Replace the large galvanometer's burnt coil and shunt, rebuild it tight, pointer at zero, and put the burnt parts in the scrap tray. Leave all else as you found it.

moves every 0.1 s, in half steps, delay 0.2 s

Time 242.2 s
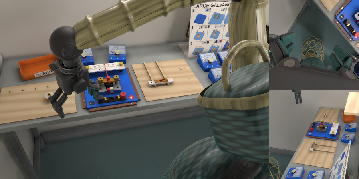C544 R459641375500600500577500563112e570545403

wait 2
R500500503
R501500511e502510520
R504500518498502499500e506518535
R505500526e508526545
R504502534497502500500e511532554
R506502541497504500500e514538564
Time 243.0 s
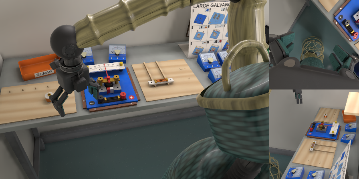C544 R459641378501600500578500563112e571549409

R508504552499506502500e517546569
R509506560499508502500e521554574
R511508567497508500500e521560577
R513512574498510499500e524566580
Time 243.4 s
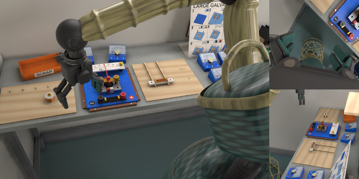C544 R460641388500600498580501560112e574558424

R517518579500512500500e527572579
R520520584502514501500e532576576
R522522588502514501500e536578571
R524526590500516500500e536580564
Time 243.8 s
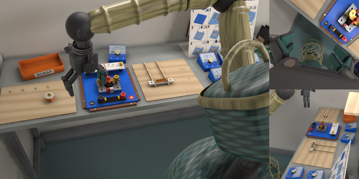C544 R464644406499600497585502552112e580574441

R527530589501518498500e537578560
R531530587503518500500e538576552
R532530583503518500500e538570545
R531532575501516498500e535566537
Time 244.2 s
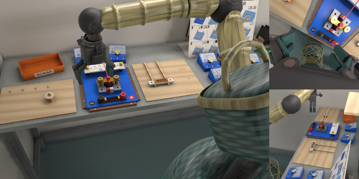C544 R469649424499600497590502543112e588591454

R530530566502516497500e532558530
R529526558502514497500e530550523
R524520547503512500500e526538518
R519516535503508500500e520528513
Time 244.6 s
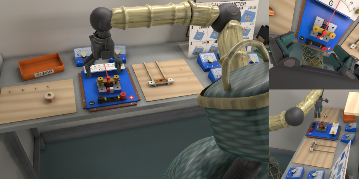C544 R475656439499600499595501531112e596604461

R513512523501506498500e511520509
R507506511
hold
hold
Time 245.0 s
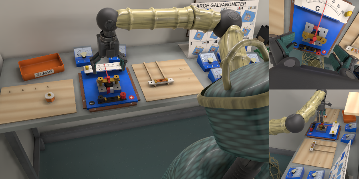C544 R479659447500600499597500526112e599608463

R498500499
hold
R498502499501500498460
R498508499501500498460
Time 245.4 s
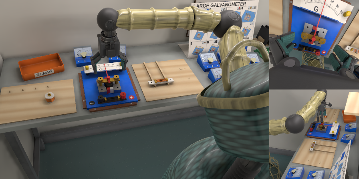C544 R479659447500600500597500526112e599608463

R497512500500500500460
R499516502500502500460
R499518502500502500460
R496518499502500501462
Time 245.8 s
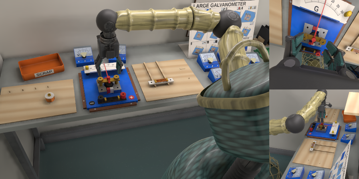C544 R479661447500600500597500525056e598609463

R496518499e496512505
R497522500500500500500e498516506
R499526502
R500526500
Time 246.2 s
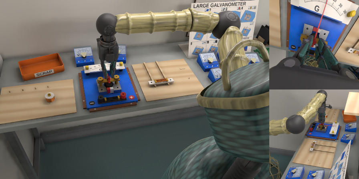C544 R478666447500600500597500525018e598611464

R501518498
hold
R500502500
R498500499500500500481
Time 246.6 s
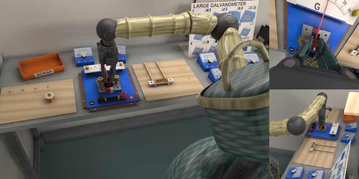C544 R478670447500600500597500525018e598612465

hold
hold
hold
hold
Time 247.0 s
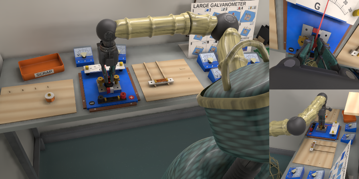C544 R478670447500600500597500525011e598612465

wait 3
R500498497
hold
hold
R500496497
R500492497
R500488497
R500482497
R498484499
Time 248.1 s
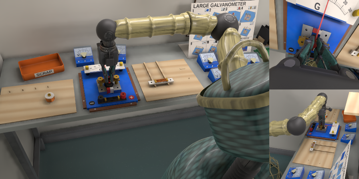C544 R478670447500600500597500525011e598611464

R498484499
R500482500e500500500
R500480500
R500488500
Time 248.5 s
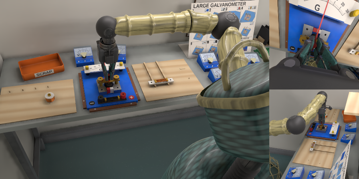C544 R478665447500600500597500525011e598610464

hold
hold
hold
hold
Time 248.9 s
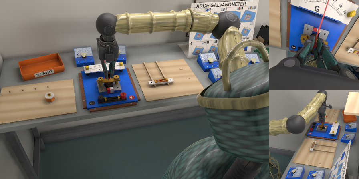C544 R478664447500600500597500525011e598610464

R501488498
R504476501
R524474511
R549482525e550508501
R572500538e573522504
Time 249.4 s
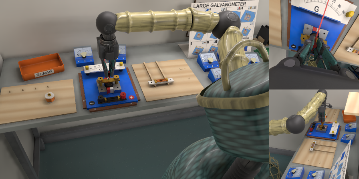C544 R479661447500600500597500525011e600608463

R586514546e586526501
R588520546e590530499
R590522544e589534496
R587528545e585534492
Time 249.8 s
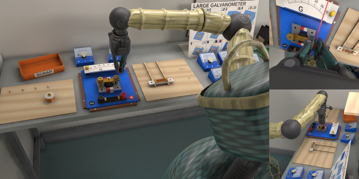C544 R495662456500600500597500525011e618614463

R582534544e580538492
R571544535e567538492
R555554527e551536494
R530560516e530530498
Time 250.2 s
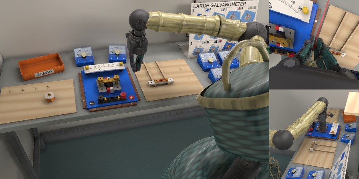C544 R514670467500600500597500525011e635622462

R512556507e514524501
R503544500
R501532498
R500520500
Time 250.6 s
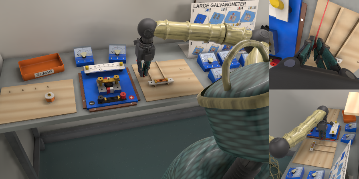C544 R519680469500600500597500525011e639627462

R498512499
hold
hold
R500500500
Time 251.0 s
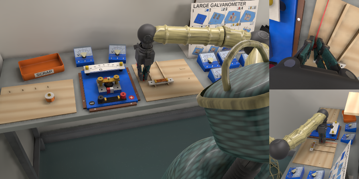C544 R519685469500600500597500525011e640628462

hold
hold
hold
R498500499500500500510
R498500499500500500507
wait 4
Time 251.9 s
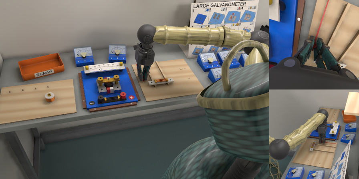C544 R519685469500600500597500525018e639628462

hold
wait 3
R500486500
R498470499
R492446494500502500500e491482498
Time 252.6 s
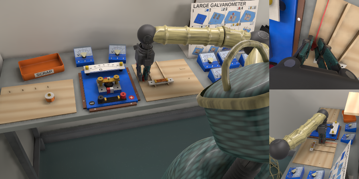C544 R519684469500600500597500525018e640628462

R480428490500506500513e482476501
R455426480500516500500
R430436466500524500500
R412456457501528498500e414452509
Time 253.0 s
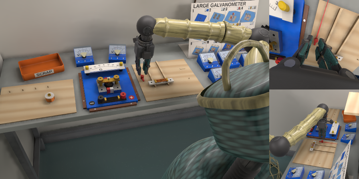C544 R512669466500600500599500517031e635622462

R404472453501532498500e407458509
R402482454500534500500e402462505
R402484454499534502500e403464501
R403484452500532503500e404464496
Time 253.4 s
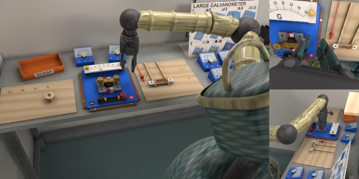C544 R492663456501600500600499493031e615612463

R404486453502532501500e405466492
R412492460500530500500e413474491
R427502466499524502500e428482492
R458514480500514503500e460496496
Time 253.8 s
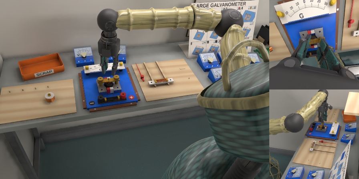C544 R473661446501600500596499470031e594605462

R485520491
R498516499
R502506501500500500500
hold
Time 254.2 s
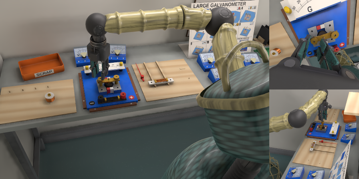C544 R469664445500600501594500467031e589605461

hold
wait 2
R498510499
R498520499
R500528500
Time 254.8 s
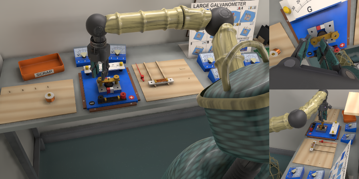C544 R469665445500600501594500466031e589605461

R500526500
R501516498e502514507
Re501510506
hold
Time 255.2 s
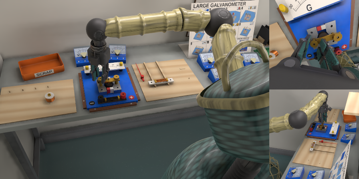C544 R469670445500600501594500467031e589607462

hold
R500500500499500502469
hold
hold
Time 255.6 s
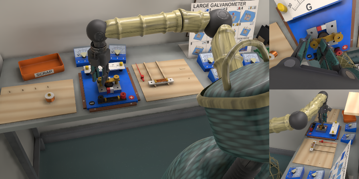C544 R469670445500600500594500467025e589608463

hold
R500498500501492498500
R500498500501456498500
R500498500500418500500e498524509
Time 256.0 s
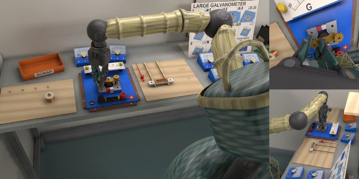C544 R469670445500600500595500468021e589608463

R500498500500400500500
R500498500500396500500e497530510
R500498500500396500500
R500498500500396500500e500528510
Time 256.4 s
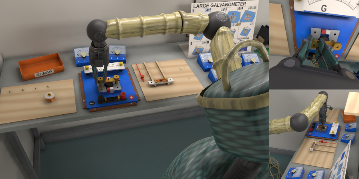C544 R469670445500600500597500525021e589613464

R500498500500396500500
R500498500500396500500e498526509
R500498500500396500500
R500498500500396500500e497524508
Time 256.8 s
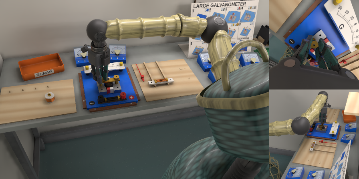C544 R469670445500600500543500590021e588618466

R498498499500396500500e497526508
R500498500500396500500
R500498500500396500500e498522506
R500498500500396500500
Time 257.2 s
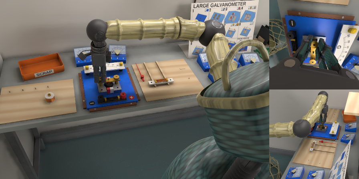C544 R469670445500600500468500595021e587623468

R500498500500394500500e496522505
R500498500500394500500
R500498500500396500500e496522505
R501498498500396500500
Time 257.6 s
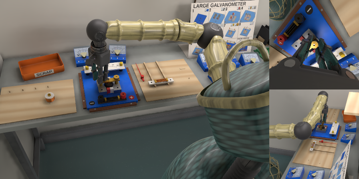C544 R469670445500600500415500553021e587627469

R501498498500396500500e496522505
R501498498500396500500
R500498500500396500500e498518503
R501498498500396500500
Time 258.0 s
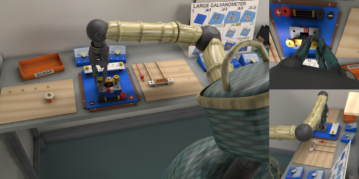C544 R469670445500600500402500479021e586631470

R501498498500396500500e498518503
R501498498500394500500
R500498500500394500500e493516502
R500498500500396500500e493518502
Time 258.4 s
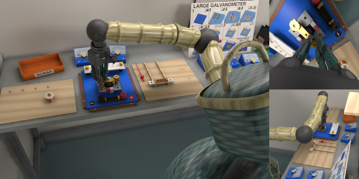C544 R469670445500600500453500412021e585635470

R500498500498424499500
R501498498498464499500
hold
hold
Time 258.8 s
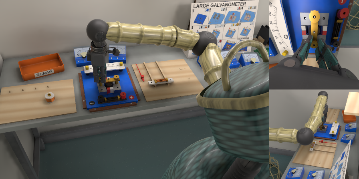C544 R469670445500600500504500400021e585637470

R501498498500500500510
R501498498500500500507
hold
hold
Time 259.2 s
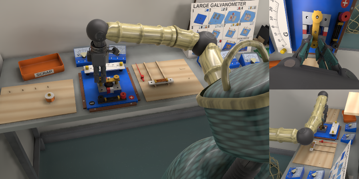C544 R469669445500600500506500400031e585637470

R498498499500502500500
R497490500500506500500
R497484500500518500500e496496499
R498488499500552500500e498492499
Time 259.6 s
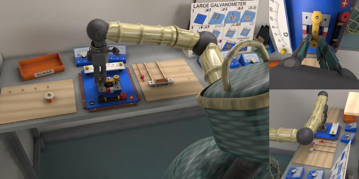C544 R469669445500600500505500400028e585636470

R498498499500586500500e504486498
R500500500500604500500e502482497
R500500500500606500500e502484497
R500498500500606500500e505480496
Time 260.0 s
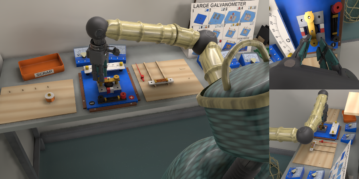C544 R469667445500600500452500412028e585634470

R501498498500606500500e505482496
R498498499500606500500
R498500499500606500500e502482497
R500498500500606500500e502484497
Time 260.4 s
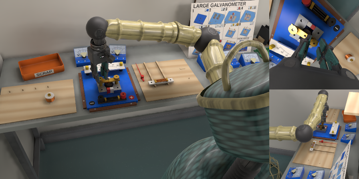C544 R469667445500600500404500473028e586629469

R500500500500606500500e502486497
R500500500500606500500
R500498497500606500500e504478495
R501498498500608500500
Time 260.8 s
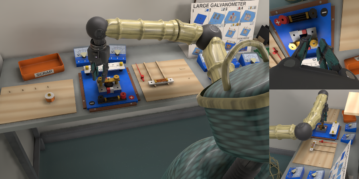C544 R469667445500600500413500549028e587626468

R500500500500606500500e502480494
R500500500500606500500
R498500499500606500500e502480494
R498496499500606500500
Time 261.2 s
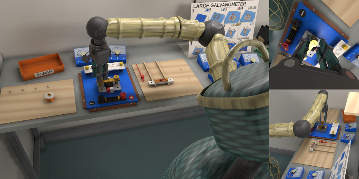C544 R469667445500600500474500596028e588621467

R500500500498606499500e502478494
R500498500500606500500e502480494
R500500500500606500500
R500498497500606500500e505474491
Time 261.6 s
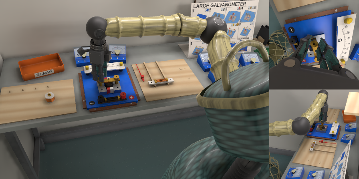C544 R469667445500600500550500587028e588616466

R500498497500606500500e502476491
R500500500500606500500e502476491
R500500500500606500500
R498500499500604500500e501472488
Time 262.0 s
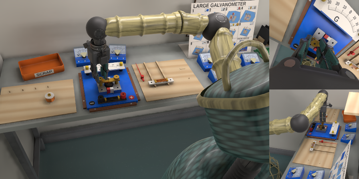C544 R469667445500600500594500535028e588610464

R500506497500578500500
R500514500500546500500
R500512500500520500500
hold
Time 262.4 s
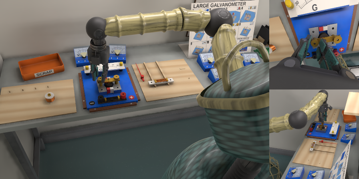C544 R469669445500600500595500469028e589606462

hold
R500500500
hold
hold
R501500498500500500472
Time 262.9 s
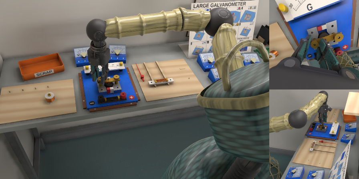C544 R469669445500600500594500467028e589605462

hold
hold
hold
R498500499500480500500e496512505
R498500499500440500500
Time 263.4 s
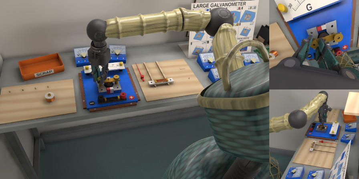C544 R469669445500600500594500467021e589606462

R498500499500410500500e499528512
R498500499500398500500e497534513
R498500499500394500500
R498500499500394500500e500528510
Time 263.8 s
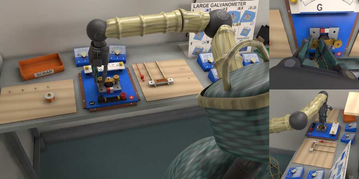C544 R469669445500600500597500523021e588611464

R498500499500396500500
R498500499499396502500e497530510
R498500499500394500500
R498500499500394500500e498528509
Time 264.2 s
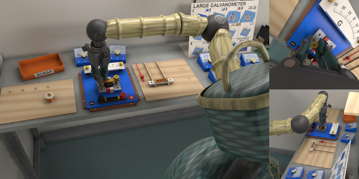C544 R469669445500600500554500584021e588616466

R498500499500394500500
R498500499500394500500e497528508
R498500499499396502500
R498500499499396502500e497526508
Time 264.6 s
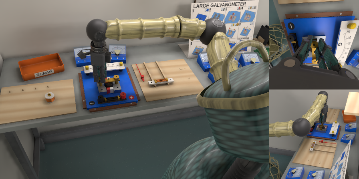C544 R469669445500600500488500599021e587621467

R498500499500396500500e497526508
R498500499500396500500
R498500499500394500500e496522505
R498500499500394500500
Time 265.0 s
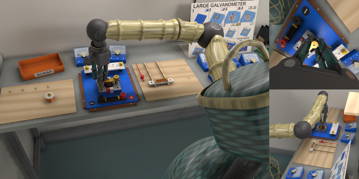C544 R469669445500600500417500555021e587625468

R498500499500396500500e496522505
R498500499500396500500e496522505
R498500499500396500500e496522505
R498500499500396500500e499520504
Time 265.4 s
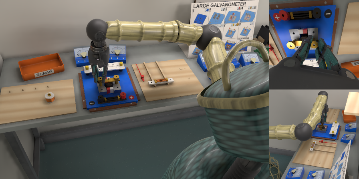C544 R469669445500600500402500481021e586630469

R498500499500396500500e499522504
R498500499498396499500
R498500499498396499500e493516502
R498500499500396500500e498520503
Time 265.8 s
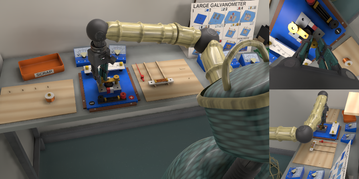C544 R469669445500600500435500424021e585634470

R498500499499402502500
R498500499499438502500e499510502
R498500499500476500500
hold
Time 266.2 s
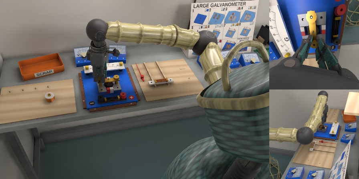C544 R469669445500600500502500400021e585636470

hold
R498500499500502500510
R498500499500502500507
hold
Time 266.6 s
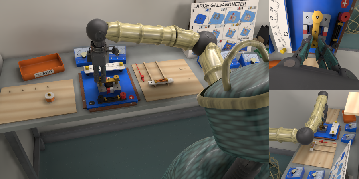C544 R469669445500600500507500400021e584637470

hold
R500498500
R502492501500504500500
R502486501500514500500
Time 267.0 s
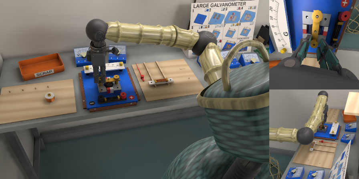C544 R469669445500600500506500400028e584637470

R501488498500550500500e501490498
R498494499500586500500e504488498
R498500499500602500500e504486498
R500498500500606500500
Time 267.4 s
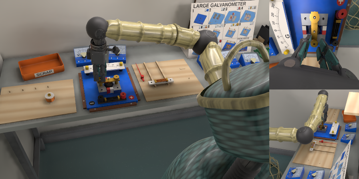C544 R469667445500600500471500404028e585634470

R501498498500606500500e505480496
R500500500500606500500e502486497
R500500500500606500500e502486497
R500498500500606500500
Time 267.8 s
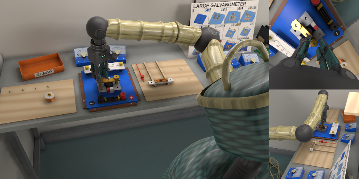C544 R469667445500600500412500453028e586630469

R500498497500606500500e504478495
R498500499500606500500e502484497
R500500500500606500500e501484496
R500500500501606498500
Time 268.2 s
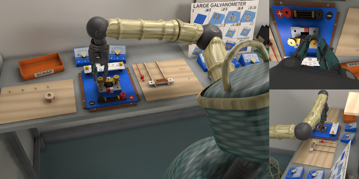C544 R469667445500600500404500529028e587626468

R500498497500606500500e502478494
R500498497500606500500e504482495
R500500500500606500500
R500498500500606500500e501476493
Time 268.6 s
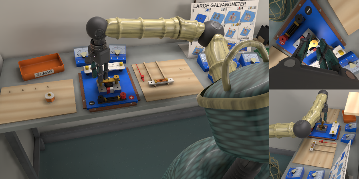C544 R469667444500600500445500583028e587622467

R498498499500606500500e502480494
R500500500500606500500e502480494
R500500500500606500500
R500498500500608500500e502474491
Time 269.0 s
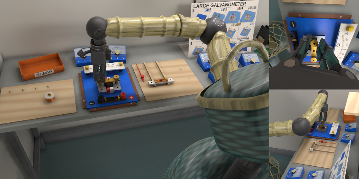C544 R469667445500600500530500596028e588617466

R500498497500608500500
R500500500500606500500e502476491
R500498500500606500500
R498500499500606500500e503474490
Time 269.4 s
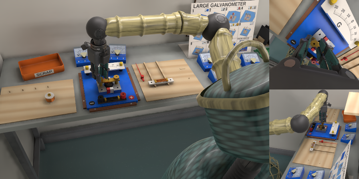C544 R469667445500600500589500546028e588611464

R500498497500604500500
R500506500500580500500e501484493
R500512500500548500500
R500514500500522500500
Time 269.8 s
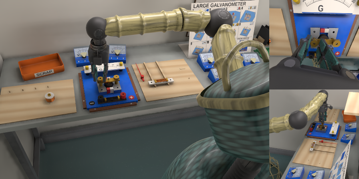C544 R469667445500600500598500481028e589605461

hold
hold
hold
hold
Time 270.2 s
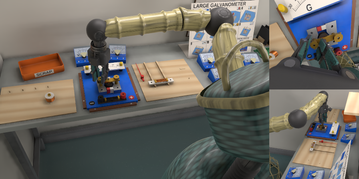C544 R469669445500600500594500467028e589605461

hold
R498498499500500500472
hold
R500500500
hold
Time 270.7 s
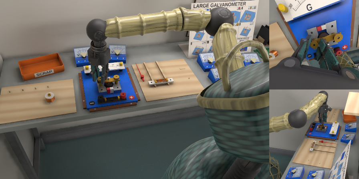C544 R469669445500600500594500467022e589605461

R500500500500484500500
R500500500500444500500e501518508
R500500500500412500500e500530513
R500500500500398500500
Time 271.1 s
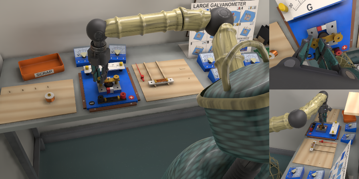C544 R469669445500600500597500476021e589606462

R500500500500396500500e499530512
R500500500500396500500
R500500500500396500500e499530512
R500500500500396500500
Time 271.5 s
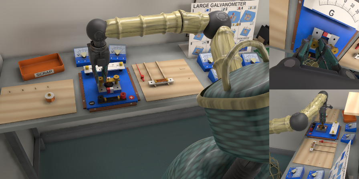C544 R469669445500600500587500549021e588612464

R500500500500396500500e498528509
R500500500500396500500
R500500500500396500500e497526508
R500500500500396500500e498528509
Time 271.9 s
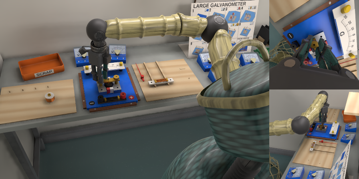C544 R469669445500600500529500596021e588618466

R500500500500396500500
R500500500500396500500e498522506
R500500500500394500500e497528508
R500500500500394500500
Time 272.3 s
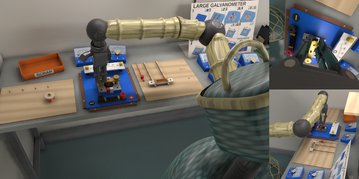C544 R469669445500600500445500584021e587623468

R500500500500396500500e496520505
R500500500500396500500
R500500500500396500500e496522505
R500500500500396500500
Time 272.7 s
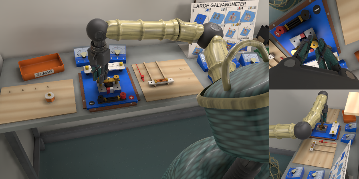C544 R469669445500600500405500531021e587627469

R500500500500396500500e496522505
R500500500500396500500
R500500500500396500500e495520504
R500500500500396500500
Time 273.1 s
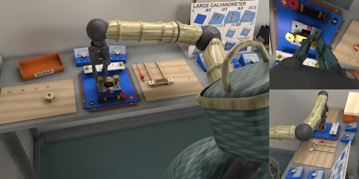C544 R469669445500600500411500455021e586631469

R500500500500394500500e498518503
R500500500500394500500e495522504
R500500500500400500500
R500500500500436500500
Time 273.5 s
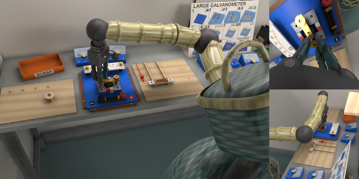C544 R469669445500600500477500403021e585635470

R500500500500476500500
Re499508502
hold
R500500500500500500500
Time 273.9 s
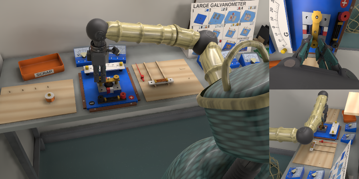C544 R469669445500600500506500400021e585636470

R500500500500500500510
R500500500500500500507
hold
hold
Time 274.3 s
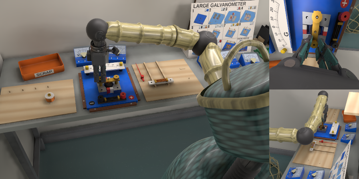C544 R469669445500600500506500400031e585637470

R500498497
R500492497500502500500
R498486499500512500500
R498488499500546500500
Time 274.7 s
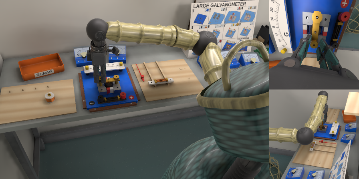C544 R469668445500600500505500400028e585636470

R498496499500582500500e500486497
R500500500500602500500
R500500500500606500500e502484497
R501498498500606500500e502484497
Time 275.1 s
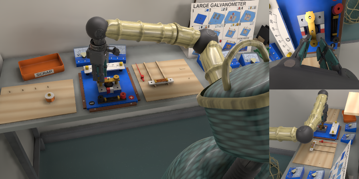C544 R469667444500600500464500407028e585632470

R498500499500606500500e502484497
R500500500500606500500e505482496
R500498500500606500500e505482496
R500498500500606500500e501482496
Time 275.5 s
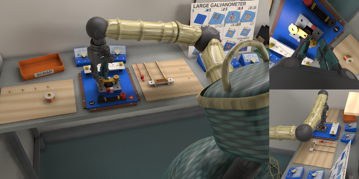C544 R469667445500600500408500460028e586629469

R498500499500606500500
R500500497500606500500e504480495
R501498498500606500500
R500498500500606500500e504480495
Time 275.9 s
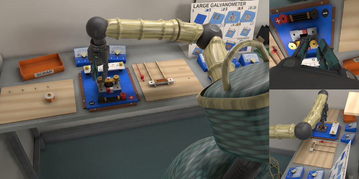C544 R469667445500600500411500546028e587624468

R500498500500606500500
R498500499500606500500e502480494
R498500499500606500500
R500500500498606499500e501478493
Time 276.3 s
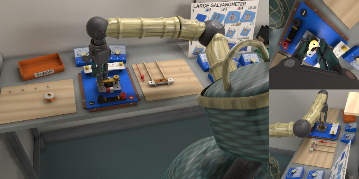C544 R469667445500600500470500595028e588620467

R500498500500606500500e501478493
R501500498500606500500
R501498498500606500500e502474491
R498498499500606500500
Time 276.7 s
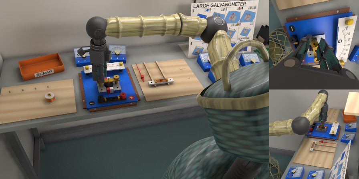C544 R469667445500600500537500593028e588614465

R500500500500606500500e500476490
R500498500500606500500
R500498500500606500500e500474490
R498498499500606500500
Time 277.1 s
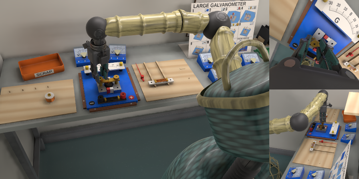C544 R469667445500600500592500539028e589608463

R498506499500584500500e499482492
R501512498500552500500
R500512500500524500500
R500504500500508500500
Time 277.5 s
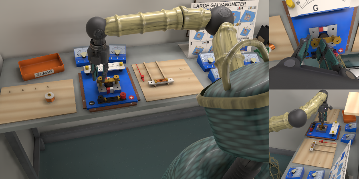C544 R469668445500600500595500470028e589604461

hold
hold
hold
hold
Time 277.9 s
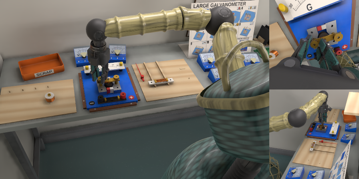C544 R469669445500600500594500467028e588604461

R498500499500500500472
hold
hold
hold
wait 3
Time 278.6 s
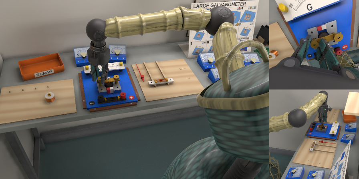C544 R469669445500600500594500467023e588604461

hold
R500498497500488500500
R500498497500448500500e501518508
R500500497499412502500
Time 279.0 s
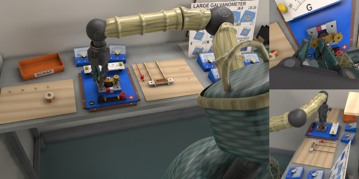C544 R469669445500600500595500470021e588604461

R500500497499398502500e500530513
R500500497500396500500e497532513
R500500497500396500500e499532512
R500500497500394500500
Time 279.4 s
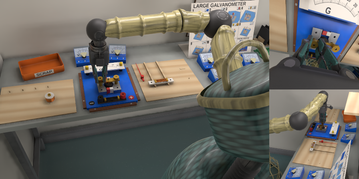C544 R469669445500600500589500547021e588610463

R500500497500394500500e497528510
R500500497500396500500
R500500497500396500500e498526509
R500500497500394500500e498530509
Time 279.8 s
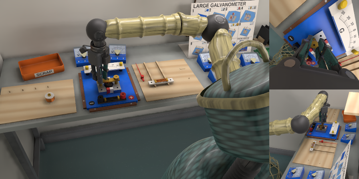C544 R469669445500600500540500592021e588615465

R500500497498394499500e498530509
R500500497500396500500
R500500497500396500500e497524508
R500500497498396499500
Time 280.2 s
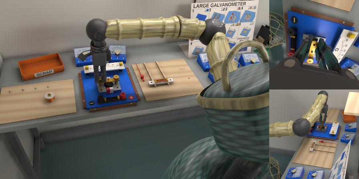C544 R469669445500600500464500593021e587620467

R500500497497396500500e499526507
R500500497499394502500e498526506
R500500497500394500500e498524506
R500500497500396500500e496520505
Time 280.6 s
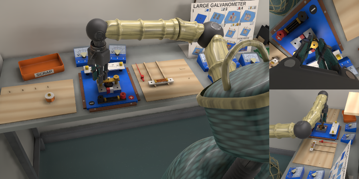C544 R469669445500600500409500541021e587625468

R500500497500396500500e496522505
R500500497500396500500
R500500497498396499500e496522505
R500500497500396500500
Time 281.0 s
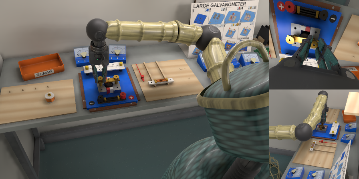C544 R469669445500600500410500457021e586629469

R500500497500396500500e496524505
R500500497498396499500
R500500497498394499500e495520504
R500500497500398500500
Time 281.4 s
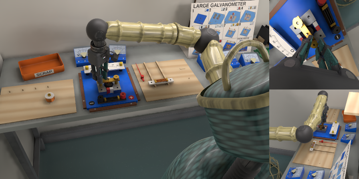C544 R469669445500600500465500406021e585633470

R500500497500430500500e500516503
R501500498500472500500
hold
R500500497500500500500
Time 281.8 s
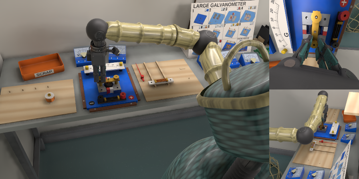C544 R469669445500600500506500400021e585636470

R500498500
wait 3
R501498498500500500510
R501498498500500500507
hold
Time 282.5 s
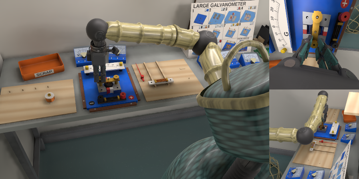C544 R469669445500600500506500400021e585636470

hold
hold
R498496499500504500500
R497490500500508500500
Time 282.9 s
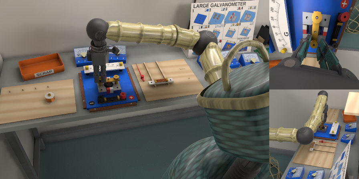C544 R469669445500600500506500400028e585636470

R497490500500534500500
R498494499500572500500e501490498
R501498498500598500500
R500500500500604500500e502484497
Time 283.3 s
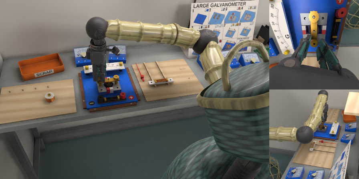C544 R469667445500600500479500402028e585634470

R500498500500606500500
R498500499500606500500e502484497
R500498500500606500500
R500500500500606500500e505482496
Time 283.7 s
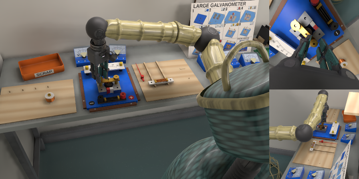C544 R469667445500600500416500446028e586630469

R500498500500606500500e502484497
R500498497500606500500
R500498497500606500500e504480495
R501500498500606500500
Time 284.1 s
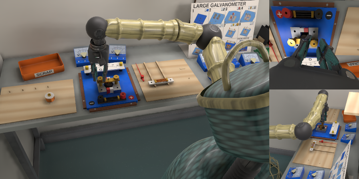C544 R469667445500600500402500521028e586625468

R500500500500606500500e504482495
R500498500500606500500
R498498499500606500500e502478494
R498498499500606500500e502480494
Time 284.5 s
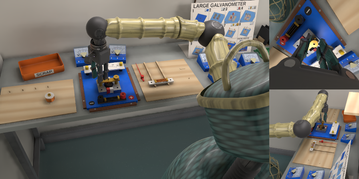C544 R469667445500600500446500584028e587621467

R500500500498606499500
R500500500500608500500e503476492
R500498500500608500500
R500500500500606500500e502476491
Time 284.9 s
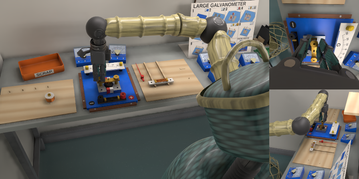C544 R469667445500600500522500597028e588616465

R500500500500606500500e502476491
R500500497500606500500e500476490
R500498497500606500500
R498498499500606500500e499472489
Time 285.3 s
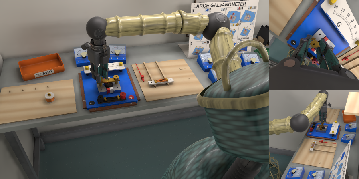C544 R469667445500600500585500553028e588610463

R500498500498606499500
R500504500500590500500e500478490
R500508500500560500500
R500510500500532500500
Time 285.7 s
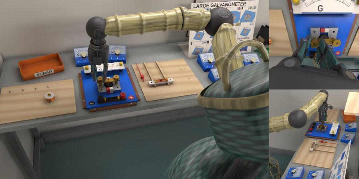C544 R469667445500600500598500481028e588604461

R500506500500514500500
hold
hold
hold
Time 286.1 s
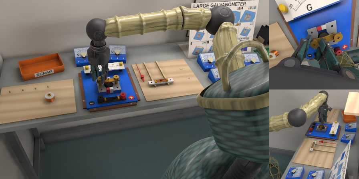C544 R469669445500600500594500466028e588603460

R500500500500498500472
hold
R498500499500500500500
R498500499
R498500499500480500500e499510504
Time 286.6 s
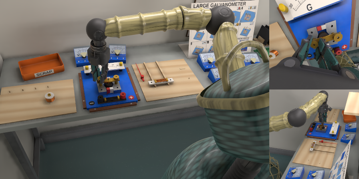C544 R469669445500600500594500467022e588603460

R498500499500440500500
R498500499500408500500e500528513
R498500499500398500500e499534514
R498500499500396500500
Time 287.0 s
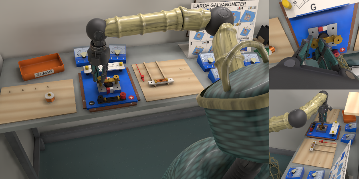C544 R469669445500600500600500504021e588606462

R498500499500394500500e499530512
R498500499500394500500
R498500499499396502500e499530512
R498500499499396502500e499532512
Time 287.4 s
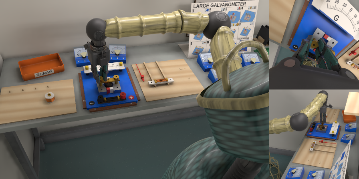C544 R469669445500600500575500566021e588612464

R498500499500396500500
R498500499500396500500e498528509
R498500499499396502500
R498500499499394502500e497526508
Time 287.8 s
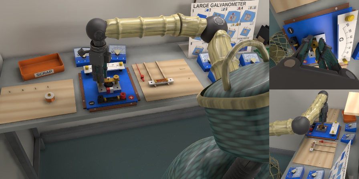C544 R469669445500600500508500600021e587618466

R498500499500394500500e497526508
R498500499500396500500
R498500499500396500500e498522506
R498500499500396500500
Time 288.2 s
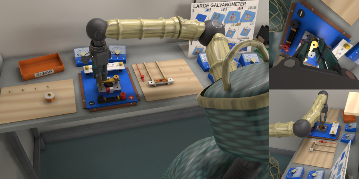C544 R469669445500600500435500576021e587623467

R498500499499396502500e498526506
R498500499499396502500
R498500499500396500500e498524506
R498500499500396500500
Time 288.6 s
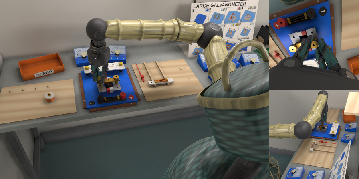C544 R469669445500600500400500510021e586627469

R498500499499394502500e496522505
R498500499499396502500e496524505
R498500499500396500500e499522504
R498498499500396500500
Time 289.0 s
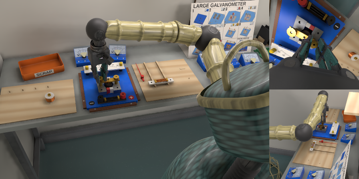C544 R469669445500600500429500430021e585631470

R498496499500396500500e493516502
R498494499500402500500
R498494499499438502500
R500496500500478500500
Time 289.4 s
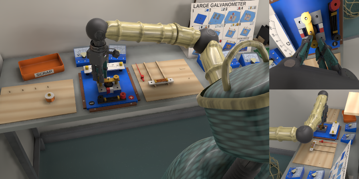C544 R469668445500600500496500400021e585634470

R500498500500496500500e499508502
hold
hold
R500488500
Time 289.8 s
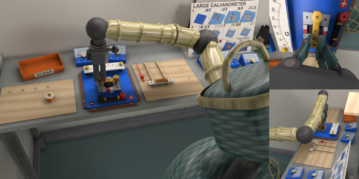C544 R469668445500600500507500400021e584635470

R497476498500506500500
R485464491500530500500
R472464483500556500500e475448486
R464478477500576500500e471438482
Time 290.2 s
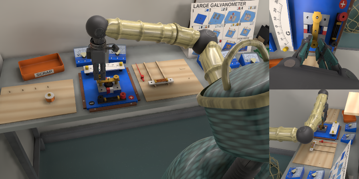C544 R468664444500600500502500400021e583632469

R461494475500586500500e467454484
R457506474500592500500e463470486
R454510472500598500500e458476485
R452508470502602501500e457476484
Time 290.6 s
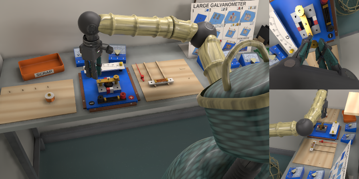C544 R459661439500600500440500420021e576622466

R454510472500602500500e457476484
R454512472500602500500e455476483
R454514472500602500500e456476481
R452518470502602501500e455478480
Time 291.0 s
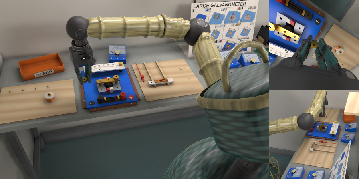C544 R449664433501600500401500483021e566617462

R452522470502602501500e456478478
R455530473500598500500e458484480
R460538476500590500500e461492482
R471548482500568500500e470502489
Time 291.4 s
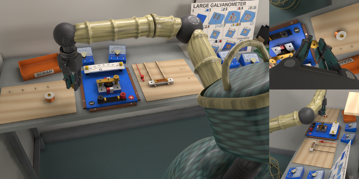C544 R440668427500600500412500547021e556612458

R483556489499540502500e481512498
R494552495500516503500e494518505
R498540499e495520506
R500524500500500500500
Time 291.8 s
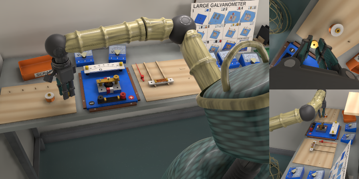C544 R435679424500600500439500579021e551614457

R500514500
R501508498
hold
R500500500
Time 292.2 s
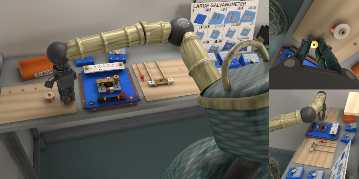C544 R435684424500600500440500580021e551616457

hold
hold
hold
R500500500500500500510
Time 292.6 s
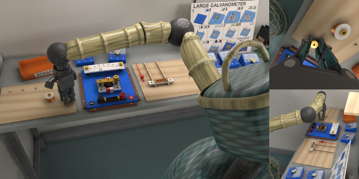C544 R435684424500600500439500580021e551616457

R500500500500500500506
hold
hold
hold
hold
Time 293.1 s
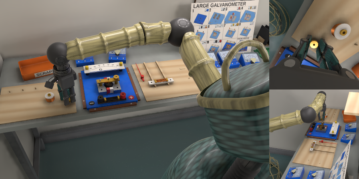C544 R435684424500600500439500580027e551616457

R500488497
R501474498500502500500
R506450502500510500500e511478496
R517434508500524500504e522466494
R539432518500554500500e544456499
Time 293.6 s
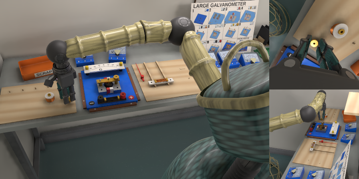C544 R435679424500600500442500581027e552614457

R559444528500582500500e564452502
R568460533500596500500e572456503
R568472533498598499500e573460501
R568480530498598499500e572462498
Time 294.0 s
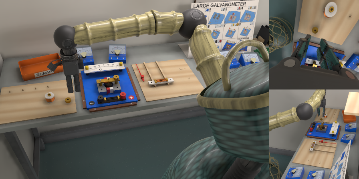C544 R447667430499600500492500600031e565604457

R569484531500598497500e574466497
R571488533500598497500e572470495
R568488533500598500500e572468493
R569488531500598500500e573470491
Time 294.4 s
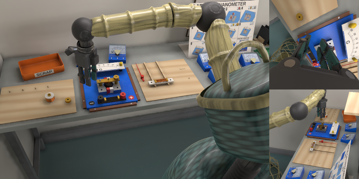C544 R463663438500600500567500574031e581597456

R569488531500598497500e570472489
R569490531500598497500e568474487
R567490532500596500500e568474484
R560496527500586500500e559478486
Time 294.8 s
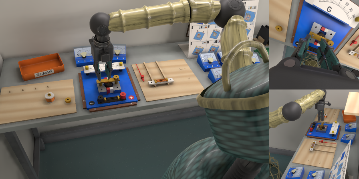C544 R476661444500600500598500519031e596591454

R550504524498572499500e545486487
R527516514500544497500e525494494
R511520506501518498500
R500514500
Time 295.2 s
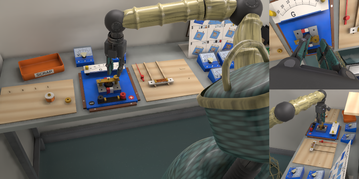C544 R487662449500600500595500468031e606588452

hold
hold
hold
hold
R500510500
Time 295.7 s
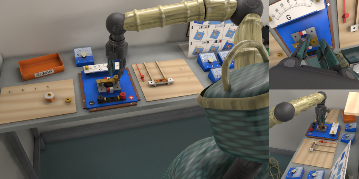C544 R487664449500600500594500466031e606588452

R500522500
R500528500
R498526499
R500516497
Re501508506
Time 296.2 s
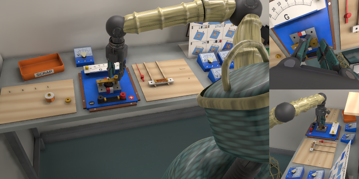C544 R487669449500600500594500467031e605589453

hold
hold
R500500500500500500469
R500498500
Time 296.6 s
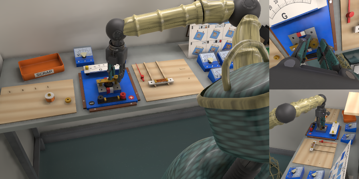C544 R487670449500600500594500467031e605590453

hold
hold
hold
hold
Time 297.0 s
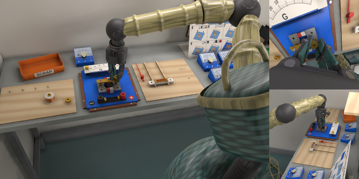C544 R487670449500600500594500466021e606590453

R500498500500492500500
R500498500500456500500
R498498499500414500500e504532518
R498498499500394500500
R500498500500392500500e505538519
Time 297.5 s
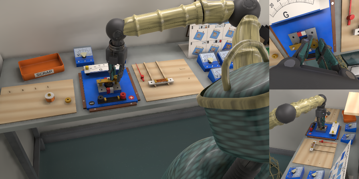C544 R487670449500600500600500498021e606593455

R500498500500392500500
R500498500499392502500e504536518
R500498500499392502500e504536518
R500498500500392500500e502534517
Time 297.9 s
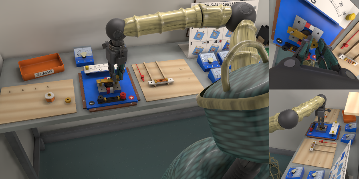C544 R487670449500600500571500570021e607600459

R498498499500390500500
R498498499500390500500e500530513
R500498500499392502500
R500498500499396502500e501528511
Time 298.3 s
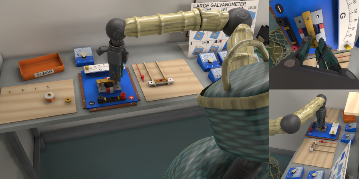C544 R487670449500600500498500600021e607607462

R500498500500396500500
R500498500500396500500e500526510
R500498500500396500500
R500498500500398500500e501524508
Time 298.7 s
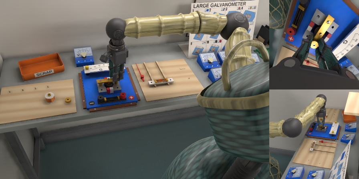C544 R487670449500600500435500576021e607612464

R500498500500398500500
R500498500499396502500e501526508
R501498498499396502500
R501498498499396502500e499524507
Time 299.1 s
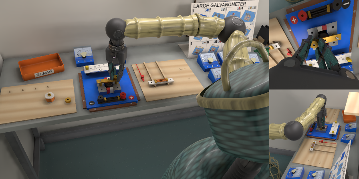C544 R487670449501600500401501511021e607617466

R501498498502396501500
R500498500502396501500e499522507
R500498500500396500500
R500498500500396500500e498522506
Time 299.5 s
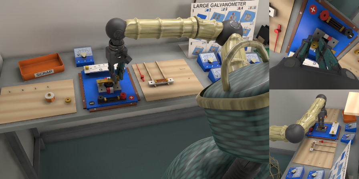C544 R487670449500600500421500438021e606622467

R500498500500396500500
R500498500500406500500e499516504
R500498500500444500500
hold
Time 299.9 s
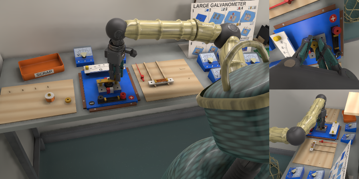C544 R487670449500600500486500401021e606626468

R500498500500498500500
hold
R500498500500500500510
R500498500500500500507
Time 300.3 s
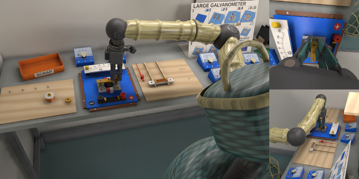C544 R487670449500600500503500400021e606626469

hold
hold
R500498497500502500500
R500490497500506500500
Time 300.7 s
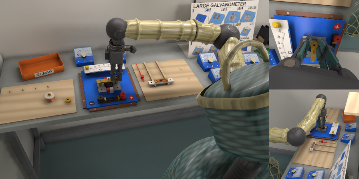C544 R487669449500600500503500400028e606626468

R498484499500518500500
R498488499500552500500e500490497
R498496499500586500500e502488497
R500500500500602500500
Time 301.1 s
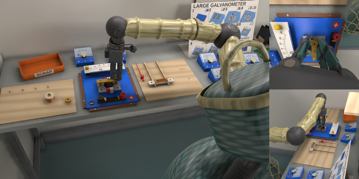C544 R487667449500600500484500401028e606624468

R500500500500606500500e502478494
R500498497500606500500
R498500499500606500500e502482494
R500498500500606500500
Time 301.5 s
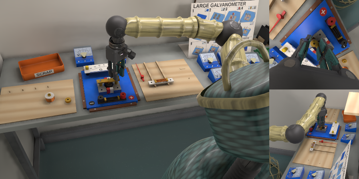C544 R487667449500600500420500440028e606619467

R500500500500604500500e501480493
R498498499500604500500
R500500497500606500500e501480493
R500498497500606500500
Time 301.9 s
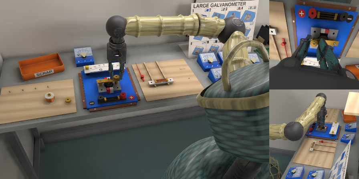C544 R487667449500600500403500524028e607615465

R500500500500606500500e502478491
R500498500500606500500
R500500500498604499500e500474490
R500498500500604500500e499478492
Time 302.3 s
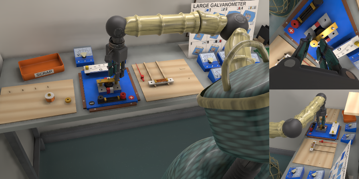C544 R487667449500600500448500586028e607610463

R498500499500606500500
R498500499500606500500e500472487
R500498497500606500500
R500498500500604500500e498472486
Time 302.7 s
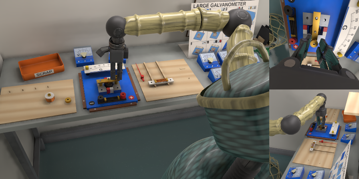C544 R487667449500600500524500597028e607604461

R500498500498604499500
R500500500498606499500e495470486
R498498499501606498500e498470486
R500498497500606500500
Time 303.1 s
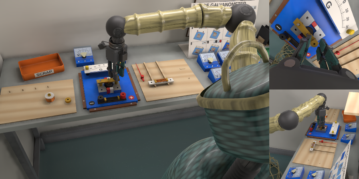C544 R487667449500600500585500552028e607597457

R500498497500608500500e496464479
R500500500500604500500
R500508500500576500500e494478488
R500514500500544500500e495492496
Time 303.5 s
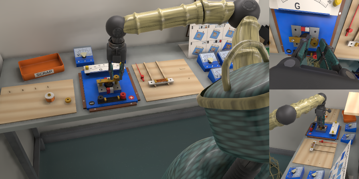C544 R487667449500600500599500486028e606590453

R500514500500518500500
hold
R498498499500500500500
hold
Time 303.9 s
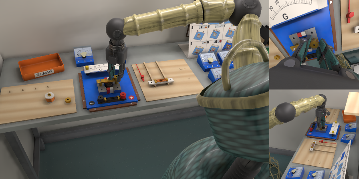C544 R487670449500600500594500466028e605589453

R500500500500500500472
hold
hold
hold
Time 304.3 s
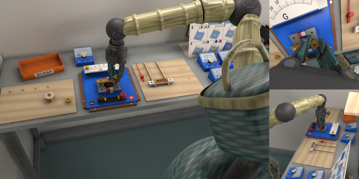C544 R487670449500600500594500466021e605589453

R498498499500492500500
R498498499500456500500e501516508
R500498497500416500500e504532518
R500498497500394500500
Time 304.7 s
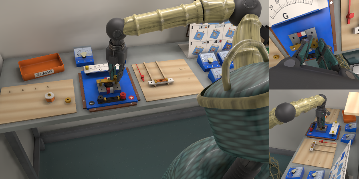C544 R487670449500600500598500479021e606590454

R498498499500390500500e504536521
R498498499500392500500
R498500499499392502500e505538519
R498500499499390502500
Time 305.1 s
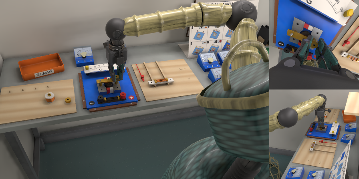C544 R487670449501600500584499555021e606597458

R498498499499390502500e503534515
R498498499499392502500e503536515
R498498499499392502500
R498498499499394502500e502532514
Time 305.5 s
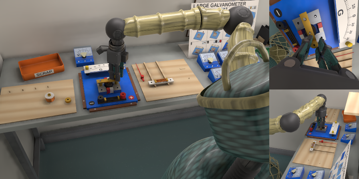C544 R487670449501600500518500598021e607604461

R500498497500394500500
R498498499499396502500e501528511
R498498499499396502500
R498498499500396500500e501528511
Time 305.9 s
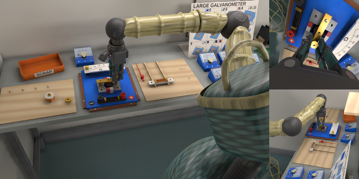C544 R487669449500600500436500577021e607610463

R500498497500396500500
R498498499499396502500e501524508
R498498499499396502500e500530510
R498498499499398502500
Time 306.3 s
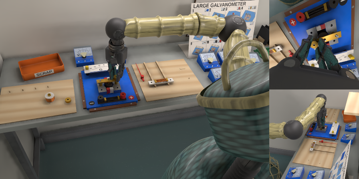C544 R487669449500600500402500519021e606615465

R498498499500398500500e499522507
R498498499502396501500
R498498499499396502500e499522507
R498498499499396502500
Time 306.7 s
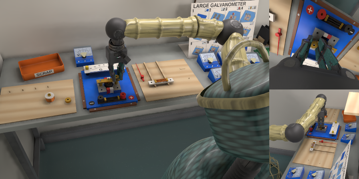C544 R487669449500600500416500446021e606620467

R500498500499396502500e498522506
R498498499500396500500
R498498499500406500500e501520506
R498498499499444502500
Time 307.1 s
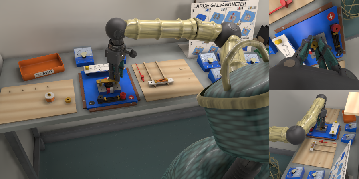C544 R487669449501600500486500401021e605624468

R500498500499480502500
hold
hold
hold
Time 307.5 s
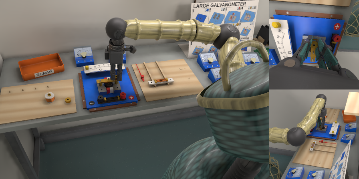C544 R487669449500600500503500400021e606626468

R498500499500500500510
R498500499500500500507
hold
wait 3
R501498498
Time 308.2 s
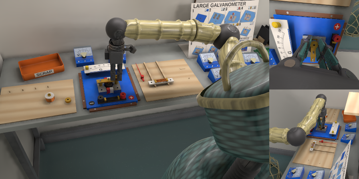C544 R487669449500600500503500400028e605626468

R501494498500504500500
R500486500500508500500
R498486499500534500500
R498492499500572500500e501484496
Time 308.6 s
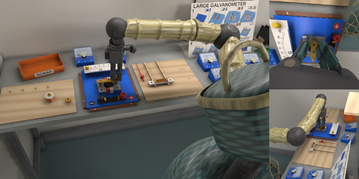C544 R487668449500600500500500400028e606625468

R500498500500596500500e501486496
R500500500500604500500
R500500500500606500500e502480494
R500498497501606498500
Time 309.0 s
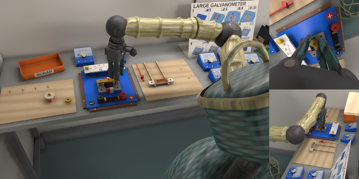C544 R487667449500600500433500426028e606621467

R498500499501606498500e502480494
R498498499500604500500
R500498500500604500500e503480492
R501498498500606500500
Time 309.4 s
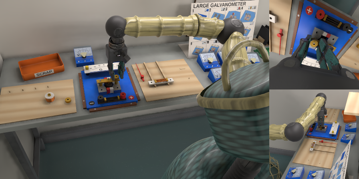C544 R487667449500600500400500495028e606616466

R500500497500606500500e503478492
R498498499500606500500
R500500500500606500500e499478492
R500500500500604500500
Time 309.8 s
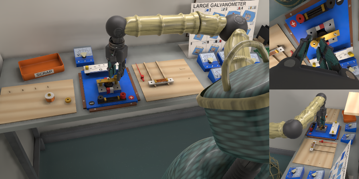C544 R487667449500600500419500559028e607611464

R500500500500604500500e500476490
R498498499500606500500
R498498499500606500500e499474489
R498498499500606500500
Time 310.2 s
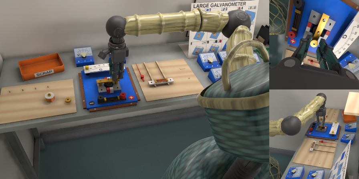C544 R487667449500600500495500600028e607605461

R500500500500604500500e498472486
R501500498498604499500
R501498498498606499500e498470486
R498498499500606500500
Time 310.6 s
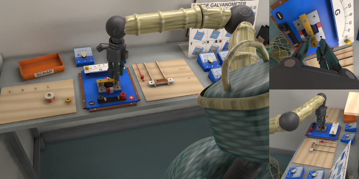C544 R487667449500600500559500581028e607599458

R498500499500606500500e495468484
R498498499501606498500e495468481
R500498500501608498500
R500502500500592500500e496470482
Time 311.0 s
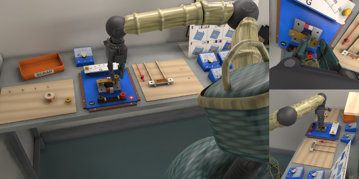C544 R487667449500600500600500505028e606592455

R500510497500560500500
R500516500500530500500
hold
hold
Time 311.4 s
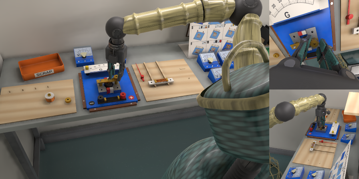C544 R487670449500600500594500466028e605587452

R500498500500500500500
R500500500
R498500499500500500472
hold
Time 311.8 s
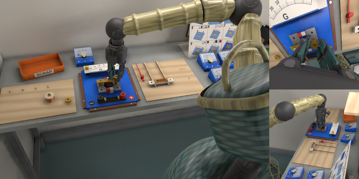C544 R487669449500600500594500466028e605587452

hold
hold
hold
hold
R498500499500476500500
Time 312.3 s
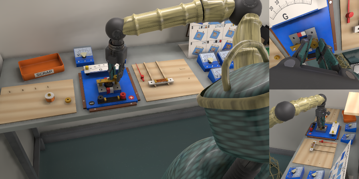C544 R487669449500600500594500466021e605587452

R498500499499432502500e506528518
R498500499499402502500e509542525
R498500499499392502500e507542523
R498500499500390500500e506540522
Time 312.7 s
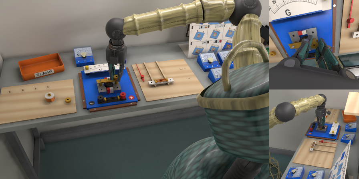C544 R487669449500600500600500507021e606592455

R498500499499390502500
R498500499499390502500e504536518
R498500499499390502500
R498500499499390502500e502536517
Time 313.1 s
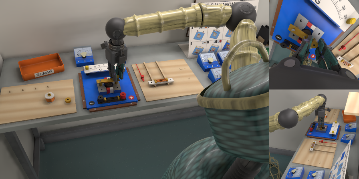C544 R487669449500600500571500570021e606599459

R498500499499390502500
R498500499499392502500e503534515
R498500499499392502500
R498500499499392502500e500532513
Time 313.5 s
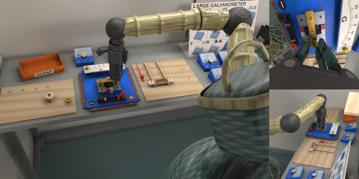C544 R487669449501600500488500599021e607606462

R498500499500392500500
R498500499500394500500e501530511
R498500499499396502500
R498500499499398502500e501530511
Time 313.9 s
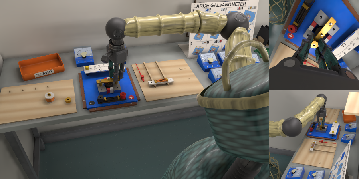C544 R487669449501600500427500568021e607612464

R498500499499398502500
R498500499500396503500e501524508
R498500499500396503500
R498500499500396500500e499522507
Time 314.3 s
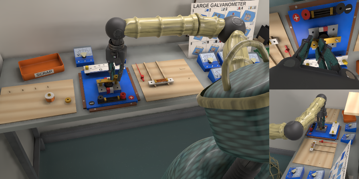C544 R487669449500600500401500489021e606617466

R498500499500396500500
R498500499499396502500e499526507
R498500499499396502500
R500500500499396502500e499524507
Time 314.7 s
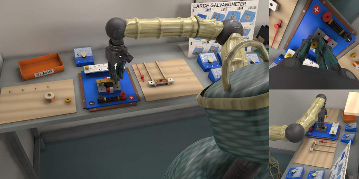C544 R487669449500600500429500429021e606621467

R500500500500398500500
R498500499500428500500e499516504
R498500499500468500500
hold
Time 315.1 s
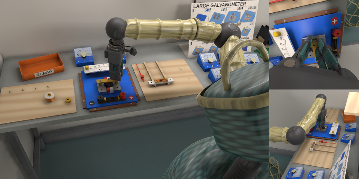C544 R487669449500600500499500400021e606625468

hold
R500500500500500500510
R500500500500500500507
hold
hold
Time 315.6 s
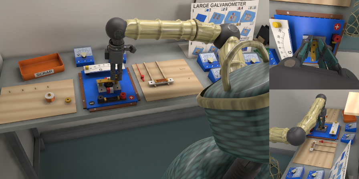C544 R487669449500600500503500400021e606625468

hold
hold
hold
R498494499500504500500
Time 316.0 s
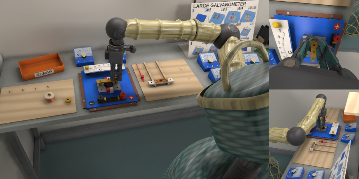C544 R487669449500600500503500400028e606625468

R498488499500508500500
R501488498500536500500
R501494498500576500500e502488497
R500496500500600500500
R498498499500604500500e502480494
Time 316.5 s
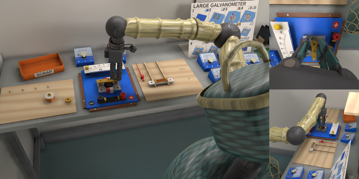C544 R487667449500600500474500404028e606623468

R498498499500604500500
R498500499500606500500e502480494
R500500500500606500500
R500500500500606500500e503478492
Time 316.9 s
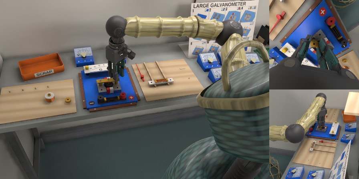C544 R487667449500600500419500442028e606618466

R500498497500606500500e501480493
R500500497500606500500
R498498499500604500500e502476491
R500498500500604500500
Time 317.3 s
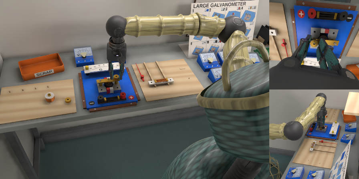C544 R487667449500600500403500526028e607613464

R500500500500606500500e502478491
R500500500500606500500
R500498500498606499500e500476490
R498498499498606499500
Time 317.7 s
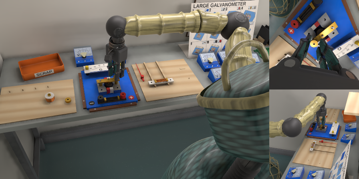C544 R487667449500600500450500586028e607608462

R498500499500604500500e497472488
R500500497501604498500e499474489
R501498498501606498500
R500498500500606500500e499468484
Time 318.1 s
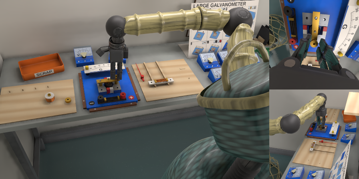C544 R487667449500600500525500597028e607602460

R498498499500606500500
R500500500500606500500e497470485
R498500499500608500500
R498500499500610500500e496464479
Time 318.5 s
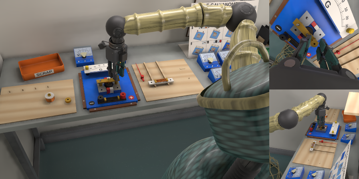C544 R487667449500600500587500550028e606595456

R498498499500610500500e494464478
R501504498500586500500
R500510500500554500500
R500510500500526500500e497498498
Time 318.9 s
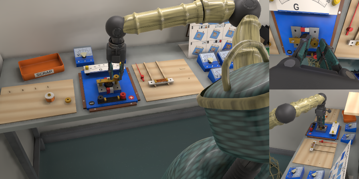C544 R487668449500600500597500477028e605587452

hold
hold
hold
R498500499500500500472
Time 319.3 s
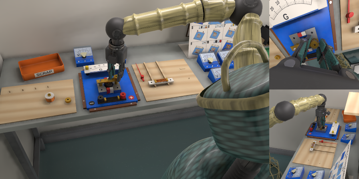C544 R487669449500600500594500466028e605587452

hold
hold
hold
R498498499500498500500
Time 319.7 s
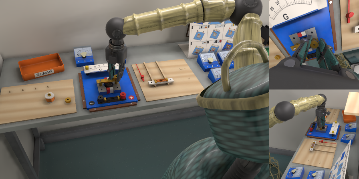C544 R487669449500600500594500466021e605587452

R498500499500468500500
R498500499500424500500e506528518
R498500499500398500500
R498500499499392502500e507540523
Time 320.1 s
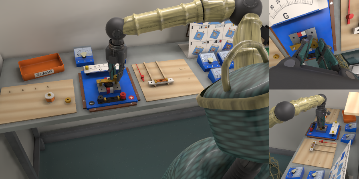C544 R487669449500600500600500492021e605589453

R498500499499390502500e507542523
R498500499499390502500e506540522
R498500499500390500500e505538519
R498500499500390500500
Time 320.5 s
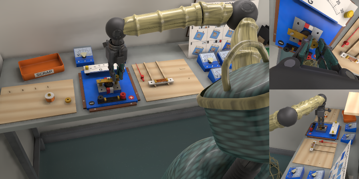C544 R487669449500600500582500558021e606597458

R498500499499390502500e505534516
R498500499499390502500
R498500499499392502500e503534515
R498500499500392500500
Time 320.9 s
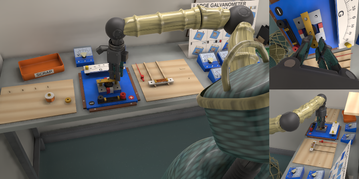C544 R487669449500600500514500599021e607604461

R498500499499392502500e503532512
R498500499499394502500
R498500499499394502500e501530511
R498500499500396500500
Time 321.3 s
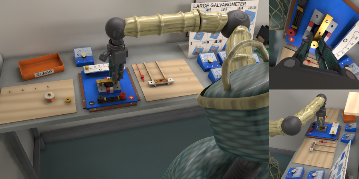C544 R487669449500600500432500573021e607610463

R500500500500396500500e499530512
R500500500499396502500
R500500500499396502500e501524508
R498500499500396500500e499522507
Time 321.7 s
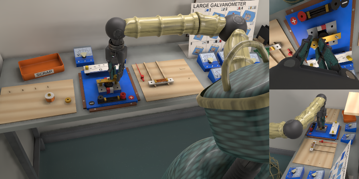C544 R487669449500600500400500504021e607615465

R498500499500396500500
R498500499500398500500e501524508
R498500499500398500500
R500500500499396502500e499524507
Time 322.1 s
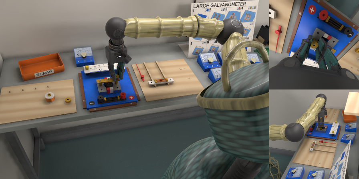C544 R487669449501600500425500434021e606620467

R500500500499396502500
R500498500499400502500e498522506
R500500500500434500500
hold
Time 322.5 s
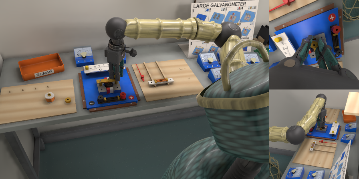C544 R487669449500600500491500400021e606624468

hold
R500500500500500500500
hold
R500500500500500500510
R500500500500500500507
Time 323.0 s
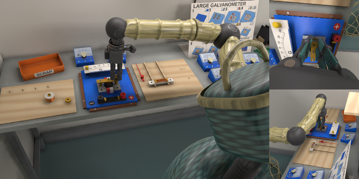C544 R487669449500600500503500400021e605625468

hold
hold
R500498497
R500492497500504500500
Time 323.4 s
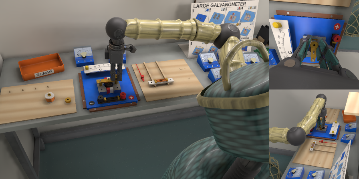C544 R487669449500600500503500400028e606625468

R498488499500512500500
R498490499500546500500
R500496500500582500500e504486495
R500498500500600500500
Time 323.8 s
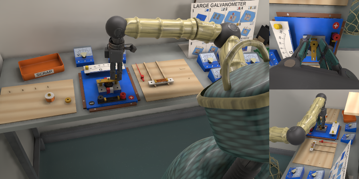C544 R487667449500600500487500401028e606623468

R500500500500604500500e502482494
R498498499500606500500
R500498497500606500500e502480494
R500498497500606500500
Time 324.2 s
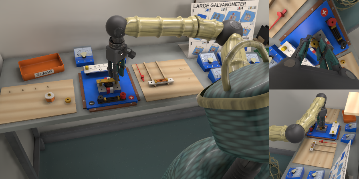C544 R487667449500600500422500437028e606619466

R500500500500606500500e501480493
R500498500501604498500
R498500499500604500500e502476491
R498498499500606500500e501480493
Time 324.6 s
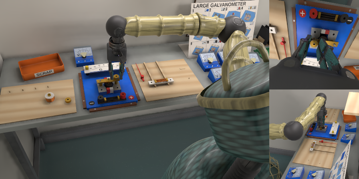C544 R487667449500600500402500520028e607614465

R500498500500606500500
R500500500500606500500e500474490
R500500497500604500500
R501500498500604500500e501474488
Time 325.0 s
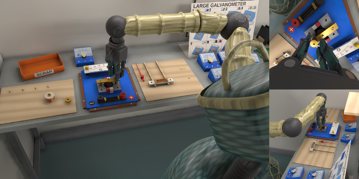C544 R487667449500600500437500578028e607609463

R500498500500606500500e499476489
R498498499498606499500
R498498499500606500500e498470486
R498500499501606498500
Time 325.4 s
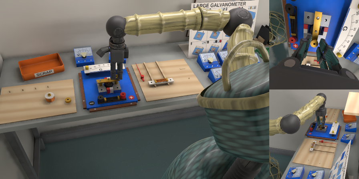C544 R487667449500600500520500598028e607603460

R501500498500604500500e498470486
R500498500500604500500
R500498500500608500500e498468483
R498498499500610500500
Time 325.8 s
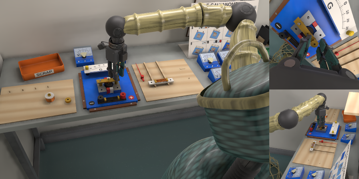C544 R487667449500600500583500556028e607596457

R498500499500610500500e496466479
R498498499500606500500
R500506500500580500500e494476485
R501510498500548500500
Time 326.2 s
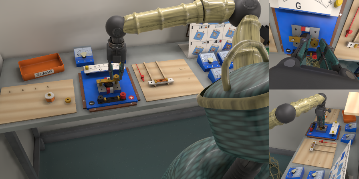C544 R487667449500600500599500488028e605588452

R501510498500522500500
hold
hold
hold
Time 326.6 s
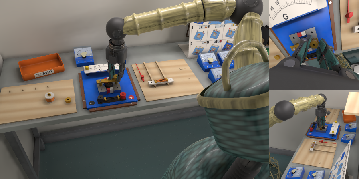C544 R487669449500600500594500466028e605586451

R500500500500500500472
hold
hold
hold
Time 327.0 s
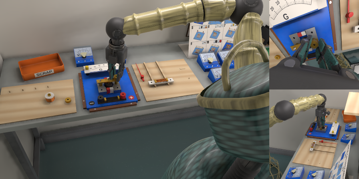C544 R487669449500600500594500466021e605586451

R498500499500494500500
R498500499500458500500e503518512
R498500499500418500500
R498500499500396500500e507540523
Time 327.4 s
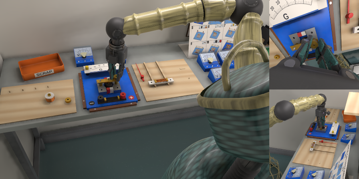C544 R487669449500600500598500478021e605587452

R498500499500390500500
R498500499497390500500e506542522
R498500499500390500500
R498500499500392500500e502538520
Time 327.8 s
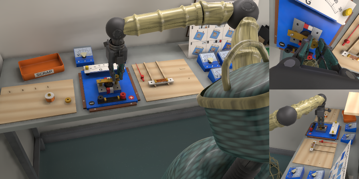C544 R487669449500600500585500553021e606595456

R498500499499392502500
R498500499499392502500e504536518
R498500499500390500500
R498500499500390500500e502532514
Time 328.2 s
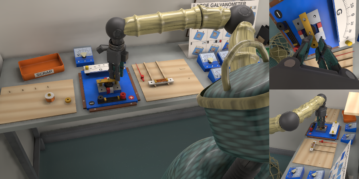C544 R487669449500600500510500599021e607602460

R498500499499392502500
R498500499499392502500e500532513
R498500499500394500500
R498500499500396500500e499528512
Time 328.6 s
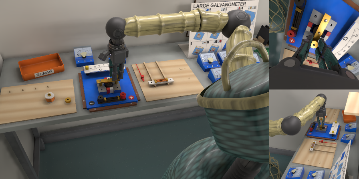C544 R487669449500600500435500576021e607609463

R500500500499396502500
R500500500499396502500e500528510
R500500500500396500500
R498500499500396500500e498526509
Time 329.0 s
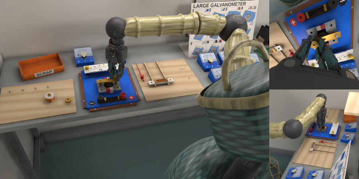C544 R487669449500600500400500510021e607614465

R498500499500398503500
R500500500499398502500e499524507
R500500500500396500500
R500500500500396500500e497524508
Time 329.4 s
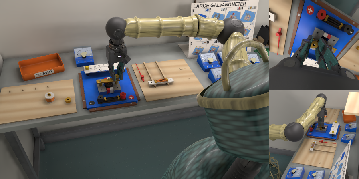C544 R487669449500600500416500446021e606619466

R500500500500396500500
R500500500500396500500e498520506
R500500500500406500500
R500500500499444502500
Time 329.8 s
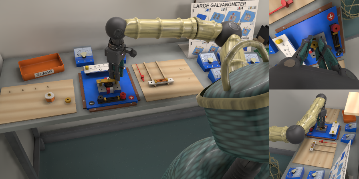C544 R487669449500600500486500401021e606623468

R498500499500480500500
Re499506502
R498500499500500500500
hold
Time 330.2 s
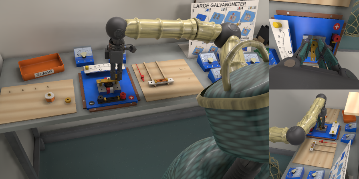C544 R487669449500600500503500400021e605624468

R500500500500500500510
R500500500500500500507
hold
hold
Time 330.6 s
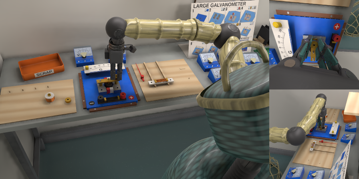C544 R487669449500600500503500400031e606625468

R500498497500502500500
R498492499500504500500
R500488500500516500500
R500492500500552500500e500488497
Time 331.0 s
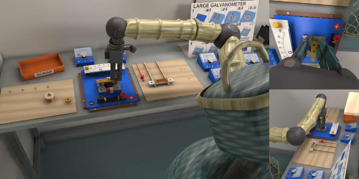C544 R487668449500600500501500400028e606624468

R498498499500586500500e501484496
R498498499500600500500
R500498497501602498500e502480494
R500498497501602498500
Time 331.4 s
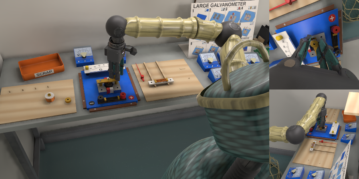C544 R487667449500600500442500419028e606621467

R500502500500602500500e502482494
R500498500500604500500
R500498500500606500500e503478492
R498498499500608500500
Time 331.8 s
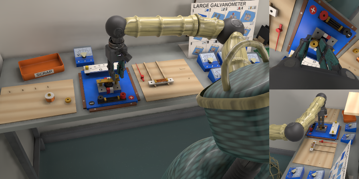C544 R487667449500600500404500472028e606616465

R498500499500608500500e502476491
R500500500500608500500e499478492
R500498500500608500500
R500498500500608500500e500474490
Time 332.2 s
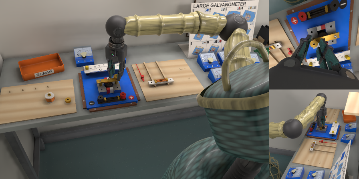C544 R487667450500600500419500558028e607611464

R500498497500608500500
R498500499500608500500e499476489
R498498499500608500500
R501500498498602499500e499474489
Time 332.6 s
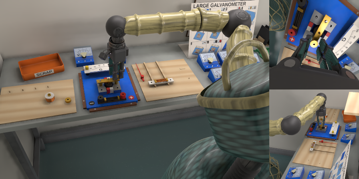C544 R487667449500600500476500597028e607605461

R501504498500574500500
R500510500500544500500
R500508500500520500500
R498502499
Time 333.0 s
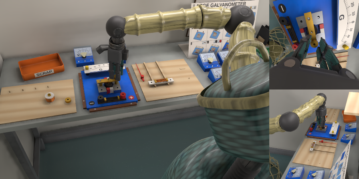C544 R487668449500600500531500595028e607601459

hold
hold
R500500500500500500472
hold
hold
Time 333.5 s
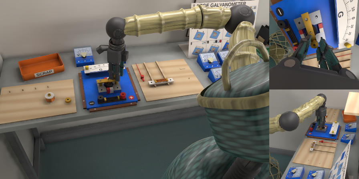C544 R487669449500600500534500594028e607600459

hold
R498500499500492500500
R500500500500456500500e497518508
R500500500500416500500e500530513
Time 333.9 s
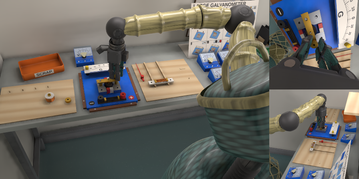C544 R487669449500600500532500595021e607601459

R500500500500396500500e499532514
R498500499500392500500
R498500499500392500500e499528512
R500500500500394500500
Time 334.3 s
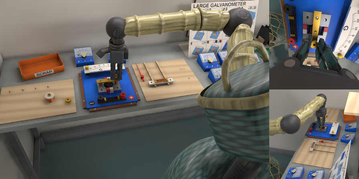C544 R487669449500600500473500596021e607606462

R500500500502394501500e500528510
R498498499502392501500
R500496500500392500500e500526510
R500494500500394500500
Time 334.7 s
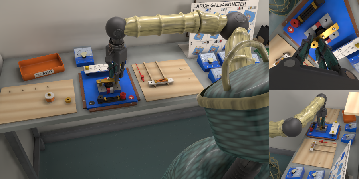C544 R487669449500600500412500548021e607612464

R500496500500416500500e499520507
R498498499500458500500
hold
hold
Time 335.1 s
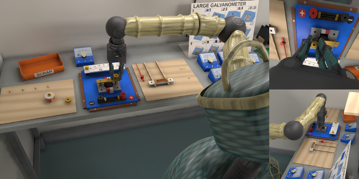C544 R487668449500600500401500483021e606616465

R500486500
R504472498500504500500
R528466494500516500500
R558468487500530500500
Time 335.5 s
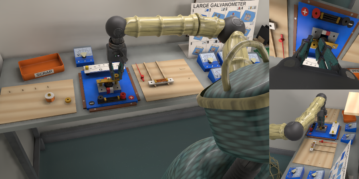C544 R487665449500600500402500483021e607615465

R585488482500544500500e583502488
R600510479500554500500e598516488
R604528477498556499500e604522484
R604534477498556499500e602526480
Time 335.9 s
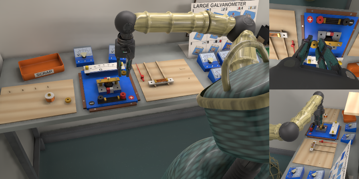C544 R504663446499600500401499513021e623615463

R594542480498552499500e594532480
R581548484498544499500e580536482
R553556488500528497500e550534491
R526560493500514497500
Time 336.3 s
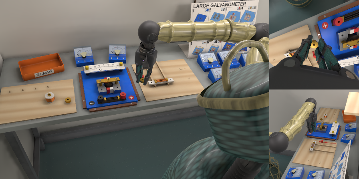C544 R524672442499600500412499548021e644621458

R508552496
R501536498
R500522500
R498514499
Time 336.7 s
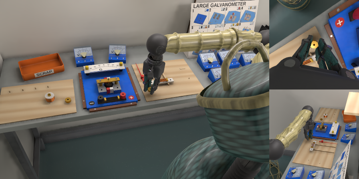C544 R527682442500600500416500554021e647626458

hold
hold
hold
R500500500500500500510
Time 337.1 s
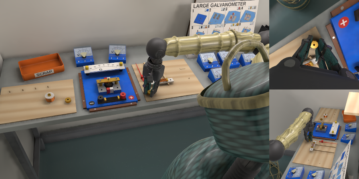C544 R527684442500600500416500554021e647626459

R500500500500500500506
hold
hold
hold
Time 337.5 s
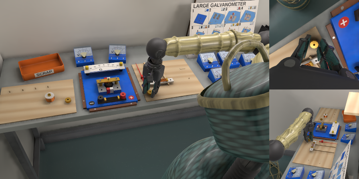C544 R527684442500600500416500554027e647626459

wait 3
R498488499
R498474499
R493454499500504500500
R482440501500508500504e482478501
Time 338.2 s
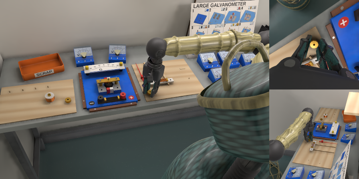C544 R527682442500600500416500554027e647625458

R454440504500520500500
R427450509500532500500
R410460511500538500500
R406464510500540500500e405454512
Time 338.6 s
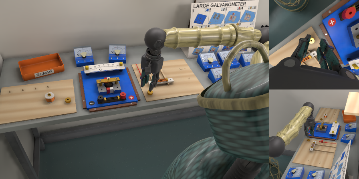C544 R520671442500600500422500562031e638618460

R403470511500542500500e406460510
R403476511500542500500e405460505
R403482511502542501500e406464500
R406486510502542501500e407470499
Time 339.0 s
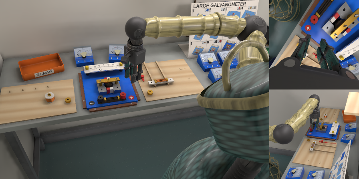C544 R500664445500600499444501583031e617608461

R416494510502538501500e420478499
R433504508502530501500e436486498
R462514503502516501500
R487520500502506501500
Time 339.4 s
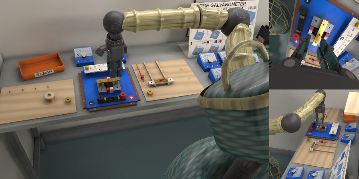C544 R481661447501600500470501596031e600603461

R500516500
hold
hold
R500498500
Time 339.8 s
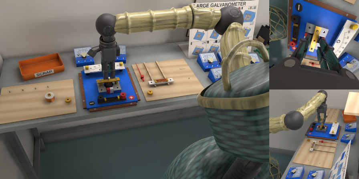C544 R478665447500600500475500597031e598603461

hold
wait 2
R500506500
R500516500
R500526500
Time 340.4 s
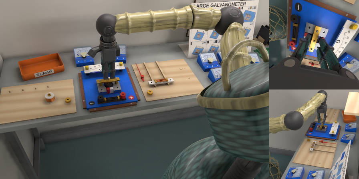C544 R478665447500600500475500597031e598604461

R500530500
R498526499
R498520499e498514506
hold
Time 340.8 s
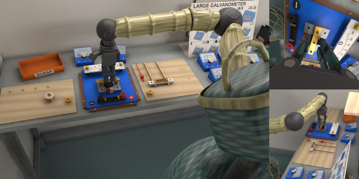C544 R478671447500600500475500597031e598605462

R501504498
hold
R500500500500500500469
R500500500
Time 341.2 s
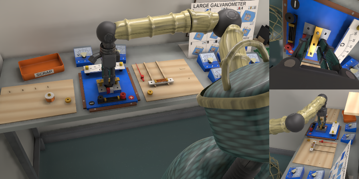C544 R478672447500600500475500597031e598607462

hold
hold
hold
hold
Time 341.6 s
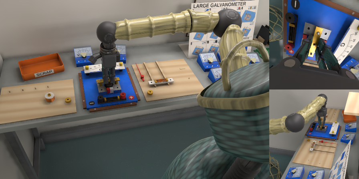C544 R478672447500600500475500597019e598607462

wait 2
R500486500
R503470500
R514450498
R532442497e535484491
R568458497e569500496
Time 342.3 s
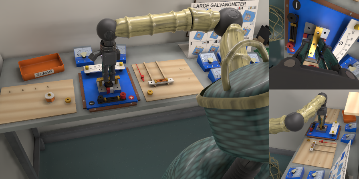C544 R479667447500600500475500597019e599604461

R596490497e595516498
R609508496e608524495
R611510495e609528491
R611514495e608534488
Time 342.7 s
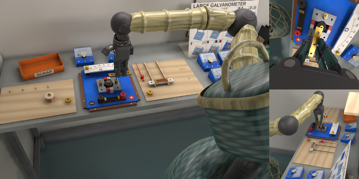C544 R500663447499600501475499597019e618606460

R609516496
R609520496
R608522495
R608524495e605560473
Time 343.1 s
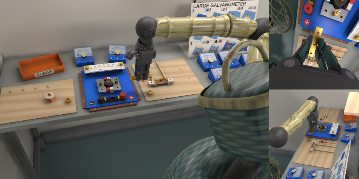C544 R521666446499600500475499597019e641614457

R606524494
R601528495
R589532496
R561546497
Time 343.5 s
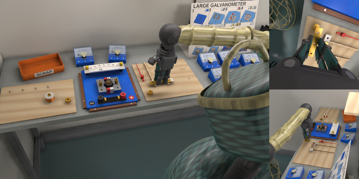C544 R543671446499600500475499597019e664627450

R530556498
R508550499
R501534498
R498520499
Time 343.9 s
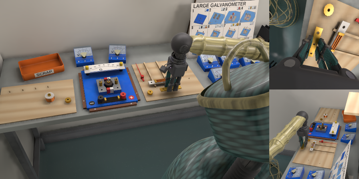C544 R552682445500600500475500597019e672635446

R500512500
R500506500
hold
hold
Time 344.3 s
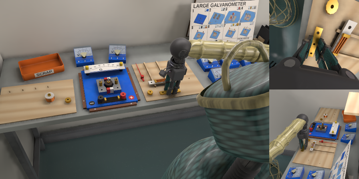C544 R552685445500600500475500597019e673636446

R500500497500500500511
hold
hold
hold
hold
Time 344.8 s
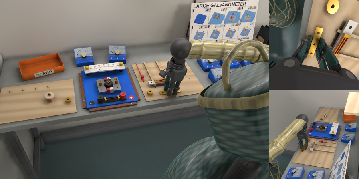C544 R552685445500600500475500597031e673636446

hold
R500488500
R497474500
R493450499
R482436501e477474510
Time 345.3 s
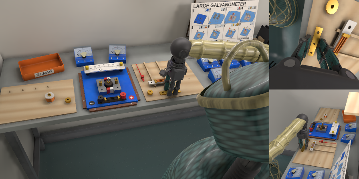C544 R552682445500600500475500597031e672635446

R450442502
R419460503
R401474504
R398478501
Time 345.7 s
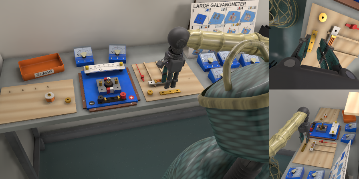C544 R539671446500600500475500597031e662626451

R399480502e400450531
R398482501e402458528
R398482501e402460522
R398480504e401460517
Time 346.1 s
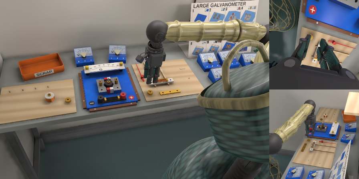C544 R518667446501600500475500597031e641614457

R398482504e401464514
R398484504e400470511
R398484504e401474507
R399486503e404478503
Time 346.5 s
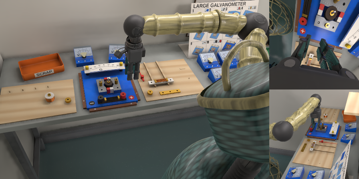C544 R496663447501600500475500597031e619606460

R410494501e415484502
R429504503e432492500
R459514504
R486520502
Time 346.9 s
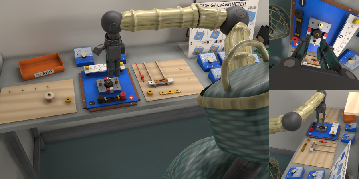C544 R479662447501600500475500597031e600603461

R498514499
hold
hold
hold
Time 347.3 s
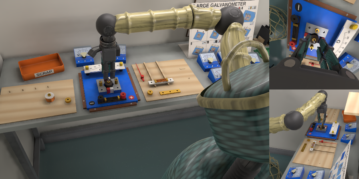C544 R478665447500600500475500597031e598603461

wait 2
R500510500500500500491
R500524500
R502536501
R500540500e498520509
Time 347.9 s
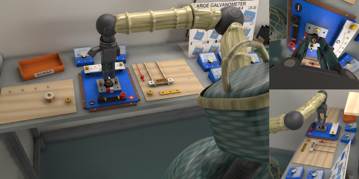C544 R478667447500600500475500597021e598604461

R500538497e498520509
R501530498e498514506
R501516498
hold
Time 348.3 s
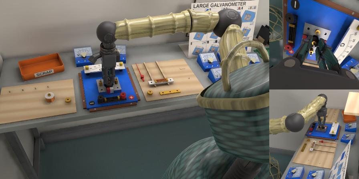C544 R478675447500600500475500597022e598608463

hold
R500500500500500500490
R500500500500500500490
R498500499500500500483
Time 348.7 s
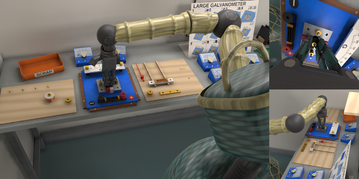C544 R478675447500600500475500597021e598608463

hold
hold
hold
hold
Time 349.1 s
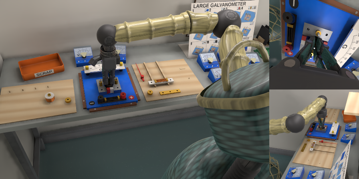C544 R478676447500600500475500597007e598608463

hold
R500488500
R500472500
R500444500e503482492
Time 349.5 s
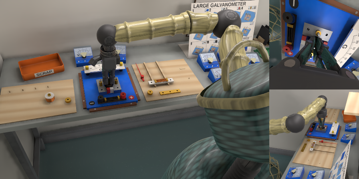C544 R478675447500600500475500597007e598607463

R496424502e500476490
R483418509e485470486
R462426519498498499500e464472487
R436460534498494499500e439488493
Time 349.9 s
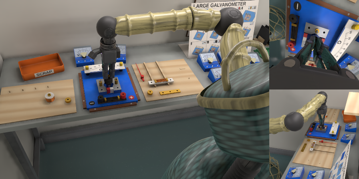C544 R477660448500600500475500597007e597602460

R415494548500492500500e418504497
R407512554503492500500e411512497
R407512554502492501500e408514494
R407510551503492502500e408516491
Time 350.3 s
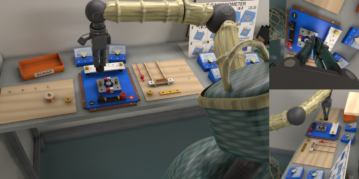C544 R461656457501600499470501595007e581602459

R407510551503492502500e406518487
R405512553502492501500e404522483
R405512553502492501500e399526480
R405514553503492502500e398528474
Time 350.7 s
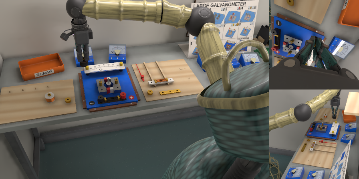C544 R441658468501600499464502593007e560606456

R408516553503492502500e393530468
R408520553503492500500e388540458
R409524551503492500500e381546451
R416526546504492501500e383548445
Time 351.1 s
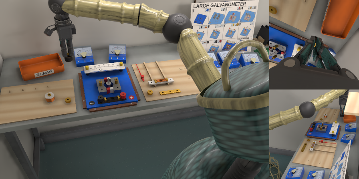C544 R421660479501600498459502591007e537613449

R428524540504494501500
R453524527
R477524513502498501500
R495514506502498501500
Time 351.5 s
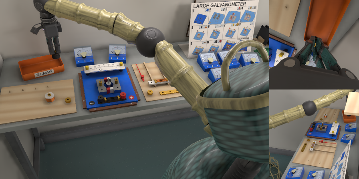C544 R407665487501600499455502589007e514623437

hold
R498502499
hold
hold
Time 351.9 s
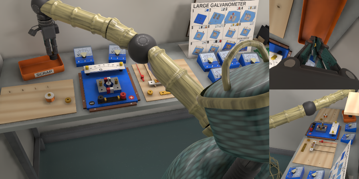C544 R405667488500600500454500589007e513624436

hold
hold
R492502504
R485510509
R481528508
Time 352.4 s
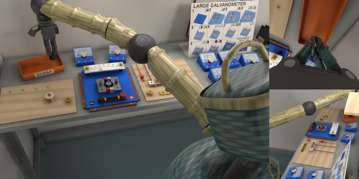C544 R405668488500600500454500589007e511625435

R484542508
R492546507
R499538502
R501524498
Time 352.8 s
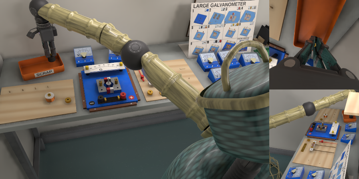C544 R401676490500600499454501589007e506631432

R500514500
R498508499
hold
hold
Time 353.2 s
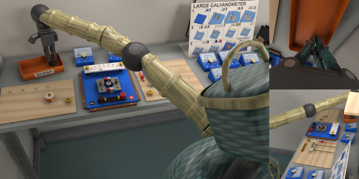C544 R401679490500600500454500589007e507632433

hold
R500498500500500500515
hold
hold
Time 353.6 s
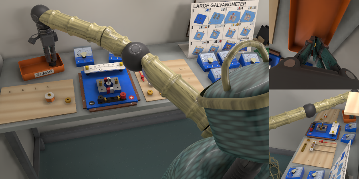C544 R401679490500600500454500589011e507632433

hold
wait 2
R500488500
R501476496
R503460480500502500500
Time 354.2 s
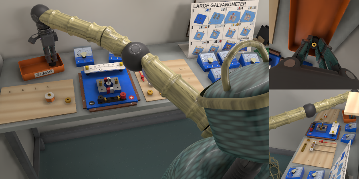C544 R401679490500600500454500589022e507632433

R507452462500504500512e538460522
R514462440502506501500e561454542
R517484420500508500500
R521496408500510500500
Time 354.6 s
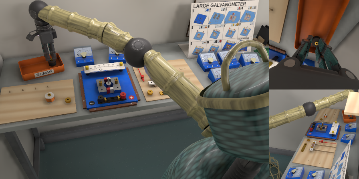C544 R403670482500600500457500590034e515624438

R521496402497510500500
R522494398497510500500e547468521
R520496399497510500500e539472515
R520498399498510499500e531474509
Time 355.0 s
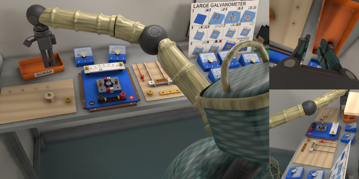C544 R407670465500600501462499593034e527615444

R520496399498510499500e525474504
R522496398498510499500e522474502
R522498400497510500500e518474499
R518502412497508500500e512480497
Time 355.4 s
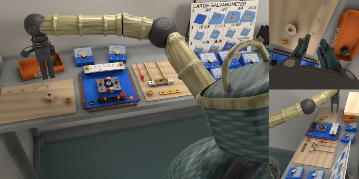C544 R412669443500600501469499595034e533609445

R515510428498508499500e505488496
R507518455
R503522480
R501518496
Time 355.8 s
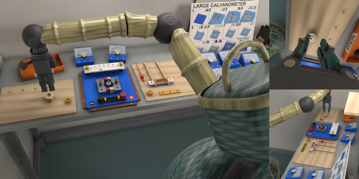C544 R416671425500600501475499597034e535605445

hold
hold
hold
hold
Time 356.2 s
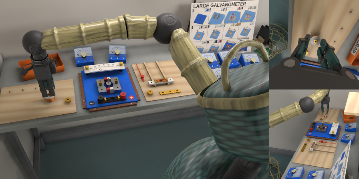C544 R416673425500600500475500597034e535606445

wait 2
R498510503500500500492
R495520506
R495526506
R499524502
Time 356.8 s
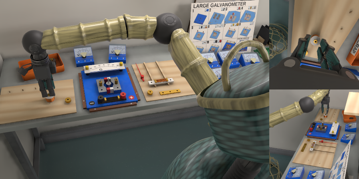C544 R416675426500600500475500597026e534607445

R501516498
Re501510506
R500500500
R500500500500500500474
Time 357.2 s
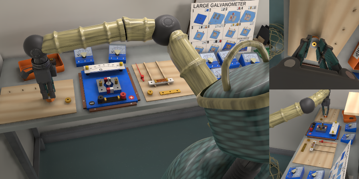C544 R415679426500600500475500597026e534609446

R500498500
hold
hold
hold
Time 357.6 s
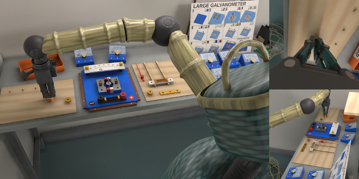C544 R415679426500600500475500597007e534609446

hold
R500486500
R500472500
R509448502
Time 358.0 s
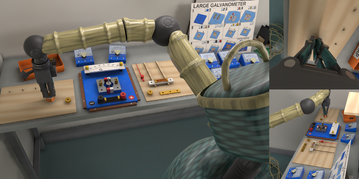C544 R415679426500600500475500597007e534609446

R521434506e526472500
R552438518e555476517
R583458527
R599470532
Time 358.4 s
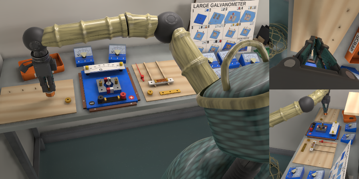C544 R421666428500600501475499597007e540603446

R602474532e599484532
R599478532e599494532
R601480533e599494526
R601482533e601496523
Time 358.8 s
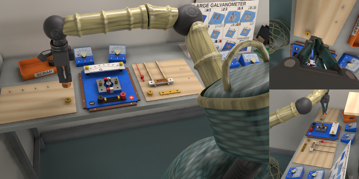C544 R442660435499600500475499597007e562599454

R602484532e601500520
R602488532e602504519
R601494533e600508515
R586500529e585510511
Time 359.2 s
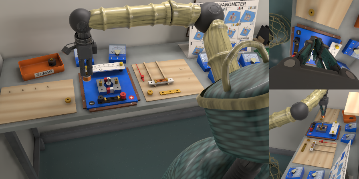C544 R461657441499600500475499597007e584599458

R567508522e565512508
R537518511
R513524503
R503516500
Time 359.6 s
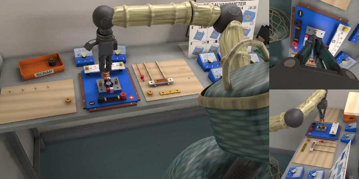C544 R478658447500600500475500597007e598602460

R500506500
hold
R498500499
hold
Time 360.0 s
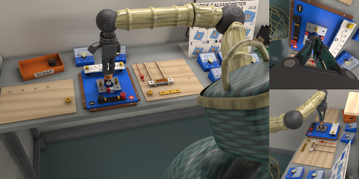C544 R478660447500600500475500597007e598602460

hold
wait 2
R500504497
R498506496
R498508499
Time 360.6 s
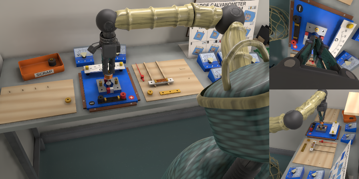C544 R478661447500600500475500597007e598602460

R500510500
R500510500
R498510499
R498510499
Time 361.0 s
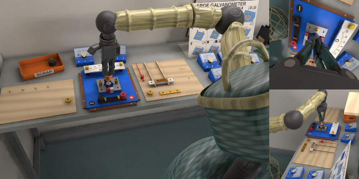C544 R478663447500600500475500597007e598603461

R500512500
R500510500
R500510500
R498510499e501512506
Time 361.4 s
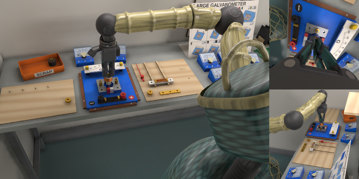C544 R478665447500600500475500597007e598603461

R498510499
R500512500
R501512498
R501510498
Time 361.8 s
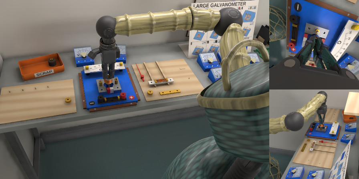C544 R478667447500600500475500597007e598605462

R498510499
R498512499
R498512499
R500510500
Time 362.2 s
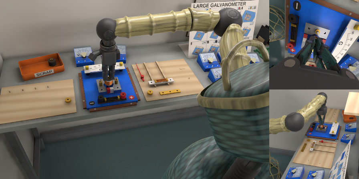C544 R478670447500600500475500597007e598606462

R501510498
R501510498
R498512499
R498512499
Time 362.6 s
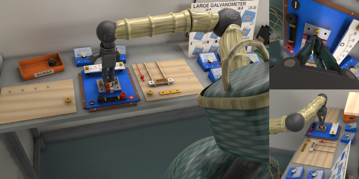C544 R478673447500600500475500597007e598607462

R500510500
R501508498
R498506499
R498504499
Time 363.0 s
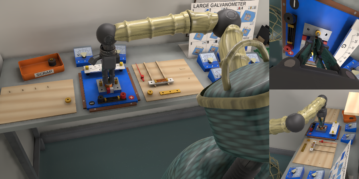C544 R478675447500600500475500597007e597607463

hold
hold
R500498500500500500515
hold
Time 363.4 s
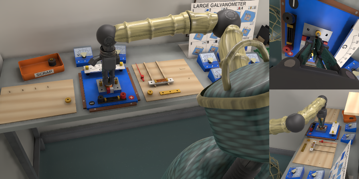C544 R478676447500600500475500597007e597607463

hold
hold
hold
R498486499e503500500
R501472498e506498499
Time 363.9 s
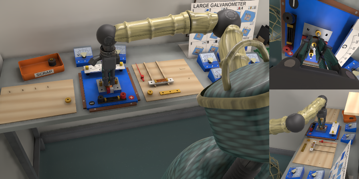C544 R478675447500600500475500597022e597607463

R511454499
R527442498500500500517
R558456497
R589480496e592510496
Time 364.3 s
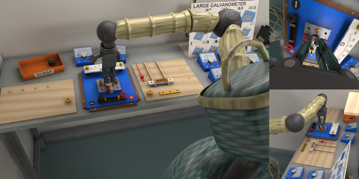C544 R481667447500600500475500597022e601605462

R605498498e604524497
R605502498e605526493
R603508494e603528489
R603514494498500499500e602534486
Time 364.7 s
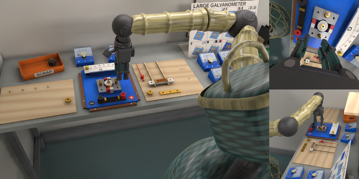C544 R499664447499600500475499597039e622608460

R604518497e602540483
R604520497e603544479
R603520494e601550475
R603520494
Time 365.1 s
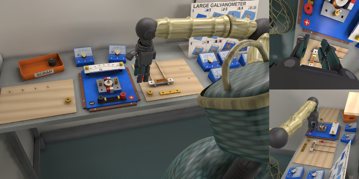C544 R523668446499600500475500597039e644616457

R602522496
R596522497
R575528498
R551536497
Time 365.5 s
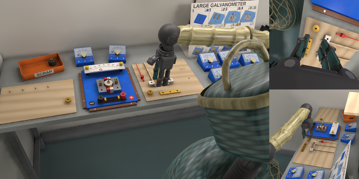C544 R543672446499600500475500597039e665628449

R526536500
R508528499
R501516498
hold
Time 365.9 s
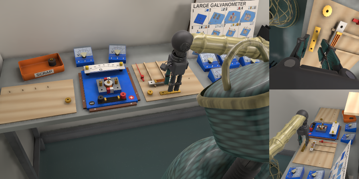C544 R552678446499600500475500597039e672635446

hold
hold
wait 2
R498510499500500500492
R496520499
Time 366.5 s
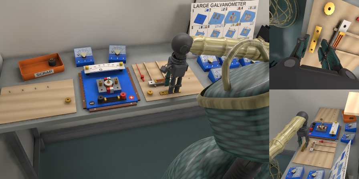C544 R552680445500600500475500597039e672635446

R498526499
R498524499
R498514499
hold
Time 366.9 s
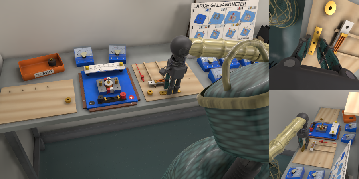C544 R552684445500600500475500597031e672636446

hold
R501500498500500500469
hold
hold
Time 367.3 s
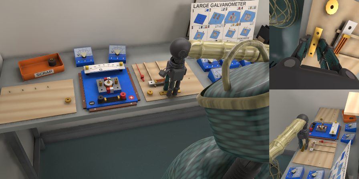C544 R552685445500600500475500597031e672636446

hold
hold
hold
hold
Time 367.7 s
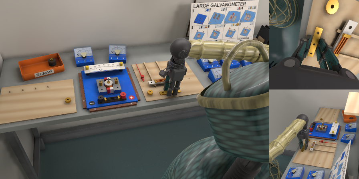C544 R552685445500600500475500597019e673636446

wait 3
R498488499
R498472499
R493448499e489486504
R482432501
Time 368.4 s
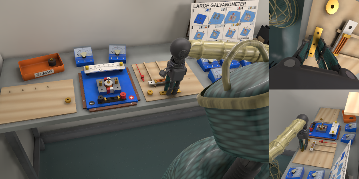C544 R552684445500600500475500597019e672635446

R448440502
R418456502
R399470502
R399476502e402444535
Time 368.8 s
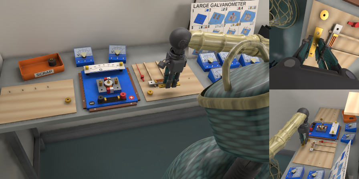C544 R542671446500600499475501597019e662626451

R399478502e403452531
R398478504e402454525
R396478503e400456521
R396482503e400462518
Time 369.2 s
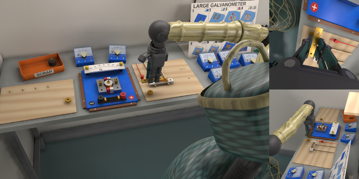C544 R523667446501600499475501597019e640614457

R396488503e398468514
R396492503e400474511
R396494503e398476507
R399494503e402482505
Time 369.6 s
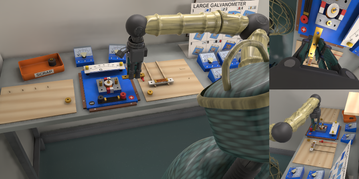C544 R501663446501600499475501597019e618606460

R415502502
R435510502
R465518503
R487522500
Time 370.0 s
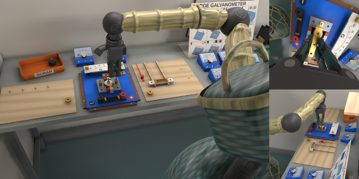C544 R481663447501600499475501597019e599603461

R500514500
R500504500
hold
hold
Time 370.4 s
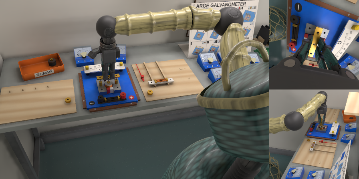C544 R478667447500600500475500597019e598604461

hold
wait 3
R502500501
R503502502
hold
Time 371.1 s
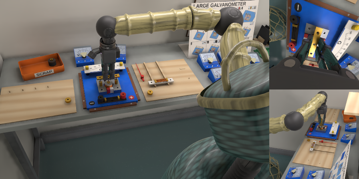C544 R478667447500600500475500597019e598604461

R500504500
R500506497
R500508497
R500510500e499510504
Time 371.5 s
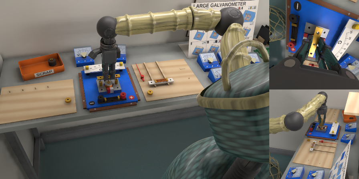C544 R478668447500600500475500597019e598605461

R500510500500498500500
R500512500
R500510497
R500510497
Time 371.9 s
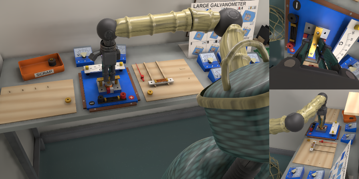C544 R478670447500600500475500597019e598606462

R500508500
R500510500
R500512500
hold
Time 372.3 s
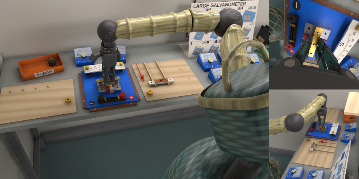C544 R478671447499600500475500597019e599606462

hold
R500504500
R500500500
R500498500
hold
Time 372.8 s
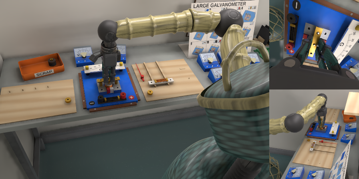C544 R478671447499600499475500597019e598606462

hold
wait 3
R500502500
R500504500
R498504499
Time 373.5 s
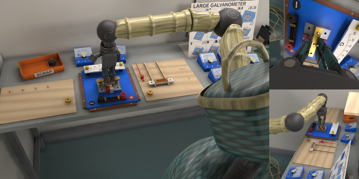C544 R478671447500600500475500597019e598606462

R498504499
R500504500
hold
hold
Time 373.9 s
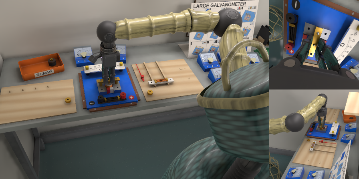C544 R478672447500600500475500597019e598606462

R500500497
hold
hold
hold
R500500500500500500511
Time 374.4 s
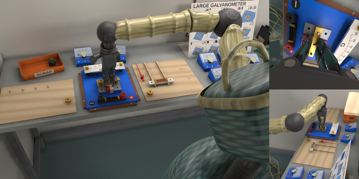C544 R478672447500600500475500597019e598606462

hold
hold
hold
hold
hold
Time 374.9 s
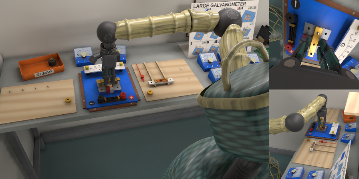C544 R478673447500600500475500597031e598606462

R498486499e500500500
R495472496500496500508e497496498
R475460486500476500500e475490496
R448458472500452500500e448488495
R421474461500428500500e420498496
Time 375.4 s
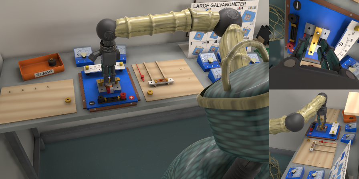C544 R476667446500600500468500595039e596605462

R406492452502410501500e401510496
R401504448502404501500e395518494
R399512447500404500500e393522490
R403524449500406500500e395532489
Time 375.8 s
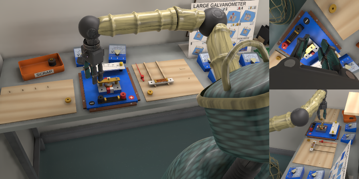C544 R458664436500600500419500559039e576606461

R407536453500410503500e403536488
R427546461500426503500e423538491
R447548471502446501500e444536494
R471544485502470501500
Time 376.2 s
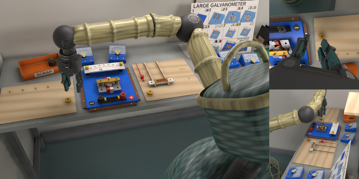C544 R438673425501600500400501493039e556614458

R489534494
R498518499499498502500
hold
R500500500
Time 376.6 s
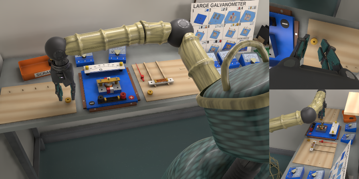C544 R435679424500600500401500484039e551618458

hold
hold
hold
R500510500500500500492
R500522500
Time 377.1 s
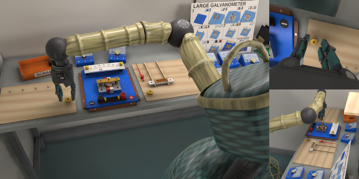C544 R435679424500600500401500484039e551618458

R500528500
R501524498e499516504
R501514498
hold
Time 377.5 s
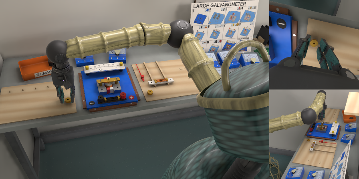C544 R435683424500600500401500484031e551620458

hold
R500500500500500500469
R500500500
hold
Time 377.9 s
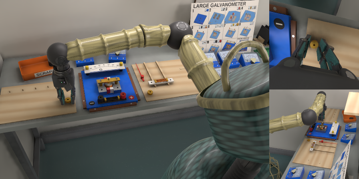C544 R435684424500600500401500484031e551621459

hold
hold
hold
R500486500
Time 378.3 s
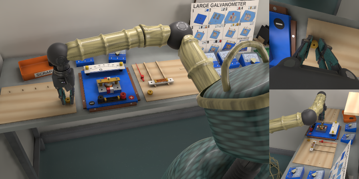C544 R435684424500600500401500484021e551621459

R500470500
R506444502500492500500e510478497
R517428508500480500500e520476500
R542426525500450500500e545484510
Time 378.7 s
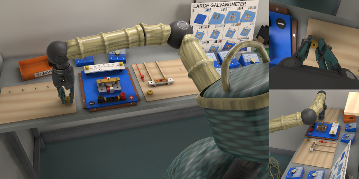C544 R435680424500600500401500484021e552618458

R566438539500418500500e570498521
R579458549500404500500e580512527
R580472550501402498500e580520527
R580482547501402498500e579526526
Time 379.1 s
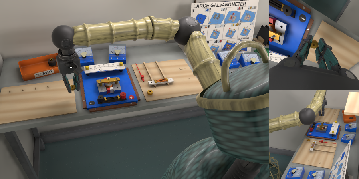C544 R448665432499600500424499436021e565617462

R578488546500402497500e577524522
R572496541500412497500e569526519
R558504533500426500500e557528514
R537514521500452500500
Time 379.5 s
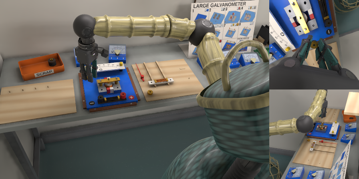C544 R464662442500600500483500401021e581622467

R515522509500478497500
R503518502
hold
hold
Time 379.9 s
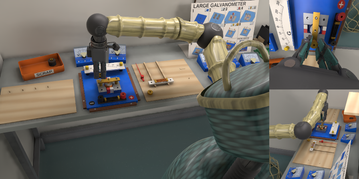C544 R469665445500600500506500400021e586626468

hold
hold
hold
hold
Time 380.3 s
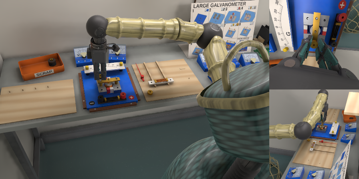C544 R469666445500600500506500400021e587626468

R498500499
R497502498
R497506498
R498508499
R500508500
R501508498
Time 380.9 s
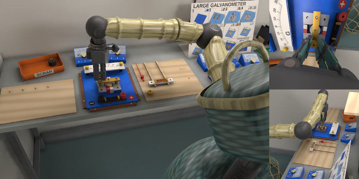C544 R469667445501600500506500400021e586626468

R500510497
R498508499
R498506499
hold
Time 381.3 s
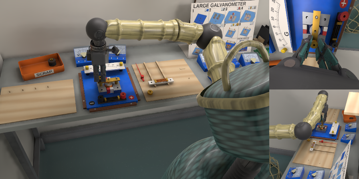C544 R469669445501600500505500400021e586626468

hold
R498502499500542503500e503500500
R500502500500586503500
R500502500500604500500e505484496
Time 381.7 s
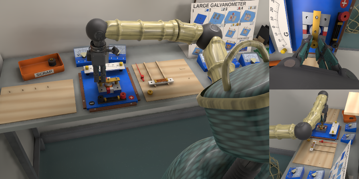C544 R469669445500600500494500400021e587626468

R498502499500604500500
R498502499500604500500e501482496
R498502499500606500500
R498502499500604500500e502480494
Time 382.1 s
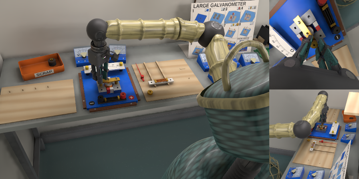C544 R469669445500600500420500440021e587622467

R498502499500604500500
R498502499500604500500e502480494
R498502499500604500500
R498502499500604500500e502480494
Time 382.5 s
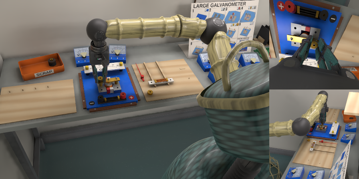C544 R469669445500600500400500503021e588617466

R498502499500604500500
R498502499500604500500e502478491
R498502499500604500500
R498502499499604502500e502476491
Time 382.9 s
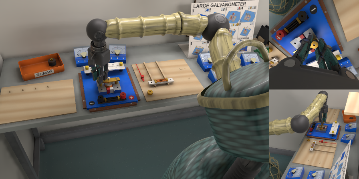C544 R469669445500600500438500579021e588612464

R498502499500604500500
R498502499500604500500e499474489
R498502499500606500500
R498502499500608500500e500472487
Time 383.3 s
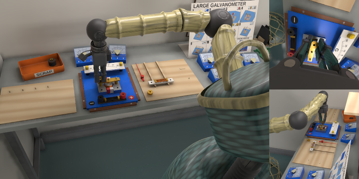C544 R469669445500600500511500599021e589606462

R498502499500608500500
R498502499498608499500e497468485
R498502499500610500500e498468483
R498502499500610500500
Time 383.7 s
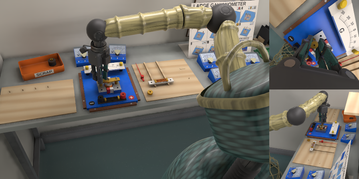C544 R469669445500600500579500561021e588599458

R498502499500610500500e496462479
R498502499500610500500e496464479
R498502499500602500500
R498502499500564500500e495478486
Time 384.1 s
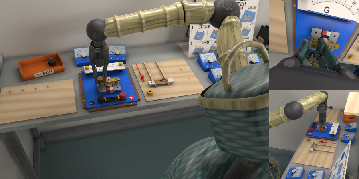C544 R469669445500600500600500494021e588591454

hold
hold
hold
R498500499500500500500
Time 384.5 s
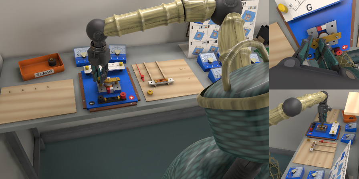C544 R469669445500600500594500466021e587588452

hold
hold
hold
R500500500500500500500
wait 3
R498500499500500500510
R498500499500500500507
hold
hold
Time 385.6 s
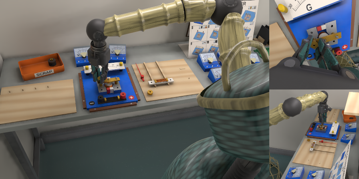C544 R469669445500600500594500466024e587588452

R500498500
R500492500500494500500
R500486500500482500500
R501490498500444500500e506520512
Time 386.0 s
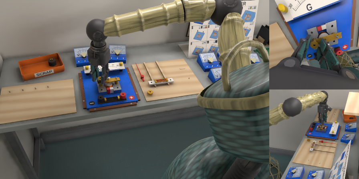C544 R469669445500600500594500466028e587588452

R501498498500408500500e507536523
R500502500500394500500e506542525
R500500500500394500500
R498500499500394500500e502538520
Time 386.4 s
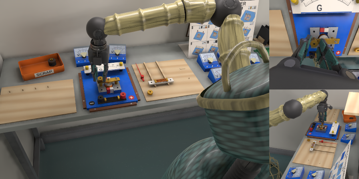C544 R469668445500600500597500524028e588594456

R500500500500394500500
R500502500500394500500e501536518
R500498500500394500500
R500500500500394500500e501534516
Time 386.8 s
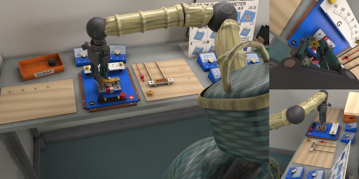C544 R469667445500600500551500586028e589601460

R500500500500394500500e501536516
R500502500500394500500
R498500499500394500500e499528512
R500498497502394501500e499530512
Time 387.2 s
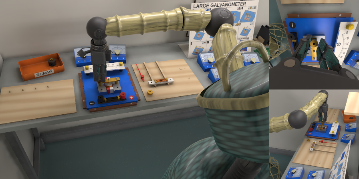C544 R469667445500600500485500599028e589608463

R500502500500394500500e499530512
R500500500500394500500e497528510
R498500499500394500500
R500500497500394500500e498526509
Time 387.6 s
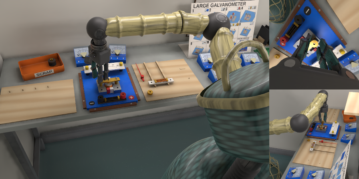C544 R469667445500600500414500551028e588614465

R500500500500394500500
R500500500500394500500e497526508
R500500500500394500500
R500500500500392500500e497526508
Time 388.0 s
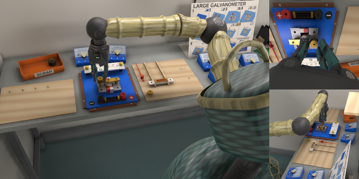C544 R469667445500600500401500484028e588619467

R500500500502394501500
R498502499500394500500e498524506
R500498497500394500500e495526506
R498500499500398500500
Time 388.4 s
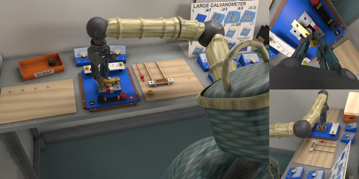C544 R469668445500600500442500419028e587624468

R500506500500426500500e499516504
R501512498500458500500
R500512500500482500500
R500502500500494500500
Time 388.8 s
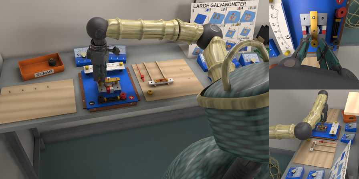C544 R469668445500600500501500400028e587628469

R500498497
hold
R498500499500500500472
hold
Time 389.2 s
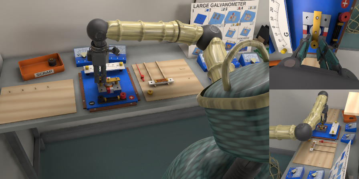C544 R469669445500600500506500400028e587628469

hold
hold
R500500500500508500500
R500500500500544500500e501494498
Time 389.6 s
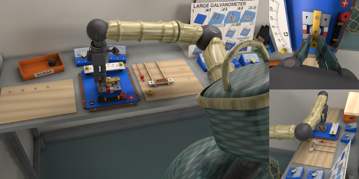C544 R469669445500600500506500400021e587628469

R500500500500582500500
R500500500500600500500e504480495
R500500500500604500500e501484496
R500500500500604500500
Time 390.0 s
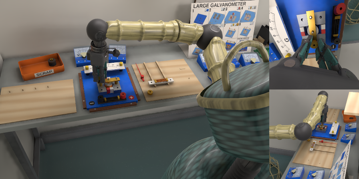C544 R469669445500600500466500406021e587625468

R500500500500604500500e502478494
R500500500500604500500e501482496
R500500500498604499500
R500500500498604499500e501478493
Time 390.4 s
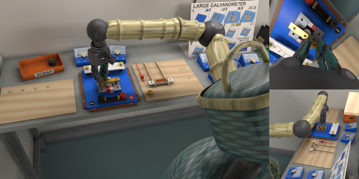C544 R469669445500600500410500456021e588621467

R500500500500604500500e501480493
R500500500500604500500e501478493
R500500500501604498500
R500500500501604498500e500472490
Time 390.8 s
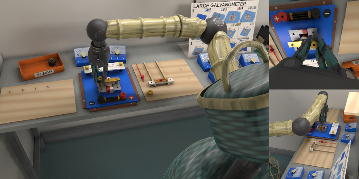C544 R469669445500600500409500541021e588616466

R500500500500606500500e502478491
R500500500500606500500
R500500500500604500500e500474490
R500500500500604500500
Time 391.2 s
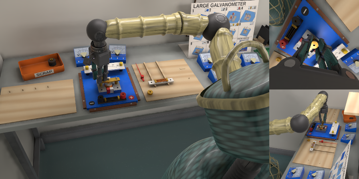C544 R469669445500600500464500593021e589610463

R500500500498606499500e499472489
R500500500498606499500e497472488
R498500499500608500500e498470486
R498500499500610500500
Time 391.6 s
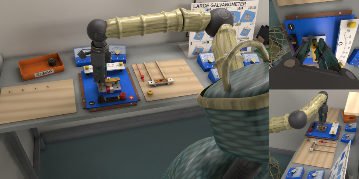C544 R469669445500600500540500592021e589604461

R500500500498610499500e498466483
R500500500498608499500e497470485
R500500500500608500500e496466482
R498500499500610500500e494462478
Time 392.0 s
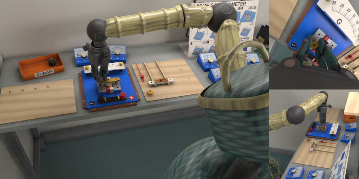C544 R469670445500600500594500535021e588597457

R498500499500602500500e494464478
R498500499500564500500
R498500499500524500500
hold
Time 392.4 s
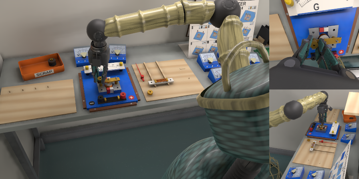C544 R469670445500600500595500468021e588590453

hold
R498500499500500500510
R498500499500500500507
hold
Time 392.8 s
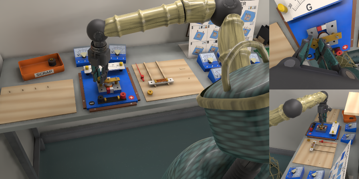C544 R469670445500600500594500466021e588590453

hold
R501498498500498500500
R500492500500494500500
R500486500500486500500
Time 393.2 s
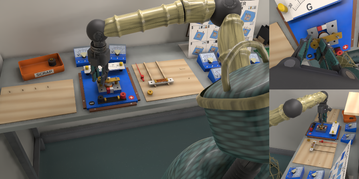C544 R469670445500600500594500466028e588590453

R500488500500450500500e504518511
R500494500500410500500e504534521
R502500501500394500500e503538522
R500502500500394500500e503538522
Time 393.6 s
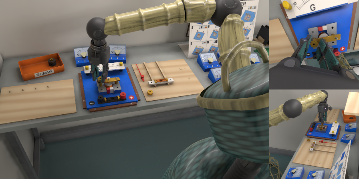C544 R469667444500600500600500492028e588593455

R500500497500394500500e500538520
R498500499500394500500e499536517
R500500500502394501500
R500500500502394501500e501534516
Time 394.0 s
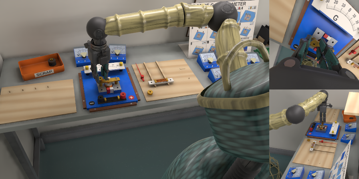C544 R469667445500600499576500566028e589601459

R500500500500394500500
R500502500500394500500e497532513
R498500499500394500500e496530512
R498500499500394500500e496530512
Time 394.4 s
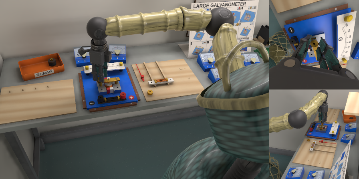C544 R469668445500600500507500600028e589607462

R500500500500394500500e499528512
R500500500502394501500e500528510
R501500498502394501500
R501500498500394500500e498526509
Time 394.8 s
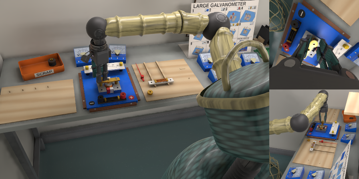C544 R469667445500600500427500568028e588614465

R498500499500394500500
R499502502500394500500e495528509
R500500500500394500500
R501500498500394500500e497528508
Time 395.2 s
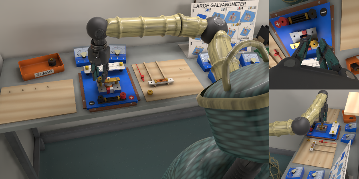C544 R469668445500600500400500506028e588619467

R501500498502392501500
R498500499500392500500e495524506
R498498499500394500500
R498500499500394500500e494522505
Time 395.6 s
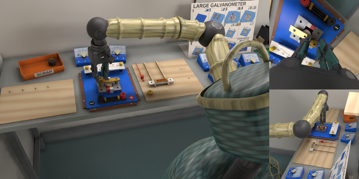C544 R469668445500600500426500433028e587624468

R500500500500398500500
R500506500500424500500e496522505
R498514499500454500500
R498512499500478500500
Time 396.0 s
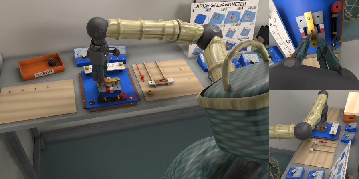C544 R469668445500600500496500400028e587628469

hold
R501500498
hold
hold
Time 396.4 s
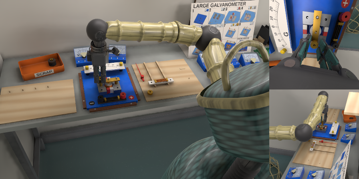C544 R469669445500600500506500400028e586629469

hold
R498498499500500500472
hold
hold
R500500500
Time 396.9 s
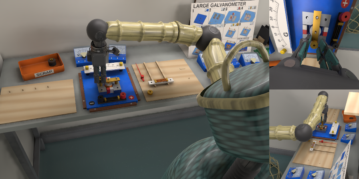C544 R469670445500600500506500400021e586629469

R500500500500520500500
R500500500500560500500e504490498
R500498500501592498500e502484497
R500498500501604498500
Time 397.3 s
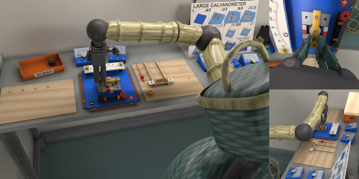C544 R469670445500600500486500401021e587628469

R500498500500604500500e506478495
R500498500500604500500e504482495
R500498500501604498500e501484496
R500498500501604498500
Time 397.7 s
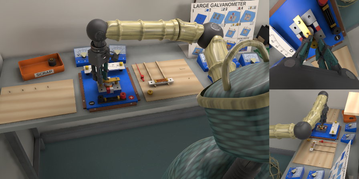C544 R469670445500600499421500438021e587624468

R500498500500604500500e505476494
R500498500500604500500
R500498500501604498500e501476493
R500498500501604498500
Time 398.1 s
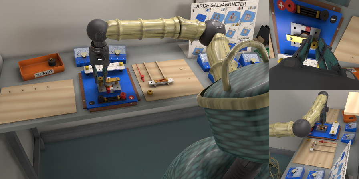C544 R469670445500600500401500511021e588619467

R500498500500604500500e502476491
R500498500500606500500e503478492
R500498500500606500500
R500498500500604500500e500472490
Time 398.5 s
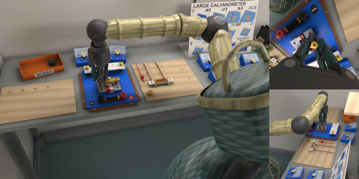C544 R469670445500600500437500577021e588614465

R500498500500604500500
R500498500500604500500e500474490
R500498500500604500500
R500498500500604500500e500472487
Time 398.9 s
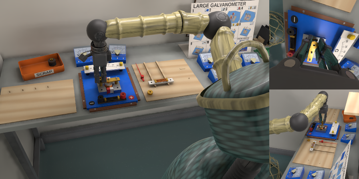C544 R469670445500600500499500600021e589608463

R500498500500606500500
R500498500498608499500e498470486
R500498500500608500500
R501498498500610500500e498466483
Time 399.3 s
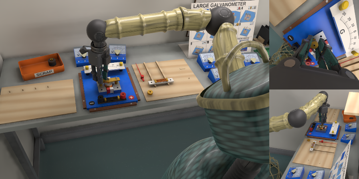C544 R469670445500600500570500571021e589602460

R500498497500610500500
R500498497500608500500e495464481
R500498497500592500500
R500498500500552500500
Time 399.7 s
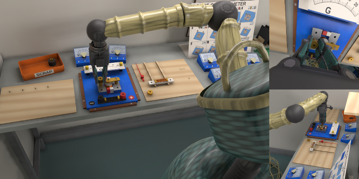C544 R469670445500600500600500498021e588594456

hold
hold
hold
hold
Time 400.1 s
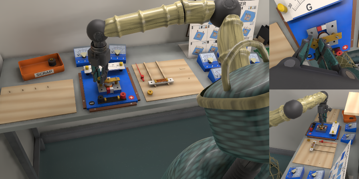C544 R469670445500600500594500466021e588591454

hold
hold
hold
R500498500500500500510
R500498500500500500507
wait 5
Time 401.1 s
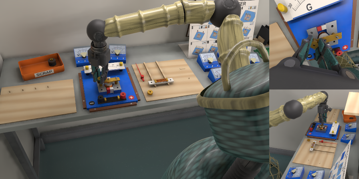C544 R469670445500600500594500466028e588591454

hold
R498496499500498500500
R500488497500494500500
R501484498500478500500e504508505
R500490500500440500500e503526515
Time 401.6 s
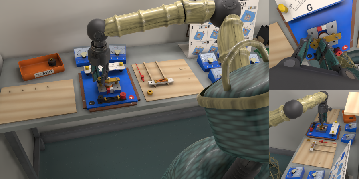C544 R469668445500600500595500470028e588591454

R499500502500408500500e502536520
R500502500500396500500e502536520
R501500498501394498500e501536518
R500498497500394500500
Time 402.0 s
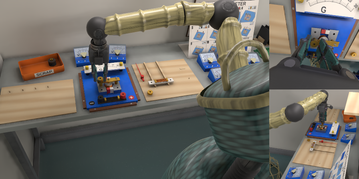C544 R469667445500600500594500535028e589597458

R500500500500394500500e501534516
R500500500500394500500
R500500500500394500500e499534514
R498500499500394500500
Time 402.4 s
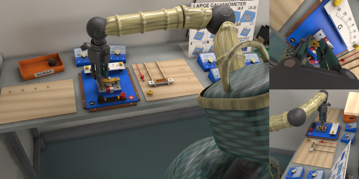C544 R469667445500600500550500587028e589604461

R500500500500394500500e499532514
R500500500502394501500
R500502500500394500500e499530512
R498500499500394500500
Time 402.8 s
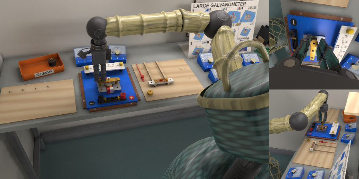C544 R469667445500600500464500593028e589610464

R498500499500394500500e497530510
R501498498500394500500
R500500500500394500500e498528509
R500500500502394501500
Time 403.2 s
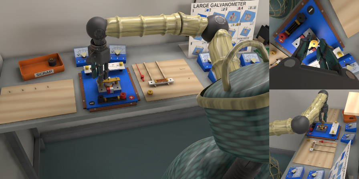C544 R469667445500600500413500549028e588616466

R498500499500394500500e497526508
R500498497500394500500
R500502500500394500500e497526508
R500500500500392500500
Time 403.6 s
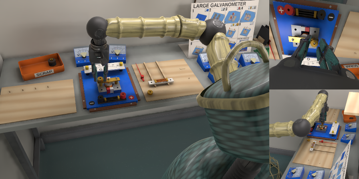C544 R469667445500600500404500473028e588621467

R500500500500392500500e495524506
R498500499500394500500
R498502499500394500500e498524506
R500500500500402500500
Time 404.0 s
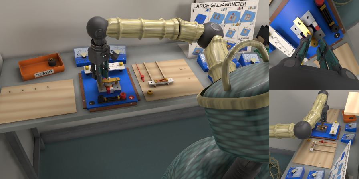C544 R469667445500600500452500412028e587626468

R501510498500430500500e499520504
R498514499500460500500e499520504
R498512499500482500500
hold
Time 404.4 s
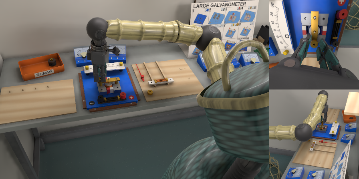C544 R469669445500600500505500400028e586630469

R501498498
hold
R500500500500500500472
hold
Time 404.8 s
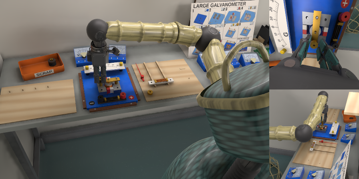C544 R469670445500600500506500400028e586630469

hold
hold
R500500500500510500500
R500500500500548500500
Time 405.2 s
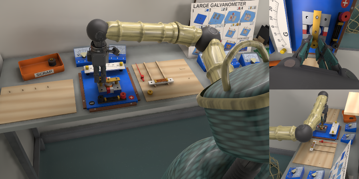C544 R469670445500600500506500400021e586630469

R500498500500584500500e502484497
R500498500501602498500
R500498500501604498500e501482496
R500498500500604500500
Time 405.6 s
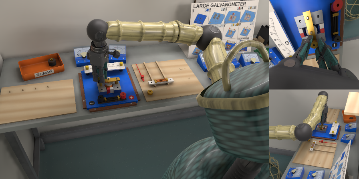C544 R469670445500600500447500415021e587627469

R500498500500604500500e504480495
R500498500500604500500e504480495
R500498500501604498500e502478494
R500498500501606498500
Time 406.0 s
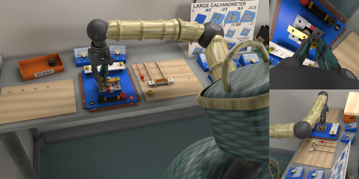C544 R469670445500600500403500476021e588623468

R500498500500606500500e501476493
R500498500500604500500
R500498500500604500500e501478493
R500498500501604498500
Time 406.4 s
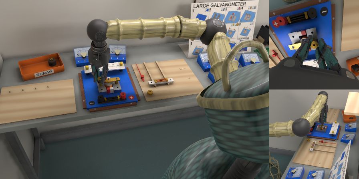C544 R469670445500600500414500551021e588618466

R500498500500604500500e499476492
R500498500500604500500
R500498500500604500500e502476491
R500498500500604500500
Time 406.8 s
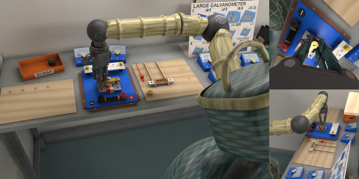C544 R469670445500600500465500594021e589613464

R500498500500604500500e500474490
R500498500498606499500
R500498500498606499500e499472489
R498498499500606500500
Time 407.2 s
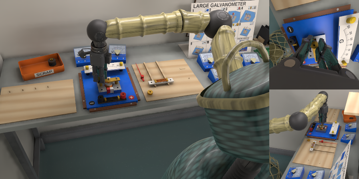C544 R469670445500600500541500591021e589607462

R498498499500608500500e498470486
R498498499500610500500
R500498500500610500500e498466483
R501498498500610500500e498468483
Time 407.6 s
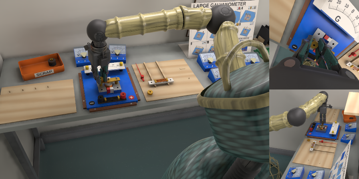C544 R469670445500600500594500534021e589600459

R501498498500602500500
R498498499500564500500
hold
hold
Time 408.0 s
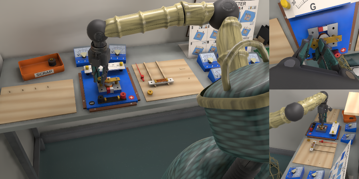C544 R469670445500600500594500466021e588593455

R500498500500500500500
hold
R498498499500500500510
R498498499500500500507
hold
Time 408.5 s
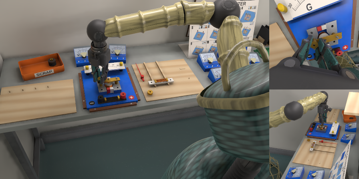C544 R469670445500600500594500466026e588593455

R501500498
Re502508504
R500490500500496500500
R502484501500486500500
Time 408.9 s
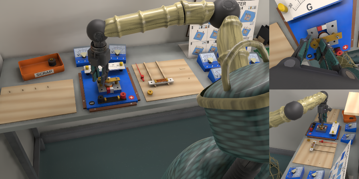C544 R469670445500600500594501466028e588593455

R500486500500450500500e501514508
R500496500500414500500e501530516
R499502502500398500500e498536519
R500500500500394500500e501536518
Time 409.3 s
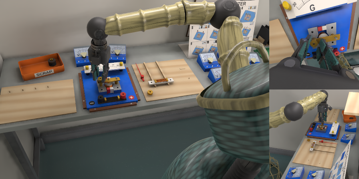C544 R469667445499600500600501491028e589596457

R500500497501394498500e499534517
R500502500501394498500
R500500500500394500500e497530513
R498498499500394500500e501534516
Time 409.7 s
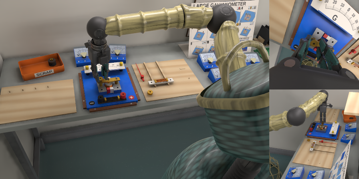C544 R469667445500600500577500564028e589603461

R501500498500394500500
R500502500500394500500e499530512
R498500499500394500500
R500502500500394500500e497530510
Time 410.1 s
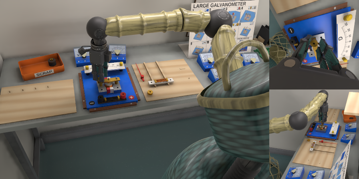C544 R469667445500600500509500600028e589610463

R500498500500394500500e499530512
R501500498500394500500
R498500499500394500500e498526509
R498500499500394500500
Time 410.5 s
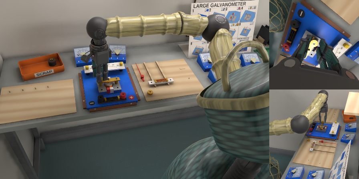C544 R469667445500600500435500576028e588615465

R500500500500394500500e497526508
R501500498500394500500
R500500500500394500500e495524506
R498500499500394500500
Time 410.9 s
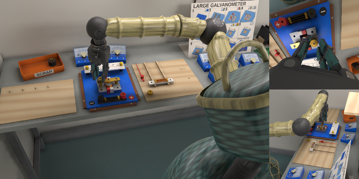C544 R469667445500600500400500508028e588621467

R498500499500394500500e495524506
R500498500500394500500
R500500500500394500500e498524506
R500500500500394500500
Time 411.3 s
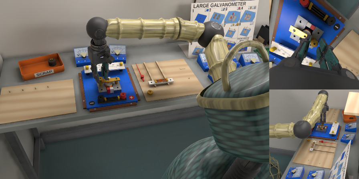C544 R469667445500600500431500428028e587625468

R500502500500396500500e496522505
R498506499500418500500
R500516497500450500500
R500514497500478500500
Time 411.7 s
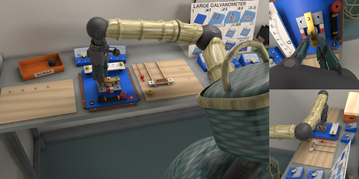C544 R469668445500600500496500400028e586629469

hold
R500500500
R500500500500500500500
hold
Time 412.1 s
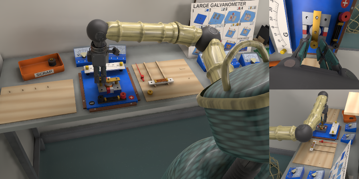C544 R469670445500600500506500400028e586630469

R500500500500500500472
Re499508502
hold
hold
R500500500500502500500
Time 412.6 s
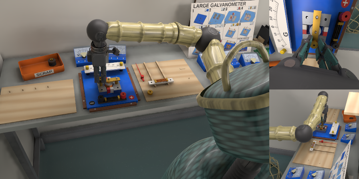C544 R469670445500600500506500400021e586631470

R500500500500534500500
R500500500500576500500e502486497
R500500500500600500500e502486497
R500500500500604500500
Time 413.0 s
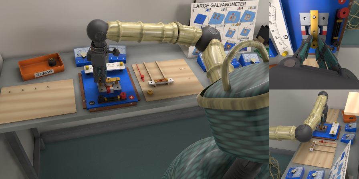C544 R469670445500600500479500402021e587630469

R500500500500604500500e504478495
R500500500500604500500e502484497
R500500500500604500500
R500500500500604500500e502478494
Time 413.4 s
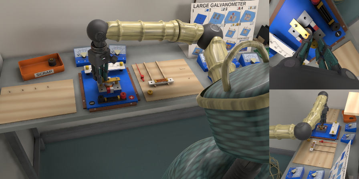C544 R469670445500600500412500453021e587626468

R500500500500604500500e502482494
R500500500500604500500e499482494
R500500500500604500500
R500500500500604500500e502478494
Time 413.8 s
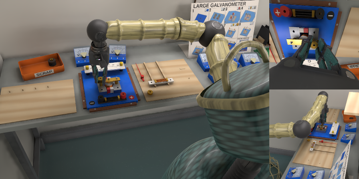C544 R469670445500600500402500518021e588621467

R500500500500604500500
R500500500500604500500e501478493
R500500500500604500500
R500500500500604500500e499476492
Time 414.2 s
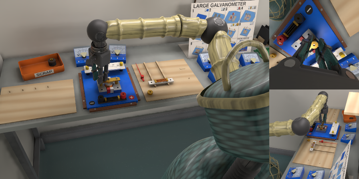C544 R469670445500600500442500582021e589616466

R500500500500604500500
R500500500500604500500e500476490
R500500500498604499500
R498500499498604499500e500474490
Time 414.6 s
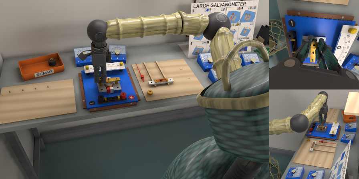C544 R469670445500600500525500597021e589611464

R498500499500606500500e500474490
R498500499500604500500
R498498499500586500500e499476489
R498498499500566500500
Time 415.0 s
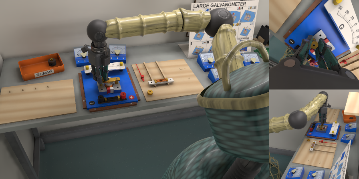C544 R469670445500600500585500553021e589604461

R500498500500554500500
R498498499500552500500e499486494
R498498499500552500500
R498498499500552500500
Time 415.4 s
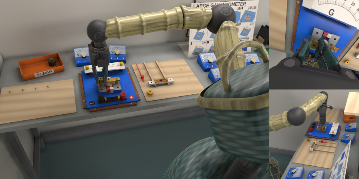C544 R469670445500600500599500514021e589601459

R498498499500552500500e499486492
R498498499500550500500
R498498499500532500500
R498498499500514500500
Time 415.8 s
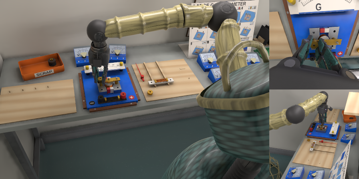C544 R469670445500600500598500482021e589597458

hold
hold
R498498499500502500510
R498498499500502500506
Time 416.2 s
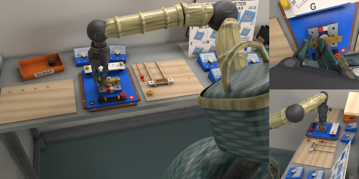C544 R469670445500600500597500476021e588597457

R500500500500500500500
hold
hold
hold
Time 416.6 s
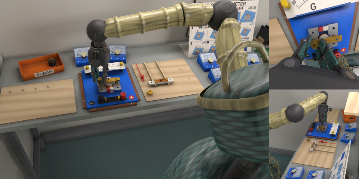C544 R469670445500600500597500476027e588596457

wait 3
R500500497
hold
hold
R500500500
hold
R500494500
R500482500
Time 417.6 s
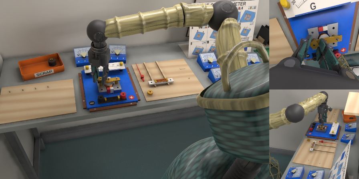C544 R469670445500600500597500476027e588596457

R510468497500488500512e514498501
R531460496500460500500e536506505
R556466496500432500500e558516510
R575484495500410500500e575530515
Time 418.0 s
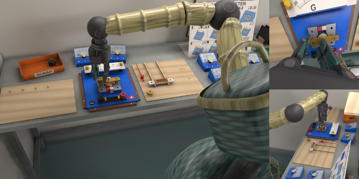C544 R474664445500600500600500496039e592596457

R583500494500398500500e580540517
R585508495500394500500e585546515
R586510494498394499500e583546511
R585510492500394497500e579548509
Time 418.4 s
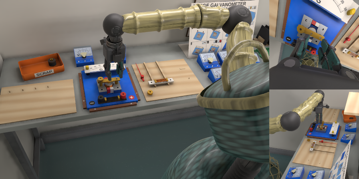C544 R489663444499600500582500557039e609604461

R586514494501394498500e580550504
R586520494500394500500e581552500
R585526495500396500500e579552496
R581530494500398497500e578552495
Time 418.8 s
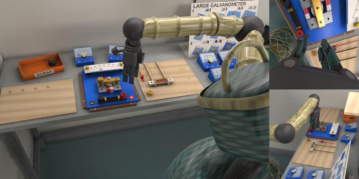C544 R510667443499600500508500600039e627615462

R576532493500404497500e573550491
R566538493500418497500e566546490
R549538495500438500500
R524536498500466500500
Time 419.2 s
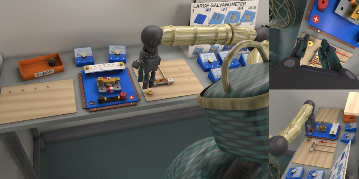C544 R526674442500600500445500584039e643626460

R507526498
R498512499
hold
hold
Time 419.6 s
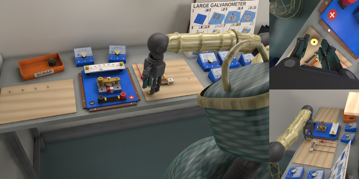C544 R527679442500600500438500578039e647629459

hold
R498500499
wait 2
R498510499500500500492
R498522499
R500526500
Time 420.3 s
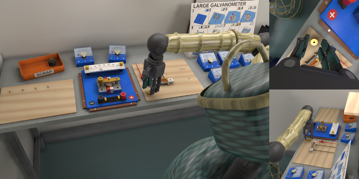C544 R527679442500600500438500578039e647629459

R501524498
R498514499
R498504499
hold
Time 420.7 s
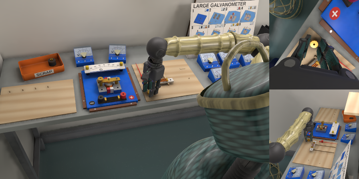C544 R527685441500600500438500578031e647630460

R500498500500500500469
R500500500
hold
hold
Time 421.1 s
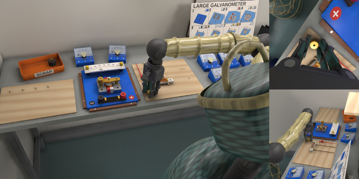C544 R527685442500600500438500578024e647630460

hold
hold
R498486499
R497470500500496500500e493492499
R489444501500482500500e486484502
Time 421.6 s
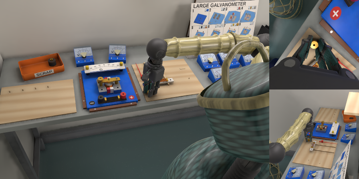C544 R527684441500600500438500578021e647630459

R480428502501464498500e474476505
R462436506501436498500e459474511
R447456509500410500500e445482515
R440470512500398500500e441488517
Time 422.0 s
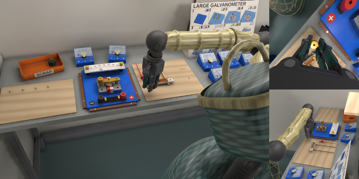C544 R523671442500600500419500558021e642626461

R443476511500398500500e441492517
R444478510500398500500e442494516
R441482510502398501500e442500516
R441486510502396501500e441504514
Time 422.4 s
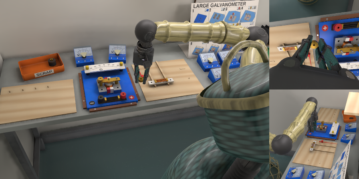C544 R511665445501600500401500487021e629623464

R443488511500396500500e442504513
R443492511500398500500e443504511
R443492511500398503500e444506510
R447498509502402501500e446514511
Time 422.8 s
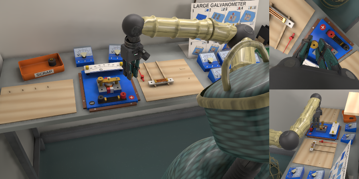C544 R500663447501600500431500428021e616624467

R451502507500412500500e450514509
R462512506500434500500e464516507
R480520502502464501500e484514505
R494520501502486501500
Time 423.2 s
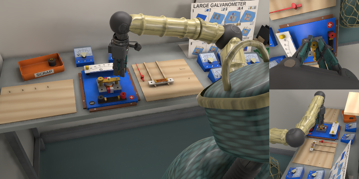C544 R488663449501600500496500400021e605627469

R500510500
hold
hold
hold
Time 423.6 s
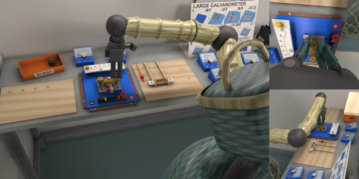C544 R487666449500600500502500400021e605628469

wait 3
R498500499
R500502500
R500506500
R500508500
R500508500
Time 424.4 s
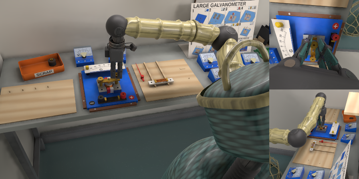C544 R487667449500600500502500400021e605629469

R500508500
R500508500
R498508499
hold
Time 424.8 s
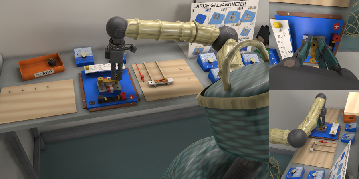C544 R487669449500600501502501400021e605629469

hold
R500502500500542500500e503500500
R500502500500584500500
R500504500500602500500e505486496
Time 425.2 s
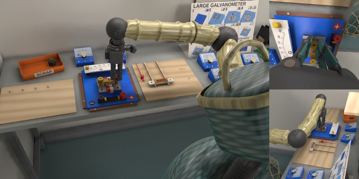C544 R487669449500600500482500402021e605629469

R500504500500606500500
R500504500500606500500e504484495
R500504500500604500500
R500504500500604500500e504484495
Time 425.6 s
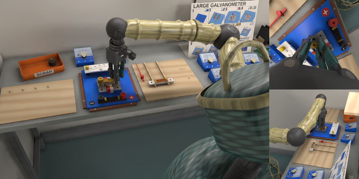C544 R487669449500600500424500435021e606625468

R500504500500604500500
R500504500500604500500e504482495
R500504500500604500500
R500504500500604500500e502482494
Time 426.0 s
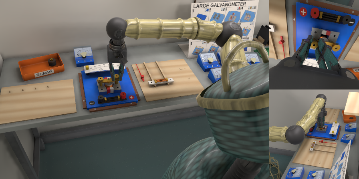C544 R487669449500600500400500505021e607621467

R500504500500606500500
R500504500500606500500e502482494
R500504500500604500500
R500504500500604500500e499482494
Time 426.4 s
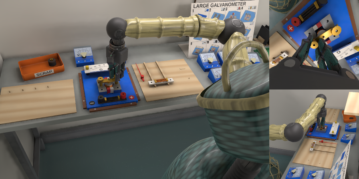C544 R487669449500600500433500574021e607617466

R498504499500604500500
R500504500498604499500e499478492
R500504500498604499500e499478492
R500504500498604499500e499478492
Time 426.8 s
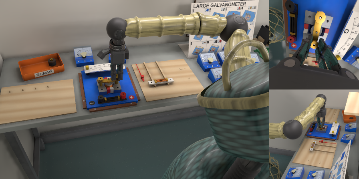C544 R487669450500600500503500600021e607612464

R498504499500604500500e497476490
R498504499500606500500
R498504499498608499500e499474489
R498504499498610499500
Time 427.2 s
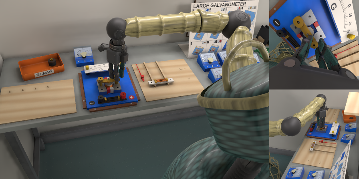C544 R487669450500600500578500562021e608606462

R498504499500610500500e497472488
R498504499500610500500
R498504499500604500500e497474488
R498504499500568500500
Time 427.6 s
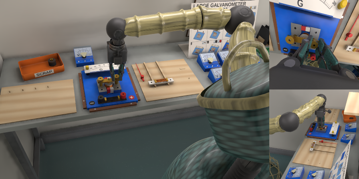C544 R487669450500600500599500486021e607600459

R498502499500526500500
hold
hold
R498500499500500500500
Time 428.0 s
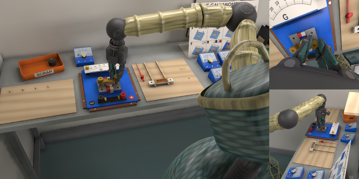C544 R487669450500600501594500466021e607597457

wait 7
R500500500500500500510
R500500500500500500507
hold
hold
R498498499
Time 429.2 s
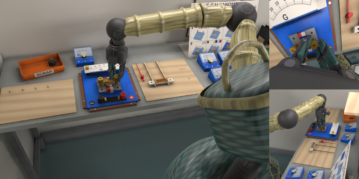C544 R487669450500600501594500466028e607597457

R498492499500496500500
R501486498500486500500
R501490498500450500500e502514507
R500496500500414500500e502528514
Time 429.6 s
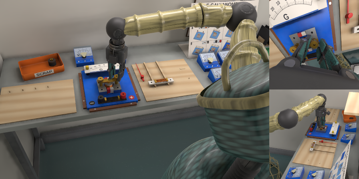C544 R487668449500600500595500470028e607597457

R499502502498398499500
R500500500500396500500e502530514
R500500497500396500500
R500500500500394500500e502532514
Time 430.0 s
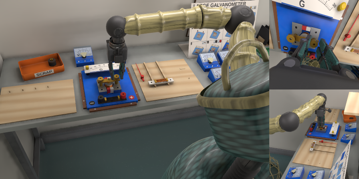C544 R487667449500600500588500547028e608603460

R500500500500394500500
R500500500500394500500e500530513
R498500499500396500500
R500502500500396500500e499530512
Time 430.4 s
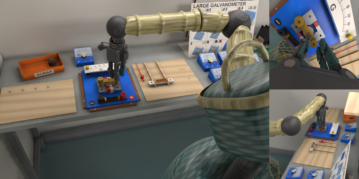C544 R487667450500600500539500592028e608609463

R501500498500394500500
R501500498500394500500e498526509
R498498499502394501500
R498500499500394500500e498524509
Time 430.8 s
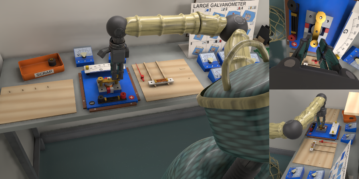C544 R488667450500600500462500593028e607614465

R498498499500396500500
R500500500500396500500e497524508
R500500500500394500500
R500502500500394500500e497524508
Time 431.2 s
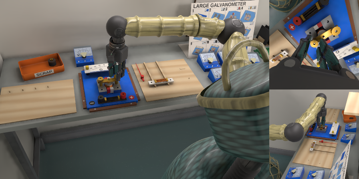C544 R487667450500600500408500539028e607619466

R498500499500394500500
R498500499500394500500e498520506
R501500498500394500500e498522506
R500500500500396500500e498522506
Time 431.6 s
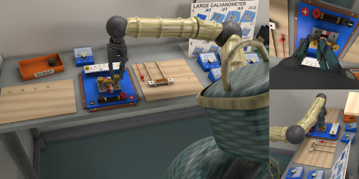C544 R487667450500600500407500462028e606623468

R500500500500396500500e498522506
R498500499500394500500
R500500500500396500500e496518505
R500504500500420500500
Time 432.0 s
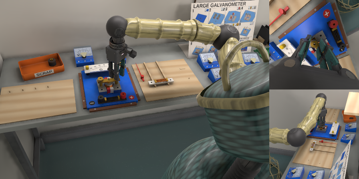C544 R487668450500600500470500405028e605627469

R500512500500452500500
R500512497500478500500
hold
hold
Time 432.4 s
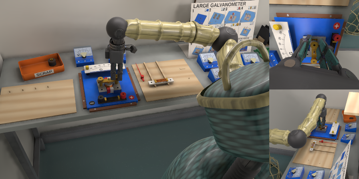C544 R487669450500600500501500400028e605630469

R500498500500500500500
hold
R500500500500500500472
hold
R498500499
hold
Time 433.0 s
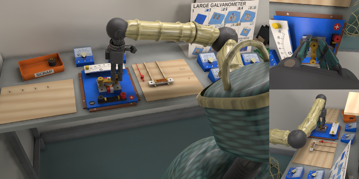C544 R487669449500600500502500400021e605630469

R500498500500502500500
R500498500500534500500e500500500
R500498500500576500500
R500498500500598500500e502488497
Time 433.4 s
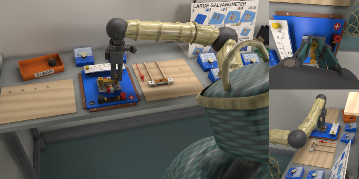C544 R487670449500600500492500400021e605630469

R500498500500604500500
R500498500500604500500e504482495
R500498500500604500500
R500498500500604500500e504482495
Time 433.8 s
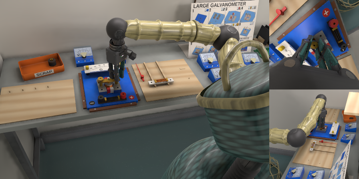C544 R487670449500600500420500440021e606626469

R500498500500604500500
R500498500500604500500e502480494
R500498500501604498500e501484496
R500498500501602498500
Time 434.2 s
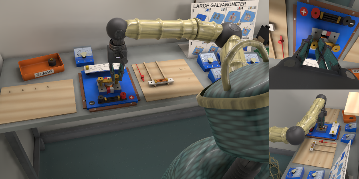C544 R487670449500600500400500503021e607622467

R500498500500602500500e502480494
R500498500500604500500
R500498500500604500500e501478493
R500498500501604498500
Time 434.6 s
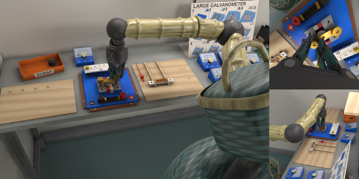C544 R487670449499600500437500578021e607618466

R500498500498604499500e499478492
R500498500500604500500
R500498500500604500500e501478493
R500498500500604500500
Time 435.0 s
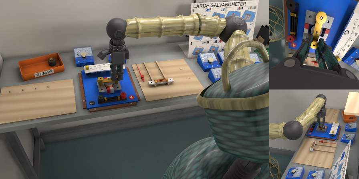C544 R487670450500600500500500600021e607613464

R500498500498604499500e499478492
R500498500498606499500
R500498500500606500500e499474489
R500498500500608500500
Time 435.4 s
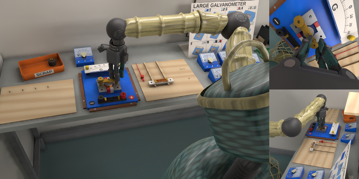C544 R487670450500600500570500572021e607608462

R500498500500608500500e500472487
R500498500501608498500
R500498500500608500500e498470486
R500498500500578500500
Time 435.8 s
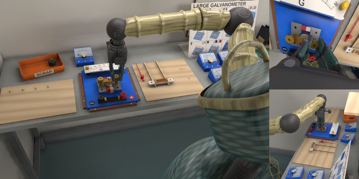C544 R487670450500600500599500490021e607601460

R500498500500534500500
hold
hold
hold
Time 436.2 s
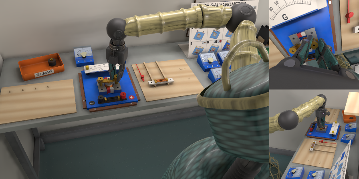C544 R487670450500600500594500465021e607599458

R500498500500500500510
R500498500500500500507
hold
hold
hold
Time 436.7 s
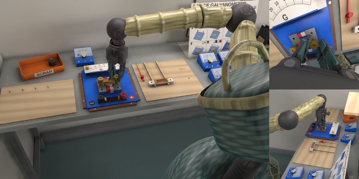C544 R487670450500600500594500465028e607599458

R498494499500496500500
R498486499500492500500
R498486499501462498500e499510504
R501494498501424498500e499524512
R500502500500402500500
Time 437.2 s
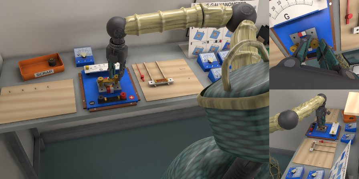C544 R487667450500600500597500477028e607599458

R500500500500396500500e502530514
R501498498500394500500
R498500499500394500500e500530513
R498500499500394500500
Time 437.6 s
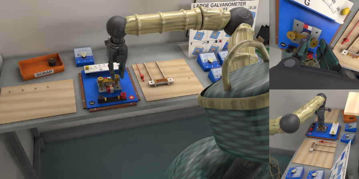C544 R487667450500600500581500558028e608605461

R500502500500394500500e499528512
R500500500500396500500e499530512
R500500500500396500500
R498500499500394500500e498522509
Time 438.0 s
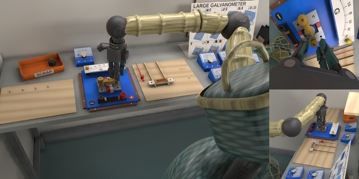C544 R487668450500600500517500599028e607611464

R500498497500394500500e497526510
R500500500500394500500
R500502500500394500500e498524509
R500500497502394501500
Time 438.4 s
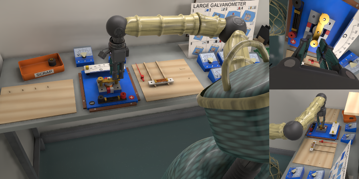C544 R487668450500600500442500581028e607616465

R498500499502396501500e497524508
R500498500500396500500
R500500500500394500500e495524506
R500500500500394500500
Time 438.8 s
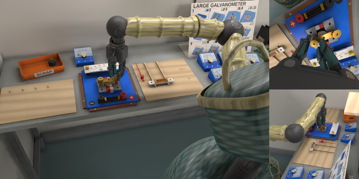C544 R487668450500600500401500517028e607621467

R500500500500394500500e495522506
R498500499500396500500
R498500499500396500500e498522506
R501500498500394500500
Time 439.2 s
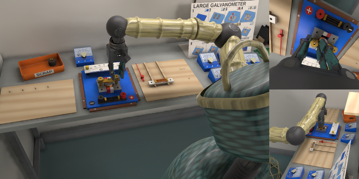C544 R487668450500600500418500442028e606625468

R500500500500394500500e498524506
R500498500500394500500
R498504499500412500500e496518505
R498512499500442500500
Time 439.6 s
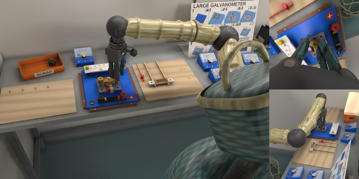C544 R487668450500600500474500404028e605629469

R501514498500470500500
hold
R500500500
hold
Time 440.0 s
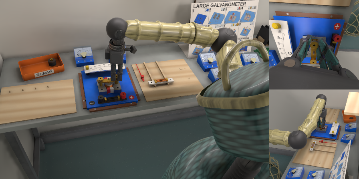C544 R487670450500600500502500400028e605631470

R498500499
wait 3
R500498497
hold
hold
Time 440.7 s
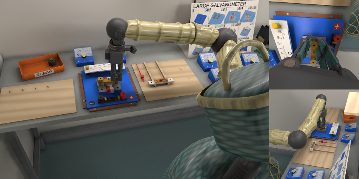C544 R487670450500600500501500400028e605631470

hold
R499500502500500500472
hold
hold
R500500500500506500500
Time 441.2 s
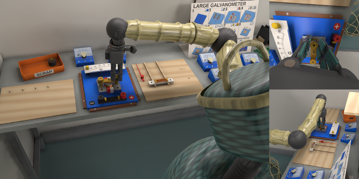C544 R487669450500600500501500400022e605631470

R500500500500542500500e501496498
R500500500500582500500
R500500500500600500500e502486497
R500500500501602498500
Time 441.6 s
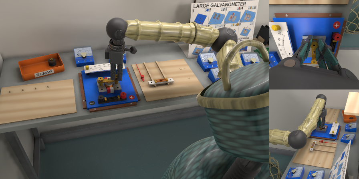C544 R487669450500600500480500402021e605630469

R500500500501604498500e501482496
R500500500500604500500
R500500500500604500500e502488497
R500500500500604500500
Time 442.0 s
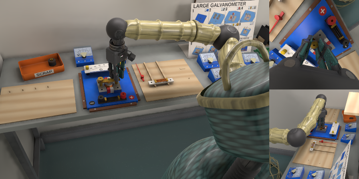C544 R487670450500600500418500443021e606626468

R500500500500604500500e499482494
R500500500501604498500
R500500500501604498500e499480494
R500500500500602500500
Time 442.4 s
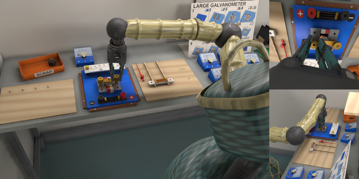C544 R487670450500600500401500516021e607622467

R500500500500602500500e499482494
R500500500500604500500
R500500500500604500500e501478493
R500500500498604499500
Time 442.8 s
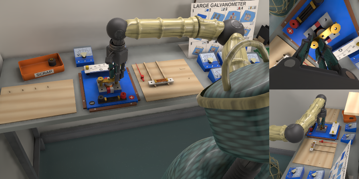C544 R487670450499600500440500580021e607618466

R498500499498604499500e498480493
R498500499500604497500
R498500499501604498500e499478492
R500500500500604500500
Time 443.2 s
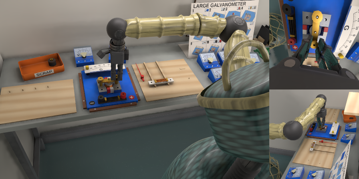C544 R487670450500600500523500597021e607613464

R500500500500602500500e502478491
R500500500500604500500
R498500499500606500500e500474490
R498500499500608500500
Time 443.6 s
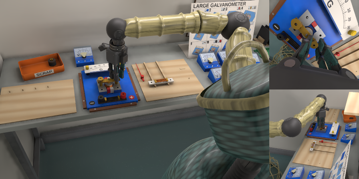C544 R487670450500600500584500554021e607607462

R498500499500608500500e499474489
R498500499500604500500
R498500499500572500500
R498500499500530500500e500494497
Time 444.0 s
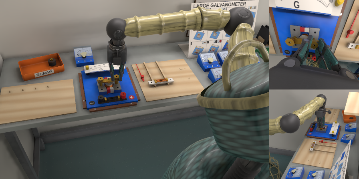C544 R487670450500600500599500488021e607601459

hold
hold
R498500499500500500510
R498500499500500500507
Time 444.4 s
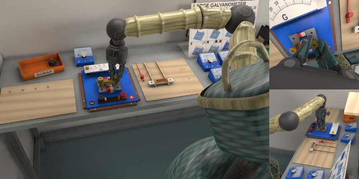C544 R487670450500600500594500465021e607600459

hold
hold
R500496500500498500500
R502488501500494500500
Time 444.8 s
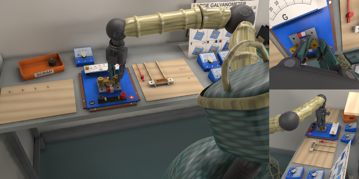C544 R487670449500600500594500465028e607600459

R501484498500476500500
R501490498500440500500e502516507
R500498500500408500500e502530514
R499502502500396500500
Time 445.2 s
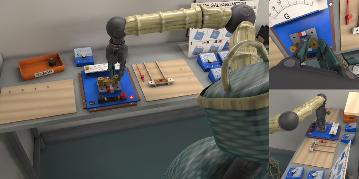C544 R487667449500600500599500486028e608601459

R498498499500394500500e497528513
R500498497500394500500
R500500500500396500500e499530512
R500500500500396500500
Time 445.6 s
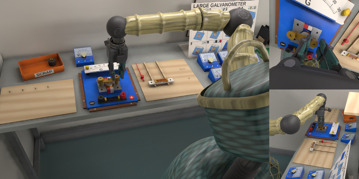C544 R487667449500600500585500552028e608607462

R500500500500394500500e499528512
R498500499500394500500
R498502499500394500500e497526510
R500500500502394501500
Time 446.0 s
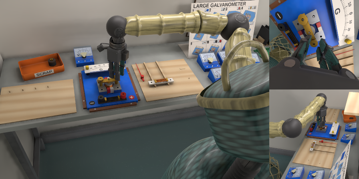C544 R487668450500600499514501599028e607613464

R501500498502396501500e499524507
R500498497500396500500e497524508
R498500499500394500500e495528509
R499500502500394500500
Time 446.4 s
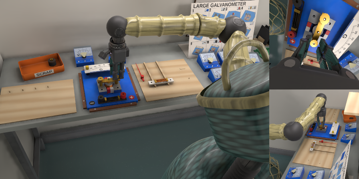C544 R487668449500600500449500586028e607618466

R500500500500394500500e498520506
R500500497500394500500
R498500499500394500500e498520506
R500500500500396500500e497524508
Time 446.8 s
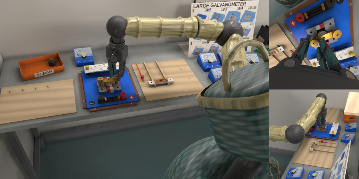C544 R487668450500600500401500515028e606622467

R500500500500396500500
R500500500502394501500e496520505
R500498497502394501500
R501500498500394500500e496520505
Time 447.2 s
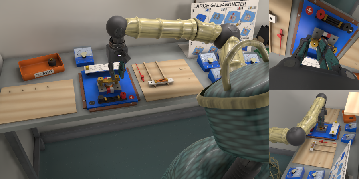C544 R487667450500600500420500441028e606627469

R500500500500396500500
R500502500500402500500e496520505
R498508499500430500500
R498516499500460500500
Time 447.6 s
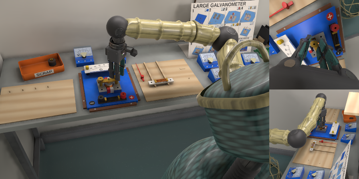C544 R487668450500600500483500401028e605630470

R500512500500482500500
hold
hold
R498500499500500500472
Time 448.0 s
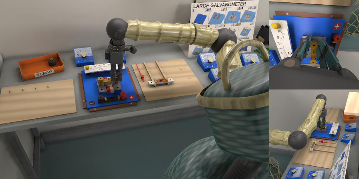C544 R487670450500600500502500400028e605632470

hold
hold
hold
R500500500500502500500
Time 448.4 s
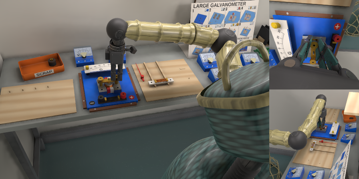C544 R487670450500600500502500400022e605632470

R500498500500528500500e500500500
R500498500500568500500
R500498500500594500500e502488497
R500498500501604498500
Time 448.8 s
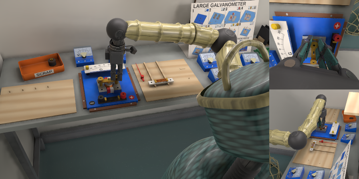C544 R487670450500600500479500402021e605631470

R500498500500604500500e501482496
R500498500500604500500
R500498500500604500500e501482496
R500498500500604500500
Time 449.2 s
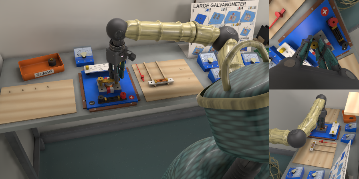C544 R487670450500600500417500445021e606627469

R500498500500604500500e501484496
R500498500500604500500
R500498500500602500500e499482494
R500498500501602498500
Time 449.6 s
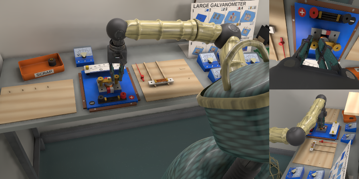C544 R487670450500600500402500518021e607624468

R500498500501604498500e499480494
R500498500500604500500
R500498500500604500500e502480494
R500498500500604500500
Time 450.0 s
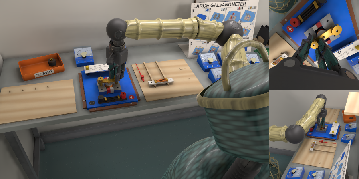C544 R487670450500600500442500581021e607619467

R500498500498604499500e501478493
R500498500498604499500
R500498500500604500500e499478492
R500498500500604500500
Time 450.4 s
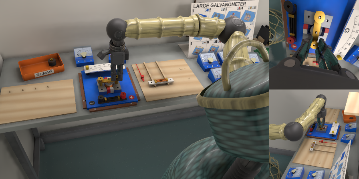C544 R487670450500600500505500600021e607614465

R500498500500604500500e499478492
R500498500500602500500
R500498500500604500500e497476490
R500498500500606500500
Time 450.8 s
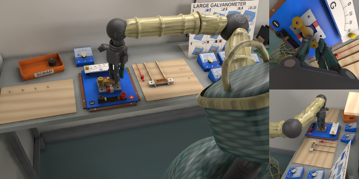C544 R487670450500600500579500561021e608610463

R500498500500608500500e499474489
R500498500500610500500
R500498500500588500500e499476489
R500498500500546500500
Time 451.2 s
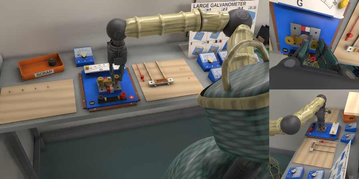C544 R487670450500600500599500485021e608604461

hold
hold
R498498499500500500510
R498498499500500500507
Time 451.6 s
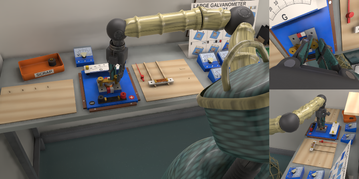C544 R487670450499600500594501465021e608602460

hold
hold
hold
R500492500501496498500
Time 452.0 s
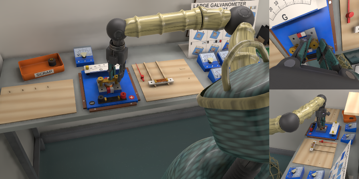C544 R487670450499600500594501465028e607602460

R500484500501488498500
R500484497500454500500e501512506
R500494497500418500500e501526511
R500502500498400499500
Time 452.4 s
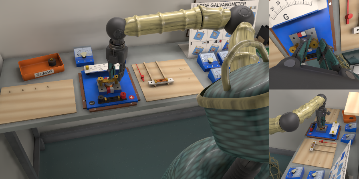C544 R487668450500600501596500473028e607602460

R500502500498396499500e500528513
R498498499500394500500e500528513
R500500500500394500500e500530513
R500500500500394500500
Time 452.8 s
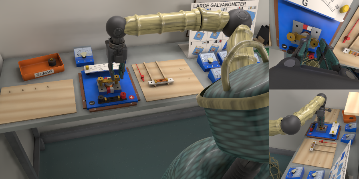C544 R487667449500600500585500553028e607608463

R500500500500394500500e500526510
R500500497500394500500
R500502500500396500500e498526509
R498500499500396500500
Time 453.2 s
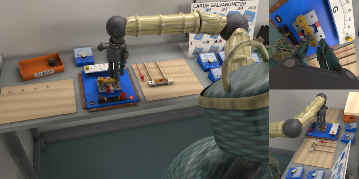C544 R487668450500600500522500598028e607613465

R500500500500394500500e498526509
R498498499500394500500
R500500500500394500500e498524509
R500500500502394501500
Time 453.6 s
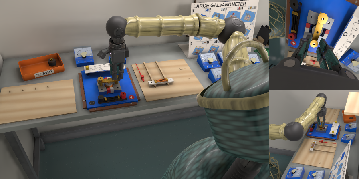C544 R487668450500600500447500585028e607618466

R501500498500396500500e499524507
R500500497500396500500
R498500499500394500500e495522506
R500498500500394500500
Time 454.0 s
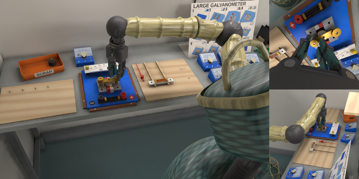C544 R487667449500600500405500532028e606623468

R500500500500396500500e496520505
R498500499500396500500e498524506
R498500499500394500500
R500500500500394500500e496518505
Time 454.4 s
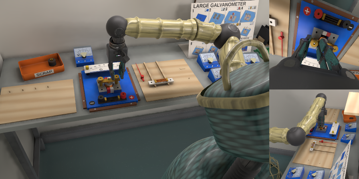C544 R487668450500600500415500448028e605627469

R500500500500394500500
R500500500500396500500e496520505
R500506500500418500500
R500516497500448500500
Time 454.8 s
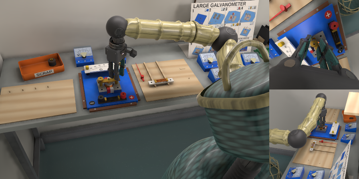C544 R487668450500600500468500405028e605631470

R498514499500474500500
R500506500
hold
hold
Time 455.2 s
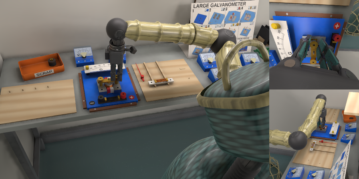C544 R487670450500600500502500400028e605633470

R498500499500500500472
hold
hold
hold
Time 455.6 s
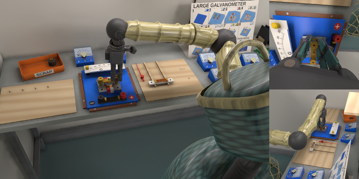C544 R487670450500600500502500400021e605633470

R500500500500502500500
R500500500500530500500e500502500
R500500500500572500500
R500500500500596500500e502486497
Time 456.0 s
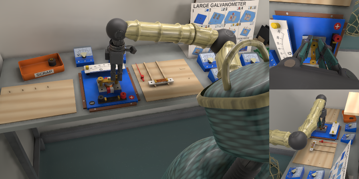C544 R487670450500600500486500401021e605633470

R500500500500602500500e502486497
R500500500500602500500
R500500500500602500500e501484496
R500500500500602500500
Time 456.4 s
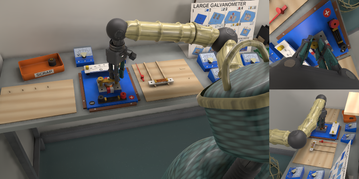C544 R487670450500600500428500430021e606629469

R500500500500604500500e501484496
R498500499500606500500
R498500499500608500500e501482496
R500500500500608500500
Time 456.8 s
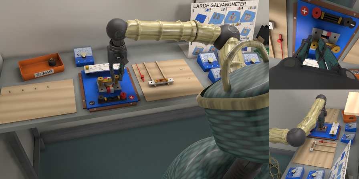C544 R487670450500600500400500500021e606625468

R500500500500606500500e501484496
R500500500500606500500
R498500499500608500500e499482494
R498500499500608500500
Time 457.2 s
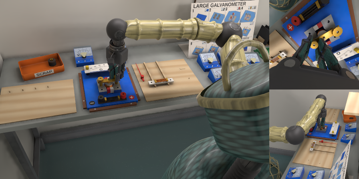C544 R487670450500600500430500571021e607621467

R498500499500606500500e501478493
R498500499498606499500e502480494
R498500499498608499500e499482494
R498500499500608500500
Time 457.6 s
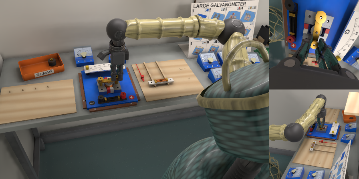C544 R487670450500600500502500600021e607617466

R498500499500606500500e502476491
R498500499500606500500e501480493
R498500499500608500500
R498500499500600500500e502476491
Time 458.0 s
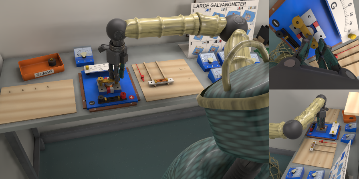C544 R487670450500600500579500561021e607612464

R498500499500582500500
R498500499500568500500e499486494
R498500499500564500500
R498500499500564500500
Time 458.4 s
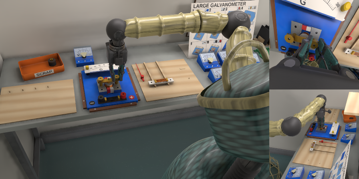C544 R487670450500600500599500512021e607607462

R498500499500562500500e502486494
R498498499500550500500
R498498499500528500500
hold
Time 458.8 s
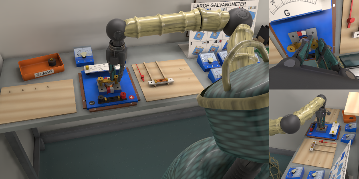C544 R487670450500600500594500467021e607604461

hold
R498498499500500500510
R498498499500500500508
hold
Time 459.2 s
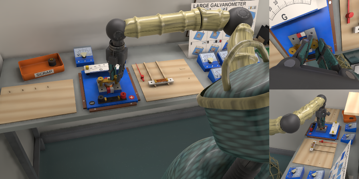C544 R487670450500600500594500466029e607604461

hold
hold
R500492500500496500500
R500482500500490500500
R501484498500462500500e503510505
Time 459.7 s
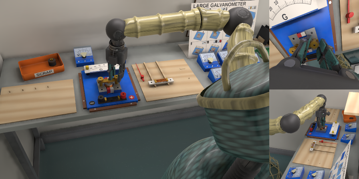C544 R487670450500600500594500467029e607603460

R501494498500428500500e503522510
R500502500500412500500
R500500500500410500500e500524510
R498498499500410500500
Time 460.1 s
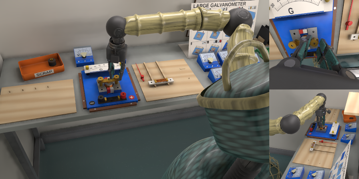C544 R487668450500600500600500502029e607606462

R499500502500412500500e500526510
R500510500500432500500
R501518498500458500500
R498514499500480500500
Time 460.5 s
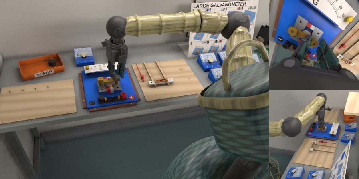C544 R487668450500600500579500562029e607611464

hold
hold
hold
R501498498500500500471
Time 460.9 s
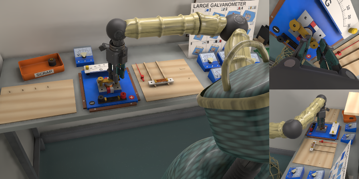C544 R487670450500600500570500572029e607612464

hold
hold
hold
hold
hold
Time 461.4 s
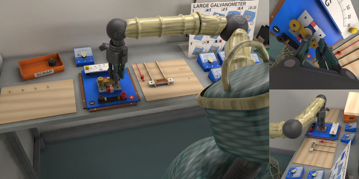C544 R487670450500600500570500572023e607612464

R500500500500510500500
R500500500500534500500e498496499
R500500500500552500500
R500500500500560500500e499486494
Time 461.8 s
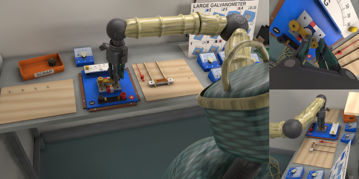C544 R487670450500600500580500560022e607612464

R500500500500550500500
R500498500500526500500
hold
hold
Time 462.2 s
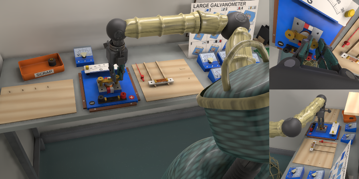C544 R487670450500600500593500536021e608609463

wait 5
R500498500500522500500e498498499
R500498500500544500500
R500498500500552500500e498488496
R500498500501548498500
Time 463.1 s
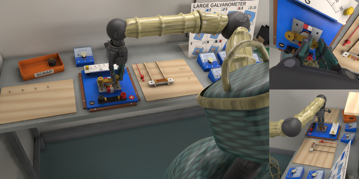C544 R487670450500600500597500526021e608608463

R500498500500532500500
R500498500500514500500
hold
hold
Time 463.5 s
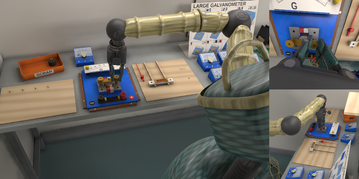C544 R487670450500600500600500499021e607607462

R500498500500502500510
R500498500500502500506
hold
hold
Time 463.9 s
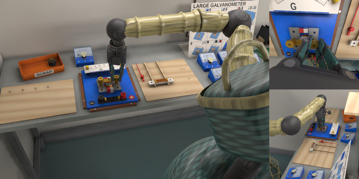C544 R487670450500600500600500499027e608607462

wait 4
R498500499
hold
hold
hold
R500490500
R498478496500502500500
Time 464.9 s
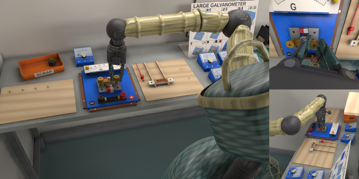C544 R487670450500600500600500498027e607606462

R491462483500512500500e488484493
R479458466500524500506e476474489
R463476443501540498500e458464485
R453496423501552498500e442460483
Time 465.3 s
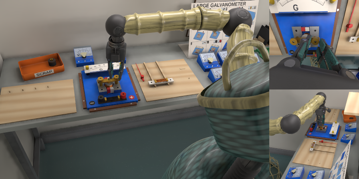C544 R484663445500600500599500485032e605603460

R448510414500558500500e435462482
R449514419499556502500e435464480
R459526435499546502500e445476485
R473538453500532500500e458490492
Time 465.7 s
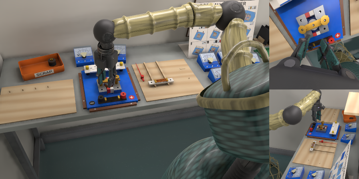C544 R474665428500600500585500447033e592594456

R486538476500516500500
R496528492499506502500
R501514498
R500504500
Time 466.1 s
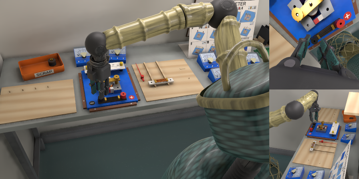C544 R471672423500600500578500438033e586593455

hold
hold
hold
R500510500
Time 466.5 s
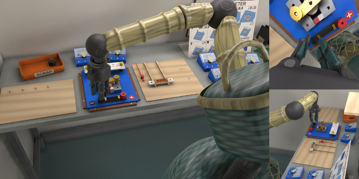C544 R471672423500600500579500438033e586594455

R500522500
R500528500e497514508
R500524500
R500514500
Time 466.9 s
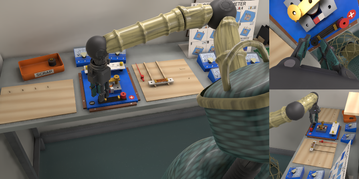C544 R471676423500600500579500438033e585595456

hold
hold
hold
R500500500500498500467
hold
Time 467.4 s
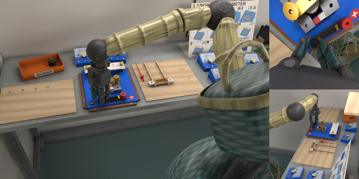C544 R471678423500600500579500438033e585596457

hold
hold
R498500499500478500500
R498500499500436500500e500526513
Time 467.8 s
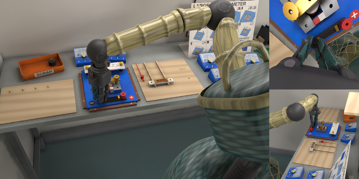C544 R471678423500600500579500439021e585596457

R498500499500404500500e500540520
R498500499500392500500e504540521
R498500499500390500500e501538518
R498500499500390500500e499538517
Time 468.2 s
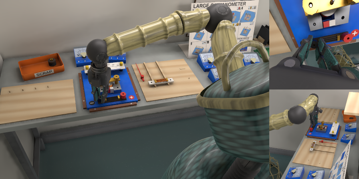C544 R471678423500600500600500495021e585602460

R498500499500392500500
R498500499500392500500e499534514
R498500499500390500500e499538514
R498500499500390500500e497536513
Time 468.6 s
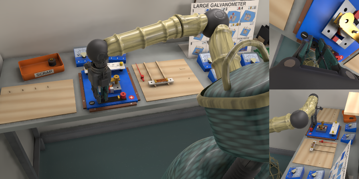C544 R471678423500600500566500575021e585609463

R498500499500392500500
R498500499500392500500e497530510
R498500499500392500500e497534510
R498500499500392500500e495532509
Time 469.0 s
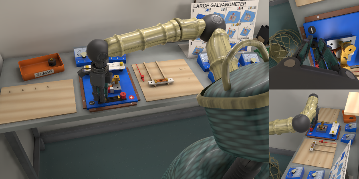C544 R471678423500600500503500600021e585616465

R498500499500390500500e494530508
R498500499500390500500
R498500499500394500500e497526508
R498500499500396500500e497530508
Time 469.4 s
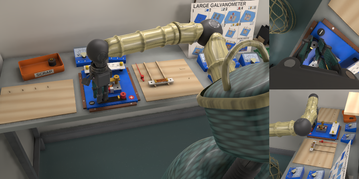C544 R471678423500600500430500571021e584622467

R498500499500396500500e495528506
R498500499500396500500
R498500499500396500500e498524506
R498500499500396500500
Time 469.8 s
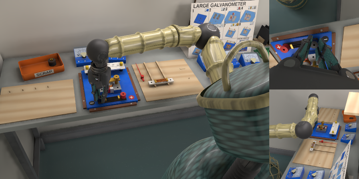C544 R471678423500600500400500493021e584627468

R498500499500396500500e492524504
R498500499500396500500e494528505
R498500499500396500500
R498500499500398500500e495522504
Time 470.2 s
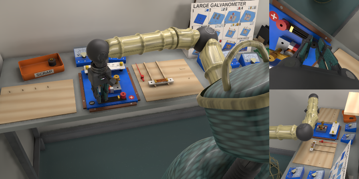C544 R471678423500600500426500433021e583632469

R498500499500398500500
R498500499500424500500e496514502
R498500499500464500500
hold
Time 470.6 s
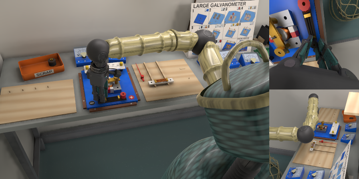C544 R471678423500600500486500401021e582635470

hold
R498500499500500500510
R500500500500500500508
hold
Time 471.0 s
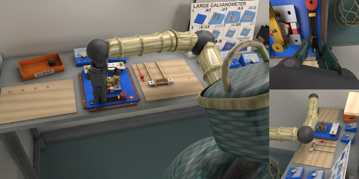C544 R471678423500600500490500401031e582636470

hold
R498500499500510500500
R498500499500546500500e498496499
R500498500500584500500
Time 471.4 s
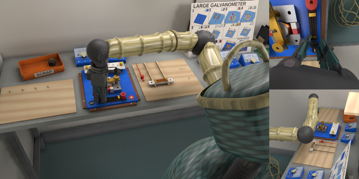C544 R471678423500600500483500401029e582635470

R501498498500600500500e502482497
R501498498500602500500
R500500500500602500500e502482497
R500500500500604500500
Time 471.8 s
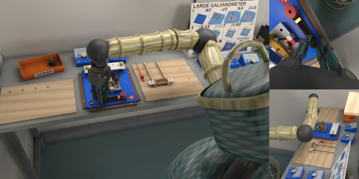C544 R471678423500600500428500431029e583632469

R500500500500604500500e504480495
R500498500500602500500e504480495
R500498500500602500500e499480494
R498498499500602500500
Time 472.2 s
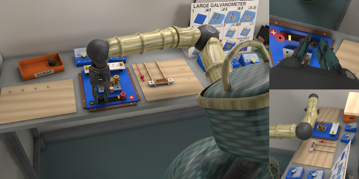C544 R471678423500600500400500500029e584627468

R498500499500602500500e502478494
R500498500500604500500e504480495
R500500500500606500500
R501500498500608500500e503474492
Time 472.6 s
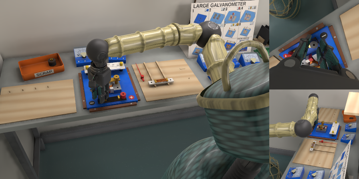C544 R471678424500600500428500569029e584622467

R500500497500608500500
R500500500500608500500e503476492
R500496500500606500500
R498498499500606500500e502474491
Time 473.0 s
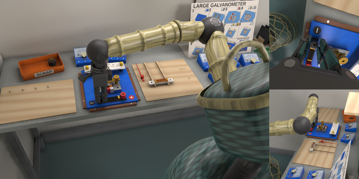C544 R471678424500600500500500600029e585616465

R500498500500608500500
R500500500500608500500e503472490
R500498500500608500500
R498500499500608500500e501470488
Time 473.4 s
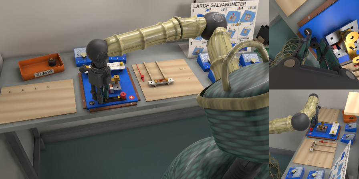C544 R471678423500600500578500563029e585610463

R498500499500608500500
R500500500500606500500e501468486
R500498500500606500500e501470486
R500498497500608500500e499468484
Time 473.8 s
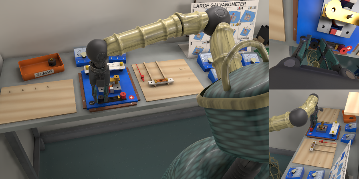C544 R471678424500600500600500498029e585602460

R501500498500594500500
R500498500500554500500
hold
R500500500500502500500
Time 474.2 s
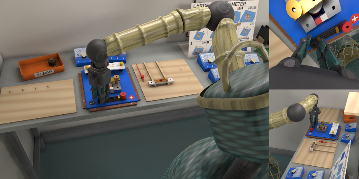C544 R471678423500600500580500439029e585596457

hold
hold
R498500499500500500471
hold
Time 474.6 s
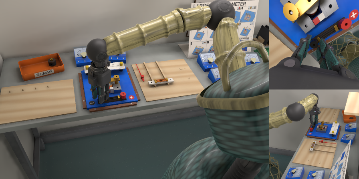C544 R471678423500600500579500438029e585596456

hold
hold
hold
hold
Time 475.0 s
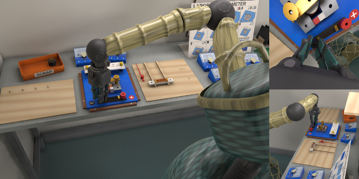C544 R471678423500600500579500438021e585596456

R498500499500486500500
R498500499500446500500e502524514
R500500500500410500500e504538521
R500500500500394500500e502540520
R500500500499392502500e505540519
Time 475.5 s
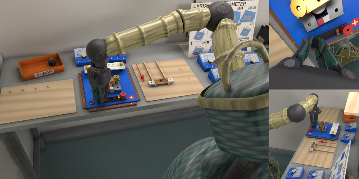C544 R471678423500600500595500470021e585600459

R500500500499392502500e502538517
R498500499500392500500e501534516
R498500499500392500500e499534514
R498500499500392500500e499536514
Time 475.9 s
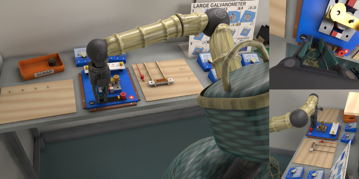C544 R471678423500600500583500556021e585608462

R498500499500394500500
R500500500500394500500e501530511
R498500499500392500500
R498500499500392500500e499532512
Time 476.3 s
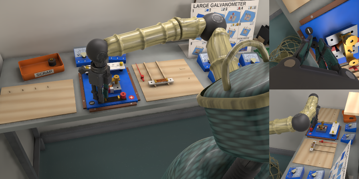C544 R471678423500600500518500598021e585614465

R498500499499392502500
R498500499499392502500e498530509
R498500499500392500500e500532510
R498500499500394500500
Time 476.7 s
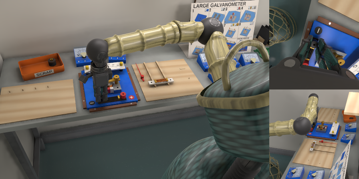C544 R471678423500600500442500581021e584620467

R498500499500396500500e499524507
R498500499500398500500e497528508
R498500499500398500500e497528508
R498500499500396500500
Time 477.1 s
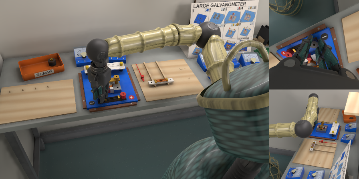C544 R471678423500600500402500518021e583626468

R498500499500396500500e501522506
R500500500500398500500e496526505
R500500500500398500500e496526505
R500500500500396500500
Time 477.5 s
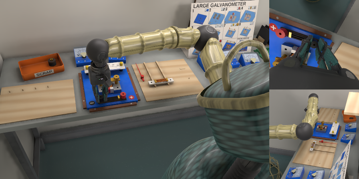C544 R471677423500600500412500453021e583630469

R500500500500396500500e498518503
R500500500500398500500e496526505
R500500500500414500500
R500500500500452500500
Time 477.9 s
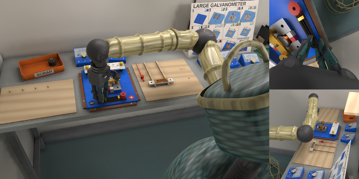C544 R471677423500600500477500403021e582635470

hold
hold
R500500500500500500510
R500500500500500500507
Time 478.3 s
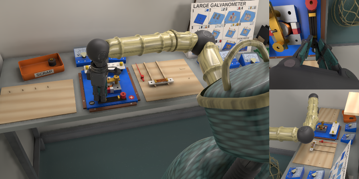C544 R471677423500600500490500401021e582635470

hold
hold
R500500497500502500500
R500500497500534500500e500500500
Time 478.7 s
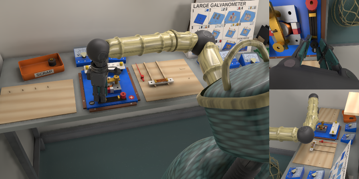C544 R471677424500600500490500401028e582636470

R498500499500574500500
R498500499500598500500e502482497
R500498500500602500500e502482497
R500498500500602500500
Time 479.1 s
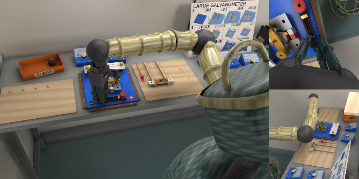C544 R471678423500600500439500421028e582633470

R500498500500604500500e504476495
R500500497500604500500e502484497
R500500500500602500500
R500500500500602500500e504478495
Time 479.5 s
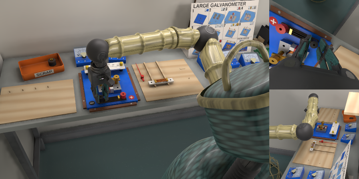C544 R471678423500600500401500485028e583629469

R500498497500602500500
R498500499500602500500e504480495
R500498500500604500500e504480495
R500500500500606500500e502478494
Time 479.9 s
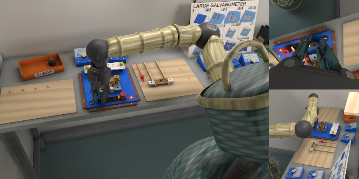C544 R471678423500600500413500549028e584624468

R500498500500606500500e503474492
R500498500500608500500e503474492
R498498499500608500500
R498500499500608500500e502472491
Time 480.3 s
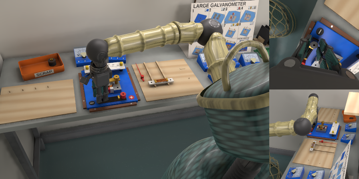C544 R471677423500600500474500596028e584619466

R500500497500606500500
R500500500500606500500e505474491
R500498500500608500500e503472490
R500498500500608500500e503470490
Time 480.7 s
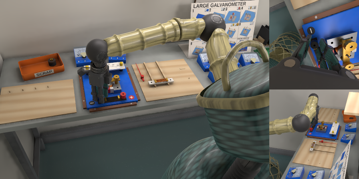C544 R471678423500600500550500586028e585612464

R500498500500608500500e500468487
R500498500500608500500
R501500498500606500500e501468486
R500498497500606500500
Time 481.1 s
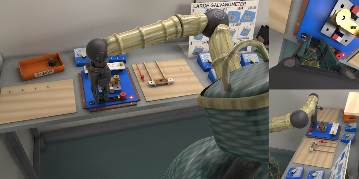C544 R471678423500600500599500514028e585605461

R500500500500608500500e499466484
R498498499500604500500
R500500500500568500500e500480490
hold
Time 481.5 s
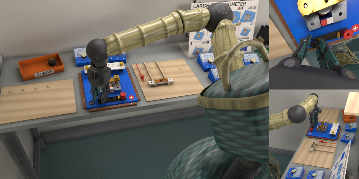C544 R471678423500600500585500448028e585597457

R500500500500504500500
hold
hold
R500500500500500500472
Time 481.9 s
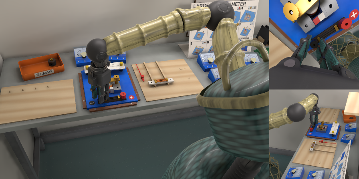C544 R471677423500600500579500438028e585597457

hold
hold
hold
R498500499500494500500
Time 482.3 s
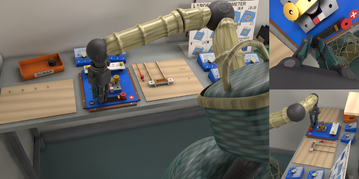C544 R471678423500600500579500438023e585597457

R498500499500460500500
R500500497500418500500e502530514
R498500499500396500500e500542520
R498500499500392500500e500542520
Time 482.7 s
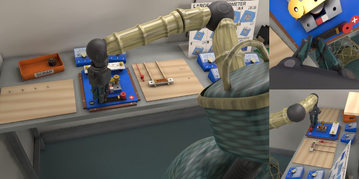C544 R471678423500600500593500464022e585599458

R498500499499392502500
R498500499500390500500e501536516
R498500499500390500500
R498500499500392500500e499536514
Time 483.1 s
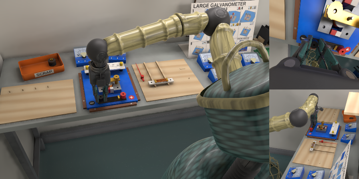C544 R471677423500600500591500542022e585607462

R500500497500394500500
R498500499499392502500e496536512
R498500499500392500500e497536513
R498500499500392500500e499534512
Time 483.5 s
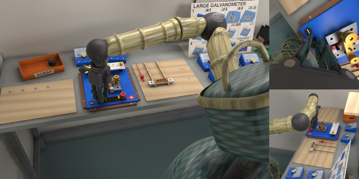C544 R471677423500600501533499594022e585614464

R498500499500392500500
R498500499498392499500e500530510
R498500499498394499500
R500500497500394500500e498530509
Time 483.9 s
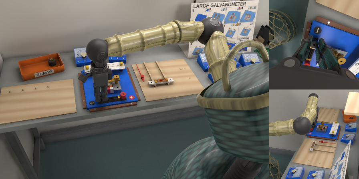C544 R471677423500600500447500585022e584620466

R500500497499394502500
R498500499499396502500e495528506
R498500499500398500500e495526506
R498500499500398500500e495528506
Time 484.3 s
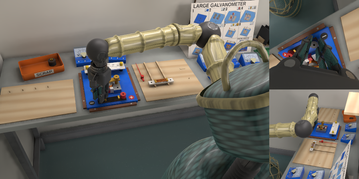C544 R471677423500600500405500532022e584625468

R498500499500396500500
R498500499500396500500e496522505
R498500499500398500500e498526506
R498500499500398500500
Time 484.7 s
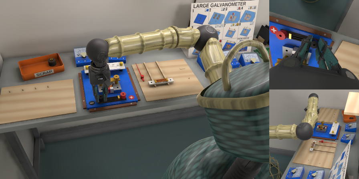C544 R471677423500600500414500449021e583630469

R498500499500398500500e495522504
R498500499500396500500
R498500499500404500500e499522504
R498500499500440500500
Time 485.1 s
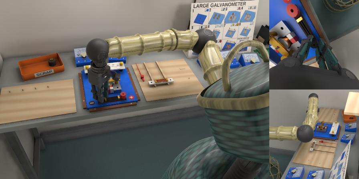C544 R471677423500600500464500407021e582634470

R498500499500478500500
R498500499500496500500
hold
R498500499500500500510
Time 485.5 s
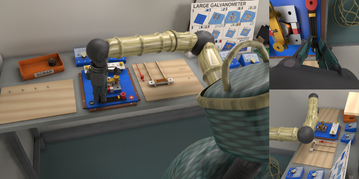C544 R471677423500600500490500401021e582636470

R498500499500500500507
hold
R501500498
R501500498500508500500
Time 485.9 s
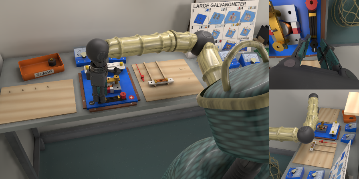C544 R471677423500600500490500400029e581636470

R500500500500544500500e503494500
R500500500500582500500
R500498500500598500500e508484499
R501498498500602500500
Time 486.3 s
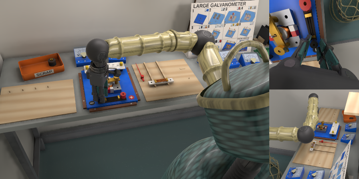C544 R471677423500600500452500412029e582634470

R500500500500604500500e507482498
R500498500500602500500e502484497
R500500500500602500500
R498500499500604500500e504478495
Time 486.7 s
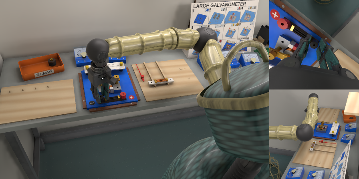C544 R471677423500600500405500470029e583630469

R500498497500604500500
R500498500500602500500e504478495
R500498500500602500500e504480495
R500500500500604500500e502480494
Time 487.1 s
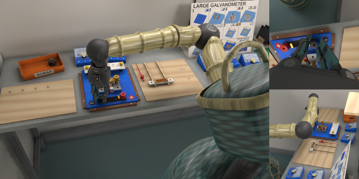C544 R471677423500600500407500536029e584625468

R500500500500606500500e501476493
R498498499500606500500e501474493
R498498499500606500500
R500500500500608500500e502472491
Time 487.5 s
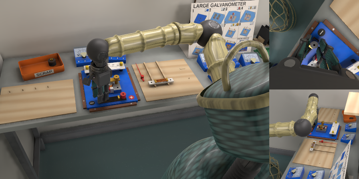C544 R471677423500600500459500591029e584620467

R501498498500608500500e502476491
R501500498500608500500
R500500500500606500500e501470488
R500498500500606500500e500474490
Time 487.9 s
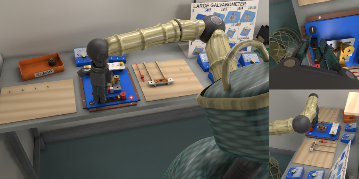C544 R472677423500600500546500589029e585613464

R500500500498608499500e500472490
R500500500498608499500e500468487
R498498499500608500500e501466486
R498498499500608500500e501466486
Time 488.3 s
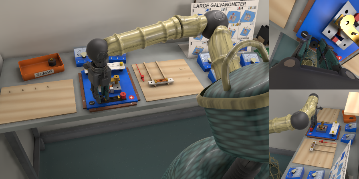C544 R471677423500600500592500539029e585607462

R500498500500606500500e499466484
R500500500500606500500e501464483
R500500497500598500500e498466483
R500498500500560500500
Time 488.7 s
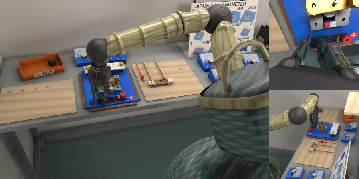C544 R471677423500600500588500453029e585600459

hold
hold
hold
R500498497500500500471
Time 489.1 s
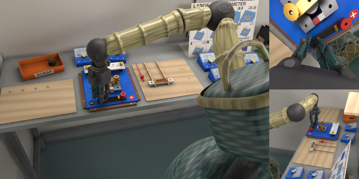C544 R471677424500600500579500438029e585597457

hold
hold
hold
R498500499500490500500
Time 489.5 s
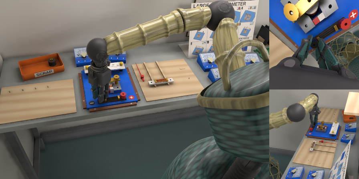C544 R471677423500600500579500438022e585597457

R498500499500452500500e500520510
R498500499500412500500e501534516
R500500500500394500500e501538518
R501500498500392500500e501538518
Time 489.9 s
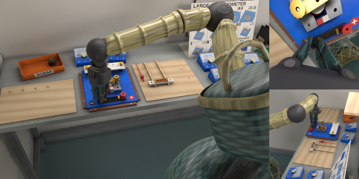C544 R471677423500600500595500468021e585600459

R498500499500392500500e502534517
R498500499500392500500e501536516
R498500499500392500500
R500500500499392502500e502536514
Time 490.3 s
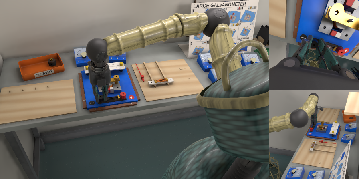C544 R471677423501600500584499554021e585608462

R500500500499392502500
R500500500500394500500e499534512
R500500500500394500500
R500500500500392500500e497532510
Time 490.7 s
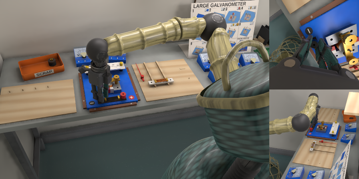C544 R471677423500600500520500598021e585614465

R500500500500392500500
R500500500500392500500e500530510
R500500500500392500500
R500500500500394500500e497530508
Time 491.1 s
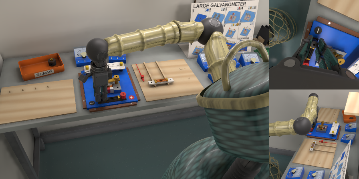C544 R471677423500600500443500582021e584620467

R500500500500396500500
R500500500500396500500e499526507
R500500500500398500500
R500500500500398500500e498524506
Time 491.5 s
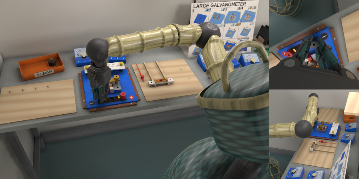C544 R471677423500600500404500529021e584626468

R500500500500398500500e499528507
R500500500500396500500
R500500500500396500500e496524505
R500500500500398500500
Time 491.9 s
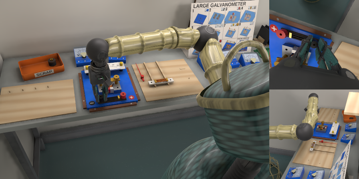C544 R471677423500600500416500446021e583630469

R500500500500398500500e499520504
R500500500500396500500e495524504
R500500500500410500500
R500500500500448500500
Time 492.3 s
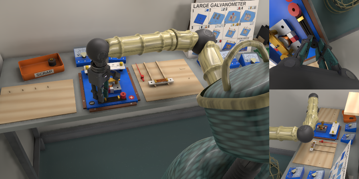C544 R471677423500600500467500406021e582635470

hold
hold
R500502500500500500510
R500502500500500500507
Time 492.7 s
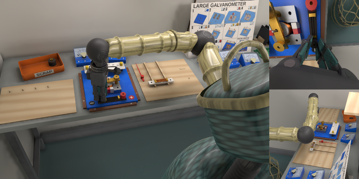C544 R471677423500600500490500401021e582636470

hold
hold
R500498497
R500498497500530500500e500498500
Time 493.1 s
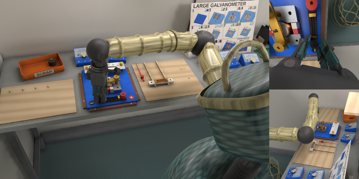C544 R471677423500600500490500401031e582636470

R500500497500572500500
R500500500500596500500e502484497
R500498500500602500500
R500498500500602500500e502482497
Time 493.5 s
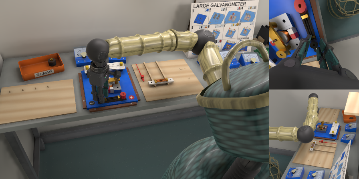C544 R471677423500600500449500414028e582634470

R498498499500602500500
R498500499500604500500e502482497
R500500500500604500500
R501500498500602500500e504480495
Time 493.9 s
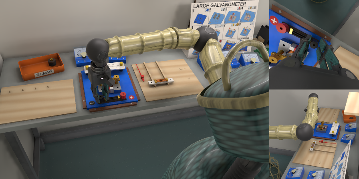C544 R471677423500600500401500483028e583629469

R501498498500602500500e504480495
R498498499500602500500e504480495
R499500502500604500500
R500500500500606500500e501476493
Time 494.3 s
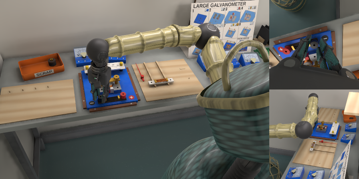C544 R471677423500600500412500547028e584625468

R500498497500606500500
R498498499500606500500e501476493
R500498500500608500500
R500500500500608500500e503474492
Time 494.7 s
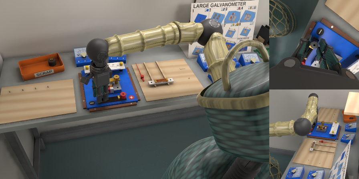C544 R471677423500600500471500596028e584619466

R500498500500608500500e502476491
R498500499500608500500
R500500500500608500500e501470488
R501498498500606500500
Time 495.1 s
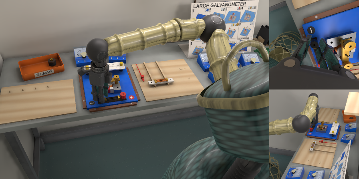C544 R471677423500600500558500582028e585613464

R500500500500606500500e499472489
R500498500500608500500
R500500500500608500500e500470487
R500498497500608500500
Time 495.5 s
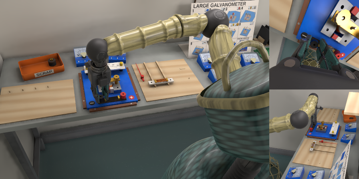C544 R471677423500600500597500526028e585606461

R498500499500608500500e499466484
R498498499500604500500
R500498500500570500500e501478488
R500498500500530500500
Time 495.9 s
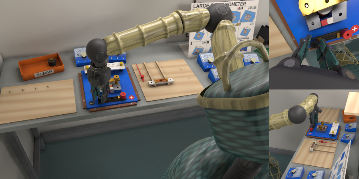C544 R471677423500600500582500443028e585598458

hold
hold
R500500497500498500472
hold
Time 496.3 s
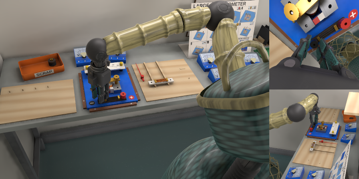C544 R471677423500600500579500438028e585597457

R500500500
hold
R498500499500498500500
R501500498500464500500
R501500498499420502500e503530515
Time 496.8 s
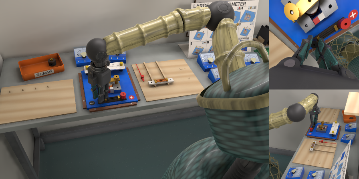C544 R471677423500600500579500439021e585597457

R501500498499396502500e501544521
R500500500500392500500e501542521
R498500499500394500500
R498500499500396500500e499534514
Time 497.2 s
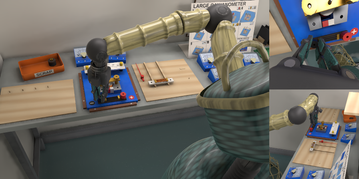C544 R471677423500600500600500492021e585604461

R498500499499396502500
R498500499499394502500e502536514
R498500499500394500500e499536514
R498500499500396500500
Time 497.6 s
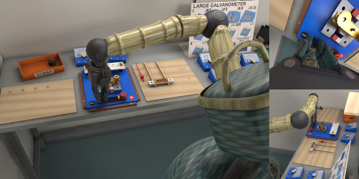C544 R472677423500600500576500564021e585611463

R498500499499396502500e500530510
R498500499499394502500e499534512
R498500499500394500500e497532510
R498500499500394500500
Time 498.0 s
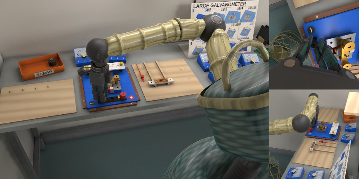C544 R472677423500600500499500600021e585617466

R498500499499396502500e501528508
R500500497499396502500e498532509
R500500497500394500500e498530509
R500500497500394500500
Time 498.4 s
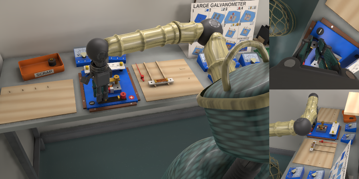C544 R472677423500600500436500577021e584623467

R500500497500394500500e494524505
R500500497500394500500e495530506
R500500497498396499500
R500500497498396499500e496522505
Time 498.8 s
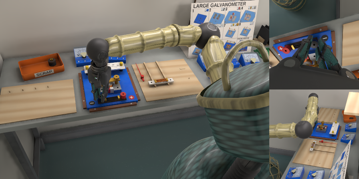C544 R471677423500600501400500500021e583628469

R500498497500394500500e498526506
R500496497500394500500e496524505
R501496498500396500500
R498496499498426499500e498514503
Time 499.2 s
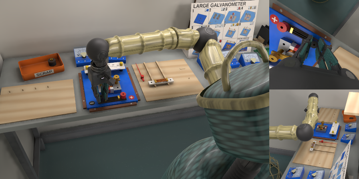C544 R471676423500600500429500429021e582633469

R498498499500468500500
hold
R501498498500500500500
hold
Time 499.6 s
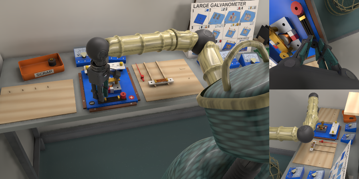C544 R471676423500600500456500410021e582634470

R500490500
R498480499
R490468500500520500500
R476460502500548500500e479470491
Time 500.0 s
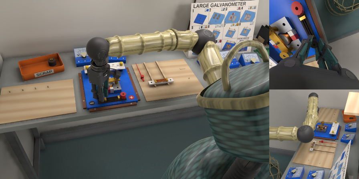C544 R471675423500600500456500410021e582633469

R462468500500572500500e467472490
R453484502500590500500e461472488
R449498501500598500500e457476487
R449502503500600500500e460476486
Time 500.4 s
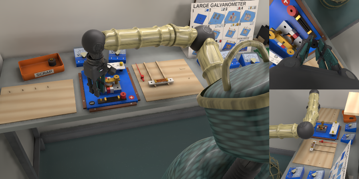C544 R465668423500600500425500434021e576627467

R448502502502600501500e457474484
R449502501502600501500e460474484
R450502502500600500500e461474482
R450500502500600500500e459474481
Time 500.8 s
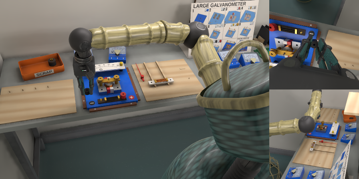C544 R453668424500600500401500512021e567622464

R449502503502600501500e459476481
R449504501502600501500e462476480
R452508500500596500500e460480479
R455516503500588500500e464486482
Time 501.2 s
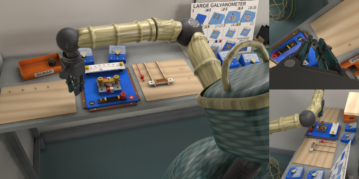C544 R443669424500600500428500570021e558616460

R468532503502564501500e472500491
R484550501502534501500e484514501
R496550499500514500500e494522505
R500540500
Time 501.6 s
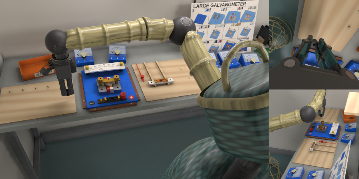C544 R435674425500600500476500597021e551616457

R500524500
R500514500
hold
R500502500
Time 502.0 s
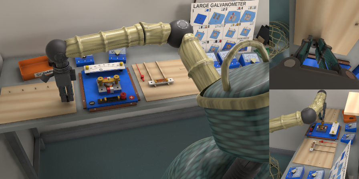C544 R435682425501600500479500598021e551619458

hold
hold
R498502499500500500512
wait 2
R501498498
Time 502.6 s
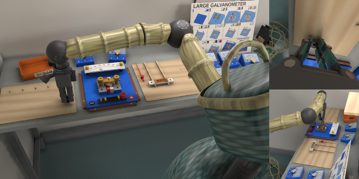C544 R435682425500600500479500598029e551619458

hold
hold
R500500500
hold
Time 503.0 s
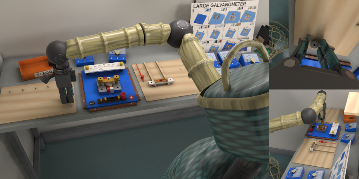C544 R435682425500600500479500598033e551619458

hold
R500486500
R503470500500504500500
R518450499500522500500e523476500
R539438502500546500500e542464502
R562444505500572500500e563454504
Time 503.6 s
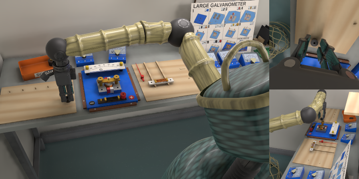C544 R436677425500600500486500599033e553615458

R578458505500590500500e578452505
R586468504500600500500e586454504
R589472506500604500500e588454500
R589480506498606499500e591458497
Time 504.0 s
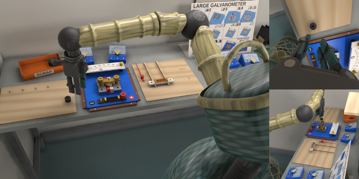C544 R454666426499600500555500584033e569606458

R590490505498606499500e591462495
R590500505498606499500e589468493
R590504505498606499500e589470491
R589508506498606499500e588474488
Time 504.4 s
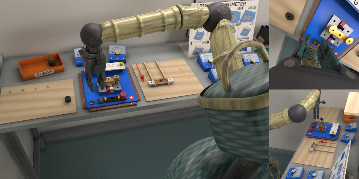C544 R471664427499600500595501530033e588597458

R589512506498604499500e585478485
R580516504498596499500e577484486
R568520504500582497500e563490488
R542526502500552497500e536498495
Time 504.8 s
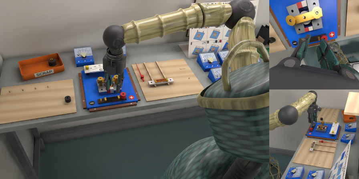C544 R492668429499600500586501449033e607593455

R517526501498522499500e512506501
R503518500
hold
hold
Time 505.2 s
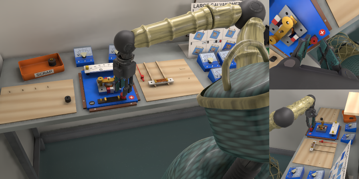C544 R496672429500600499576500436033e612593455

hold
hold
R500512500
R501522498
R501528498
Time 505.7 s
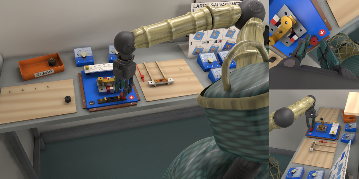C544 R496673429500600499577500436033e612593455

R501526498
R500516500
Re499508504
hold
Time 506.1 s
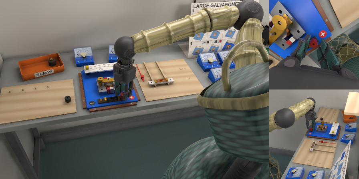C544 R496678429500600499577500436033e611594456

hold
R498498499502500501467
hold
hold
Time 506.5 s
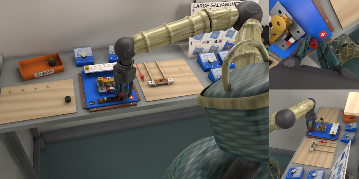C544 R496678429500600500577500436030e611595456

hold
R501500498500494500500
R501500498501458498500e499514507
R501500498501416498500
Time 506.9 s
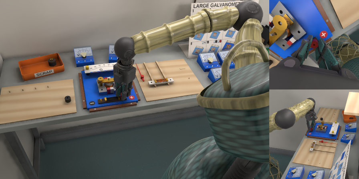C544 R496678429499600500578501437021e611595456

R500500497498394499500e502534517
R500500497498390499500e502538520
R500500497498392499500e501536518
R501500498500392500500
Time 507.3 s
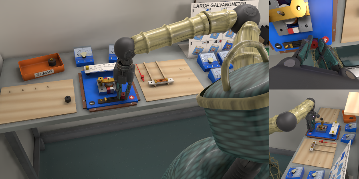C544 R496678429500600501600500501021e611601459

R501500498500392500500e502532514
R501500498500392500500
R500500497500392500500e500532513
R500500497500390500500
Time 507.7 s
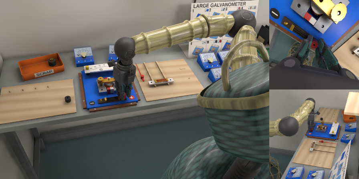C544 R496678429500600500569500572021e612607462

R501500498500390500500e497530510
R501500498500392500500e499530512
R501500498500392500500e497530510
R501500498500392500500
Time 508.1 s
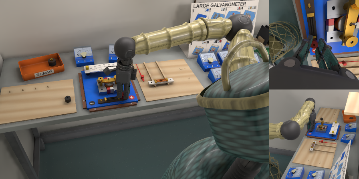C544 R496678429500600500496500600021e612614464

R501500498500392500500e497526508
R501500498500392500500
R501500498500392500500e497526508
R501500498500394500500
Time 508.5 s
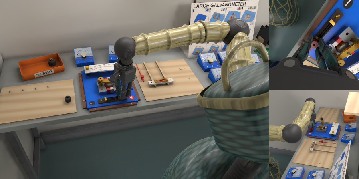C544 R496678429500600500419500559021e611619466

R501500498500396500500e497524508
R501500498500396500500
R501500498500396500500e498522506
R501500498500396500500e498524506
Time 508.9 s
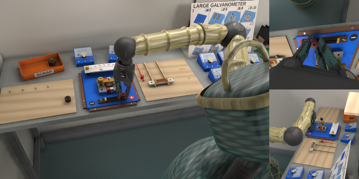C544 R496678429500600500400500495021e611623467

R501500498500396500500e498524506
R501500498500398500500
R501500498500398500500e501520506
R501500498500398500500e498524506
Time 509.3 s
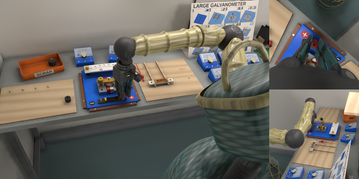C544 R496678429500600500432500427021e610627468

R501500498500410500500
R501500498500448500500
R501500498500482500500
hold
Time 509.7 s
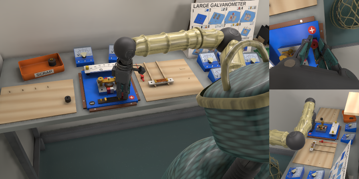C544 R496678429500600500486500401021e609630469

hold
R500500500500500500500
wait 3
R500500500500500500510
R500500500500500500508
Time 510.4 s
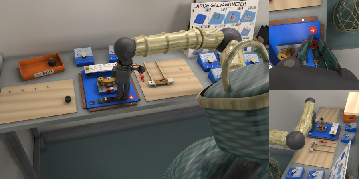C544 R496678429500600500487500401021e609630469

hold
hold
R500498497500508500500
R498498499500542500500
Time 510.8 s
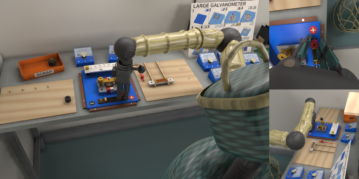C544 R496678429500600500487500401029e609630469

R498500499500578500500e502486497
R498500499500596500500
R500500500500602500500e505484496
R500498500500604500500
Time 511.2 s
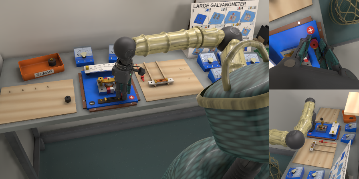C544 R496678429500600500450500413029e610627468

R500498497500602500500e504482495
R500498497500602500500
R498500499500602500500e504482495
R500500500500602500500
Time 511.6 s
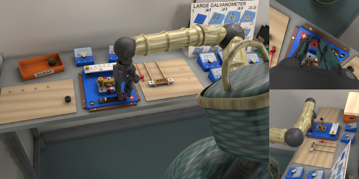C544 R496678429500600500402500481029e610623467

R500500500500604500500e502482494
R498498499500606500500
R498498499500608500500e501478493
R500498500500608500500
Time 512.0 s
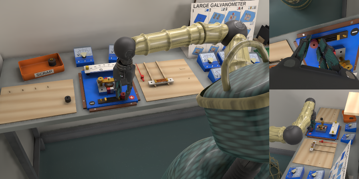C544 R496678429500600500411500546029e611619466

R500500500500608500500e501478493
R500500500500608500500
R498500499500606500500e499478492
R500498497500606500500
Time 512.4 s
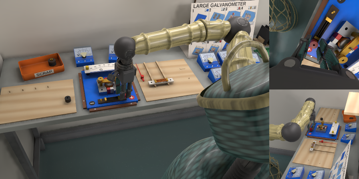C544 R496678429500600500472500596029e611613464

R501500498500608500500e500476490
R500498500500608500500
R500500500500608500500e499474489
R498498499500608500500
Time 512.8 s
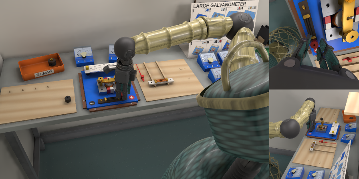C544 R496678429500600500557500582029e611608462

R498498499500606500500e499472489
R500498500500606500500
R500500500500608500500e498472486
R498500499500608500500
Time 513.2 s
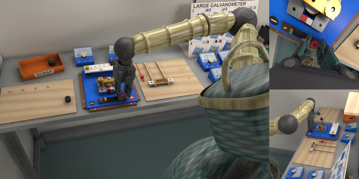C544 R496678429500600501599500516029e611601459

R498498499499608502500e498468483
R498498499500598500500
R501500498500558500500e499484492
R500500500500520500500
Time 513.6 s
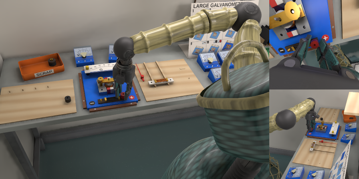C544 R496678429500600500582500442029e610594455

R502500501
hold
R500498497500498500471
hold
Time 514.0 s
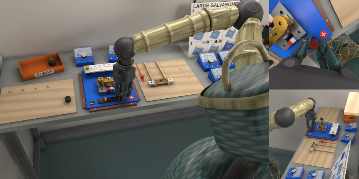C544 R496678429500600500576500435029e611594455

R500500500500500500500
hold
R498500499500490500500
R498500499500452500500e501516508
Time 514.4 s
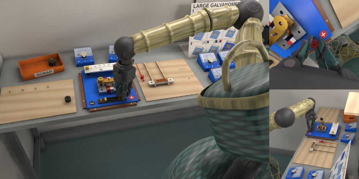C544 R496678429500600500576500436021e611594455

R498500499500412500500e502532517
R498500499500394500500
R498500499500392500500e501536518
R498500499500392500500
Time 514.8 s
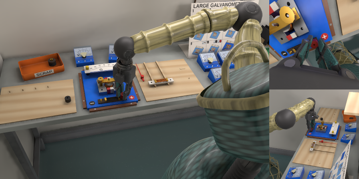C544 R496678429500600500599500483021e611598458

R498500499500392500500e501534516
R498500499500390500500
R498500499500392500500e499534514
R498500499500392500500
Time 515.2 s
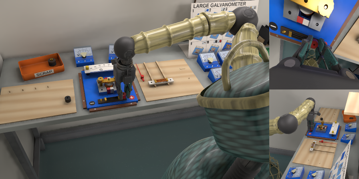C544 R496677429500600500586500551021e611605461

R498500499500392500500e499530512
R498500499500392500500
R498500499500392500500e499530512
R498500499500392500500
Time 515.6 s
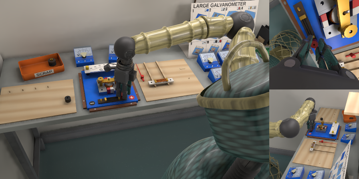C544 R496677429500600500523500597021e611611463

R498500499500394500500e497528510
R498500499500394500500
R498500499500392500500e495528509
R498500499500392500500
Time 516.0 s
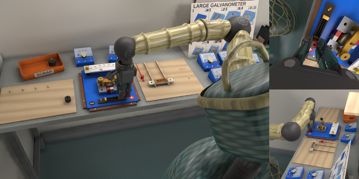C544 R496677429500600501439500579021e611616465

R498500499498394499500e498526509
R498500499498394499500
R498500499500396500500e497526508
R498500499500398500500
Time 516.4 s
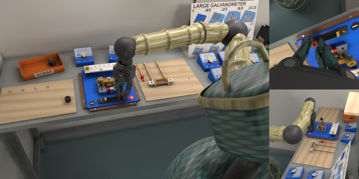C544 R496677429500600500401500512021e611621467

R498500499500398500500e497526508
R498500499500396500500
R498500499500396500500e498520506
R498500499500398500500
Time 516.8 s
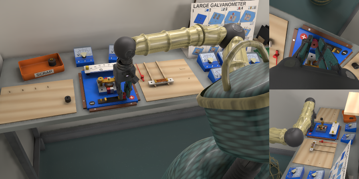C544 R496677429500600501420500440021e610626468

R498500499498398499500e498522506
R498500499498412499500
R498500499500452500500
hold
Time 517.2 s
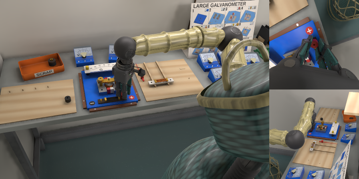C544 R496677429500600500473500404021e609630469

R498500499500498500500
hold
hold
R498500499500502500510
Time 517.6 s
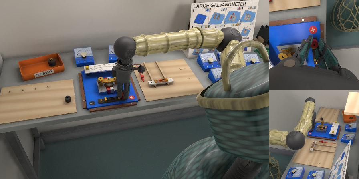C544 R496677429500600500486500401021e609630469

R498500499500502500508
R500500500500500500500
hold
R501500498500516500500
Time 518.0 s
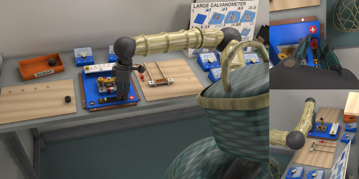C544 R496677429500600500486500401029e609630469

R500500497500556500500e503494500
R498500499500588500500
R500500500500600500500e504482495
R500498500500602500500e504484495
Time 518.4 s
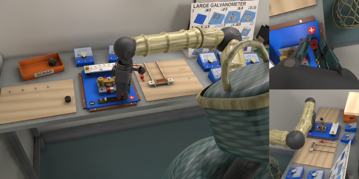C544 R496677429500600500460500408029e609628469

R501498498500604500500
R500500500500604500500e502480494
R498500499500602500500
R498500499500602500500e504482495
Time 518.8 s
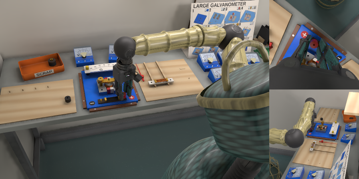C544 R496677429500600500408500461029e610624468

R500498500500602500500
R500498500500604500500e502480494
R498498499500606500500
R500500497500608500500e501480493
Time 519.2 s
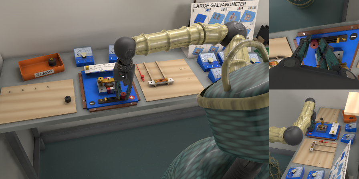C544 R496677429500600500406500535029e611620466

R501500498500608500500
R500500500500608500500e499478492
R498498499500608500500
R498498499500608500500e499476492
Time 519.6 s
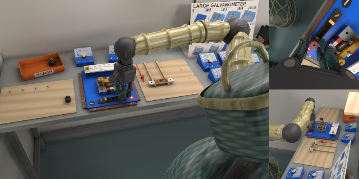C544 R496678429500600500470500595029e611615464

R500498500500606500500
R500500500498606499500e500476490
R498500499500608500500
R498500499500608500500e500474490
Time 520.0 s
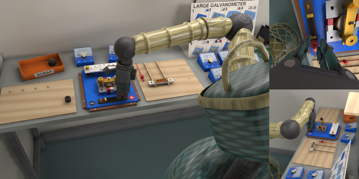C544 R496677429500600500538500593029e611609462

R501498498500608500500
R500498500500608500500e500472487
R500498500500606500500
R498500499500606500500e498472486
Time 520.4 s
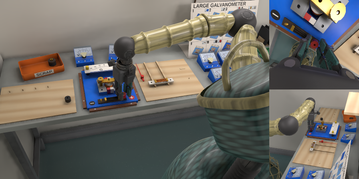C544 R496678429500600500593500537029e611602460

R498498499500608500500
R500500500500608500500e498468483
R500498500500584500500
R501500498500540500500
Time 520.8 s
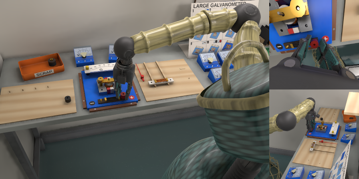C544 R496677429500600500587500450029e611595456

R498498499500510500500
R500500500
R500500500
R500500500500500500471
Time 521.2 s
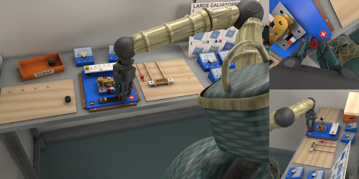C544 R496677429500600500576500435029e611593455

R500500500
R500502500
hold
hold
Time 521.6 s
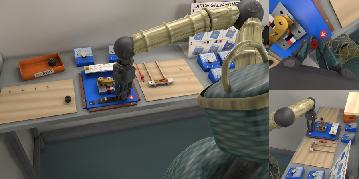C544 R496677429500600500576500435021e611593455

hold
R498502499500476500500e501514508
R498502499500434500500
R498502499500402500500e504534518
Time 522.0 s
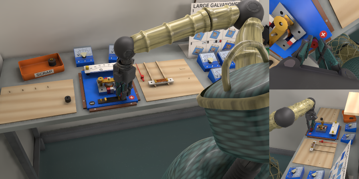C544 R496677429500600500580500440021e611594455

R498502499500392500500
R498502499500390500500e502538520
R498502499500390500500
R498502499500392500500e502536517
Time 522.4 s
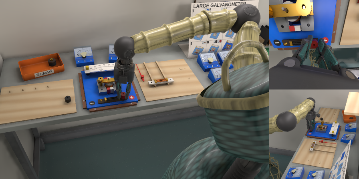C544 R496677429500600501599500511021e611601459

R498502499500392500500
R498502499500390500500e499534514
R498502499500390500500
R498502499500390500500e499530512
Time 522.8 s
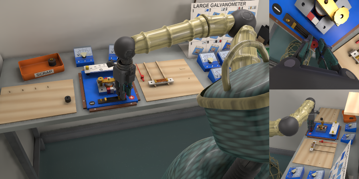C544 R496677429500600500561500579021e612608462

R498502499500392500500e499530512
R498502499500392500500e499530512
R498502499500390500500
R498502499500390500500e497528510
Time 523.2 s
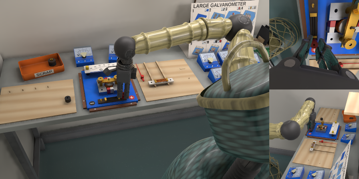C544 R496677429500600500477500597021e611613464

R498502499500390500500
R498502499500390500500e500528510
R498502499500392500500
R498502499500394500500e497526508
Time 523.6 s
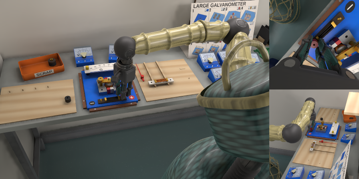C544 R496677429500600500414500551021e611619466

R498502499500394500500
R498502499500394500500e497526508
R498502499500396500500
R498502499500396500500e497524508
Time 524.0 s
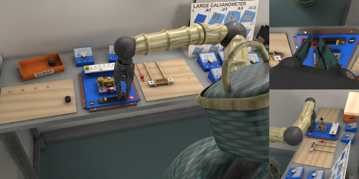C544 R496677429500600500403500476021e610623467

R498502499500396500500
R498502499500396500500e498522506
R498502499500396500500e498524506
R500502500500396500500
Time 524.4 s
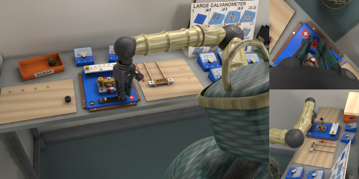C544 R496677429500600500446500416021e610627468

R500502500500426500500e498516503
R498502499500468500500
R498502499500492500500
hold
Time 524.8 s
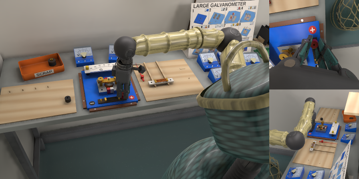C544 R496677429500600500486500401021e609631469

R498502499500500500510
R500502500500500500507
R500500500500502500500
R500498500500530500500
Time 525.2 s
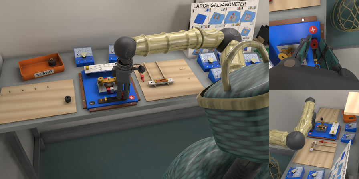C544 R496677429500600500486500401028e609631469

R498498499500570500500e504488498
R498498499500596500500
R500500500500602500500e504482495
R501500498500602500500
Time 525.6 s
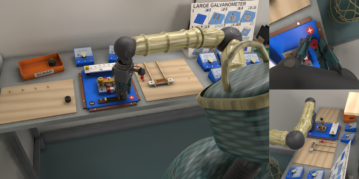C544 R496677429500600500438500422028e610628469

R501500498500602500500e504482495
R498498499500604500500
R498500499500604500500e501482496
R500498500500602500500
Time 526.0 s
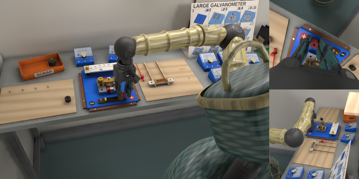C544 R496677429500600500403500477028e611624467

R500500500500604500500e502482494
R500498500500606500500
R498500499500606500500e502480494
R498498499500606500500
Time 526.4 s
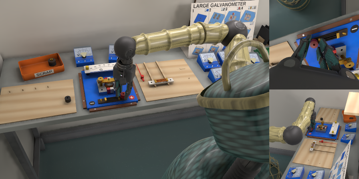C544 R496678429500600500415500552028e611619466

R500500500498608499500e501478493
R498498499500608500500e501478493
R500500497500608500500
R500500497500606500500e500474490
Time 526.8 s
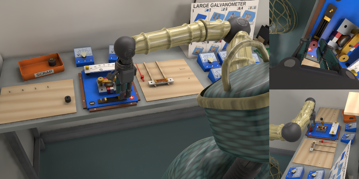C544 R496677429500600500487500599028e611614465

R500498500500606500500e502478491
R500498500500608500500
R500498500500608500500e501472488
R498498499500608500500
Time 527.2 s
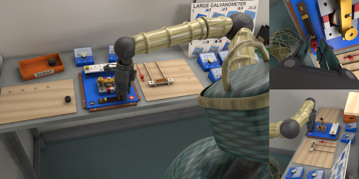C544 R496677429500600500554500584028e612608462

R500500500498608499500e499474489
R498498499500608500500
R498500499500606500500e498472486
R500500497500606500500
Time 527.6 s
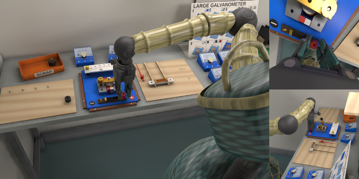C544 R496677429500600500600500510028e611602459

R500500500500608500500e499470484
R500498500500602500500
R500498500500568500500e500480490
hold
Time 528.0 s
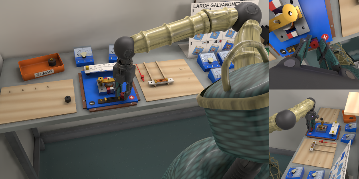C544 R496677429500600500580500440028e611595456

R500500500500504500500
hold
R500500497500500500472
hold
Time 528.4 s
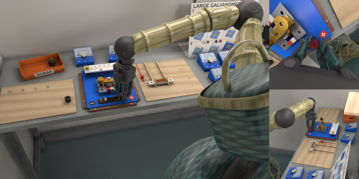C544 R496677429500600500576500436028e611594455

R500500500
hold
R500500500500494500500
R500500500500460500500
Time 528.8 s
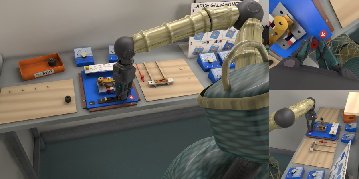C544 R496677429500600500576500436023e611594455

R500500500500418500500e502528514
R500500500500398500500e502538520
R500500500500394500500e501538518
R500500500500392500500
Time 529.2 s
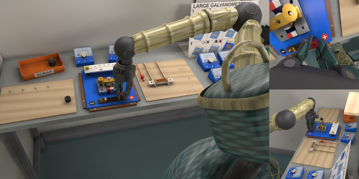C544 R496677429500600500599500490023e611599458

R499500502500392500500e501532516
R497500500500392500500
R497500500500392500500e499532514
R497500500502392501500
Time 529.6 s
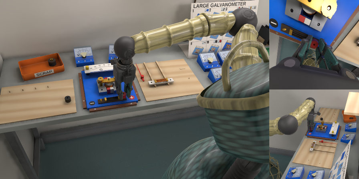C544 R496677429500600500577500564023e611605461

R497500500502394501500e500532513
R497500500502394501500
R497500500499392502500e500528510
R498500499499392502500e500530510
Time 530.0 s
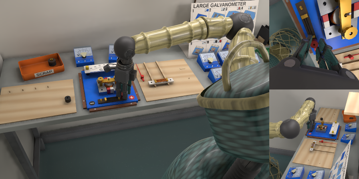C544 R496677429500600500508500600023e611611463

R498500499499392502500
R498500499500392500500e497528510
R498500499500392500500
R498500499499392502500e497526508
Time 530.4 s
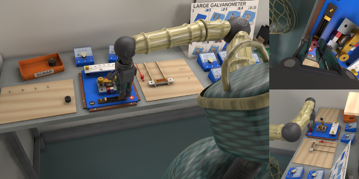C544 R496677429501600500434500575023e611617465

R498500499499394502500
R498500499500396500500e497524508
R500500497500396500500
R500500497500396500500e499524507
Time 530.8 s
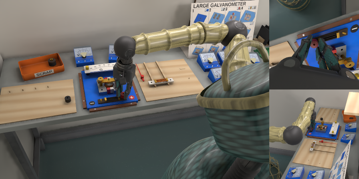C544 R496677430500600500400500507023e611622467

R500500497500396500500
R500500497500398500500e498522506
R500500497500398500500
R501500498498396499500e498524506
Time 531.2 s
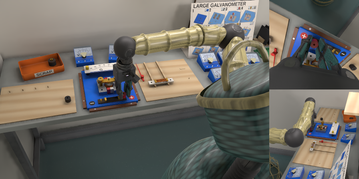C544 R496677429500600501418500443023e610626468

R501500498498396499500
R501500498500408500500e496522505
R501500498500444500500
hold
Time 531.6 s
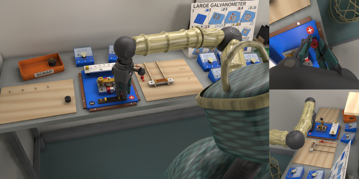C544 R496677429500600501477500403023e609630469

hold
R501500498498500499510
R501500498498500499505
hold
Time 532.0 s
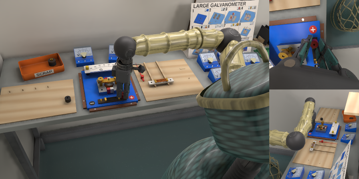C544 R496677429500600500487500401028e609631469

R500500500
hold
R500500500500528500500
R498500499500568500500e502486497
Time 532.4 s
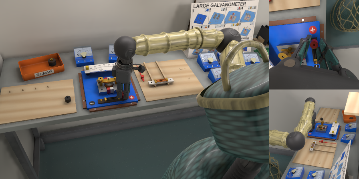C544 R496677429500600500486500401028e609631469

R497498498500594500500
R498498499500602500500e501482496
R500498500500602500500
R500500500500602500500e499482494
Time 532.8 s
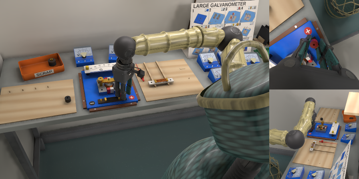C544 R496677429500600500425500433028e610627468

R498500499501604498500
R498500499500604500500e502480494
R500498500500602500500e504484495
R500500500500602500500
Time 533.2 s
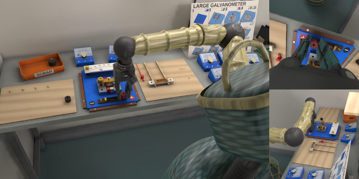C544 R495677429500600500400500494028e610623467

R500500500500606500500e501480493
R500498497500608500500
R501498498500608500500e501480493
R500498500500606500500
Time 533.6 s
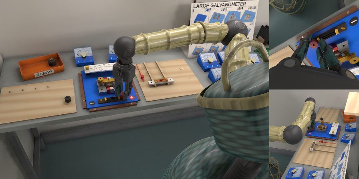C544 R496677429500600500432500574028e611618466

R498500499500606500500e499476492
R498498499500608500500
R498500499500608500500e499476492
R500498500500608500500
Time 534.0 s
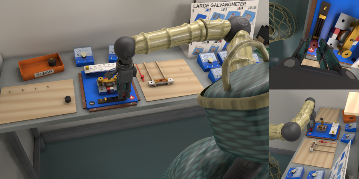C544 R495677429500600500505500600028e611613464

R500500500498608499500e500476490
R498498499500606500500
R498500499500606500500e499474489
R501498498500608500500
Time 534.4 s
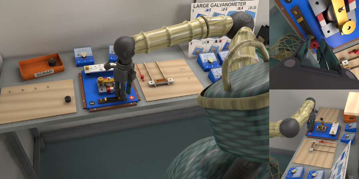C544 R495677429500600500575500566028e611607462

R500500500500608500500e500472487
R500500500500608500500
R498500499500606500500e498472486
R500498497500606500500
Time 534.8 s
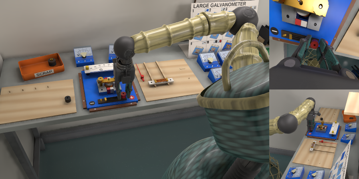C544 R495677429500600500600500492028e611600459

R500498500500604500500e498468483
R500498500500572500500
R500500500500530500500
hold
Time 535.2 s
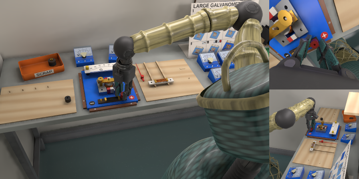C544 R496677429500600500578500438028e611594455

hold
R498498499500500500472
hold
hold
R500500500
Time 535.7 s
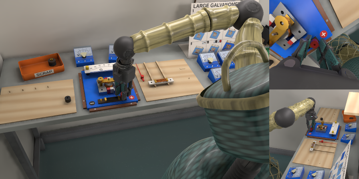C544 R496677429500600500576500435022e610594455

R498500499500496500500
R498500499500464500500e503516510
R498500499500424500500
R498500499499400502500e504534518
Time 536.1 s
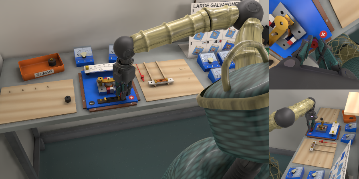C544 R496677429500600500583500444021e611595456

R498500499499394502500e505538519
R498500499500394500500e504538518
R498500499500394500500
R498500499499394502500e502532514
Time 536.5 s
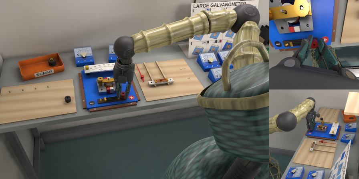C544 R496677429500600500600500505021e611602459

R498500499500392500500e501534516
R498500499500392500500
R498500499499394502500e501528511
R498500499499394502500e500532513
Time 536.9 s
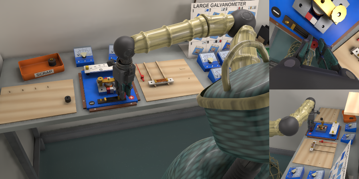C544 R496677429500600500567500574021e611608462

R498500499500394500500
R498500499500394500500e501528511
R498500499499396502500
R498500499499396502500e500528510
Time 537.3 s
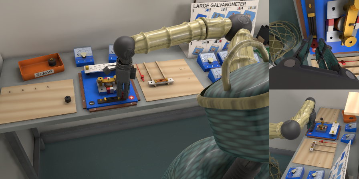C544 R496677429500600500485500599021e611614464

R498500499500394500500e500526510
R498500499500394500500e498528509
R498500499500394500500
R498500499500394500500e498526509
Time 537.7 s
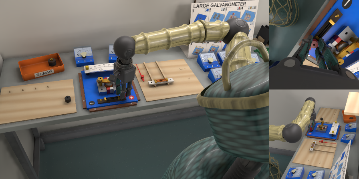C544 R496677429500600500426500567021e611619466

R498500499500396500500
R498500499500396500500e501524508
R500500497500394500500
R498498499500394500500e498522506
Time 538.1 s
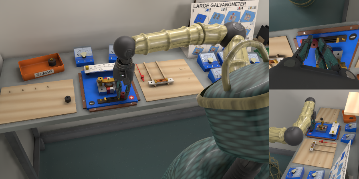C544 R496677429500600500401500486021e610624468

R500496500500394500500
R500496500500396500500e498522506
R501496498500422500500
R500498497500464500500
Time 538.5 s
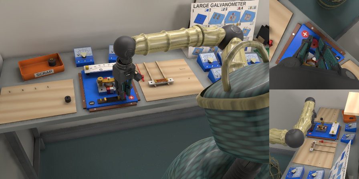C544 R495676429500600500439500420021e609628469

hold
hold
R500498500
R500488500
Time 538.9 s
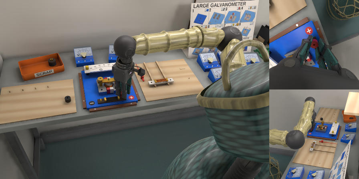C544 R495676429500600500453500412021e609628469

R504476501500504500500
R521464506500522500500
R540460514500544500500e547488491
R566472523500568500500e571496487
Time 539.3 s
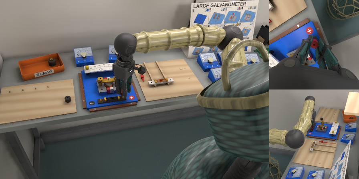C544 R497672430500600500447500415021e612626468

R582492531498588499500e592504483
R590502534498596499500e601508477
R589508532498596499500e601514475
R580514527501586498500e588518475
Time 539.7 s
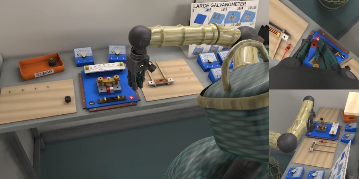C544 R516669437499600500405499468021e630627464

R567524522501572498500e573520478
R539540512501544498500e543522488
R513552505498518499500
R502546501
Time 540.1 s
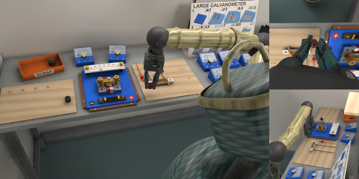C544 R528676441500600500401500512021e646631460

R500532500
R500520497
R498512499
hold
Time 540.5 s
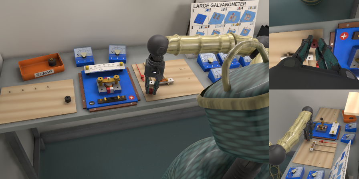C544 R528682441500600499401500512021e647634460

R500502500
hold
hold
R500500500
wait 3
R498500499500500500512
hold
hold
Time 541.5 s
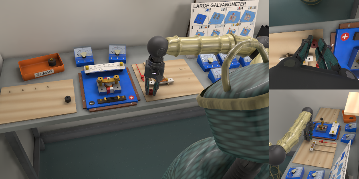C544 R528682441500600499401500512023e647634460

hold
hold
hold
R500488500
R497476498501502498500
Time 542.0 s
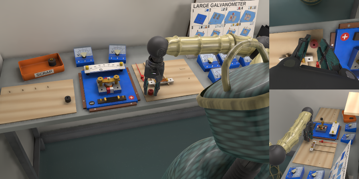C544 R528682441500600499401500512033e647634460

R485458493503512500500
R466448489500526500503
R436458478500548500500e431462517
R411480471500568500500
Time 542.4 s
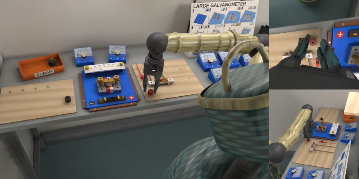C544 R523673440500600500403500526036e643629461

R399492467500576500500
R397494466500578500500e393452513
R399494464500580500500e390456508
R399498467500578500500e395458502
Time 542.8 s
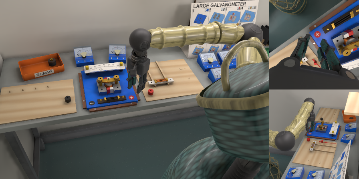C544 R502671432501600500432500574036e621619464

R411502471500570503500e408464497
R430508476500556503500e427476496
R458516485499534502500
R484522495500514500500
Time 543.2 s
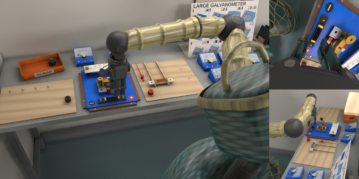C544 R485672426500600500473500596036e601611464

R497516500
hold
hold
hold
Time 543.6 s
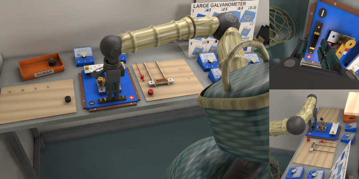C544 R484675426500600500476500597036e598611464

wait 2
R500508500
R498516499
R498526499
R498532499e498518506
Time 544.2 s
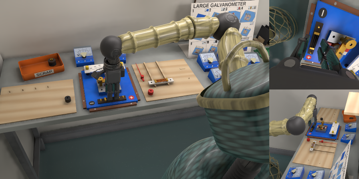C544 R483677426500600500476500597036e598612464

R500528500
R500520500
R500510497
R500504497
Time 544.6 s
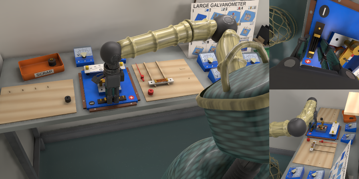C544 R483683426500600500476500597036e597615465

hold
R500500500499500502464
hold
R500500500500500500500
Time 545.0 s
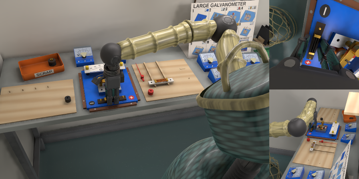C544 R483683426500600500476500597034e597615465

hold
hold
hold
R500486500
R498470499
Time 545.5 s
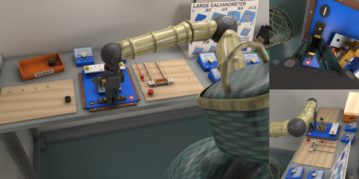C544 R483683426500600500476500597023e598615465

R494442501e498480493
R485424506e495472491
R458424521500498500500e470472489
R432440536500494500500e445478490
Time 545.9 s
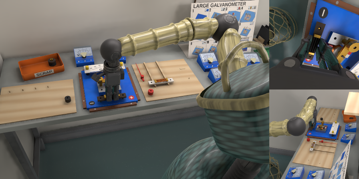C544 R483674427500600500476500597023e597610464

R412466545500494500500e428490492
R405490547502494501500e417500493
R401500549502494501500e412506492
R401502549502492501500e413508491
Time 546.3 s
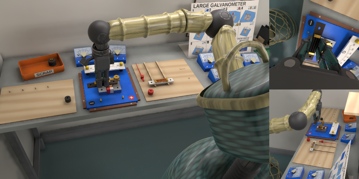C544 R465664436500600499472501596023e583608462

R402504551502492501500e413512488
R402508551503494502500e413514485
R402512551503494502500e411518481
R401514549502494501500e409520477
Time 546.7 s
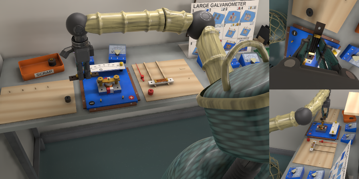C544 R447664445501600499467501594023e564610459

R401514549502492501500e403522472
R402514551503492502500e405524469
R402516551503494502500e400528463
R402514551503494502500e393530455
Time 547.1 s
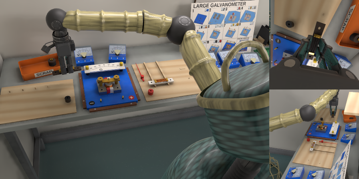C544 R423667457501600499462501592023e543615453

R403514549503494500500e390534442
R407514547504494501500e385536433
R421512540503494502500
R438510530503496502500
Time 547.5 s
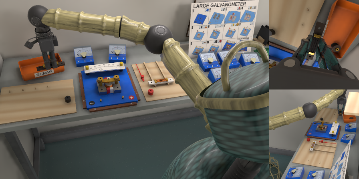C544 R402669467501600499458501591023e519623441

R449506526504496501500
R462512519
R474520510503498500500
R489516507
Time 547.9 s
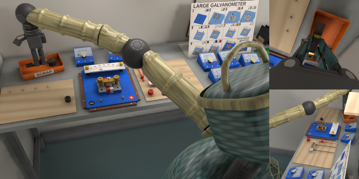C544 R391671472500600499455501589023e501630426

hold
R500502500
hold
hold
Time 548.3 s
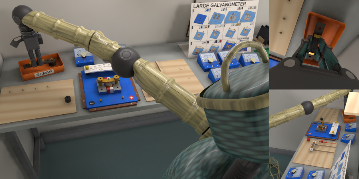C544 R389673473500600500454500589023e498632423

hold
R501506498
R500518500
R500534500
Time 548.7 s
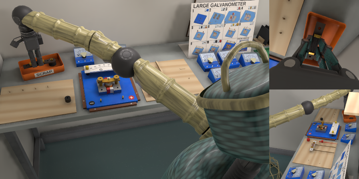C544 R390675473500600500454500589023e498632424

R498544499
R500540500
R500530500
R501520498
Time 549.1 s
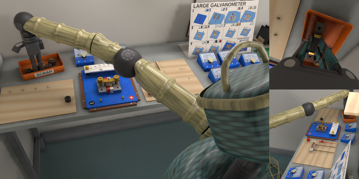C544 R389683473500600500454500589023e500635426

R501512498
R500506500
hold
hold
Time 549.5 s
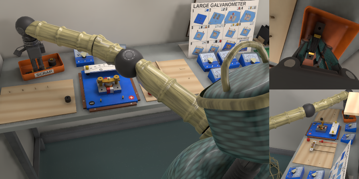C544 R389685473500600500454500589023e501636428

R501500498500500500512
hold
R500500500
hold
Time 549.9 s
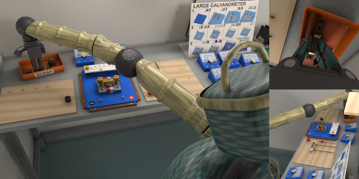C544 R390686473500600500454500589035e501636428

hold
hold
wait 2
R498486499
R501468498
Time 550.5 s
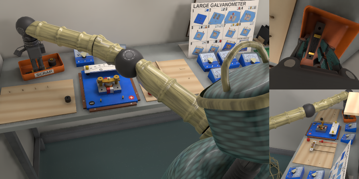C544 R389686473500600500454500589035e501636428

R504442498e496480492
R511426499500500500508
R532440497500502500500
R555464495
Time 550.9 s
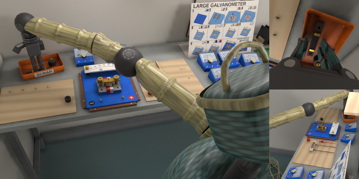C544 R390675473500600500454500589037e501631426

R570478498500502500500
R582482493498504499500e608468576
R598484488498504499500e624472579
R611486490497504500500e630472574
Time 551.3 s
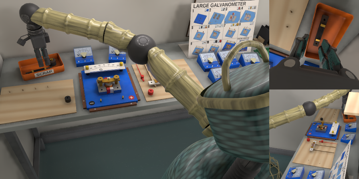C544 R402669472500600501456499590043e521622442

R616486491497504500500e626474563
R613490489498504499500e622480552
R611492488498504499500e616484543
R613494489498506499500e617486535
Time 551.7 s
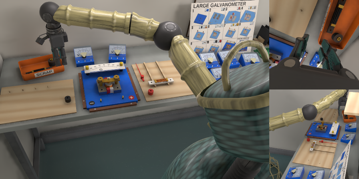C544 R428666470499600501459499591043e548616456

R614496490497506498500e613492530
R613496489497504498500e613496525
R613498489498504499500e614498520
R614498487498504499500e613498515
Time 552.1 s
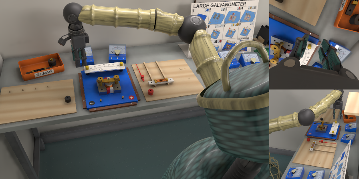C544 R451665468499600501462499593043e573614463

R614496487498504499500e611502511
R613498489497504498500e609506506
R614498490497506498500e608506501
R614502490e611512498
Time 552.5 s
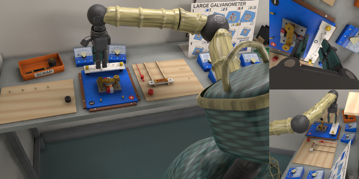C544 R472664466499600501465499594043e597614465

R613502489498504499500e609516494
R611506488498504499500e607520490
R613512489500506497500e608524485
R613516489e608530482
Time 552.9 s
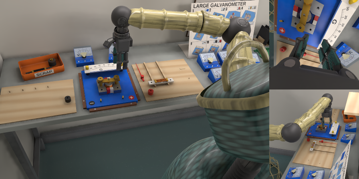C544 R499665464499600500468499595043e621617464

R613516489498504499500e607534477
R611518488498504499500e608538472
R611518488498504499500e603544469
R600520489498504499500
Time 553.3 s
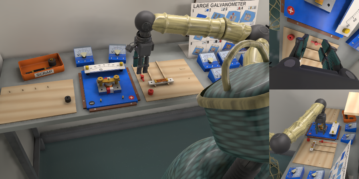C544 R520668462499600501471499596043e644624459

R586524491498504499500
R555528495
R524528496500502497500
R504520498
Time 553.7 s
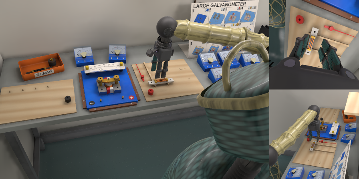C544 R541673461499600500474499596043e661633453

hold
hold
hold
hold
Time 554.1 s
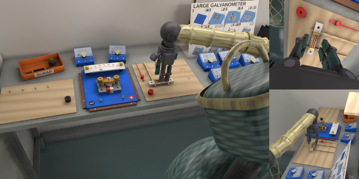C544 R542675460500600500474500597043e662633453

R501506498500500500492
R501514498500502500500
R501524498
R500530500
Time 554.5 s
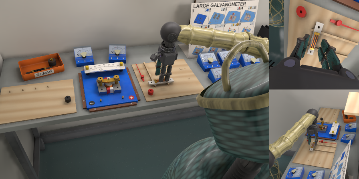C544 R542677460500600500475500597035e662634453

R500528500
R498518499
R498508499
hold
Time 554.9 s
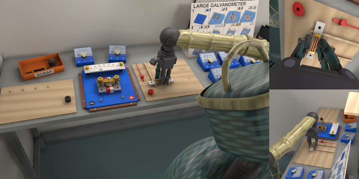C544 R542683460500600500475500597035e662635453

hold
R500498500500500500465
hold
hold
hold
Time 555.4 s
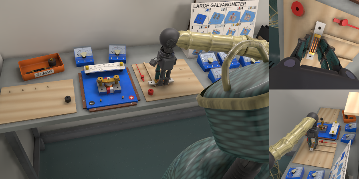C544 R542683461500600500475500597026e662635453

hold
hold
R498486499
R495470496
R481450488
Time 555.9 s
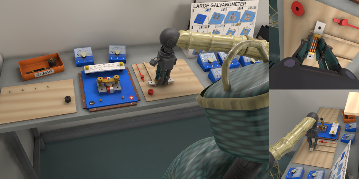C544 R542681461500600500475500597023e662635453

R463438479e463470515
R439444465e439460523
R416460452e419452528
R405468446e407448529
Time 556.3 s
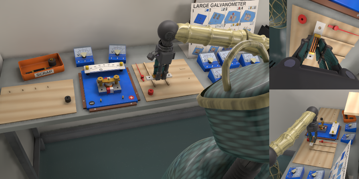C544 R532670455500600500475500597023e655629456

R405472446e405452525
R406478445e404452519
R403486445e401458517
R402492444e398464514
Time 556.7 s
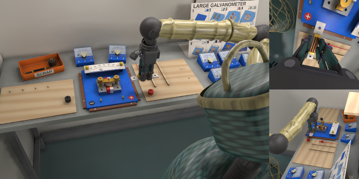C544 R515665444501600500475500597023e634618461

R403502445e396468510
R407518447e397478508
R414534451e405490507
R434544461e424502507
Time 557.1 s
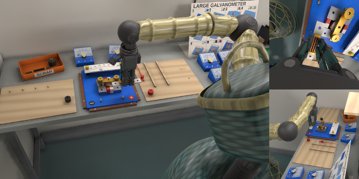C544 R492666431501600500475500597023e611610463

R454544474e449508506
R477540487e472512506
R491532495e491512505
R500518500
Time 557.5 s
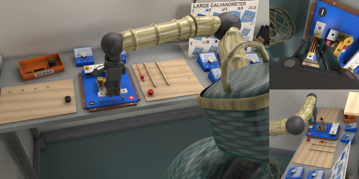C544 R484674426500600500475500597023e598611464

hold
hold
hold
hold
R500500500500502500500
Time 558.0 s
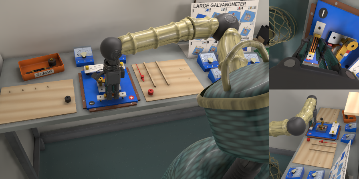C544 R483677426500600500475500597023e598612465

hold
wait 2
R501502498
R501504498
R501506498
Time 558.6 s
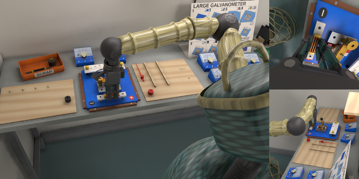C544 R484677426500600500476500597023e598612465

R500508500
R500508500
R500508500
R501508498
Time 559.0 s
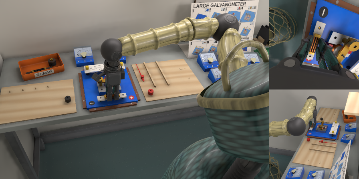C544 R484679426500600500476500597023e598613465

R500508500
R500508500
R498510499
R498510499
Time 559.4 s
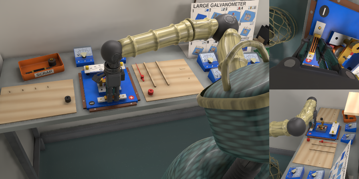C544 R484681426500600500476500597023e598613465

R498510499
R500512500
R500514500
hold
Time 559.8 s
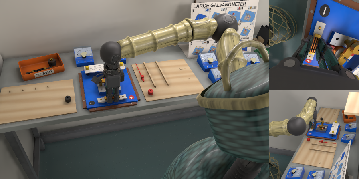C544 R484681426502600501476500597023e597613465

hold
hold
hold
R498504499e509514505
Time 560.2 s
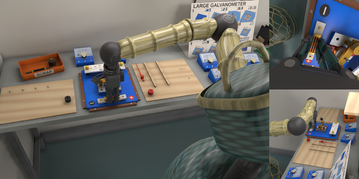C544 R484682426502600501476500597023e597613465

R498500499
R500498500
hold
hold
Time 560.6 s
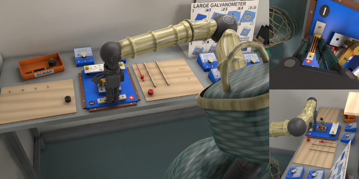C544 R484681426500600500476500597023e598614465

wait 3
R498500499
R498502499
R500504500
R500506500
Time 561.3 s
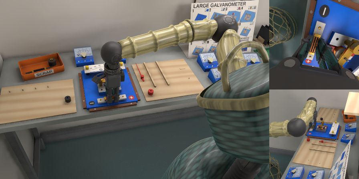C544 R484682426500600500476500597023e598614465

R500508500
R500510500
R500512500
R500500500499500502500
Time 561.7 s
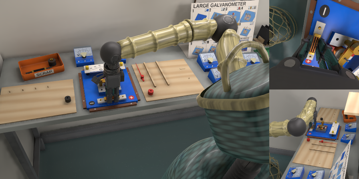C544 R484682426501600501476500597023e597614465

hold
hold
hold
hold
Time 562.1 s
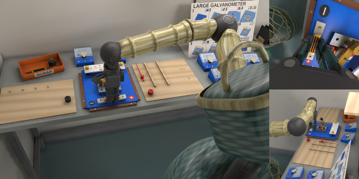C544 R484682426500600500476500597023e598614465

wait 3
R501500498500498500500
R500500500
hold
R498500499
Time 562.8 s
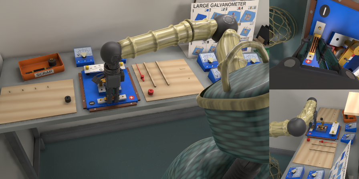C544 R484682426500600500475500597023e598614465

hold
R500500497
R500500497
R502500497
hold
R503500500
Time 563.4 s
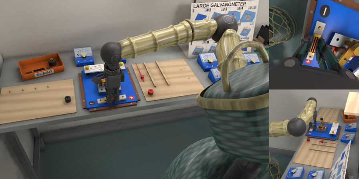C544 R484682426500600500475500597023e598614465

hold
R500500500500500500500
hold
R497498500
R497500500
R498502499
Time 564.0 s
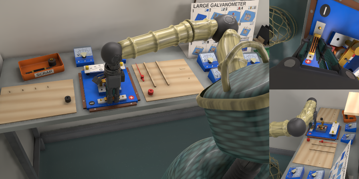C544 R484682426500600500475500597023e598614465

R501502498
R501504498
hold
hold
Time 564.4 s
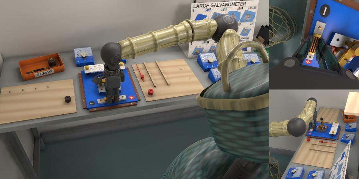C544 R484682426500600500475500597023e598614465

R498504499
hold
R500506500
R500508500
hold
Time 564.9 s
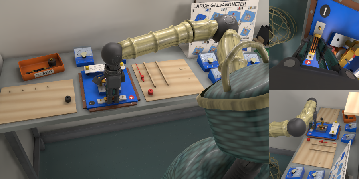C544 R484683426499600500475500597023e598614465

R501510498
hold
R500510500
hold
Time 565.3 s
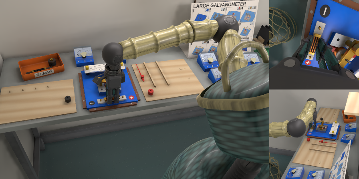C544 R484683426498600500475500597023e599615465

hold
R500504500501500496512
R501498498
R500496497
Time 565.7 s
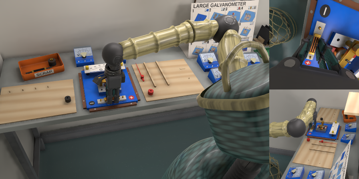C544 R484683426498600499475500597028e599615465

hold
hold
hold
R500488500
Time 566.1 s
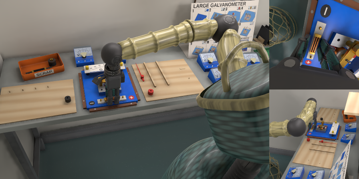C544 R484683426500600500475500597035e598614465

R497474500e501494498
R490454500500494500500e495488496
R480440500500484500506e483480492
R453438499500462500500e458480492
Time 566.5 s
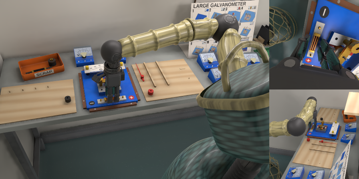C544 R483676426500600500472500596035e598612465

R426448498500440500500e427490493
R408462497501426498500e407500493
R403476498503420500500e405506492
R403496498502420501500e407518493
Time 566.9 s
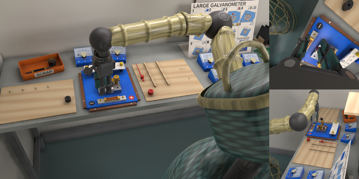C544 R467665426501600500433500574036e584610463

R403516498499420502500e407530493
R402528499500420500500e408536491
R404532499502422501500e410536488
R420536496502434501500e427534489
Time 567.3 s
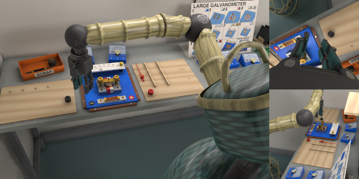C544 R446668425501600500403501524041e564615461

R438538498500450503500e448532492
R467532500500472503500e470524497
R487526500e489518501
R498514499e500508503
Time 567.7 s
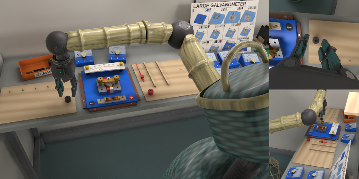C544 R435675425501600500400501494041e551621459

R501506498
hold
hold
hold
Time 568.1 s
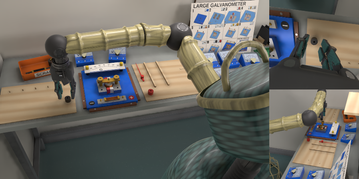C544 R435676425500600500400500493041e551622459

R500512500500500500492
R500524500
R500530500
R500526500
R500514500
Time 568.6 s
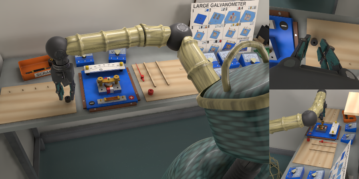C544 R435680425500600500400500493033e551624460

R498504499
hold
R501500498500500500467
R500500500
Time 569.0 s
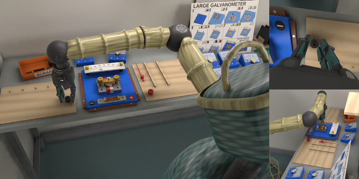C544 R435683425500600500400500493033e551625460

hold
hold
hold
hold
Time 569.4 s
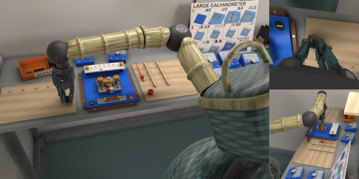C544 R435683425500600500400500493021e551625460

R500486500e500500500
R501472498500498500500e501494498
R507450498500492500500e505480496
R518434499500480500500e517472498
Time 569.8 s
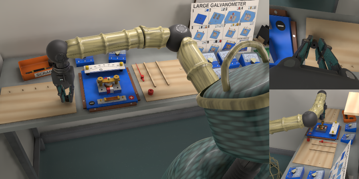C544 R435679425500600500400500492021e551624460

R547446498500450500500e538486510
R576472496500418500500e566506523
R592492496500402500500e576520529
R593496494500398497500e578524527
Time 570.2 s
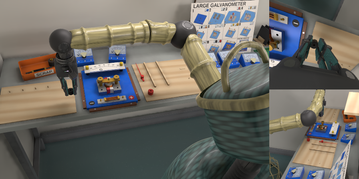C544 R447669424499600500413499450021e560621462

R591500494500400497500e573526524
R586502494500404497500e572526521
R574510497498418499500e560528517
R555518497498438499500e546530513
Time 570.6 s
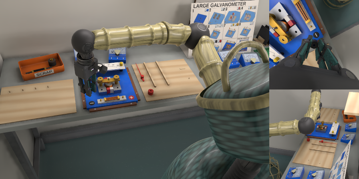C544 R464669424499600500460500408021e576626467

R530524498500466497500
R512526497501486498500
R501516498
hold
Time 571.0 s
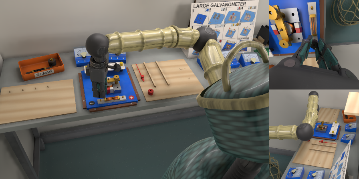C544 R471674423500600500489500401021e582631469

hold
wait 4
R500500497
R500502497
R500506497
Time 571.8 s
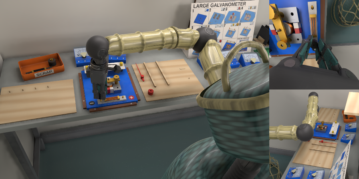C544 R471674423500600500490500401021e582631469

R500508497
R498508499
R500508500
R500510500
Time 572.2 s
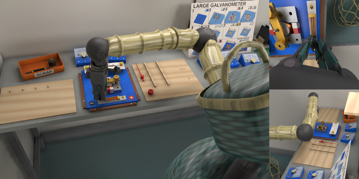C544 R471676423500600500490500401021e582632469

R500512500
hold
hold
R500500497
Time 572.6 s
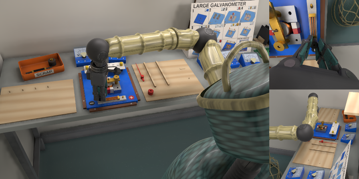C544 R471677423500600501490501401021e582632469

hold
hold
R500502500497544500500e503498500
R500502500497588500500e504490498
R500504500500606500500e507484498
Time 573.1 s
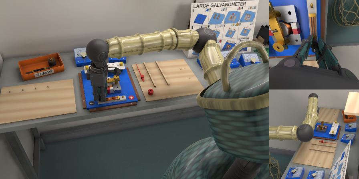C544 R471677423500600500478500402021e582632469

R500504500500606500500
R500504500500604500500e504480495
R500504500500604500500
R500504500500604500500e501482496
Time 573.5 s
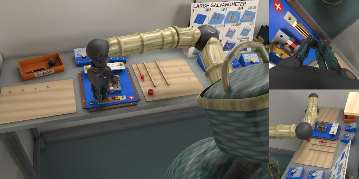C544 R471677423500600500411500454021e583627468

R500504500500606500500
R500504500500606500500e504480495
R500502500500608500500
R500502500500608500500e503474492
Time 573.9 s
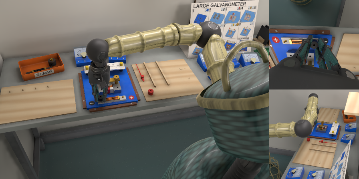C544 R471677423500600500405500530021e584622467

R500502500500608500500e501478493
R500502500500608500500
R500502500500608500500e502472491
R500502500500608500500
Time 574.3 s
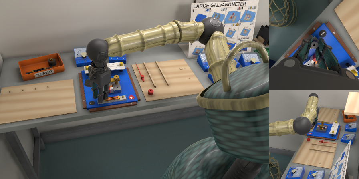C544 R471677423500600500455500589021e585616465

R500502500498608499500e500474490
R500502500500608500500
R500502500500608500500e501472488
R500502500500608500500
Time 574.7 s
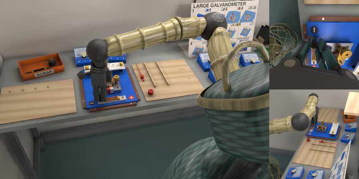C544 R471677423500600500523500597021e585610463

R500502500500608500500e500470487
R500502500500608500500
R500502500500608500500e499466484
R500502500500606500500
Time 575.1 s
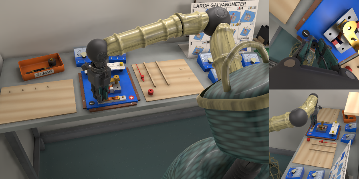C544 R471678423500600500586500551021e585603460

R500502500500606500500e499464482
R500502500500608500500
R500502500500608500500e497462478
R498502499500588500500
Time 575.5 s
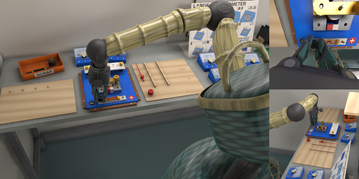C544 R471678423500600500597500474021e585594456

R500502500500546500500
hold
hold
R500500500500500500500
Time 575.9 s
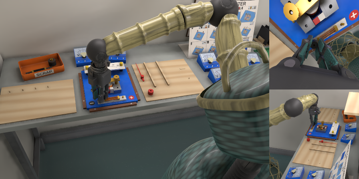C544 R471678423500600500579500438021e584590453

hold
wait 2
R500500500500500500510
R500500500500500500508
hold
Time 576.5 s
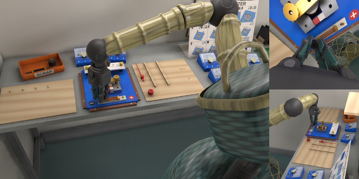C544 R471678423500600500578500438025e585590453

hold
R498500499500498500500
R498500499500468500500
R500498500500428500500e504530518
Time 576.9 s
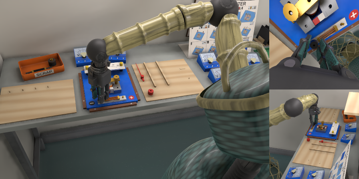C544 R471678423500600500579500438029e584590453

R500498500500404500500e504542524
R500500500500396500500e504542524
R498502499500394500500e501540521
R500502500500392500500e504538521
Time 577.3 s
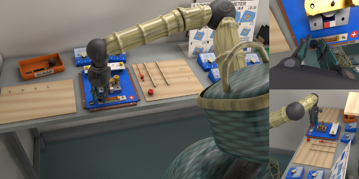C544 R471677423500600500600500497029e585597457

R500500500500392500500e501538518
R500500500500392500500
R500500497500392500500e499534514
R500500500502394501500e501536516
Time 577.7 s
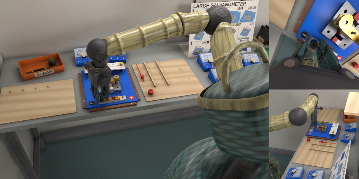C544 R471678423500600500564500577029e585605461

R500502500500394500500e498538516
R500500500500392500500
R498500499500392500500e497530510
R501500498500392500500e497532510
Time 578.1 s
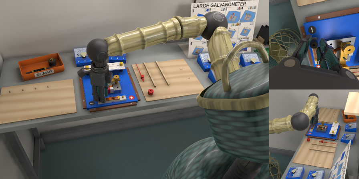C544 R471678423500600500490500599029e585612464

R500500500500392500500e497532510
R500500500502394501500e498526509
R498500499502394501500e495528509
R500500497500392500500
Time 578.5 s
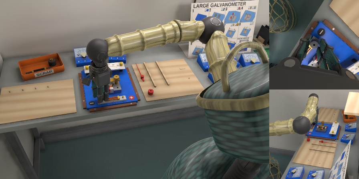C544 R471678423500600500428500570029e585618466

R500500500500392500500e497528508
R500500500500392500500
R500502500500394500500e495528506
R498500499500396500500e495528506
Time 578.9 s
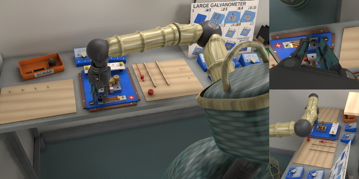C544 R471678423500600500400500497029e584624467

R500500500500398500500
R500500500500398500500e496522505
R500500497500398500500e495526506
R498500499500398500500e494526505
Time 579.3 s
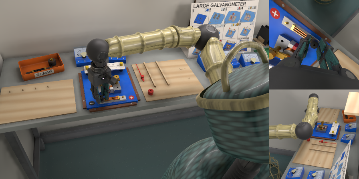C544 R471677423500600500430500429029e583629469

R500500500500402500500
R500500500500434500500
hold
hold
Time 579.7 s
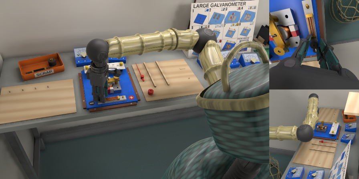C544 R471678423500600500488500401029e583632469

hold
R500500500502500501471
hold
R501500498500500500500
R500498500
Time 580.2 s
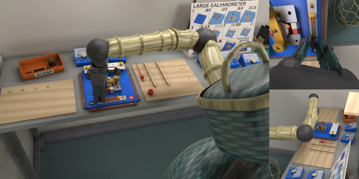C544 R471678423500600500490500401026e583632469

R500498500500520500500e496502499
R500498500500560500500
R500498500500590500500e502484497
R500498500500600500500
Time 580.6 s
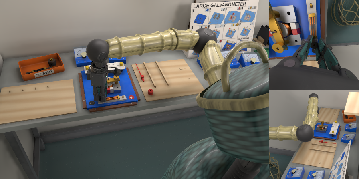C544 R471678423500600500470500404022e583632469

R500498500500602500500e505480496
R500498500500604500500
R500498500500604500500e502476494
R500498500500604500500e502478494
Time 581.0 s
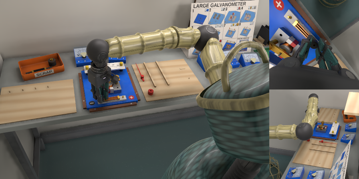C544 R471678423500600500418500442022e584627468

R500498500500606500500e502478494
R500498500500608500500
R500498500500608500500e503472492
R500498500501606498500e501476493
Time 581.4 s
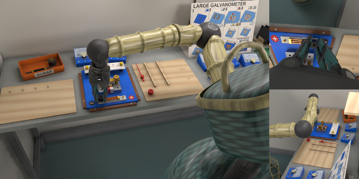C544 R471678423500600500401500517022e584622467

R500498500498606499500
R500498500500608500500e500470490
R500498500500608500500
R500498500498608499500e500472490
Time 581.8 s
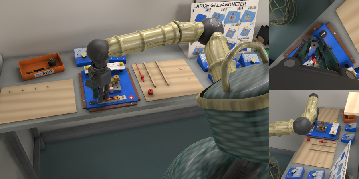C544 R471678423500600500443500582022e585616465

R498498499500608500500e500474490
R498498499500608500500
R498498499500608500500e500466487
R498498499500608500500
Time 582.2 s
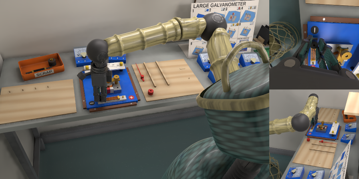C544 R471678423500600500519500598022e585610463

R500498500500606500500e501468486
R498498499500606500500e501470486
R498498499500608500500
R500498497500608500500e499462482
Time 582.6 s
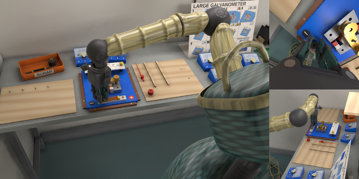C544 R471678423500600500589500546022e585603460

R500498497500608500500
R498498499500608500500e498462480
R500498497500606500500
R498498499500576500500e498472483
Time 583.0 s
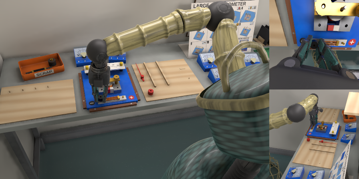C544 R471678423500600500595500468022e585594455

R500498497500534500500
hold
hold
R498498499500498500510
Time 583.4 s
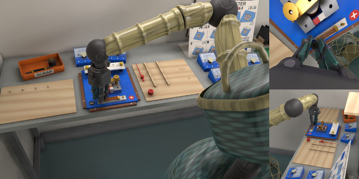C544 R471678423500600500578500438022e584590453

R498498499500498500507
hold
hold
R500500500500486500500
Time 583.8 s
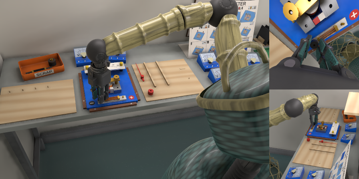C544 R471678423500600501579500438029e584590453

R502500501500448500500e505522514
R502500501500410500500e507538523
R502502501500394500500e506544525
R500500500500394500500
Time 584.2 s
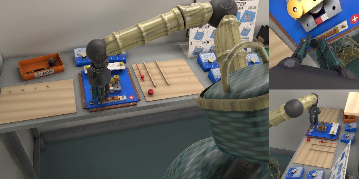C544 R471678423500600501592500461029e585595456

R498500499500394500500e500538520
R498498499500392500500e500542520
R500502500500392500500
R500502500500392500500e499534514
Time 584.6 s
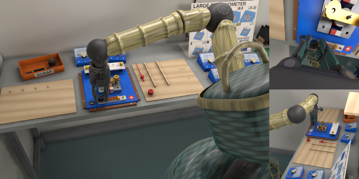C544 R471678423500600500592500538029e585603460

R501498498501392498500e498536516
R500500500500394500500
R500500500500394500500e499530512
R498500499500392500500e497534513
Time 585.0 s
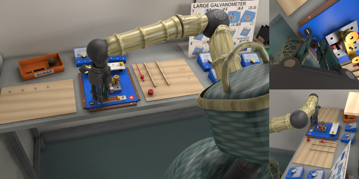C544 R471678423500600500528500596029e585610463

R498500499500392500500e496534512
R500500500500392500500e497530510
R501500498500392500500e500530510
R500500500500394500500
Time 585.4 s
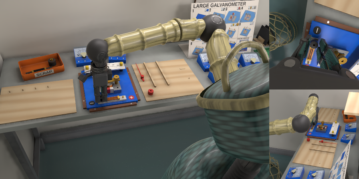C544 R471678423500600500450500587029e585617465

R500502500500394500500e497528508
R498500499502394501500e495532509
R498500499502394501500
R500500500500396500500e498522506
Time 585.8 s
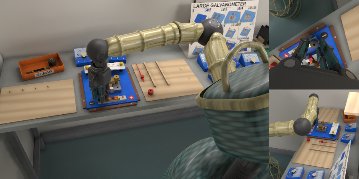C544 R471678423500600500403500526029e584623467

R501500498500398500500e494526505
R500502500500398500500e494526505
R500500500500398500500
R498500499500398500500e496522505
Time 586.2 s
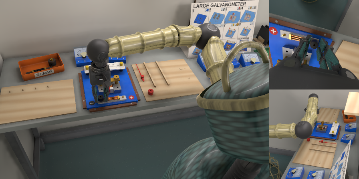C544 R471678424500600500413500451029e584628468

R498498499500396500500e496522505
R500500500500396500500e496524505
R500500500500416500500
R501500498500458500500
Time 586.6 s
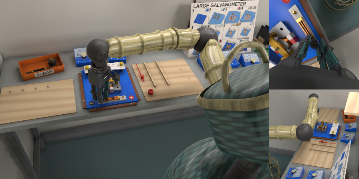C544 R471678424500600500462500408029e583632469

R500500497500488500500
hold
R500500500
R500500500500502500471
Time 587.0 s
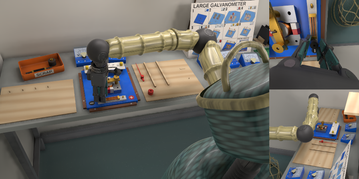C544 R471678423500600500490500400029e583633469

hold
hold
hold
R500500500500518500500e500502500
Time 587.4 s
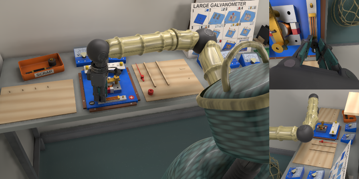C544 R471678423500600500489500401022e583633469

R500498500501558498500e501490498
R500498500501590498500e502482497
R500498500500602500500e504476495
R500498500500604500500e504478495
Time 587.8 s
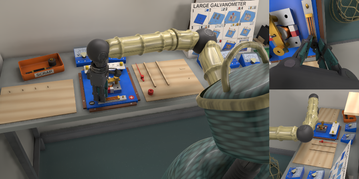C544 R471678423500600500462500407022e583631469

R500498500501602498500e501478496
R500498500501602498500
R500498500500602500500e501474493
R500498500501604498500e504480495
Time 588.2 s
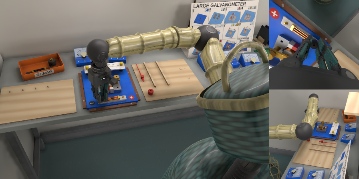C544 R471678423500600500405500468022e584626468

R500498500501604498500
R500498500501606498500e499472492
R500498500501606498500
R500498500500606500500e502474491
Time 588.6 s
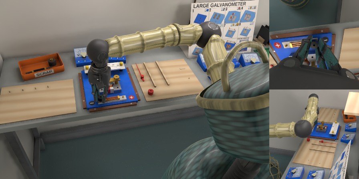C544 R471678423500600500410500543021e585621467

R500498500500608500500e499476492
R500498500500608500500
R500498500500608500500e503468490
R500498500500608500500e500474490
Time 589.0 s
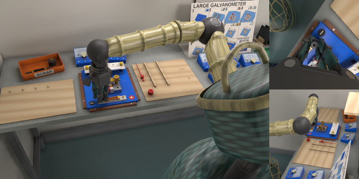C544 R471678423500600500459500591021e585615465

R500498500500608500500
R500498500498608499500e500468487
R500498500498608499500e500470487
R500498500498606499500e498468486
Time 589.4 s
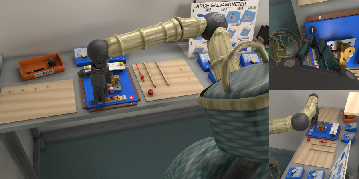C544 R471678423500600500546500589021e585609462

R500498500500606500500e499466484
R500498500500608500500e498464483
R500498500500608500500e499462482
R498498499500608500500e498462480
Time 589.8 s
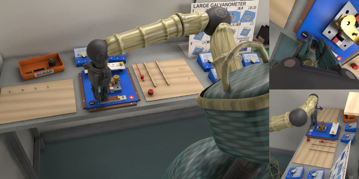C544 R471678423500600500596500530021e585602459

R498498499500608500500
R498498499500608500500e496458476
R498498499500580500500
R500498500500536500500
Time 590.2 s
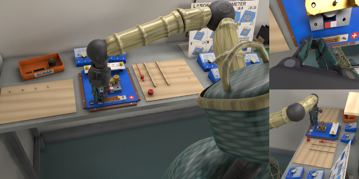C544 R471678423500600500592500461021e585593455

hold
hold
R498498499500500500500
R498498499500500500510
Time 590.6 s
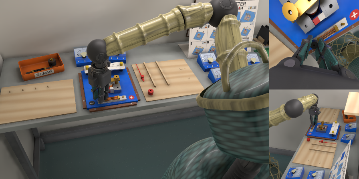C544 R471678423500600500579500438021e585591454

R498498499500500500507
hold
hold
hold
R500500500500472500500e501516508
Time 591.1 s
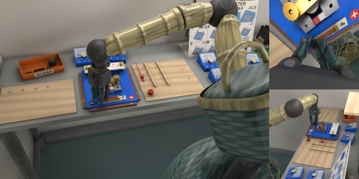C544 R471678423500600500579500438029e585591453

R500500500500430500500e504532518
R502500501500402500500e503540522
R501500498500394500500e503540522
R500500497500392500500e500540520
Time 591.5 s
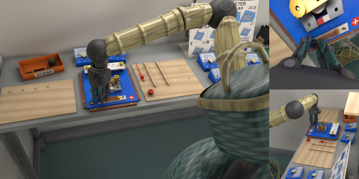C544 R472678424500600500597500477028e585596457

R500502500500392500500e501538518
R499502502500392500500e499536517
R500500500500392500500e499534514
R500500500500392500500e499534514
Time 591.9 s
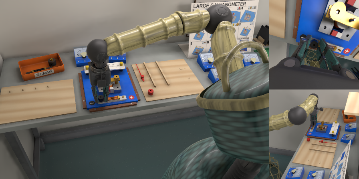C544 R472678424500600500589500545028e585604461

R500500500500394500500e499534514
R500500500502394501500e499530512
R500500497502392501500e499532512
R500498497500392500500
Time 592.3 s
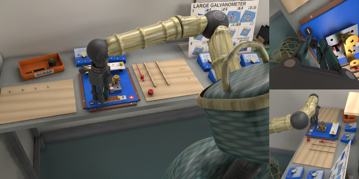C544 R471678424500600500520500598028e585611464

R500500500500394500500e497530510
R500500500500394500500e497532510
R500502500500392500500e495530509
R498500499500392500500e498528509
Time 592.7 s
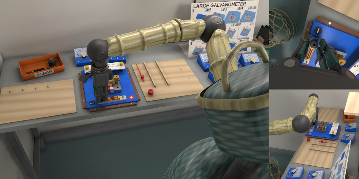C544 R472678423500600500444500583028e585618466

R498500499502392501500e497526508
R500500500502394501500e499526507
R500500500501396498500e495524506
R501500498501398498500
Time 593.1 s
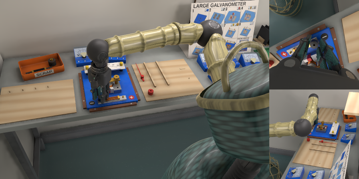C544 R471678424499600500402499518028e584624467

R498500499500398500500e496522505
R500500500500398500500e499528507
R500502500500398500500
R498500499500396500500e496522505
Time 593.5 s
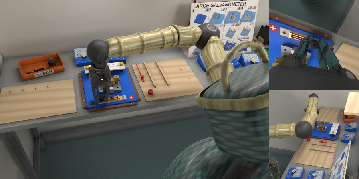C544 R471678423500600500412500453028e583629469

R500498497500396500500
R500502500500400500500e496524505
R500500500500432500500
R500500500500472500500
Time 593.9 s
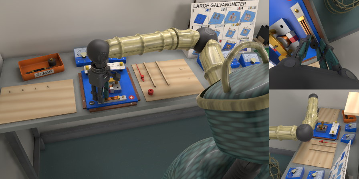C544 R471678423500600500469500405029e583633469

hold
hold
R500500500500500500471
hold
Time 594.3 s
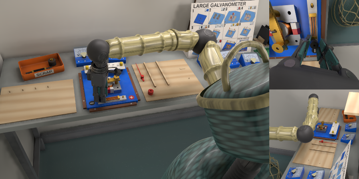C544 R472678423500600500490500401028e583634470

hold
hold
R500500500500504500500
R500498500500536500500e501494498
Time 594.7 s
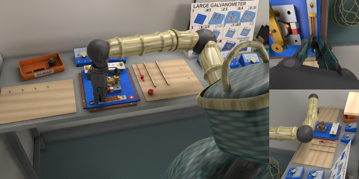C544 R471678423500600500490500400021e583634470

R500498500500574500500e498486496
R500498500500596500500e501480496
R500498500500602500500e499478494
R500498500500604500500
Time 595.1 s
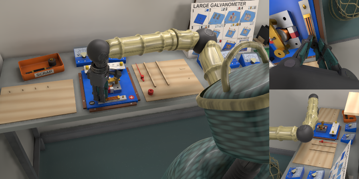C544 R471678423500600500456500410021e583631469

R500498500500604500500e502476494
R500498500500602500500
R500498500500602500500e504478495
R500498500500604500500e499480494
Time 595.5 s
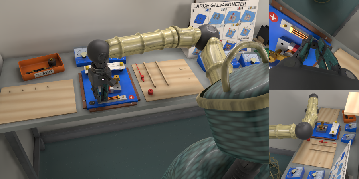C544 R471678423500600500406500466021e584626468

R500498500500604500500
R500498500500606500500e503474492
R500498500500608500500
R500498500500608500500e503474492
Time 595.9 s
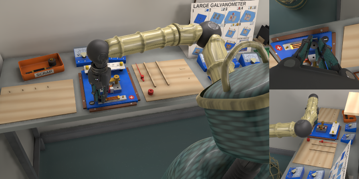C544 R471678423500600500414500550021e585621467

R501498498500608500500
R501498498500608500500e502474491
R501498498500606500500
R501498498500606500500e502474491
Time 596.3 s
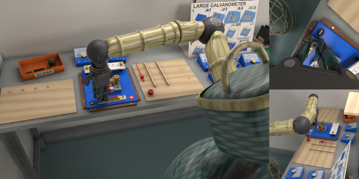C544 R471678423500600500467500594021e585615465

R501498498500608500500
R501498498500608500500e501468488
R501498498500608500500
R501498498500608500500e501468486
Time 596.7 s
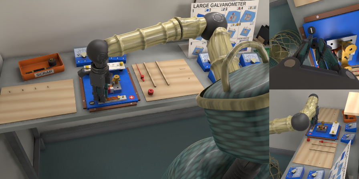C544 R471678423500600500544500590021e585609462

R501498498500608500500
R500498497500606500500e502464484
R500498497500606500500e499466484
R500498497500608500500
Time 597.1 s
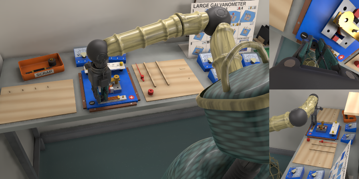C544 R472678424500600500595500531021e585601459

R500498497500608500500e499460479
R500498497500600500500
R500498497500564500500
hold
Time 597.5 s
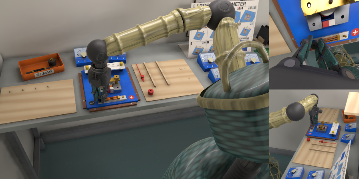C544 R472678424500600500585500447021e585593455

hold
hold
R500498497500500500510
R500498497500500500508e504508505
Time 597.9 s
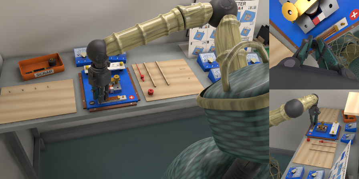C544 R472678424500600500579500438021e584591453

Re504508505
hold
R499500502500476500500
R499500502500434500500e505526516
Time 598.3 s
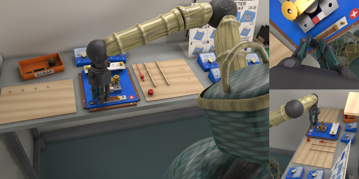C544 R472678423500600500578500438029e585592454

R500500503500404500500e506538522
R502502501500394500500e504542524
R500500500500394500500e502540520
R500500500500394500500e501538518
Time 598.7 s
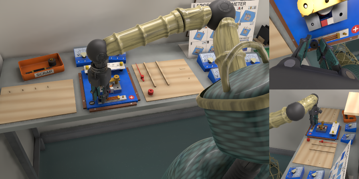C544 R472678424500600500599500485029e585599458

R500500500500394500500e499536517
R500500500500394500500e499534514
R498500499500394500500e499534514
R498500499500394500500e497534513
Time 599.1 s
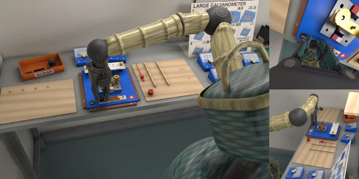C544 R472678424500600500580500559029e586606462

R500500500500394500500e499530512
R501500498500394500500e499530512
R500500500500394500500e499530512
R500502500500394500500e497530510
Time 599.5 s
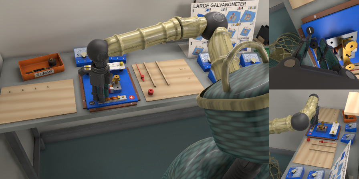C544 R472678424500600500505500600029e585613464

R500502500502394501500e498528509
R498498499502394501500e497526508
R500500497500394500500e497526508
R500500500500394500500e495526506
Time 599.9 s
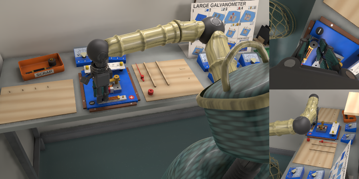C544 R472678424500600500432500574029e585619466

R500500500500394500500e495526506
R500500500500394500500e494524505
R498500499500394500500e495526506
R500500500500396500500
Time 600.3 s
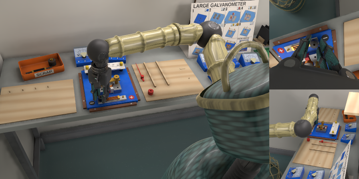C544 R472678424500600500401500514029e584625468

R500500500500396500500e496522505
R501500498500394500500e498526506
R498500499500410500500
R500500500500450500500
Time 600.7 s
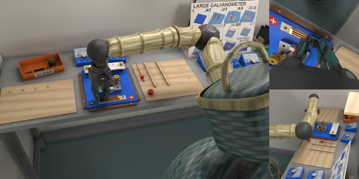C544 R472678424500600500426500432029e584630469

hold
hold
hold
R500498497500500500471
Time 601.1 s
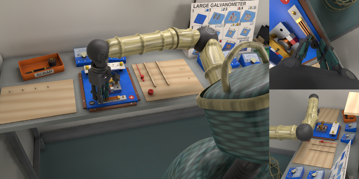C544 R472678424500600500443500418029e583631469

hold
R500500500
hold
R500500500500516500500e500500500
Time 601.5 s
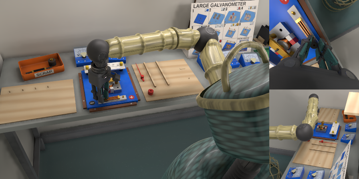C544 R472678424500600500443500418021e583630469

R500500500500556500500e501494498
R500500500500588500500e502486497
R500500500500600500500e504480495
R500500500500602500500e504478495
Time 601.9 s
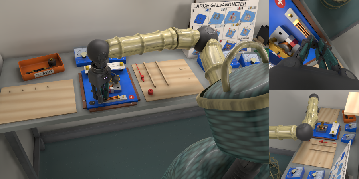C544 R472678424500600500418500443021e584629469

R500500500500604500500e502476494
R500500500500604500500e502476494
R500500500500604500500e501476493
R500500500500602500500e505476494
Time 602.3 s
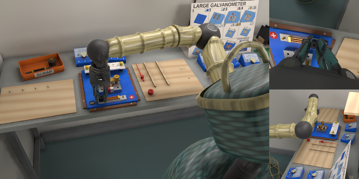C544 R472678424500600500401500516021e584624468

R500500500500602500500e501478493
R500500500500604500500
R500500500500606500500e502472491
R500500500500606500500
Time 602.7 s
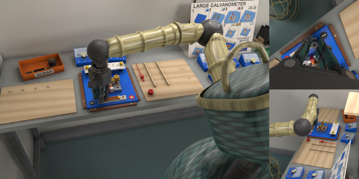C544 R472678424500600500433500574021e585618466

R500500500498608499500e500472490
R500500500498608499500e500474490
R500500500500608500500e500472490
R500500500500608500500e501470488
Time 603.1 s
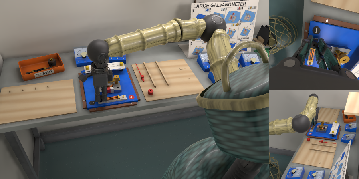C544 R472678424500600500515500599021e585612464

R500500500500608500500e500468487
R500500500500606500500
R500500500500590500500e501472488
R500498500500568500500
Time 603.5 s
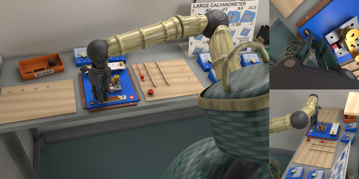C544 R472678424500600501575500566021e585605461

R500498500500554500500
R500498500500552500500e501486493
R500498500500552500500
R500498500500550500500
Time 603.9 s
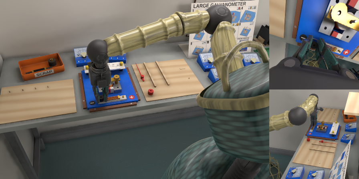C544 R472678424500600501599500516021e585601459

R500498500500552500500e501484493
R500498500500552500500
R500498500500536500500
hold
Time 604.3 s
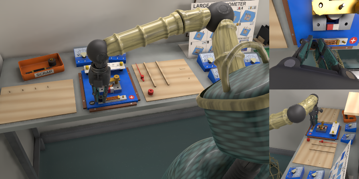C544 R472678424500600500599500483021e585598457

hold
hold
hold
R500498500500502500512
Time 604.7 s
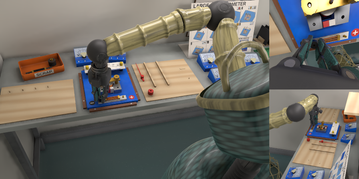C544 R472679424500600500596500473021e585597457

hold
hold
hold
hold
hold
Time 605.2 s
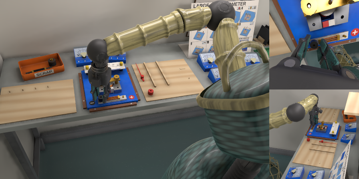C544 R472678424500600500596500472033e585596457

R498488499
R503474500500496500500
R519460505500474500500e529500502
R541458512500450500508e553514511
R562474521500424500500e572530518
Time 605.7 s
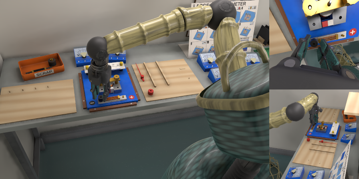C544 R473673424500600500598500480033e588596456

R576492523500408500500e582542521
R580502524500402500500e585550521
R581504523500402500500e582550516
R578504523501402498500e580548512
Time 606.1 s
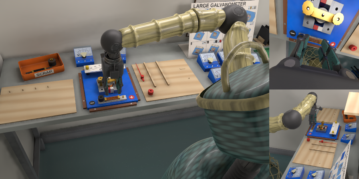C544 R490670430499600500587501550041e605604461

R577504522501402498500e581548507
R577504522500402497500e579548503
R578504523500402497500e580546499
R577504522501404498500e581544494
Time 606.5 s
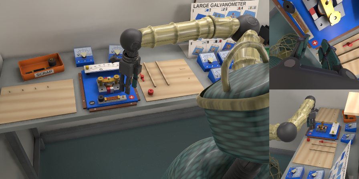C544 R507671435500600500531500595041e623614462

R575502521500406500500e579544490
R571506520500410500500e574542487
R564512519501418498500e567538486
R547518514501440498500e546534490
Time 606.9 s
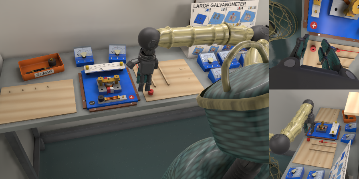C544 R521672439499600500472500596041e640624460

R523522506500468497500e522522497
R506520502e506506499
Re499504502
R498502499500500500500
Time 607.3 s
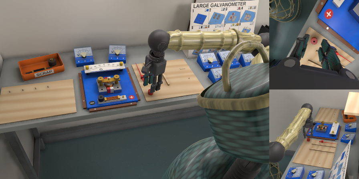C544 R528676441500600500445500584041e647629459

hold
hold
hold
R500510500500500500492
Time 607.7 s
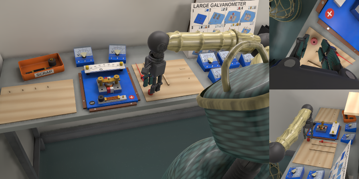C544 R528677441500600500445500584041e647630459

R502522501
R502526501
R500524500
R500514497
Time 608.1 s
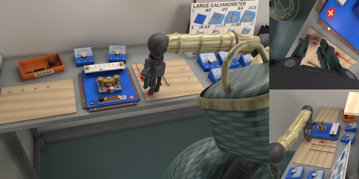C544 R528681442500600500445500584033e647631459

hold
hold
R500500500500500500467
hold
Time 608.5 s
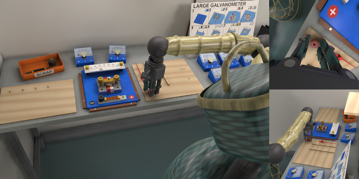C544 R528682441500600500445500584033e647631459

hold
hold
R498498499
hold
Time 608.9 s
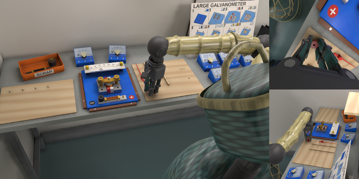C544 R528682441500600500445500584021e648631459

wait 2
R500486500
R498470499500498500500
R491448495500486500500
R482434494501466498500
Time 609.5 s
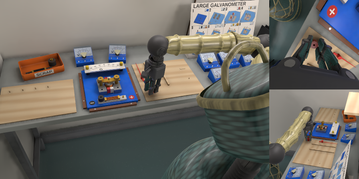C544 R528679441500600500445500583021e647630459

R469450488501436498500e461478510
R455474483500410500500e451492517
R451494482500396500500e444498520
R449498481500392500500e444500520
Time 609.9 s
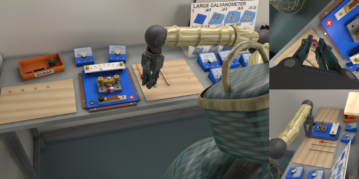C544 R522669439500600500415500552021e640626461

R449498481499392502500e444502517
R449500481499394502500e445502515
R451500482500394500500e445502515
R451500482500394500500e442508516
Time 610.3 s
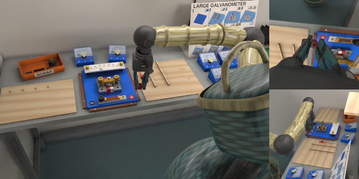C544 R511669435500600500403500475021e627626465

R449500481499394502500e443510514
R452502480499396502500e443510511
R457506484502406501500e451512510
R464514485502422501500e458514508
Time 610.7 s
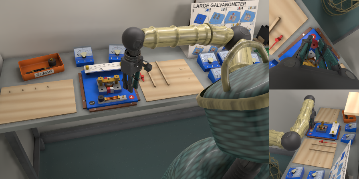C544 R501669431500600500449500414021e615627468

R477520490500452500500e474518508
R491526495500480500500e491516505
R498518499500494500500
hold
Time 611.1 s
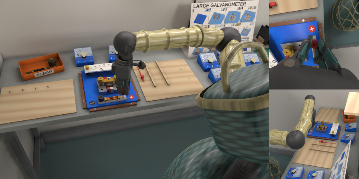C544 R495673429500600500485500401021e608630469

hold
hold
R500500500
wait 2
R499500502
R502500504
R502502504
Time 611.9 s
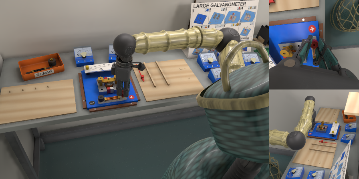C544 R495674429500600500486500401021e608631469

R500502503
R499504502
R500506500
R501508498
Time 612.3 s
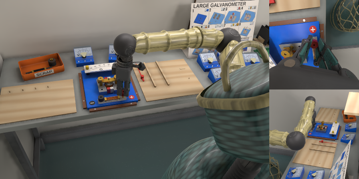C544 R496675430500600500486500401021e609631469

R500508500
R500508500
R500506500
R500504500
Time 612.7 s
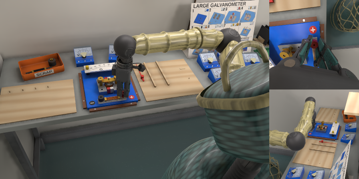C544 R496676430500600500486500401021e609632469

hold
hold
R500502500500542500500e501496498
R500502500500584500500
R500502500500602500500e504484495
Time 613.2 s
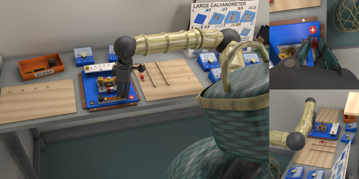C544 R496677430500600500483500401021e609631469

R500502500500604500500
R500502500500604500500e504482495
R500502500500604500500e504482495
R500502500500602500500e504482495
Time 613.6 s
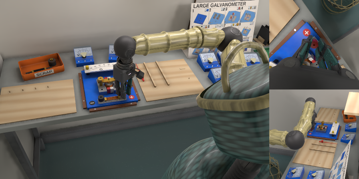C544 R496677430500600500421500439021e610627468

R500502500500602500500e499484494
R500502500500604500500
R500502500500604500500e501478493
R500502500501606498500e499480494
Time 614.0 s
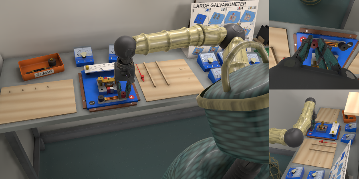C544 R496677430500600500402500521021e611623467

R500502500500608500500
R501502498500608500500e499478492
R501502498501606498500
R501502498498606499500e501478493
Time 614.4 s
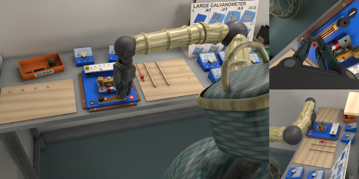C544 R496677430499600500438500579021e612618466

R501502498500608500500e499478492
R500502497498608499500e499476492
R500502497498608499500e497476490
R500502497498608499500
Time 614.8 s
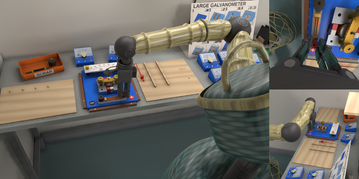C544 R496677430499600500513500599021e612613464

R500502497498608499500e500474490
R500502497498606499500
R500502497498606499500e499474489
R500502497500608500500e499474489
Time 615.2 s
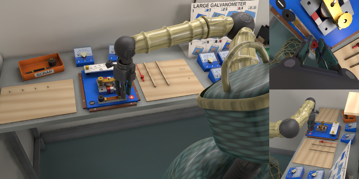C544 R496677430500600500580500560021e612607461

R500502497500608500500
R500502497498608499500e498468486
R500502497498608499500e498472486
R500502497500594500500
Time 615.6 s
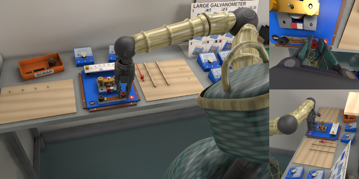C544 R496677430500600500597500475021e612600458

R500502497500554500500
hold
hold
R500500500500500500500
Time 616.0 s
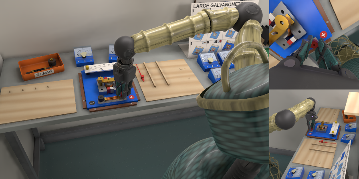C544 R496677430500600500577500436021e611596456

hold
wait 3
R500500500500500500510
R500500500500500500508
hold
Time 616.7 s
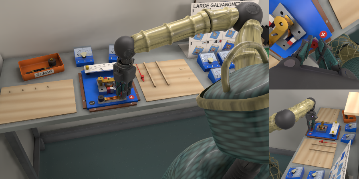C544 R496677430500600500576500436024e611596456

hold
R498498499500476500500
R498498499500436500500e501522511
R500500500500406500500
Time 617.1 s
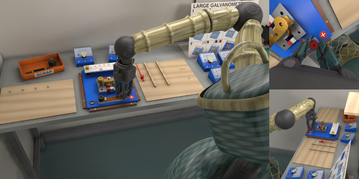C544 R496677430500600500581500441029e612596456

R500502500500396500500e502534517
R500500500500394500500e499536517
R501500498500394500500e501534516
R500500500500392500500e500530513
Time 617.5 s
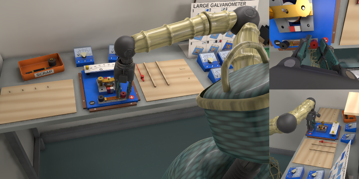C544 R496677430500600500600500510029e612603460

R498500499500392500500e500530513
R498500499500392500500
R500500500500392500500e499528512
R500500500500394500500
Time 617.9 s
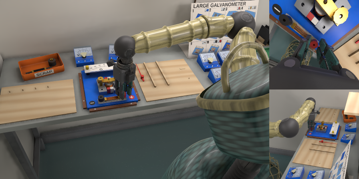C544 R496677430500600500554500584029e612609462

R500502500500394500500e499528512
R498500499502392501500e497528510
R500500497502392501500
R501500498500392500500e497526508
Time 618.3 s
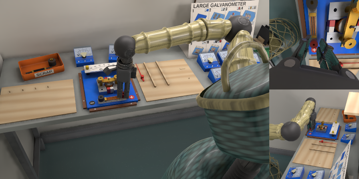C544 R496677430500600500487500599029e612615465

R500500500500392500500
R499500502500392500500e497524508
R500500500500394500500e497524508
R500500497500396500500e497524508
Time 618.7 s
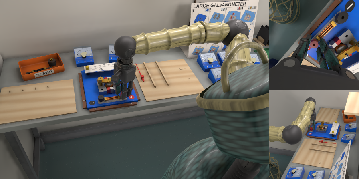C544 R496677430500600500414500552029e611620466

R501500498500396500500
R500498500500396500500e498520506
R498500499500398500500
R498502499500398500500e495524506
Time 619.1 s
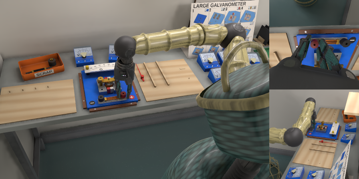C544 R496677430500600500401500487029e611625468

R500500500502396501500
R500500500500396500500e498522506
R500498500500398500500
R498500499500398500500e498522506
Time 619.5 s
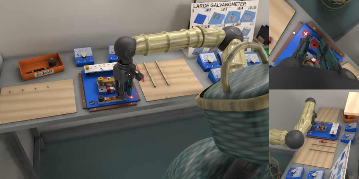C544 R496677430500600500446500416029e610629469

R498500499500424500500
R500500500500464500500
hold
hold
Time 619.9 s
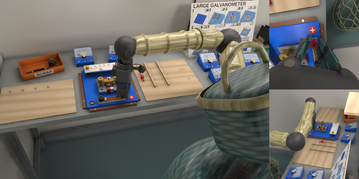C544 R496677430500600500486500401029e610632469

R498500499500502500471
hold
hold
hold
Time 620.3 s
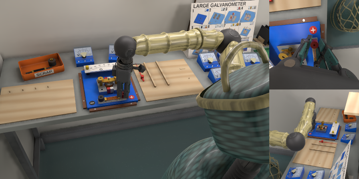C544 R496677430500600500486500401021e610632469

hold
R500500500500526500500
R500500500500568500500e502488497
R500500500500594500500e502488497
R500500500500602500500
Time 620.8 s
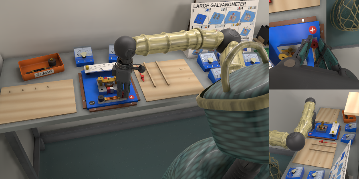C544 R496677430500600500473500404021e610631469

R500500500500604500500e504480495
R500500500500604500500
R500500500500602500500e502480494
R500500500500602500500e504484495
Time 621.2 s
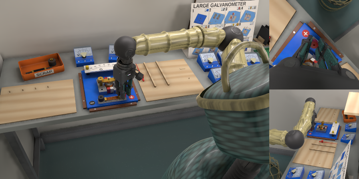C544 R496677430500600500414500449021e611626468

R500500500500604500500
R500500500500604500500e502480494
R500500500500606500500
R500500500500606500500e502480494
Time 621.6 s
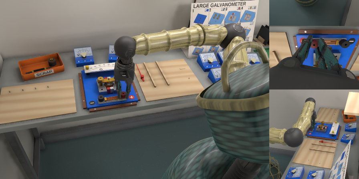C544 R496677430500600500405500532021e611622467

R500500500500608500500
R500500500498608499500e501478493
R500500500498608499500
R500500500500608500500e499478492
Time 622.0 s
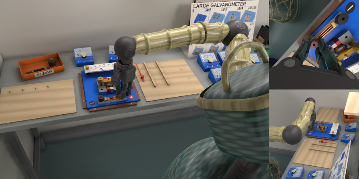C544 R496677430500600500456500590021e612617465

R500500500500608500500
R500500500498606499500e500476490
R500500500498606499500e500476490
R500500500500608500500e500476490
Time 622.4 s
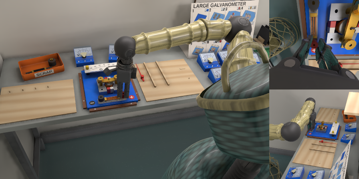C544 R496677430500600500534500594021e612612463

R500500500500608500500
R500500500500608500500e501472488
R500500500500608500500
R500500500500608500500e499474489
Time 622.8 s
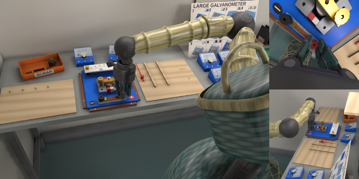C544 R496677430500600500587500550021e612606461

R500500500500606500500
R500500500498606499500e497468485
R500500500500604500500e495468484
R500500500500572500500
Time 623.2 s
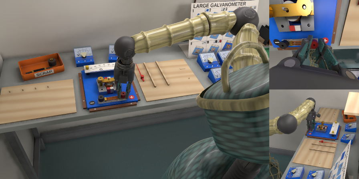C544 R496677430500600500593500464021e612600458

R500500500500530500500
hold
hold
R500500500500500500510
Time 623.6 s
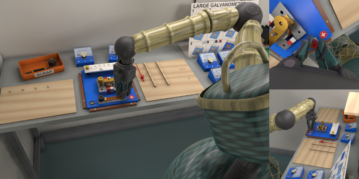C544 R496677430499600500577500436021e612597456

R500500500500500500507
hold
hold
R498498499501484498500
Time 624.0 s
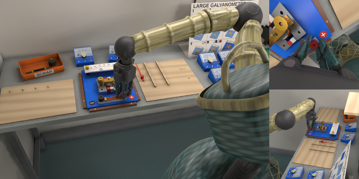C544 R496678430499600500577500436028e612597456

R498498499501444498500e500518510
R498500499500408500500
R500502500500394500500e504538518
R500500500500392500500
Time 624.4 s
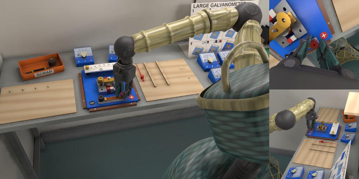C544 R496677430500600500591500459028e612600458

R501500498500392500500e501534516
R500500500500392500500
R500500500500392500500e497532513
R498500499500394500500
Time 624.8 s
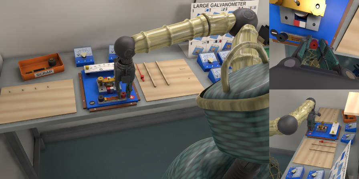C544 R496677430500600500593500537028e612606461

R500500500500394500500e499530512
R500498500500392500500
R500500500500392500500e497528510
R498500499500392500500
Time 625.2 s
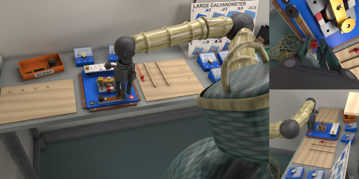C544 R496677430500600500529500596028e612612464

R500502497500394500500e497528510
R501500498502394501500
R500500500502392501500e499524507
R500498500500392500500e497526508
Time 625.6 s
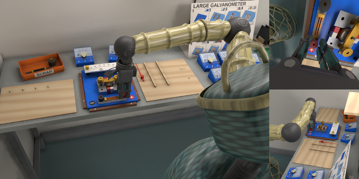C544 R496677430500600500461500592028e612618465

R498500499500392500500
R498500499500394500500e497522508
R501500498500396500500
R500500500500398500500e498522506
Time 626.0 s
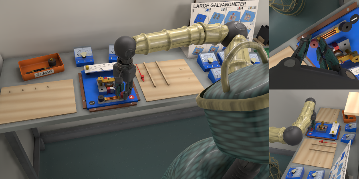C544 R496677430500600500407500536028e611623467

R500500500500398500500e495524506
R500500500500396500500
R500500500500396500500e496520505
R498500499502398501500
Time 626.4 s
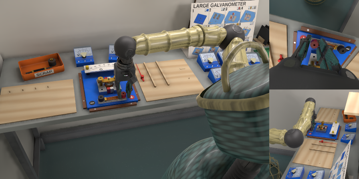C544 R496677430500600500408500461028e610627468

R498500499500398500500e498522506
R501500498500398500500
R500500500500420500500e499518504
R500500500500460500500
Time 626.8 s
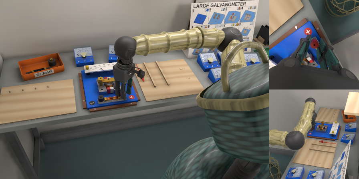C544 R496677430500600500460500408028e610631469

hold
hold
R498498499
hold
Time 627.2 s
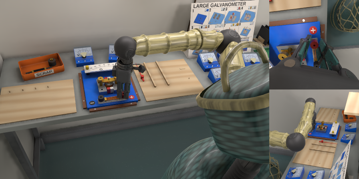C544 R496677430500600500486500401028e610633469

R500500500500500500472
hold
hold
hold
R500498500500508500500
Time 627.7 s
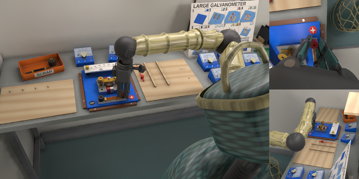C544 R496677430500600500487500401023e610633469

R500498500501542498500
R500498500501580498500e500486497
R500498500500600500500
R500498500502604501500e504480495
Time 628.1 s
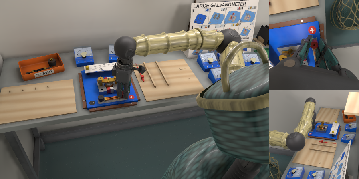C544 R496678430500600500466500406023e610631469

R500498500501604498500
R499498502500604500500e502480494
R500498500501602498500
R500498500501602498500e501482496
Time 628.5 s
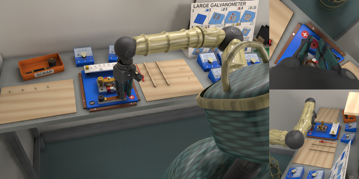C544 R496678430500600500410500455023e611627468

R502498501501604498500
R502498501501604498500e502478494
R502498501501602498500
R502498501501604498500e502478494
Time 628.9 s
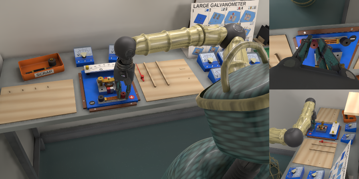C544 R496678430500600500405500530023e611622467

R502498501501606498500
R500498500498606499500e501476493
R500498500498608499500e501478493
R500498500498608499500
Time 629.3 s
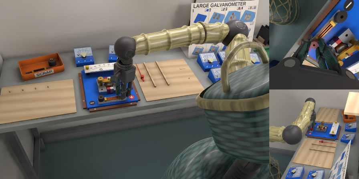C544 R496678430499600500462500592023e612618465

R500498500498608499500e500474490
R501498498498608499500
R501498498498608499500e500474490
R501498498498608499500e497476490
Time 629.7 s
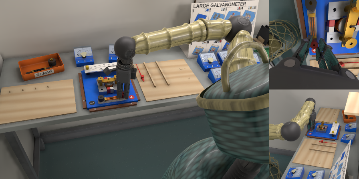C544 R496678430499600500530500595023e612612463

R501498498498606499500
R501498498500606500500e500472487
R501498498500608500500
R501498498498608499500e498470486
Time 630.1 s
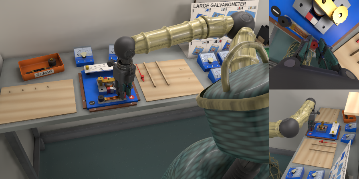C544 R496678430500600500589500545023e612606461

R500498497500608500500e497472488
R500498497500608500500
R500498497500598500500e497468485
R498498499500558500500
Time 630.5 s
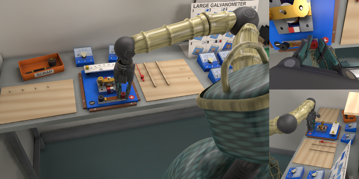C544 R496678430500600500591500458023e612599458

R498498499500520500500
hold
hold
R498498499500500500510
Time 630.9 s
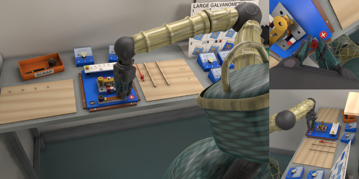C544 R496678430500600501576500436023e611597457

R498498499500500500506
hold
hold
R500500500500488500500
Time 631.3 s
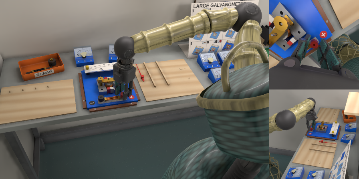C544 R496678430500600501576500435029e611597457

R501500498500450500500e504518508
R501500498500414500500
R502500501500396500500e502536517
R500500500500392500500
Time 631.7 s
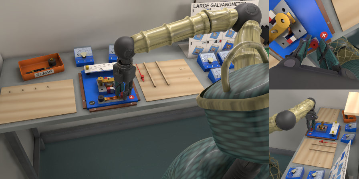C544 R496678430500600500590500456029e612600458

R500502500500392500500e501534516
R498500499500392500500
R500500500500394500500e499530512
R500500500500394500500e499532512
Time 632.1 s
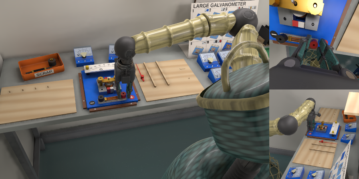C544 R496678430500600500590500543029e612607461

R500500500500392500500e499530512
R498498499500392500500e497526510
R498500499500392500500
R500500500500392500500e500526510
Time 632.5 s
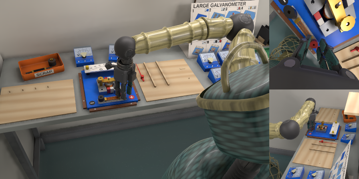C544 R496678430500600500542500591029e612613464

R500500500502392501500
R500502500502394501500e498526509
R500500497500394500500e495528509
R500500500501394498500
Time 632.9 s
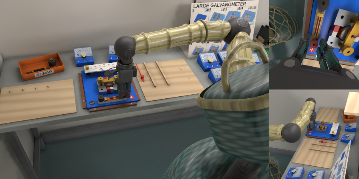C544 R496678430500600500455500589029e612618465

R500500500500396500500e495522506
R500498497500396500500
R500500500500398500500e499524507
R500500500500398500500
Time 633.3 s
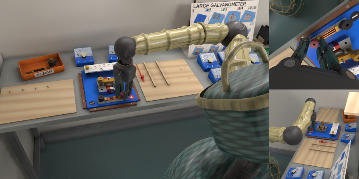C544 R496678430500600500409500541029e611623467

R500502500500398500500e498522506
R498500499500396500500
R500500500500396500500e496520505
R500498500500398500500e498524506
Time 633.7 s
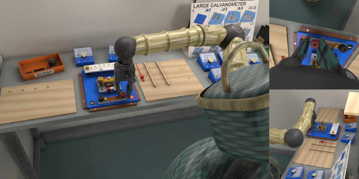C544 R496678430500600500409500458029e610627468

R500500500500398500500
R498500499500398500500e496518505
R500500497500410500500
R500500500500448500500
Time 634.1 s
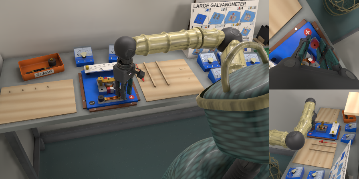C544 R496678430500600500464500407029e610631469

R500500500500482500500
hold
hold
R500500500500502500471
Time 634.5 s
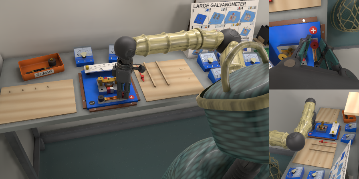C544 R496678430500600500487500401029e610632469

hold
hold
hold
R500500500500512500500e497504500
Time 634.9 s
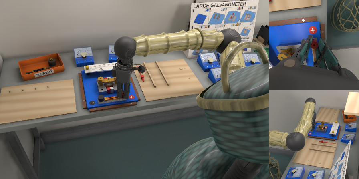C544 R496678430500600500486500401021e610632469

R500498500500550500500
R502498501500586500500e501486496
R502498501500602500500
R502498501500604500500e504482495
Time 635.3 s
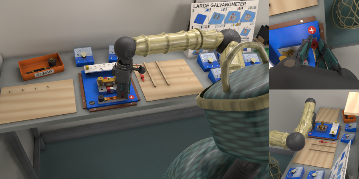C544 R496678430500600500463500407021e610631469

R502498501501604498500
R502498501501604498500e501482496
R502498501500604500500
R502498501500604500500e502480494
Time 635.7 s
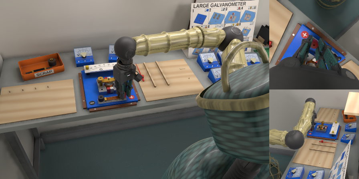C544 R496678430500600500409500458021e611627468

R502498501501604498500
R502498501501604498500e502478494
R502500501501604498500
R502500501500606497500e502478494
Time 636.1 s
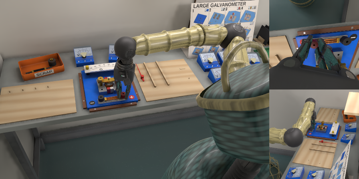C544 R496678430499600500405499533021e611622467

R502500501498608499500e501480493
R502498501500608500500e499478492
R502498501501608498500
R502498501500610497500e499474492
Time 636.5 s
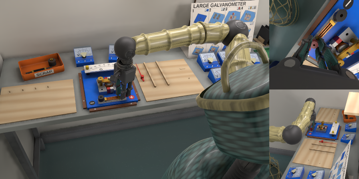C544 R496678430499600500465500594021e612618465

R502498501498610499500
R502498501500608500500e500476490
R500498500501608498500
R500498500500610497500e497472490
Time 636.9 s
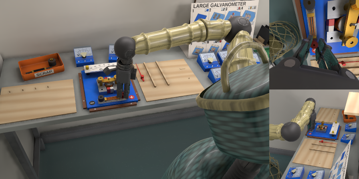C544 R496678430499600500533500594021e612612463

R500498500500610500500
R500498500500608500500e501472488
R500498500500608500500
R500498500500608500500e500472487
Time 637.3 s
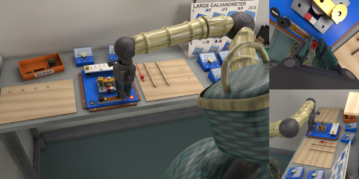C544 R496678430500600500591500541021e612606461

R500498500500608500500
R500498500498608499500e497468485
R500498500498590499500
R500498500500550500500
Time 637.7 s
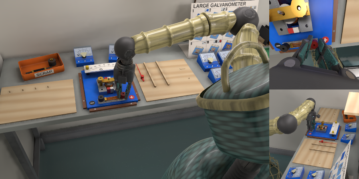C544 R496678430500600500593500463021e612600458

hold
hold
R500498500501500498510
R500498500501500498508
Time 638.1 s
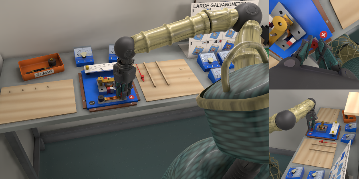C544 R496678430500600500577500436021e612597457

hold
hold
R501500498500496500500
R500500497500464500500e503520510
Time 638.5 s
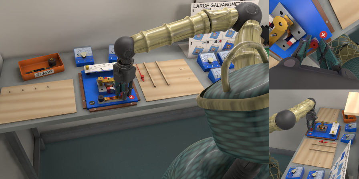C544 R496678430500600500577500436029e611597457

R498500499500424500500
R497502500500400500500e502534517
R498500499500394500500
R501500498500394500500e503532515
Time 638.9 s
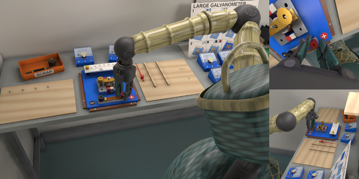C544 R496678430500600500595500468029e611602459

R500500500500394500500e501534516
R500500500500394500500
R498500499500394500500e499528512
R500498497500394500500
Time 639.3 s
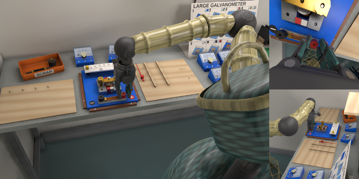C544 R496678430500600500584500553029e612608462

R500500500500394500500e499530512
R500500500500396500500
R500502500500396500500e500528510
R498500499500394500500
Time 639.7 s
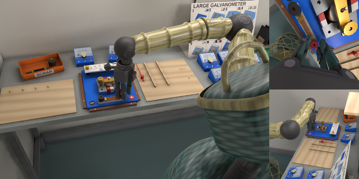C544 R496678430500600500531500595029e612614464

R500500500500394500500e498526509
R500498500500394500500
R500500500500394500500e498526509
R498500499502394501500
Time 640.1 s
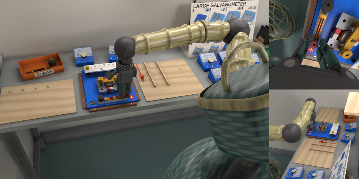C544 R496678430500600500447500585029e611619466

R498502499502394501500e499524507
R501500498500394500500
R500500500500394500500e498522506
R500500500500394500500e495524506
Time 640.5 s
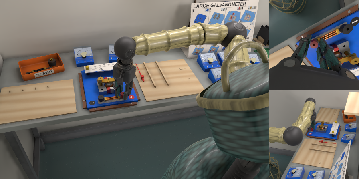C544 R496678430500600500405500531029e611624467

R500500500500394500500
R500500500500394500500e496520505
R498498499500394500500e495524506
R498500499500422500500
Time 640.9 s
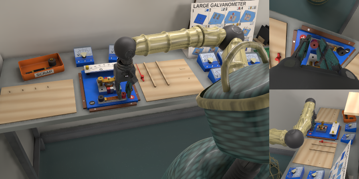C544 R496678430500600500416500446029e610628468

R500500500500464500500
R501500498
hold
R500500500500500500471
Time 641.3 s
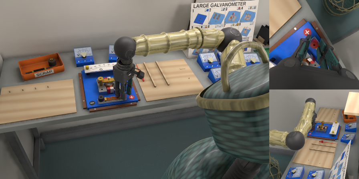C544 R496678430500600500440500420029e610630469

hold
hold
hold
hold
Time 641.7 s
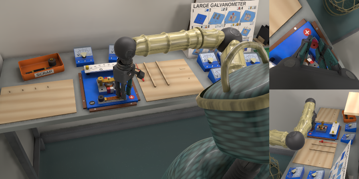C544 R496678430500600500440500420021e610630469

R500498500501528498500
R500498500501568498500e500486497
R500498500500594500500e502488497
R500498500500602500500
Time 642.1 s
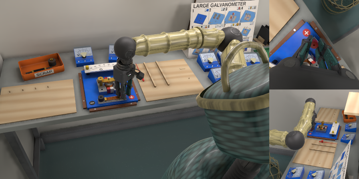C544 R496678430500600500418500443021e610629469

R500498500501604498500e504478495
R500498500501604498500
R500498500500604500500e502480494
R500498500500604500500
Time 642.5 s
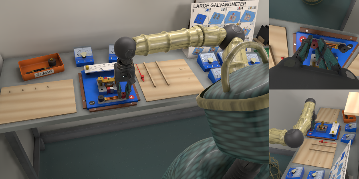C544 R496678430500600500400500506021e611625467

R500498500501602498500e499480494
R500498500501602498500
R500498500500604500500e501478493
R500498500500604500500
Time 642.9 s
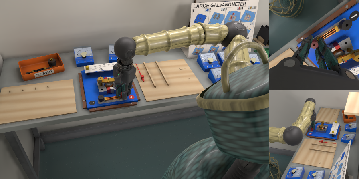C544 R496678430500600500432500573021e611620466

R500498500500602500500e501478493
R500498500500604500500
R500498500500608500500e502476491
R500498500500608500500
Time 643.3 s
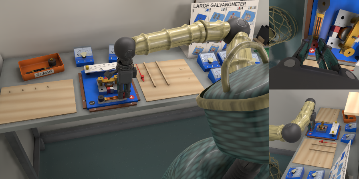C544 R496678430500600500503500600021e612615464

R500498500498608499500e502476491
R500498500498608499500
R500498500500604500500e500476490
R500498500500584500500
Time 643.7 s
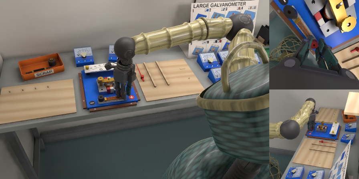C544 R496678430500600500574500567021e612609462

R500498500500564500500
R500498500500554500500e499486494
R500498500500552500500
R500498500500552500500
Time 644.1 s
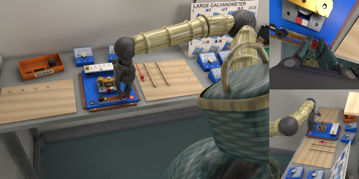C544 R496678430500600500599500516021e612606461

R498498499500552500500e498486493
R498498499500550500500
R500498500500548500500
R500498500500532500500e501492496
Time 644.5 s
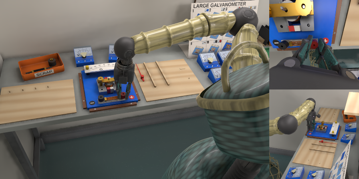C544 R496678430500600500599500483021e612603459

hold
hold
hold
R498498499500528500500
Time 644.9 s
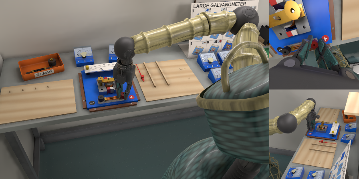C544 R496678430500600500595500470021e612602459

R498498499500550500500e498484493
R498498499500538500500
R500498500500516500500
hold
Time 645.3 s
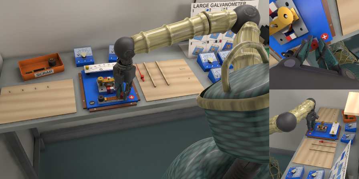C544 R496678430500600500586500449021e611600458

hold
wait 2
R498498499500502500512
hold
hold
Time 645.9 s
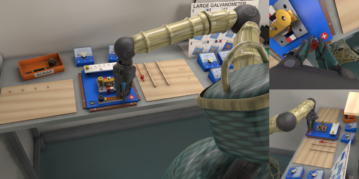C544 R496678430500600500585500448024e611599458

hold
hold
hold
R501488498
R502470501
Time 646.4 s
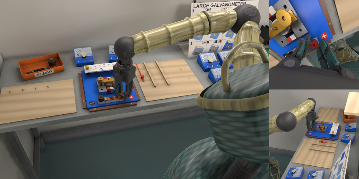C544 R496678430500600500585500448033e611599458

R507446511500492500500e519490492
R516434525500484500500e531496493
R533448556500468500500e548516500
R547474580501454498500e562536505
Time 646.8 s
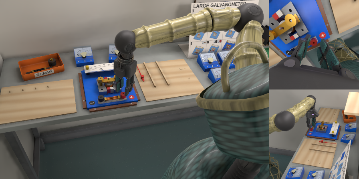C544 R497668432500600500588500453033e615598456

R555496591500446500500e567550509
R557508593500444500500e565552508
R557522593501444498500e559552506
R554532587503448500500e553550503
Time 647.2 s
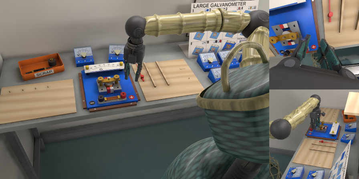C544 R508665451499600499599500488033e629607458

R545540576501456498500e542546505
R536544558501464498500
R520542533501478498500
R507532511
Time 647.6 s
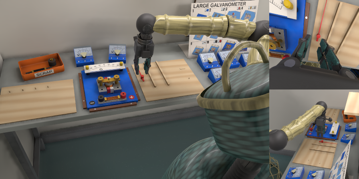C544 R518673467500600499598500522033e639617459

R500516500
hold
hold
hold
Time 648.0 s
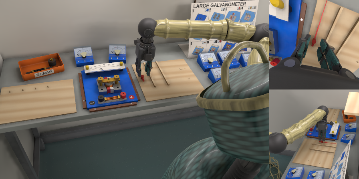C544 R519677469500600500597500525033e639618459

hold
R500506500500500500493
R500514500
R500524497
R500528497
R498524499
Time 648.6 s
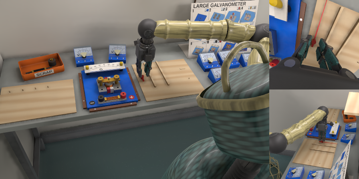C544 R519680469500600500597500525026e639619459

R500518500
Re503510502
hold
R498500499
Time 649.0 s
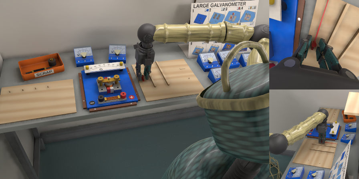C544 R519685469500600500597500525026e639621460

R498500499500500500474
hold
hold
hold
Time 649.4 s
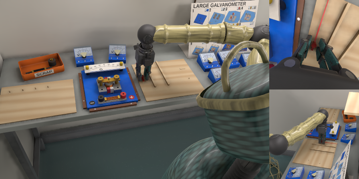C544 R519685469500600500597500525023e639621460

hold
hold
R498486499
R497468498
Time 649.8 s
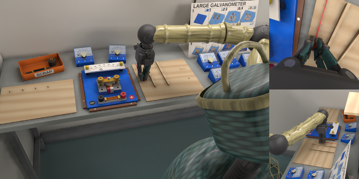C544 R519685469500600500597500525011e639621460

R491440493
R479422488e481468495
R451422475e453460502
R424438464e428452505
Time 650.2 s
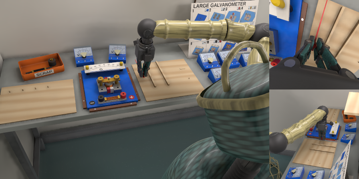C544 R517673468500600500597500525011e638616459

R407458453e411454507
R401476448e404462506
R398486448e401466504
R400492450e403470501
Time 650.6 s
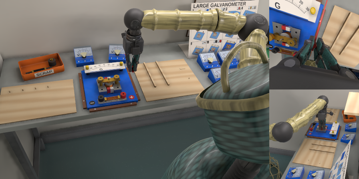C544 R499663458501600500597499525011e619607460

R412498454e414478499
R430504463e432488500
R460516479
R485524493
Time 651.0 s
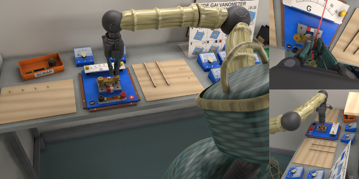C544 R480663448501600500597499525011e600602460

R498518499
hold
hold
hold
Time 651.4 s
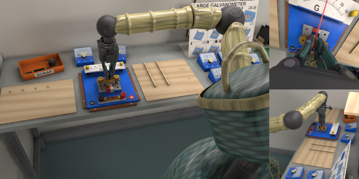C544 R478666448500600500597500525011e598602460

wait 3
R498500499502502501500
R498502499502504501500
R498506499500504500500
R500508500
R500508500
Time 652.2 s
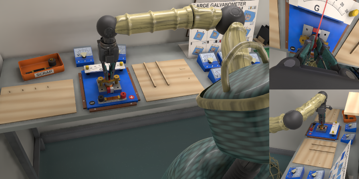C544 R478667447500600500597500523011e598602460

R501508498
R501508498
R500508500
R500506500
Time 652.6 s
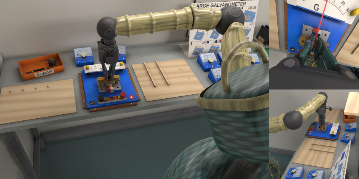C544 R478669447500600500597500522011e598603460

R498506499
hold
hold
R500502500
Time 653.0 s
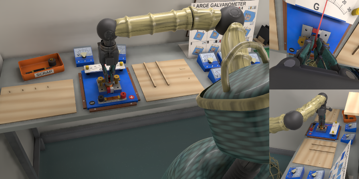C544 R478670447500600500597500522011e598603460

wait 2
R500504500
R500508500500502500500
R498512499e499510504
R498516499
R500520500
R500522500
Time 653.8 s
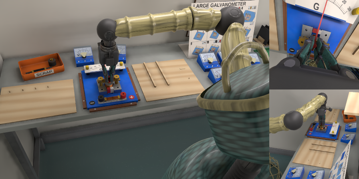C544 R478670447500600500598500522011e598604461

R500524500
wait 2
R500526500
R500530500
R498532499
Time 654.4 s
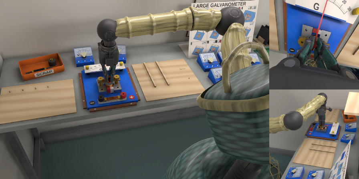C544 R478670448499600501598501522011e598604461

R498532499
R498534499
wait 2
R500520500
R500508500
R500502500e499504502
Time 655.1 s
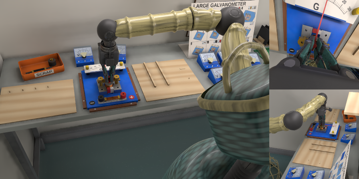C544 R478670448499600501598500522011e598603461

R500498500e500504503
hold
R498496499
hold
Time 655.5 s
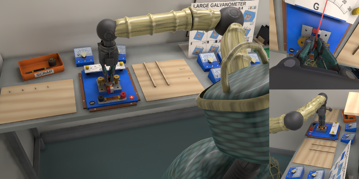C544 R478670448500600500598500522011e598604461

hold
R500500500
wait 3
R500500500500500500510
R500500500500500500507
hold
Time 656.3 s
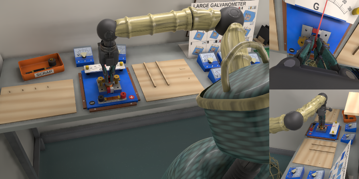C544 R478670448500600500598500522011e598604461

hold
hold
hold
R500486497
R500468497
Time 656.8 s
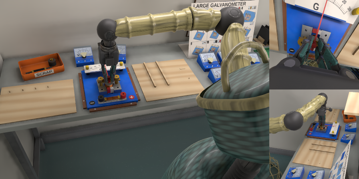C544 R478670448500600500598500522018e598604461

R501450496e502482491
R503442490501500498540e503480490
R503446480500500500540e501478488
R506454469500500500540e504478488
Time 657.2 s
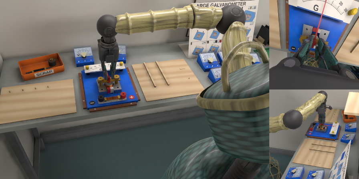C544 R479663447500600500598500522018e599600459

R508458463500500500540e506478489
R508462463500500500540e506480489
R506468469500500500538e503482490
R506476477e502486491
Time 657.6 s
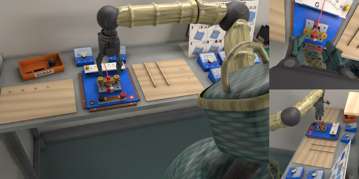C544 R480653440500600501598500522085e600595457

R504488488e500494497
R500496497
hold
hold
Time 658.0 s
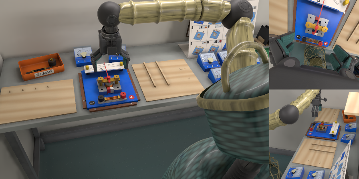C544 R481648436500600501598500522112e601593456

hold
hold
hold
hold
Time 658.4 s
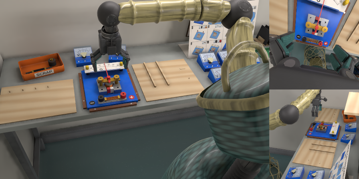C544 R481648437500600500598500522112e601593456

hold
hold
hold
hold
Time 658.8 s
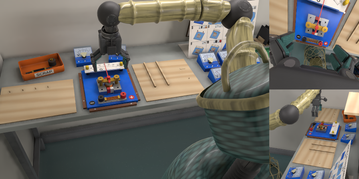C544 R481648437500600500598500522112e601593456

hold
hold
hold
hold
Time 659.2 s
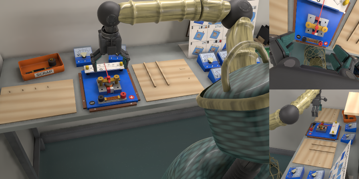C544 R481648437500600500598500522112e601593456

done
